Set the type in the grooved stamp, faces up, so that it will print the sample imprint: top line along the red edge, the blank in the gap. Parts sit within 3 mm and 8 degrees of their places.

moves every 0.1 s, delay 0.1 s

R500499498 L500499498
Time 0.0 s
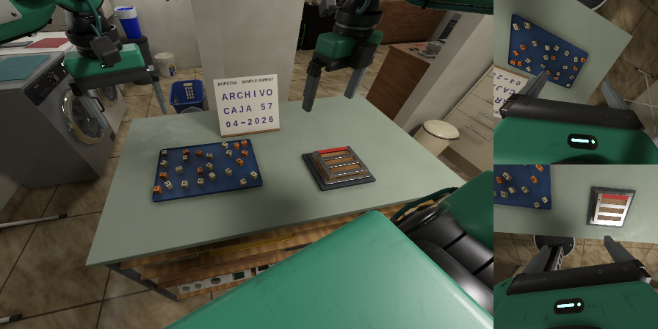C548 R546557349499600500590501544110e629508307 L440561341500600500411500455110e376521275 E473548

E491498
E468493
L499499499 E436486
E403479
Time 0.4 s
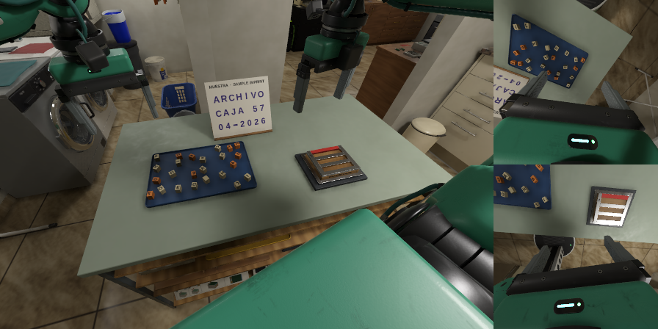C546 R533558353499600500584501554110e619509321 L427561333500600500416500445110e372522260 E467546

E377474
E363471
E363471
E376473
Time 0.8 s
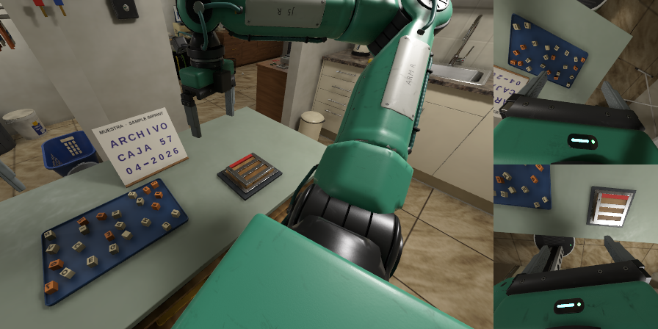C540 R472560354500600499549501587110e564511365 L388563287500600500451500413110e373524196 E439540

E401479
E436486
hold
hold
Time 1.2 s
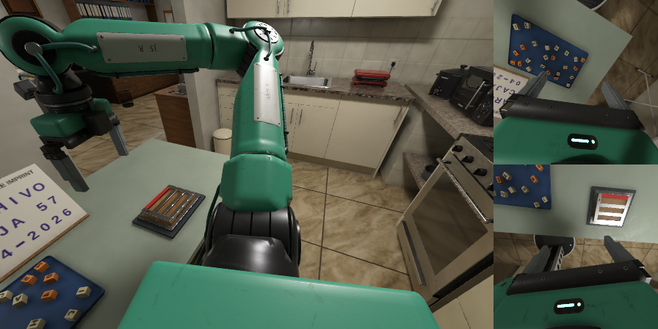C535 R425561332500600499510501599110e505513379 L375565237500600500490500400110e398525148 E416535

hold
hold
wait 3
B499499497
B497496489
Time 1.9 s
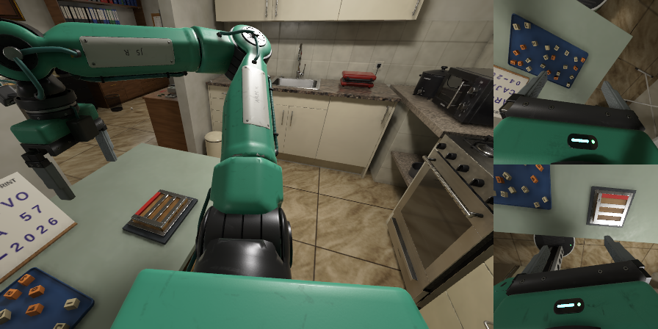C535 R423562330500600499508501600110e501513379 L375565234500600500493500400110e400526146 E414535

B495493478
R502499501 B493489468
B490486459
B488484451
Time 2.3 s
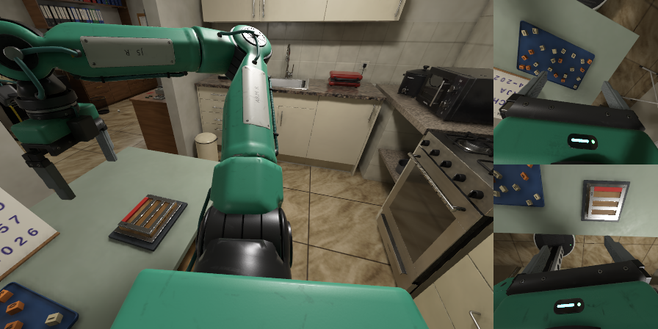C535 R423561330500600499508501600110e505513381 L375565234500600500493500400110e399525149 E414535

B486481443
B484479436
B483478430
B482476426
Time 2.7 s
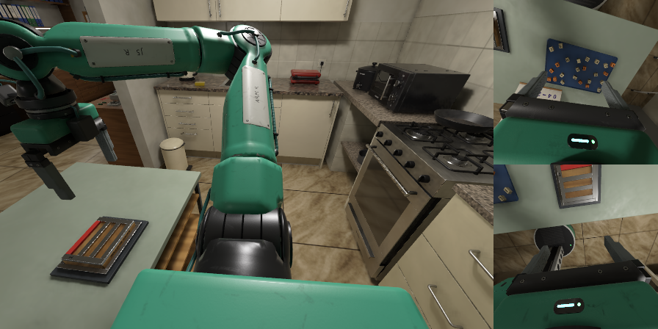C535 R423562330500600499508501600110e506513381 L375565234500600500493500400110e399525150 E414535

B481475423
B480475421
B480475421
B481475422
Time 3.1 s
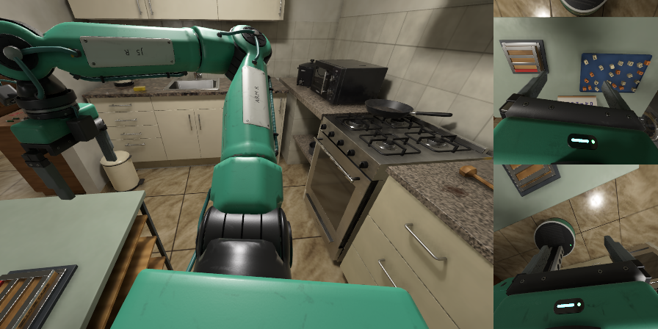C535 R423562330500600499508501600110e501513379 L375565234500600500493500400110e400525145 E414535

B482476425
B483477429
L501500498 B484478435
B485481441
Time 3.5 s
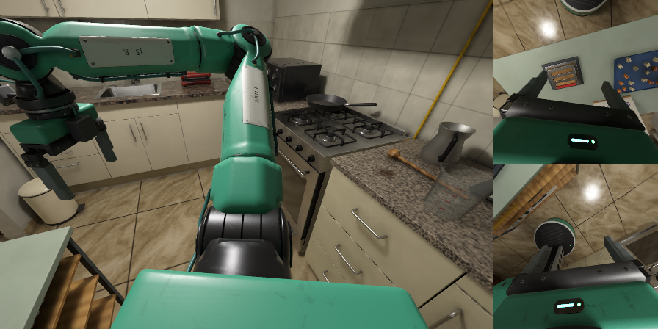C535 R422562329500600499508501600110e505513380 L375565234500600500493500400110e399526149 E414535

B487483448
B490486457
B492489466
B494492476
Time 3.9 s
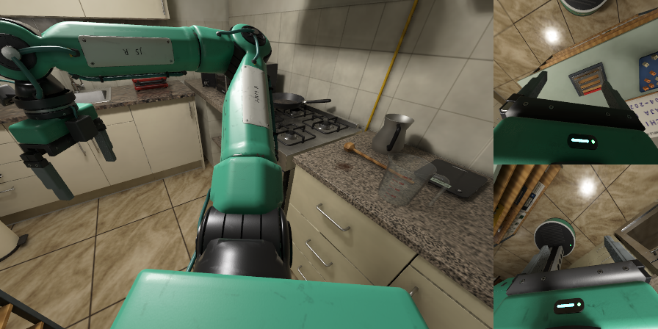C535 R422561329500600499508501600110e500512378 L375565233500600500493500400110e399526145 E414535

B497495487
hold
hold
hold
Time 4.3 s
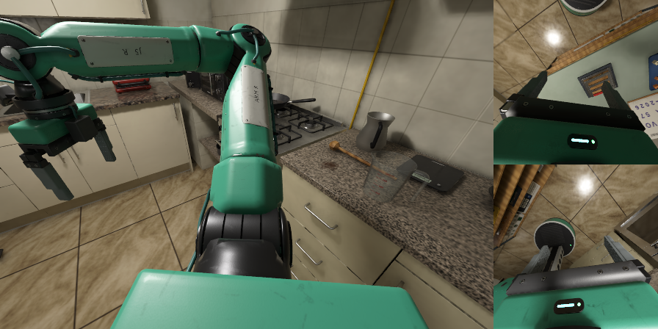C535 R422561329500600499508501600110e500512378 L375565233500600500493500400110e399526145 E414535

hold
hold
E503500
E516501
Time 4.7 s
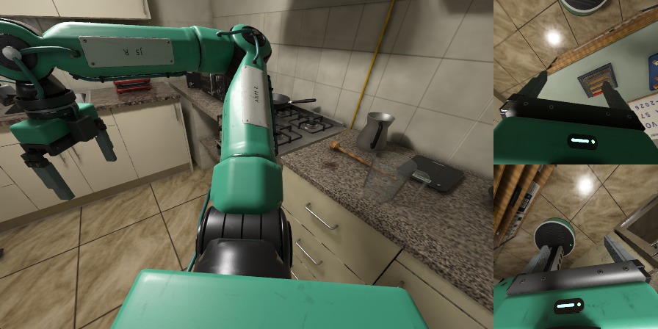C535 R423562330500600499508501600110e501513379 L375565234500600500493500400110e400526145 E414535

E537501
E564502
E590503
E614504
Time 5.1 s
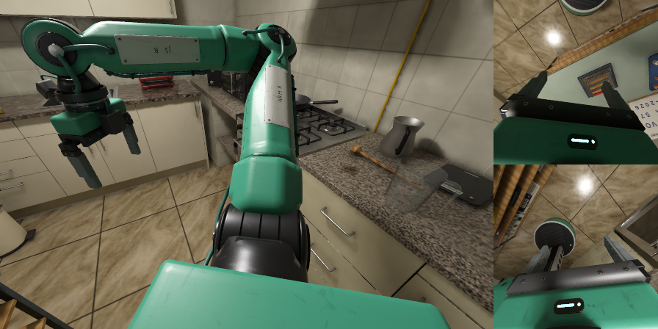C535 R436561339500600499521501598110e520513378 L376565250500600500480500402110e389525159 E422535

E635504
E652505
E664505
E671505
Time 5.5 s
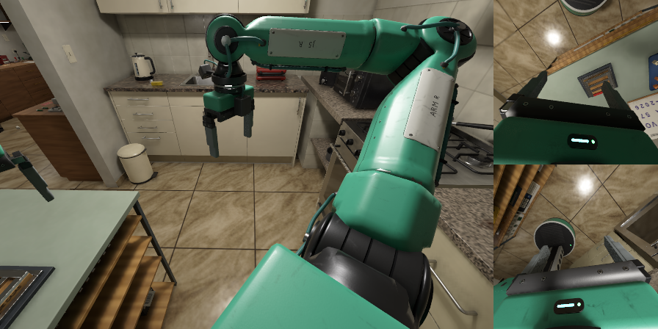C536 R503561356499600499569501572110e595512345 L406565312500600500431500427110e369525228 E453536

E673505
E669505
E659505
E645505
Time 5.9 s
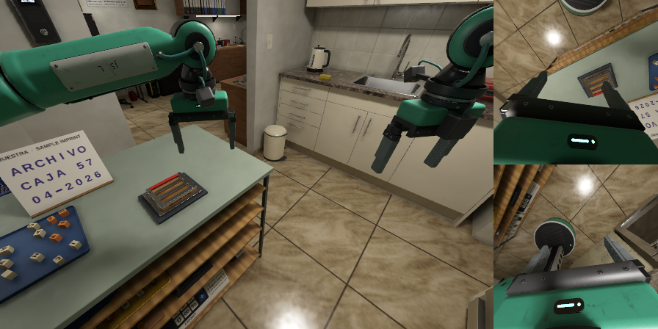C537 R588561319499600500600501505110e648512249 L487564354500600500400500494110e403525318 E496538

E626504
E604504
E578503
E549502
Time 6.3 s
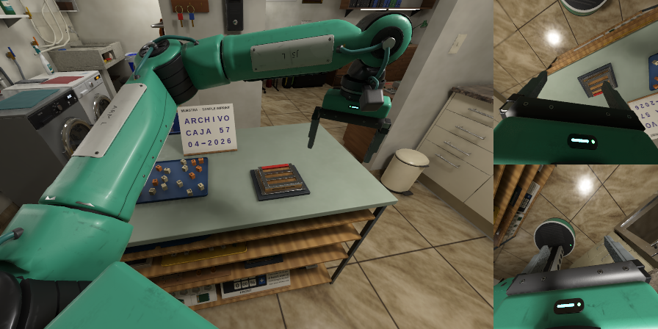C538 R624560250499600500584501445110e630511157 L563564337500600500416500554110e473524358 E533539

hold
hold
hold
hold
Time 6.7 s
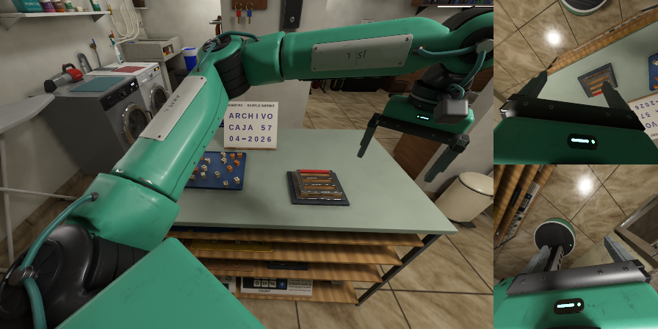C539 R625560234499600500576501435110e620511142 L576564329500600500423500564110e489524360 E540539

hold
hold
L497499501500500500460
L492500505500499500460
L485501511500498500460
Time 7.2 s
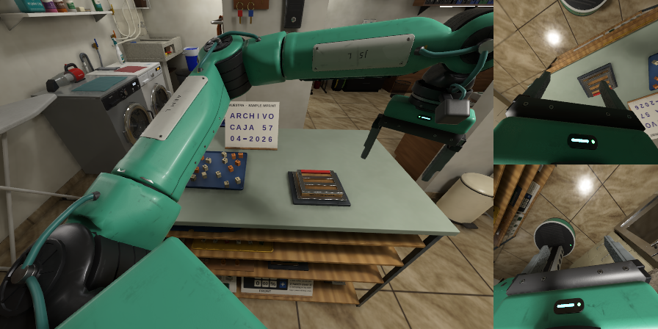C539 R625560234499600501576501435110e619511142 L574564330500600500423500564077e488524361 E540539

L473503521500497500460
L463506530500497500460
L455508536500496500500e453510515
L452510538500495500500e448511513
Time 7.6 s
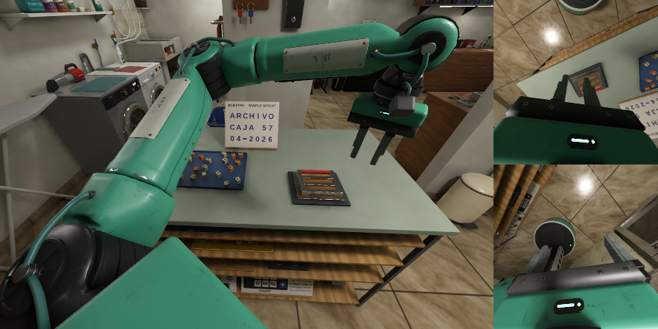C539 R625560234499600501576501435110e619511142 L563566340500600500420500561030e478527365 E540539

L451510539500495500500e446515511
L450511539500495500500e448515507
L451511540500494500500e448516504
L451511540500494500500e450517501
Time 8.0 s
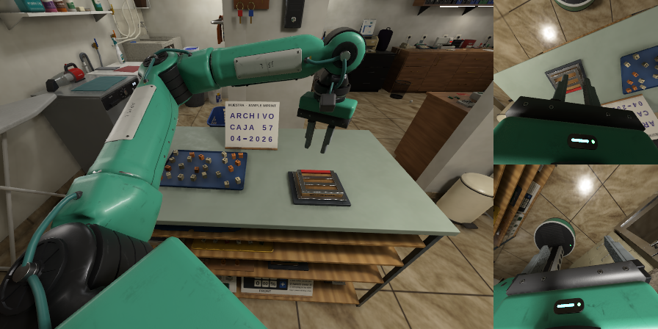C539 R625560234499600501576501435110e620511142 L539572360501600500415500553030e448535371 E540539

L451512539500495500500e451515497
L451512539500495501500
L451512539500495501500
L452513540500495500500
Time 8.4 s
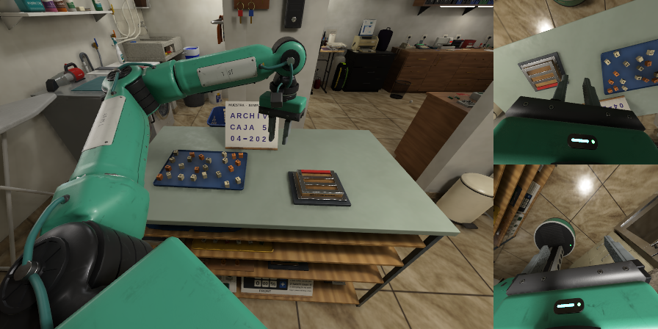C539 R625560234499600500576501435110e620511142 L518578378500600500411500546030e427542369 E540539

L452513540501495500500
L451513539501495500500e466511488
L451514539500494500500
L452514540500494500500
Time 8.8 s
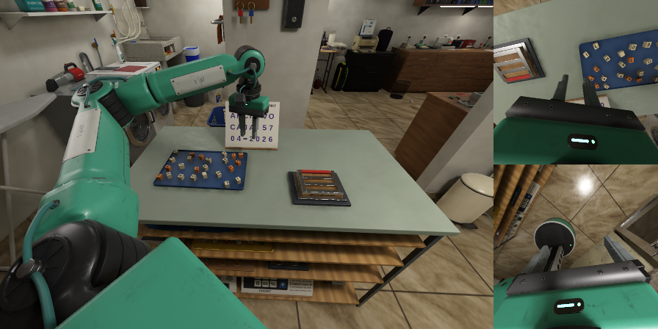C539 R626560234499600500576501435110e620511142 L496584396501600500408501539030e411548363 E540539

L452515540501495501500
L452514540501495501500
L452515539500495500500
L453515538501495500500e488505493
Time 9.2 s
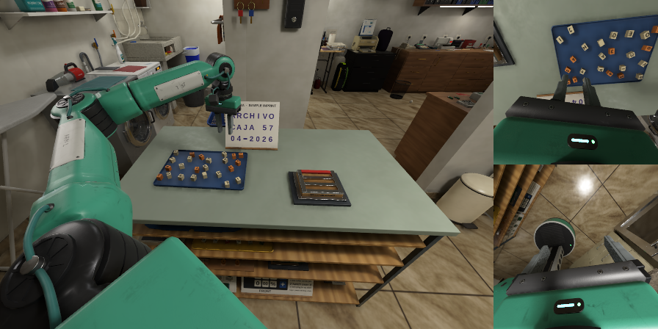C539 R626560234499600500576501435110e620511142 L475591413501600499405501531030e402553359 E540539

L457514535501495500500e492502495
L464511530501496500500
L475509521501497501500
L485506512
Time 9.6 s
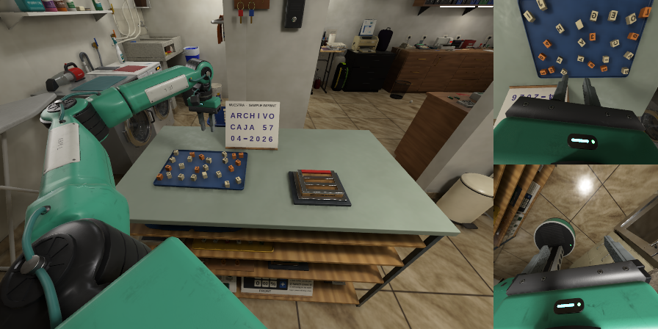C539 R626560234500600500576501435110e620511142 L459597427500600499403500525030e399554357 E540539

L494502505501499500500
hold
hold
hold
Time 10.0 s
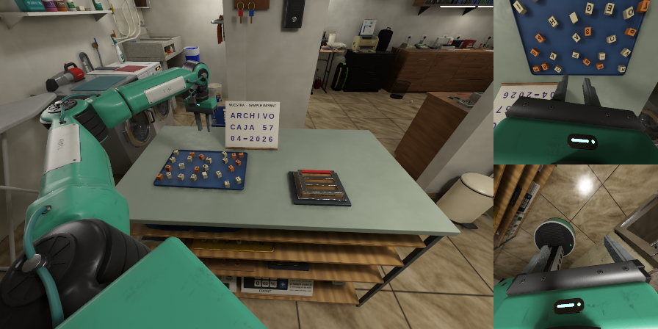C539 R626560234499600500576501435110e620511142 L457598428500600500403500524030e399554357 E540539

L500499499
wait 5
L501497498
hold
L500498498
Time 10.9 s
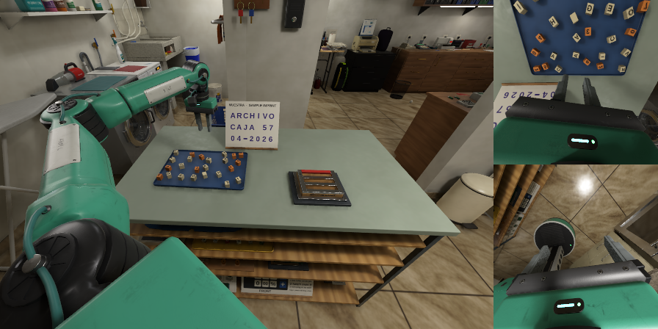C539 R626560234499600500576501435110e620511142 L458598428500600500403500524030e399554357 E540539

hold
hold
L496499496500494500500
L492501492500486500500
L486505488500474500500
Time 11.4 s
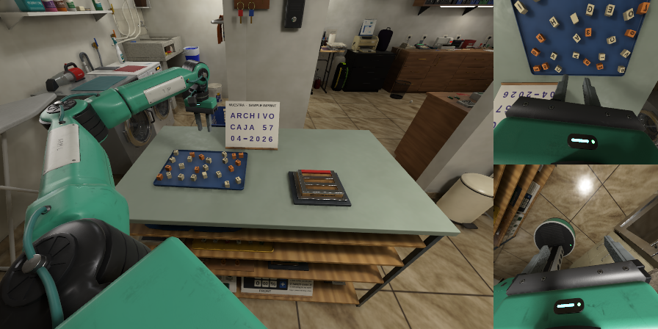C539 R626560234499600500576501435110e620511142 L457598428500600500402500521030e398555356 E540539

L480510484500464500500
L476514480499457500500
L474517478499452500500
L473519478500450500500
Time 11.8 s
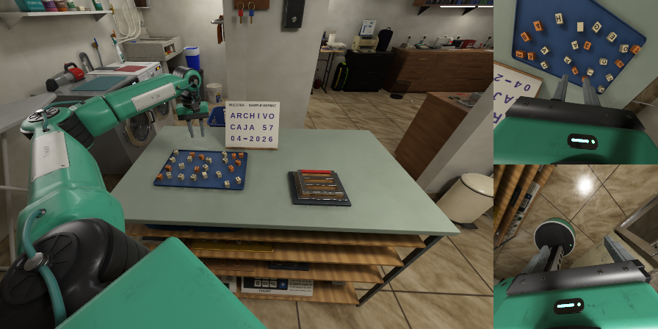C539 R626560234499600500576501435110e620511142 L447603420500600500408500462030e387559348 E540539

L473519478500450500500
L473520478500450500500
L474521478500450500500
Re500499500 L474522478499450500500e481508475
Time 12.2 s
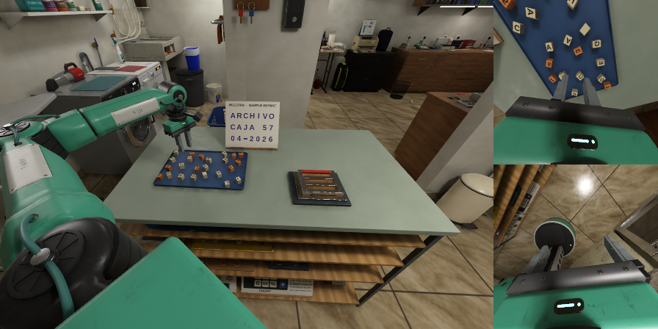C539 R626560234499600500576501435110e620511142 L437612412500600500451500413030e379561339 E540539

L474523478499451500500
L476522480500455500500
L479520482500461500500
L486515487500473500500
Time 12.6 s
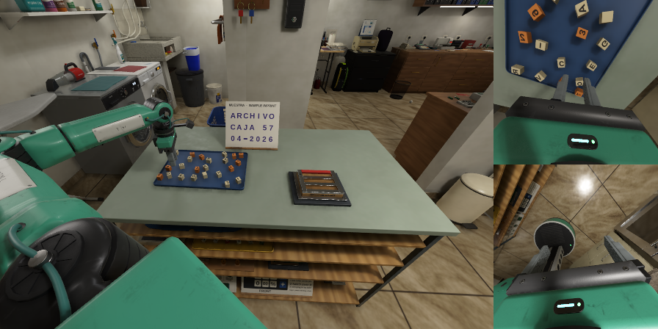C539 R626560234499600500576501435110e620511142 L425623402500600500530500404030e369564326 E540539

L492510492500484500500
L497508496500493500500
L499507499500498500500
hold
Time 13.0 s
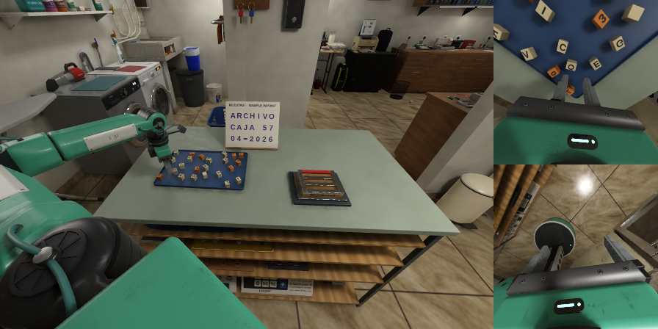C539 R626560234499600500576501435110e620511142 L421628400500600500549500413030e368564324 E540539

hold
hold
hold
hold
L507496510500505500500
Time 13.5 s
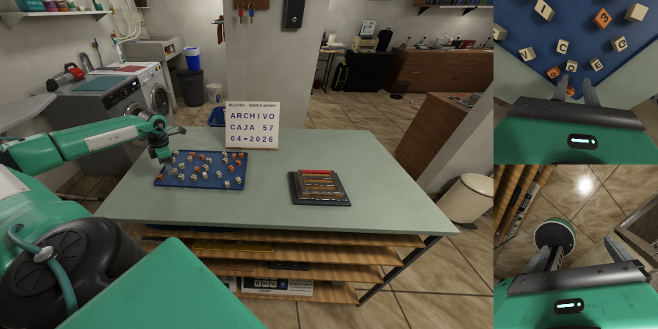C539 R626560234500600500576501435110e620511142 L421629400500600500549500413030e368564324 E540539

L514494520500510500500
L511498515500507500500
L504503504
L500503498
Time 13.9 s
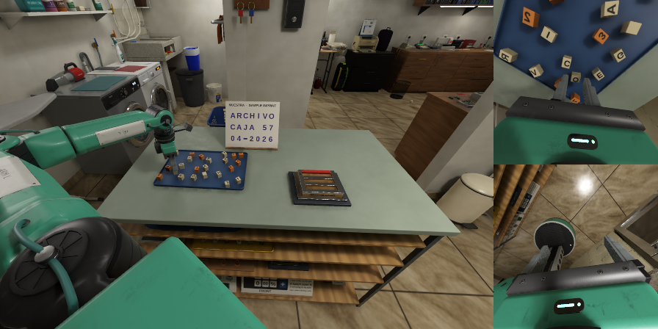C539 R626560234499600500576501435110e620511142 L425629406500600499541499409030e372563330 E540539

L499500498
hold
hold
hold
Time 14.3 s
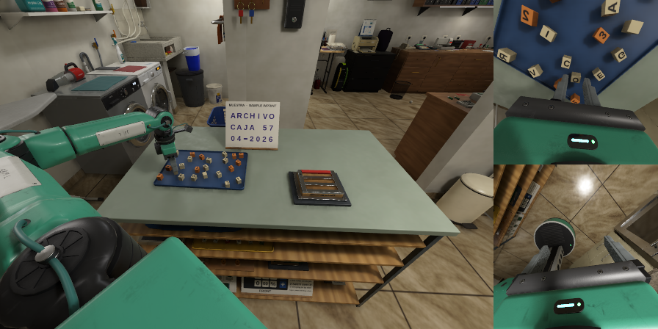C539 R626560234499600500576501435110e620511142 L425629406500600500541500409030e372563330 E540539

hold
hold
L501502499501502500500
L501505500501503500500
L501507500500502500500
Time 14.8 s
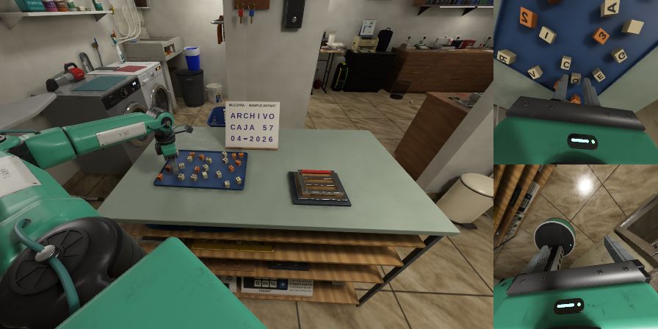C539 R626560234500600500576501435110e620511142 L425630406500600500539500408030e372563331 E540539

L500508499
L500505499
L500502499
L500500499
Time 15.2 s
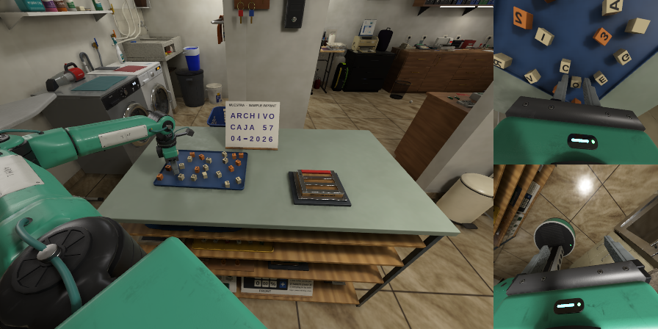C539 R626560234499600500576501435110e620511142 L426633406500600500539500408030e373562331 E540539

hold
L500499499500500500470
hold
hold
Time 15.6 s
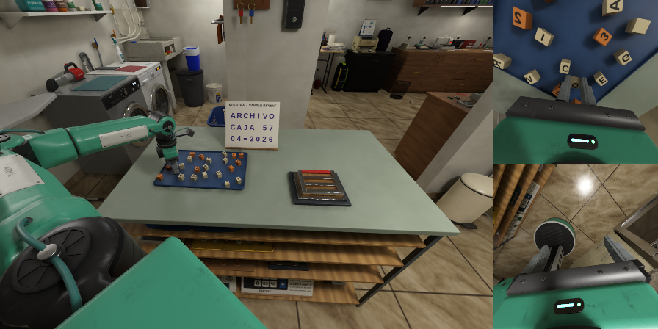C539 R626560234499600500576501435110e620511142 L426633406500600500539500408019e373562331 E540539

hold
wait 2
L499494499e500504498
L499488499
L500483499
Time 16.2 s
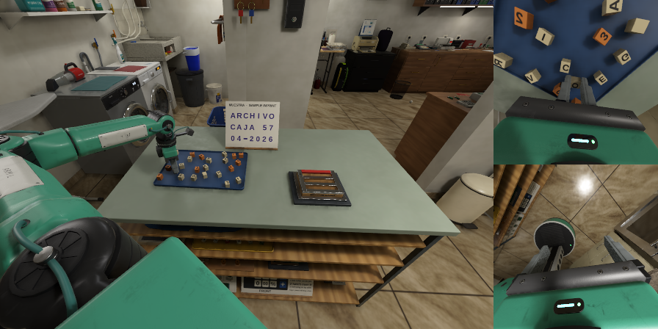C539 R626560234499600500576501435110e620511142 L425631406500600500539500408019e372563331 E540539

L502481499
L508484498500501500500
L516488497500502500500
L530490495499503500500
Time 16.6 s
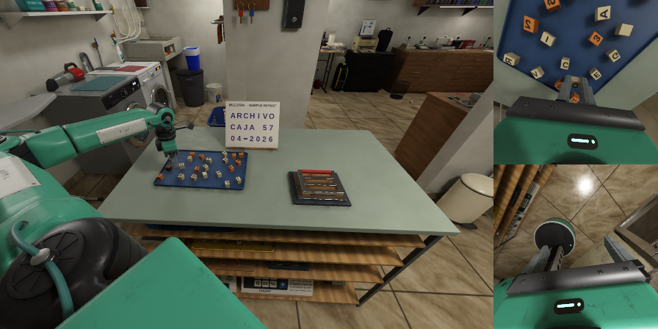C539 R626560234500600500576501435110e620511142 L429625406500600500537500407019e373563332 E540539

L542490493498504499500
L552490493498506499500
L556491492498506499500
L558492491498506499500
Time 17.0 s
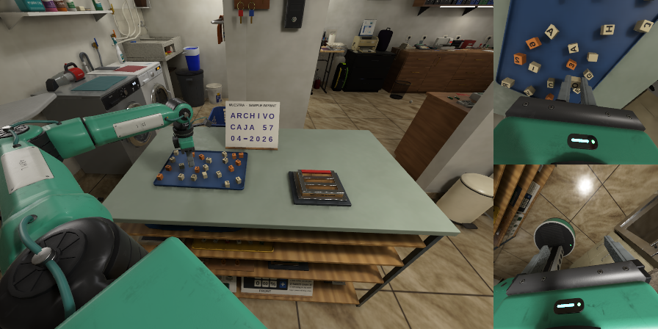C539 R626560234500600500576501435110e620511142 L451621403501600497530497405019e381561342 E540539

L558492491498506499500
Re501500501 L558491492498506499500e535490531
L558492492498506499500e538488530
L558492492498506499500
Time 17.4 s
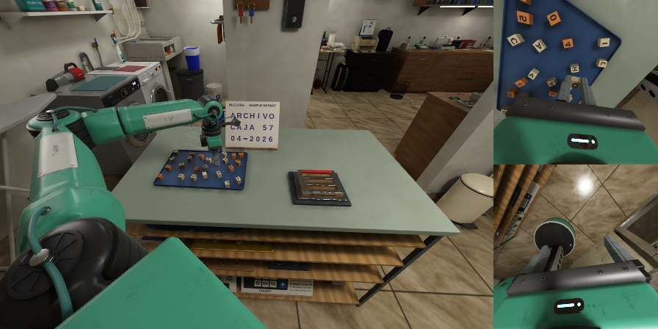C539 R626560234500600500576501435110e620511142 L477618400501600494521493402019e396557355 E540539

L557493492498506499500
L557493492498506499500
L558494492498506499500
L558495492498506500500
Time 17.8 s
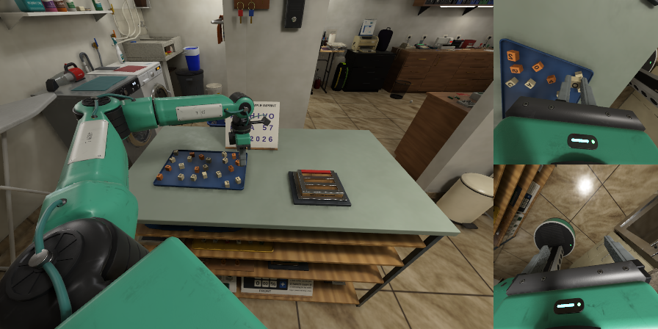C539 R626560234500600500576501435110e620511142 L502615396501599490512490401019e416554366 E540539

L558495491498506500500e553494518
L557495492498506499500e552493514
L557495492498506499500
L557496492498506499500
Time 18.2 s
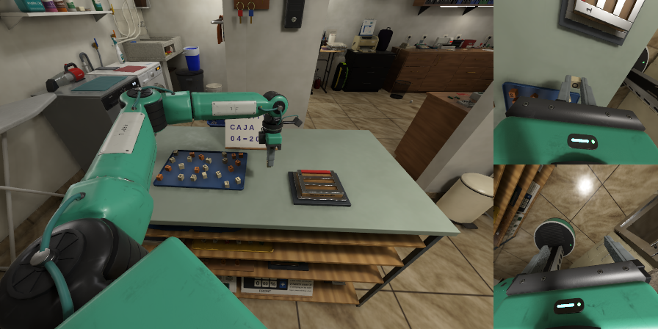C539 R625560234499600500576501435110e620511142 L528613393500599486502486401019e439552373 E540539

L556497492498505499500
L551497493498505500500
L544497494499505500500
L530497496500503499500
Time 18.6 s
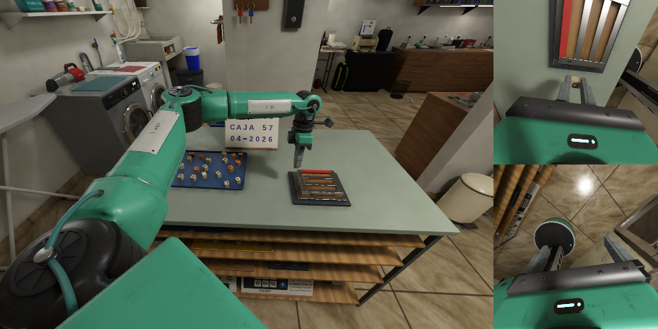C539 R625560234499600500576501435110e620511141 L551612390498599483495483402019e462552373 E540539

L517498497500502499500
L506500499
L501503500
L499503500
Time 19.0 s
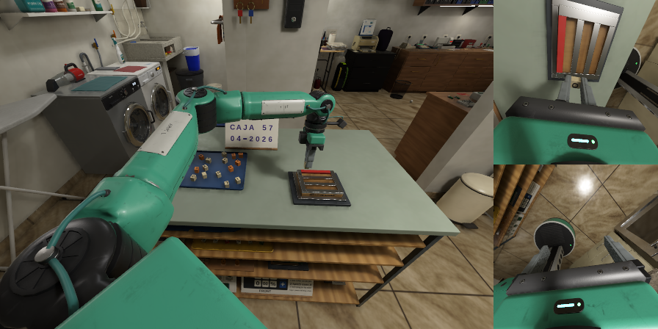C539 R625560234499600500576501435110e620511141 L556613389499599483493483402019e467553373 E540539

hold
hold
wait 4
L498499500
hold
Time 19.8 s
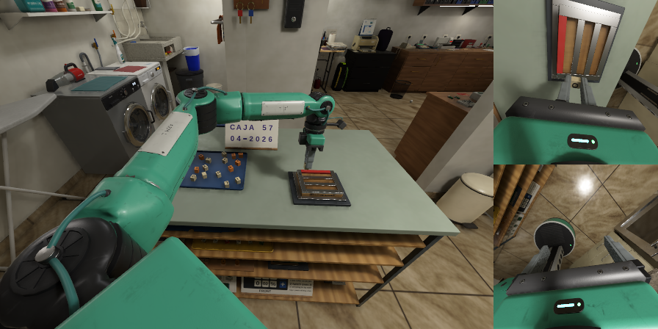C539 R625560234499600500576501435110e620511141 L556613389499599483493483402019e467553373 E540539

L498499500
hold
hold
L502509505500498500500
L505519510500497500500
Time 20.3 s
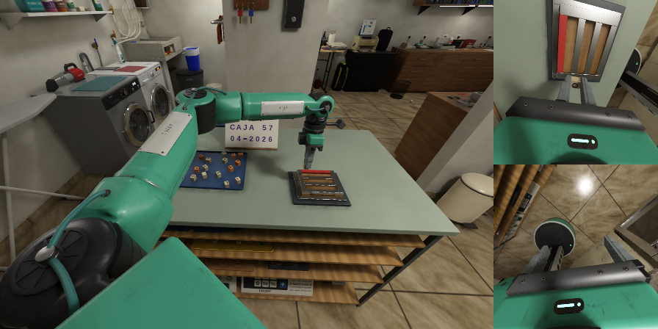C539 R625560234499600500576501435110e620511141 L556613390499599483493483402019e467553373 E540539

L504519507
L501513502
L499507499e504502500
L499504499e502500499
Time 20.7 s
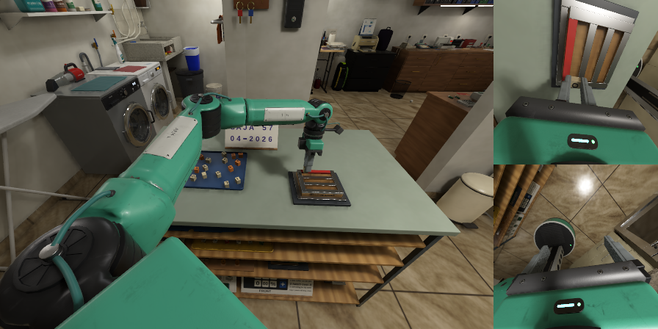C539 R625560234499600500576501435110e620511141 L557621392499599483495483402019e469557373 E540539

hold
hold
L499498500
hold
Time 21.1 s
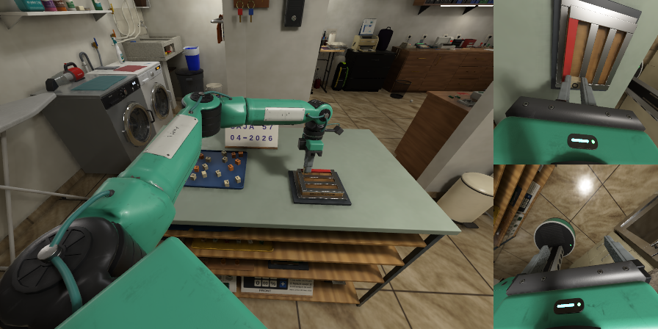C539 R625559234499600500576501435110e619511141 L557621392499599483495483402019e470556373 E540539

hold
hold
L499501499
L499502499
L499502500
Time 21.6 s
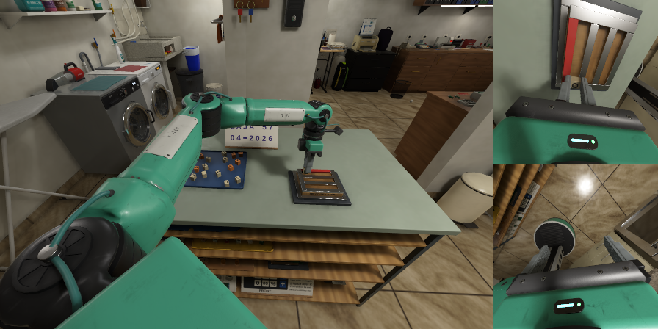C539 R625559234499600500576501435110e619511141 L557622392499599483495483402019e470556373 E540539

L499502500
L499502499
L499502499
L499499499
hold
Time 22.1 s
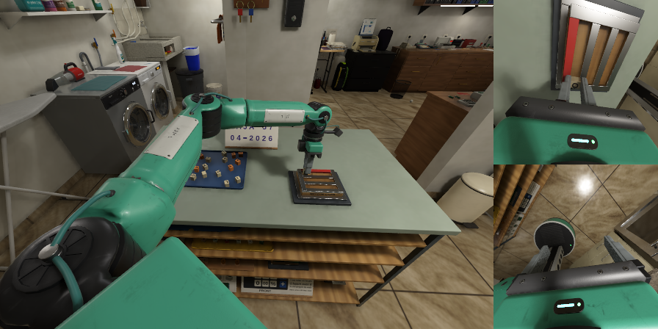C539 R625559234499600500576501435110e620511142 L557623393499599483495483402019e470556373 E540539

hold
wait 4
L500499501
L500499502
L500500502
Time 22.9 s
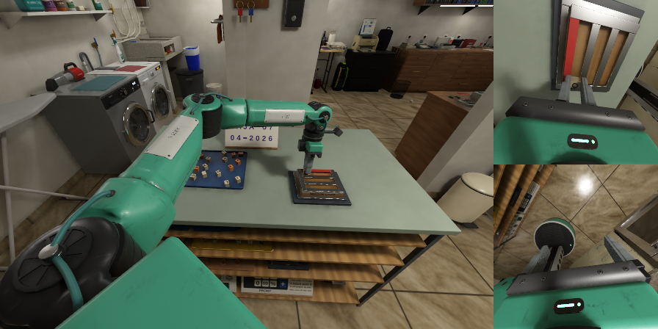C539 R625559234499600500576501435110e619511141 L558622393499599483495483402019e470556373 E540539

L499500501502500500500
L498501500506500499500
L497502500510500499500
L496502499510500500500
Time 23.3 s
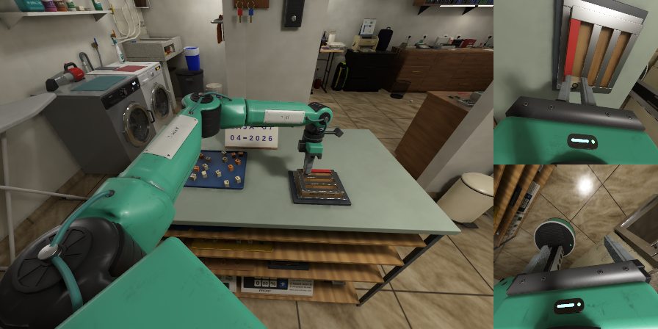C539 R625559234499600500576501435110e619511142 L557623393500600491495491401019e468555373 E540539

L497502498509500500500
L498502498
L498501499502500500510
L498500499500500500506
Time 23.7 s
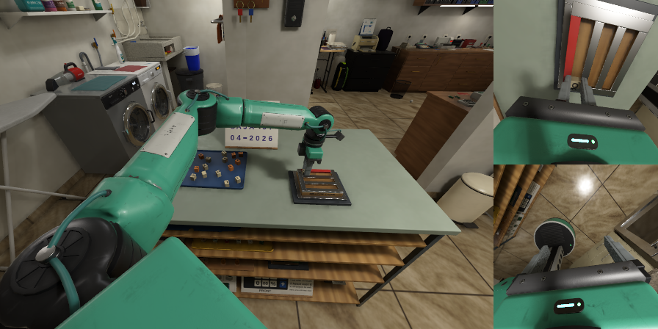C539 R625559234499600500576501435110e619511142 L557624393500600500495500400022e467554373 E540539

hold
hold
hold
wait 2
L500492499
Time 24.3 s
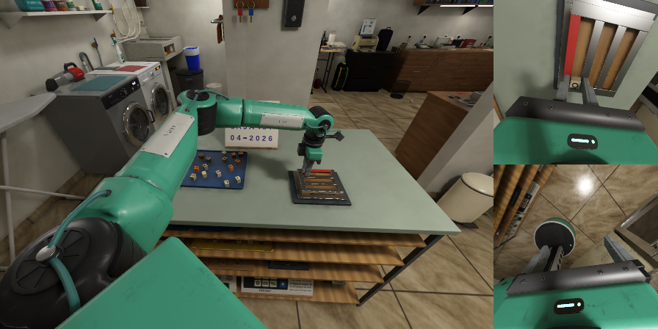C539 R625559234499600500576501435110e619511141 L557624393500600499495499400025e467554373 E540539

L498487500500500500505
L491489501500501500500
L481495503500502500500
L466498507500504499500
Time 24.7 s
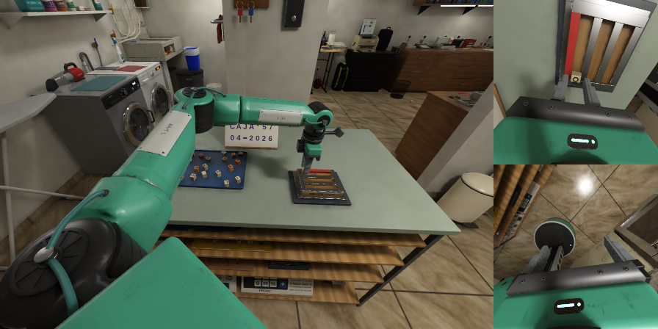C539 R625559234499600500576501435110e619511142 L554621393500600499494499400030e465553373 E540539

L453498510500506499500
L443498512500507500500
L438498513500507500500e447498495
L437499513500507500500
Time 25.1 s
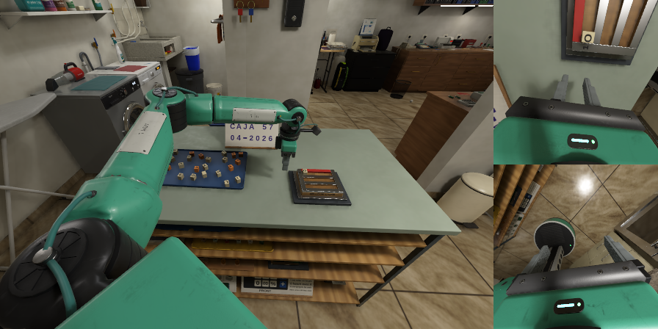C539 R625559234499600500576501435110e620511141 L530620399500600500484500401030e441552373 E540539

L437499513500507500500
L437499513500508500500
L437500514500508501500
L437501514500507501500
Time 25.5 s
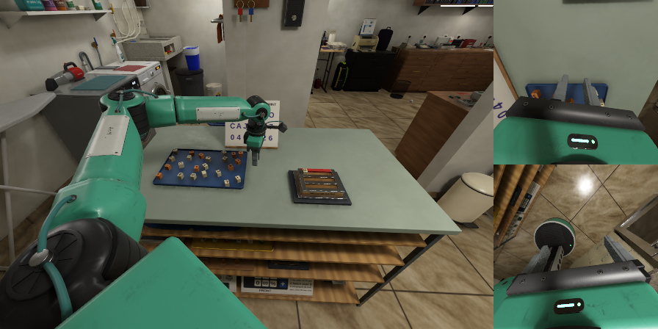C539 R625558234499600500576501435110e620511142 L506619404501600500474500404030e423553369 E540539

L437501513500507500500e458502480
L437501513500508500500
L438501513500508500500
L437502513500507501500
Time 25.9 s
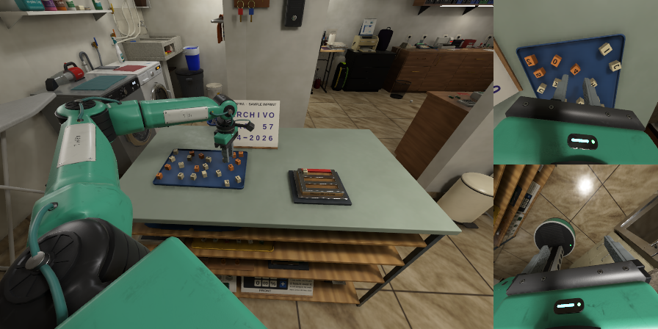C539 R626558234499600500576501435110e620511142 L474621411501600500461500408030e399556357 E540539

L437502513500507501500
L437503513500508500500
L438503513500508500500
L438503513501507500500
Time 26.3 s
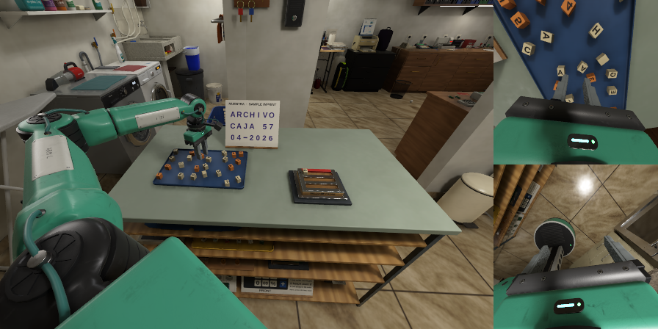C539 R626558234499600500576501435110e620511142 L450622417501600499452500412030e389559349 E540539

L439504513501507501500
L444504512500507501500
L453504510500506500500
L467504507501504500500
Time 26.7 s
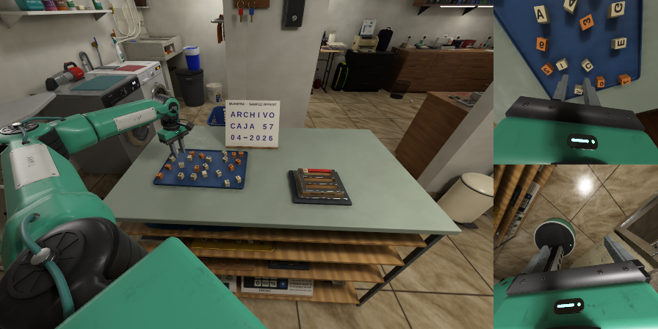C539 R626558234499600500576501435110e620511142 L422625423501600499442500419030e380561341 E540539

L479504503501502501500
L491505501500501501500
L498506499
hold
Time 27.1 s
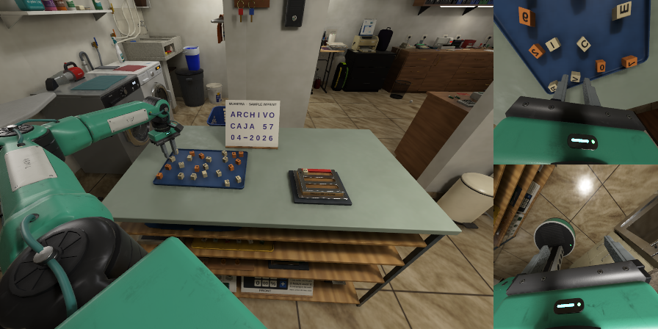C539 R626558234499600500576501435110e620511142 L416628424500600499440499420030e379562340 E540539

hold
L500499499
hold
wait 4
L501498498
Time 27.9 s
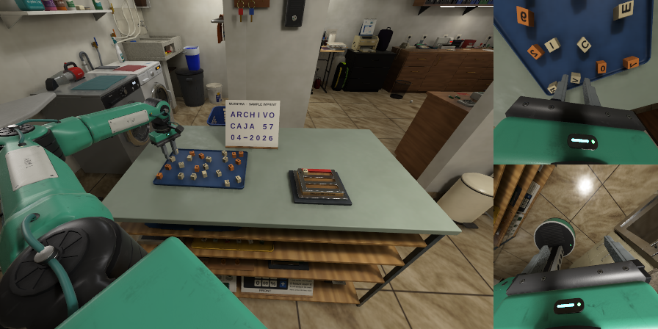C539 R626558234499600500576501435110e620511142 L417628424500600499440499420030e379562340 E540539

hold
hold
hold
Re502496501 L500501499e501494501
L500504498501499500500
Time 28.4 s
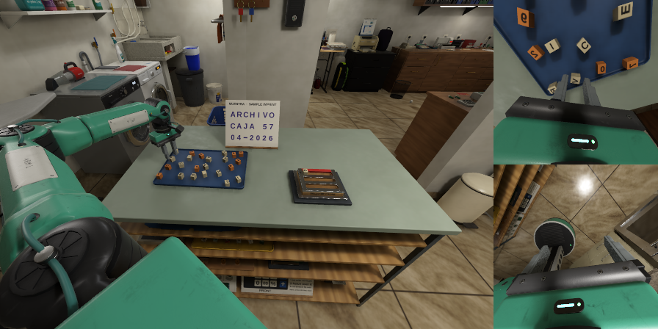C539 R626559234500600500576501435110e620510142 L417628424500600499440499420030e379561340 E540539

L501507498
L500508498500500500500
L500505499
L500502499
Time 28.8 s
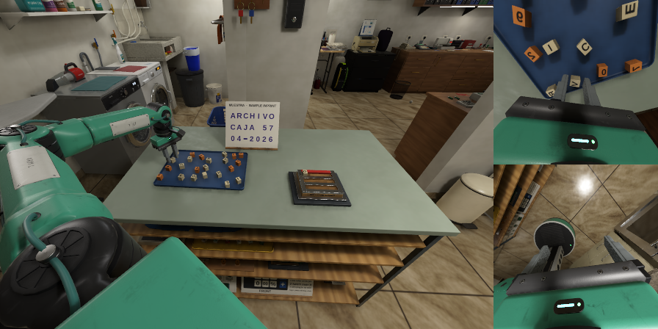C539 R626560234499600500576501435110e621511142 L417633424500600500441500419030e379562340 E540539

L500500499
hold
L500499499500500500470
hold
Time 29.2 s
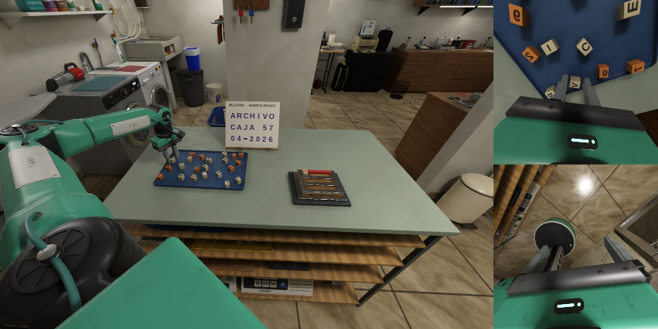C539 R626560234500600500576501435110e621511142 L417633424500600500441500419029e380562340 E540539

hold
hold
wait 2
L500493499
L500488499
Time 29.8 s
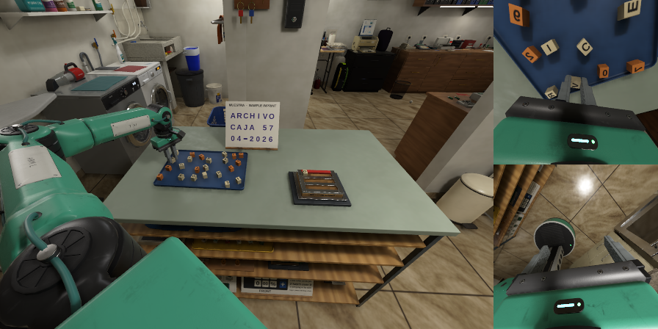C539 R626560234500600500576501435110e621511142 L417633424500600500441500419019e380562340 E540539

L500484499
L502482498
L508485497500499500500
L516490495500498500500
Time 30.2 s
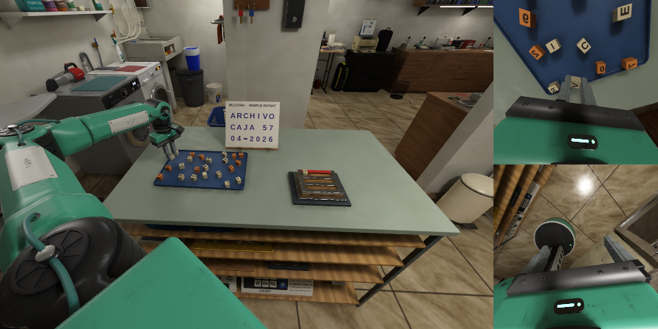C539 R626560234500600500576501435110e621511142 L418627424500600500441500419019e379561340 E540539

L530493493499496501500
L543493490498495501500
L552493488498494501500
L557493486498494501500
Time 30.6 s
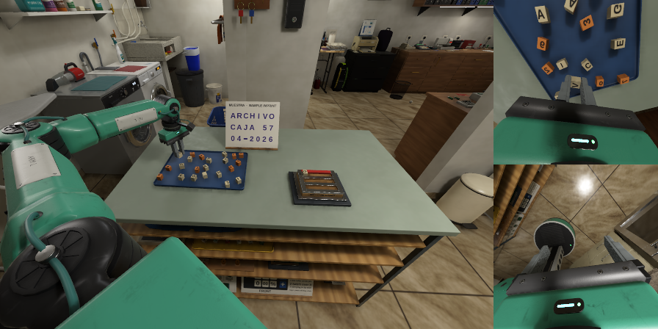C539 R626560234500600500576501435110e621511142 L433624421499600498446498416019e384561345 E540539

L559493486498494501500
L558493486498493501500
Re500499501 L558494486498493501500e529493523
L559494486498493500500
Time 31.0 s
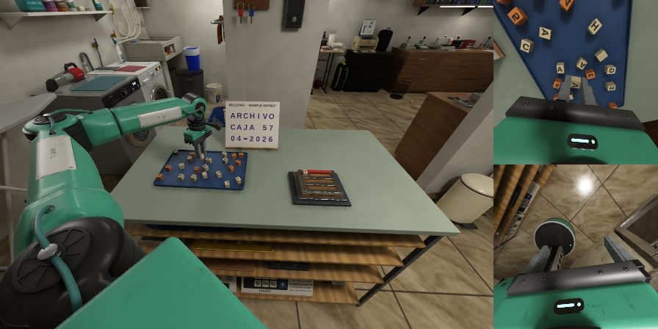C539 R626560234500600500576501435110e620511142 L458622415497600495455494411019e395559354 E540539

L559494487499493500500
L559496486498493500500
L559495486498494500500
L558495487498493501500
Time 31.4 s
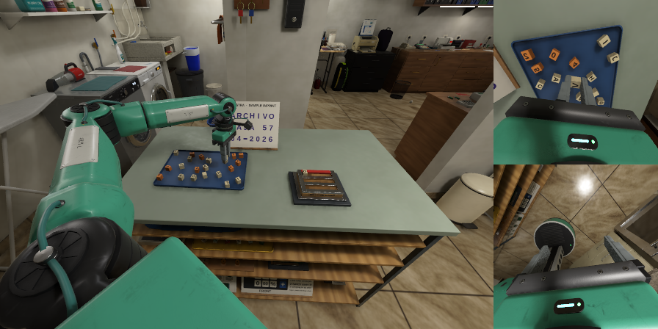C539 R626560234500600500576501435110e620511142 L485620409497600492465491407019e411557364 E540539

L559496486498493501500e546494519
L559497486498494500500e548495517
L558497487498493500500e548497514
L558498487498493500500e551498512
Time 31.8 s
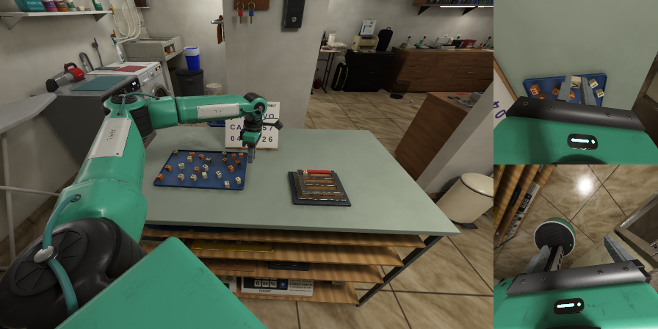C539 R625560234499600500576501435110e620511141 L511618403497599488475488404019e431555371 E540539

L559497487499493500500
L559498486499493500500
L559498486498493500500
L557499487498494500500
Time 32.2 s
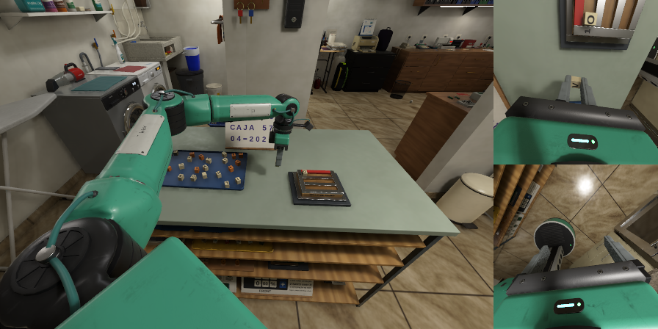C539 R625560234499600500576501435110e620511141 L537618398497599485486485402019e455556374 E540539

L552499488499494499500
L544499490499495499500
L530499493499497499500
L518500496500498500500
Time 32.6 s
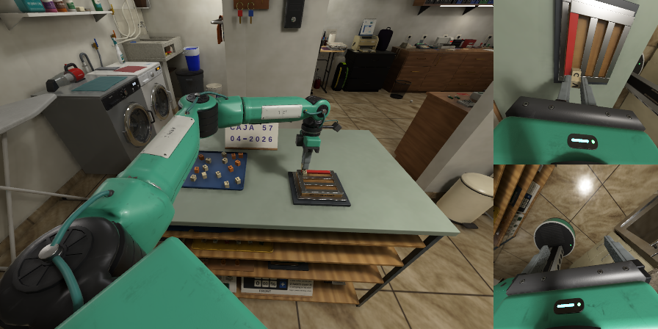C539 R625560234499600500576501435110e620511141 L559618393499598482494482402019e472557372 E540539

L507504498
L501508499
L498508500
L498505500
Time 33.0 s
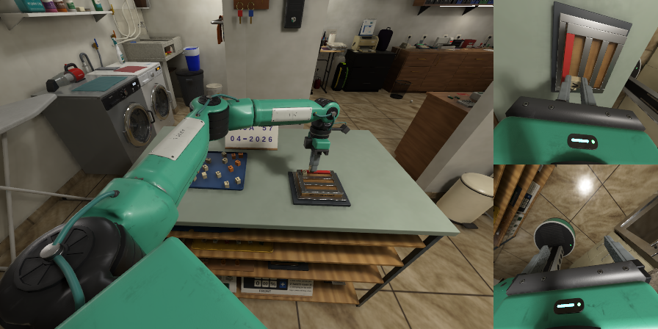C539 R625560234499600500576501435110e620512141 L562621392499598483495483402019e475558372 E540539

L499502500
hold
hold
hold
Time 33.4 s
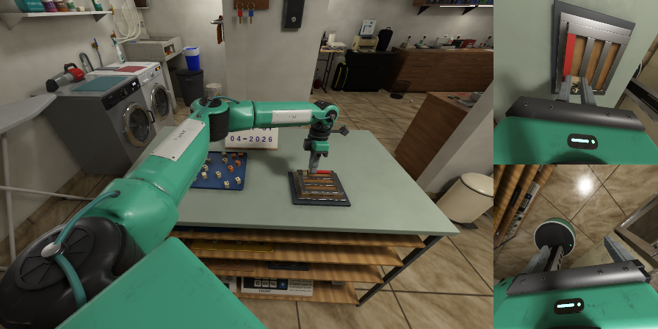C539 R625560234499600500576501435110e620512141 L562622392499598483495483402019e475559372 E540539

hold
hold
hold
L497499500
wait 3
L498500500
L497501500
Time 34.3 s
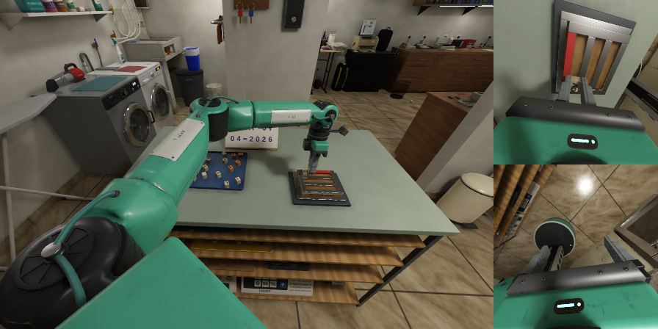C539 R625560234499600500576501435110e620512141 L562622393499598483495483402019e474559372 E540539

L496501500
L496501500
L497501500
L498502499
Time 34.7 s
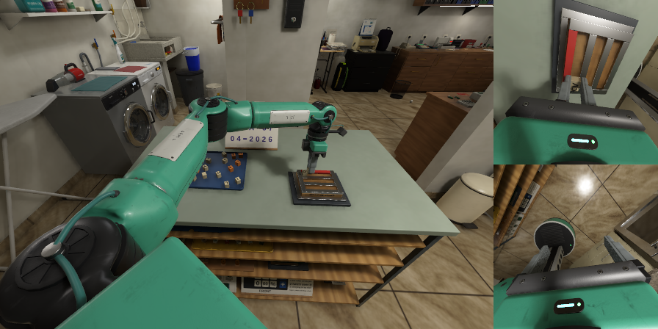C539 R625560234499600500576501435110e620512141 L561623393499598483495483402019e473559372 E540539

L499503499
L499502500
L499500501
L499499501501500499500
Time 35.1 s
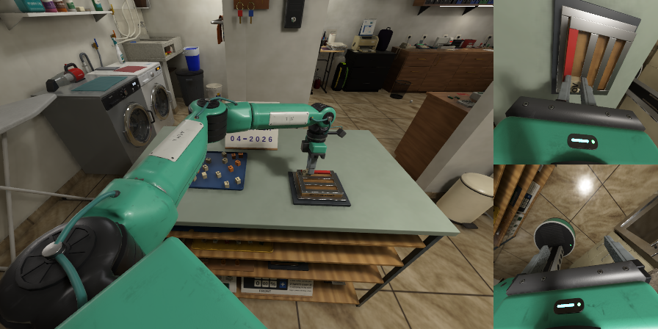C539 R625560234499600500576501435110e620512141 L561624393499598483495483402019e474560372 E540539

L498500501505500499500
L498501501509500499500e497494501
L498502500510499500500
L497503499510499500500
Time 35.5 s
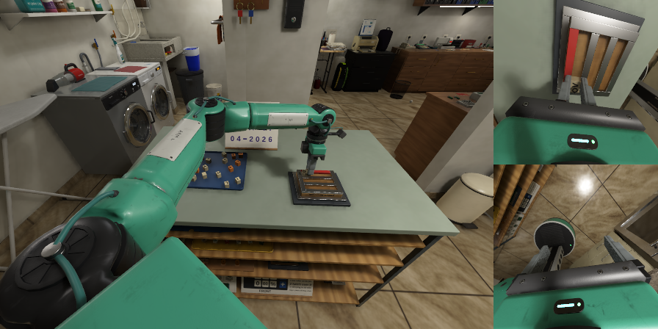C539 R625560234499600501576501435110e620512142 L561624393500600491495491401019e471558373 E540539

L497503499507500499500
L498502499503500499500
hold
hold
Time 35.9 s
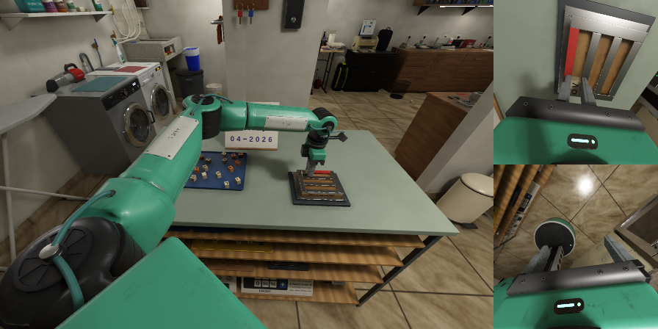C539 R625560234499600500576501435110e620512141 L560626393501600500495500400019e470557373 E540539

hold
hold
L498500499500500501510
L498500499500500501506
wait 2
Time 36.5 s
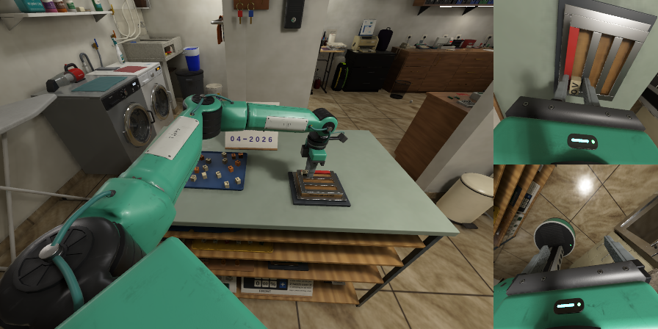C539 R625560234499600500576501435110e620512141 L560626393500600500495500400025e470557373 E540539

L499499500
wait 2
L499491499
L498485499500500499505
L491487500500498499500
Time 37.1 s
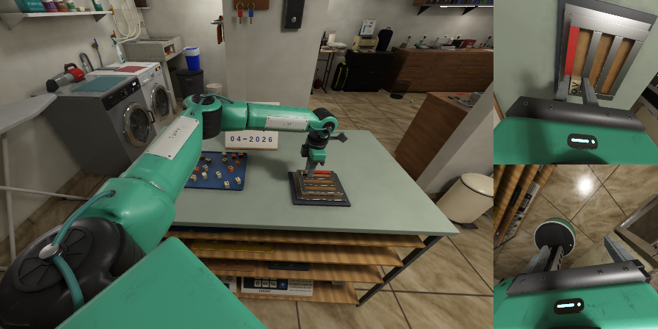C539 R625560234499600500576501435110e620512141 L560624393500600500495500400025e469556373 E540539

L481494499500496500500
L467498500500493500500
L455499500500491500500
L445499500500488500500e451497500
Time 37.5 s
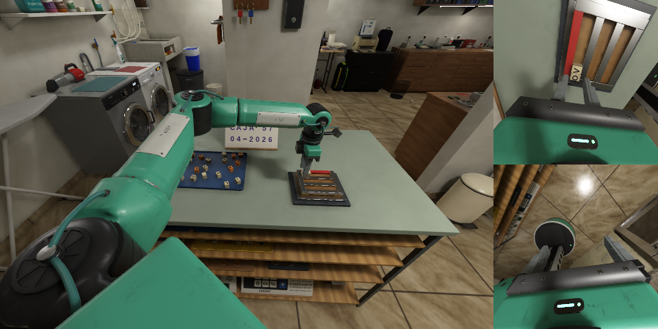C539 R625561234499600500576501435110e620512141 L549622393500600500503500400030e455555374 E540539

L440499499500487500500e445495496
L438501498499487500500
L438502499499486501500
L438504500500486501500
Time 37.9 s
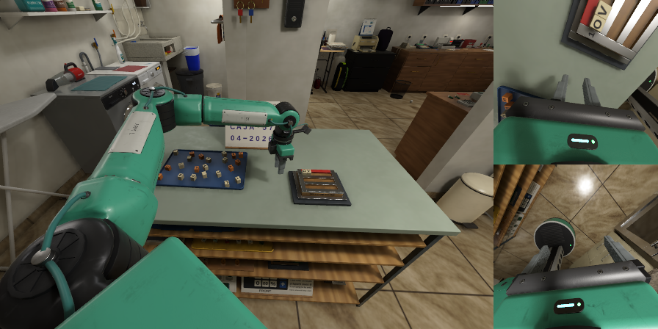C539 R625559234499600500576501435110e620511142 L524621393501600500523500403030e430553371 E540539

L440506499500487500500
L445507498499488500500
L453507499499490501500
L468508499500493501500
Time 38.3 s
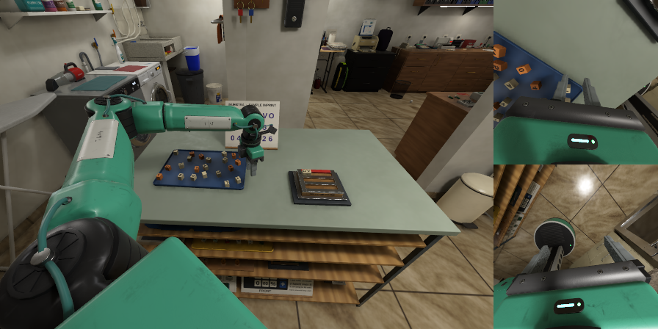C539 R626559234499600500576501435110e620511142 L499624392501600500541499409030e409556363 E540539

L481508499500496501500
L491508499500498500500
L497507499500499500500
hold
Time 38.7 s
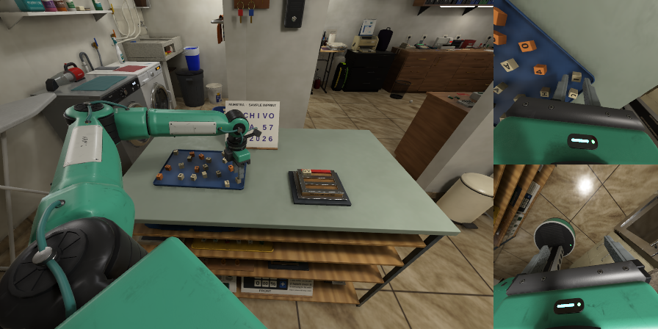C539 R626559234499600500576501435110e620511142 L491628392500600500546500411030e405558361 E540539

hold
L500499499
hold
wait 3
L501499499
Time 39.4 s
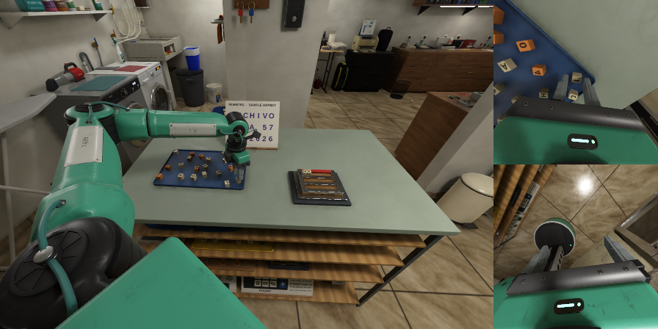C539 R626559234499600500576501435110e620511142 L491629392500600500547500412030e405558361 E540539

hold
hold
hold
L500502498500501500500
L501505497e504497502
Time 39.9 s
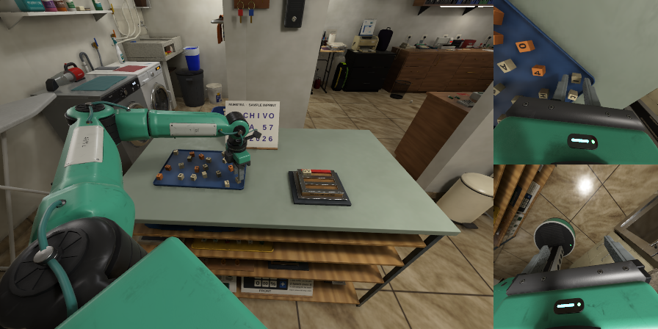C539 R626559234499600500576501435110e620511142 L492629392500600500546500411030e405558361 E540539

L501507498
L500508499
L499506499
L499502499
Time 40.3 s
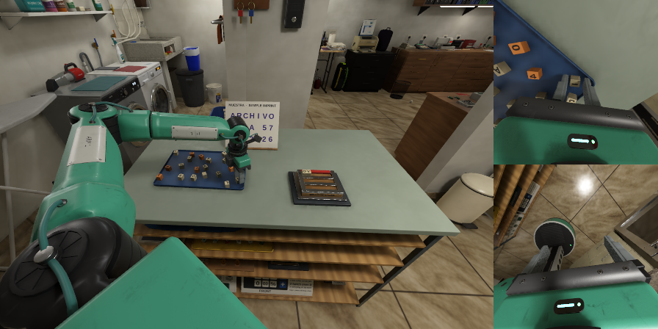C539 R626560234499600500576501435110e620511142 L492633392500600500546500411030e406558362 E540539

hold
L500500499
L500500499500500500470
hold
hold
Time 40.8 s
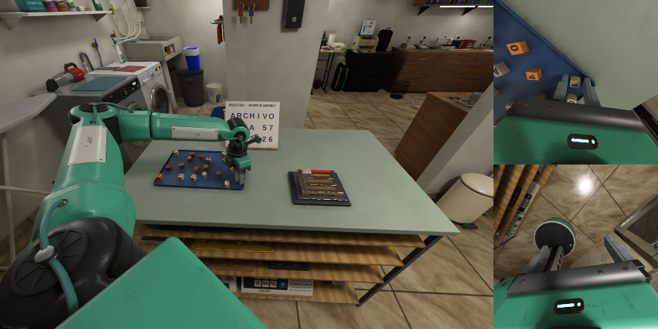C539 R626560234499600500576501435110e620511142 L492633392500600500546500411030e406558362 E540539

hold
hold
hold
L499494500
L499488500
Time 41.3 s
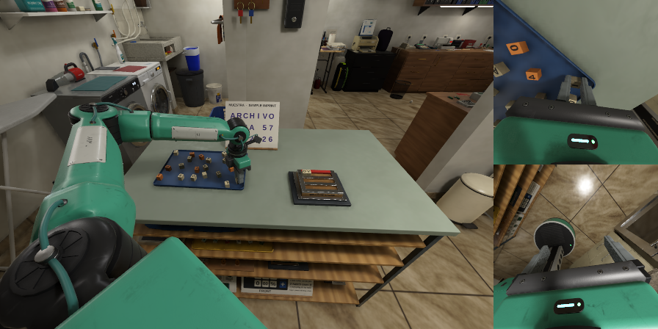C539 R626560234499600500576501435110e620511142 L492633392500600500546500411019e406558362 E540539

L500484499
L501482499
L507484499500502500500
L515488499499504500500
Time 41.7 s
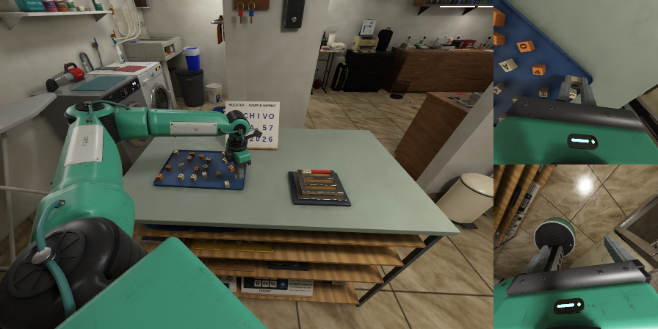C539 R626560234500600500576501435110e620511142 L493626392500600500545500411019e406557362 E540539

L528490500498506499500
L539490500498508499500
L548491499497509499500
L553491500497510498500e549492517
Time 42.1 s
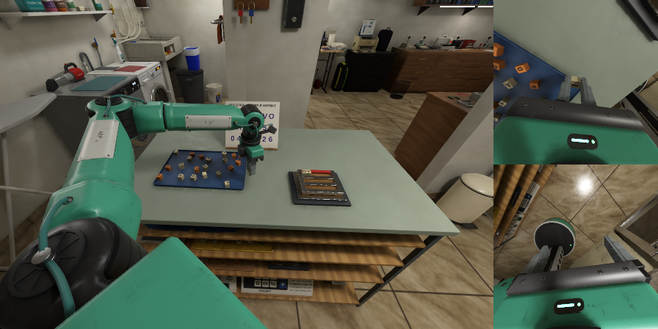C539 R626560234500600500576501435110e620511142 L510622392501600496534496406019e421555368 E540539

L554492500497511498500e552494515
L554492500497511498500e552498512
L554494499497511499500e554500509
L554495500497511499500e557500506
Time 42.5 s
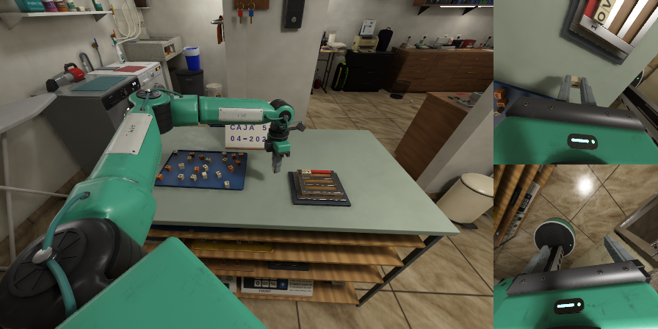C539 R625560234499600500576501435110e620511141 L534619392501599490518490402019e444554373 E540539

L554496500497511499500
L553497500497511499500
L547498500497510499500
L540498500498509499500
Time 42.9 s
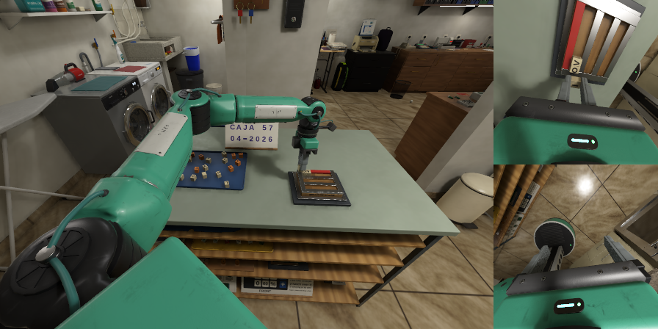C539 R625560234499600500576501435110e620511141 L554618392500599485503485401019e463554373 E540539

L528498499499506499500
L516500499499503500500
L506505500
L501509501
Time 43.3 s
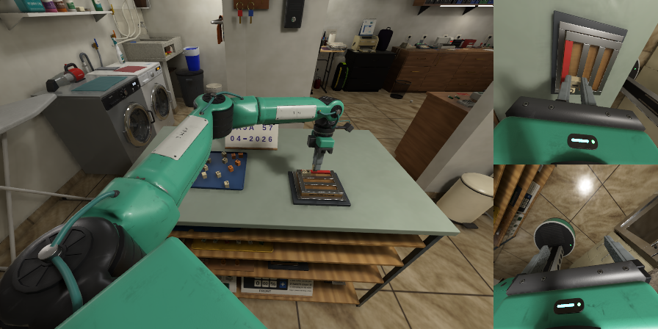C539 R625560234499600500576501435110e620511141 L566618392499598482495482402019e478556371 E540539

L499508500
L498504500
L498502500
L499500499
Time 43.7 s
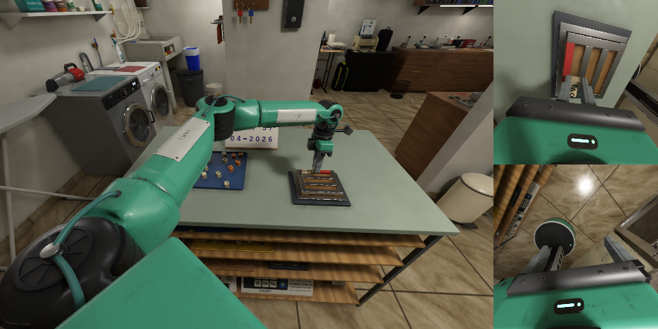C539 R625560234499600500576501435110e620511141 L566621392499598482496482402019e479557371 E540539

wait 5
L498499500
hold
L498499500
hold
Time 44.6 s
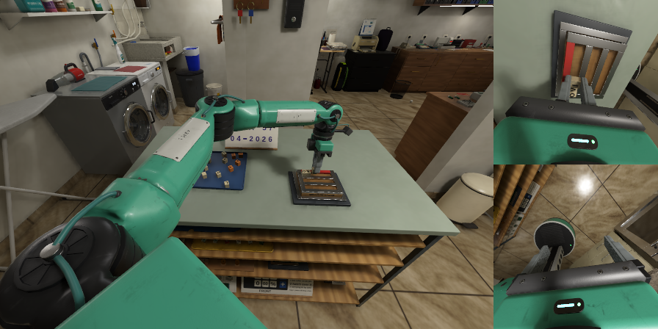C539 R625560234499600500576501435110e620511141 L566621392499598482496482402019e478557371 E540539

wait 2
L498501499
L497503499
L497504500
L498504500
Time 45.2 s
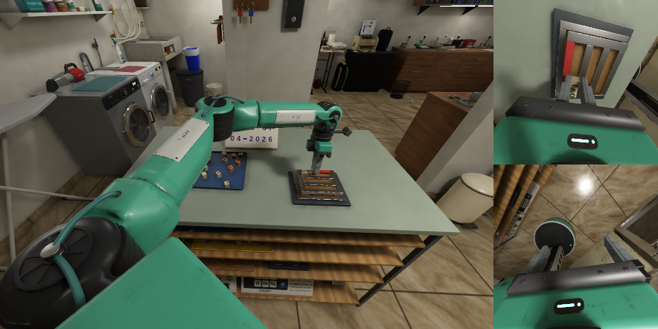C539 R625560234499600500576501435110e620511141 L565623392499598482496482402019e478558371 E540539

L499502500
L499500500
L499500501501500499500
L498500502503500499500
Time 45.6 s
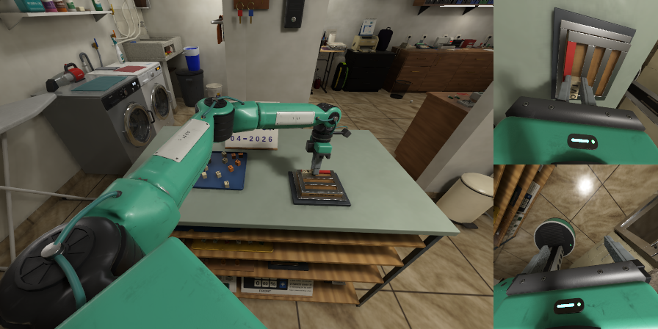C539 R625560234499600500576501435110e620511141 L565624393499599483495483402019e478559371 E540539

L498500500506500500500
L498501500510500500500
L497502499511500499500
L497502499509500499500
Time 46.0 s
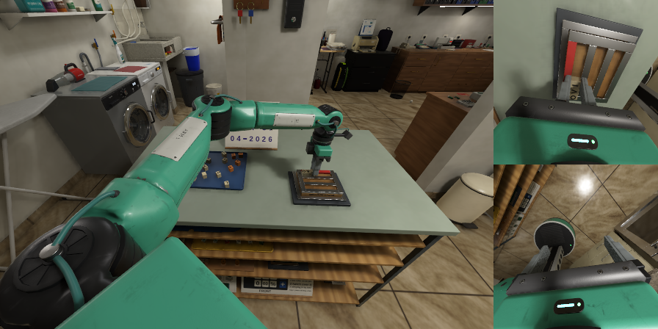C539 R625560234499600500576501435110e620511142 L565625393500600496495496400019e475556372 E540539

L498502499
L499501499501500500510
L499500499500500500506
hold
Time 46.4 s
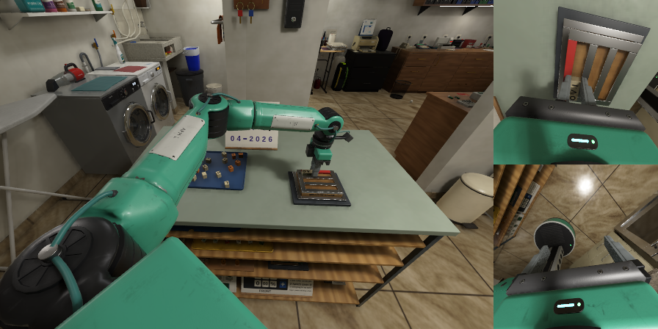C539 R625560234499600500576501435110e620511141 L565625392500600500495500400025e474556372 E540539

hold
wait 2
L498492499
L497486500500500500505
L491488500500499500500
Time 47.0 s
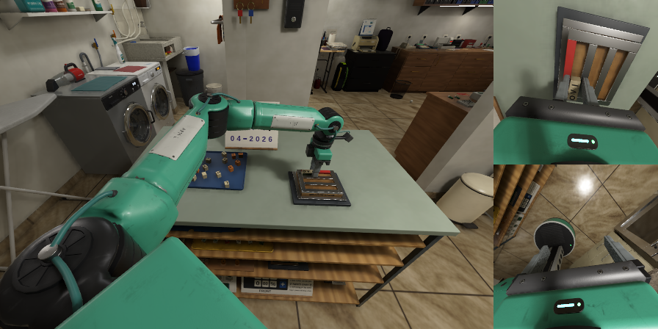C539 R625560234499600500576501435110e620511141 L564623392500600500495500400025e474555372 E540539

L482494501500497500500
L468497502500494500500e473496504
L455498503500492500500e460496504
L446499504500491500500e450496502
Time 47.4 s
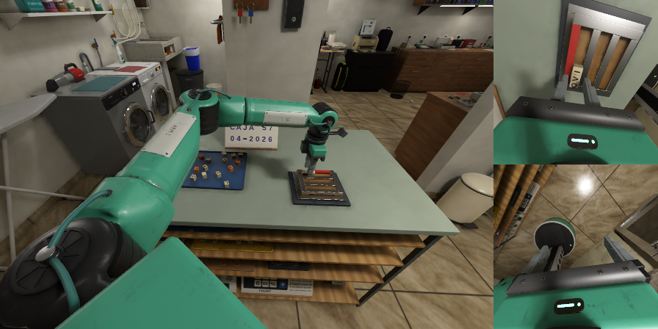C539 R625560234499600500576501435110e620512141 L554621393500600500502500400030e461553374 E540539

L440500504500490500500
L439499504500489500500
L439501504499489500500
L439502504499489500500
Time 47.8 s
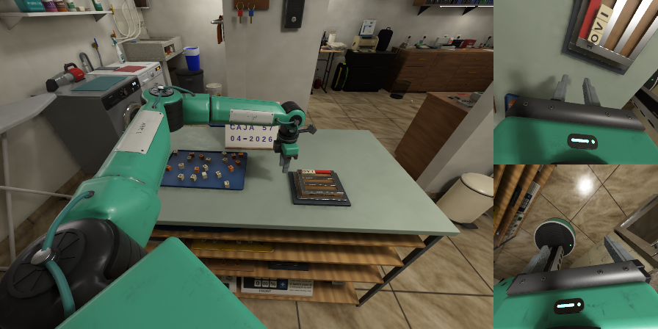C539 R625560234499600500576501435110e620511141 L529621395501600500517500402030e436553372 E540539

L439502504500489501500
L440503504500489501500
L440503504500489500500
L440504504500489500500e454505478
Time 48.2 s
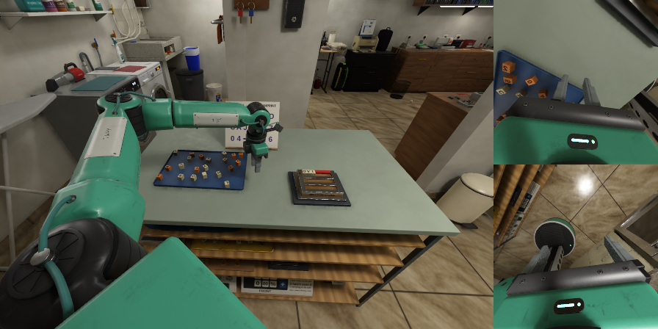C539 R625560234499600500576501435110e620511141 L502623397501600500534500406030e412556364 E540539

L441505504500489500500e457503476
L446505504500490501500
L454506503500492501500
L468507502499495500500
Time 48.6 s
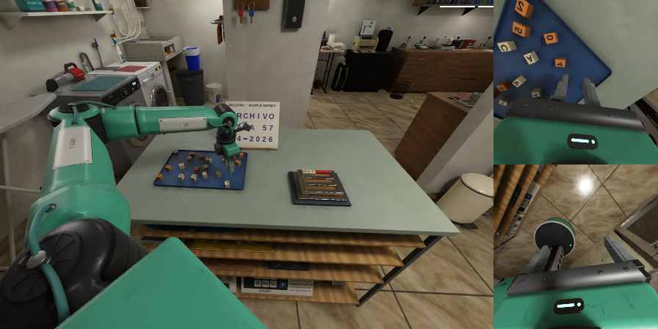C539 R626560234499600500576501435110e620511142 L477625400500600501548500412030e395558354 E540539

L481507501500497500500
L492506500
L497506499
L499504499
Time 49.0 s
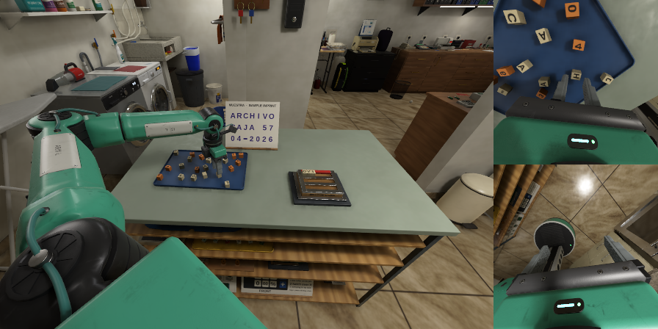C539 R626560234499600500576501435110e620511142 L470629400501600500552500414030e391559352 E540539

hold
hold
hold
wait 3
L501499499
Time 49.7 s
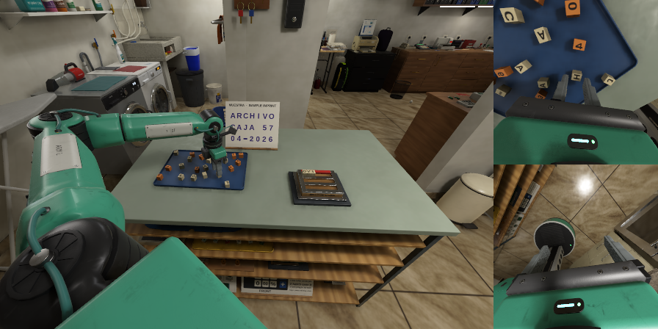C539 R626560234499600500576501435110e620511142 L470630400500600500552500414030e391559352 E540539

hold
hold
L500499499
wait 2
L499501499500502500500
L499504500500505500500
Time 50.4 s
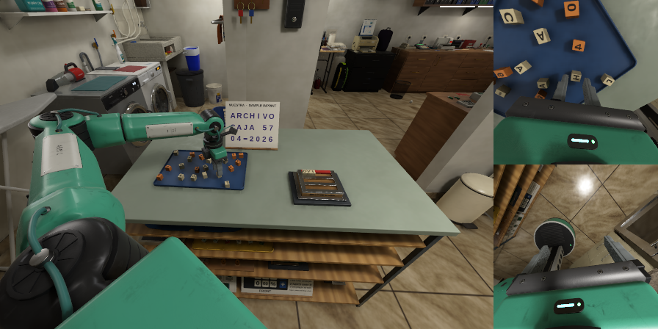C539 R626560234499600500576501435110e620511142 L470630400500600500552500414030e392559352 E540539

L499507500
L499508499
L500506499
L500503499
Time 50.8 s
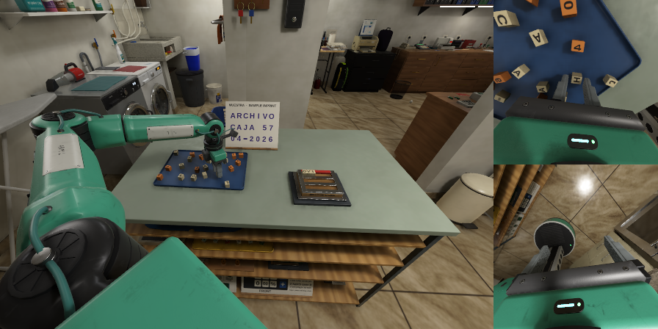C539 R626560234499600500576501435110e620511142 L470633400500600500548500412030e392560352 E540539

hold
hold
L500498499500500500470
hold
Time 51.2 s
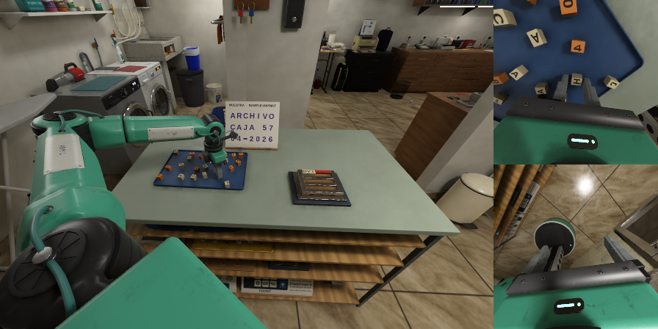C539 R626560234499600500576501435110e620511142 L470634400500600500548500412030e392560352 E540539

L500499499
hold
hold
hold
L500494499
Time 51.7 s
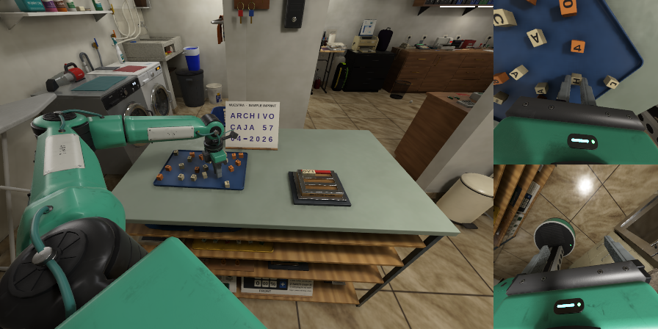C539 R626560234499600500576501435110e620511142 L470634400500600500548500412019e392560352 E540539

L499488499
L499483499
L501482499500499500500
L508484499500494500500
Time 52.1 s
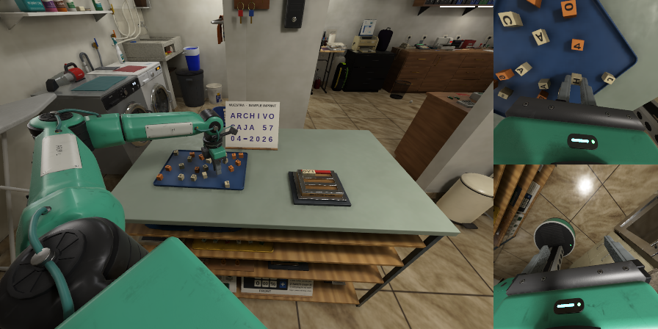C539 R626560234499600500576501435110e620511142 L470629400500600500548500412019e392559352 E540539

L517488498500487501500
L532491497501476502500
L545491497502466502500e536489524
L555491496502459502500
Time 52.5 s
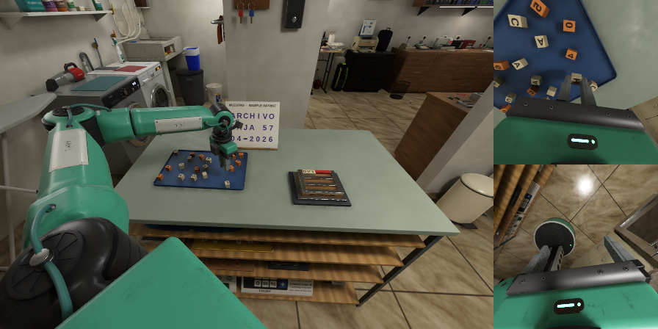C539 R626560234500600500576501435110e620511142 L484623399498600501576502434019e402556359 E540539

L560491495501455503500
L562493494501453503500
L562493494501452503500
L562494494500452503500
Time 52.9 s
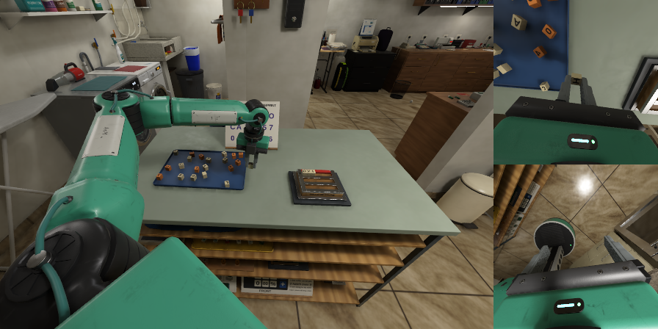C539 R626560234499600500576501435110e620511142 L511620397493600500600507499019e427552370 E540539

L562495494499452503500e565493513
L562496494499452503500
L563496494499452503500
L563497493498453503500
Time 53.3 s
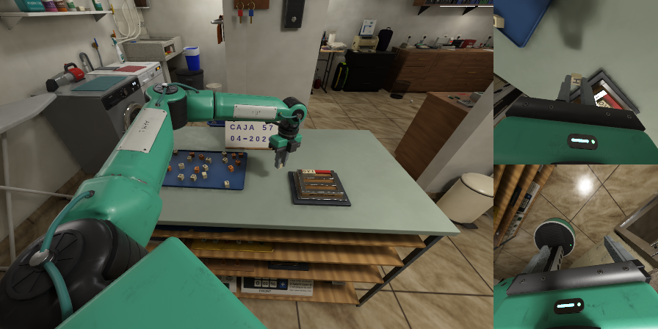C539 R625560234499600500576501435110e620511141 L539619395491599492574512566019e455551374 E540539

L562497494498454502500
L556498494498457501500
L548499495498463500500
L533499497499474499500
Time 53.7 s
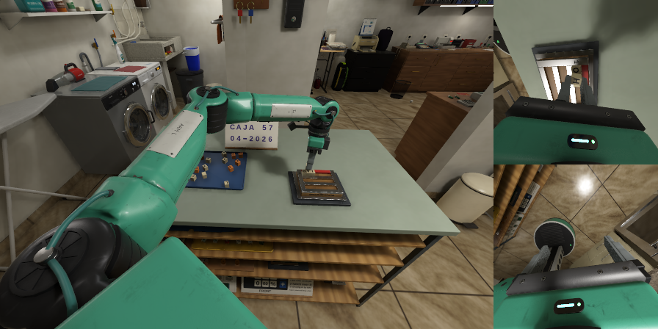C539 R625560234499600500576501435110e619511141 L564618392496599484519517597019e478552371 E540539

L519500499499484499500
L508504500
L501509500500498500500
L498508500
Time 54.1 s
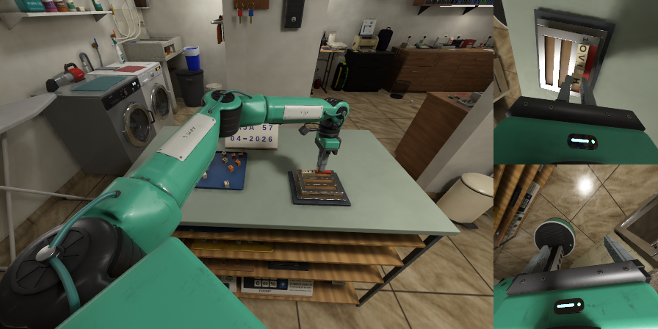C539 R625560234499600500576501435110e620511141 L570620392499598482505518598019e483554370 E540539

L498505500
hold
hold
hold
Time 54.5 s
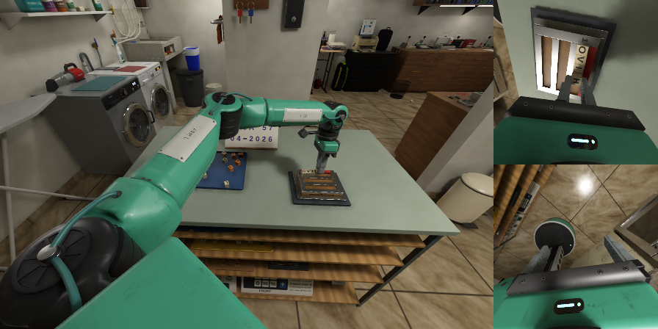C539 R625560234499600500576501435110e620511141 L570622392499598483505517598019e483555370 E540539

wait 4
L498499500
hold
L498499500
hold
hold
hold
L498501500
L497502500
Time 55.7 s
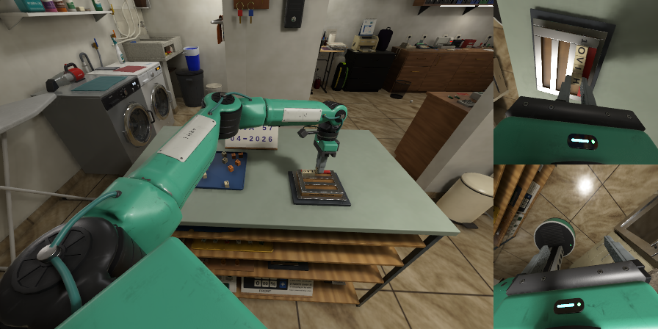C539 R625560234499600500576501435110e620511141 L569622392499598483505517598019e483555370 E540539

L497503500
L498503499
L499502499
L499501500
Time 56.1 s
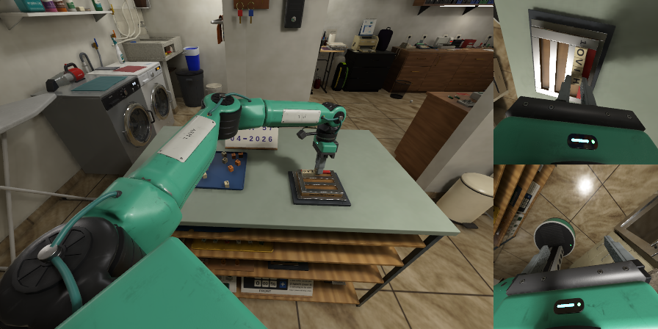C539 R625560234499600500576501435110e620511141 L569623392499598483505517598019e482556370 E540539

L499500501501500500500
L498500502502500500500
L498500501506500499500
L497501500510500499500
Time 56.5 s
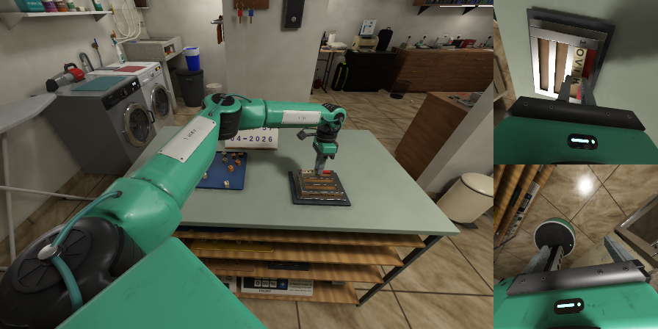C539 R625560234499600501576501435110e620511142 L569624393499599485505515599019e482555370 E540539

L497503500511500499500
L497503499509500499500
L498501499505500500500e500493499
L498501499502500500510e502495499
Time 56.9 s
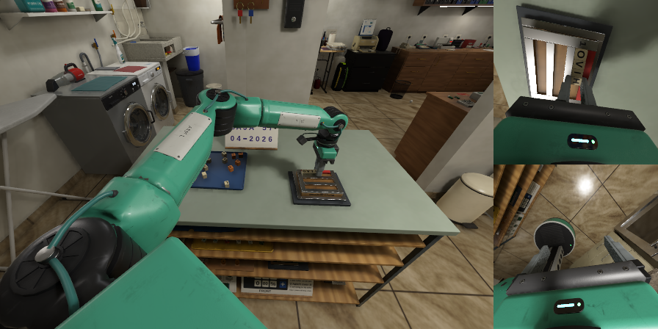C539 R625560234499600500576501435110e620511142 L568625392500600499505501600019e479552371 E540539

L498500500500500500506e503502500
L498499500e503504500
Le502500499
hold
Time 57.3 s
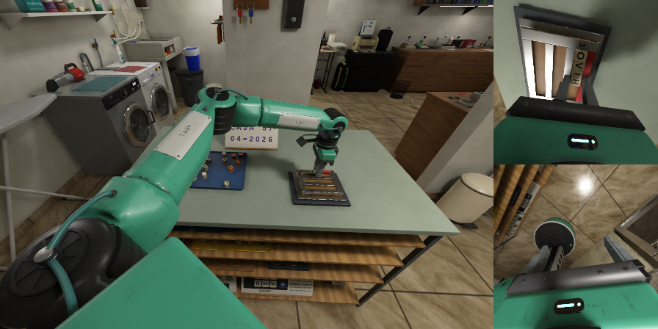C539 R625560234499600500576501435110e620512141 L568625392500600500505500600025e479552370 E540539

hold
hold
L499492500
L498485500500501500505
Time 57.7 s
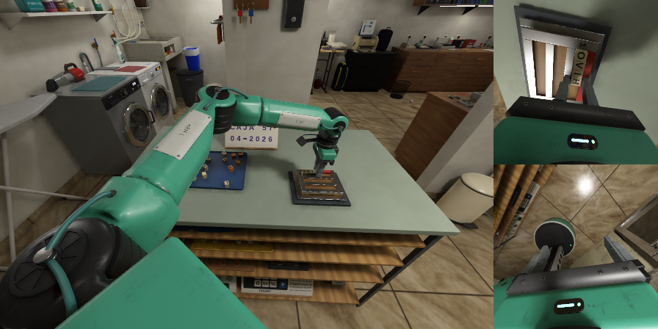C539 R625560234499600500576501435110e620511141 L568625392500600500505500600025e479551370 E540539

L492487502500505500500
L484495506500510500500
L472498512500518500500
L460498518500526499500
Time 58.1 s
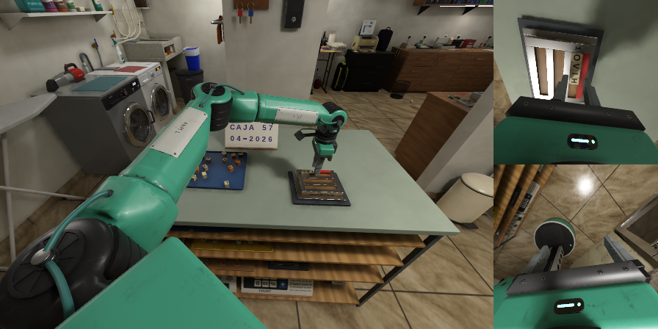C539 R625560234499600500576501435110e620511142 L565621394500600500513500599030e476549371 E540539

L452498521500532499500
L448498522500535500500
L447499523501537500500
L447500523501537499500
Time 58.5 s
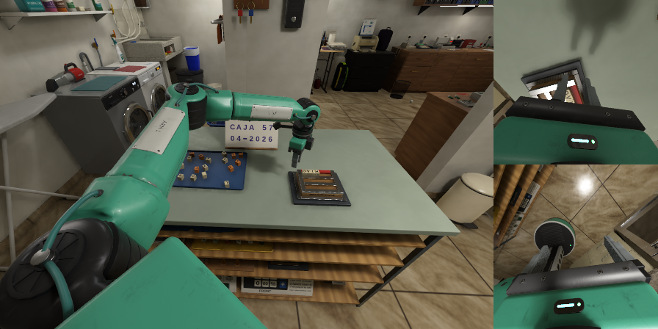C539 R625560234499600500576501435110e620511141 L543621404500600500562500579030e453551374 E540539

L447501523500537500500
L446501524500537500500
L447502523500536500500e466503495
L447503523500537500500e469502494
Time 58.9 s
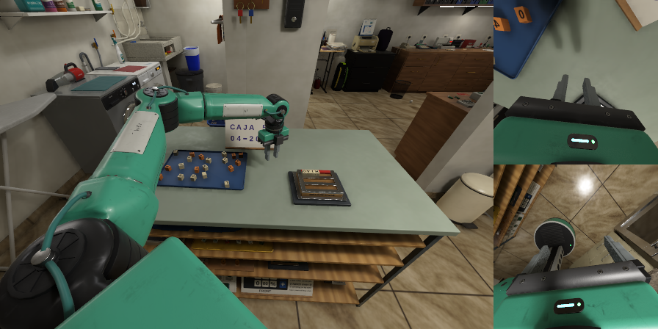C539 R625560234499600500576501435110e620511141 L522621413500600500592500540030e439553373 E540539

L447503523501537500500e470503493
L447503523501537500500
L447503523501537500500
L448505523500536500500
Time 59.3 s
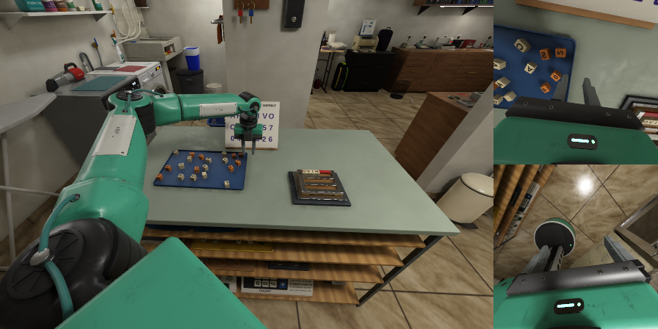C539 R625560234499600500576501435110e620511141 L496623425500600500597500478030e421555368 E540539

L453505521500533500500
L460506517501529500500
L472505512501520500500
L483505507500512500500
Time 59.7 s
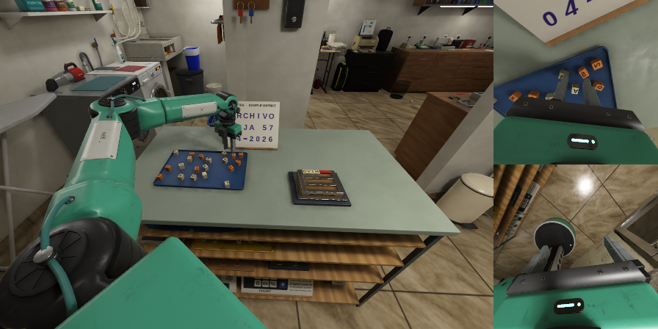C539 R626560234499600500576501435110e620511141 L477626434500600500577500436030e414557365 E540539

L493506502500506500500
L498506500
L500503499
L500500499
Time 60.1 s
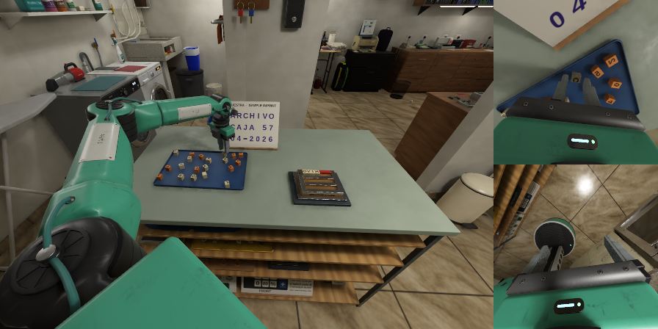C539 R626560234499600500576501435110e620511141 L474629435500600499572500430030e414558365 E540539

hold
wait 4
L501498498
hold
hold
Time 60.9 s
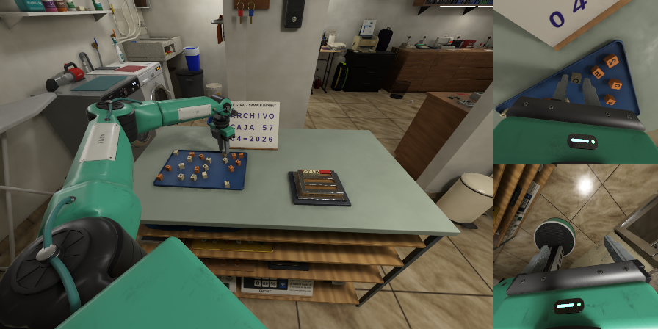C539 R625560234499600500576501435110e620511141 L474629435500600500572500431030e414558365 E540539

L500499499
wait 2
L500502499500501500500
L499505498
L499507498
L499508498
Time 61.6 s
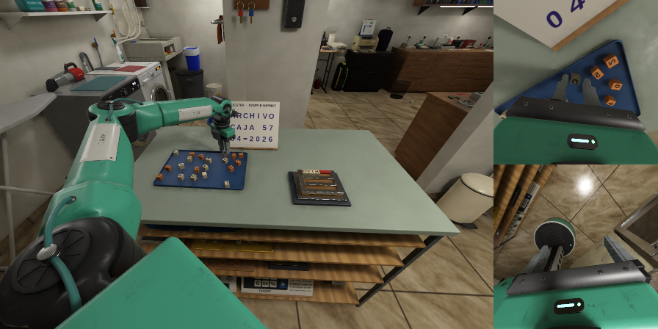C539 R625560234499600500576501435110e620511141 L474631435500600500571500430030e414559366 E540539

L500506499
hold
L500499499
L500499499501500500470
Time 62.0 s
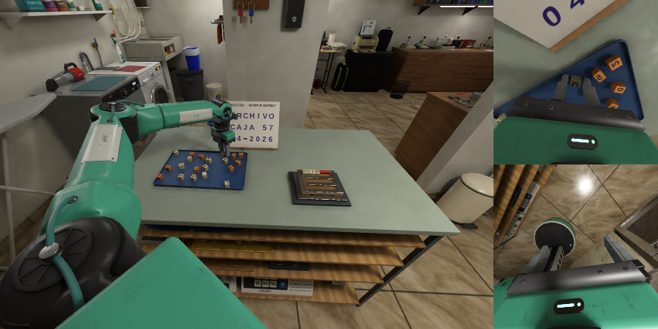C539 R625560234499600500576501435110e620511141 L474633435500600500571500430030e414560366 E540539

hold
hold
hold
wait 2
L499494499
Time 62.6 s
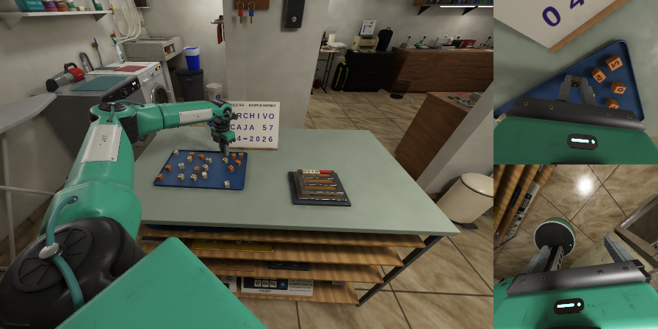C539 R625560234499600500576501435110e620511141 L474633435500600500571500430019e414560366 E540539

L499488499e502494501
L500484499
L501482498
L507485495499502500500
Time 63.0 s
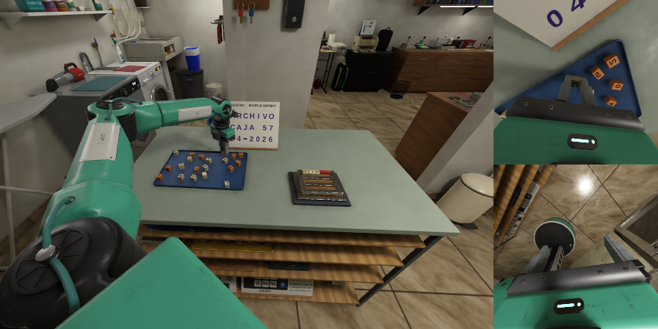C539 R625560234499600500576501435110e620511141 L474629435500600500571500430019e414557365 E540539

L515489492499504499500
L529491487499507499500
L541491482498510499500
L549491478498512499500
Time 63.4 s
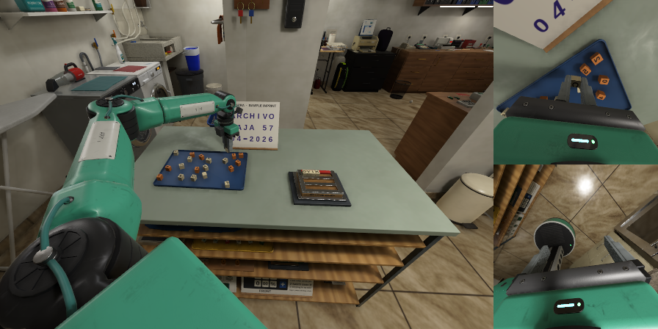C539 R626560234500600500576501435110e620511141 L484624431501600499565498424019e419556367 E540539

L554491476498513498500e529496510
L555492475498513498500e533493510
L555493475498514498500
L555494474497514498500
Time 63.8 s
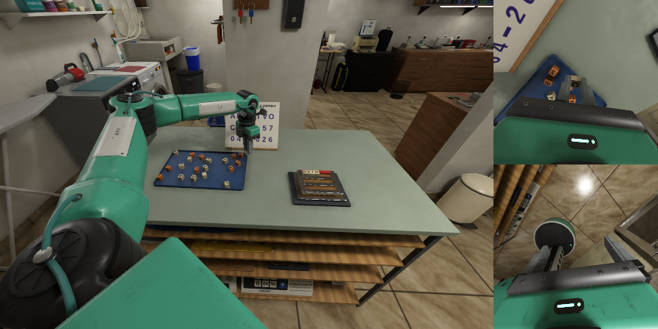C539 R625560234499600500576501435110e620511141 L507621421503600495549495413019e432554371 E540539

L555494475497513498500
L555495475497513499500
L555495475498514499500
L554496475498513499500
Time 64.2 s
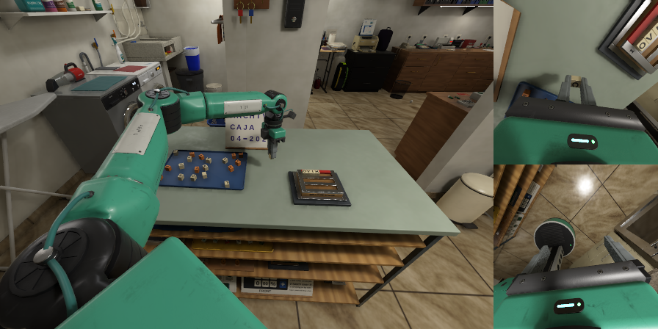C539 R625560234500600500576501435110e620511141 L532619410503599490530490405019e450554374 E540539

L554497475497513499500e550500499
L555498475497514499500e554499496
L554497476498513499500
L549498478498512499500
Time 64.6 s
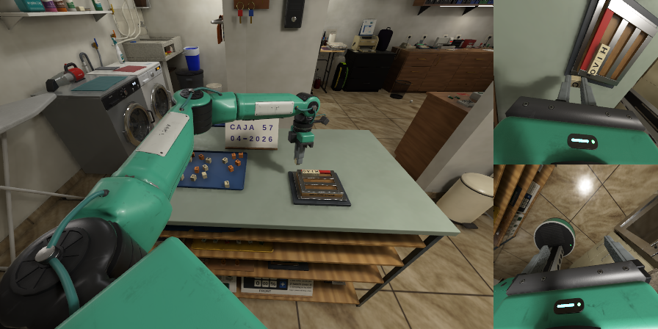C539 R625560234499600500576501435110e620511141 L556618399501599485509485402019e472554372 E540539

L541499481498510499500
L528499487499507499500
L516500492499504499500
L506504496500502500500
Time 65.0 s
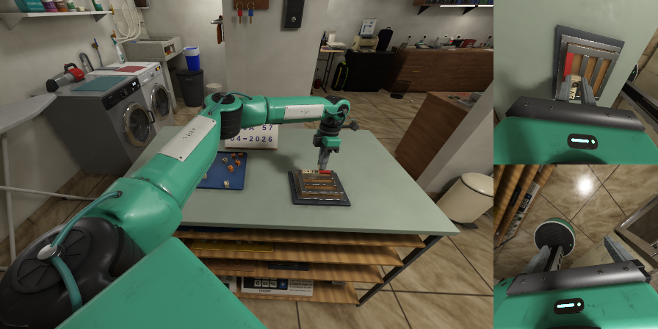C539 R625560234499600500576501435110e619511141 L572617392499599483496483402019e486555369 E540539

L500508499500501500500
L498508500
L499505500
hold
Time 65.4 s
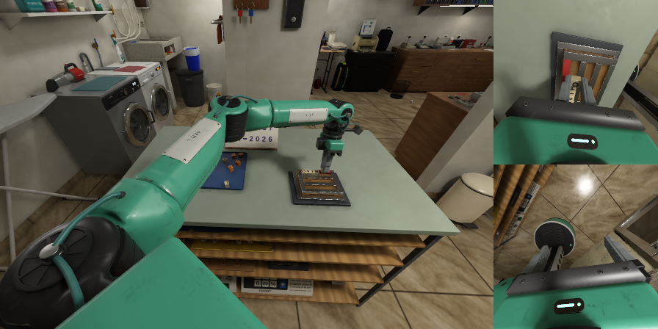C539 R625560234499600500576501435110e620511141 L574621391499598482495482402019e487557368 E540539

hold
hold
L498499500
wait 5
L498500500
hold
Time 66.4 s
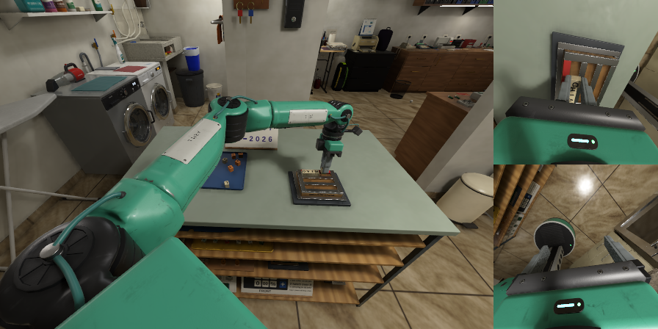C539 R625560234499600500576501435110e620511141 L574621392499598482495482402019e487557368 E540539

L498499500
hold
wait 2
L497501500
L496503500500499500500
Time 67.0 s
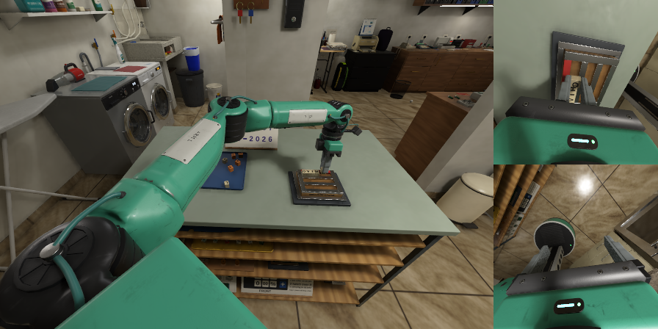C539 R625560234499600500576501435110e620511141 L573621392499598482495482402019e487557369 E540539

L497504500
L498503499
L499502499
L499501500
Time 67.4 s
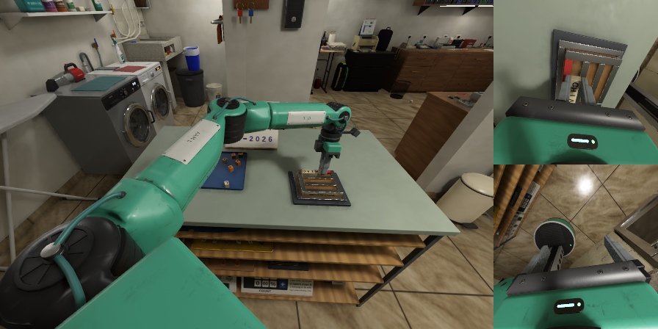C539 R625560234499600500576501435110e620511141 L573623392499598482496482402019e486558369 E540539

L498500501501500500500
L498500502503500500500
L498500501506500499500
L498501499510500499500
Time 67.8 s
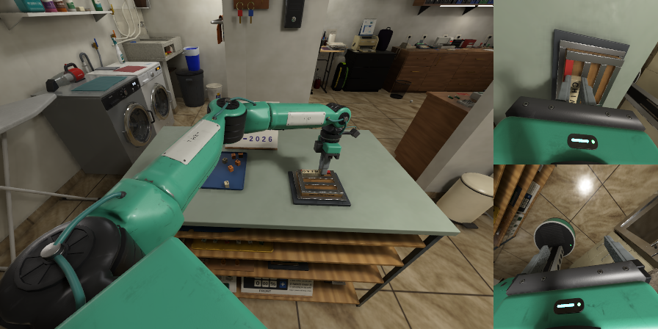C539 R625560234499600500576501435110e620511141 L573624392499599485495485401019e485557369 E540539

L497502499511500500500
L497502498509500500500
L498501498
L498501499501500500510
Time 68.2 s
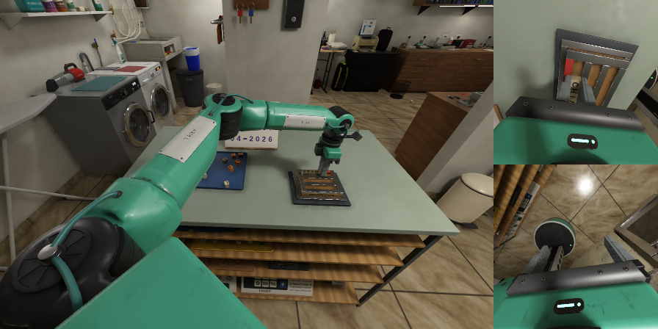C539 R625560234499600500576501435110e620511141 L572625392500600500495500400019e482555370 E540539

L499501499500500500506
hold
hold
hold
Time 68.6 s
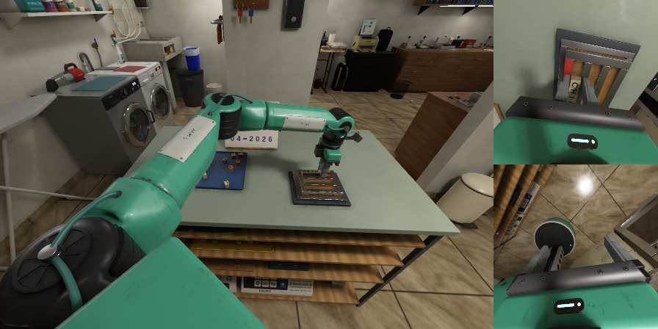C539 R625560234499600500576501435110e620511141 L572625392500600500495500400025e483555370 E540539

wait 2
L498492500
L497486500500500500505
L491488502
L483494504
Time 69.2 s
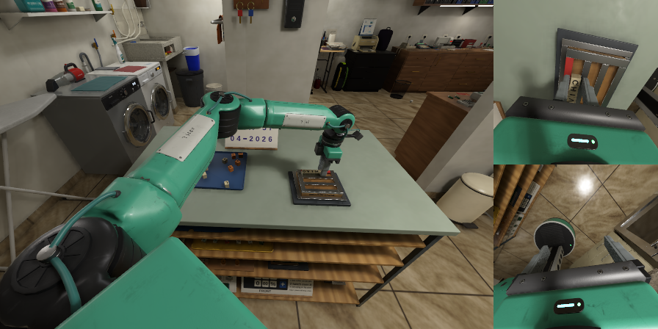C539 R625560234499600500576501435110e620511141 L571622392500600500495500400030e481554370 E540539

L469498508
L457499512
L447498515500499499500e455496507
L442498516
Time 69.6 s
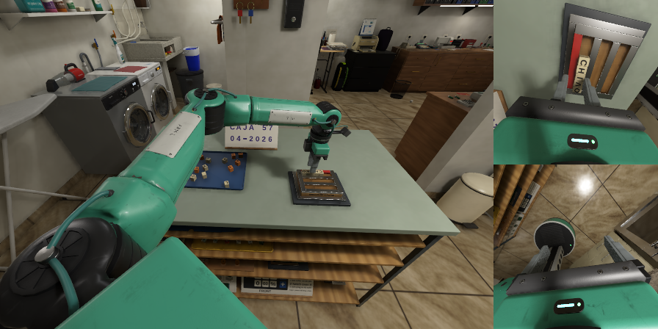C539 R625560234499600500576501435110e619511141 L559621395500600500495500400030e470553373 E540539

L441498516
L441499516
L442500517
L441500517500499501500
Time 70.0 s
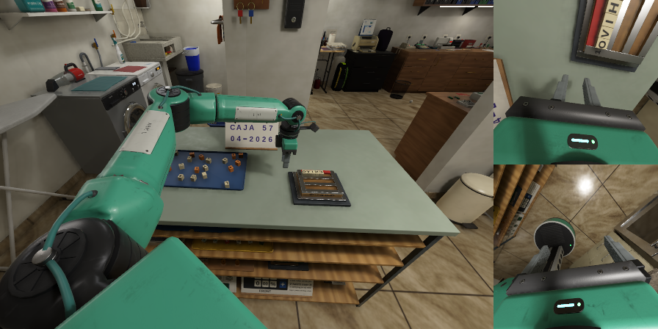C539 R625560234499600500576501435110e620512141 L531621404501600500496500400030e441553373 E540539

L441500516
L442500516e458500489
L442500516
L442500517
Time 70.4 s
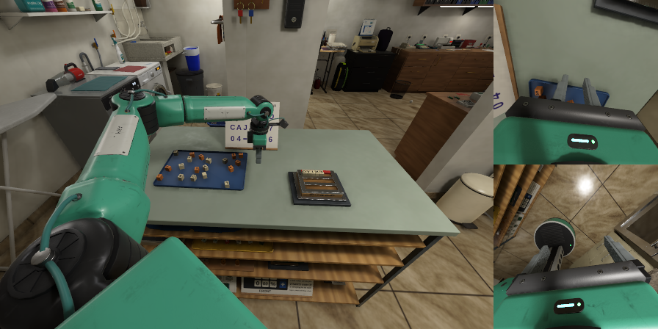C539 R625560234499600500576501435110e620511141 L506621411500600500497500400030e421553368 E540539

L442501516500499500500
L442502516
L442502516
L442502516
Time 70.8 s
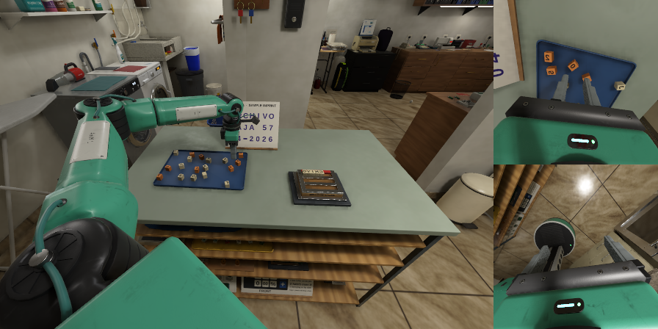C539 R625560234499600500576501435110e620511141 L483622418501600500498500400030e408556363 E540539

L442502517
L442502517500499500500
L443502516e483501487
L443503516e484500487
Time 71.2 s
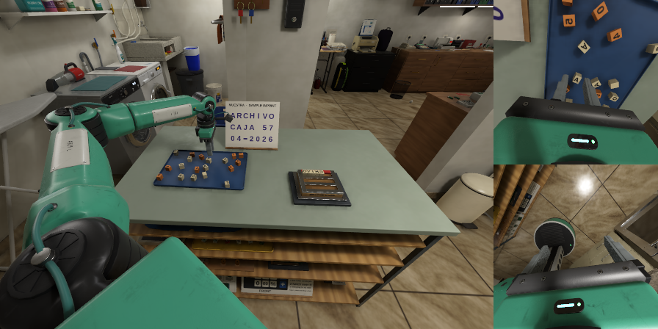C539 R626560234499600500576501435110e620511142 L454624427501600499499499400030e395558354 E540539

L443503516
L443503516501499501500
L448503514
L456504512
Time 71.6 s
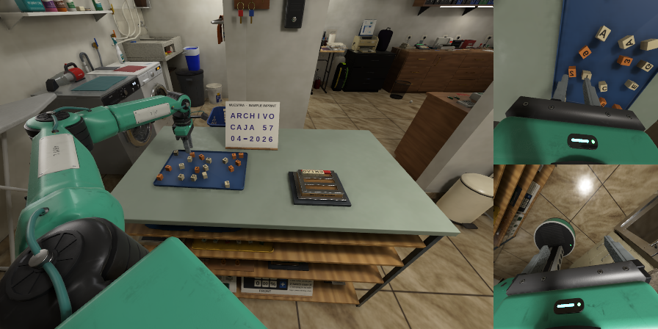C539 R626560234499600500576501435110e620511142 L429626434500600500499500400030e390560350 E540539

L469504508
L481504504
L492504501
L498505500
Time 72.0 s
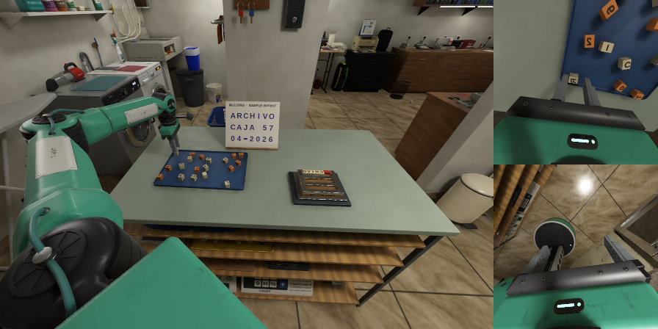C539 R626560234500600500576501435110e620511142 L417628437500600500499500400030e389560350 E540539

hold
hold
hold
hold
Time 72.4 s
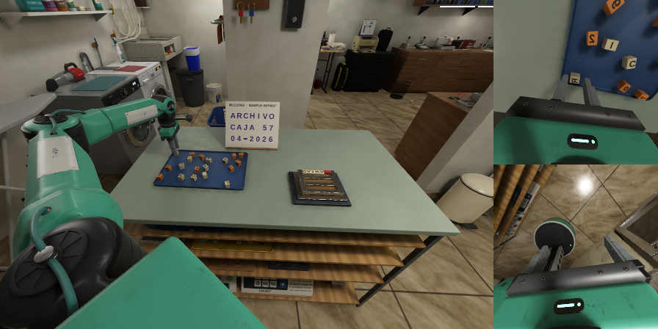C539 R626560234500600500576501435110e620511142 L417630438500600500499500400030e389560350 E540539

hold
hold
hold
L501499498
L502498498
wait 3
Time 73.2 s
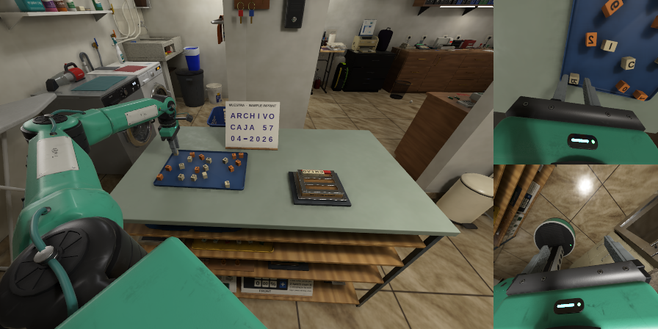C539 R626560234500600500576501435110e620511142 L417629438500600500499500400030e389560350 E540539

L499501499
L499504500
L499506500
L500507499
L500505499
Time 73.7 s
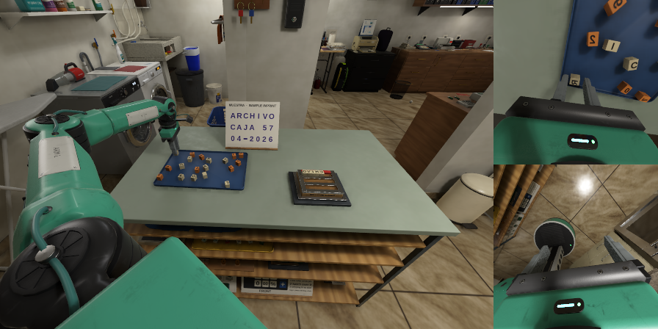C539 R626560234500600500576501435110e620511142 L417631438500600500499500400030e390560350 E540539

L500502499
hold
hold
L500498499500500500470
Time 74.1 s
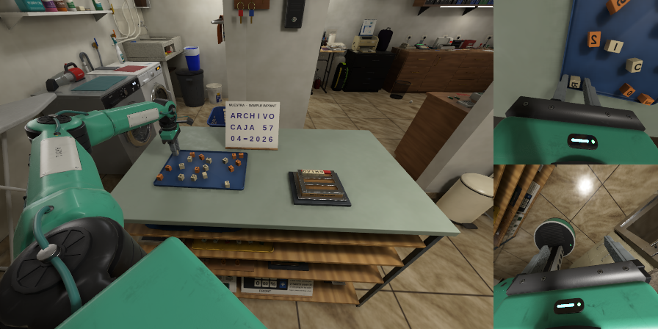C539 R626560234500600500576501435110e620511142 L417633438500600500499500400030e390561350 E540539

hold
hold
hold
L500499498
hold
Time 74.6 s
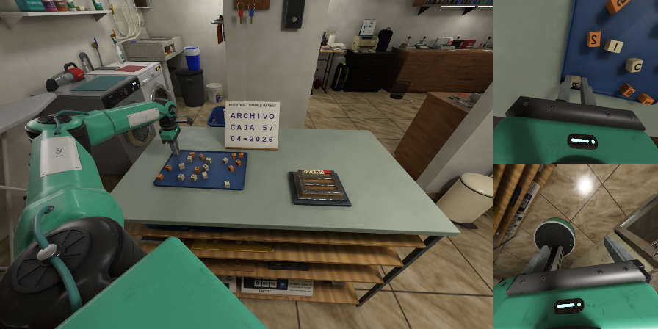C539 R626560234500600500576501435110e620511142 L417633438500600500499500400019e390561350 E540539

hold
hold
L500494499
L500488499
L500484499
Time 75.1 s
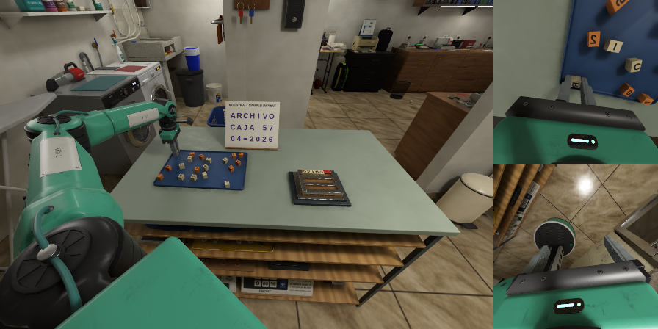C539 R626560234500600500576501435110e620511142 L417632438500600500499500400019e390561350 E540539

L502482499
L508485496
L517490494
L530493490499500500500
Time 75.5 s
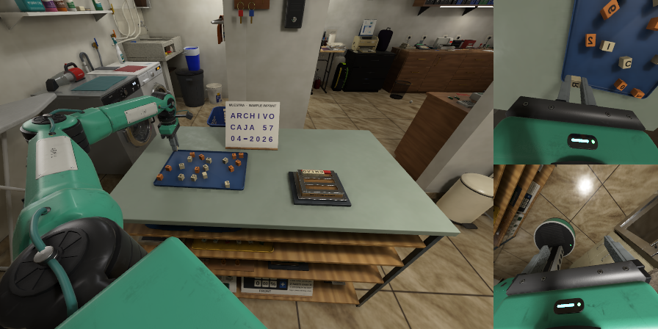C539 R626560234500600500576501435110e620511142 L419626437500600500499500400019e389560350 E540539

L544493486498501500500
L554492484498501500500e513495510
Re500498501 L559493482498500500500e516493513
L559493481498500499500e519495515
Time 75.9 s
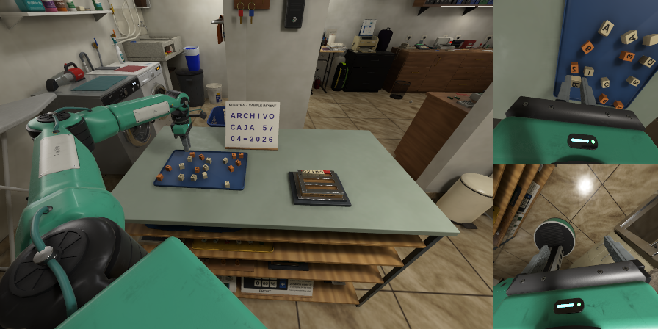C539 R626560234500600500576501435110e620511142 L440624432500600498499498400019e394559353 E540539

L560493481498501499500e522496516
L560494482498501500500e526493517
L560494482498500500500
L560494481498500499500
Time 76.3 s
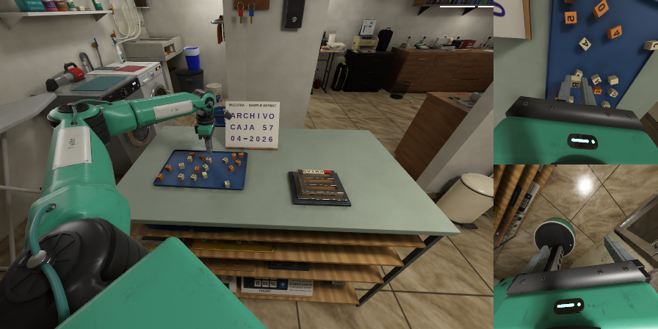C539 R626560234500600500576501435110e620511142 L466621424500600495498495400019e404555360 E540539

L559495481498501499500
L559496482498501500500
L559496482498500500500
L560496482498500500500e542495515
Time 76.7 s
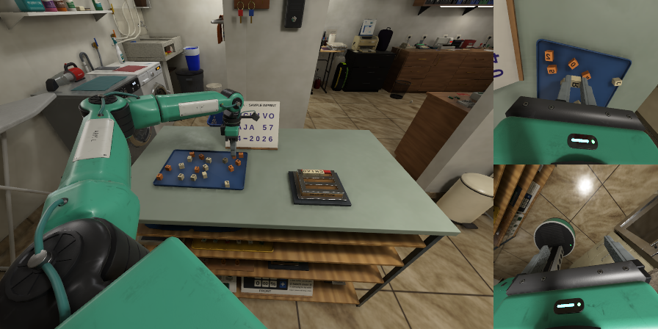C539 R626560234500600500576501435110e620511142 L493619416499600492497492400019e420554368 E540539

L560496482498500500500e546494514
L560496482498501500500e549494512
L559497482498501499500
L559497482498500499500
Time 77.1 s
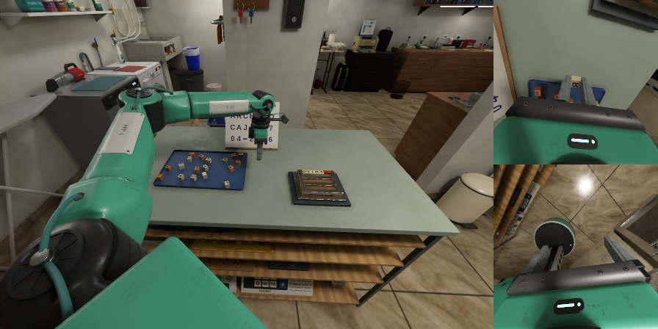C539 R625560234499600500576501435110e620511141 L516618409499599489497489401019e435552372 E540539

L559497482
L559498483499501500500
L559498482498501500500
L559498482
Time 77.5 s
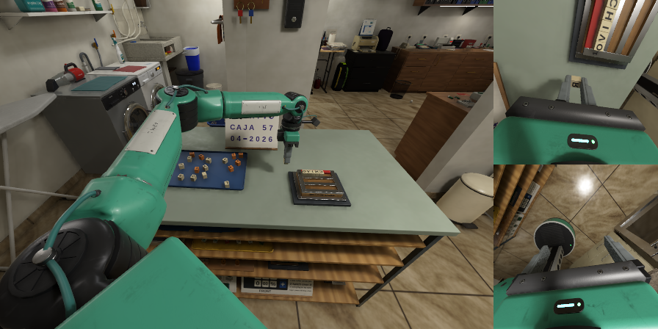C539 R625560234500600500576501435110e620511141 L546618401499599486496486401019e464553373 E540539

L558499483499500499500
L553499484498500499500
L545499487e548501486
L530499491e535501489
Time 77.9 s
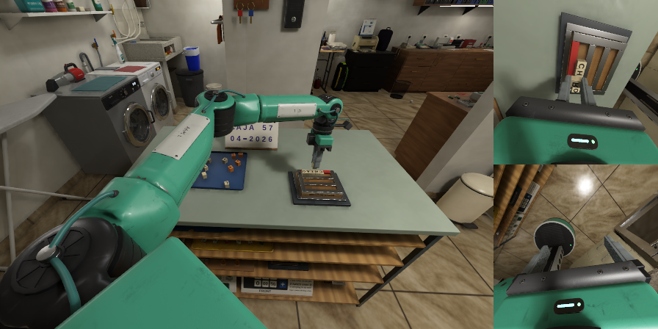C539 R625560234499600500576501435110e619511141 L570617394499598483496483402019e486554368 E540539

L518499494500501499500e522503492
L507504498
L501508499500500500500
L498508500
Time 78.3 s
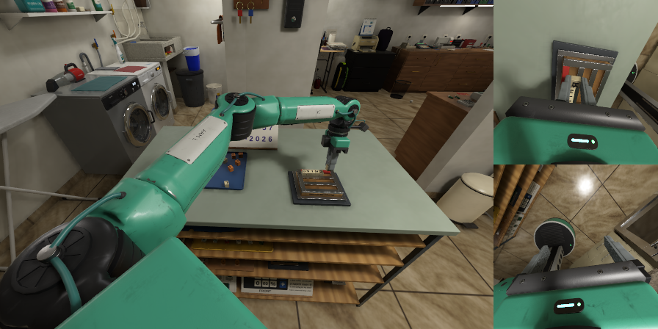C539 R625560234499600500576501435110e619511141 L578618392499598483495483402019e492555366 E540539

L498505500
L498502500
hold
hold
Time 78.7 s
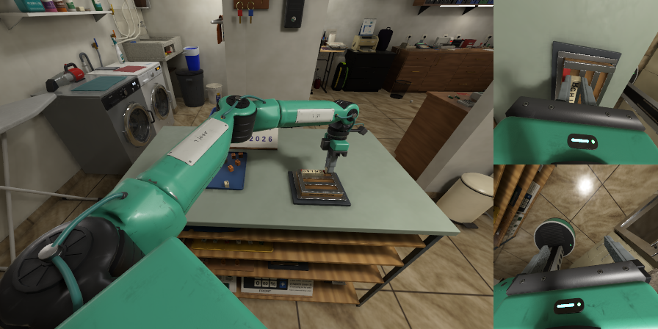C539 R625560234499600500576501435110e619511141 L578621392499598483495483402019e492556366 E540539

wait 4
L497499500
hold
hold
hold
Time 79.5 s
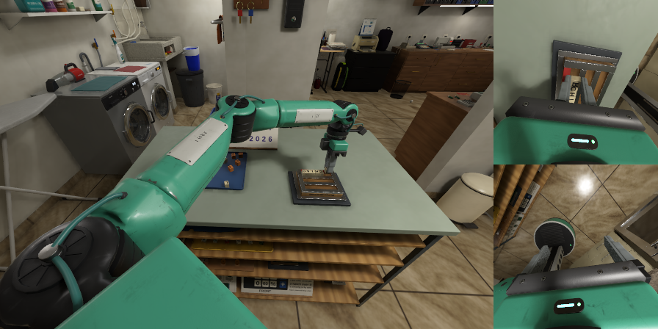C539 R625560234499600500576501435110e619511141 L577621392499598483495483402019e492556367 E540539

L498500500
L496502500
L495503500
L496503499
L498503499
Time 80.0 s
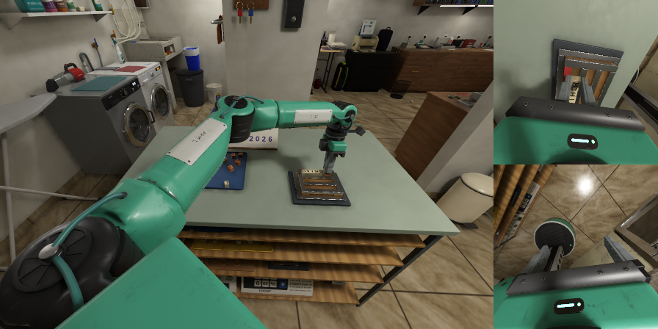C539 R625560234499600500576501435110e619511141 L576622392499598483496483402019e491556367 E540539

L499502500
L499501500
L498500501501500500500
L498500501502500500500
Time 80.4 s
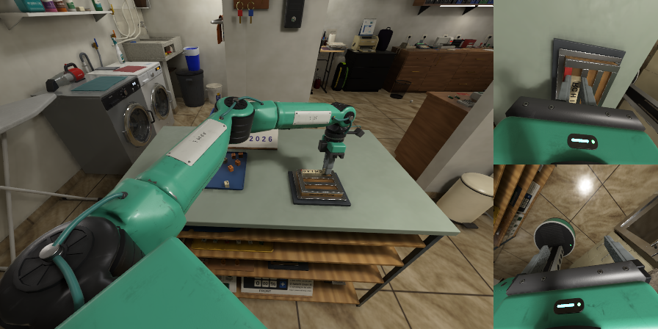C539 R625560234499600500576501435110e619511141 L576623392499599483495483402019e490557367 E540539

L498500501506500499500
L498502500510500499500
L497502499510499499500
L496502499509499500500
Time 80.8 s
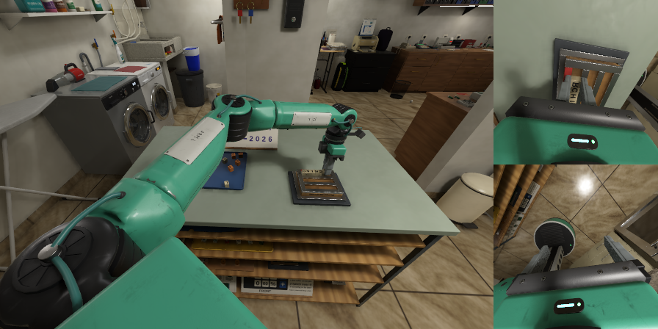C539 R625560234499600500576501435110e619511142 L576624392500600493495493400019e487555368 E540539

L497502499506500500500
L498501499502500500510
L498500499500500500506
hold
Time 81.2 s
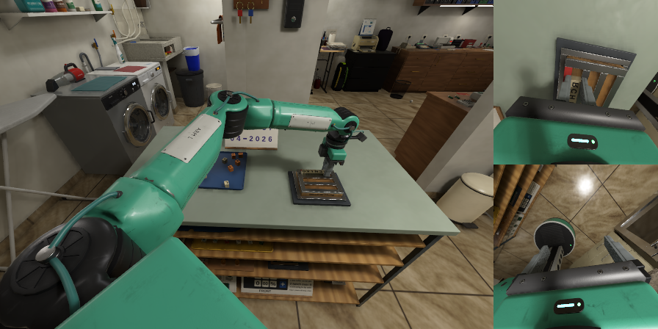C539 R625560234499600500576501435110e619511141 L576625392500600500496500400020e486554368 E540539

hold
hold
hold
L499492500
L497486500500500500505
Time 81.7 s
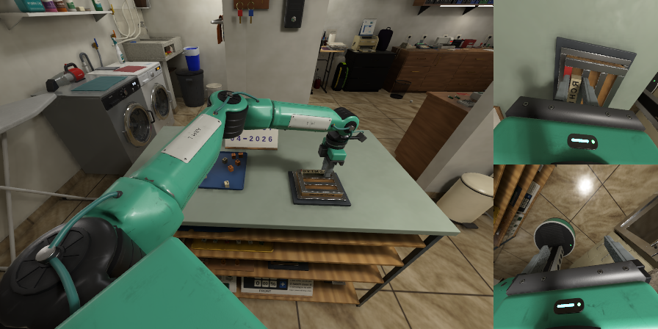C539 R625560234499600500576501435110e619511141 L576625392500600500496500400025e486554368 E540539

L491489501500499500500
L482496502500497500500
L468498505500494500500
L455498507500492500500
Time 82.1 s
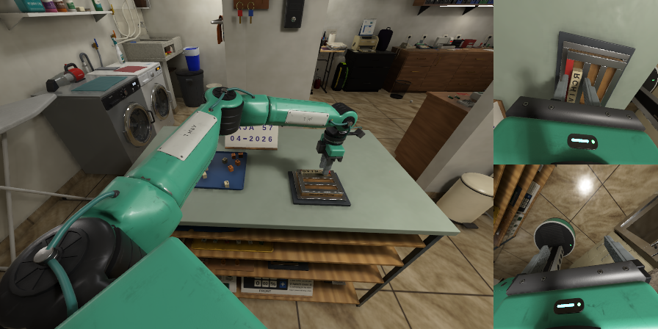C539 R625560234499600501576501435110e619511141 L572621392500600500498500400030e482551370 E540539

L446498508500491500500
L441498509499490500500
L440499509499490500500e445496502
L439500509500490500500
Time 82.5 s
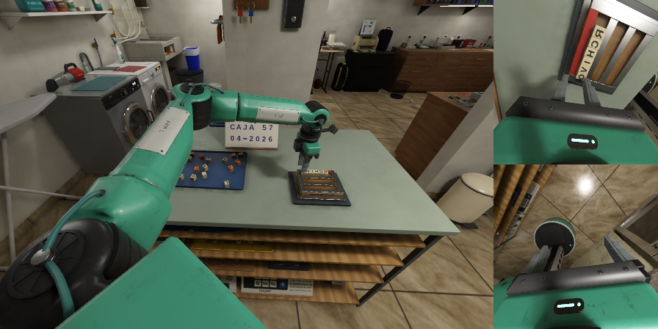C539 R625560234499600501576501435110e620511141 L547621397500600500514500401030e454549373 E540539

L440500509500489500500
L440500509499489500500
L440501509499490501500
L440502509500490501500e452504488
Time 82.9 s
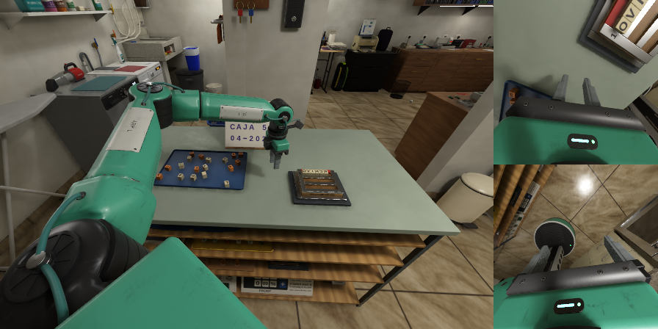C539 R625559234499600500576501435110e620511141 L520621401501600500529500404030e430550371 E540539

L440502509500489500500e455503486
L441502509500489500500
L440503509500490501500
L440504509500490501500
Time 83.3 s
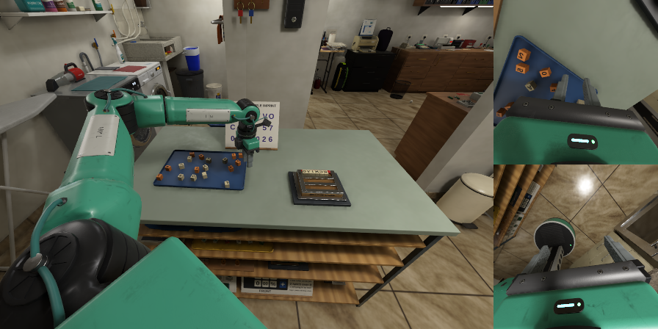C539 R625560234499600500576501435110e620511141 L497622405501600500543500410030e414552365 E540539

L441504510500489500500
L442504509500489500500
L447504508500491501500
L455505506500493501500
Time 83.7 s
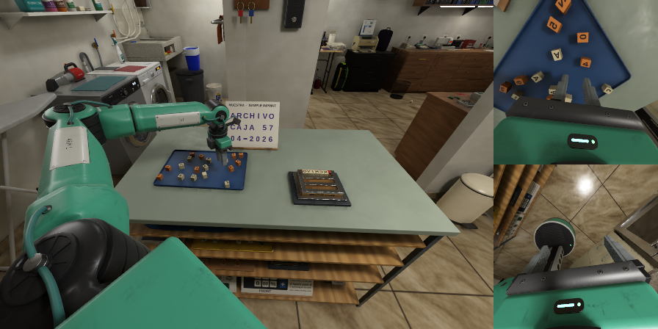C539 R626560234499600500576501435110e620511142 L468625410501600500558500419030e393558353 E540539

L468506504500494500500
L481506503500496500500
L492505501
L498505499
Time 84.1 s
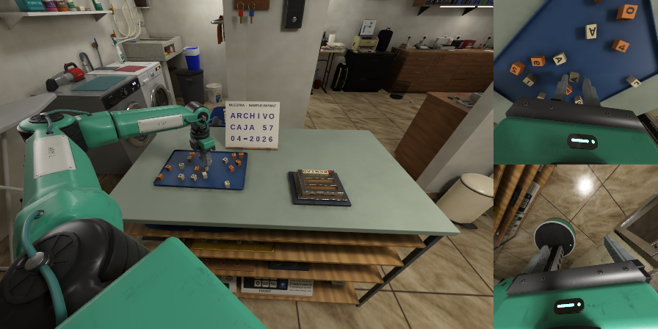C539 R626560234499600500576501435110e620511142 L456628412501600500564499423030e389559349 E540539

L500503499
hold
hold
hold
hold
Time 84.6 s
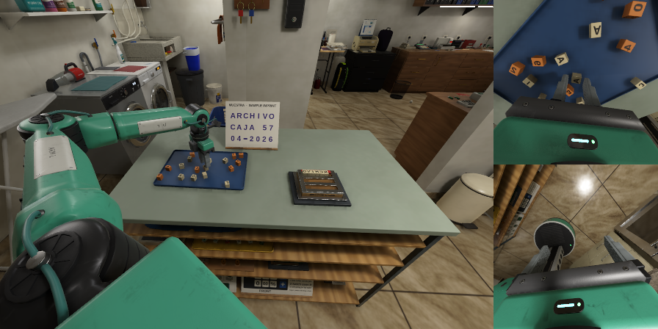C539 R626560234499600500576501435110e620511142 L456629412500600500564500423030e389559349 E540539

hold
hold
L501499498
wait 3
L500502498
L501505498500501500500
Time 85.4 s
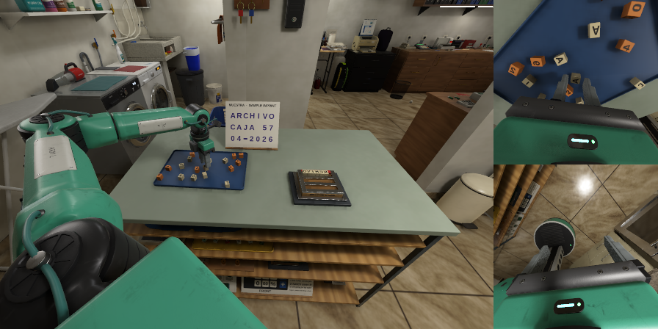C539 R626560234499600500576501435110e620511142 L456630412500600500564500423030e389559349 E540539

L501507498
L500508499
L499505499
L500502499
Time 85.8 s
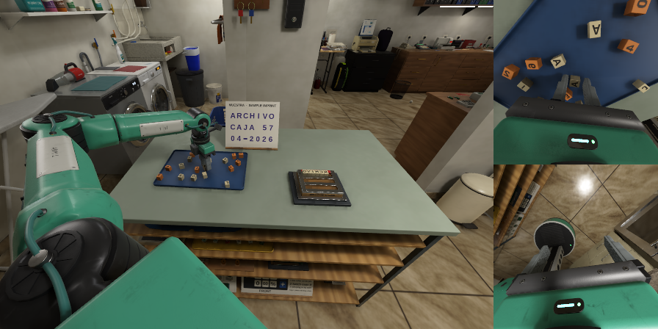C539 R626560234499600500576501435110e620511142 L456633411500600500563500423030e389560350 E540539

hold
hold
L499499499500500500470
hold
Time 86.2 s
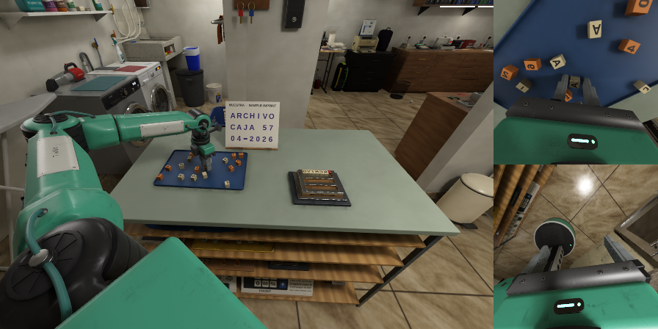C539 R626560234499600500576501435110e620511142 L456634411500600500563500423019e389560350 E540539

hold
L500499499
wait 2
L500494499
L500488499
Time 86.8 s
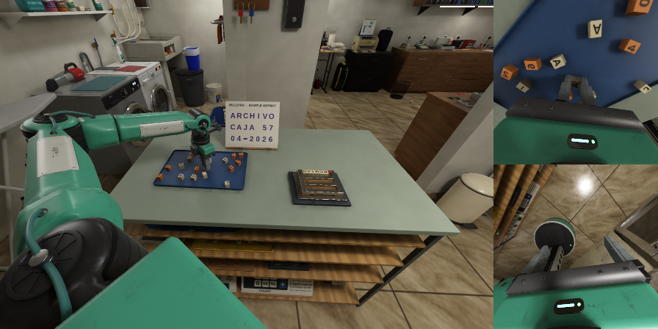C539 R626560234499600500576501435110e620511142 L456633411500600500563500423019e389560350 E540539

L500483499
L501481498
L508484498500501500500
L517489497500503500500e511493507
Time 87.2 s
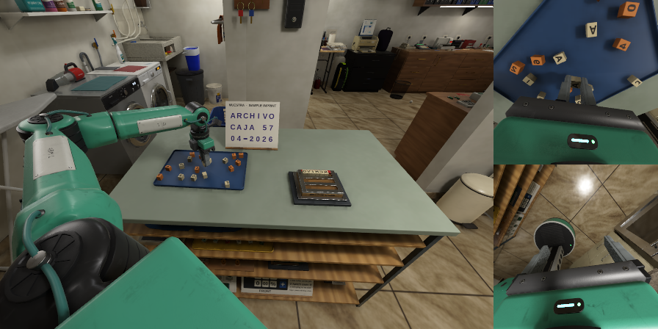C539 R626560234500600500576501435110e620511142 L458626411501600500563499422019e389559350 E540539

L532492494499506500500
L545492492499508499500
L555493490498509498500
L560493490498510498500
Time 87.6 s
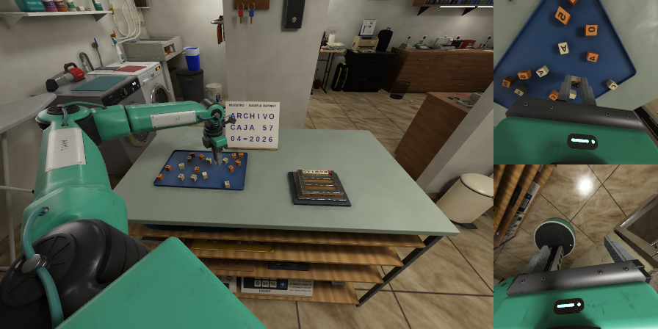C539 R626560234500600500576501435110e620511142 L473624409501600498556498417019e396556355 E540539

L562493489498510498500e544489525
L562493489498510499500e547488523
L561493489498510499500e550490521
L561494489498511498500
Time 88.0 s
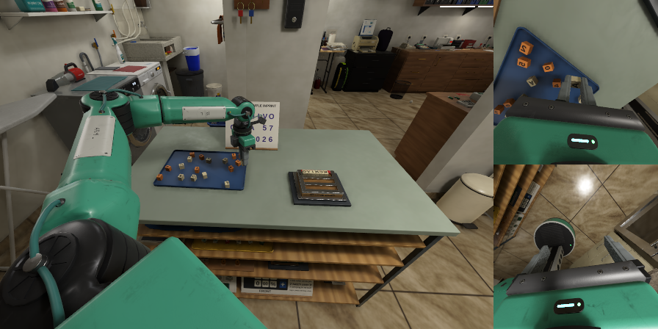C539 R626560234499600500576501435110e620511142 L504620404502600494540494409019e420551367 E540539

L562495490498511498500
L562496490498510499500
L562496489498510499500
L561496489498510499500
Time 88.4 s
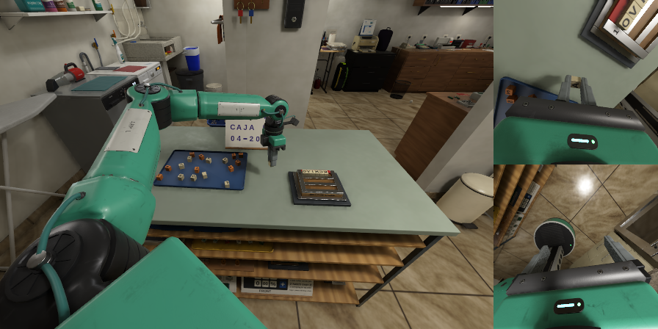C539 R625560234500600500576501435110e620511141 L528619400502599490527490404019e438550372 E540539

L561497490498510499500e561500502
L561498490498511499500e564501498
L561498490498511499500e564503493
L559498490498510499500e564507489
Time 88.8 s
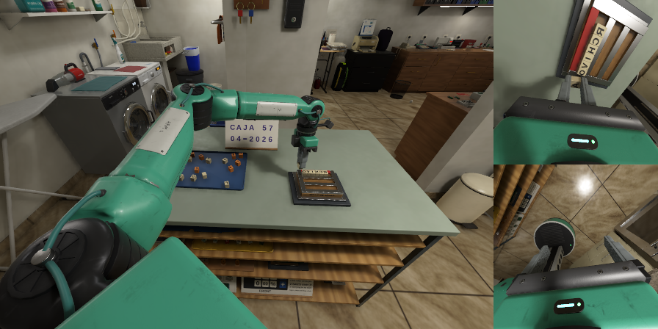C539 R625560234499600500576501435110e620511141 L559618395501599485509485401019e471551372 E540539

L554499491498509499500
L546499492499508499500
L532499495499505499500
L518500497500503500500
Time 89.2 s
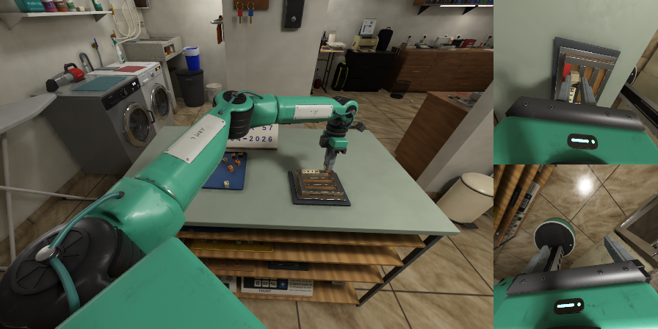C539 R625560234499600500576501435110e619511141 L579618392499598482497482402019e493554366 E540539

L506504499
L500508500
L498508500500500499500
L499505500
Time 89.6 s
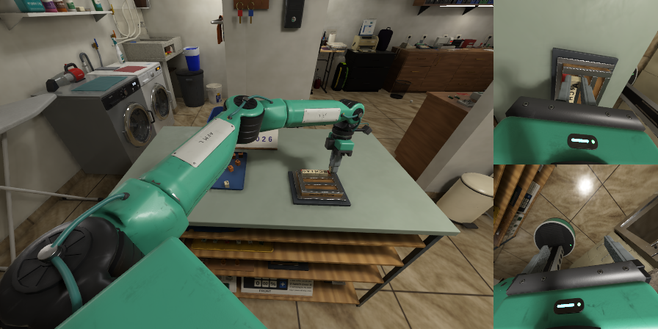C539 R625560234499600500576501435110e619511141 L582620391499599483496483402019e496555364 E540539

L499502500
hold
hold
hold
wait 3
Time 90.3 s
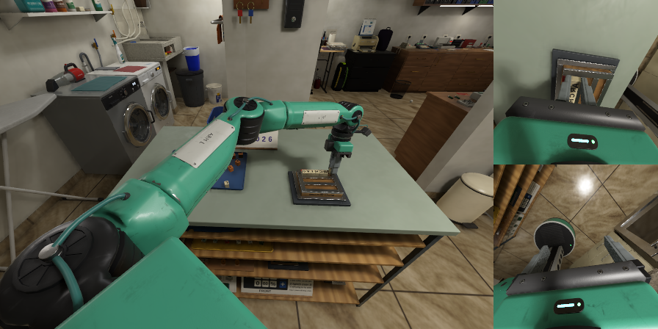C539 R625560234499600500576501435110e619511141 L582622391499599483496483402019e496556365 E540539

L497499500
hold
hold
L498499500
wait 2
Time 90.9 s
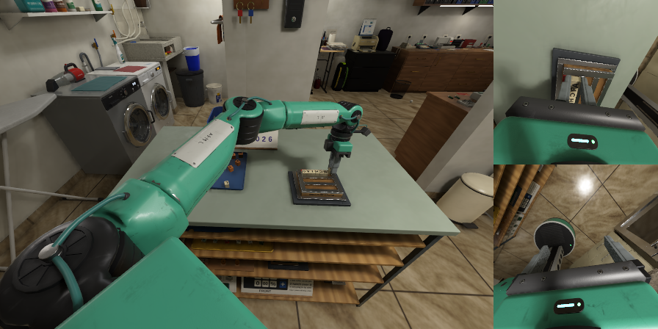C539 R625560234499600500576501435110e619511141 L581622392499599483496483402019e496556365 E540539

L497499499
L496500499
L496500500
L497501500
L498502500
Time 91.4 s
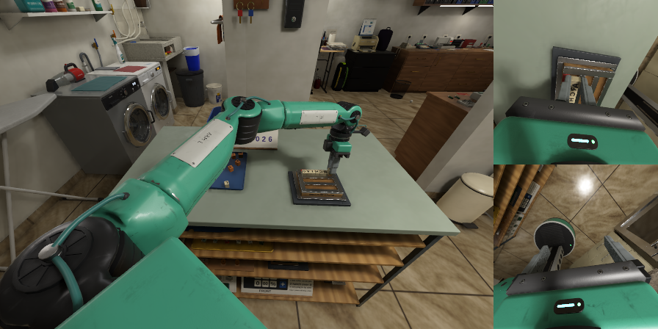C539 R625560234499600500576501435110e619511141 L580622392499599483496483402019e495556365 E540539

L499503500
L499502500
L499501500
L498500501501500500500
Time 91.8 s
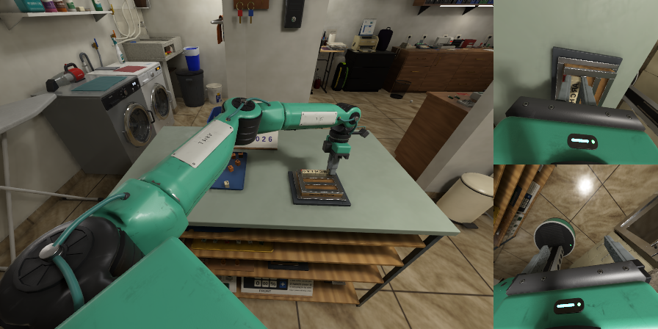C539 R625560234499600500576501435110e619511141 L580623392499599483496483402019e495557365 E540539

L498500501502500500500
L498501501506500500500
L498502500510500499500
L498502499511500499500
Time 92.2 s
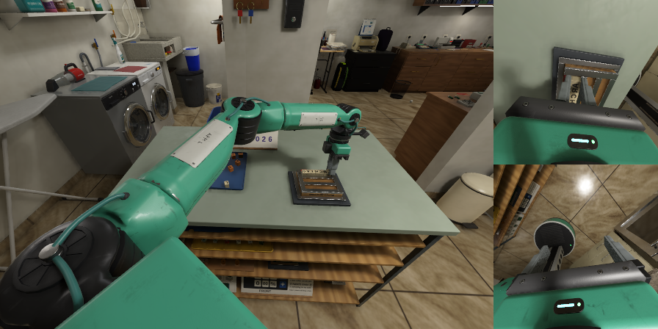C539 R625560234499600501576501435110e619511142 L580624392499599489496489401019e493555366 E540539

L499502498509500500500
L499502498
L499501499501500500510
L499500499500500499506
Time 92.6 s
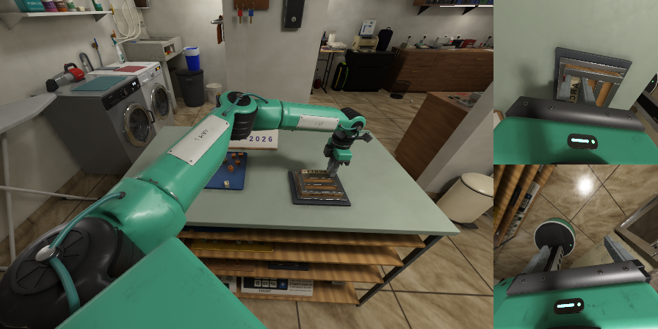C539 R625560234499600500576501435110e619511141 L580625392500600500495500400019e492553366 E540539

hold
hold
hold
hold
L498491500
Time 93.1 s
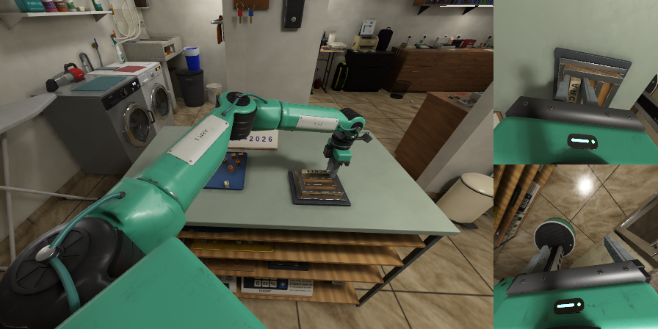C539 R625560234499600500576501435110e619511141 L580625391500600500495500400025e492554366 E540539

L497485500500500500505
L490488500
L481495500
L467498500
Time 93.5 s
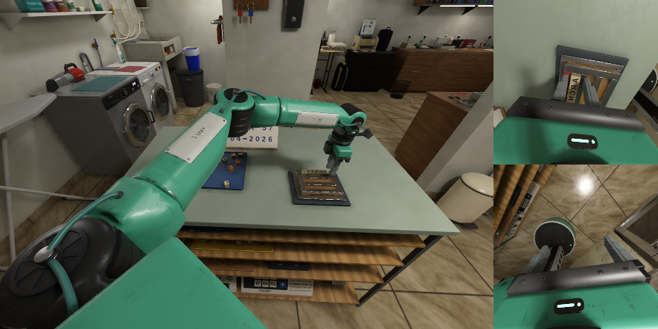C539 R625560234499600501576501435110e619511141 L578621392500600500495500400030e487551368 E540539

L453498501500501500500
L442498501e447492511
L438498501500501500500e443493508
L436498501e440495504
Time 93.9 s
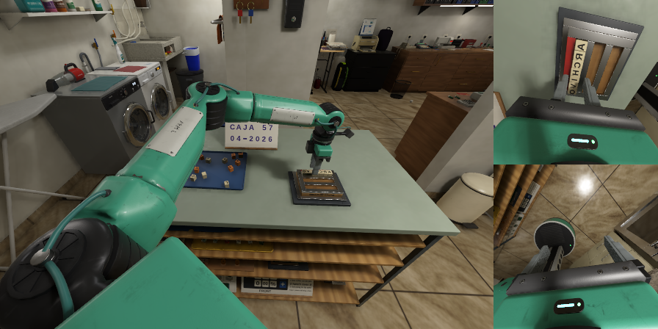C539 R625560234499600500576501435110e620511141 L557621392500600500495500400030e464548373 E540539

L435500501499501501500
L435500500499502501500
L436499500
L436499501500501500500
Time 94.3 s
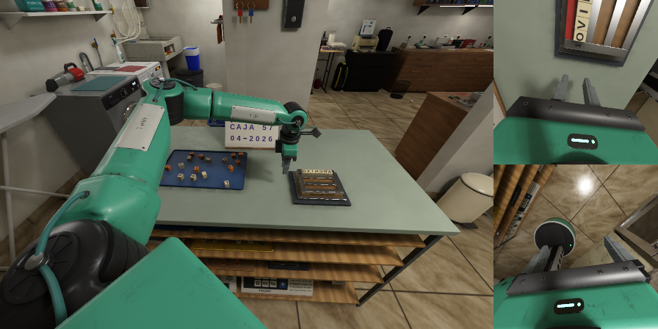C539 R625560234499600500576501435110e620511141 L529621393500600500492500400030e436548372 E540539

L436500501
L436501501500501501500e445506482
L437501501500502501500e448506479
L437501501
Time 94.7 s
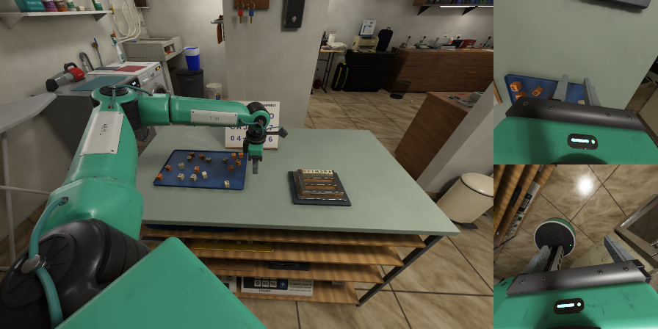C539 R625560234499600500576501435110e620511141 L501621393500600501491501400030e411551364 E540539

L437501501
L437502501500501500500
L437502500
L437502500500501501500
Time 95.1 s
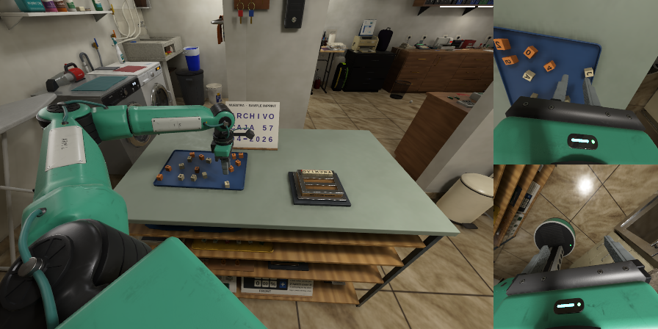C539 R626560234499600500576501435110e620511142 L474623394501600500489501401030e389558349 E540539

L438502501500501501500
L438503501500501501500
L438503501500501500500e472518462
L437504501500501500500
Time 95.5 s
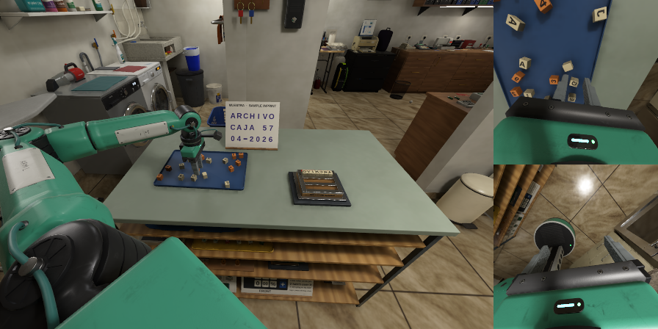C539 R626560234499600500576501435110e620511142 L446624395500600500487500401030e373566332 E540539

L439504501500502500500
L444504500
L453503500e489510477
L466503500
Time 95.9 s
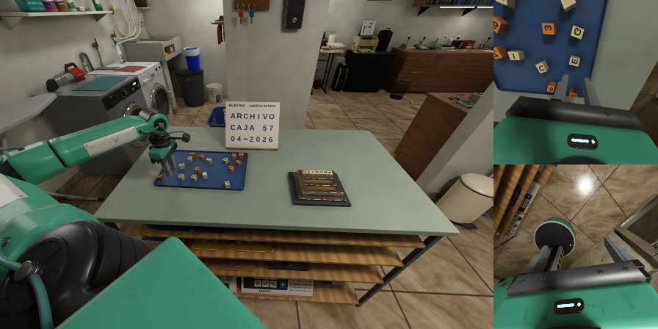C539 R626560234499600500576501435110e621511142 L420627395501600500485500401030e366571318 E540539

L480504500
L491505500
L498506499
L500504499
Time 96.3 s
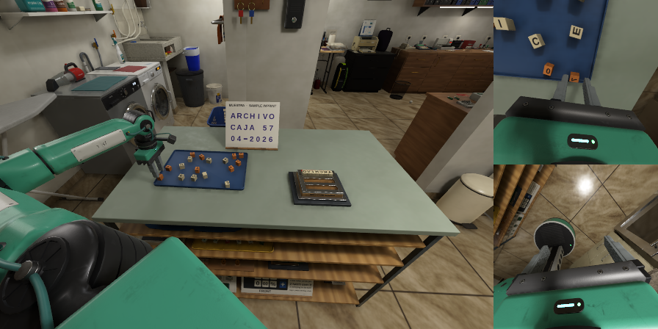C539 R626560234499600500576501435110e620511142 L412629396501600500485500401030e365572316 E540539

hold
hold
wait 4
L502498498
hold
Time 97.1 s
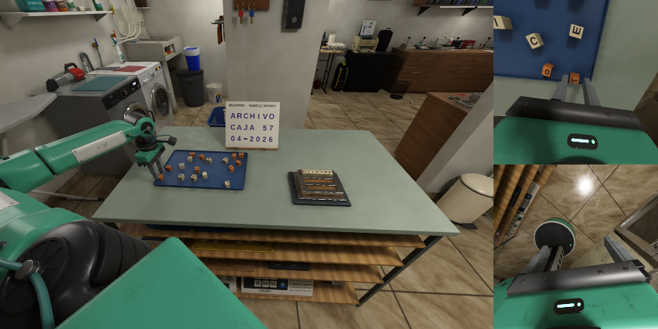C539 R626560234499600500576501435110e620511142 L412630396500600500486500401030e365572316 E540539

hold
hold
L500502500
L500505500
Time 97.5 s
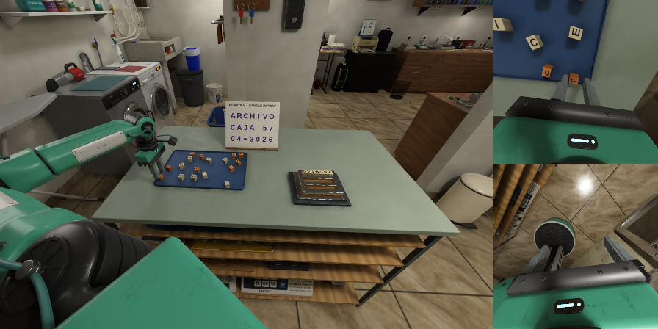C539 R626560234499600500576501435110e620511142 L413630396500600500486500401030e365571316 E540539

L500508500
L499508499
L499506499
hold
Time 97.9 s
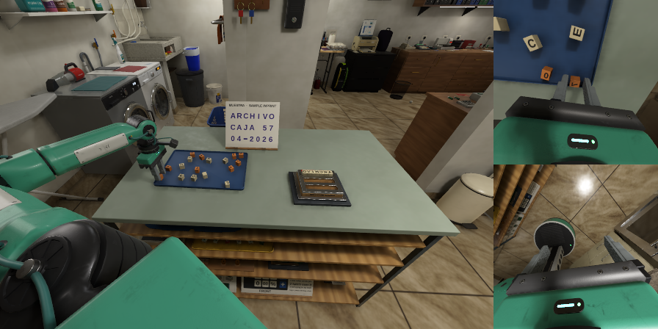C539 R626560234499600500576501435110e620511142 L413633396500600500485500401030e365571317 E540539

L500500499
L501499499501500500470
hold
L500499499500500500500
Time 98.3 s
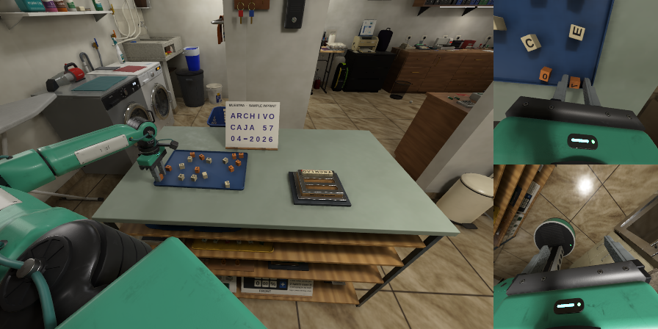C539 R626560234499600500576501435110e620511142 L413634396500600500485500401020e365571317 E540539

hold
hold
hold
L500494499
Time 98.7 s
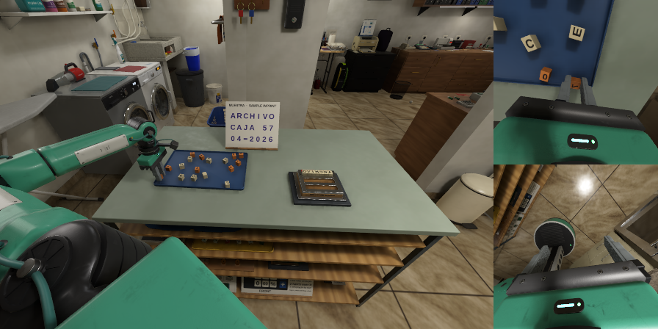C539 R626560234499600500576501435110e620511142 L413634396500600500485500401019e365571317 E540539

L499488499
L499483499e501503501
L501481499e501504501
L509485498
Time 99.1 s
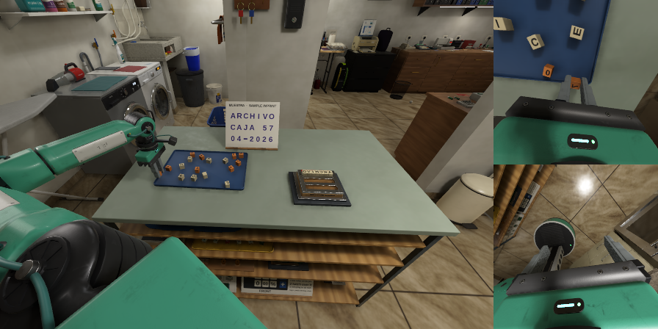C539 R626560234500600500576501435110e620511142 L413628396500600500486500401019e365572316 E540539

L518491497499500501500
L533493496
L547492495498499500500
L557492494498499500500
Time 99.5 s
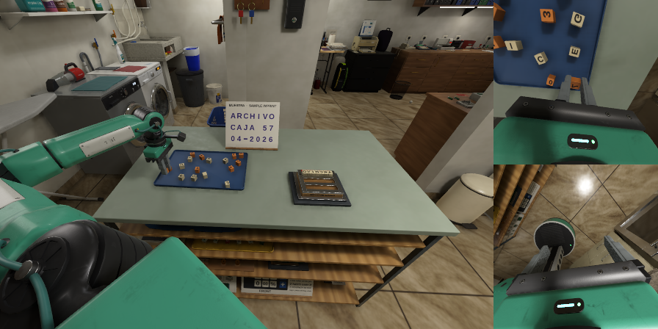C539 R626560234500600500576501435110e621511142 L427624395499600498486498401019e368569324 E540539

L563493494498499500500
L565494493497499500500
L565494493497498500500
L564494493
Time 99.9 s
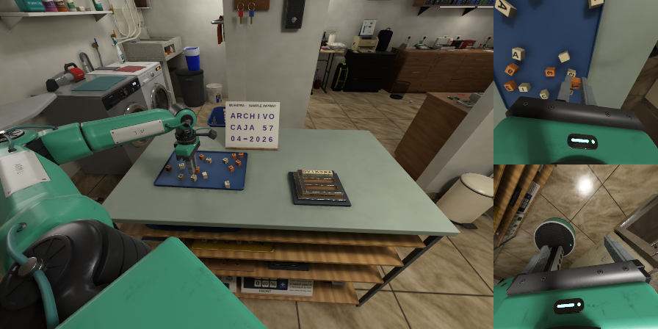C539 R626560234500600500576501435110e620511142 L455622392498600495488494401019e381561341 E540539

L564494493498499499500
L564494493497499499500e545480537
L564495493498499500500
L564495494499498500500
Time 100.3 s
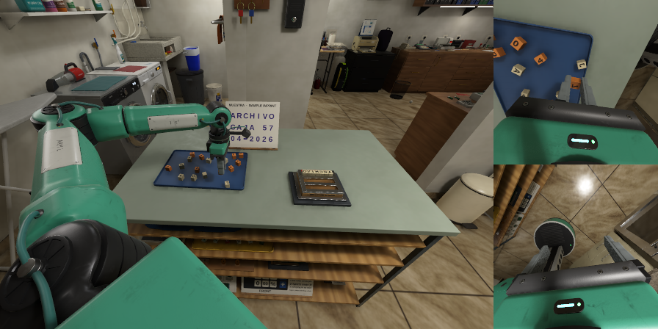C539 R626560234500600500576501435110e620511142 L480620390499600492490491401019e394556354 E540539

L564497494498498500500
L564497494498499499500
L565497494498499499500
L564497494498499500500e562492518
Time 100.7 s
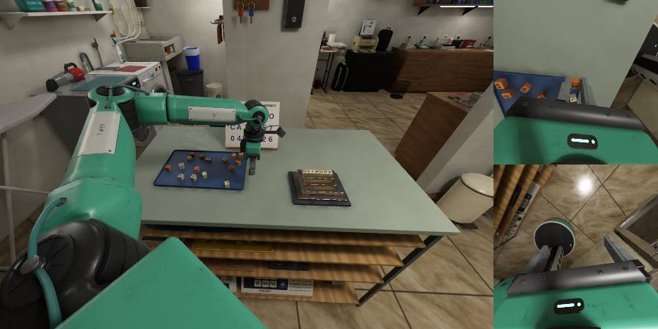C539 R626560234500600500576501435110e620511142 L509619388499599489492488401019e418550367 E540539

L564498494498499500500e564494514
L564498494498498499500e562496509
L563499494498498499500
L557499495
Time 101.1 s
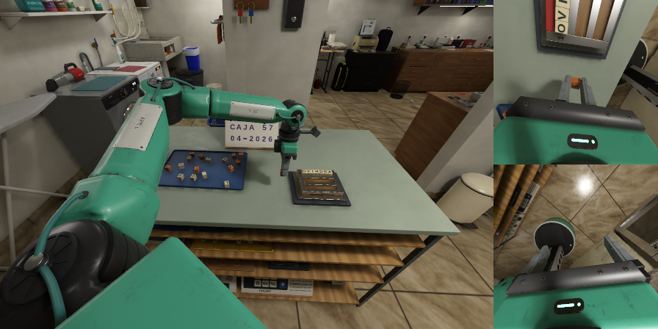C539 R625560234499600500576501435110e620511142 L541618385498599484495484401019e452546373 E540539

L548499496499499499500
L533499497499499499500
L519500498
L508504500
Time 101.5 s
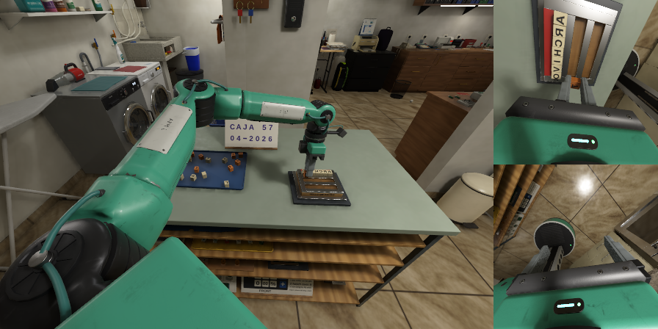C539 R625560234499600500576501435110e619511141 L557618383499599483496483402019e468548372 E540539

L501509500
L499508500
L498505500
hold
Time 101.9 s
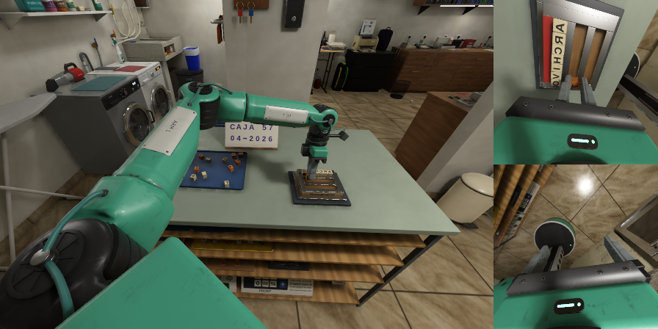C539 R625560234499600500576501435110e619511141 L558621383499599483496483402019e469550372 E540539

hold
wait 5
L498499500
hold
L498500500
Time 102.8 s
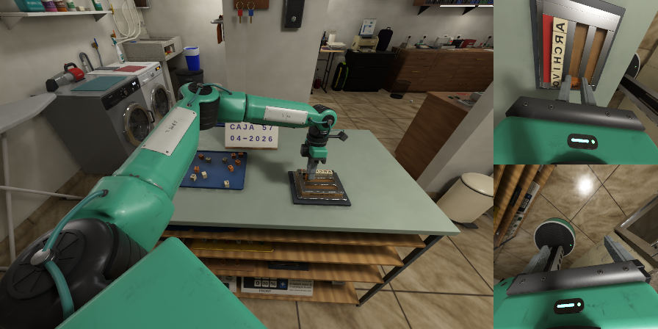C539 R625560234499600500576501435110e619511141 L558621383499599483496483402019e469550372 E540539

hold
hold
hold
L499501500
L499502501
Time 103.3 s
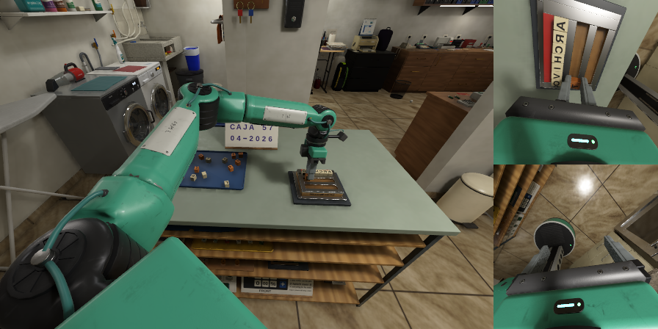C539 R625560234499600500576501435110e619511141 L558622384499599483496483402019e469550372 E540539

L499503501
L499503500500501500500
L498503500
L498501501500500500500
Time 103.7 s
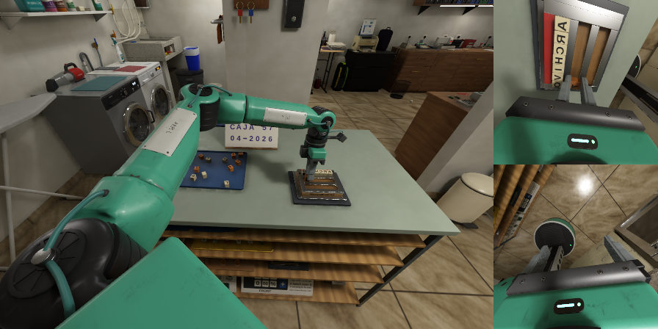C539 R625560234499600500576501435110e619511141 L558623384499599483495483402019e469551372 E540539

hold
L499501502502500500500
L498502501507500500500
L498502499510500499500
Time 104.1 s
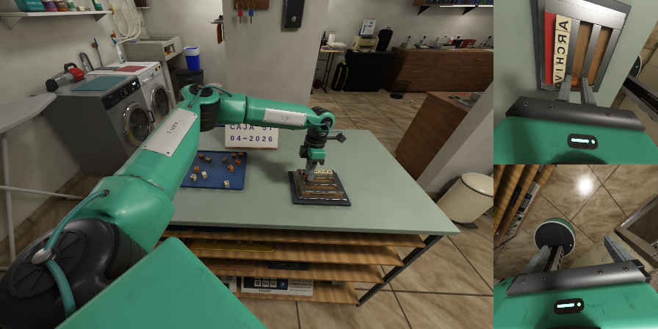C539 R625560234499600500576501435110e620511141 L557624384499599485495485401019e469550373 E540539

L497502499510500499500
L497502499509500499500
L497502499505500500500e500493499
L498501499502500500510e502498500
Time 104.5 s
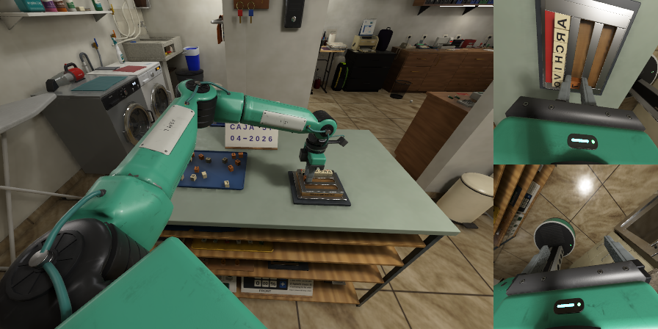C539 R625560234499600500576501435110e620511141 L557625384500600499495499400019e467548372 E540539

L498501499500500500506e502501500
hold
hold
hold
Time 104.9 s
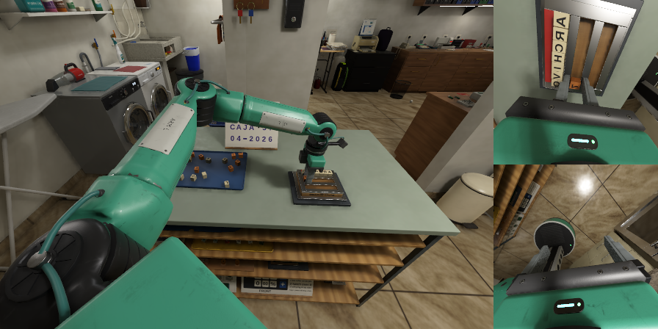C539 R625560234499600500576501435110e620511141 L557625384500600500495500400025e467547372 E540539

hold
L499492499
L498485500500500500505
L492487504500499500500
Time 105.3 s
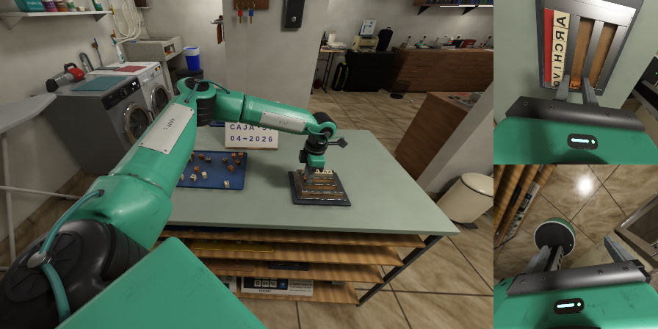C539 R625560234499600500576501435110e619511141 L557623384500600500495500400026e466546372 E540539

L484495509500498500500
L472498518500497500500
L461498525500496500500
L453498531500495500500
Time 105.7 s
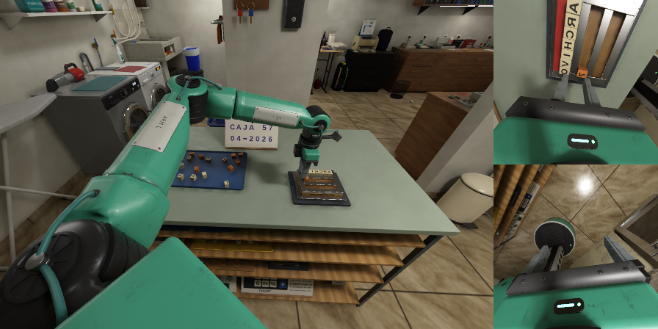C539 R625560234499600500576501435110e619511141 L547621390500600500499500400030e456546373 E540539

L448499534500494500500e461502499
L446501535500494500500e461502497
L447502534500494500500e464505496
L447503534500494500500e467506495
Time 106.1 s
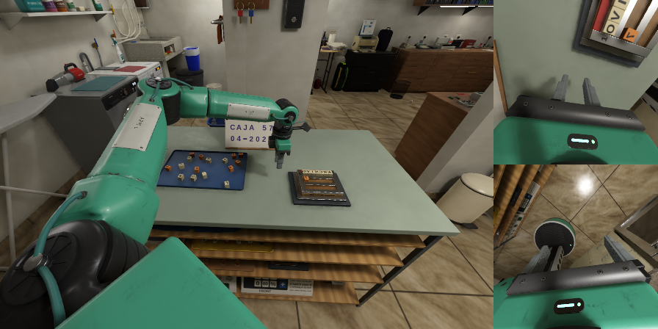C539 R625560234499600500576501435110e620511141 L525622405500600500507500400030e438547372 E540539

L447503535500494500500e469507494
L446504535500494500500e473506494
L448505534501494501500
L453505531501495501500
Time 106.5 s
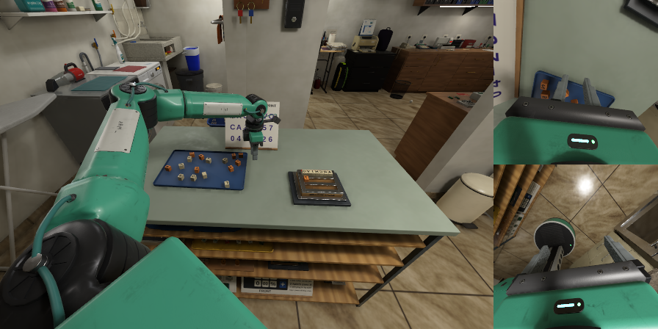C539 R625560234499600500576501435110e620511141 L502624421501600499517499401030e425550369 E540539

L460507526500496500500
L471508518500497500500
L483507510501498500500
L492506504
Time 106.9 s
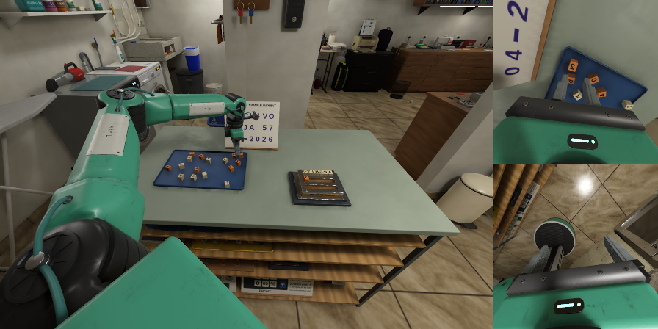C539 R626560234499600500576501435110e620511141 L487627430500600499522499402030e421552368 E540539

L498506500
L500503499
L500500499
hold
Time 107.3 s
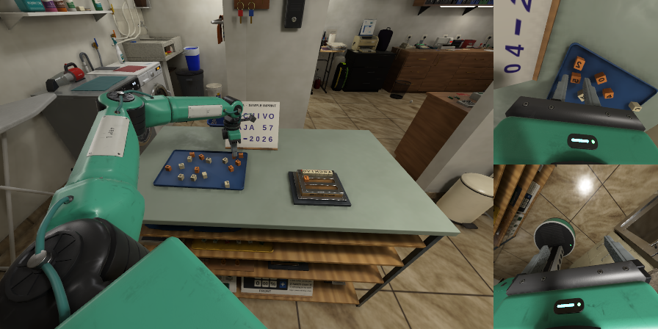C539 R625560234499600500576501435110e620511141 L485629432500600500523500403030e420553368 E540539

hold
L500499499
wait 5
L501498499
hold
hold
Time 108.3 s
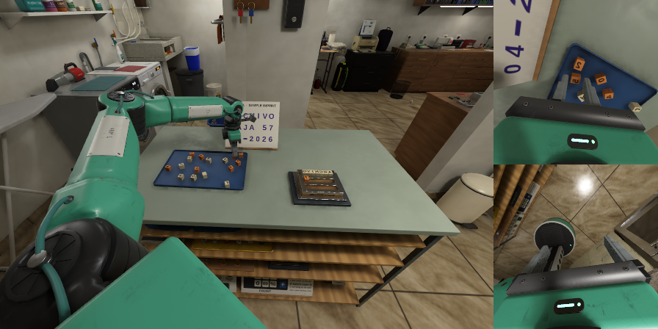C539 R625560234499600500576501435110e620511141 L486629432500600500523500403030e421553368 E540539

hold
L500502498
L500505498
L500507499
L499508499
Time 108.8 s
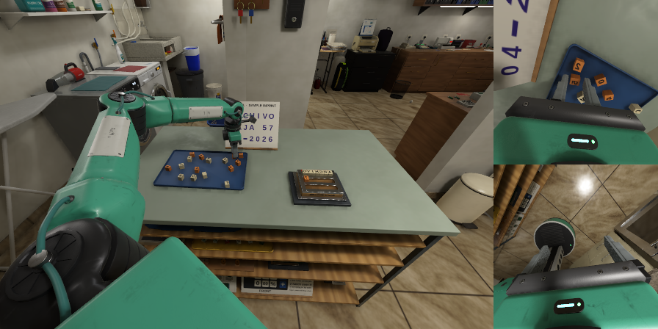C539 R625560234499600500576501435110e620511141 L486631432500600500523500403030e421554368 E540539

L499506499
L499503499
L500500499500500500500
hold
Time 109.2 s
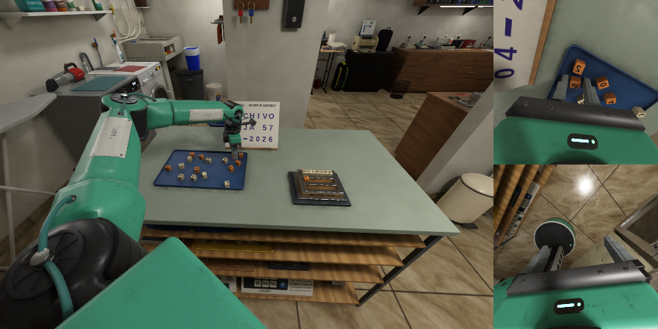C539 R625560234499600500576501435110e620511141 L486634432500600500523500403030e421555368 E540539

hold
L500499499500500500470
hold
hold
hold
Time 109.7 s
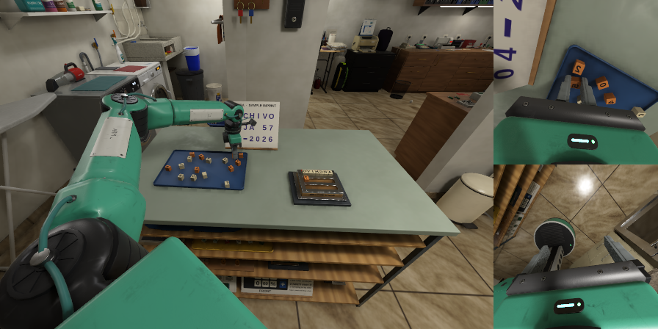C539 R625560234499600500576501435110e620511141 L486634431500600500523500403019e421555368 E540539

hold
hold
L499493499
L499488499
L500483499
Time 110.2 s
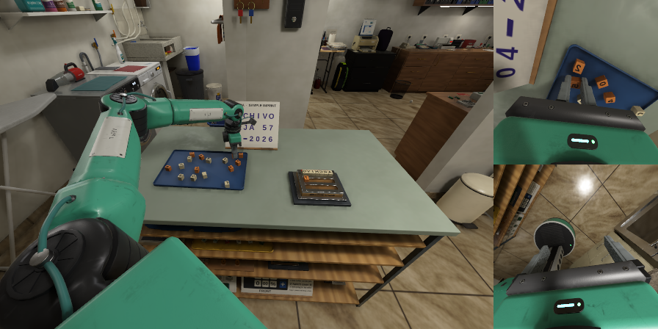C539 R625560234499600500576501435110e620511141 L486631432500600500523500403019e421554368 E540539

L501481498
L506484495e505493502
L513488491499501500500e508491502
L525490484498503500500
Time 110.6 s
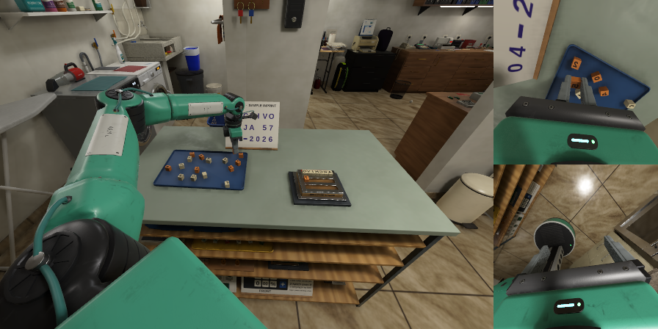C539 R625560234500600500576501435110e620511141 L488626430500600500522500403019e421552368 E540539

L535491477498504500500
L543492472497505500500
L546492469496505499500
L548492469497505499500
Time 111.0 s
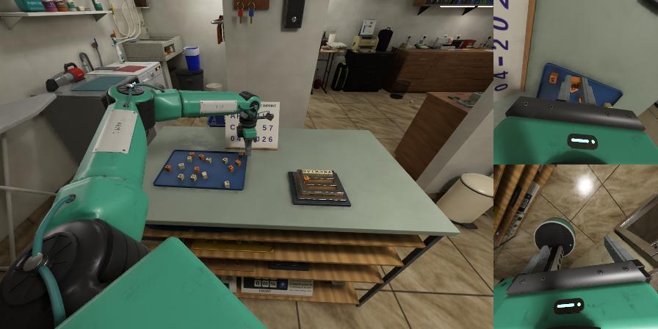C539 R625560234499600500576501435110e620511141 L507622418500600495515495401019e430550370 E540539

L548493469497505499500e532493506
L548494468496505499500
L548494469497505500500
L547496470497505500500
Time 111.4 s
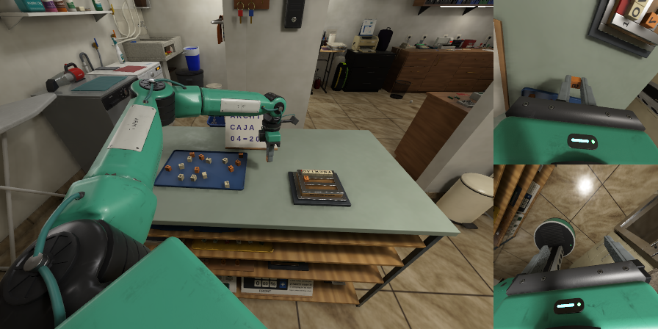C539 R625560234499600500576501435110e620511141 L528619405500600490508490401019e444547373 E540539

L547496469497505499500
L547497469497505499500
L546498470497505500500e545501499
L542499473497504500500e541500497
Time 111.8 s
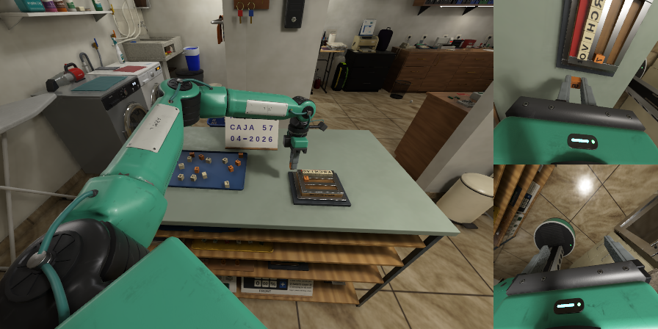C539 R625560234499600500576501435110e620511141 L549618392499599486500486401019e462547373 E540539

L536499476497504499500e535500496
L525499483e526503497
L514500490499501500500
L505504496
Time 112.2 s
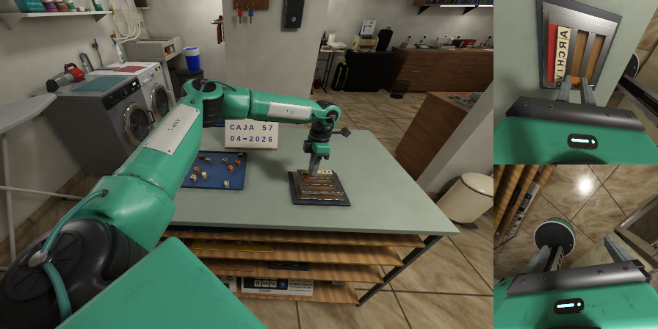C539 R625560234499600500576501435110e619511141 L561618384499598483496483402019e473548372 E540539

L501508498500501499500
L499508500
L498505500
hold
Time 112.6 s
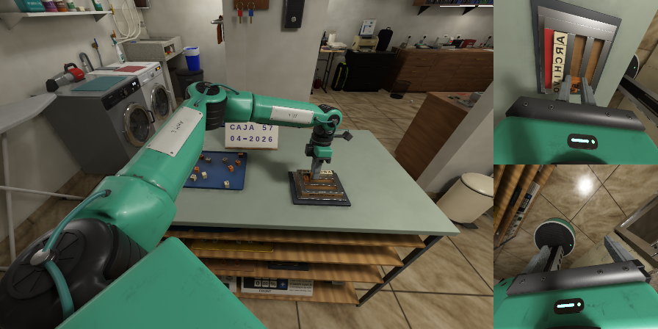C539 R625560234499600500576501435110e620511141 L562622384499598483495482402019e473549372 E540539

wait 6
L498500500
hold
hold
hold
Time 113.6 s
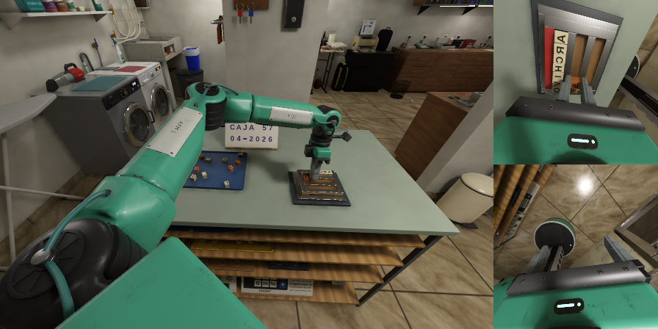C539 R625560234499600500576501435110e620511141 L562622384499598483495483402019e473550372 E540539

L498500500
L496501500
L496502500
L497503500
L499503500
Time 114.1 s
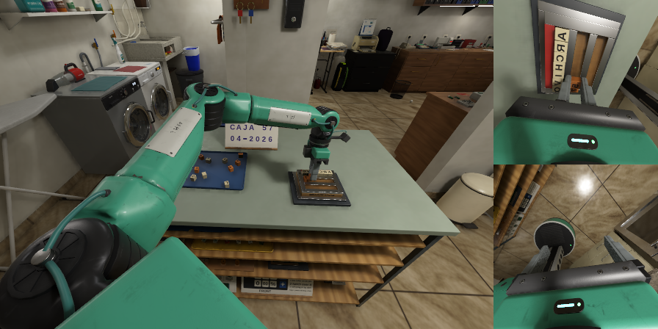C539 R625560234499600500576501435110e620511141 L561623384499598483495483402019e472550372 E540539

L499502500
hold
L499500501502500500500
L498500501505500500500
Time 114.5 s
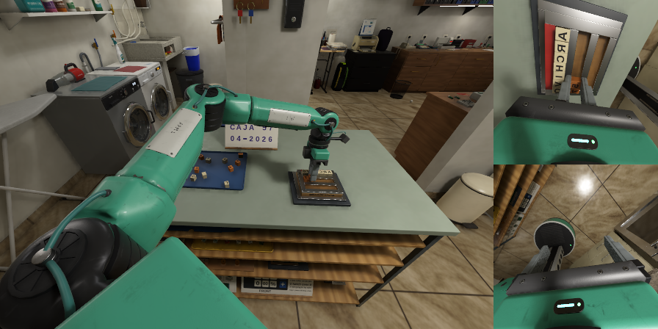C539 R625560234499600500576501435110e620511141 L561624384499599483495483402019e472550372 E540539

L498501501508500500500
L498502500510500499500
L497503500510500499500
L497502499507500500500
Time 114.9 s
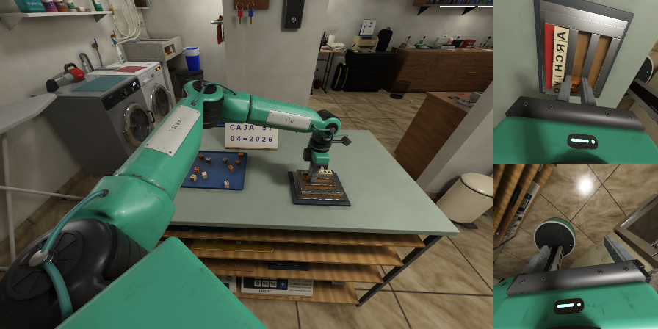C539 R625560234499600500576501435110e620511142 L560625384500600497495497400019e471548372 E540539

L498501499503500500500
L499500499501500500510
L498500500500500500506
hold
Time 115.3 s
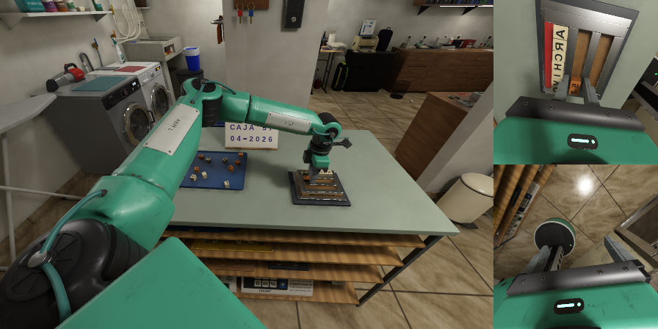C539 R625560234499600500576501435110e620511142 L560626384500600500494500400028e471547372 E540539

hold
hold
hold
L499492499
L498485500500500500505
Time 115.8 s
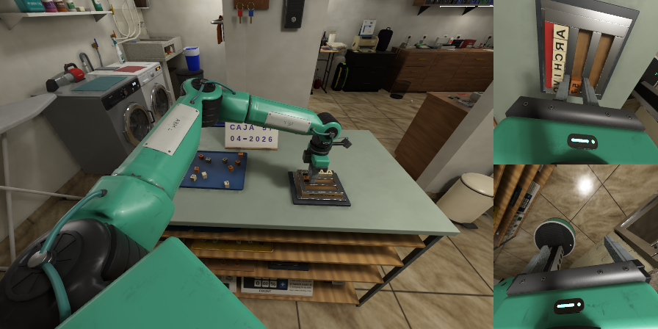C539 R625560234499600500576501435110e620511141 L560625384500600500494500400025e471547372 E540539

L492487501500499500500
L482494502500497500500
L469498504500496500500e473495502
L458498506500495500500
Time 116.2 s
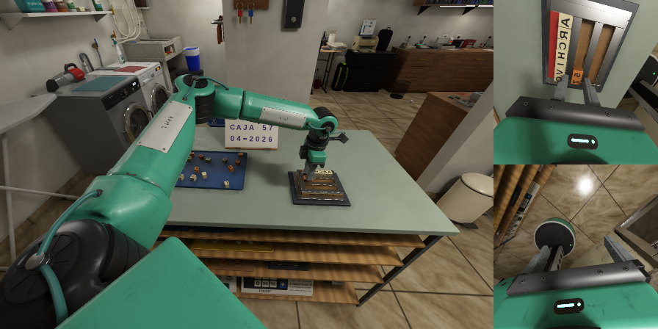C539 R625560234499600500576501435110e619511141 L552621385500600500498500400030e463544372 E540539

L449498507500493500500
L443499507500492500500
L442499508500492500500
L441500508500492500500
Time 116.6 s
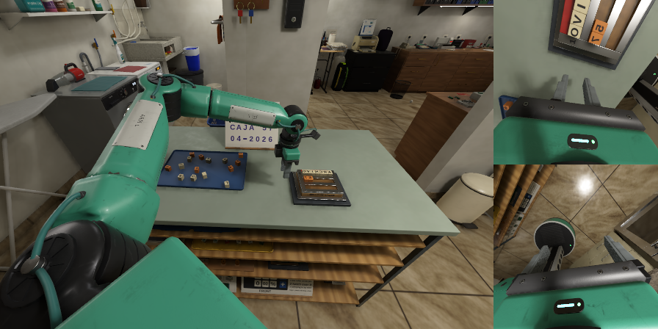C539 R625560234499600500576501435110e620511141 L532621388500600500508500400030e446544372 E540539

L442500508500492500500e449503489
L442501508500493500500e451503486
L443501507500493501500
L443502507500492501500
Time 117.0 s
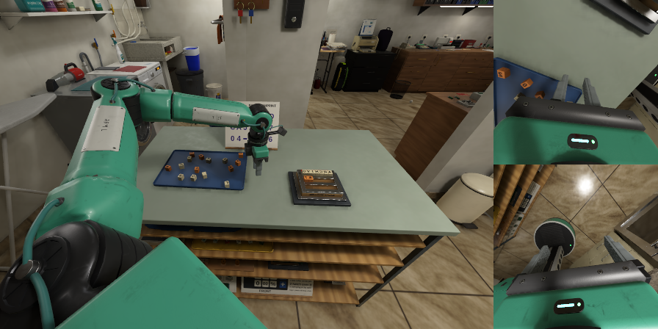C539 R625560234499600500576501435110e620511141 L507622392501600500520500402030e422546368 E540539

L442503508499492500500
L442504508499492500500
L443504508500492501500
L444504508501493501500
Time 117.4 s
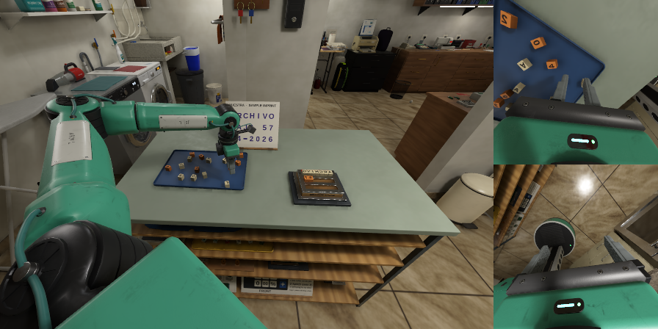C539 R626560234499600500576501435110e620511142 L478624396500600500533500406030e396554355 E540539

L449505507500493500500
L456505505500494500500
L469505504500496501500
L482506502500497501500
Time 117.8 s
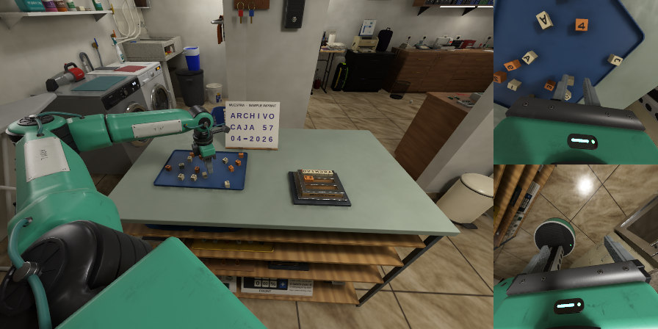C539 R626560234499600500576501435110e620511142 L461626399501600500541500409030e386559347 E540539

L492507501
L497507499
hold
hold
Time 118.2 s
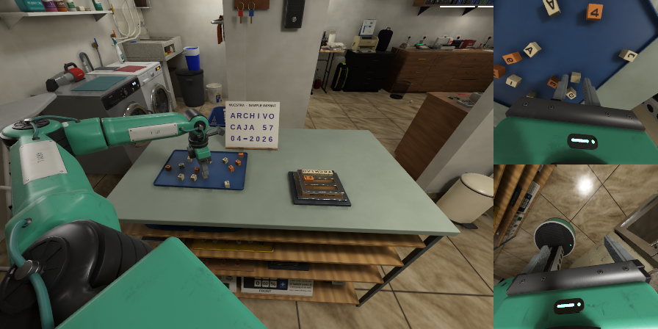C539 R626560234499600500576501435110e620511142 L457629400500600500542500409030e383560344 E540539

hold
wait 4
L501499499
hold
L501499499
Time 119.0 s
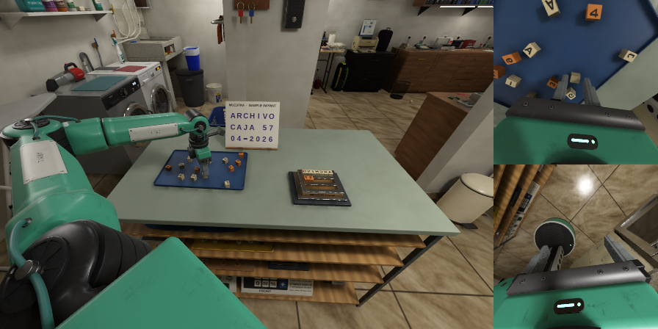C539 R626560234499600500576501435110e620511142 L457629400500600500542500409030e384560345 E540539

hold
hold
L499502499500502500500
L499505499500503500500
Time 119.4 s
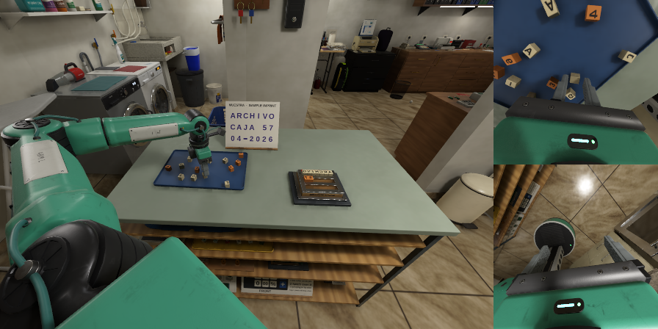C539 R626560234499600500576501435110e620511142 L458629400500600500542500409030e384560345 E540539

L500507500
L500508499
L500506499
L500503499
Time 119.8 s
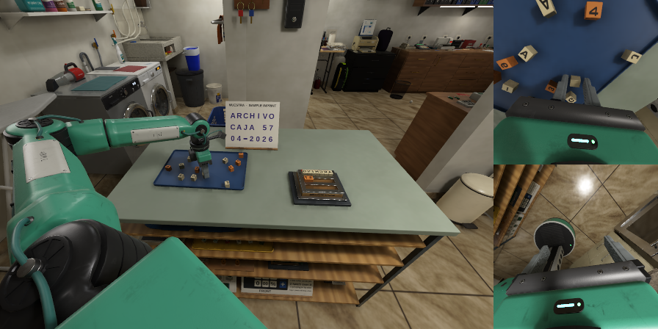C539 R626560234499600500576501435110e620511142 L458633400500600500540500408030e384560345 E540539

hold
hold
L499499499501500500470
hold
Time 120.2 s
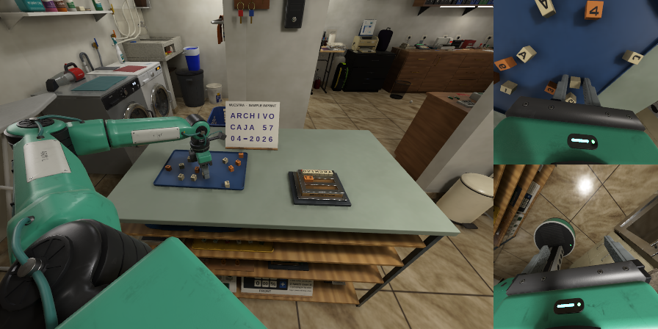C539 R626560234499600500576501435110e620511142 L457634400500600500540500408025e384560345 E540539

hold
hold
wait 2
L500493499
L500488499
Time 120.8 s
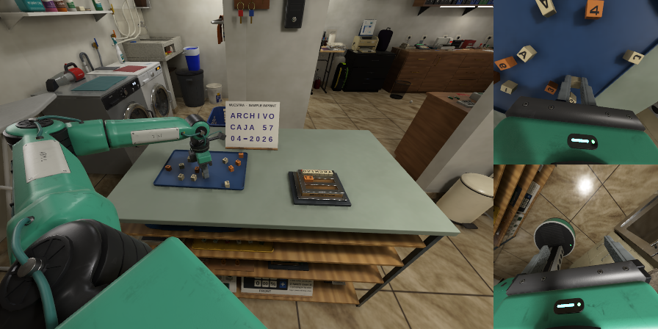C539 R626560234499600500576501435110e620511142 L457633400500600500540500408019e384560345 E540539

L500483499
L501481499
L507485498499501500500
L517489496499502500500
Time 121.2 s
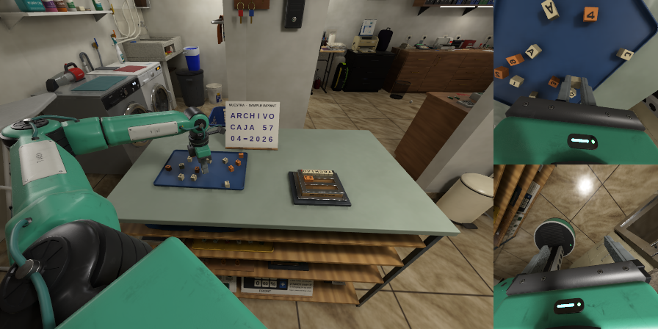C539 R626560234500600500576501435110e620511142 L459626400500600500539500408019e384560345 E540539

L531491495499504500500e520487517
L543492493498506499500e528484524
L553492492497507499500e536482528
L558493490497507499500e542482529
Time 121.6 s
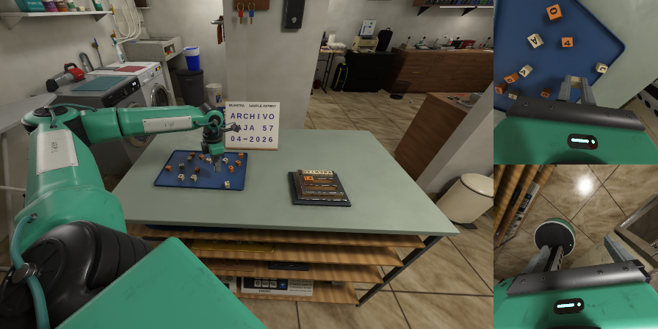C539 R626560234499600500576501435110e620511142 L477623397500600497532497405019e396554355 E540539

L560492490498507499500e547481528
L560493490497507498500
L560494490497507498500
L559495490497507499500
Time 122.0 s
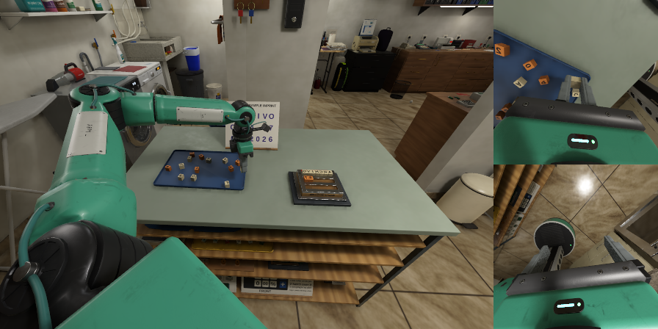C539 R626560234500600500576501435110e620511142 L504620393501600492521492403019e417547366 E540539

L559495490498508499500
L559496490498508499500e557493514
L559496491497507499500e558493510
L559497491497507499500
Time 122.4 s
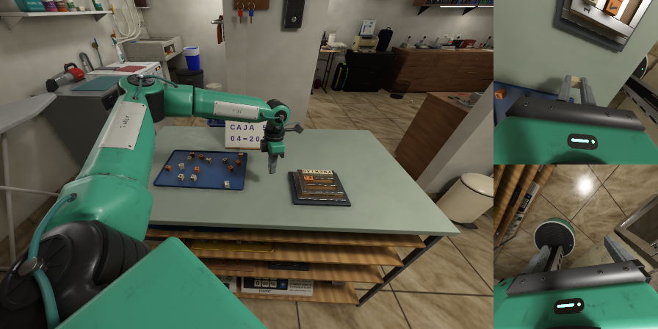C539 R625560234500600500576501435110e620511142 L530619389501599488510488401019e442544372 E540539

L559498491498507499500
L558498491498507499500
L552499491498506499500
L545499493498506499500
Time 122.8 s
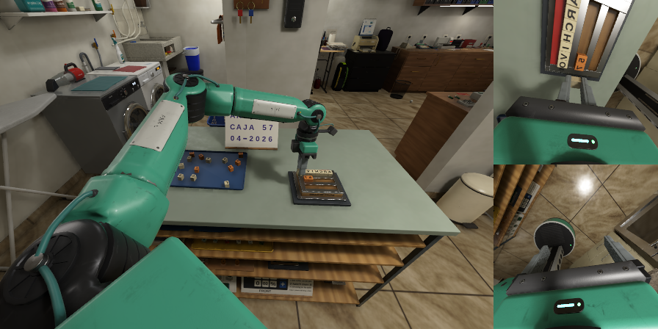C539 R625560234499600500576501435110e619511141 L555618385499599484499484401019e467545372 E540539

L531499495499504500500
L517500497500502500500
L507504499500501499500
L501508500
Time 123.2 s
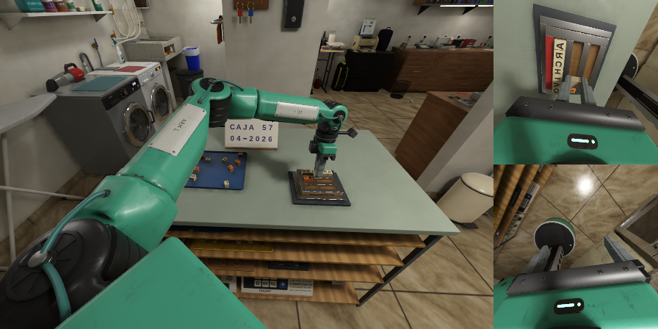C539 R625560234499600500576501435110e619511141 L565619384499598483495483402019e477547371 E540539

L498508500
L498505500
L499502500
hold
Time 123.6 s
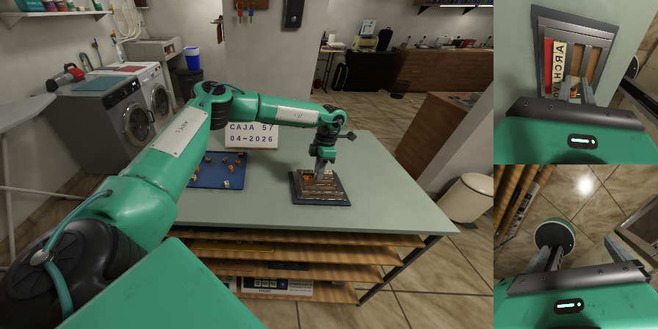C539 R625560234499600500576501435110e619511141 L565622384499598483495483402019e477549371 E540539

hold
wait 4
L497499500
hold
hold
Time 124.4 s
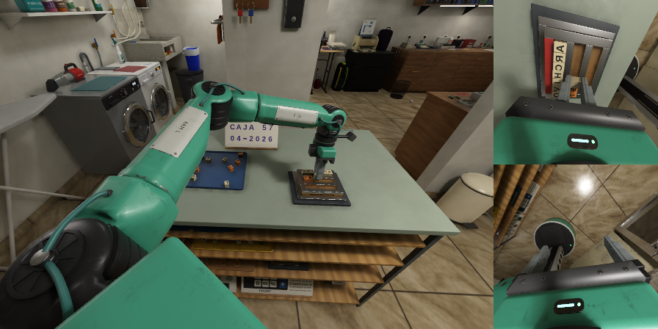C539 R625560234499600500576501435110e619511141 L565622384499598483495483402019e477549371 E540539

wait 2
L497501500
L496502500
L496503500
L498503499
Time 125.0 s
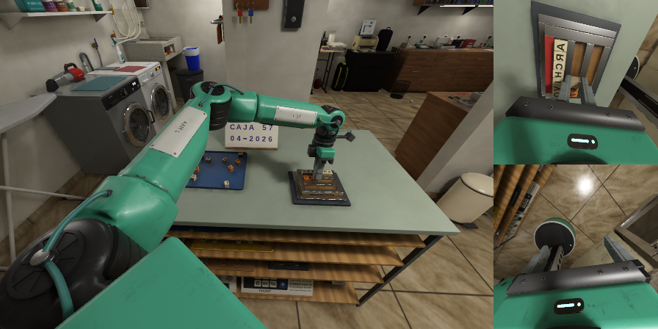C539 R625560234499600500576501435110e619511141 L564622384499598483495483402019e476549371 E540539

L499502499
L499501500
L499500501501500500500
L498499501503500500500
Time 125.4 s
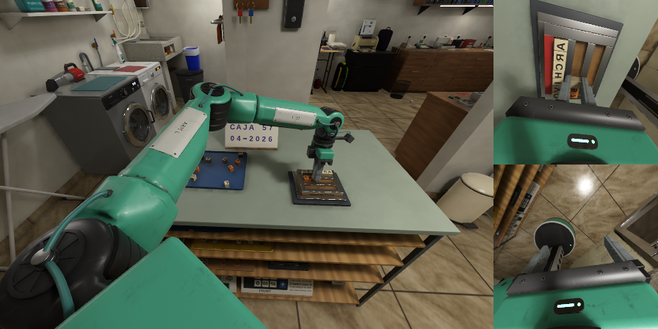C539 R625560234499600500576501435110e619511141 L564624384499598483495483402019e476550371 E540539

L498500500506500500500e501493499
L498501500509499499500
L497503499510500499500
L497503499509500500500
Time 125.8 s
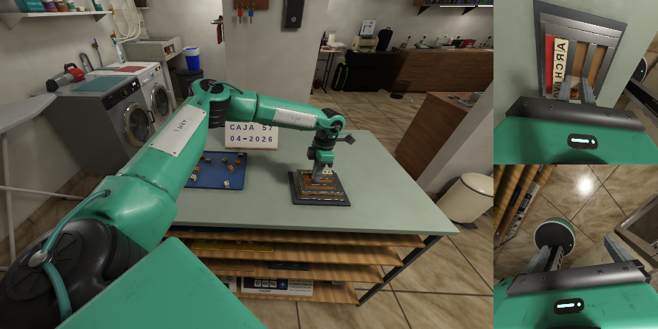C539 R625560234499600500576501435110e619511142 L564624384500600491495491400019e475547371 E540539

L497502499505500500500
L497501499502500500510
L497501499500500500506
hold
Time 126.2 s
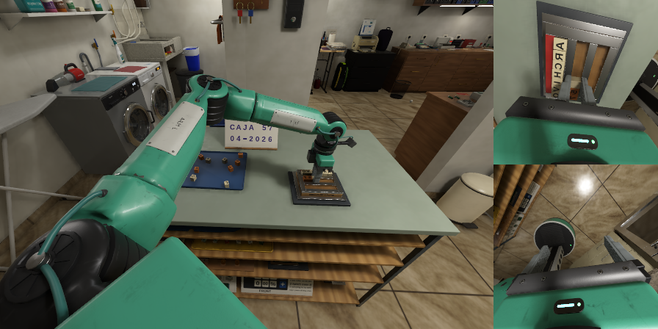C539 R625560234499600500576501435110e619511141 L564625384500600500495500400027e474545371 E540539

hold
hold
hold
hold
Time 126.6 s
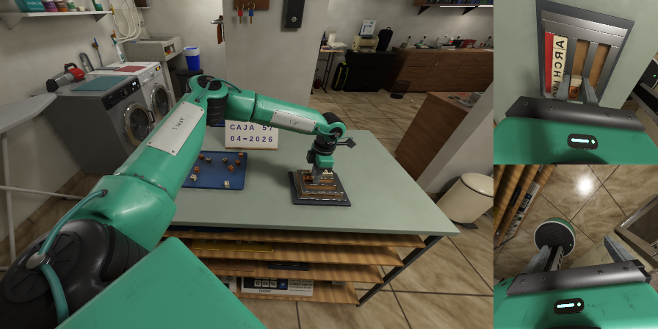C539 R625560234499600500576501435110e619511141 L563625384500600500495500400025e474545371 E540539

L499491500
L497485500500499500505
L491487503500494500500
L483494507500487500500
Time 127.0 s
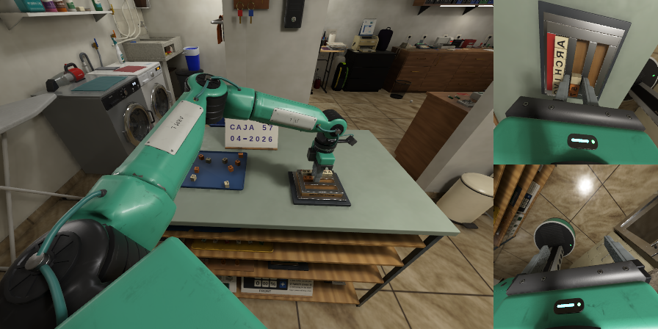C539 R625560234499600500576501435110e619511141 L563622384500600500497500400030e472543371 E540539

L470498513500476500500
L458499517500466501500e468495503
L448498522500458501500e460494502
L444498524500454500500e454495500
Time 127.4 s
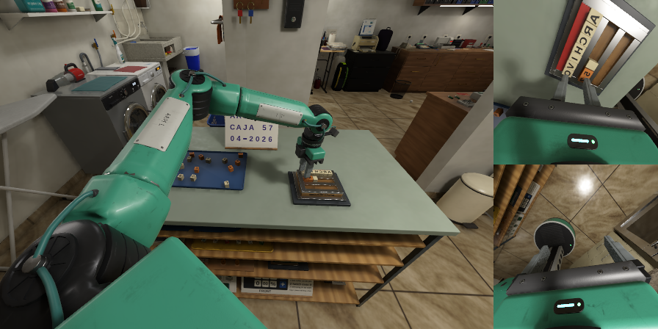C539 R625560234499600500576501435110e619511141 L551621389500600500530500405030e463542372 E540539

L442500525500453500500e453498498
L442501524500453501500e455501496
L443501525500452501500e457502494
L443502525500452501500e459506493
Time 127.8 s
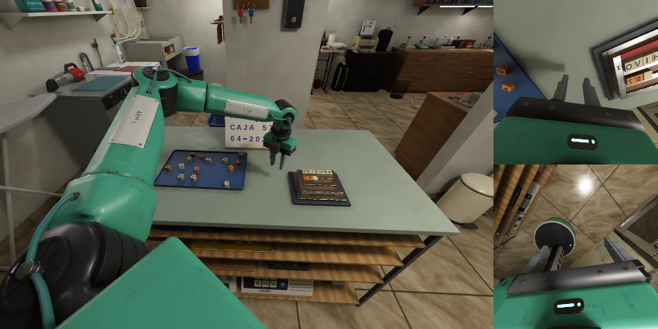C539 R625560234499600500576501435110e620511141 L523621402500600500590500456030e437541370 E540539

L443503525500453500500e458513492
L443504524500453500500e461514491
L443504525500453501500
L444505524500453501500
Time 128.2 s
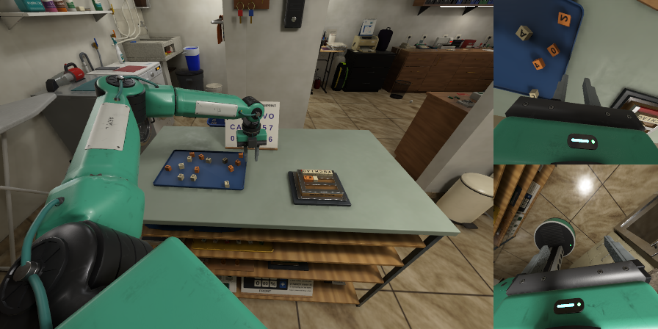C539 R625560234499600500576501435110e620511141 L501623412501600500598499518030e422545367 E540539

L450506521500458501500
L457506519500464501500e480513492
L469506513500474500500
L481507507500485500500
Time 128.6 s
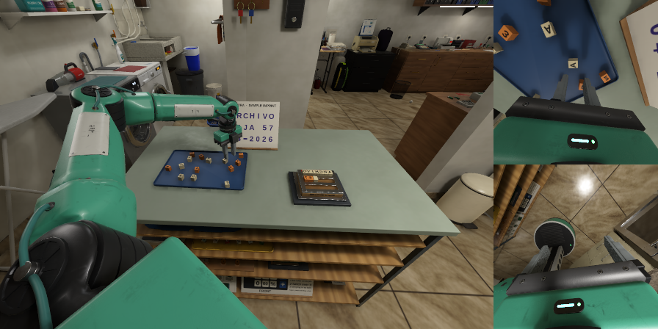C539 R626560234499600500576501435110e620511142 L479626422500600500568500574030e410550363 E540539

L492506503500493501500
L498506500
hold
L500500499
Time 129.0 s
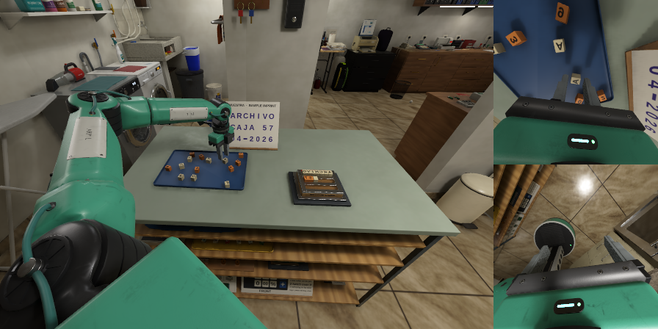C539 R626560234499600500576501435110e620511142 L474629424500600499556501583030e408552362 E540539

hold
hold
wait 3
L501499498
hold
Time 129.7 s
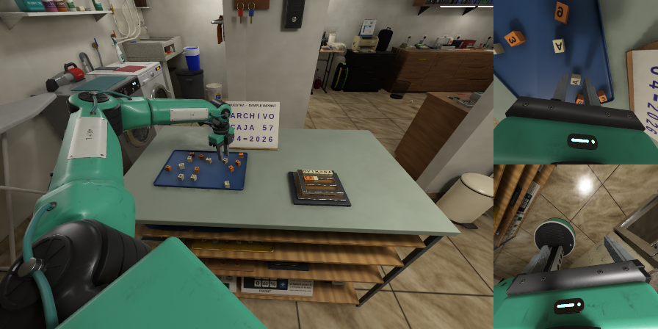C539 R626560234499600500576501435110e620511142 L474630424500600500556501583030e408552362 E540539

hold
hold
L501499498
L501500498501499499500
L501502498
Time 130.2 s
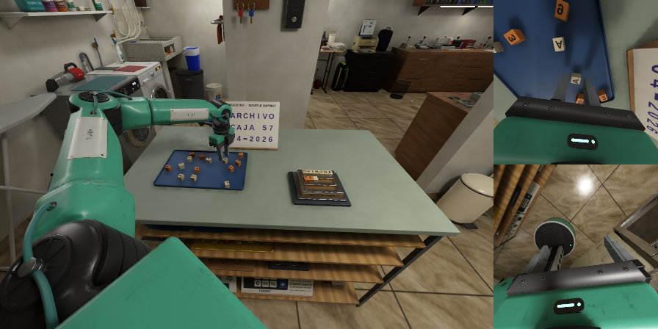C539 R626560234499600500576501435110e620511142 L475630423500600500556500583030e408552362 E540539

L501504498500499500500
L501506499
L500508500500499500500
L500505499
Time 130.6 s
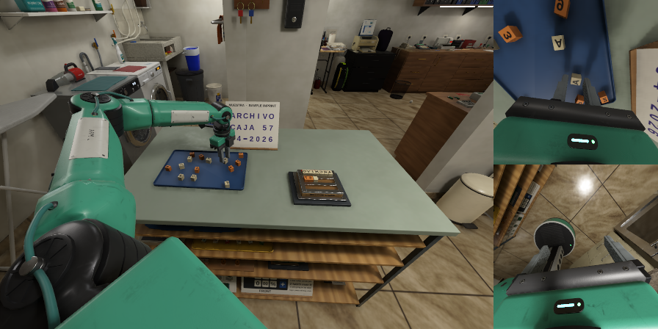C539 R626560234499600500576501435110e620511142 L475633423500600500555500584030e409553363 E540539

L500502499
hold
hold
L499499499500500500470
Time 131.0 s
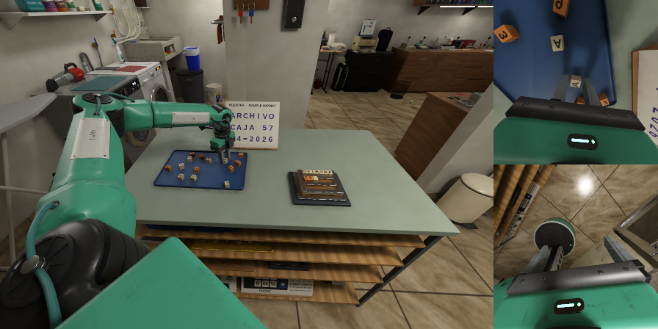C539 R626560234499600500576501435110e620511142 L475634423500600500555500584030e409553363 E540539

hold
hold
hold
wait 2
L500494499
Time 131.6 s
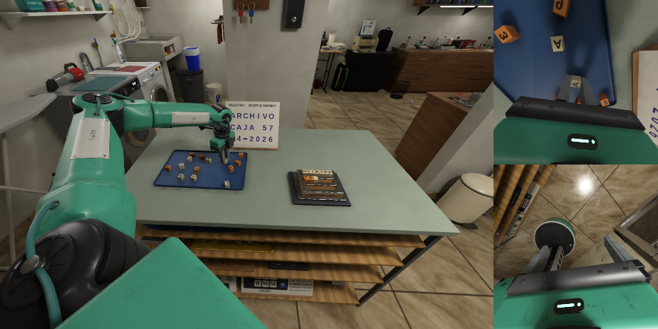C539 R626560234499600500576501435110e620511142 L475634423500600500555500584019e409553363 E540539

L500488499
L500483499
L501481498500501500500
L507484495500506500500
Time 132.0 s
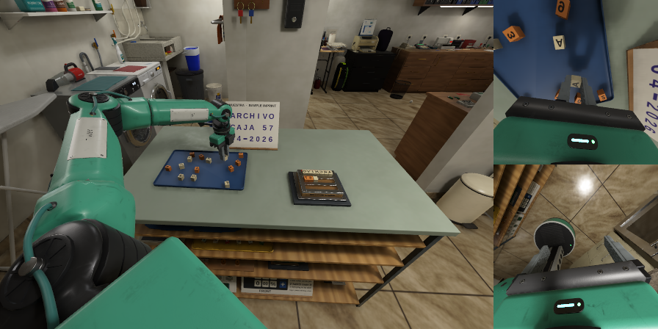C539 R626560234499600500576501435110e620511142 L475628423500600500555500583019e408552362 E540539

L517488493501513499500
L531490487502525499500
L544490481502535498500e520493509
L553491478501541498500e527491511
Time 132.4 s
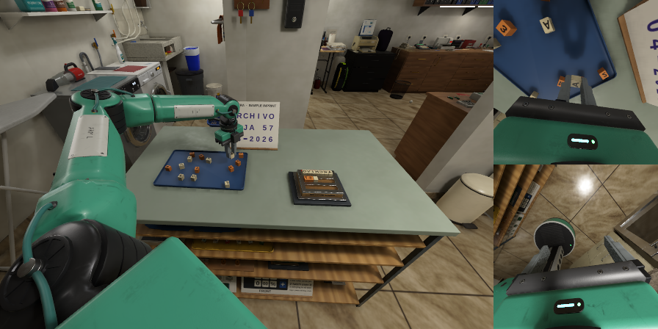C539 R626560234500600500576501435110e620511142 L489623418502600502581497559019e413549364 E540539

L558491476501545497500e533493513
L560492474501548496500e534494512
L560493473500548496500e539496512
L559494473500547496500e544498512
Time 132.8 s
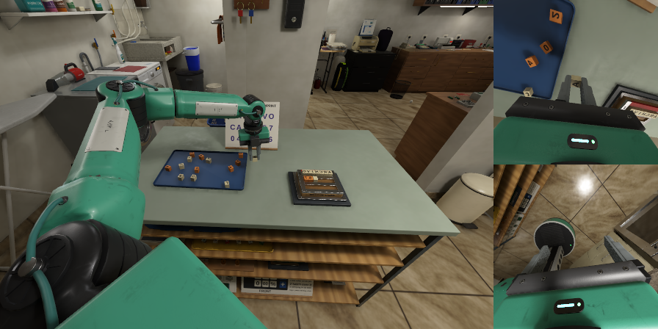C539 R625560234499600500576501435110e620511142 L515620407507600499599493491019e428547370 E540539

L559495474499547496500e546499510
L559495474499548496500
L559496474498548496500
L558496473498548497500
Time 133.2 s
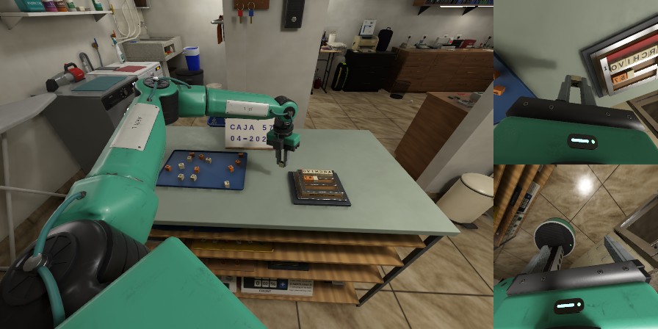C539 R625560234500600500576501435110e620511141 L541618396508599491568488427019e449547373 E540539

L556498474498547498500
L551498476497543498500
L544499479497537498500
L530499486499526499500e539503493
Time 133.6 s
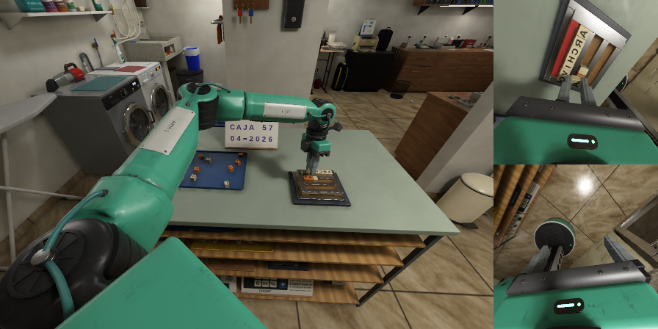C539 R625560234499600500576501435110e619511141 L562618386502599484516483403019e468550372 E540539

L517500492500515500500e525500494
L506504496500507499500
L501509499
L499507501
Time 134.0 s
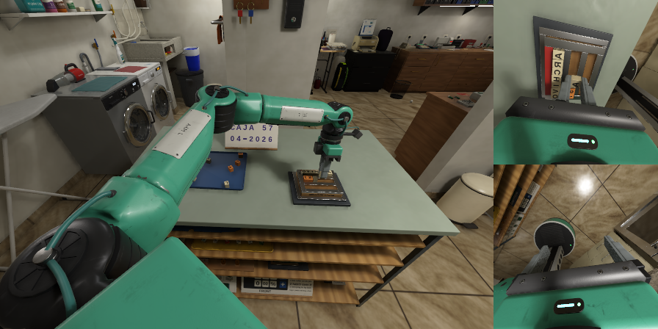C539 R625560234499600501576501435110e619511141 L569620383499599483495483402019e479551370 E540539

L498504500500500500500
L498502499
hold
L499499500
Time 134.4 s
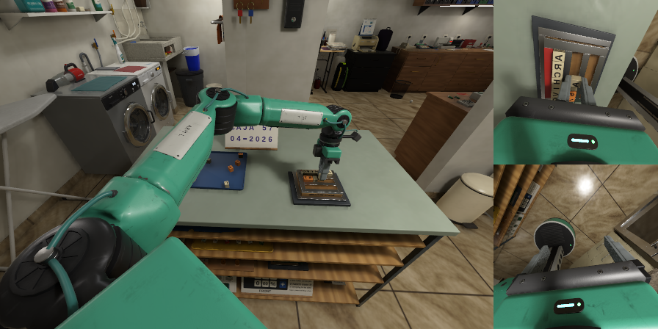C539 R625560234499600500576501435110e620511141 L569622383499599483495483402019e480552370 E540539

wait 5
L498499500
L497499500
hold
hold
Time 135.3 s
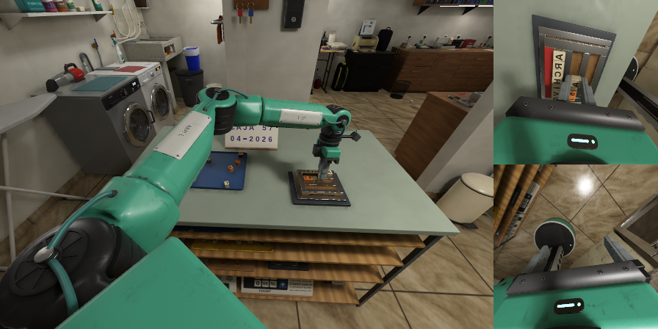C539 R625560234499600500576501435110e620511141 L568622383499599483495483402019e479552370 E540539

hold
L498500500
L497502500500499500500
L497504500
L498504500
L498502500
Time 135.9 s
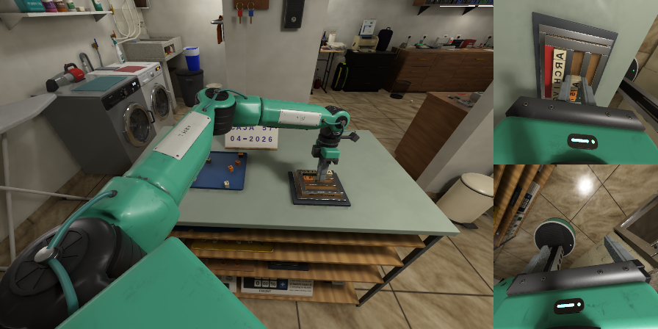C539 R625560234499600500576501435110e620511141 L568623383499599483496483402019e479553371 E540539

L499501500
hold
L499500501501500500500
L498500501504500500500
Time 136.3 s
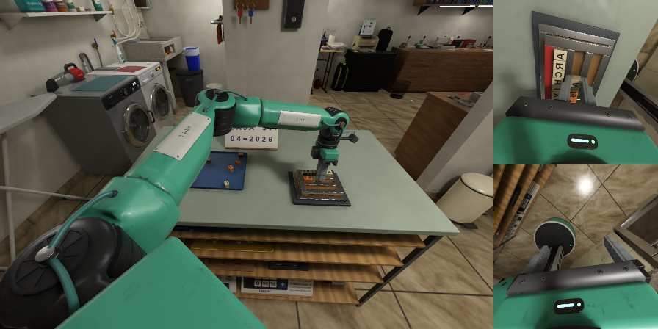C539 R625560234499600500576501435110e620511141 L568624384499599483496483402019e479553371 E540539

L498501500508500499500
L497502499511500499500
L497502498510500500500
L498502498507500500500
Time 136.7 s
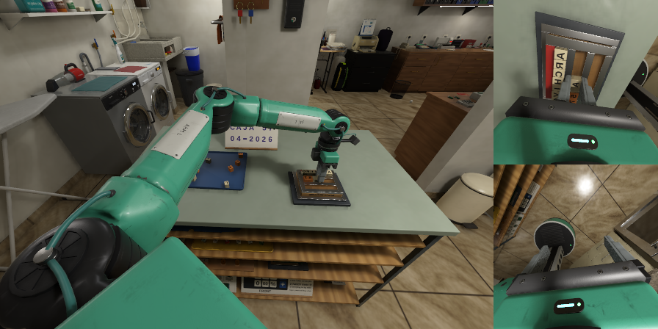C539 R625560234499600500576501435110e620511141 L568625384500600496496496400019e477550371 E540539

hold
L498501499500500500510
L497501499499500500506
hold
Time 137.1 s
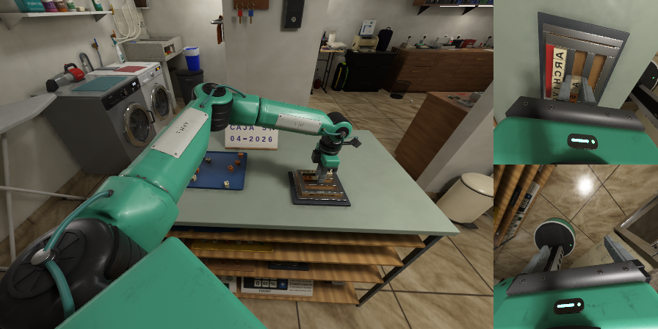C539 R625560234499600500576501435110e619511141 L567625384500600500496500400020e477550371 E540539

L499499499500500500500
hold
hold
hold
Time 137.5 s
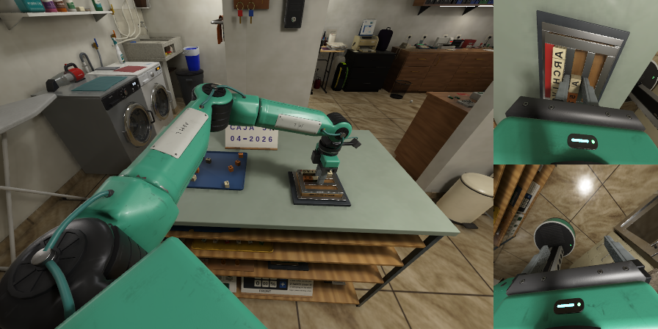C539 R625560234499600500576501435110e620511141 L567625383500600500496500400025e477550371 E540539

L499492500
L497485500500500500505
L490487500500499500500
L481494500500498500500
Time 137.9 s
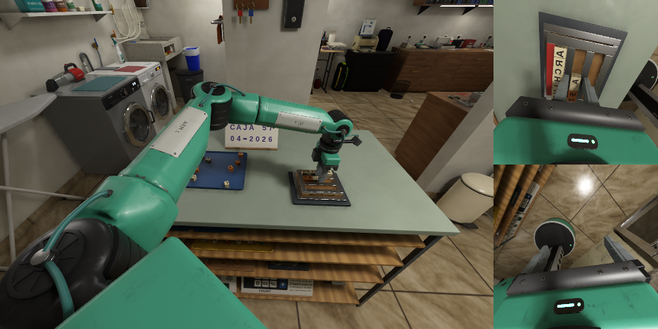C539 R625560234499600500576501435110e619511141 L567622383500600500496500400030e476549371 E540539

L465498500500497500500
L451498501500495500500
L442498501500494499500e446495503
L436499501500494500500
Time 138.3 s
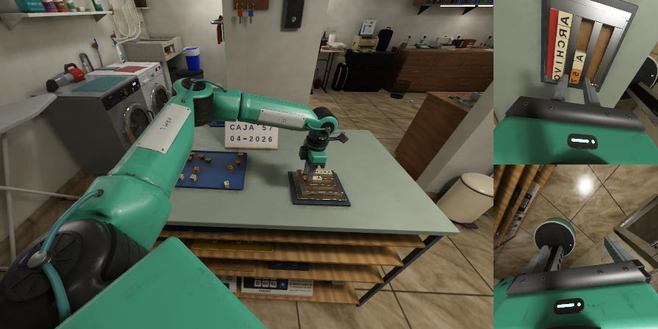C539 R625560234499600500576501435110e619511141 L550621384500600500502500400030e456546373 E540539

L434500501499493501500
L434501501499493500500
L434503501500493500500
L434504501500493501500
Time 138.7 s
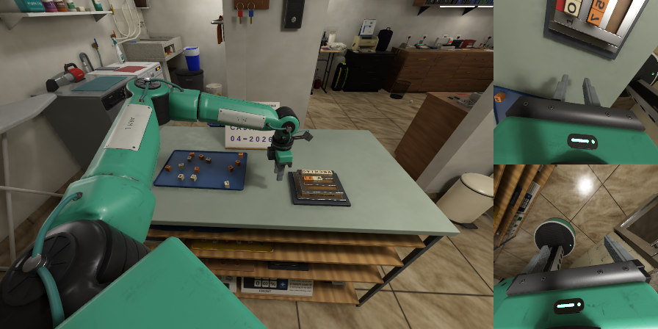C539 R625560234499600500576501435110e620511141 L525621384501600500511500401030e435547371 E540539

L435504500500494501500e444508480
L436505500500494500500e444508475
L442506501500494500500e452511475
L450507501499494501500e460515477
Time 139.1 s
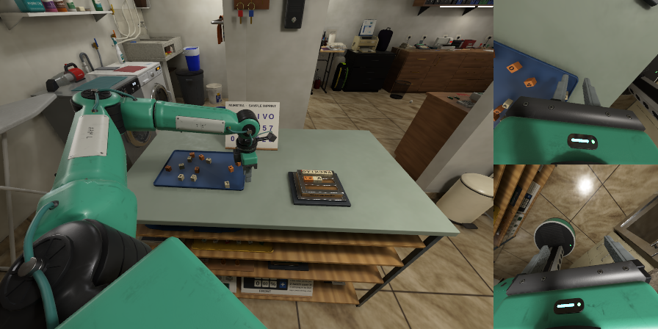C539 R625560234499600500576501435110e620511142 L494624385501600501522500402030e402552359 E540539

L465507500e473510483
L479508500500498501500
L491507500
L497506499
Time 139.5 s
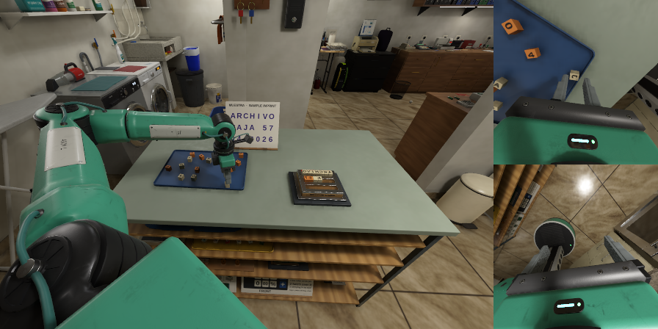C539 R626560234499600500576501435110e620511142 L481627386500600500527500404030e395556354 E540539

L499503499
hold
hold
L500499499
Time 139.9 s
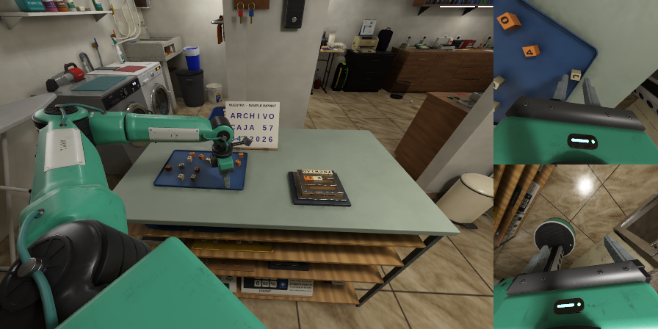C539 R626560234499600500576501435110e620511142 L480629386500600500527500404030e394556354 E540539

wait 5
L500499499
L501499499
hold
hold
hold
L499502499500501500500
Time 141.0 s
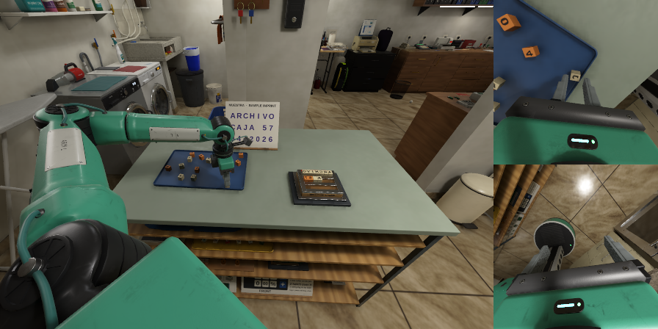C539 R626560234499600500576501435110e620511142 L480629386500600500527500404030e395556354 E540539

L498505500500502499500
L498508500
L499508499
L500506499
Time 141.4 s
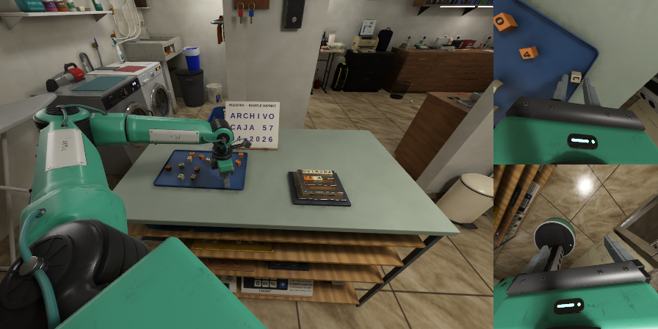C539 R626560234499600500576501435110e620511142 L480632386500600500525500403030e395557354 E540539

hold
L500500499
L500499499500500500470
hold
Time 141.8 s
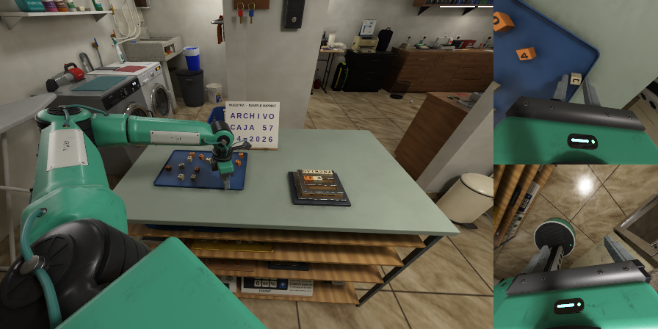C539 R626560234499600500576501435110e620511142 L480633386500600500525500403030e395557354 E540539

hold
hold
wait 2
L499495499
L499489499
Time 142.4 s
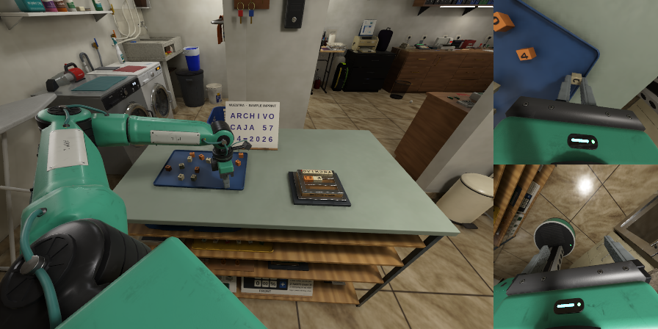C539 R626560234499600500576501435110e620511142 L480633386500600500525500403019e395557354 E540539

L499484499
L501483499
L506486499501495501500
L514489500501487501500
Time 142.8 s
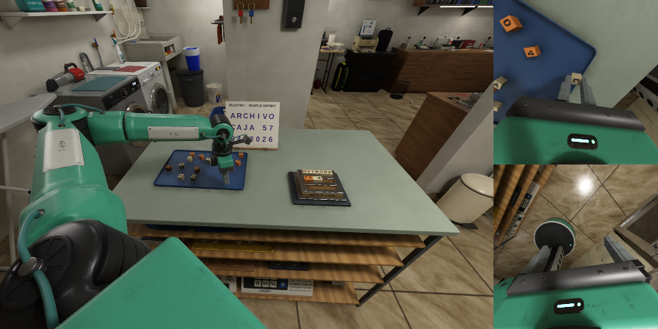C539 R626560234500600500576501435110e620511142 L481626386500600500528500404019e395556354 E540539

L526491500501477501500
L537492499502467501500e534485521
L545492499502460502500
L549491499502456502500
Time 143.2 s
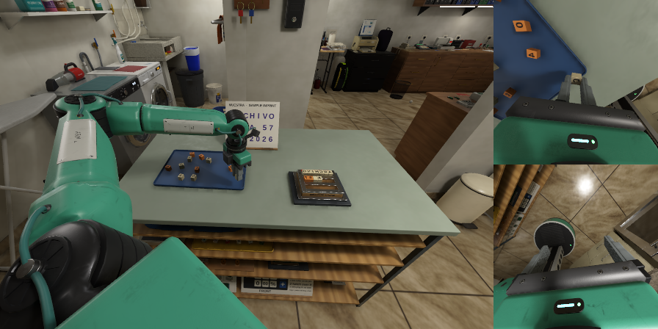C539 R626560234499600500576501435110e620511142 L496622386498600502569503427019e409550363 E540539

L550492499502455502500
L550493499502454502500
L550494498501454503500e558487515
L551495498500454503500
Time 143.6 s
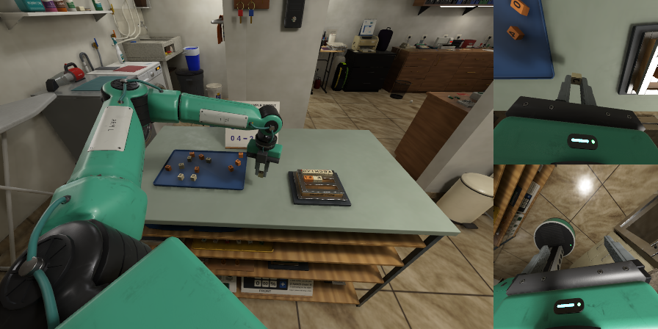C539 R625560234500600500576501435110e620511142 L519620385492600501599508488019e433545371 E540539

L551495498500454503500
L550496498500454502500
L551496498499454502500
L551497497499454502500e554498498
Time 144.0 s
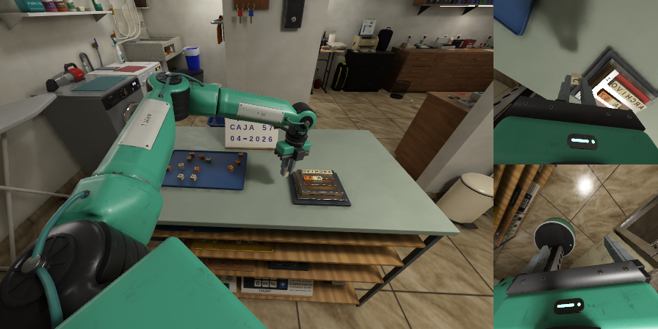C539 R625560234499600500576501435110e620511141 L542618385490599493583512555019e457544373 E540539

L552497497498454502500
L551497498498455502500
L546499499498460501500
L540499499499465500500
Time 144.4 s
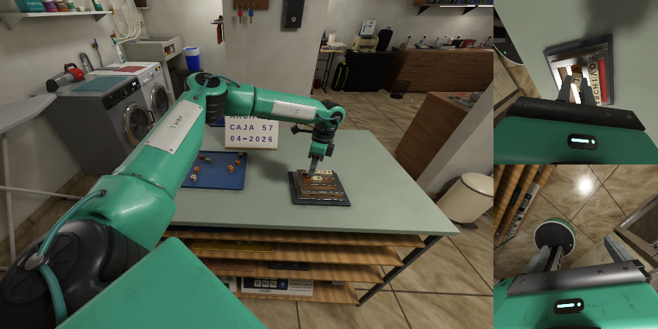C539 R625560234499600500576501435110e619511141 L562618384493599486537516592019e474544371 E540539

L527499499499475500500
L515500499499485499500
L506504499500493499500
L500508500
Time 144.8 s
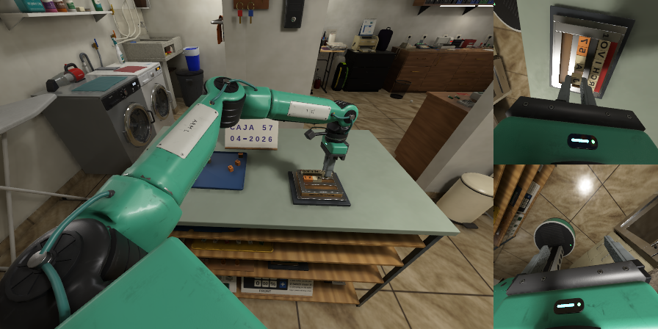C539 R625560234499600500576501435110e619511141 L573618383499599483505517598019e485546368 E540539

L498508501
L499505500
hold
hold
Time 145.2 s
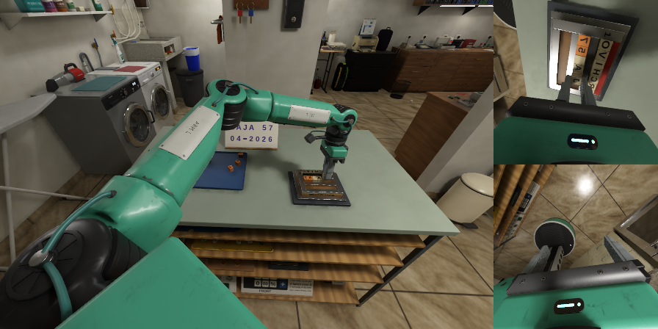C539 R625560234499600500576501435110e619511141 L573621383499599483505517598019e485547368 E540539

L498499500
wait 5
L498499500
hold
hold
hold
L498500500
L497501500
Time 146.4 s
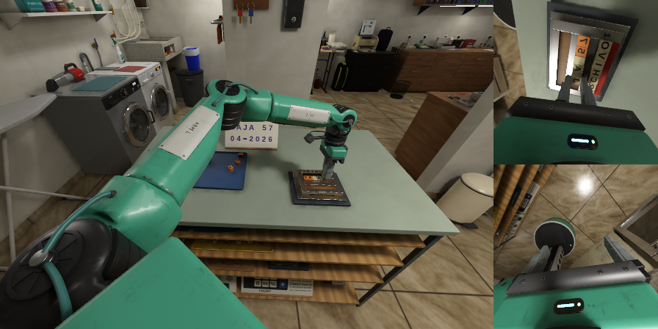C539 R625560234499600500576501435110e619511141 L573621384499599483505517598019e485547368 E540539

L496503500
L497504499
L499503499
L499501500
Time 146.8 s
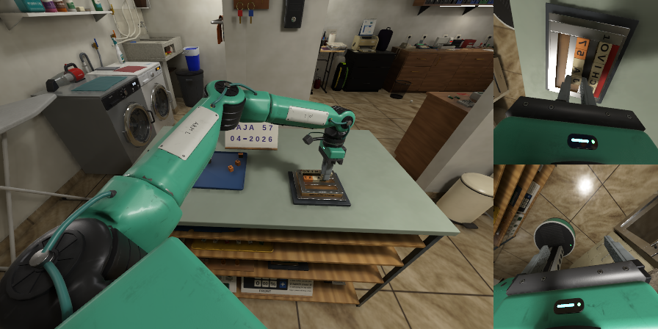C539 R625560234499600500576501435110e619511141 L572623384499599483505517598019e484548368 E540539

L499500501
L498499502501499500500
L498500501504500500500
L498501501508500499500
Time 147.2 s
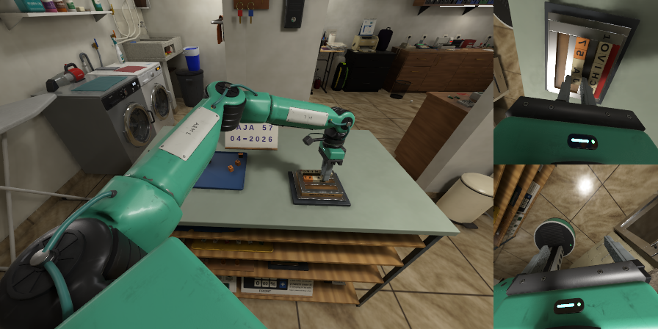C539 R625560234499600500576501435110e619511141 L572623384499599484504516599019e485548369 E540539

L498502500511500499500
L497503499511500500500
L497502499507500500500
L497502499503500500500
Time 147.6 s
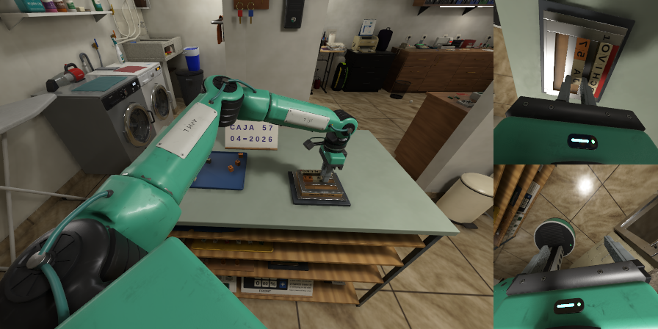C539 R625560234499600500576501435110e619511142 L572624384500600499505501600019e483544368 E540539

L497501500501500500510
L497500500500500500506
hold
L499499499
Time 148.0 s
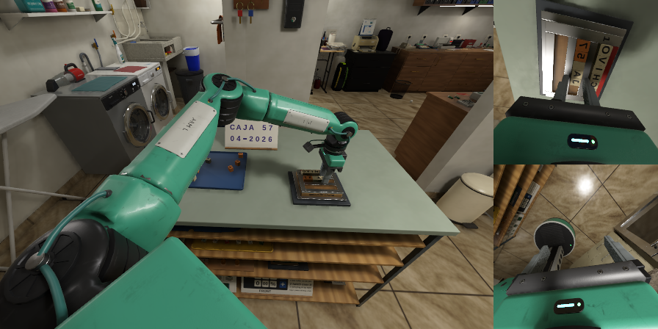C539 R625560234499600500576501435110e619511141 L571625384500600500504500600025e483544369 E540539

hold
hold
hold
L499492500
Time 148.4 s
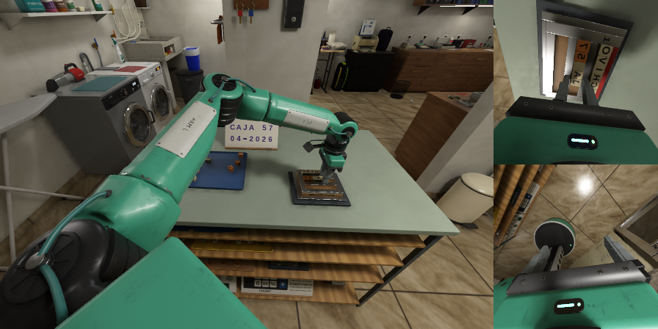C539 R625560234499600500576501435110e619511141 L571625384500600500504500600025e483544368 E540539

L498487500500501500505
L491489502500503500500
L482495505500507500500
L469498510500513499500
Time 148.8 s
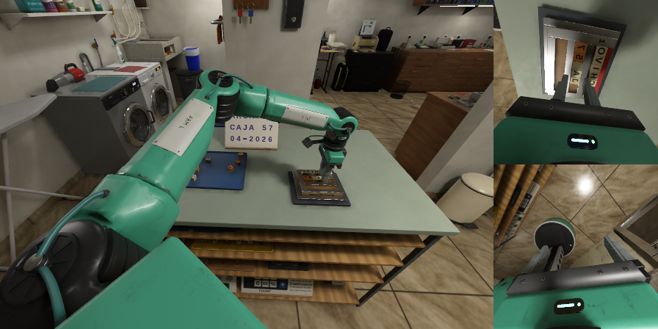C539 R625560234499600501576501435110e619511142 L568621385500600500510500600030e479542369 E540539

L457499514500519499500
L448498517500523500500e455497506
L444498518500525500500
L443499518500526500500
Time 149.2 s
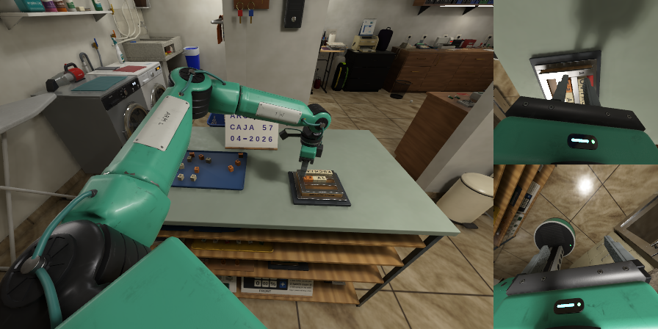C539 R625560234499600500576501435110e620511141 L547621392500600500542500591030e459541372 E540539

L442500519500526500500
L442500519500526500500
L442500519500526500500
L443501518500526500500e456505492
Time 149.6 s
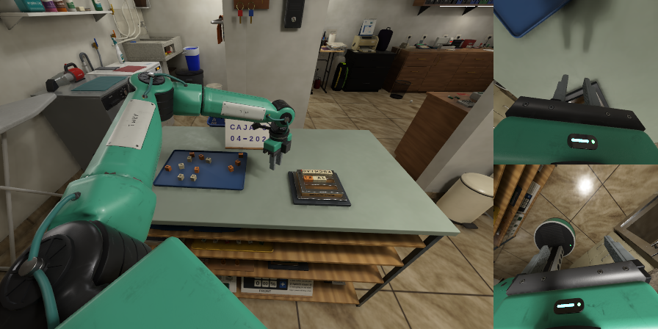C539 R625560234499600500576501435110e620511141 L525621399501600500571500571030e441543372 E540539

L443502518500526500500
L443502519501526500500
L442503518501527501500
L443503518500527501500
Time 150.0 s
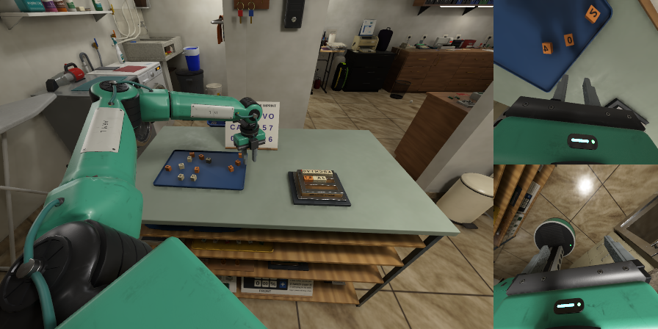C539 R625560234499600500576501435110e620511141 L496623409500600500595500532030e416548366 E540539

L443503519500526500500
L444504519501526500500e469507484
L444504518501526500500
L449504516500523500500
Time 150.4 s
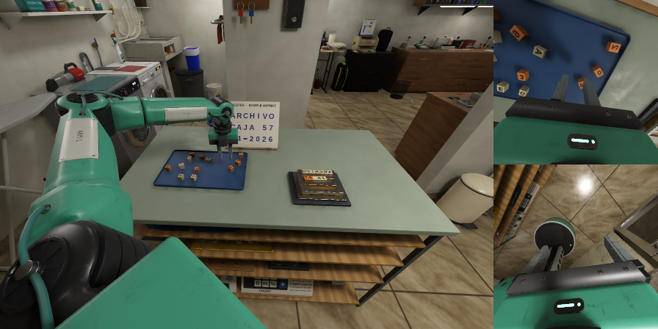C539 R626560234499600500576501435110e620511142 L471625418500600500600500493030e401552358 E540539

L456505513500520500500
L470505510501515500500
L482505506501509501500
L492506502500504501500
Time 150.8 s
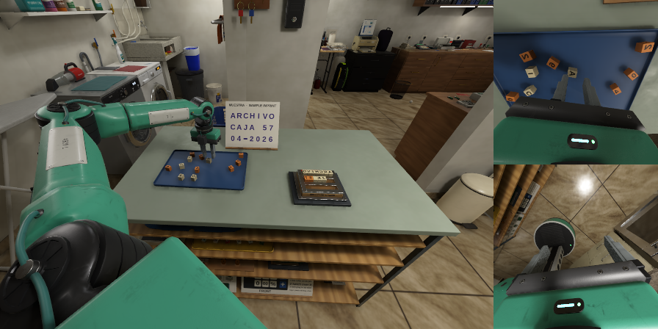C539 R626560234500600500576501435110e620511142 L457627422500600500596500470030e396555355 E540539

L498506499
L500503499
L500500499
hold
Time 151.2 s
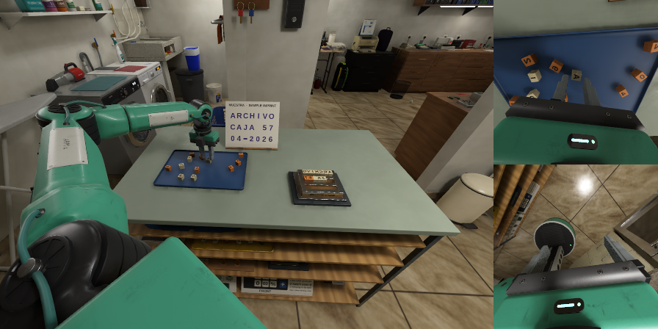C539 R626560234499600500576501435110e620511142 L457629423500600500595500470030e396556355 E540539

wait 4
L501498498
hold
hold
L500499499
hold
hold
L499502499500502500500
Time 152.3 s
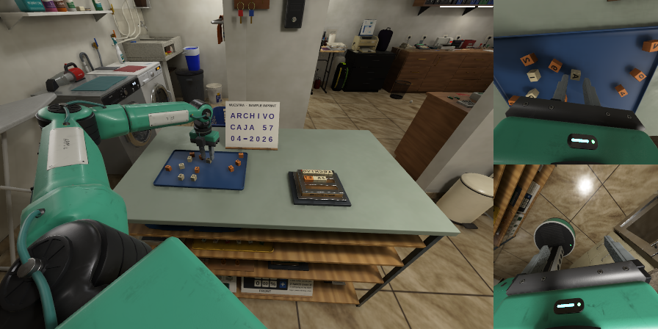C539 R626560234499600500576501435110e620511142 L457629422500600500595500470030e396556355 E540539

L498505499500504500500
L498507499
L499508499
L500506499
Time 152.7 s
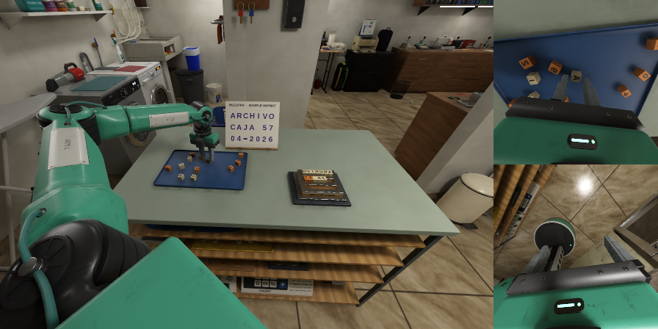C539 R626560234499600500576501435110e620511142 L456632422500600500594500466030e396556355 E540539

L500502499
L500500499
L500499499501500500470
hold
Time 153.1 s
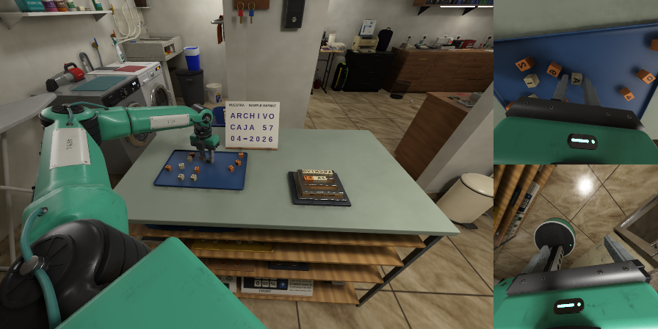C539 R626560234499600500576501435110e620511142 L456634422500600500594500466029e396556355 E540539

hold
hold
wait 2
L500494499
L500488499
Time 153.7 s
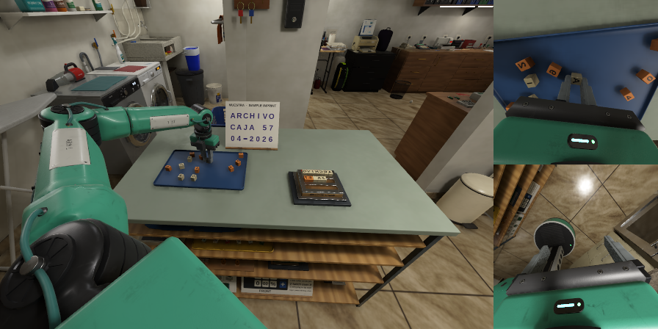C539 R626560234499600500576501435110e620511142 L456633422500600500594500466019e396556355 E540539

L500483499
L500481498
L507485496500497500500
L517489494500493500500
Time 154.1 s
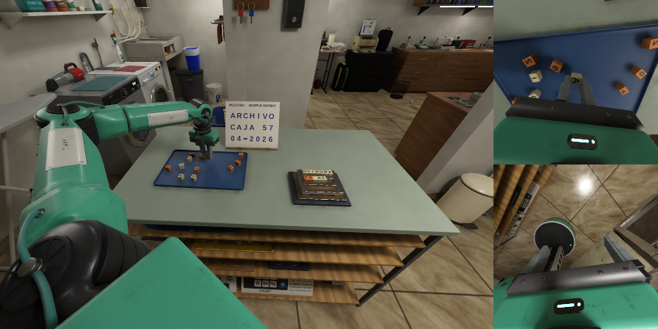C539 R626560234499600500576501435110e620511142 L457627422500600501594500467019e395556354 E540539

L531491490500487501500e517489511
L543492485500481502500
L552491482500476503500
L557493480499474503500
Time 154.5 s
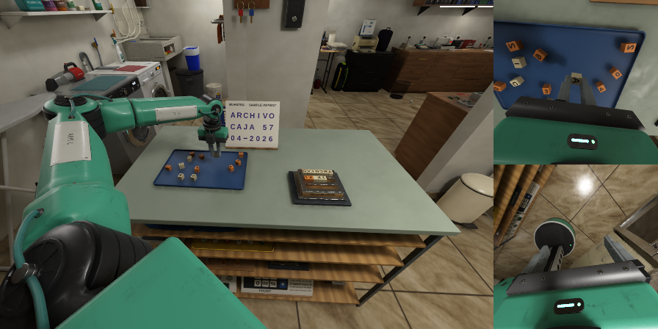C539 R626559234499600500576501435110e620511142 L472623417498600501599502490019e405550360 E540539

L559493480499474502500
L559494480499474502500
L559494480499473502500e548488517
L559494480499473502500e552487515
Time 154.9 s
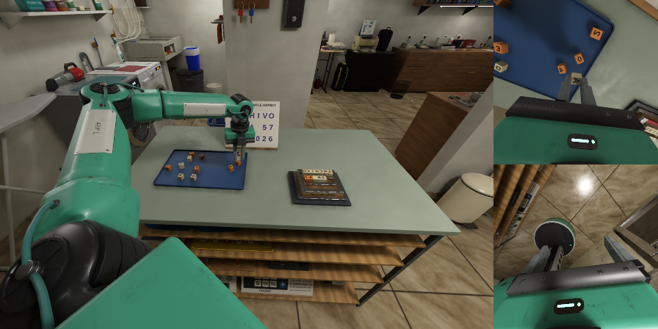C539 R626559234500600500576501435110e620511142 L495620410495600498597506525019e418547366 E540539

L559494479499473502500
L558495479499473502500
L558496480498473502500
L559496480498473502500
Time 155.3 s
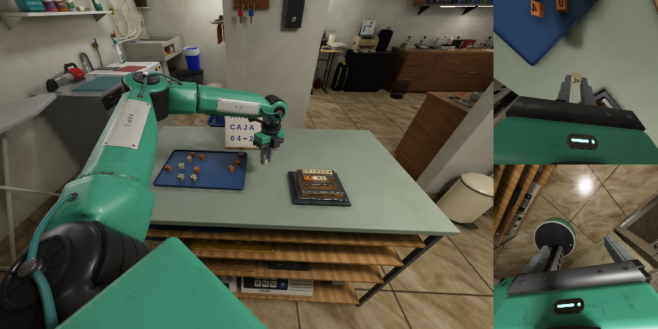C539 R625560234499600500576501435110e620511141 L525619400492600493575510566019e447543372 E540539

L560497480498473502500
L560497480498473501500e556499497
L560498480498474500500e555500494
L558498481498474500500
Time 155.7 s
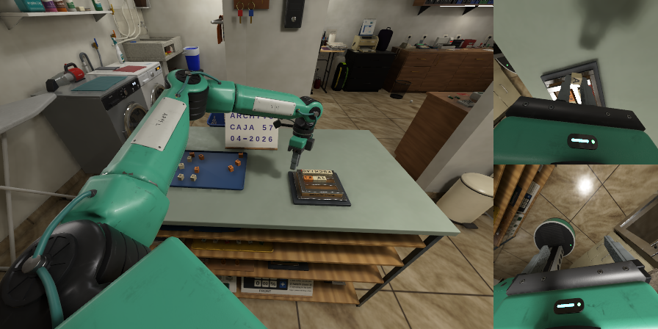C539 R625560234499600500576501435110e620511141 L548618393493599488546514587019e465542372 E540539

L553499482498476500500
L545500485498480500500
L531499490499486500500
L518500493500491500500
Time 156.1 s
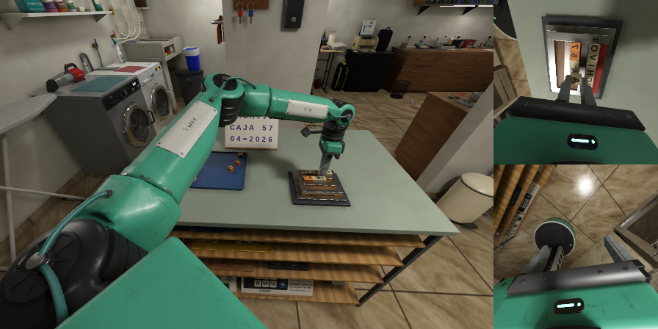C539 R625560234499600500576501435110e619511141 L574618384498598483510517598019e488544367 E540539

L507504497
L501508499500499499500
L499508500
L498505500
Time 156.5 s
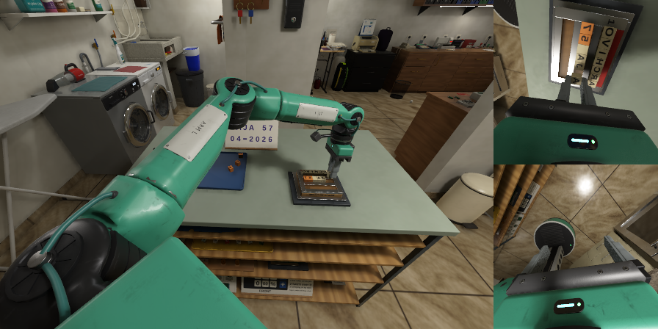C539 R625560234499600500576501435110e619511141 L577620383499598483505517598019e490546366 E540539

L498501500500500500500
hold
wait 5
L498500500
L497500500
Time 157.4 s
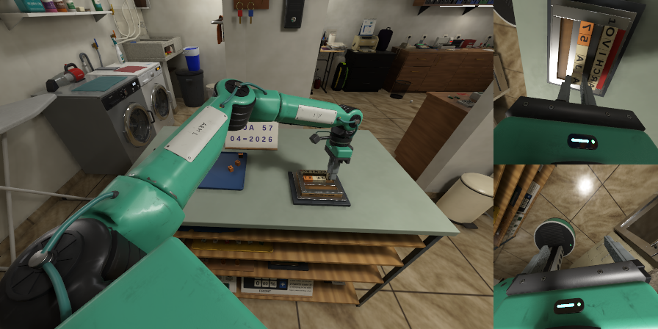C539 R625560234499600500576501435110e619511141 L577621383499598483505517598019e490546366 E540539

hold
hold
hold
L498500500
L497501499
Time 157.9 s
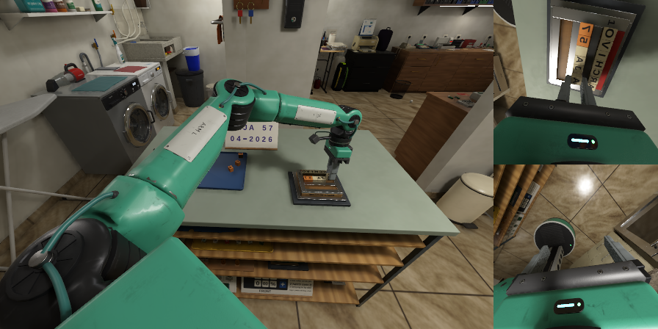C539 R625560234499600500576501435110e619511141 L577622383499598483505517598019e490547366 E540539

L496503499
L497504500
L498503500
L498502500
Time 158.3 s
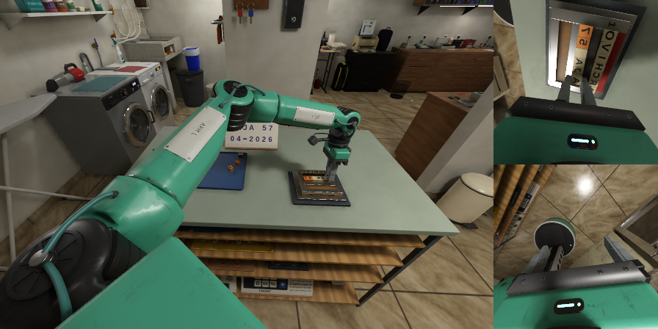C539 R625560234499600500576501435110e619511141 L576623383499598483505517598019e489547367 E540539

L498501501
L498500502501499500500
L498500502504499500500
L498501501508500500500
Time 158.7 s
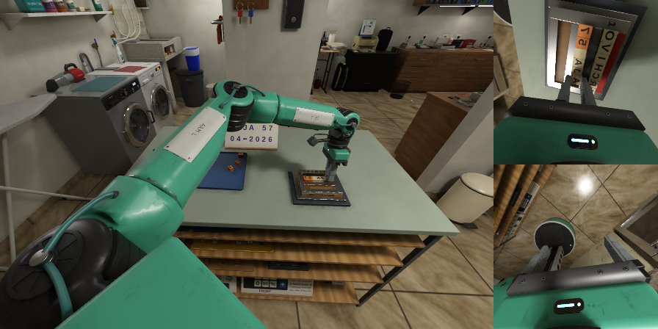C539 R625560234499600500576501435110e619511141 L576624384500599484504516599019e489547367 E540539

L497502500510500500500
L497502500510500500500
L496502500508500499500
L496502500
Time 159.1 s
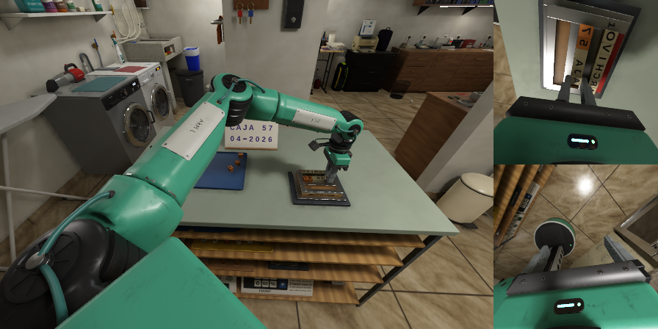C539 R625560234499600500576501435110e619511142 L576625384500600498504502600019e488544367 E540539

L497501500501500500510
L497500500500500501506
hold
hold
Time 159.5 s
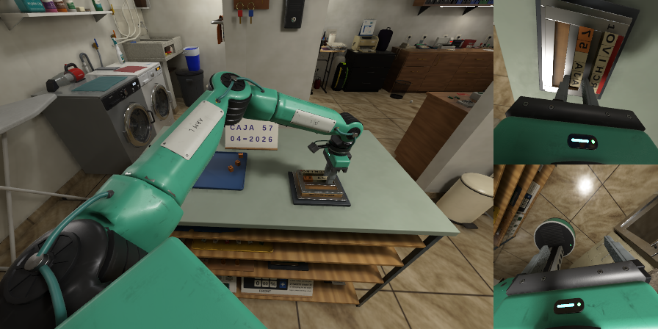C539 R625560234499600500576501435110e620511141 L575625384500600500504500600025e488543367 E540539

hold
hold
L498492499
L497485500500500500505
L491488501500502500500
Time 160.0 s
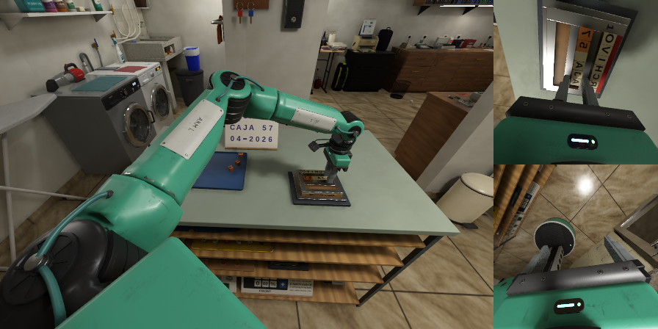C539 R625560234499600500576501435110e619511141 L575622383500600500504500600025e487541366 E540539

L482495503500504499500
L468498507500507499500
L455498509500510500500
L446498510500512500500
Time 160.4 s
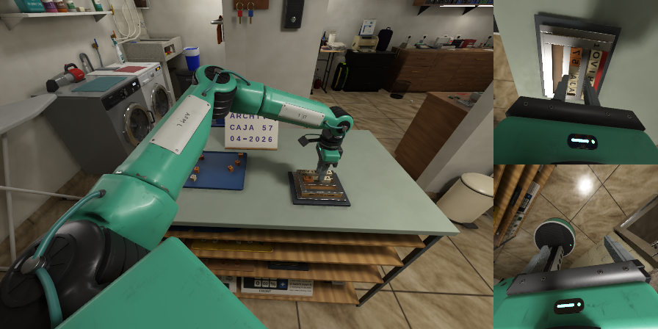C539 R625560234499600500576501435110e619511141 L562621386500600500515500599030e474539370 E540539

L441498511500513500500e448496506
L439499512500514500500e446497503
L440499512500514500500
L440500512500514500500
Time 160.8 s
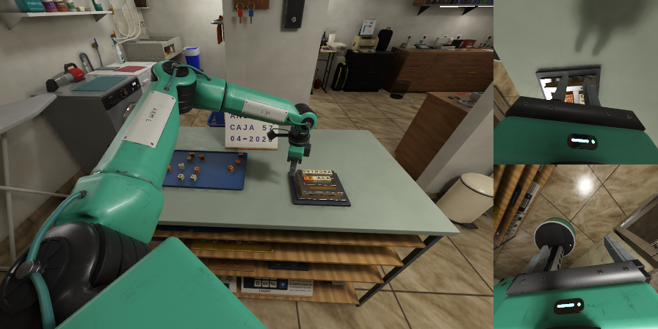C539 R625560234499600501576501435110e620511141 L537621392501600500535499594030e449538371 E540539

L439500512500514500500
L439500512500514501500
L440500512500514501500
L441501511500513500500
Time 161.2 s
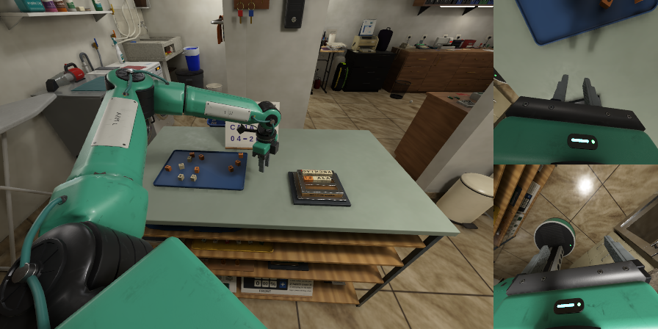C539 R625560234499600500576501435110e620511141 L510621397500600500554500584030e425542368 E540539

L440501511500513500500e450518483
L439501512500514500500
L440502512500514500500
L440502512501514501500
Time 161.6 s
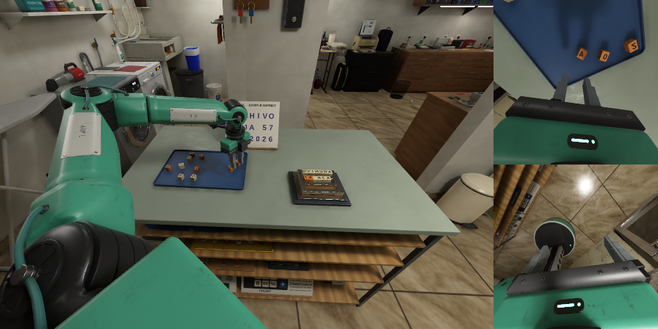C539 R626560234499600500576501435110e620511142 L484622403501600500571500571030e403550359 E540539

L441503512501514501500
L441503512500514500500
L440503512500514500500
L440504512501514500500
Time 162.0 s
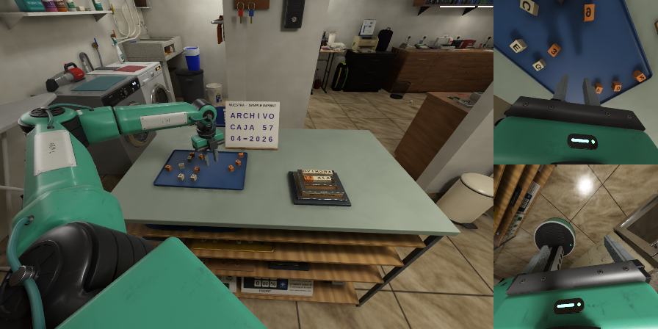C539 R626560234499600500576501435110e620511142 L457624408501600500584499554030e387558348 E540539

L442504511501513501500
L447504510500512501500
L455504509500511501500
L468504506501508500500
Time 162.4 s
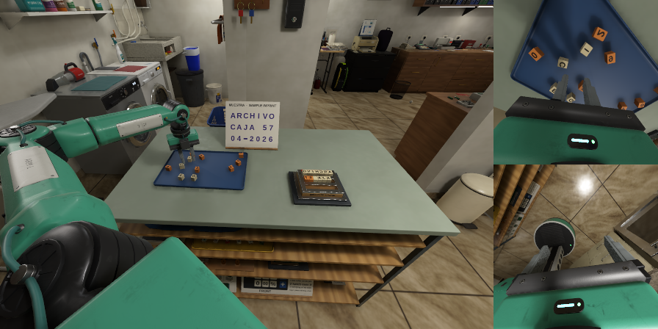C539 R626560234499600500576501435110e620511142 L436626413500600499592500539030e380562340 E540539

L481504503501504500500
L491505501
L498506500
L500503499
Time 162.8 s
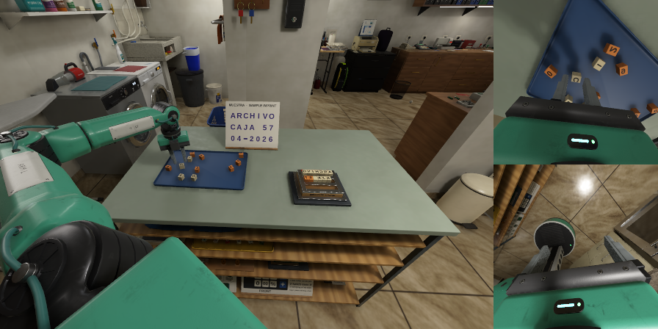C539 R626560234499600500576501435110e620511142 L429629414500600500594500534030e377564337 E540539

hold
L500499498500500500500
hold
hold
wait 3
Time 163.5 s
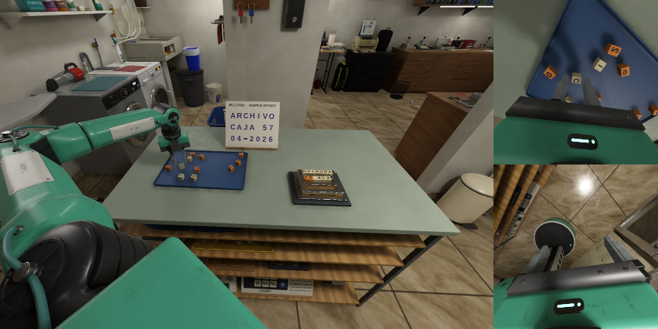C539 R626560234500600500576501435110e620511142 L429629414500600500594500534030e377564337 E540539

L502498499
hold
hold
hold
L501502499500501500500
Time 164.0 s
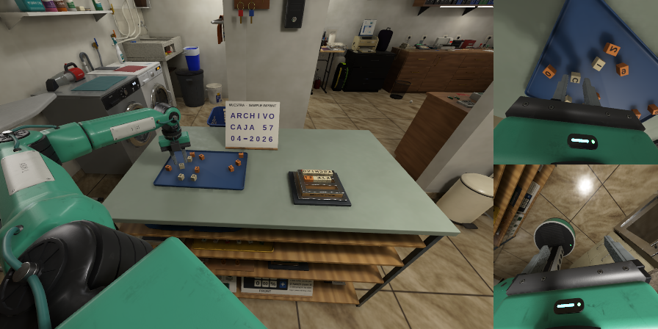C539 R626560234499600500576501435110e620511142 L429629414500600500594500534030e377564337 E540539

L502505499500502500500
L501507499
L500508499
L500505499
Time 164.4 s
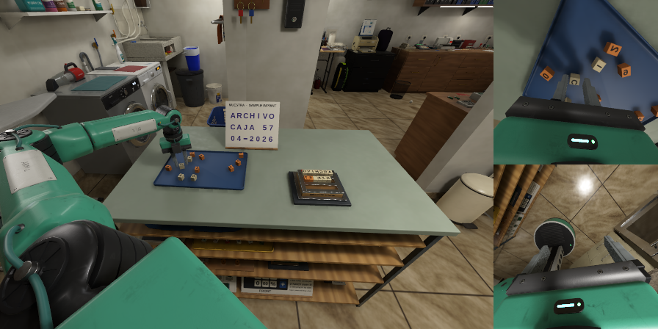C539 R626560234499600500576501435110e620511142 L430633414500600500595500532030e378563338 E540539

L500502499
hold
hold
L500499499500500500470
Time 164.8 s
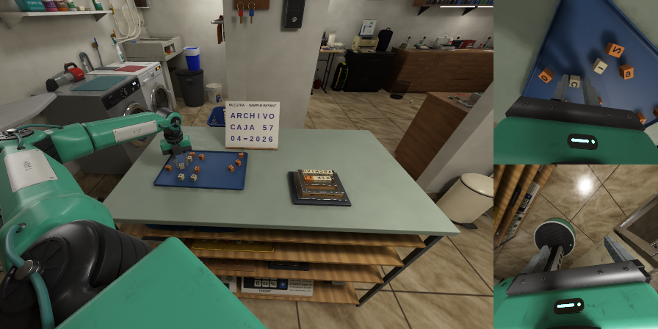C539 R626560234499600500576501435110e620511142 L430634414500600500595500532030e378563338 E540539

hold
hold
hold
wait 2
L500493499
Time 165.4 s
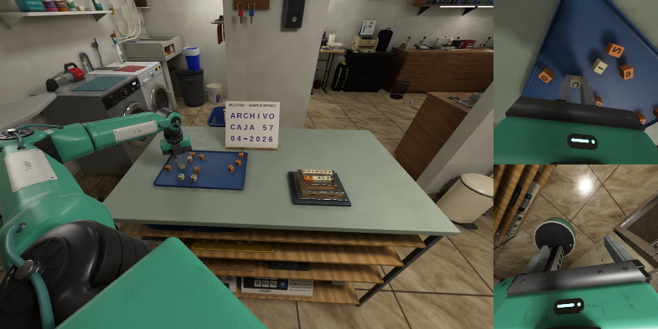C539 R626560234499600500576501435110e620511142 L430634414500600500595500532019e378563338 E540539

L500488499
L500483499
L501481498
L508485497500503500500
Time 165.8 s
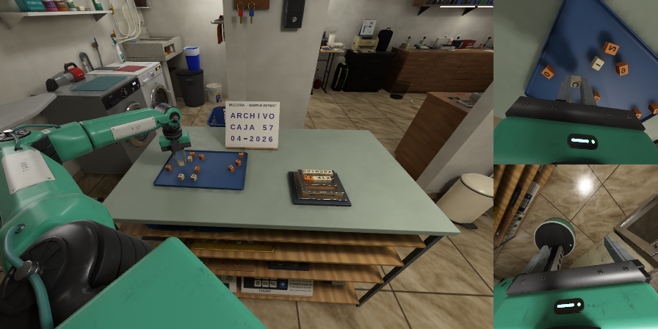C539 R626560234499600500576501435110e620511142 L430627414500600500595500532019e378563338 E540539

L517490495500507500500
L532493493500512499500
L545493490501516498500
L554493488501519498500
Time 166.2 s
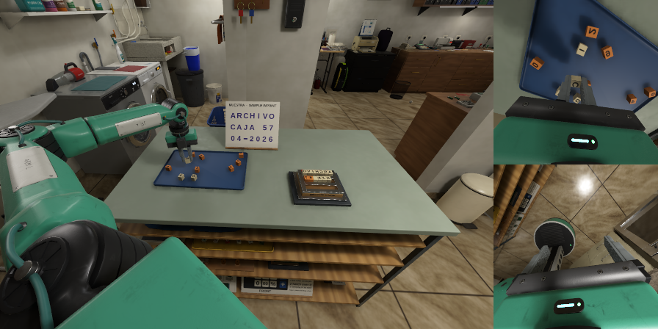C539 R626560234500600500576501435110e620511142 L443624412502600500599498515019e381561342 E540539

Re501500501 L560493487500522498500e524484524
L562494486499523498500e528481526
L561492487500522497500e532480526
L561495486500522497500
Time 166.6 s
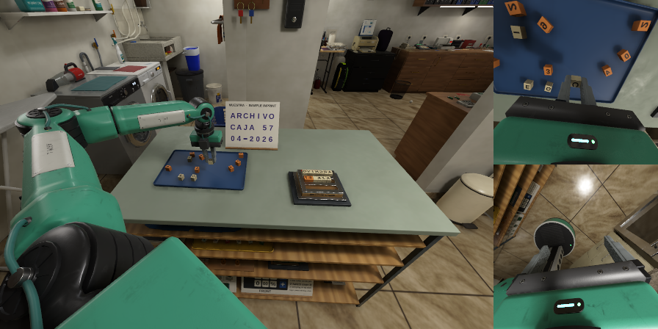C539 R626560234500600500576501435110e620511142 L470622406504600499598496482019e393554353 E540539

L561494486499523497500
L561495485499523498500
L562495486499522498500
L562496486499522497500
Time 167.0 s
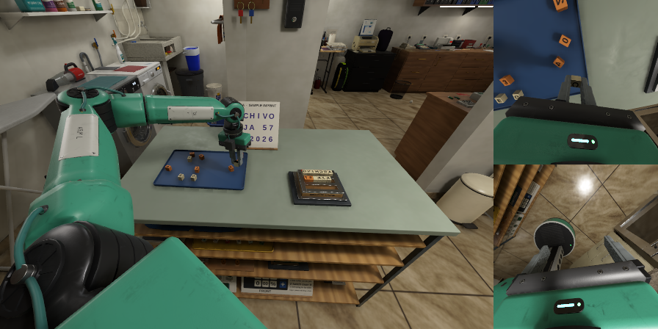C539 R626560234500600500576501435110e620511142 L497620400506600496586493449019e411547363 E540539

L561496487499523497500e551488519
L560496487499523498500
L560496487499522498500
L560498486499522498500
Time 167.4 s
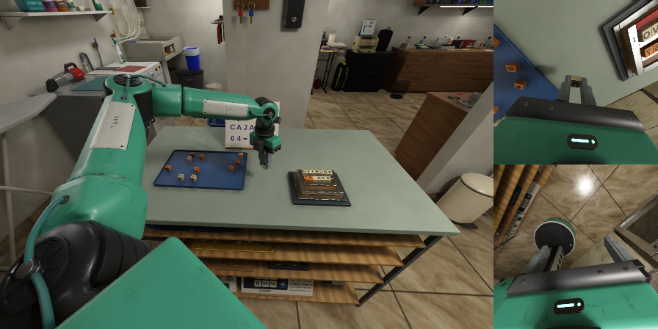C539 R625560234500600500576501435110e620511142 L524619395506599491563489423019e435544371 E540539

L560498486498523498500
L560498486498523498500e561500504
L560498487499522498500
L560498487499522499500
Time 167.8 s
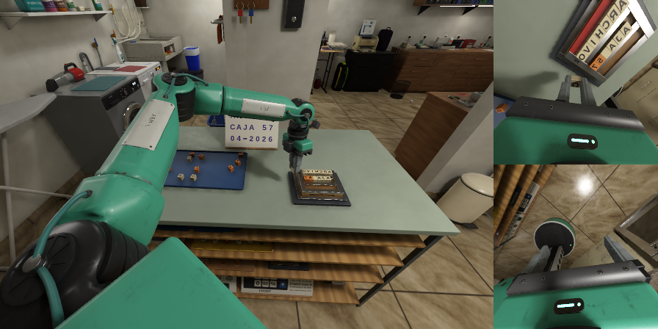C539 R625560234500600500576501435110e620511141 L551618389504599487533486406019e461544372 E540539

L559499487498522499500
L553499488498520499500
L545499490499517499500
L531499493500512499500
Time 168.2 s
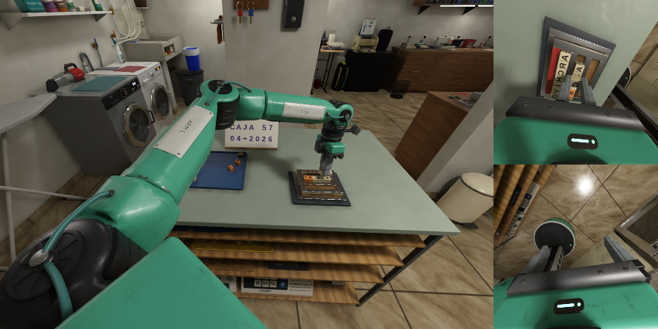C539 R625560234499600500576501435110e619511141 L575618384500598483503483402019e486549368 E540539

L517500496500507499500
L506505498
L501509500500501500500
L499508500
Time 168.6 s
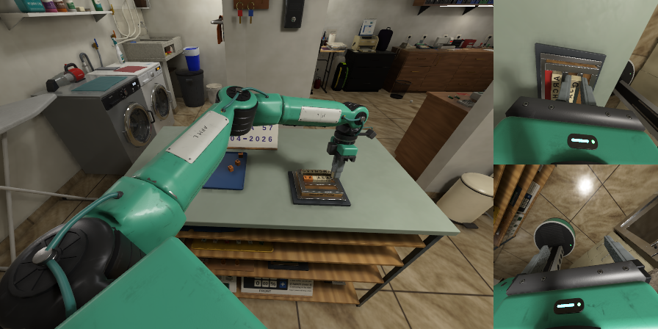C539 R625560234499600500576501435110e620511141 L581620383499598483496483402019e493551366 E540539

L499504500
L498501500
hold
hold
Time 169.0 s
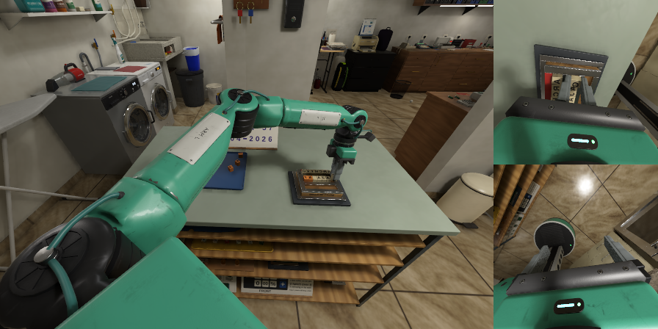C539 R625560234499600500576501435110e620511141 L580622383499598483496483402019e493552366 E540539

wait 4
L497499500
hold
hold
hold
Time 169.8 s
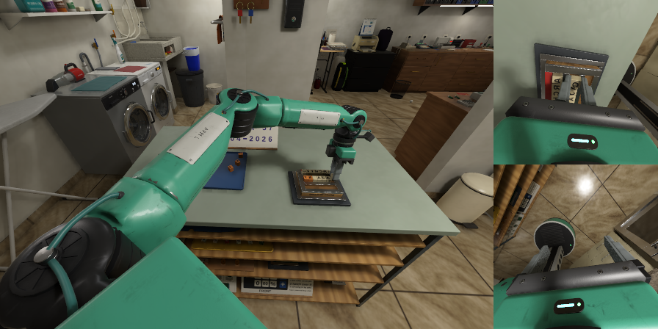C539 R625560234499600500576501435110e620511141 L580622383499598483496483402019e492552366 E540539

L498500500
L497500500
L496500500
L497500500
L498501500
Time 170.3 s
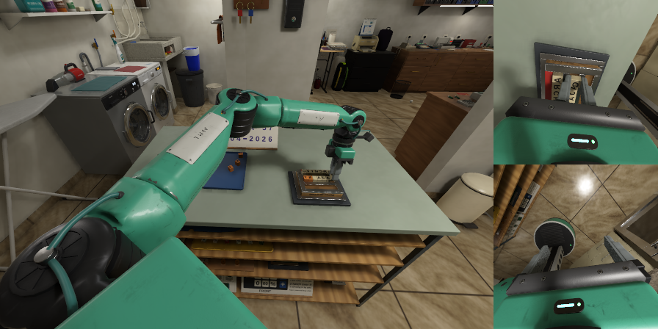C539 R625560234499600500576501435110e620511141 L579622383499598483496483402019e492552366 E540539

L498503500
L498504500
L498505500
L498503501
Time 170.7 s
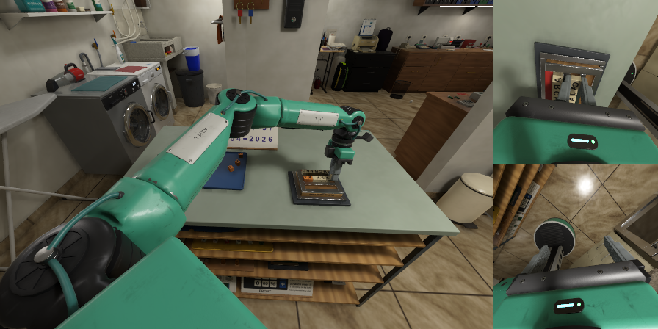C539 R625560234499600501576501435110e620511142 L579623383499598483496483402019e492552367 E540539

L498501502502500499500
L498500502505500499500
L498501500508500500500
L498502500510500500500
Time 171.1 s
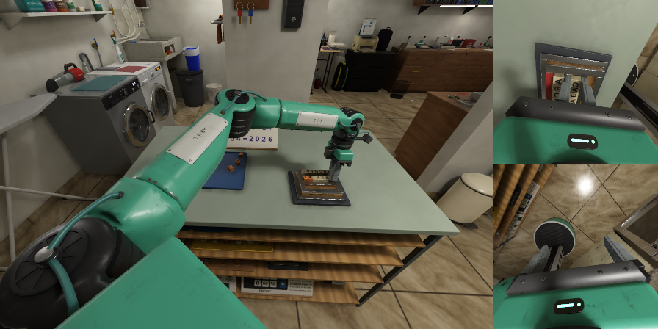C539 R625560234499600501576501435110e620511142 L579624384500599487496487401019e491551367 E540539

L499503499510500500500
L499502499507500499500
L499501499e502496499
L498500499501500500510
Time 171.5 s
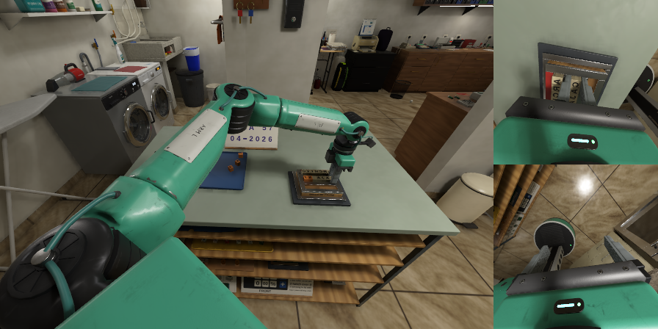C539 R625560234499600500576501435110e619511142 L579625383500600500495500400019e490548367 E540539

L498500500501500500506
L499500500500500500500
hold
L499499499
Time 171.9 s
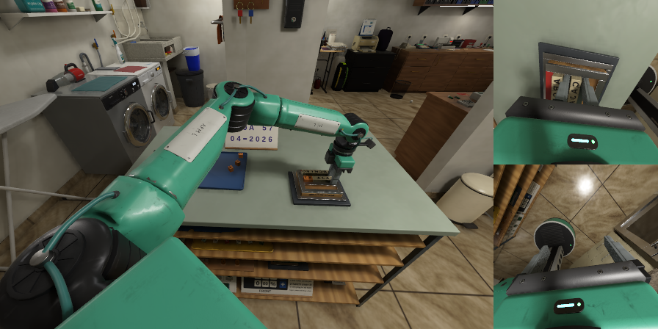C539 R625560234499600500576501435110e620511141 L579626383500600500496500400025e490548367 E540539

hold
hold
hold
L499491500
L497484500500500500505
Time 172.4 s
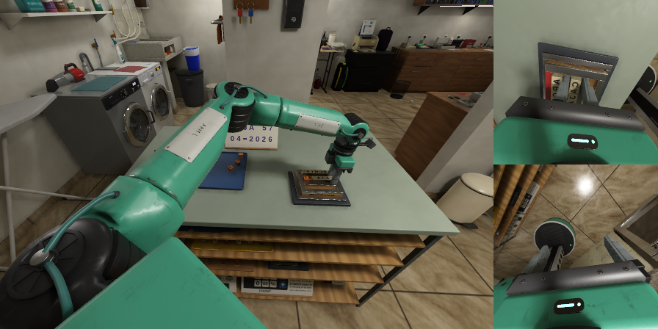C539 R625560234499600500576501435110e620512141 L579625383500600500495500400025e490548366 E540539

L491487502500498500500
L482495505500497500500
L469498511500494500500
L456498516500491500500
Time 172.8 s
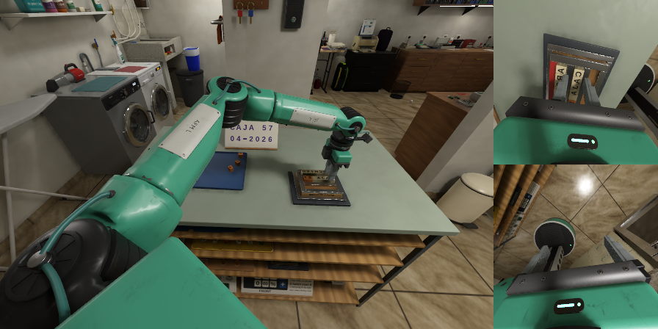C539 R625560234499600501576501435110e619511142 L572621386500600500501500400030e482545369 E540539

L446499519500490500500
L442499519500489500500
L440499520500488500500e449497505
L440499521500488500500e450497502
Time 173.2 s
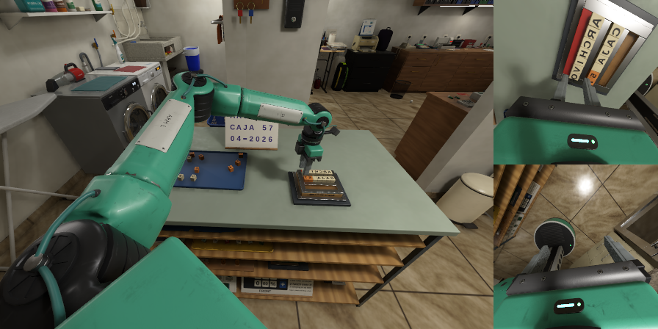C539 R625560234499600500576501435110e620512141 L548621394500600501518500402030e460543372 E540539

L441500521499489500500e451499499
L442500520499489500500
L441500520500488501500
L441501520500488501500
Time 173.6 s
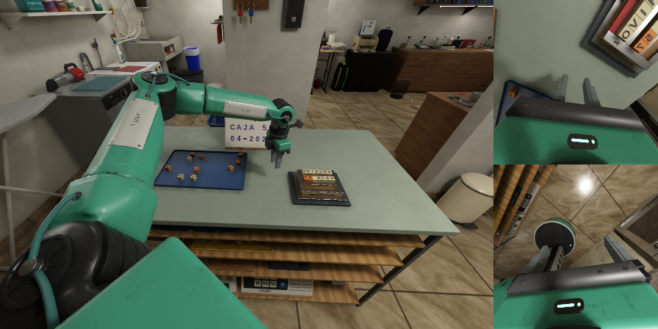C539 R625560234499600500576501435110e620511141 L522621404500600500535500406030e437544371 E540539

L441502521500489500500
L441502520500489500500
L441502520500488501500e463507488
L441502521500488501500e466506487
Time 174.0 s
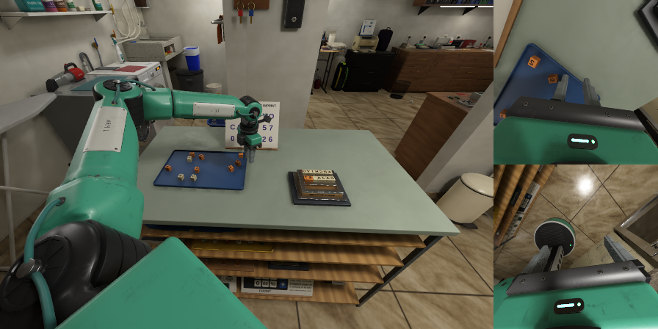C539 R625560234499600500576501435110e620511141 L496623413500600500551500414030e418547366 E540539

L442503521500488500500e469507487
L441504520500488500500e470509486
L441504520501489500500e473508486
L443504520501489501500
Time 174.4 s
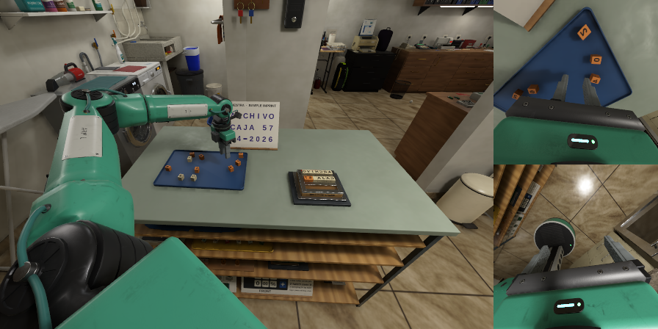C539 R626560234499600500576501435110e620511142 L470625423501600500565499424030e404551359 E540539

L448503518500490501500
L456504515500491500500
L469505510500494500500
L481505506500496501500
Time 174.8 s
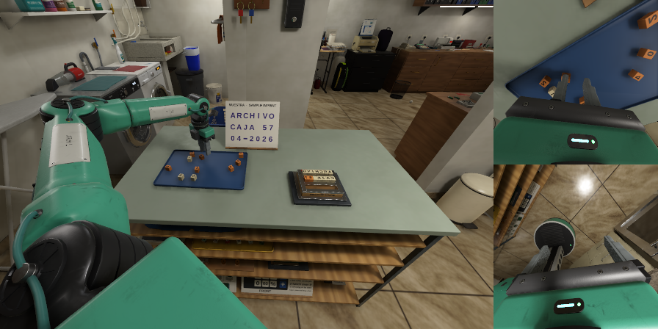C539 R626560234500600500576501435110e620511142 L451627429501600499575499434030e397554355 E540539

L492505502
L498505500
L500503499501500500500
hold
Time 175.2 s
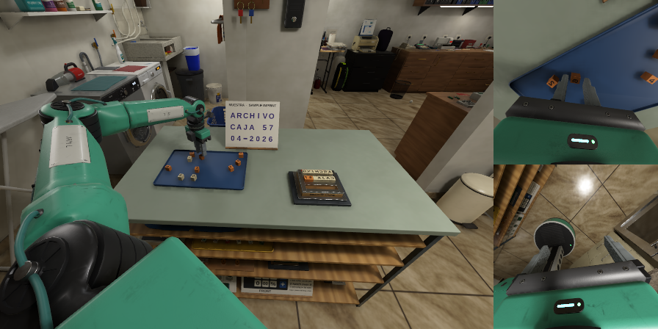C539 R626560234499600500576501435110e620511142 L448629430500600500576500435030e397555355 E540539

hold
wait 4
L501499498
L502499498
hold
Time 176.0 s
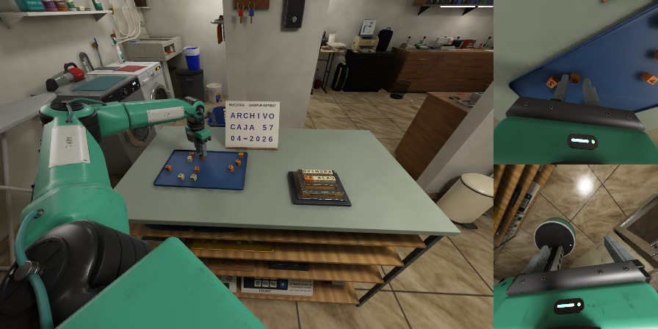C539 R626560234499600500576501435110e620511142 L449629430500600500576500435030e397555355 E540539

hold
hold
L499501499
L498504499
L499507499
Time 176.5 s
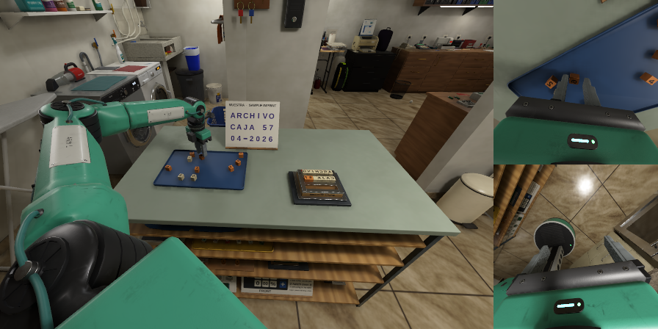C539 R626560234499600500576501435110e620511142 L449630430500600500576500435030e397555356 E540539

L500508499
L500505499
L500502499
hold
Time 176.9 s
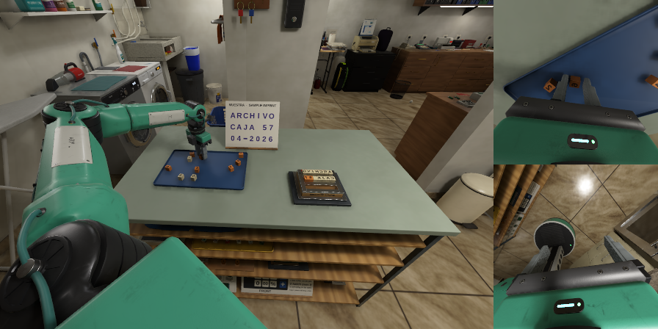C539 R626560234499600500576501435110e620511142 L449633430500600500576500435030e397555356 E540539

hold
L500499499500501500470
hold
hold
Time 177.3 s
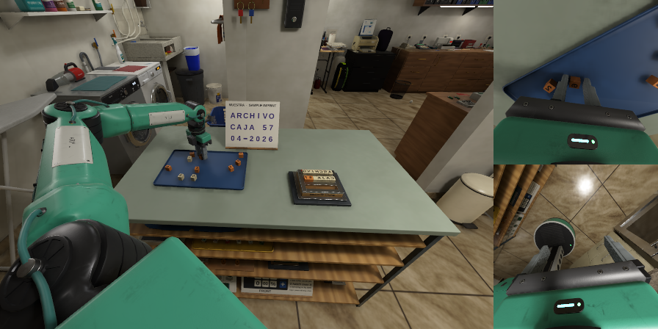C539 R626560234499600500576501435110e620511142 L449634430500600500575500434019e397555356 E540539

hold
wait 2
L500493499
L500487499
L499483498
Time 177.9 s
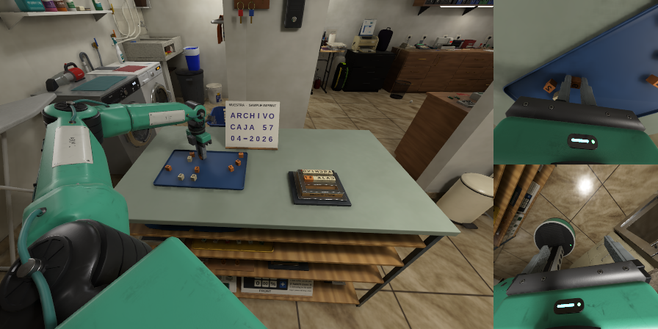C539 R626560234499600500576501435110e620511142 L449633430500600500575500434019e397555356 E540539

L501482498
L507485495500501500500
L515489491500503499500
L527491485499507499500
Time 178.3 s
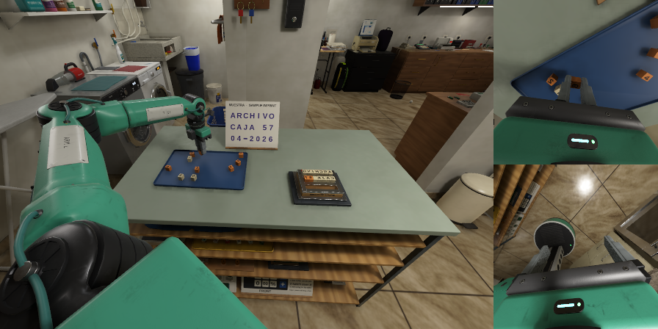C539 R626560234500600500576501435110e620511142 L450626430500600500575500434019e396554355 E540539

L539492480498510499500
L548492475498511499500
L553492472498512498500e520490512
L554493471498513498500
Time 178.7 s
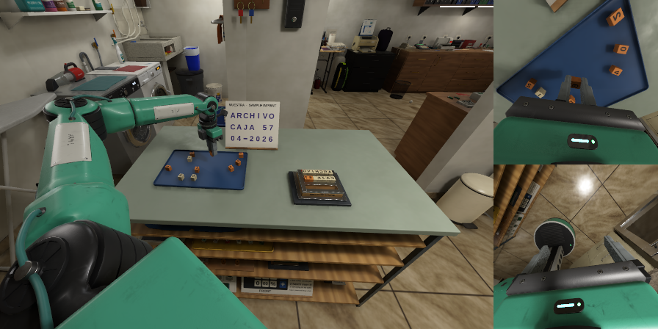C539 R626560234500600500576501435110e620511142 L469623420502600498564497423019e402551359 E540539

L553493472498513498500
L553494471497513498500
L553494472497513498500
L553495472498512498500e535489514
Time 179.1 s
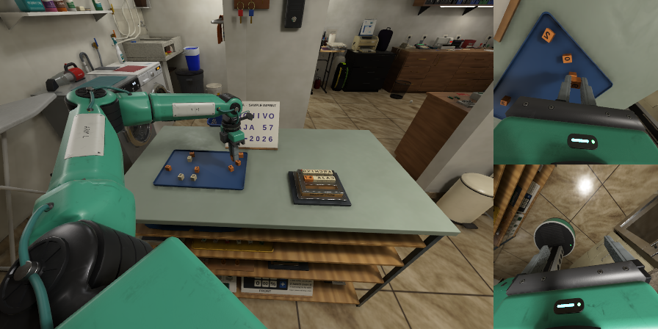C539 R626560234500600500576501435110e620511142 L490620410503600494549493413019e411549363 E540539

L554495472498512499500e539490514
L553495472498513499500e542492513
L553497472497513499500
L553497472497513499500
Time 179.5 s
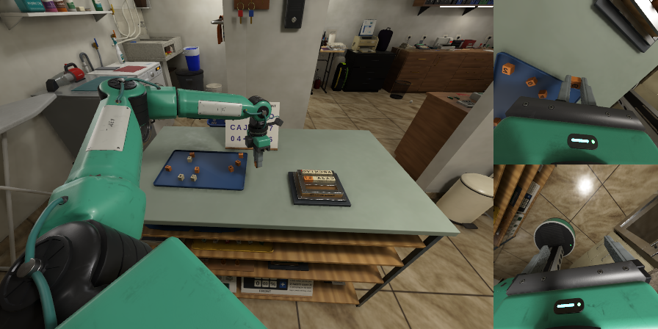C539 R625560234499600500576501435110e620511142 L517619396503599490529489405019e432545370 E540539

L553497472498513499500
L552498472498512499500
L551498473497512499500e550499503
L547499475498512499500e547498500
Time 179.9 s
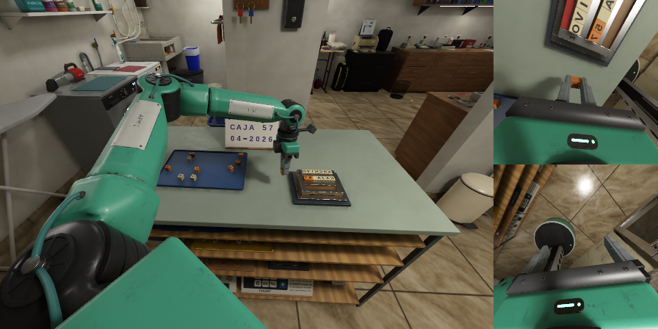C539 R625560234499600500576501435110e620511141 L540618384501599485510485402019e454544373 E540539

L540498479498510499500
L528499485499507499500
L516500491499504499500
L506504496
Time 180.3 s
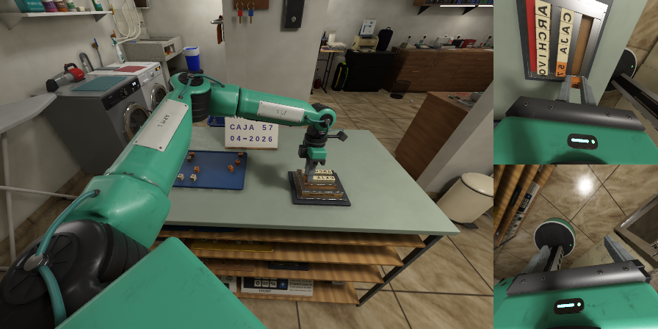C539 R625560234499600500576501435110e619511141 L556618376499599483496483402019e466544372 E540539

L500508499
L498508500
L499505499
L499502499
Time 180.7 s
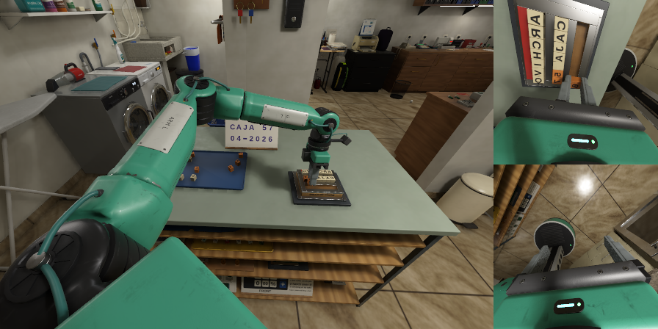C539 R625560234499600500576501435110e620511141 L557621375500598482496482402019e467546372 E540539

hold
hold
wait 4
L498500500
hold
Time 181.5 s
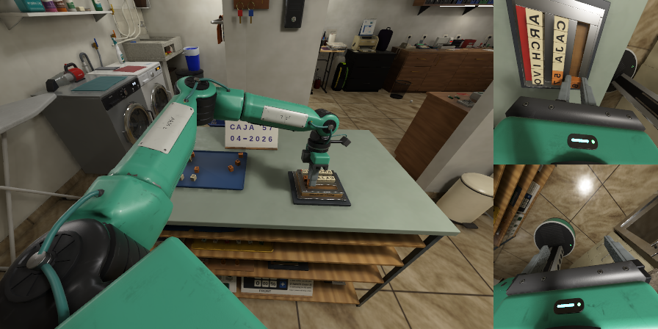C539 R625560234499600500576501435110e620511141 L557621375500598482496482402019e467546372 E540539

L498499500
hold
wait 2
L499501500
L498502500
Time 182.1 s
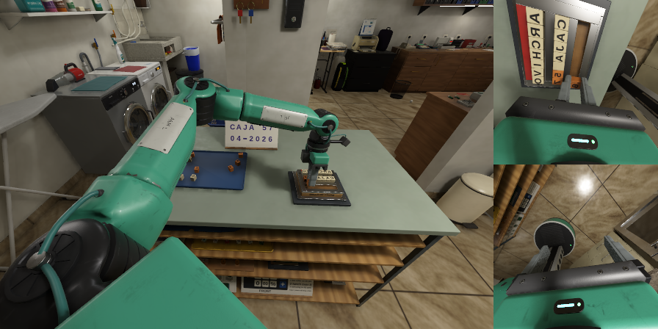C539 R625560234499600500576501435110e620511141 L557621375500598482496482402019e467546372 E540539

L498503500
L499503500
L499502500
L499501501501500500500
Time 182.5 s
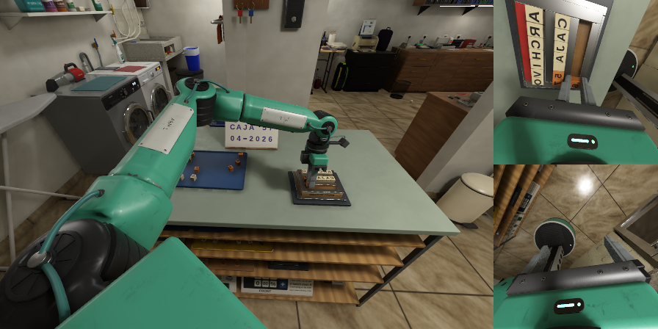C539 R625560234499600500576501435110e620511141 L557623375499598482496482402019e467547372 E540539

L498500502
L498500501503500500500
L498501501507500500500
L498502500510500499500
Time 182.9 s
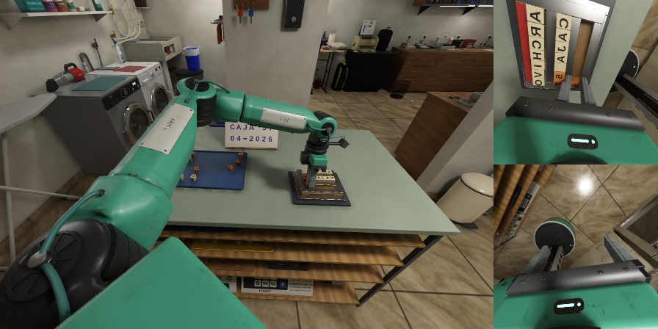C539 R625560234499600500576501435110e620511142 L556624376499599486496486401019e467546372 E540539

L497503499510500499500
L497503499509500500500
L497501499505500500500
L498500499501500500510
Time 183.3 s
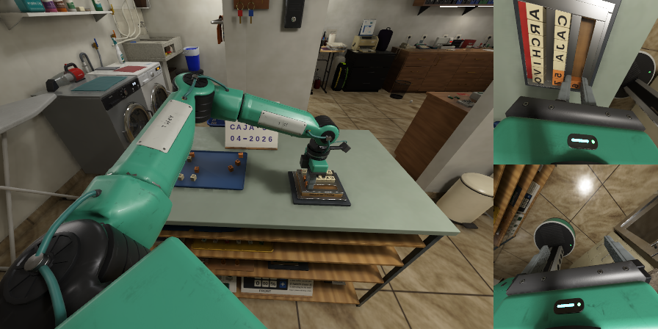C539 R625560234499600500576501435110e620511142 L556625376500600500496500400019e466544372 E540539

L498500499500500500506
hold
hold
hold
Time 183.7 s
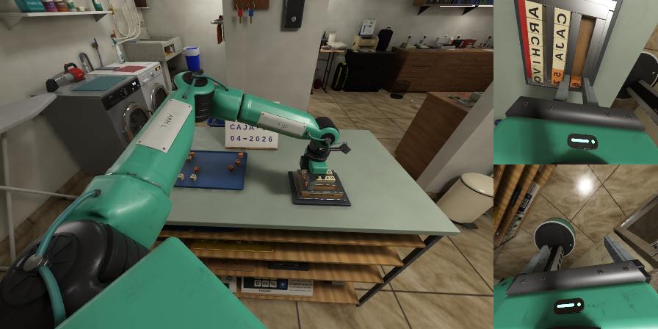C539 R625560234499600500576501435110e620511141 L556625376500600500496500400025e466544372 E540539

hold
L499491500
L498484501500501500505
L493487505500504500500
L486494511500508500500e489499501
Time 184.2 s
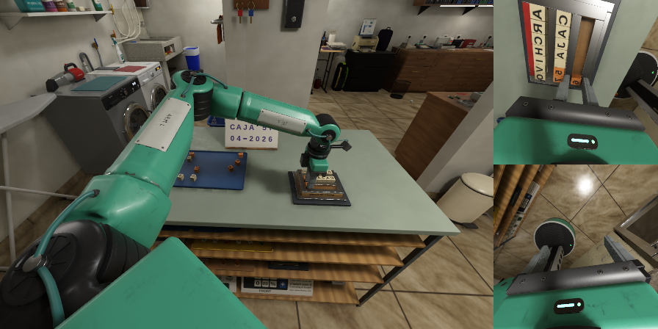C539 R625560234499600500576501435110e620511141 L555621376500600500494500400030e464542372 E540539

L475498521500516499500e479501502
L465499530500523499500e470503502
L458499537500527500500
L454499540500530500500
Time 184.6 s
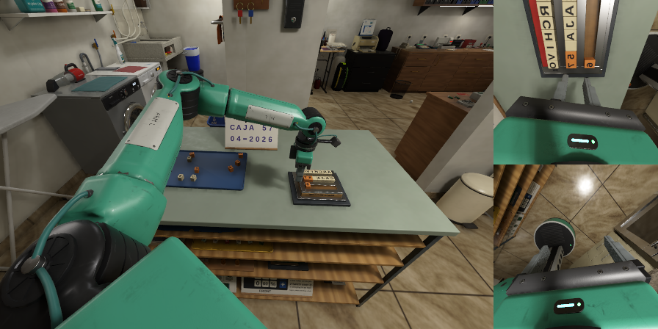C539 R625560234499600500576501435110e620512141 L543621387500600500467500405030e452543373 E540539

L452501541500532500500
L452502541500532500500
L452502542501532500500e471506496
L453503542501531500500e476505496
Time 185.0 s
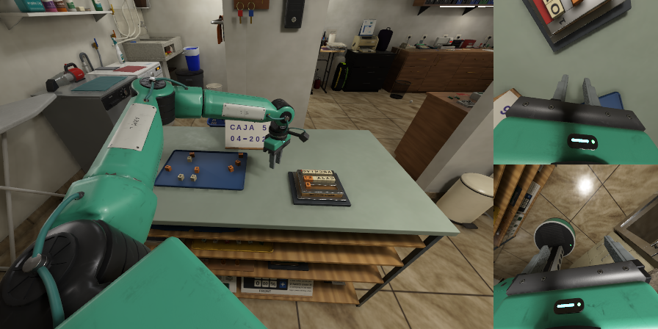C539 R625560234499600500576501435110e620512141 L522621405500600500427500431030e436547371 E540539

L453504541500532500500e479507496
L454505540500532500500
L458506537501528500500
L464507532501524500500
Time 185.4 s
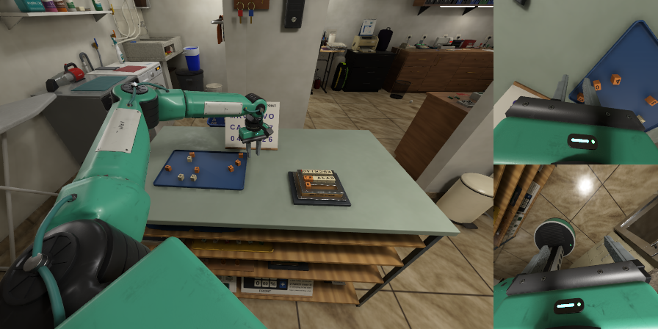C539 R625560234499600500576501435110e620511141 L502624423500600499404500472030e427551370 E540539

L475507522501517500500
L485508512501510500500
L493507505501505500500
L498506501
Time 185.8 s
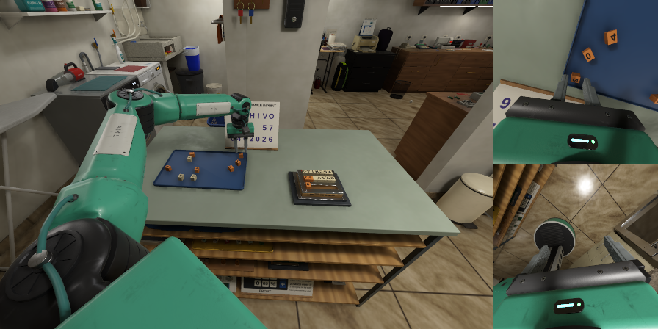C539 R625560234499600500576501435110e620511141 L492628432500600500400500494030e426553369 E540539

L500503499
L500500499500500500500
hold
hold
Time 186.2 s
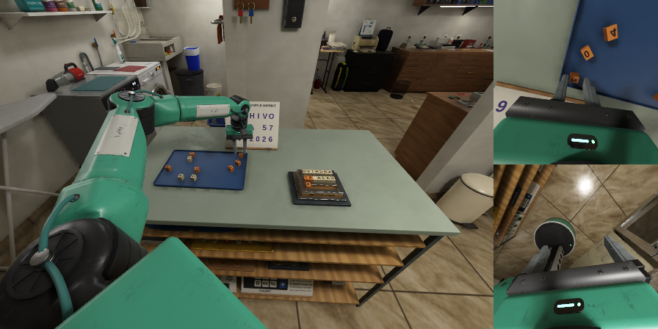C539 R625560234499600500576501435110e620511141 L492629432500600500400500495030e426554370 E540539

hold
hold
hold
L501499498
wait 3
L501501499500499500500
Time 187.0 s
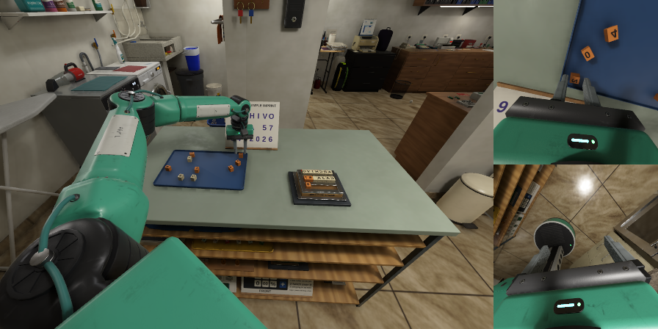C539 R625560234499600500576501435110e620511141 L493629432500600500400500495030e426554370 E540539

L502504499500498500500
L501507500500498500500
L500508500
L499506499
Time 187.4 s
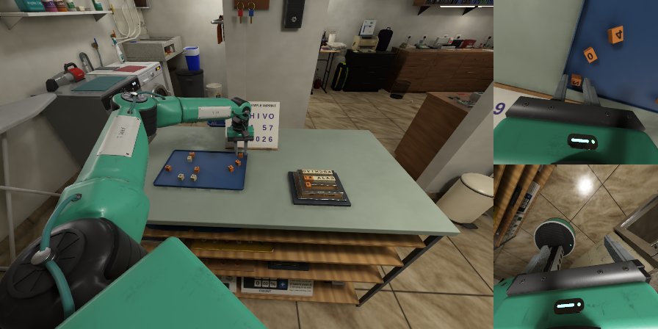C539 R625560234499600500576501435110e620511141 L493632432500600500400500492030e427555370 E540539

L499503498
hold
hold
L500499499500500500470
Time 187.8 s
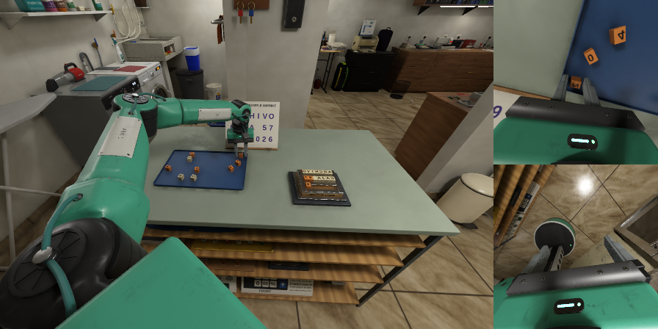C539 R625560234499600500576501435110e620511141 L493633432500600500400500492030e427555370 E540539

hold
hold
hold
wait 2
L499494499
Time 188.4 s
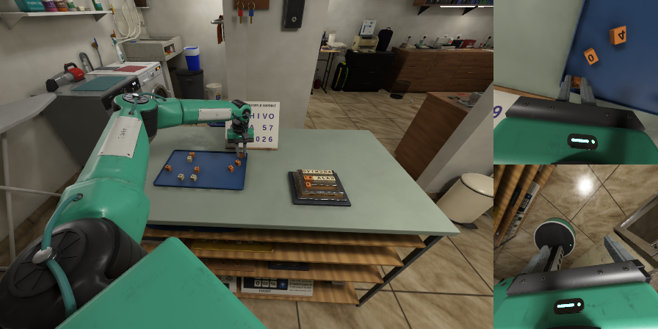C539 R625560234499600500576501435110e620511141 L493633432500600500400500492019e427556370 E540539

L499488499
L500484500
L501482499e501491499
L505484494500497501500
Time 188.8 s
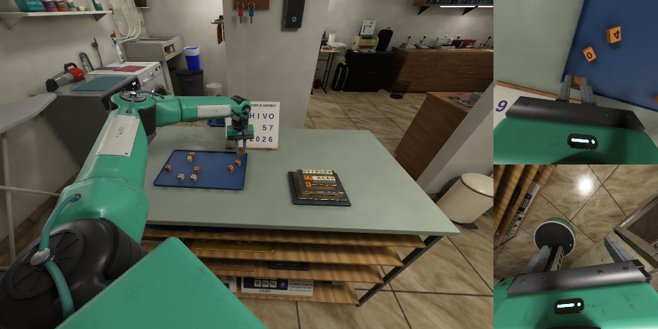C539 R625560234499600500576501435110e620511141 L493627432500600500400500492019e427553370 E540539

L511488489500492501500
L521490481500486502500
L531490473499481502500
L538491467499477503500
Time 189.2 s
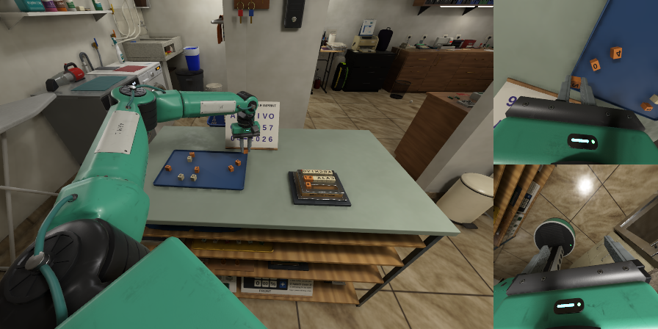C539 R625560234500600500576501435110e620511141 L502623425498600499404498473019e430550370 E540539

L541491465498475503500e527490505
L542492463498474503500
L542493463498473503500
L543493462498473502500
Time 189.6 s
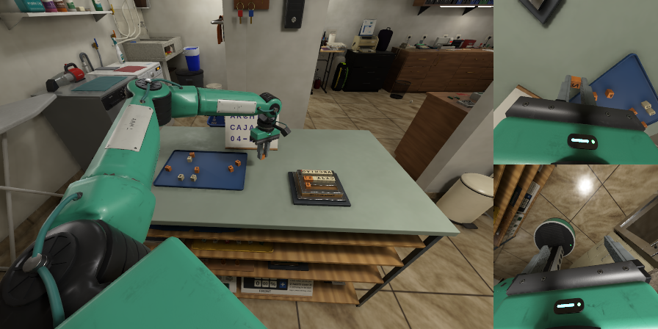C539 R625560234499600500576501435110e620511141 L521620409494600496422492438019e442547372 E540539

L543494463497473502500e535493502
L542495463497473502500
L543495463497474502500
L543496462497474501500
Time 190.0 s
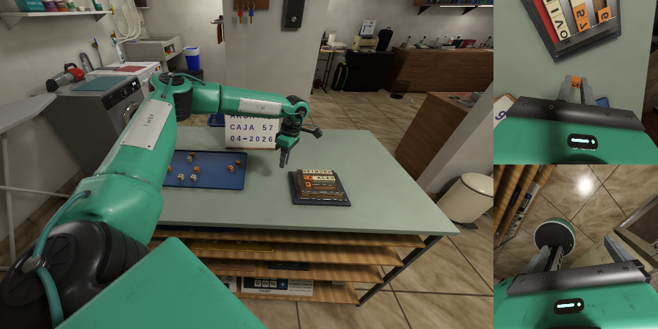C539 R625560234499600500576501435110e620511141 L540618393494599489453487412019e456544373 E540539

L542498464497474501500
L538498467497476500500e531497497
L533498472498479500500
L523498480499485500500
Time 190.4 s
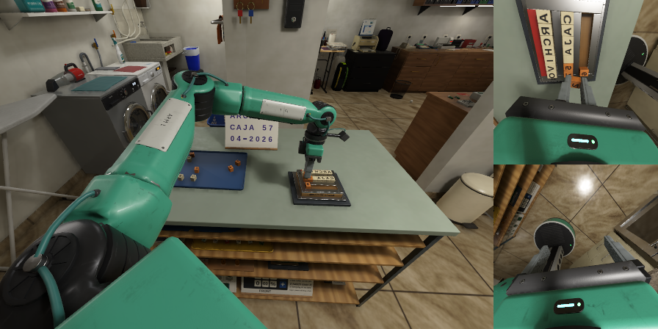C539 R625560234499600500576501435110e620512141 L556617380497599484484484403019e466543372 E540539

L513500488499491500500
L505505495
L500509499
L498508500
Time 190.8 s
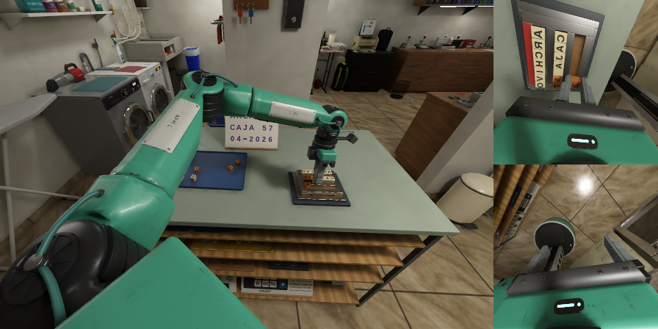C539 R625560234499600500576501435110e620512141 L561620375499599483496483402019e472544371 E540539

L499504500
L499501500
hold
hold
hold
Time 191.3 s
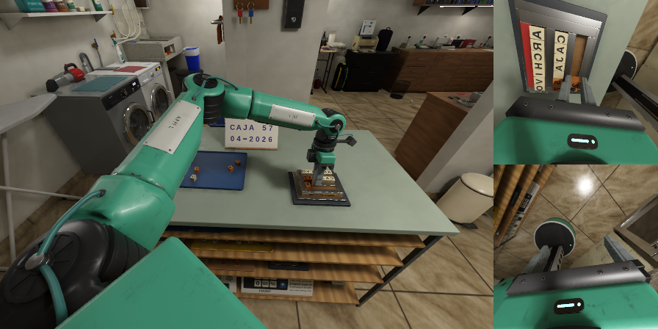C539 R625560234499600500576501435110e620512141 L561621375499599483496483402019e472544371 E540539

hold
hold
hold
L498500500
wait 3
L498500499
L496502499
L496503500
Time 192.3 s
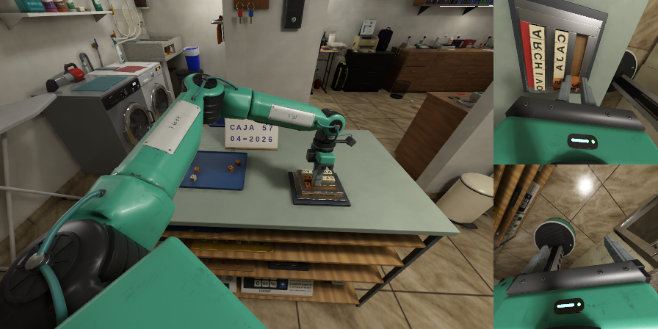C539 R625560234499600500576501435110e620512141 L561621375499599483496483402019e472544371 E540539

L497503500
L499503500
L499502500
L499501500
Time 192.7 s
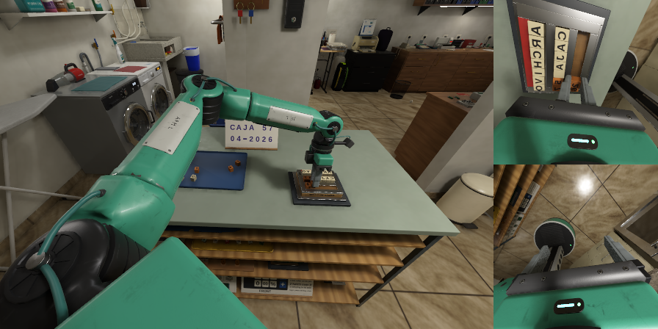C539 R625560234499600500576501435110e620512141 L560623376499599483496483402019e471545371 E540539

L499500501501499500500
L498500501504499499500
L498501500508500499500
L497502500510500500500
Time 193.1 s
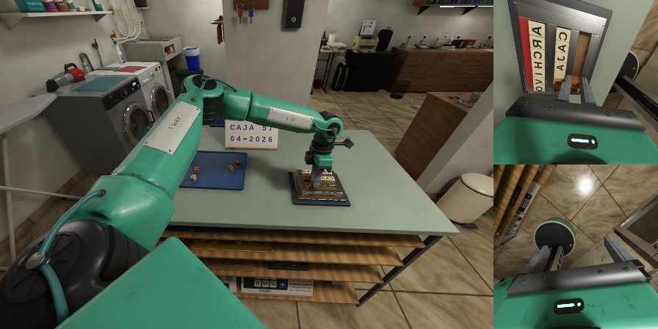C539 R625560234499600500576501435110e620512142 L560624376500599487496487401019e471544371 E540539

L498502499510500500500
L498502499508500500500
L498501499
L498500499501500499510
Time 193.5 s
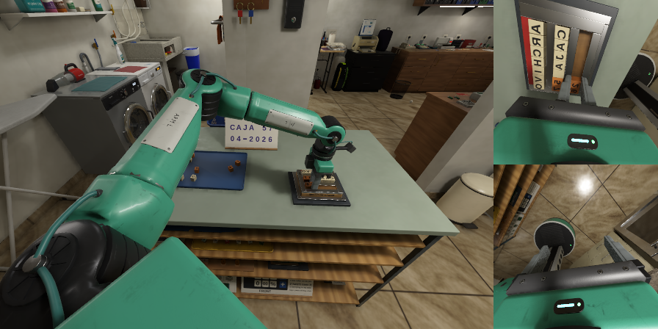C539 R625560234499600500576501435110e620511142 L560625375500600500496500400019e471542371 E540539

L498500499500500499506
hold
hold
hold
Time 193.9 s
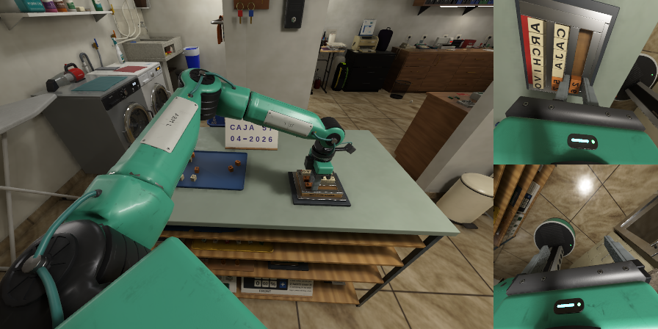C539 R625560234499600500576501435110e620512141 L560625375500600500496500400025e470542371 E540539

L499499500
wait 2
L499492500
L498487500500500500505
L492489503500498500500
L484495508500495500500e489497501
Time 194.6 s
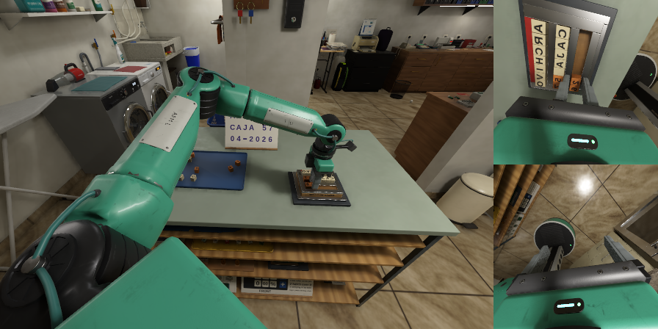C539 R625560234499600500576501435110e620512141 L559622376500600500496500400030e469540371 E540539

L472498517500491500500e478497502
L462498523500487500500e468498502
L453499528500484500500
L448500530500483500500
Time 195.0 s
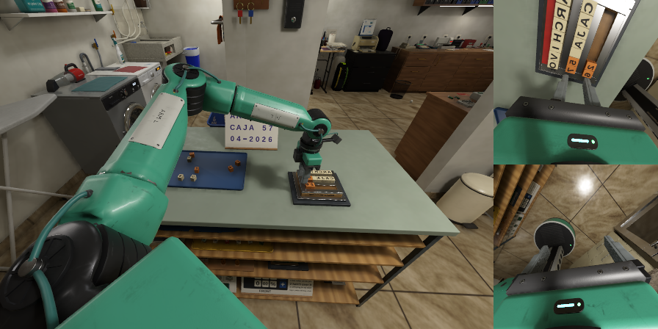C539 R625560234499600500576501435110e620512141 L546621384500600500512500401030e454539372 E540539

L447500531500482500500
L447501531500482501500e459503496
L447503531500482501500e463504495
L449503531500482500500e465506494
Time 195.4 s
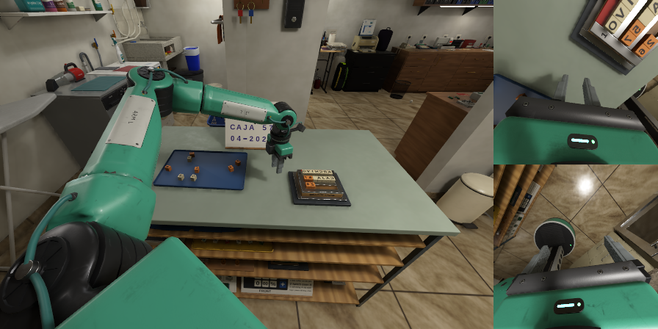C539 R625560234499600500576501435110e620511141 L523622398500600500539500408030e435541370 E540539

L448505531500482500500e467507493
L449505531500483500500e468514493
L453506528500484501500e473518494
L460507523500486501500
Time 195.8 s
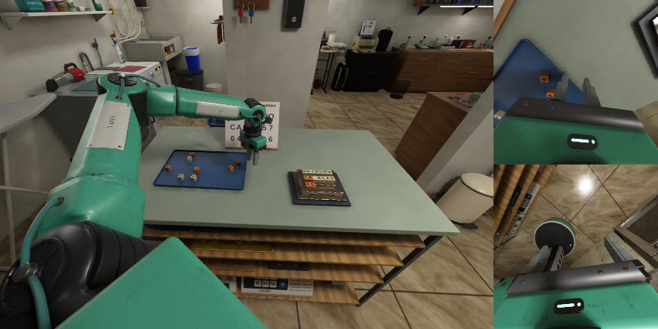C539 R625560234499600500576501435110e620511141 L503624410501600500560499420030e423544368 E540539

L472507516501490500500
L483507509501494500500
L492508504
L498507501
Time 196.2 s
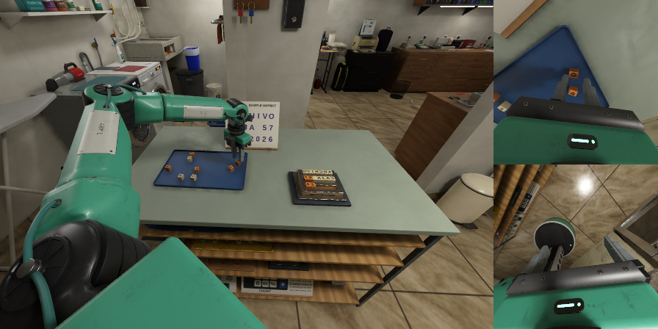C539 R626560234499600500576501435110e620511141 L490627418500600500572500430030e416549366 E540539

hold
hold
hold
hold
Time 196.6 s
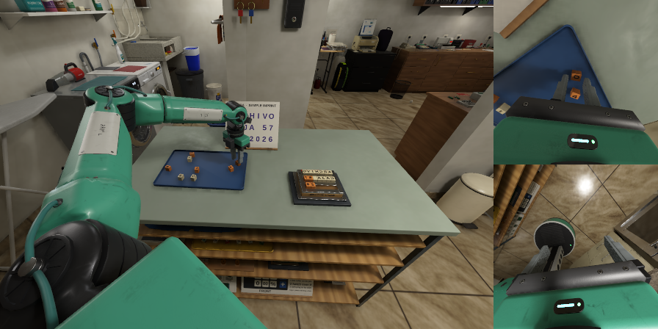C539 R625560234499600500576501435110e620511141 L489629419500600500572500431030e416549366 E540539

hold
hold
L500499499
L501499498
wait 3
L499502499500502500500
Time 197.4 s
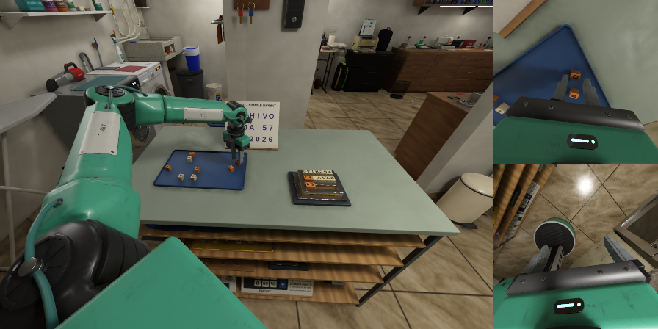C539 R625560234499600500576501435110e620511141 L490629418500600500572500431030e416549366 E540539

L499505499500503500500
L499507500500502500500
L499508500500501500500
L500506499
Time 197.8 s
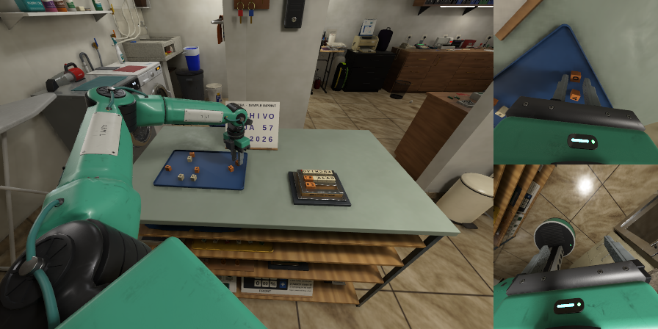C539 R625560234499600500576501435110e620511142 L489632418500600500570500429030e417550366 E540539

L500502499
hold
L499499499500500500470
hold
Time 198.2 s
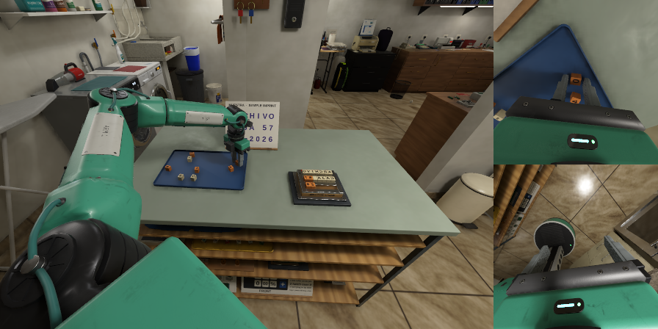C539 R625560234499600500576501435110e620511141 L490634418500600500570500428030e417551366 E540539

hold
hold
hold
hold
L500494499
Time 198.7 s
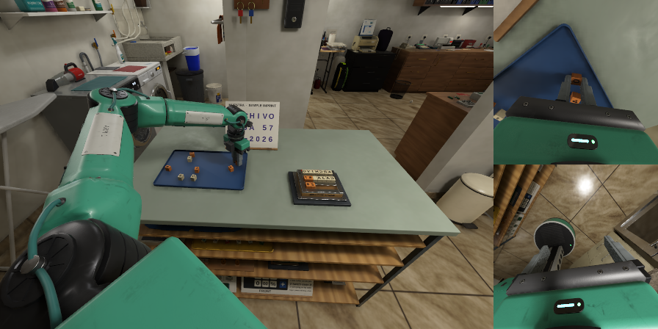C539 R625560234499600500576501435110e620511141 L489634418500600500570500428019e417551366 E540539

L500489499
L500483499
L501481498500499500500
L505484496500495501500
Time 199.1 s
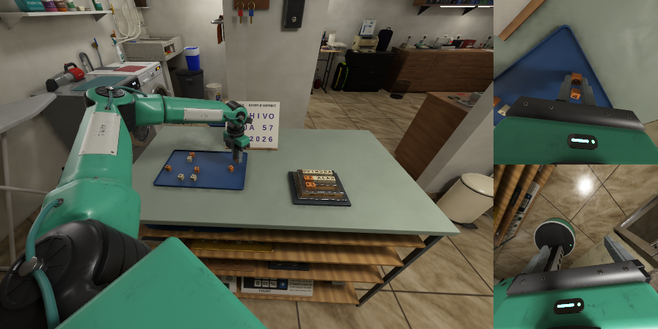C539 R625560234499600500576501435110e620511141 L490627418500600500570500429019e416549366 E540539

L512488492501488501500
L524490486501478501500e516490505
L534491480501470502500
L542491476501463503500
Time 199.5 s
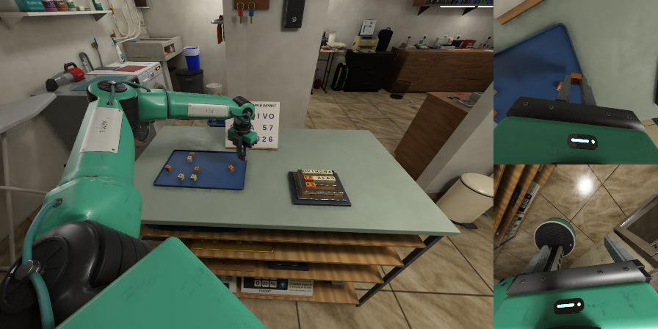C539 R626560234500600500576501435110e620511142 L500623413498600501589502454019e422545367 E540539

L545491473501459504500
L546492472500458504500e545487509
L547493472499457503500e546487507
L547494472499457503500
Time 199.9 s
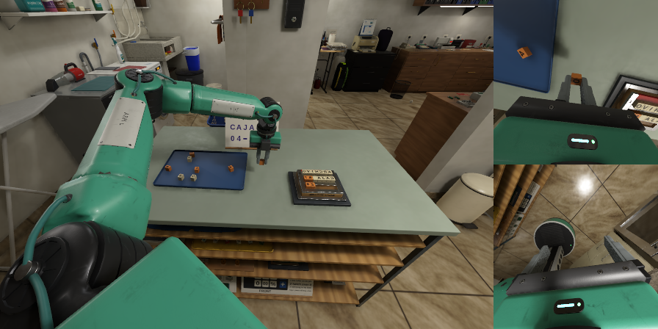C539 R625560234499600500576501435110e620511142 L518620403493600499599507507019e435542370 E540539

L546495472499457503500
L547495472498457503500
L547496471498457503500
L547497471498457502500e545496497
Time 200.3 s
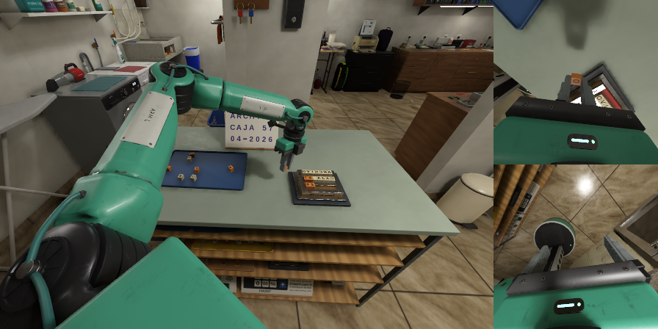C539 R625560234499600500576501435110e620511141 L541619389491599491568513572019e459538371 E540539

L547498472497458502500e542495494
L543498475497462501500e537498494
L536499479498467501500e529501495
L525499485498476500500
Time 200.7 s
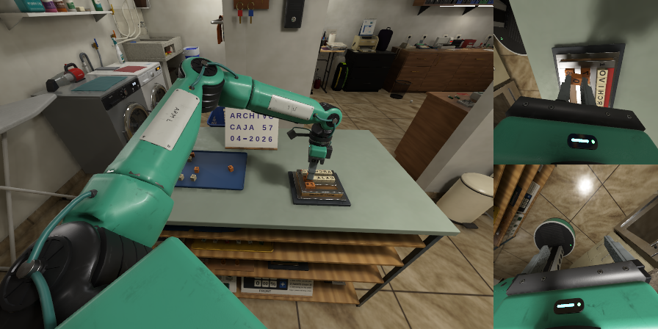C539 R625560234499600500576501435110e619511142 L559618379496599484523516596019e472536369 E540539

L515500491499486499500
L506504496500494499500
L500508499
L498508500
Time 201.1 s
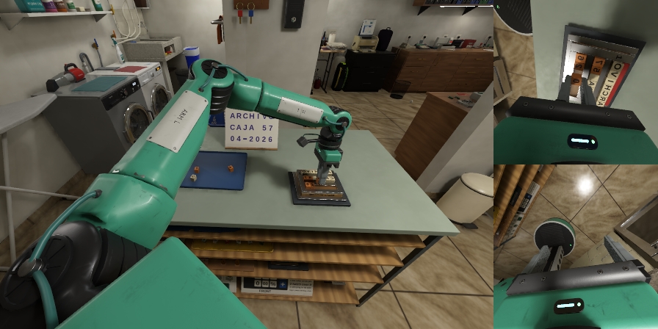C539 R625560234499600500576501435110e620512141 L565620375499599483504517598019e478536368 E540539

L499505500
hold
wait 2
L498499500500499500500
hold
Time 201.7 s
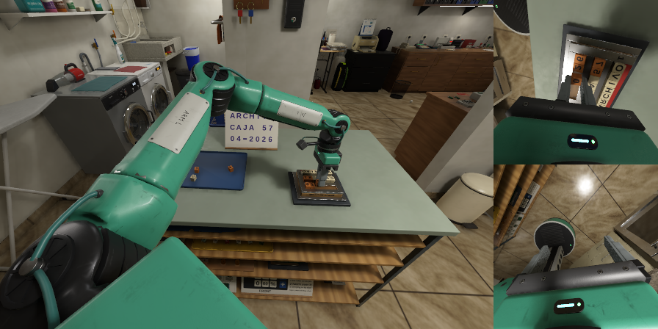C539 R625560234499600500576501435110e620512141 L565622375499599483505517598019e478538368 E540539

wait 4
L498499500
hold
hold
hold
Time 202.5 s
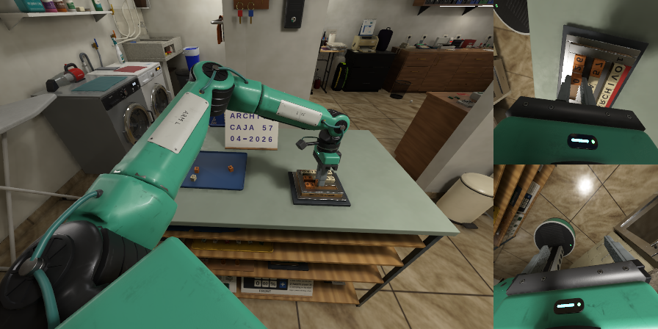C539 R625560234499600500576501435110e620512141 L565622376499599483504517598019e478538369 E540539

L498500499
L496501499500501500500
L496502500
L497503500
L498503500
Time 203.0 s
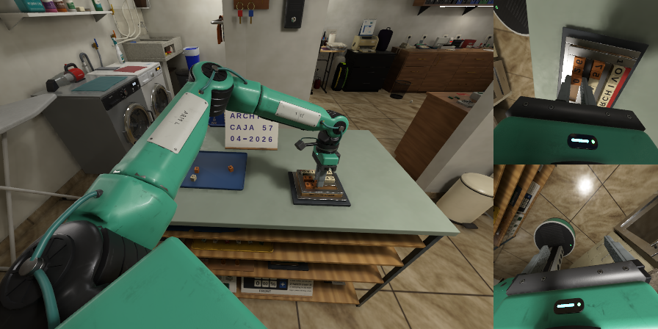C539 R625560234499600500576501435110e620512141 L564623375499598483505517598019e477538369 E540539

L499502500
L499500501
L498499502501500500500
L498500501504500500500
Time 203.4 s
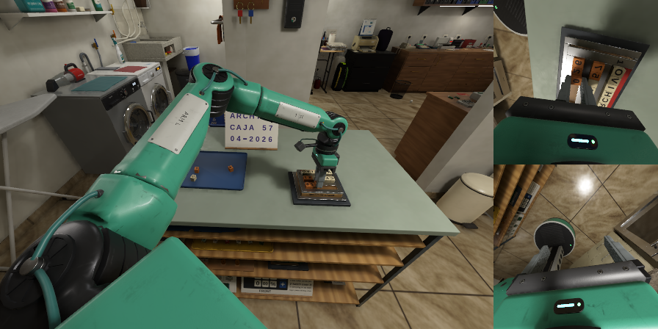C539 R625560234499600500576501435110e620512141 L564624376499599483505517598019e477539369 E540539

L498501501509500499500
L498503499511500499500e506483494
L497504499510500500500e513472488
L497502499507500500500e513474488
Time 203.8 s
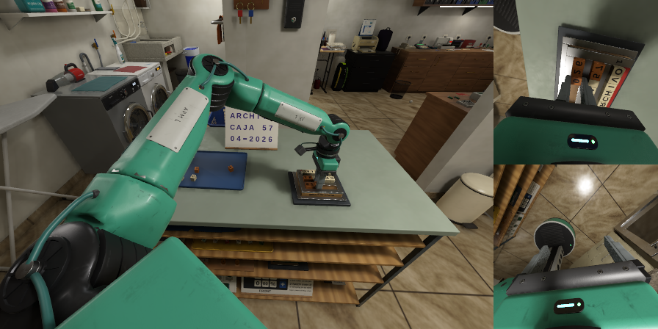C539 R625560234499600500576501435110e620511142 L564625375500600497505503600019e480530366 E540539

L496501500
L496501500501500500510
L496500500500500501506
hold
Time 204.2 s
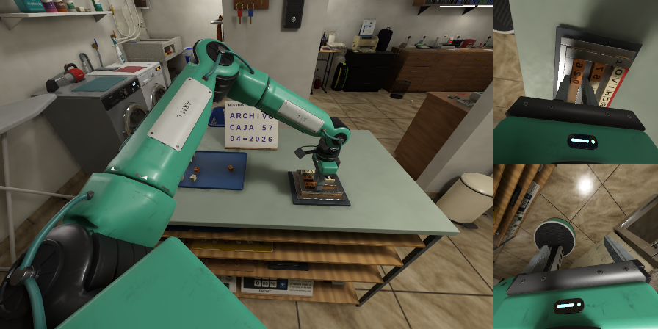C539 R625560234499600500576501435110e620511142 L563625375500600500505500600029e481527365 E540539

L499499500500500500500
hold
hold
hold
L499492499
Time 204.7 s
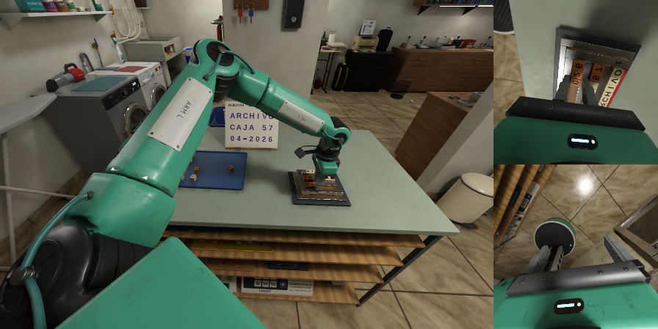C539 R625560234499600500576501435110e620511141 L563625376500600500505500600025e481527365 E540539

L498486500500501500505
L492488503500506500500
L485495506500513500500
L475498510500524499500
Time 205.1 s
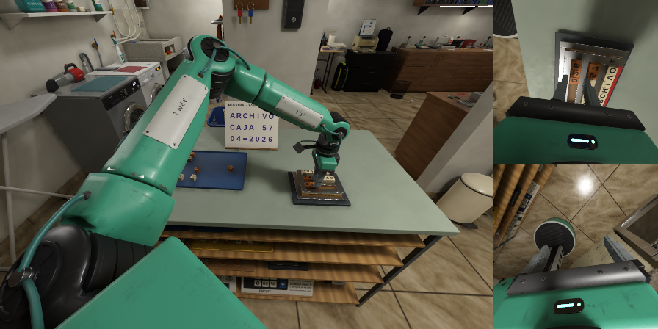C539 R625560234499600501576501435110e620511142 L561621377500600500512500599030e479525365 E540539

L465498515500535499500e461516513
L457498519500542499500e450528516
L453499521500546499500e448527512
L452499521500548500500e453516505
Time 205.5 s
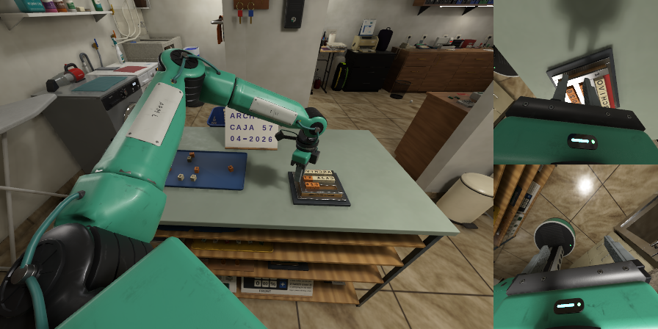C539 R625560234499600501576501435110e620512141 L545621383500600500562500578030e462532370 E540539

L452499520501548500500e457512501
L452499521501548500500e457510498
L452500521500549500500e459510496
L452500521500548500500e460510494
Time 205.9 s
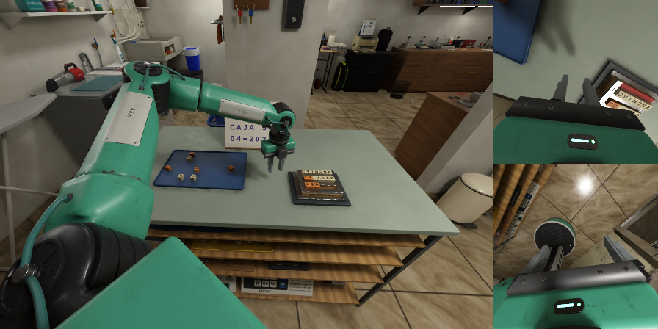C539 R625560234499600500576501435110e620511142 L522621394500600500600500507030e436539370 E540539

L453501521500548499500e462511493
L453501521500548499500e465512492
L452501521501548500500e465512490
L452501521501549500500e468511489
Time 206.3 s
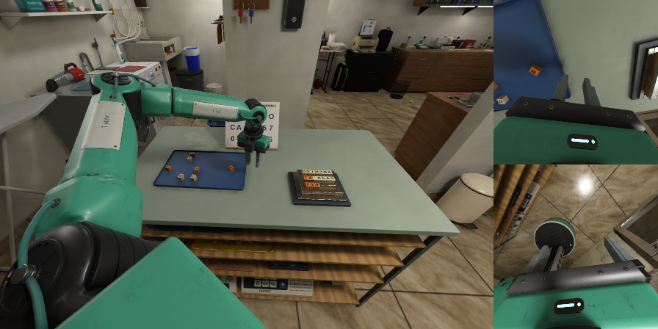C539 R625560234499600500576501435110e620511141 L501622404500600500579500439030e418544366 E540539

L453501520500549500500e472509489
L453502520500548500500
L453502521501548500500
L453502521501549500500
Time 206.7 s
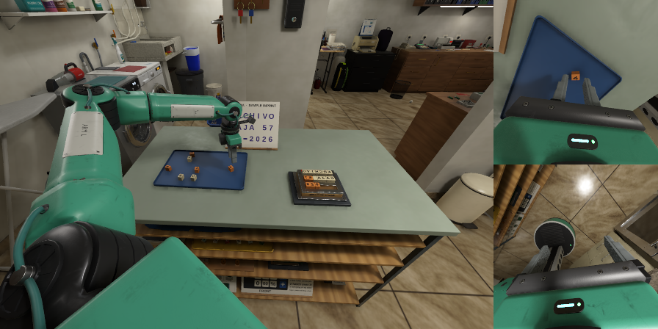C539 R626560234499600500576501435110e620511142 L480623413500600500517500401030e405549360 E540539

L453502521500549500500
L453503521501548500500
L453504521501548500500e486506491
L453503521501549500500e489504493
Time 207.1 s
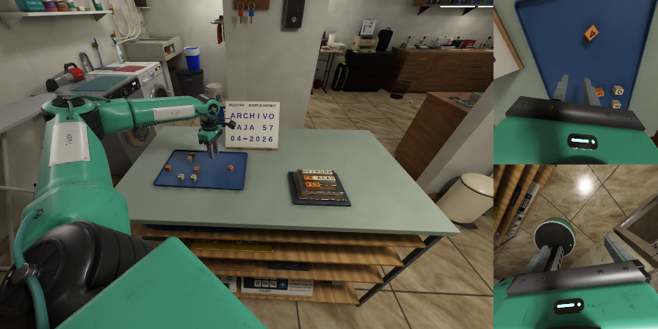C539 R626560234499600500576501435110e620511142 L459625423500600500446500416030e397553355 E540539

L454503520501548500500e491504494
L457504518500543500500
L464504516500537500500
L475503511501527500500
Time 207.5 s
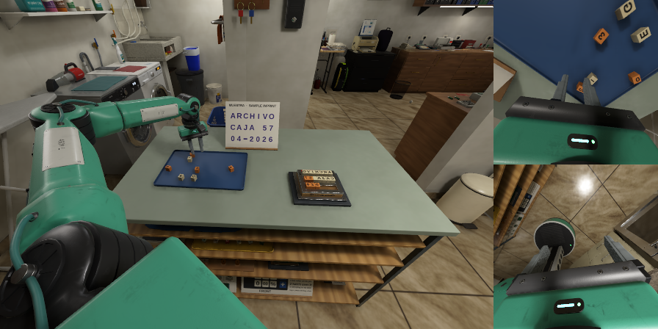C539 R626560234499600500576501435110e620511142 L441627432501600499406500466030e394555353 E540539

L485504506501516500500
L493505502501507501500
L499505499
L501503498
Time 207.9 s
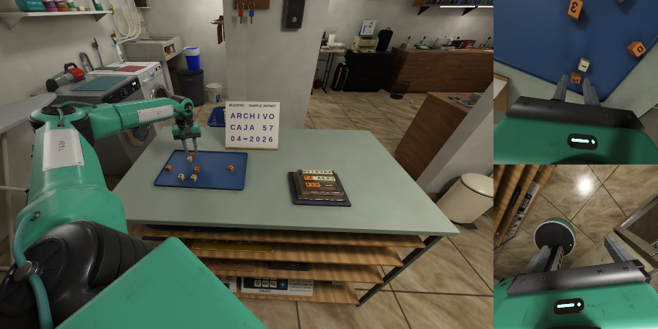C539 R626560234499600500576501435110e620511142 L437629433500600500402500480030e393556353 E540539

L500500499500500500500
hold
hold
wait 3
L501498498
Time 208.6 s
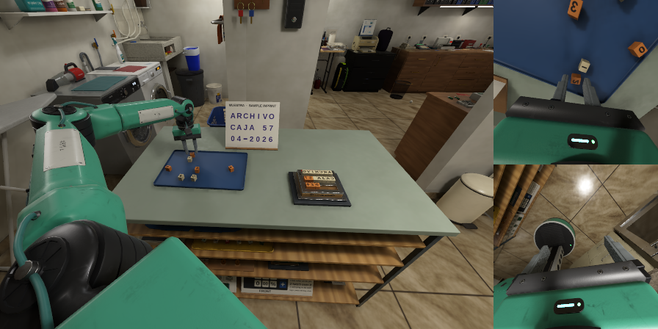C539 R626560234500600500576501435110e620511142 L437630433500600500402500480030e393556353 E540539

hold
hold
hold
L499502499
L498505500
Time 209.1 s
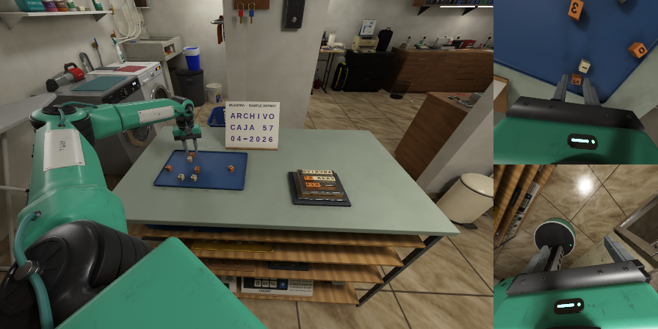C539 R626560234500600500576501435110e620511142 L437630433500600500402500480030e393556353 E540539

L499507500
L500508499
L500505499
L500502499
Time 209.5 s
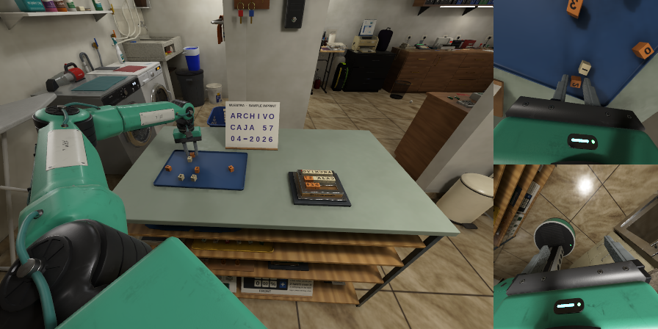C539 R626560234499600500576501435110e620511142 L436634433500600500402500480030e394557353 E540539

hold
hold
L500498499500500500470
hold
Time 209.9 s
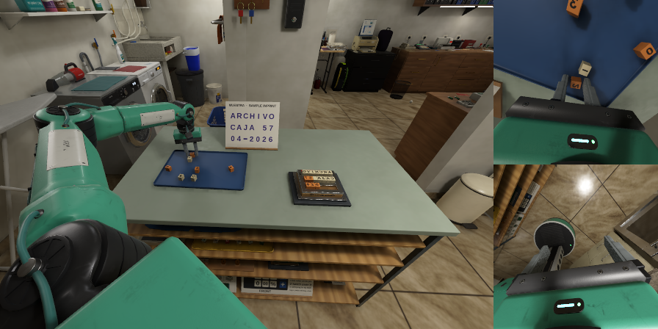C539 R626560234500600500576501435110e620511142 L436634434500600500402500480027e394557354 E540539

hold
hold
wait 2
L499494499
L499488499
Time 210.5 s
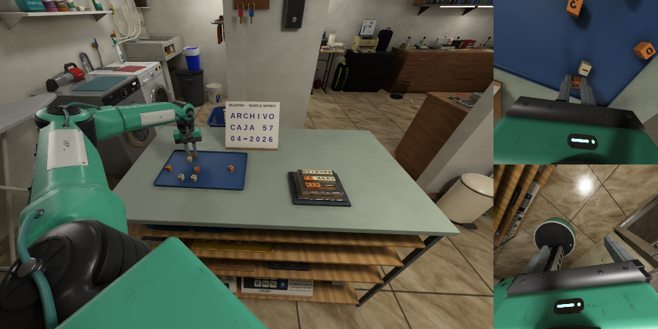C539 R626560234499600500576501435110e620511142 L436634434500600500402500480019e394557353 E540539

L500483499
L501481498
L508484495500498500500
L517489491500495501500
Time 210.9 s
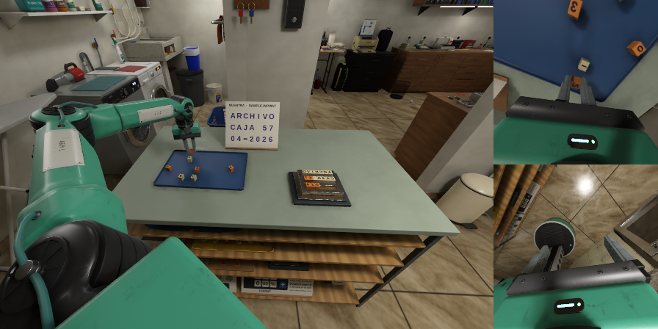C539 R626560234500600500576501435110e620511142 L437627433500600500402500480019e393556353 E540539

L530492486500492502500
L542492480499488502500
L552492476499485501500
L558493473499484501500e521490514
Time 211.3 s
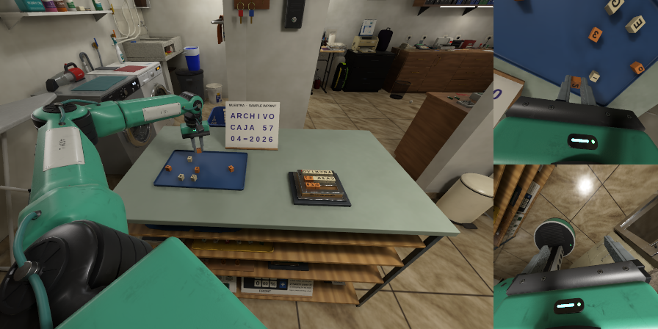C539 R626560234500600500576501435110e620511142 L452624427498600499406498465019e397554356 E540539

L558493472498483502500e525487515
L558493473498483502500e530488517
L559494473498483502500e533489517
L559494472498483501500e537487517
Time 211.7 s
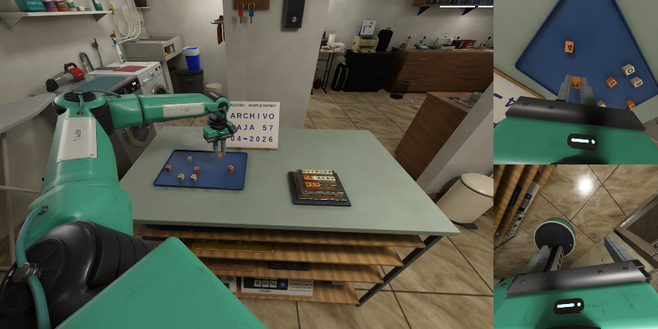C539 R626560234499600500576501435110e620511142 L475621417495600497417495445019e406550361 E540539

L558494472499483501500
L559495473499483501500
L559496473498483501500
L559496473498483501500e549490512
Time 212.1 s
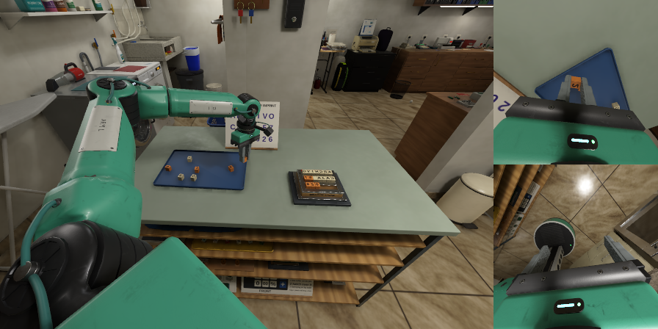C539 R625560234500600500576501435110e620511142 L504619404494600493436491424019e428544369 E540539

L558496473498483501500e549489509
L558497473498483501500
L559497473498483501500
L559498473498483500500
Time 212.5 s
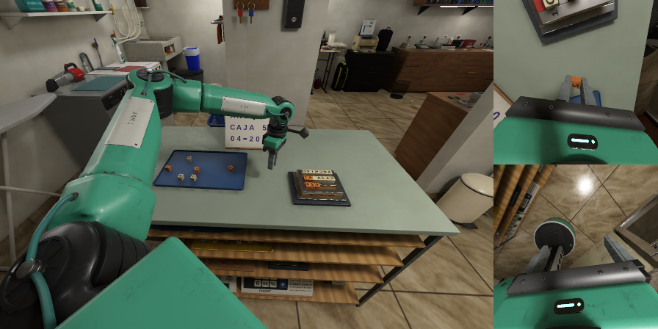C539 R625560234499600500576501435110e620511142 L530618392494599489458487410019e450541372 E540539

L559498473498483500500e552499499
L557499473498483500500e553498496
L552498476498485500500
L544498480498487500500
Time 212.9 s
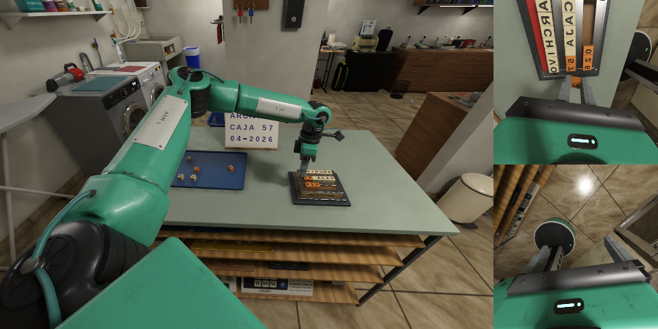C539 R625560234499600500576501435110e620511141 L556618380497599484483484403019e472541370 E540539

L530499486499491499500
L518500492500495499500
L507504496500497499500
L501508498
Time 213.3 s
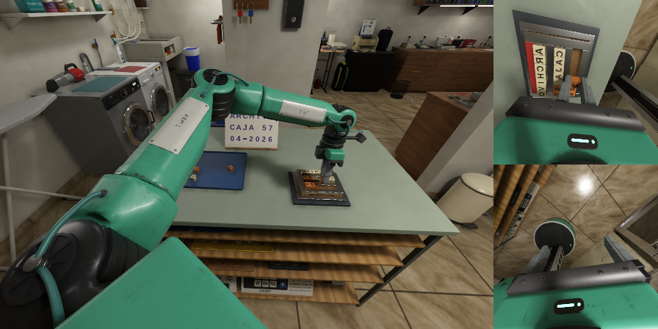C539 R625560234499600500576501435110e620511141 L569618375499598483495483402019e480542369 E540539

L498508500
L498505500
L499502500
hold
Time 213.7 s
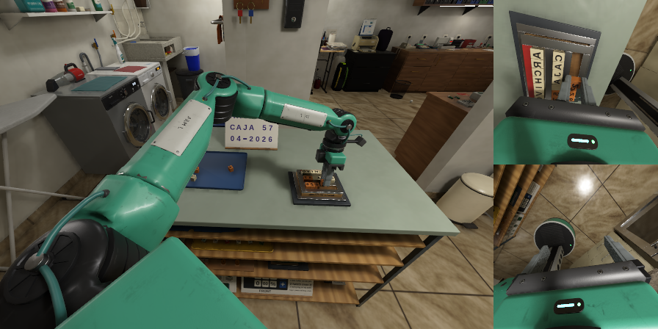C539 R625560234499600500576501435110e620511141 L569621375500598483495483402019e480543369 E540539

hold
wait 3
L498499500
L497499500
hold
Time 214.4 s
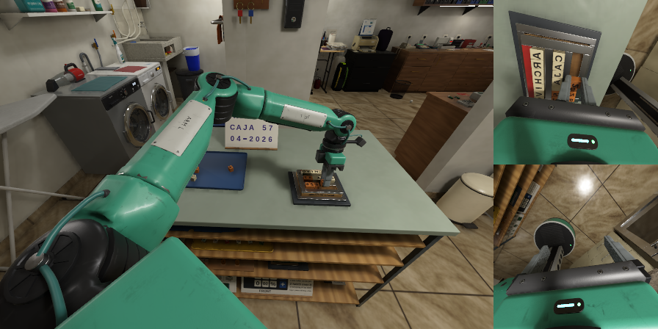C539 R625560234499600500576501435110e620511141 L569621375499598483495483402019e480543369 E540539

hold
hold
L498501500
L497502500
L497503500
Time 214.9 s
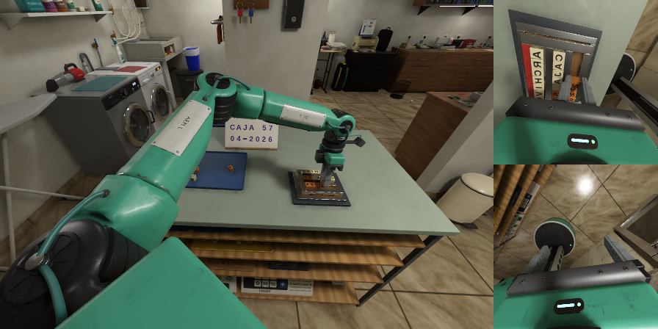C539 R625560234499600500576501435110e620511141 L568622375499598483495483402019e479544369 E540539

L497504500
L498503500
L499501500
L499500501
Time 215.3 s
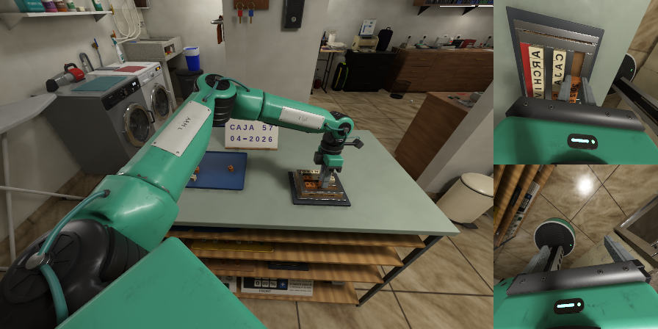C539 R625560234499600500576501435110e620511141 L568623375499599483495483402019e479544369 E540539

L499500502501500500500
L498501501504500500500
L498502500508500500500
L497503499511499500500
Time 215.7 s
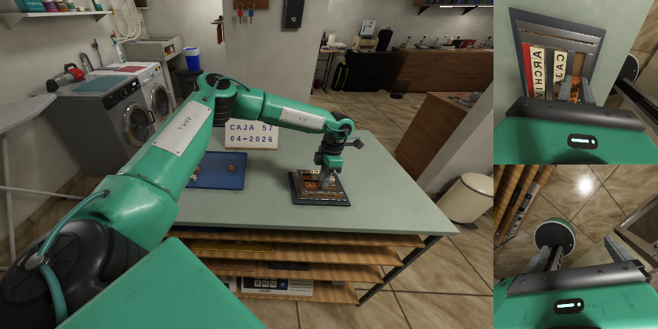C539 R625560234499600500576501435110e620512142 L568624375499599489495489401019e479543369 E540539

L497502499511499499500
L498502499507500499500
L498501499
L498501499500500500510
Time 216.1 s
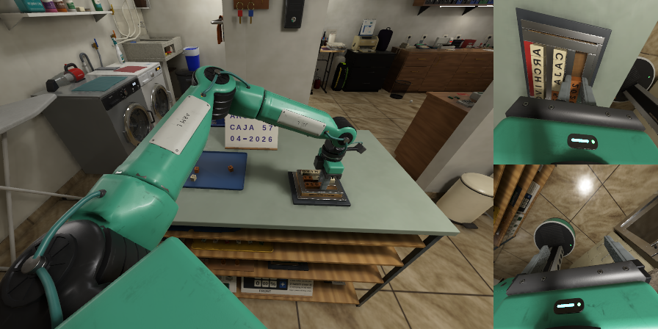C539 R625560234499600500576501435110e620511142 L568625375500600500496500400019e479540369 E540539

L498500499500500500506
hold
hold
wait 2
L499491500e503494498
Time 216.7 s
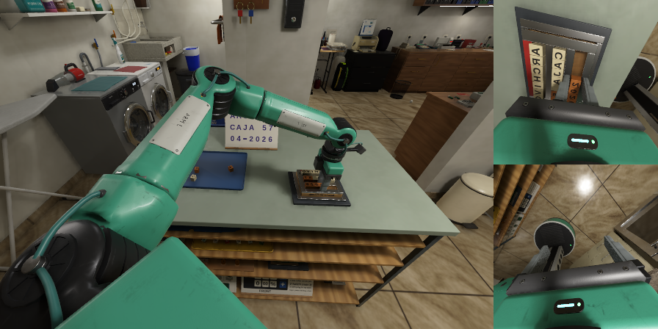C539 R625560234499600500576501435110e620511141 L567625375500600500496500400025e479540369 E540539

L497485500500500500505
L491488502
L483495506
L469498512
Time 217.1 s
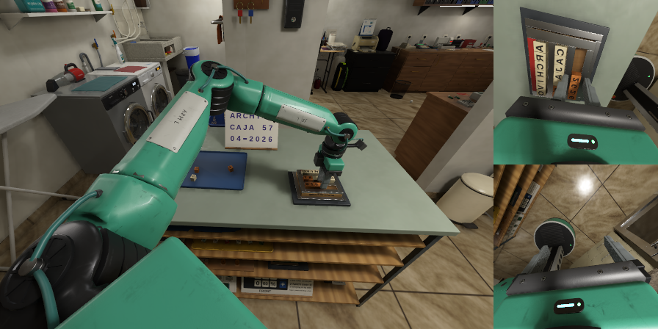C539 R625560234499600501576501435110e620511142 L565621376500600500496500400030e475537369 E540539

L456498516
L447498520500499500500
L442499522e449501503
L440499523e449502500
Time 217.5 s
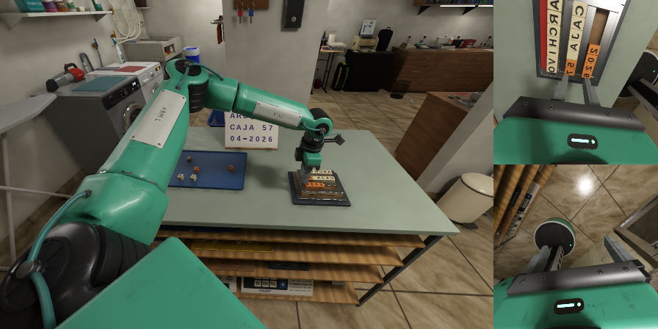C539 R625560234499600500576501435110e620511141 L545621383500600500496500400030e454537371 E540539

L441499522500499500500e448503497
L440500522
L441500522e448517493
L440501522e448520490
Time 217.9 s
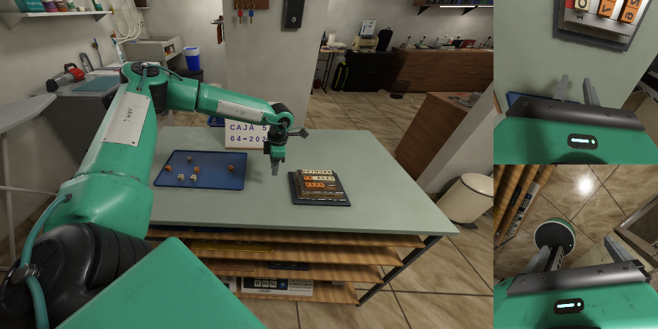C539 R625560234499600500576501435110e620512141 L519621394501600500497500400030e430541369 E540539

L441501522500499500500e453514487
L441501523
L441502522500499501500
L442502522
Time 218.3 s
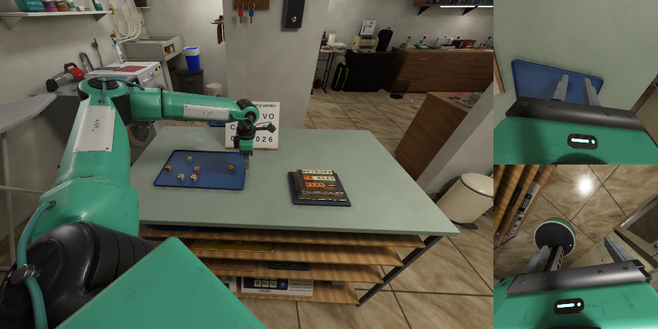C539 R625560234499600500576501435110e620511141 L496622403501600500498500400030e414546364 E540539

L442502522
L441503523501499500500
L441504522
L442504522
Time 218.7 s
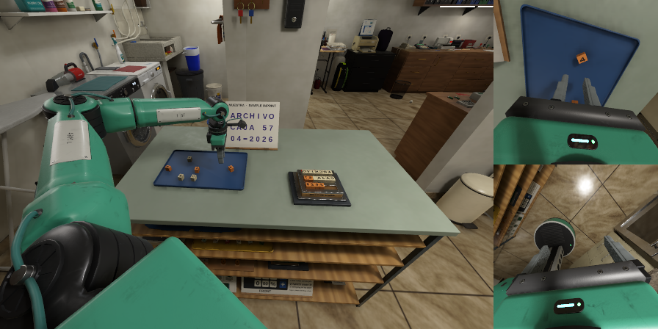C539 R626560234499600500576501435110e620511142 L467624414501600500500500400030e395554354 E540539

L443504522500499501500
L448504519
L455504516
L469504512501499500500
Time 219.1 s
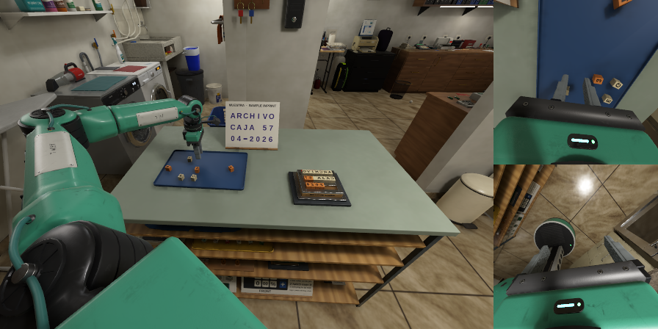C539 R626560234499600500576501435110e620511142 L446626422500600499501499400030e389557350 E540539

L481505507
L492506502
L498506499
hold
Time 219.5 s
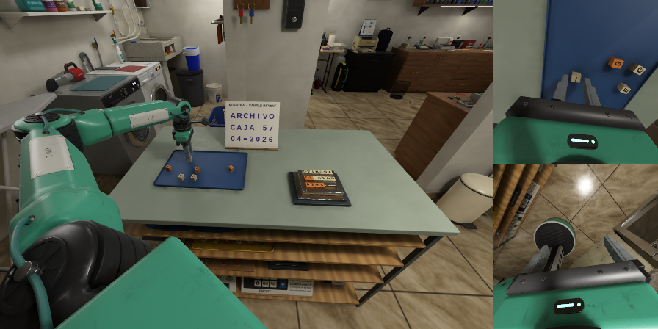C539 R626560234500600500576501435110e620511142 L436629426500600500501500400030e387559348 E540539

hold
hold
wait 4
L501499499
L502499498
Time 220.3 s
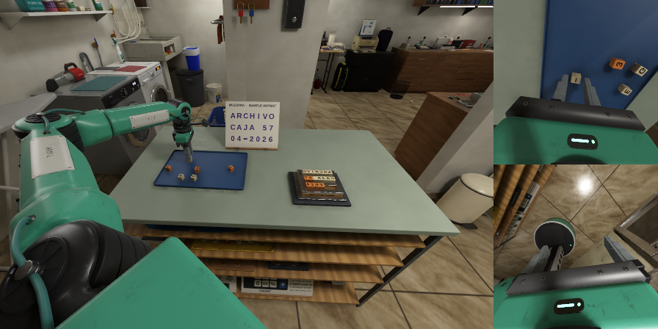C539 R626560234500600500576501435110e620511142 L436630426500600500501500400030e388559348 E540539

hold
hold
hold
L500501499500502500500
L499504498500503500500
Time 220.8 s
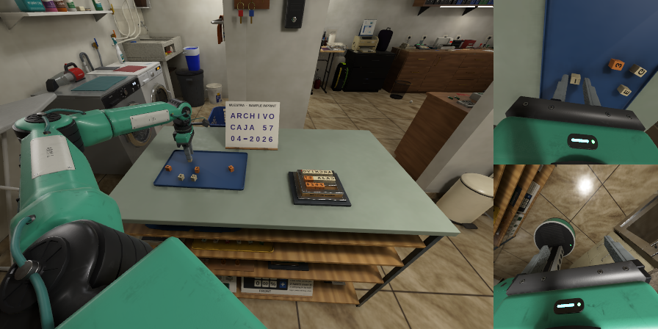C539 R626560234500600500576501435110e620511142 L436630426500600500501500400030e388559348 E540539

L499507498
L500508498
L500506499
L500502499
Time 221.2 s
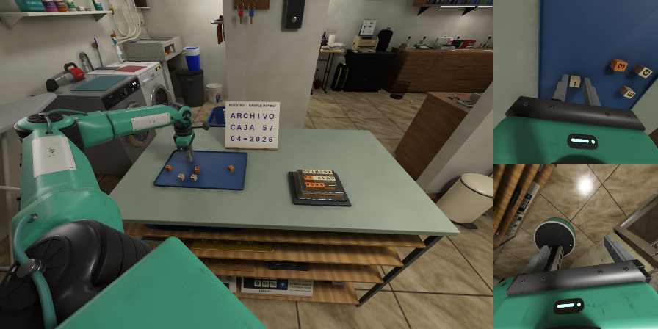C539 R626560234500600500576501435110e620511142 L436633426500600500499500400030e388559348 E540539

hold
L500499499500500500470
hold
hold
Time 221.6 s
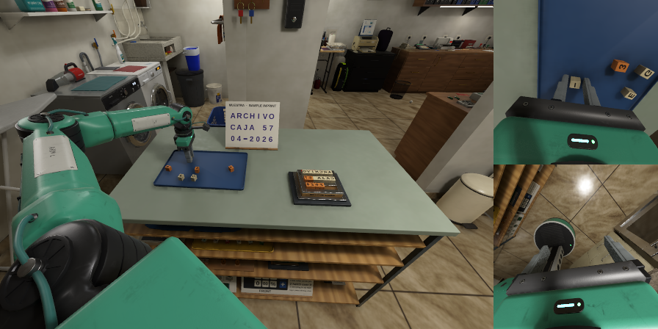C539 R626560234500600500576501435110e620511142 L436634426500600500499500400019e388559349 E540539

hold
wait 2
L500493499
L500488499
L500483499
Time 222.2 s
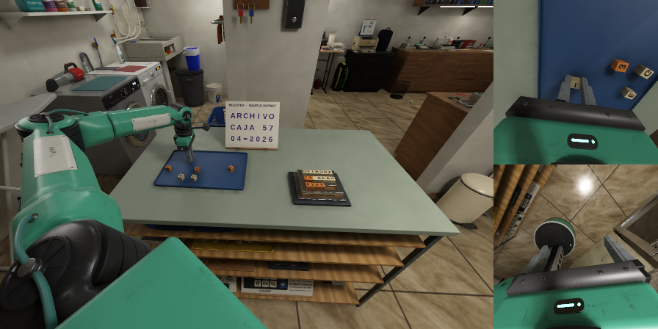C539 R626560234499600500576501435110e620511142 L436632426500600500499500400019e388559348 E540539

L501481498
L508485496
L517490492
L531492487499501500500
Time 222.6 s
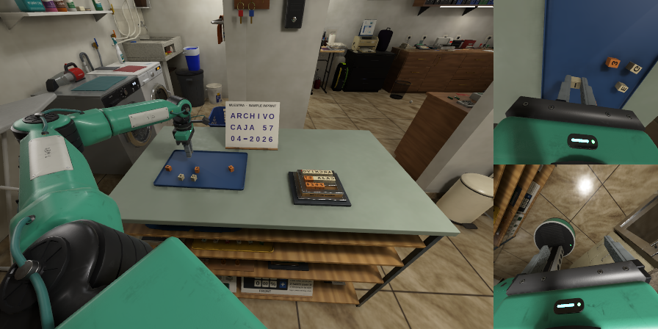C539 R626560234500600500576501435110e621511142 L438626425500600500499500400019e387558348 E540539

L544492482498501500500
L554492479498500500500e521487516
L559493477497500500500
L561492476
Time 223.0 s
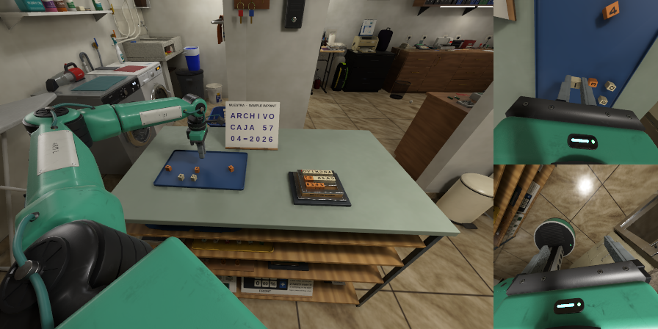C539 R626560234500600500576501435110e620511142 L456623419500600498498498400019e393555353 E540539

L561494475497501500500
L561494475
L561494476498500499500e539488520
L560495476497500499500e543486519
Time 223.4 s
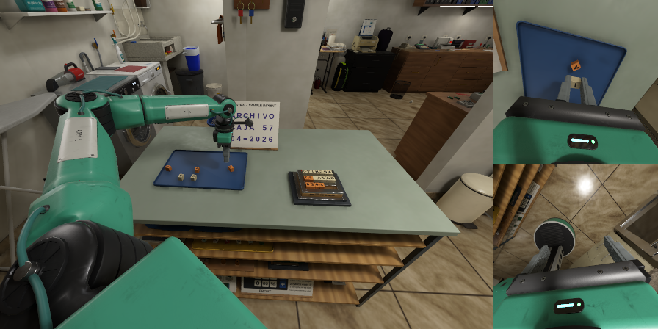C539 R626560234500600500576501435110e620511142 L486621407499600494497494400019e411549363 E540539

L561494476497500500500
L560495476498501500500
L560496476498501499500
L560497477498500499500e552492511
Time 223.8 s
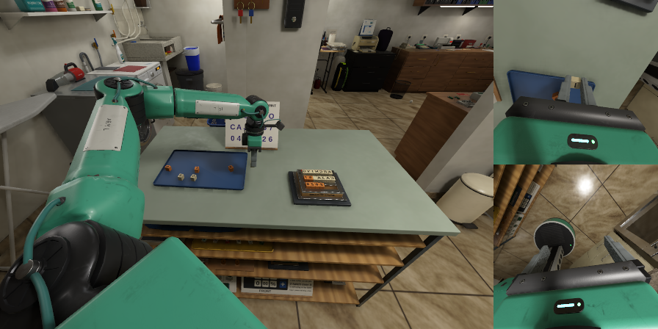C539 R625560234499600500576501435110e620511142 L513619397499600490497490401019e431545370 E540539

L561497477498500500500
L561497477498500500500
L560498476498500499500
L559498477498501499500
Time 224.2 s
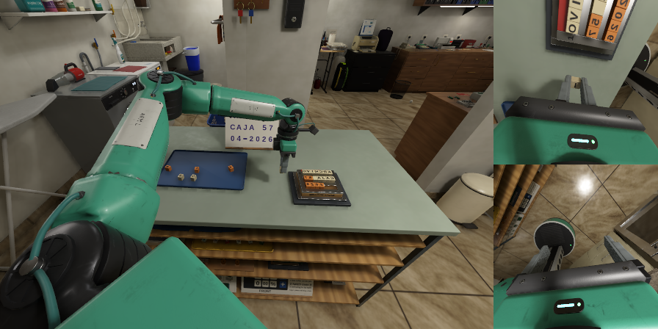C539 R625560234499600500576501435110e620511142 L541618387499599487497487401019e455543373 E540539

L559498477498501500500e560503496
L554499479498500500500e555503493
L546499482498500499500e546502491
L531499488e532504493
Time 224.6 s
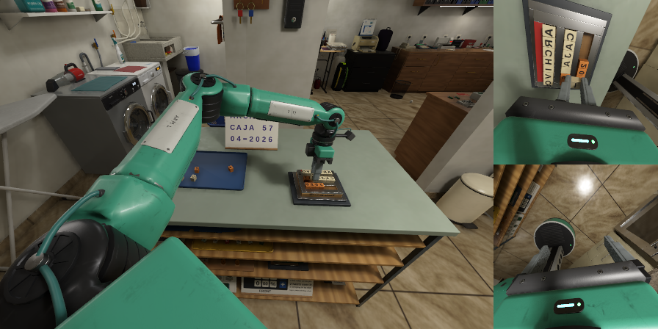C539 R625560234499600500576501435110e620512141 L566618377498599483496483402019e478544370 E540539

L517500493
L506505497
L501508499
L499507500
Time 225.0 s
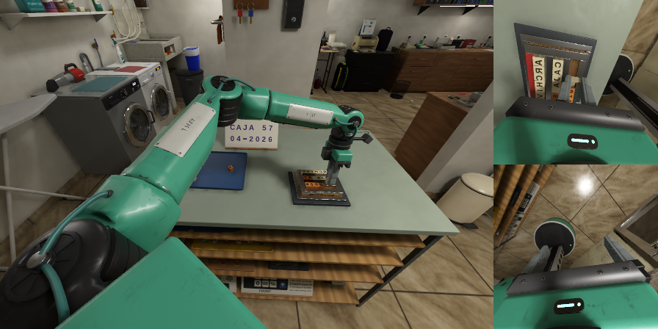C539 R625560234499600500576501435110e620512141 L573619374499598483496483402019e483546369 E540539

L499505500
hold
hold
hold
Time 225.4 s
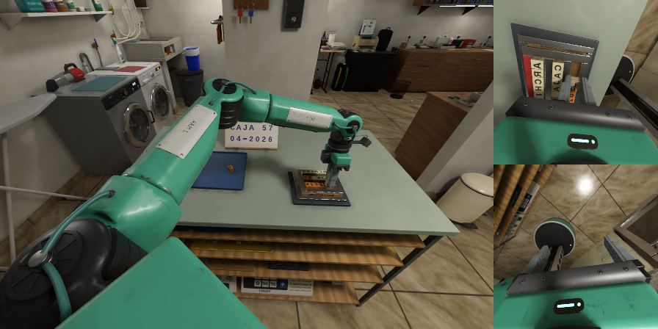C539 R625560234499600500576501435110e620511141 L573621374499598483496483402019e484547369 E540539

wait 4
L497500500
hold
L498499500
hold
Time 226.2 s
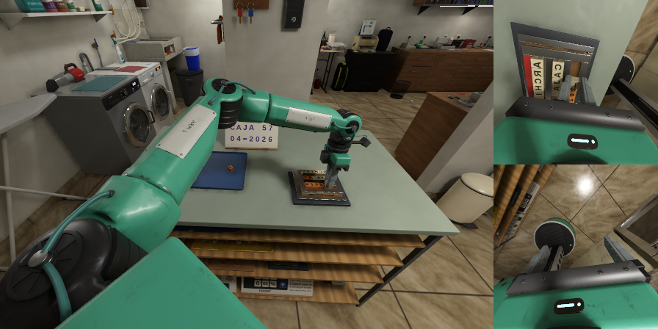C539 R625560234499600500576501435110e620512141 L573621374499599483496483402019e483547369 E540539

hold
L498500500
L497502500
L497504500
L498504500
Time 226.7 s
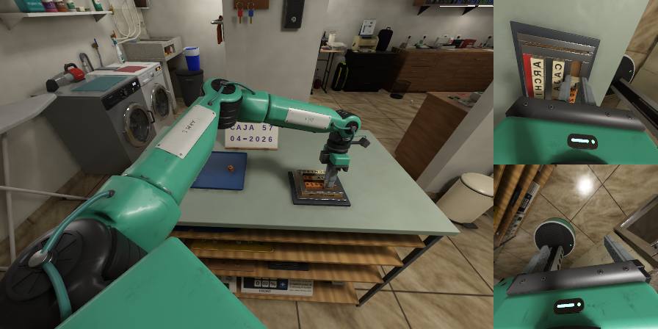C539 R625560234499600500576501435110e620512141 L572622375499599483496483402019e483547369 E540539

L498503501
hold
L499500501
L499500501501500500500
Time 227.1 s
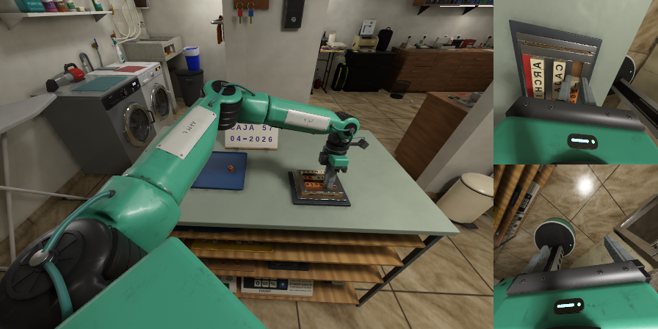C539 R625560234499600500576501435110e620512141 L572624375499599483496483402019e483548369 E540539

L498500501504500500500
L498501500508500500500
L497502499511500500500
L497503499511500499500
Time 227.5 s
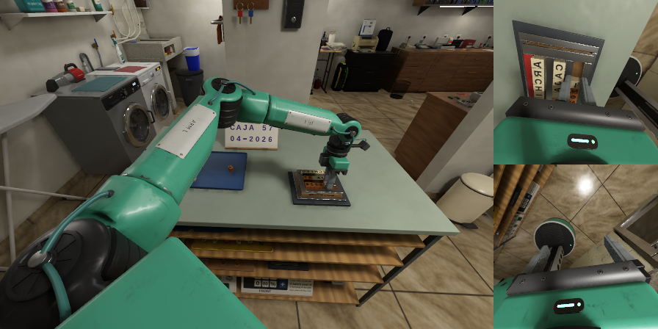C539 R625560234499600500576501435110e620511142 L572624375499600494496493400019e483545369 E540539

L498502499507500499500
L498501499
L498500499501500500510
L498500500500500500506
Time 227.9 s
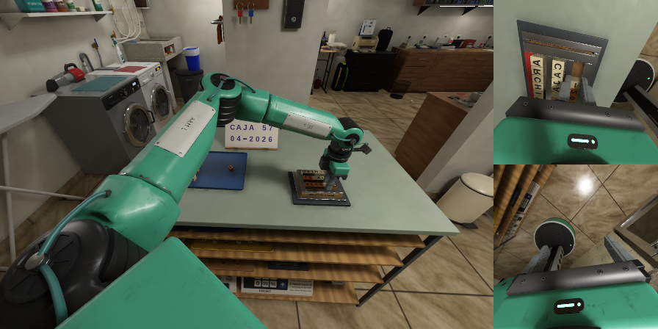C539 R625560234499600500576501435110e620511141 L572625375500600500496500400022e482543369 E540539

hold
hold
L499499499
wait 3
L499491500
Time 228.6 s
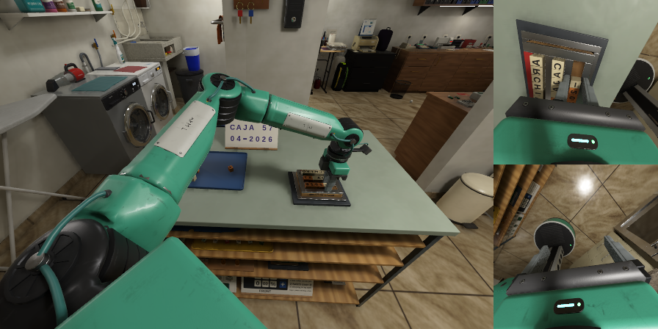C539 R625560234499600500576501435110e620512141 L572625375500600500496500400025e482544369 E540539

L498485500500500500505
L491488503500498500500
L482494506500497500500
L470498511500494500500e475496505
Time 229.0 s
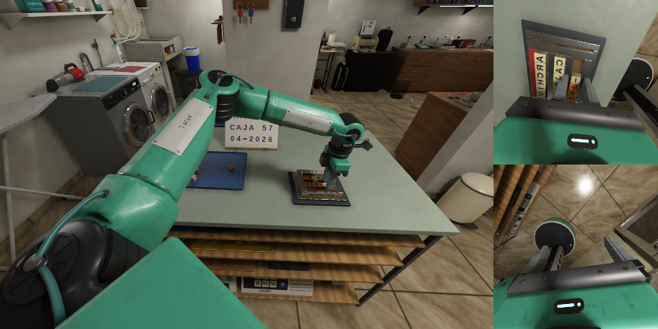C539 R625560234499600501576501435110e620512142 L569621376500600500498500400030e478541369 E540539

L458499516500492500500e464495506
L449498520500490500500e455497506
L444499521500489500500e449498504
L442500521500489500500
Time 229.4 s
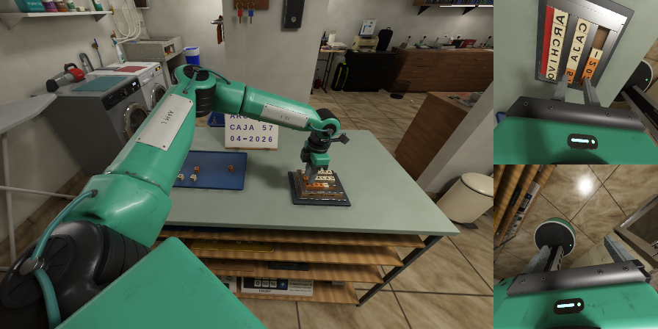C539 R625560234499600500576501435110e620512141 L551621383500600500511500401030e459539372 E540539

L443501522500489500500
L443501522500489500500
L443502522500489501500
L443503522500489501500e456505492
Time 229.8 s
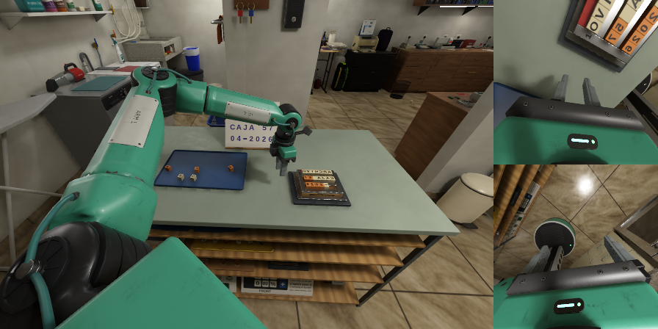C539 R625560234499600500576501435110e620511141 L525622393501600500527500404030e435542370 E540539

L444503521500489500500e458505490
L444504521500489500500
L444505521500489501500e460517488
L449506520500490501500e465519488
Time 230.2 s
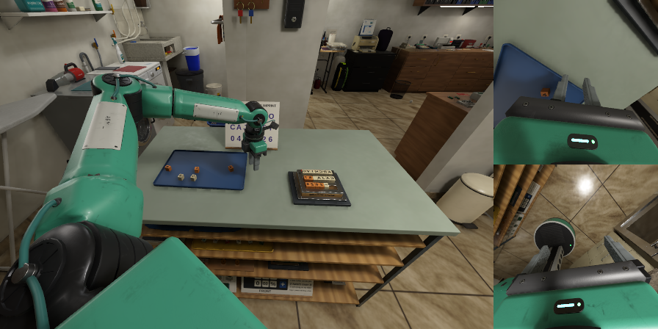C539 R625560234499600500576501435110e620511142 L501624403500600500543500410030e416546365 E540539

L457506517500492500500e473513489
L470507511500495500500
L482507506500497500500
L492506502500498501500
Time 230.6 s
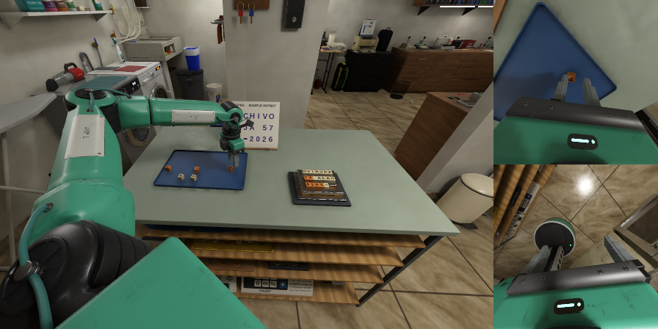C539 R626560234499600500576501435110e620511142 L484627409500600499552499415030e407551361 E540539

L498506500
L500503499501500500500
hold
hold
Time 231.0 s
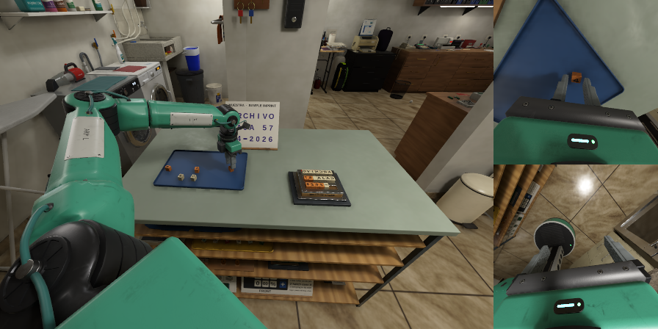C539 R626560234499600500576501435110e620511142 L483629410500600500554500416030e407551361 E540539

L500499499
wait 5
L500499499
hold
hold
L501502499500502500500
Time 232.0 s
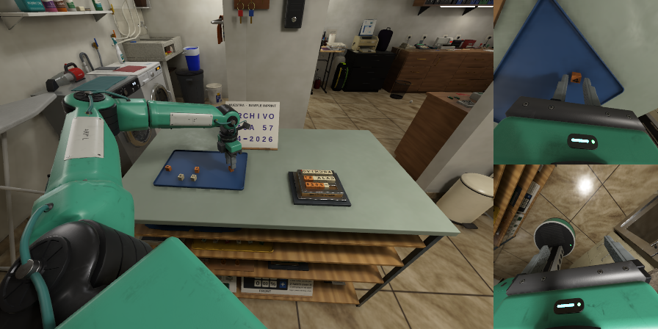C539 R626560234499600500576501435110e620511142 L483629410500600500553500416030e407551362 E540539

L501505499500503500500
L500507499500502500500
L500508499
L500505499
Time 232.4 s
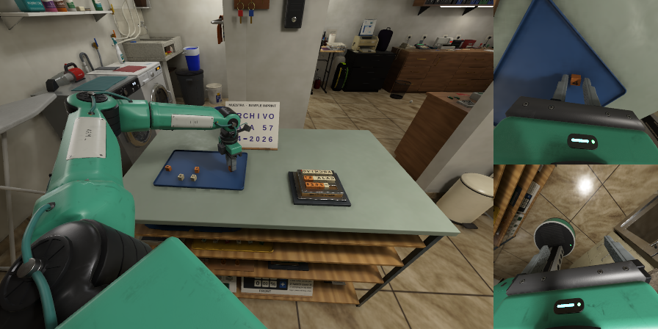C539 R626560234499600500576501435110e620511142 L483633410500600500551500414030e408552362 E540539

L500502499
hold
hold
L499499499500500500470
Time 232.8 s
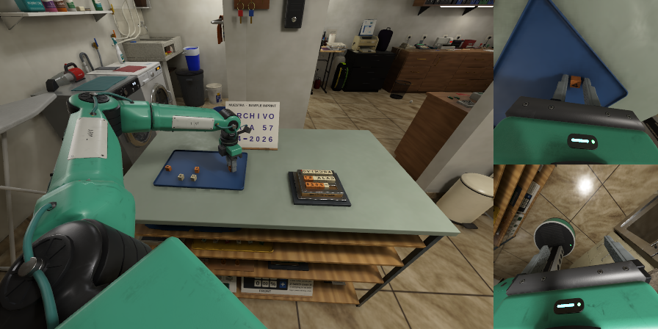C539 R626560234499600500576501435110e620511142 L484634410500600500551500414030e408552362 E540539

hold
hold
hold
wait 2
L500494499
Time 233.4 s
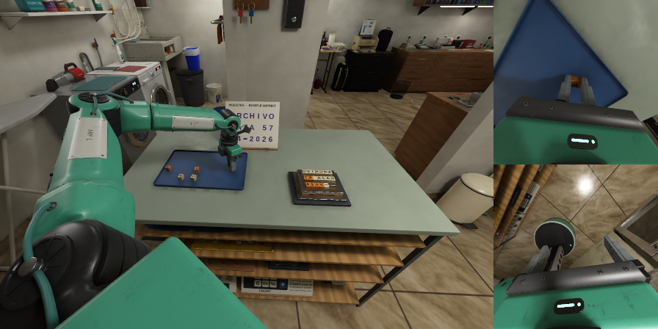C539 R626560234499600500576501435110e620511142 L483634410500600500551500414019e408552362 E540539

L500488499
L500483499
L501481499500501500500
L507484496500502500500
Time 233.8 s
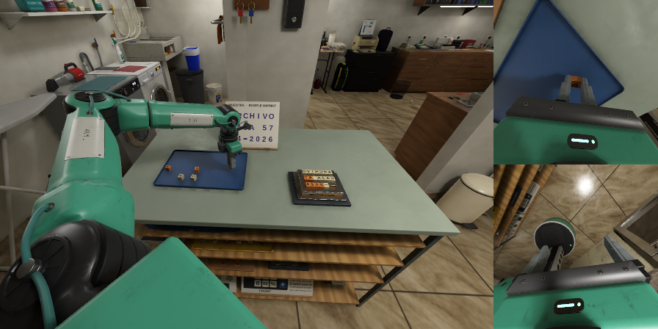C539 R626560234499600500576501435110e620511142 L484628410500600500551500414019e407551362 E540539

L516489492499503500500
L530490488498505499500e522490510
L543490484498507499500
L553491480498509499500
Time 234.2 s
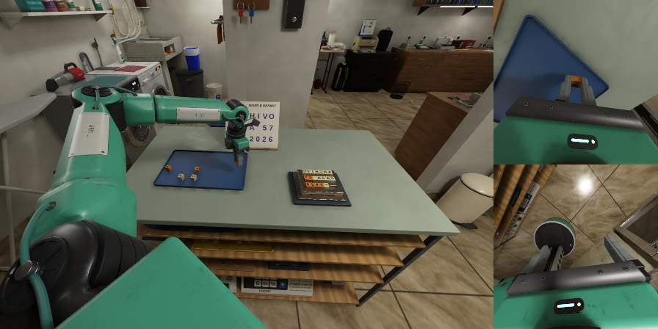C539 R626560234500600500576501435110e620511142 L497623405501600498544498410019e415547365 E540539

L557492477497510498500
L559492476497511498500
L559493476497511499500e552492512
L559494477497510499500e553492509
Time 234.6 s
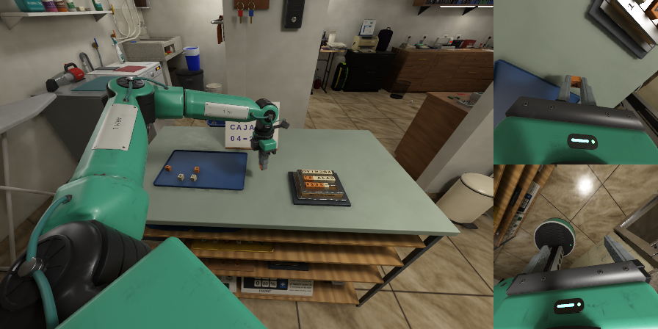C539 R625560234500600500576501435110e620511141 L522620395501600493529493404019e435544371 E540539

L558494477497510498500e552495506
L558495477497510498500
L558496477497510499500
L558497477497511499500
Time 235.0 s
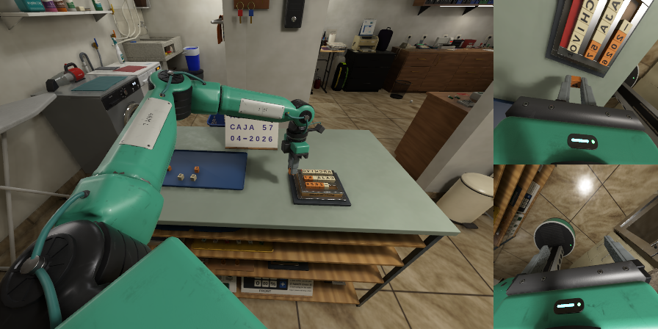C539 R625560234499600500576501435110e620511142 L545618386501599488515488402019e453543372 E540539

L557498478497510499500
L552498480498509499500
L544499482498508499500
L530499487498506499500e535502491
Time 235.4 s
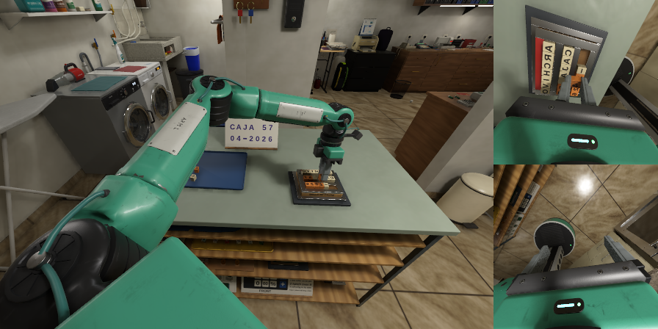C539 R625560234499600500576501435110e619511141 L570617377500599484500484401019e477545370 E540539

L518500493e522500493
L507503497500501500500e512506497
L500508499e505507499
L498508501e503506500
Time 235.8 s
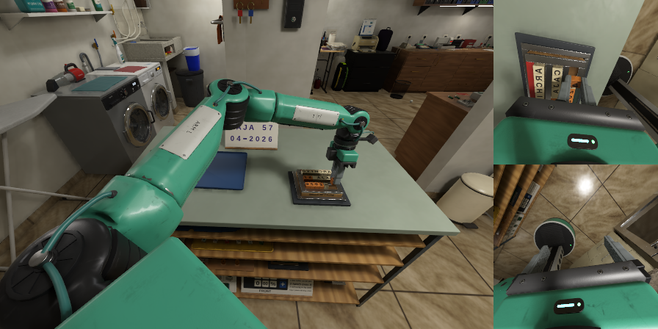C539 R625560234499600500576501435110e620511141 L577620374499598482496482402019e487547368 E540539

L499505500
L499502500
hold
hold
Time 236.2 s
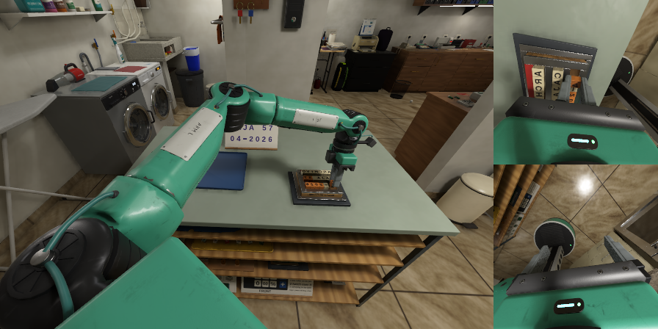C539 R625560234499600500576501435110e620512141 L577621374499598483496483402019e487548368 E540539

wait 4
L497499500
hold
hold
hold
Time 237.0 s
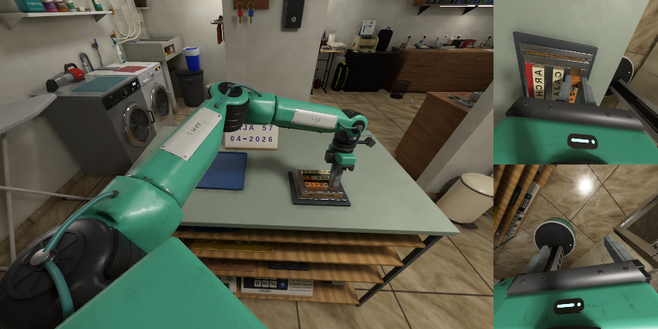C539 R625560234499600500576501435110e620512141 L576621374499598483496483402019e487548368 E540539

L498500500
L497501500
L497502499
L497503499
L498503500
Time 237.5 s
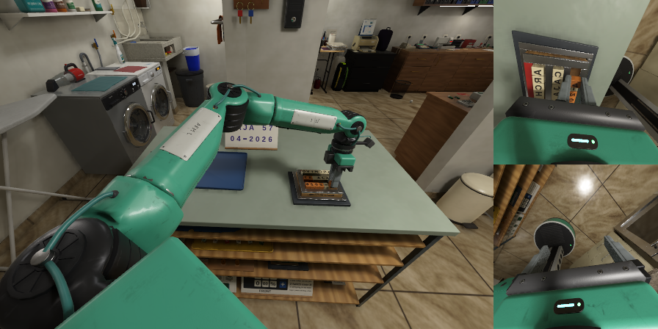C539 R625560234499600500576501435110e620512141 L576623374499598483496483402019e487549368 E540539

L499502501
L499501501501500499500
L498500501
L498500501504500500500
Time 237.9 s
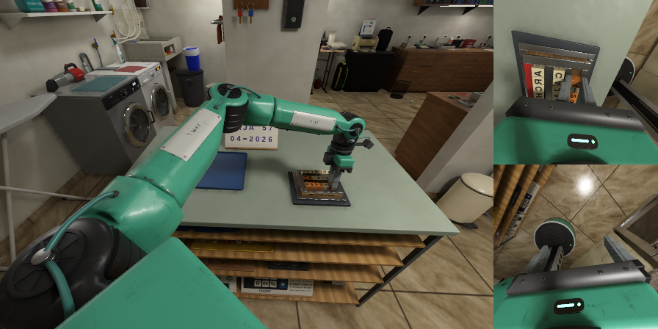C539 R625560234499600500576501435110e620512141 L576624375499599483496483401019e486549368 E540539

L498501500508501500500
L498502499511500499500
L497502499510500499500
L497502499507500500500
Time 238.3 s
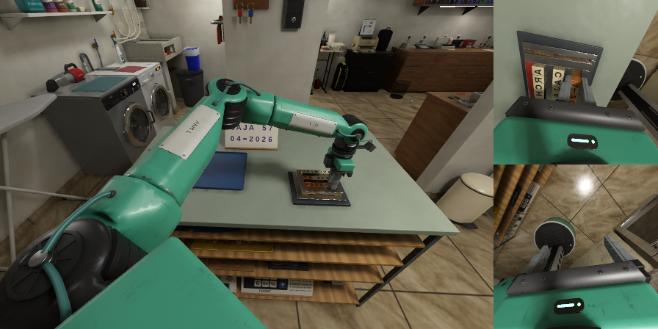C539 R625560234499600500576501435110e620512142 L575625375500600497496497400019e485546368 E540539

L498501499
L498500499501500500510
L498500499500500500506
hold
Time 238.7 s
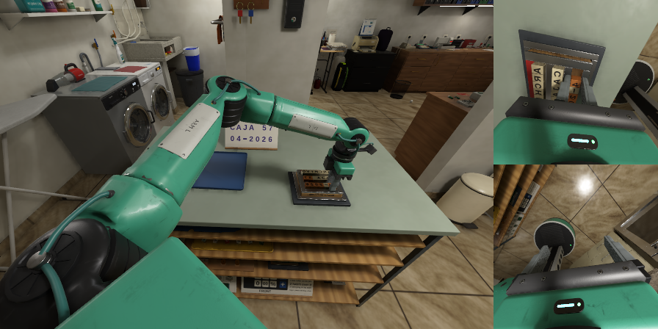C539 R625560234499600500576501435110e620511141 L575625374500600500496500400025e485545368 E540539

hold
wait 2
L499491500
L498485500500500500505
L491488501500498500500
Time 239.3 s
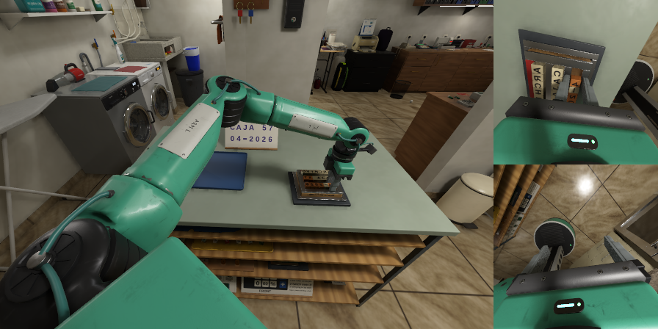C539 R625560234499600500576501435110e620511141 L575624374500600500496500400025e485544368 E540539

L482495503500496499500
L468498507500493499500
L455498510500490500500e462492507
L446498512500488500500
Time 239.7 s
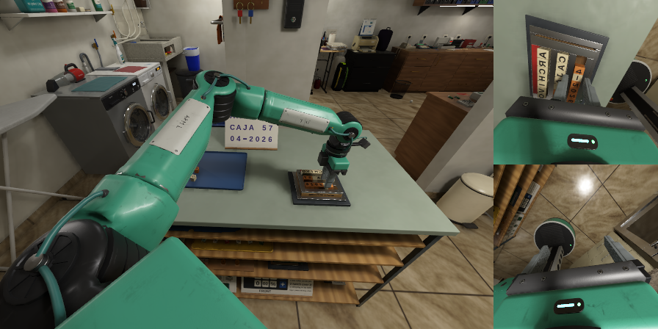C539 R625560234499600501576501435110e619512141 L567621376500600500502500400030e477542370 E540539

L442498513500487500500
L440499513500486500500
L439499513499486501500
L439499513499487501500
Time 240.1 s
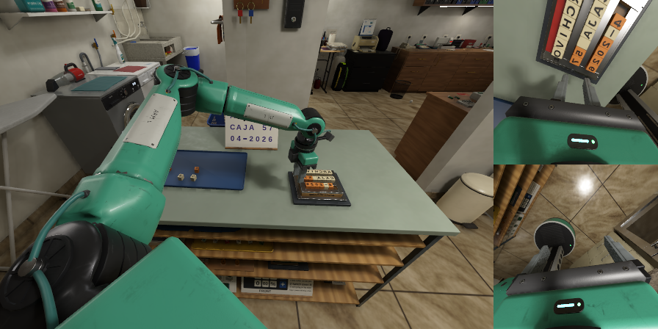C539 R625560234499600501576501435110e620511141 L540621382501600500524500403030e447540372 E540539

L440499513500487500500e448503493
L440500513500486500500e448502489
L440500513500486501500
L440500513500486501500
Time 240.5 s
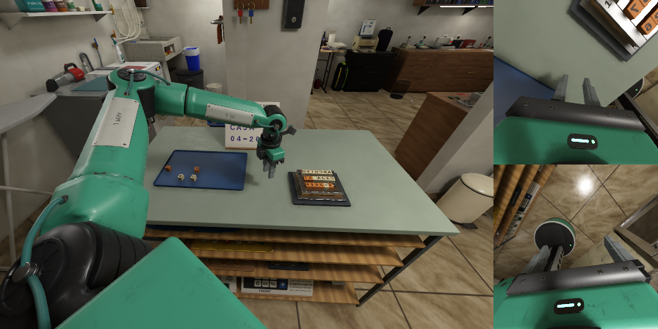C539 R625560234499600500576501435110e620512142 L514621389501600500544500410030e423542367 E540539

L441500514500486500500
L441501513500486500500e452521479
L441502513500487501500e455523477
L440502513500487501500e459520475
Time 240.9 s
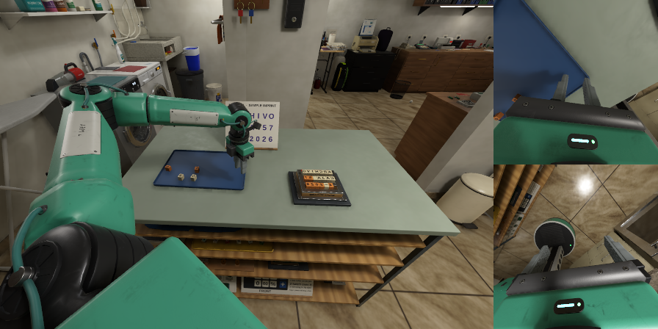C539 R626560234499600500576501435110e620511142 L487621395501600500562499422030e400551357 E540539

L441502513500486501500
L441502513500486501500
L441502513500486500500
L441502514500487500500
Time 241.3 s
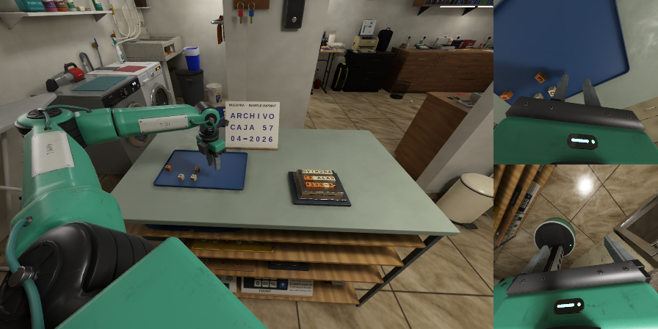C539 R626560234499600500576501435110e620511142 L461623401500600500577499436030e384559345 E540539

L440503514500486501500
L441504513501486501500
L442503512501487501500e484514478
L447503511500488501500e487513481
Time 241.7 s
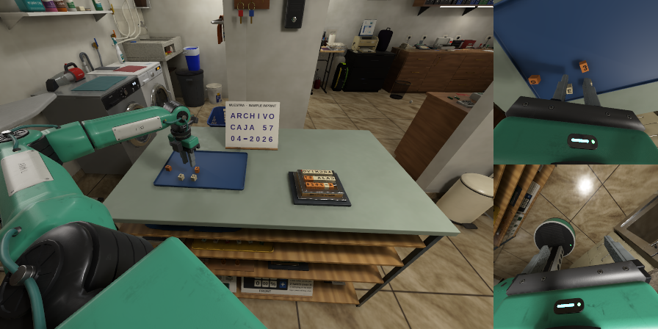C539 R626560234499600500576501435110e620511142 L435625407500600500589500454030e375566334 E540539

L455504510500490500500e492508488
L469504507500493500500e495505492
L482504504501495501500
L492504501
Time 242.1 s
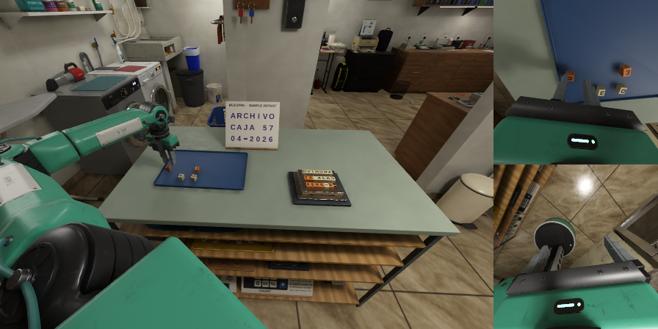C539 R626560234500600500576501435110e621511142 L418627411501600499594499466030e372569330 E540539

L497505499
L500503499500500500500
hold
hold
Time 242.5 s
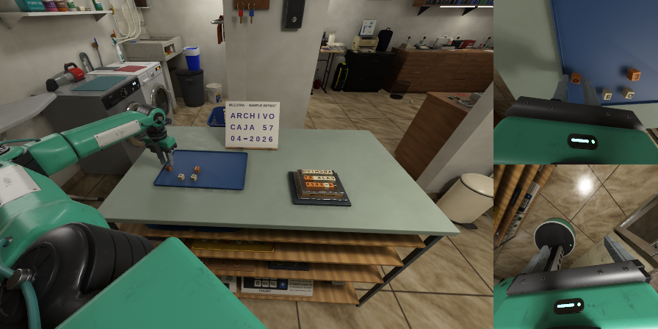C539 R626560234500600500576501435110e621511142 L416629411500600500595500468030e372569330 E540539

hold
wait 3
L501499498
hold
hold
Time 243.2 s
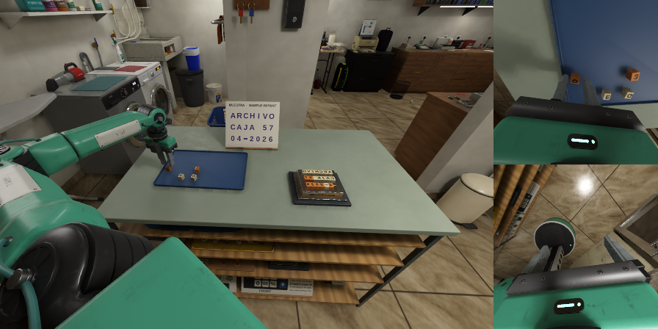C539 R626560234500600500576501435110e620511142 L417629411500600500595500468030e372569330 E540539

L500498499
hold
L500499499
L499502498500501500500
L499504498500502500500
L499507498
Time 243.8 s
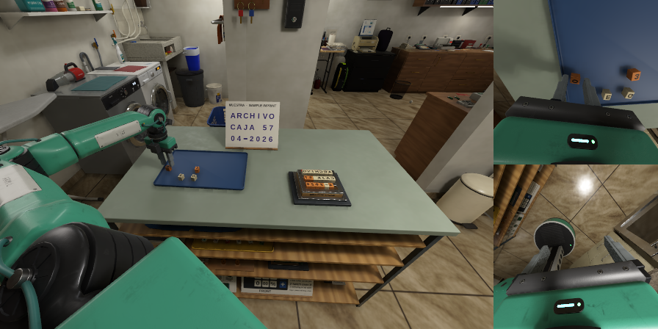C539 R626560234499600500576501435110e620511142 L416630411500600500594500467030e372569330 E540539

L499508498
L500506499
hold
L500500499
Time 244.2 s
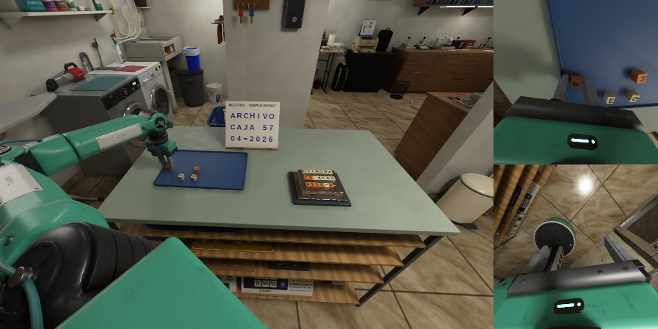C539 R626560234500600500576501435110e621511142 L416633411500600500594500466030e372569330 E540539

L500499498500500500470
hold
L500498499
hold
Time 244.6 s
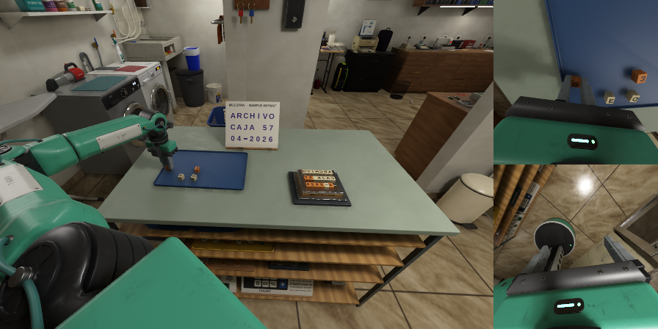C539 R626560234500600500576501435110e620511142 L416633411500600500594500466019e372569330 E540539

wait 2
L500494499
L500489499
L500484499
L501482498500501500500
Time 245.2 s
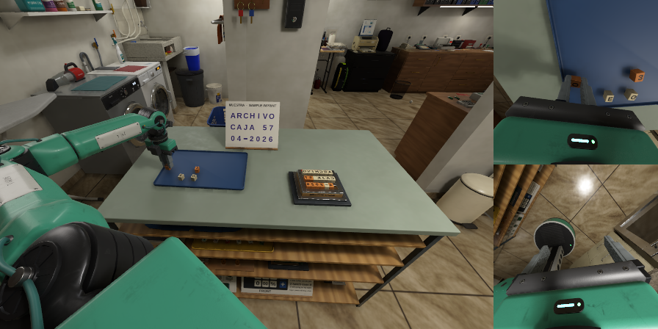C539 R626560234500600500576501435110e621511142 L416630411500600500594500466019e372569329 E540539

L508486497500502500500
L517491495500504500500
L532493492500507499500
L545493489499510498500
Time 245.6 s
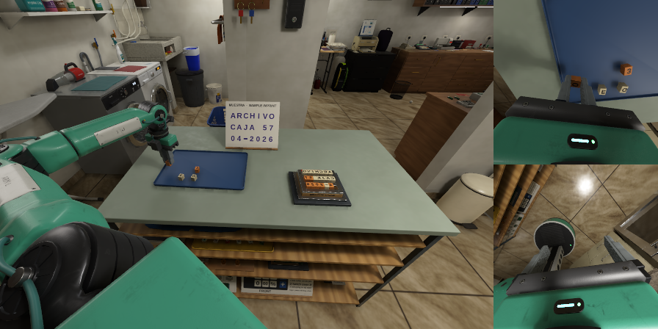C539 R626560234500600500576501435110e621511142 L422625410500600500592500462019e373567331 E540539

L555493487499512498500
L560493485499513498500
L561493485499513498500
L561494485499513498500
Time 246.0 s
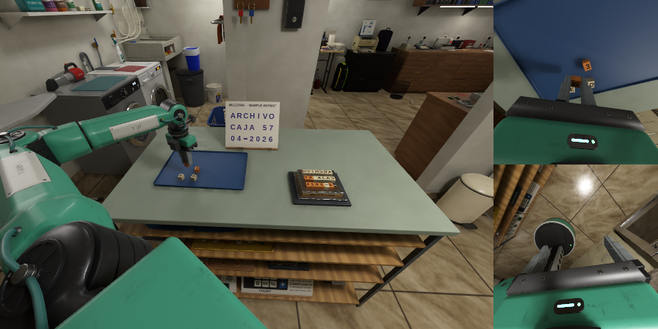C539 R626560234500600500576501435110e620511142 L446623404502600498584497445019e380562341 E540539

Re500499501 L562494485499514498500e530481530
L562494485499514498500e535478531
L561493486499513498500
L560496485498513498500
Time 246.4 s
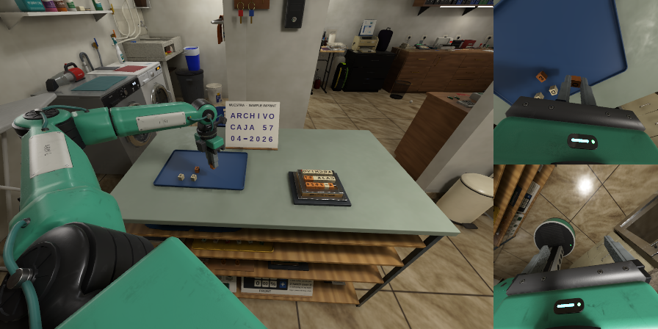C539 R626560234500600500576501435110e620511142 L474620398504600496570495429019e395553354 E540539

L561496485498514498500
L561496485498514498500e549483526
L561496485499513498500e553485524
L561496485499513499500e554487521
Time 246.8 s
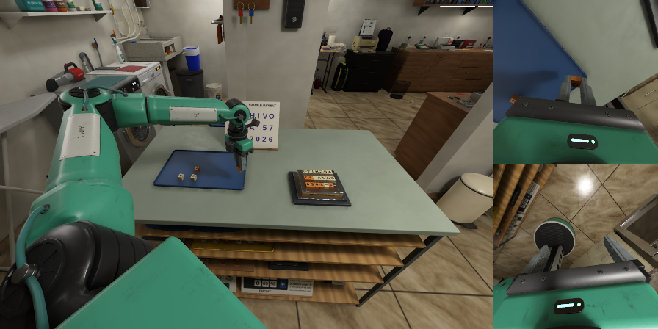C539 R626560234500600500576501435110e620511142 L501619392505600492554491416019e416546365 E540539

L561496486498514499500e556490518
L561497486498514498500e558495515
L560497486499513498500e558496511
L560498485499513499500
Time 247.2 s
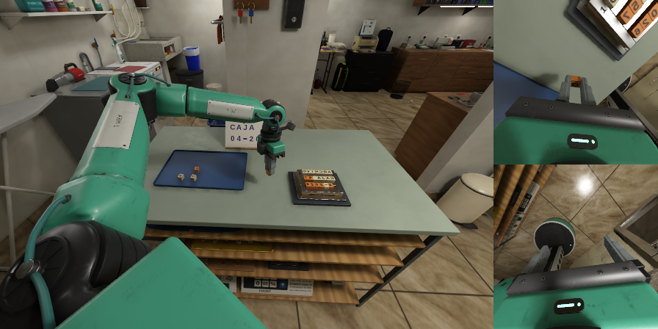C539 R625560234499600500576501435110e620511142 L525618387504599489538488408019e434543371 E540539

L560497486499513499500
L560498486498513499500
L560498486498514499500
L559499486499514499500e563505492
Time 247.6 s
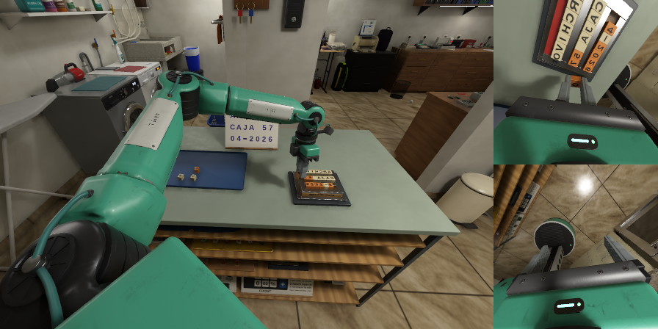C539 R625560234500600500576501435110e620511141 L555617380502599485516485402019e468544372 E540539

L553499487499512499500e558506489
L546499490499510499500e550507487
L531500493499507499500
L518500496500504499500
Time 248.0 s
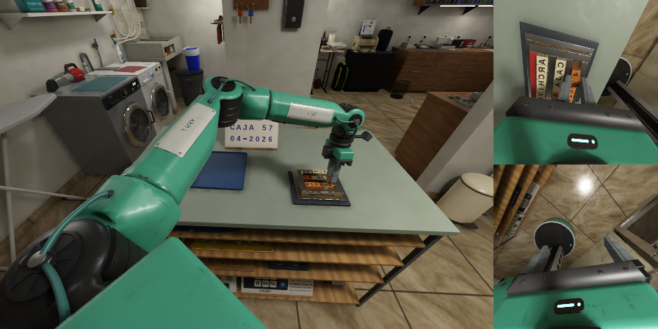C539 R625560234499600500576501435110e619511141 L576617375499599483500483401019e486546368 E540539

L506504499
L500508500
L498507500
L499504500
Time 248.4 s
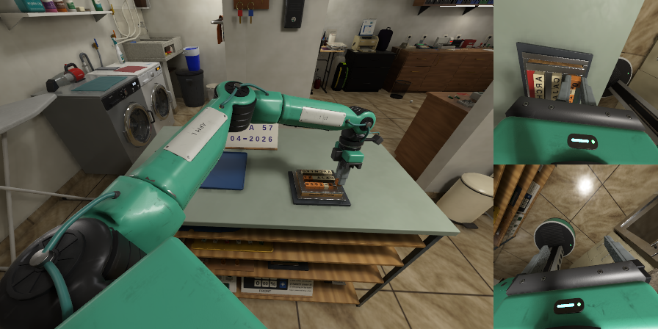C539 R625560234499600500576501435110e619511141 L581620374499598483496483402019e491548366 E540539

L499502500
hold
hold
hold
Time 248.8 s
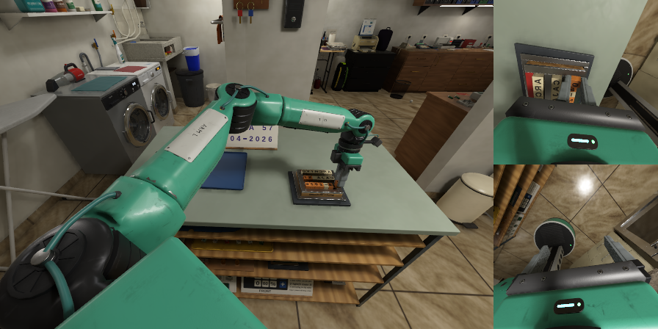C539 R625560234499600500576501435110e619511141 L581621374499599483496483402019e491548366 E540539

hold
hold
hold
L497499501
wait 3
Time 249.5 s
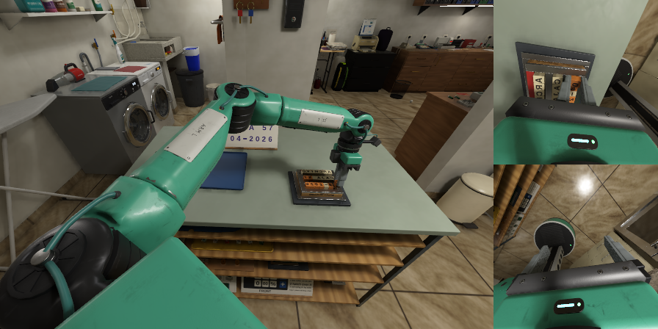C539 R625560234499600500576501435110e619511141 L581621374499599483496483402019e491548366 E540539

L498499500
L496500500
L495500501
hold
L498501500
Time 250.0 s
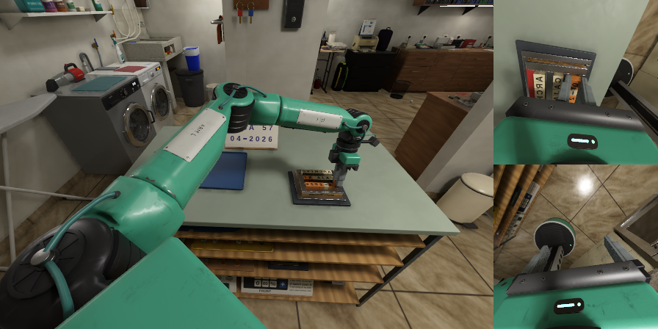C539 R625560234499600500576501435110e619511141 L580621375499599483496483402019e490548367 E540539

L499503499
L499504499
L498502500
L498500501
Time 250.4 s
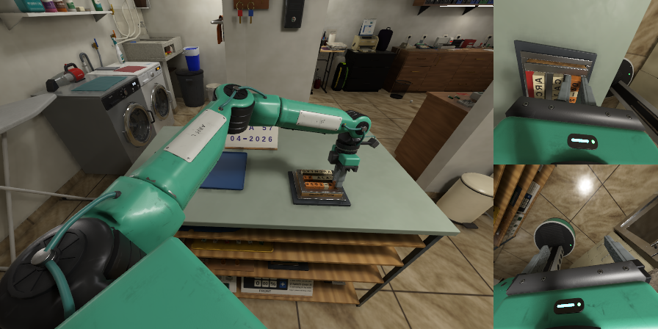C539 R625560234499600500576501435110e619511141 L580623375499599483496483402019e490549367 E540539

L498500502501500500500
L499501501504500500500
L499502500509500500500
L499503499511500499500
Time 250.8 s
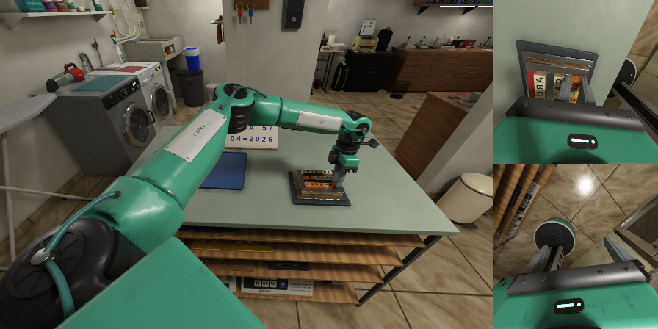C539 R625560234499600501576501435110e620511142 L580623375499599490496490401019e490548367 E540539

L499504499510500499500
L498504499507500500500
L499501499
L499500499501500500510
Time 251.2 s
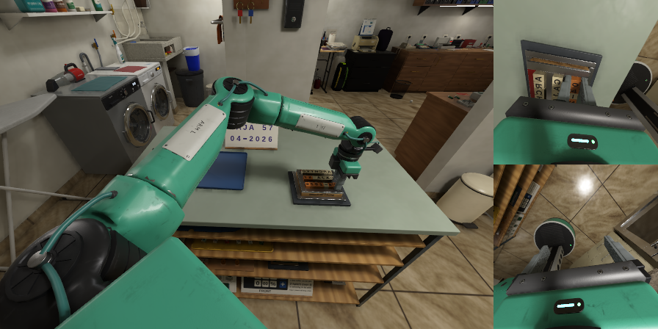C539 R625560234499600500576501435110e619511142 L580624374500600500496500400019e490545366 E540539

L499499500500500500506
L499499500
hold
hold
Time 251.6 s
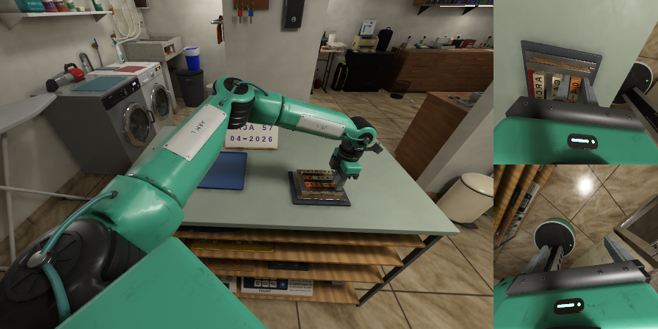C539 R625560234499600500576501435110e619511141 L580625374500600500496500400025e490545366 E540539

hold
L498492500
L497485500
L491481502
L482481505500500500540
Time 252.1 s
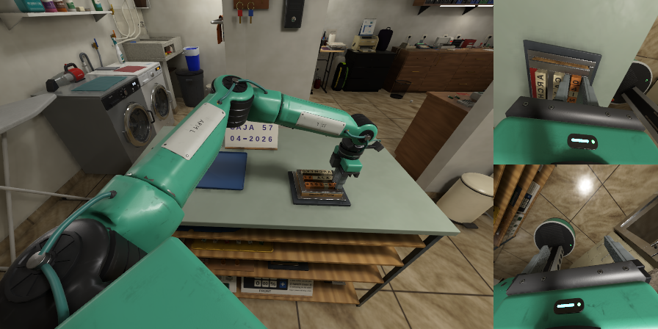C539 R625560234499600500576501435110e619511141 L579620375500600500496500400025e488543366 E540539

L469475511500500499540
L458471515500500499531
L454471517500500500500e457485506
L456476515e462486503
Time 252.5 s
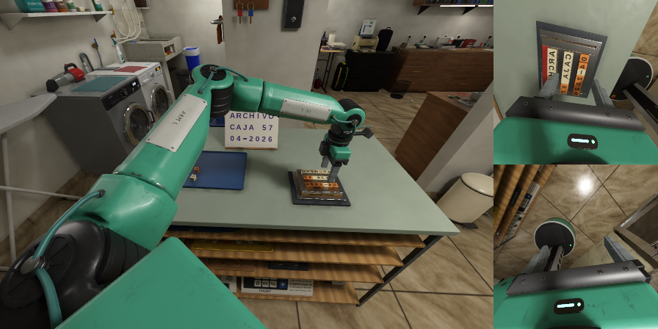C539 R625560234499600500576501435110e620511141 L565610380501600500496500400070e471536370 E540539

L468486511e472494502
L480495507
L491499503
hold
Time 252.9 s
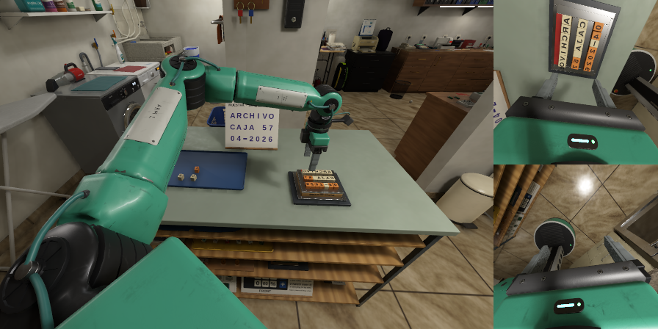C539 R625560234499600500576501435110e620511142 L553605384500600500496500400070e462535370 E540539

hold
hold
hold
hold
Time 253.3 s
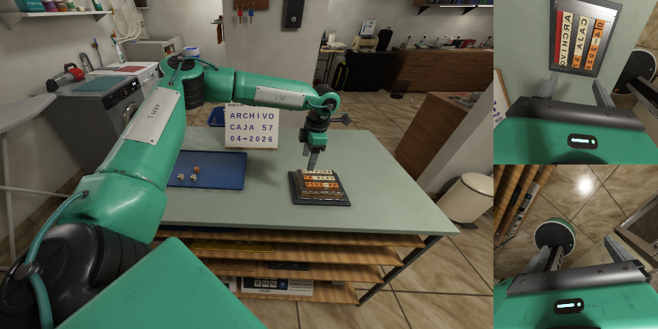C539 R625560234499600500576501435110e620511141 L553605384500600500496500400070e462535370 E540539

L499499500
hold
hold
hold
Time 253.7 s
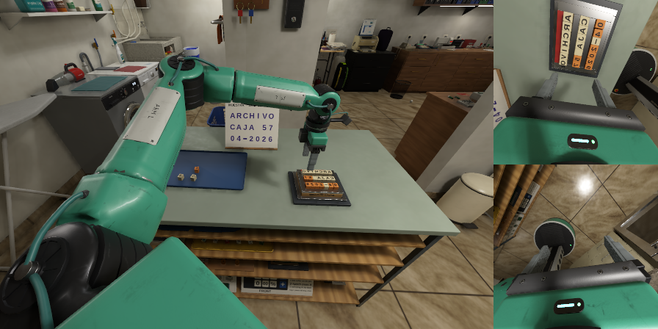C539 R625560234499600500576501435110e620511141 L553605384500600500496500400070e462535370 E540539

done
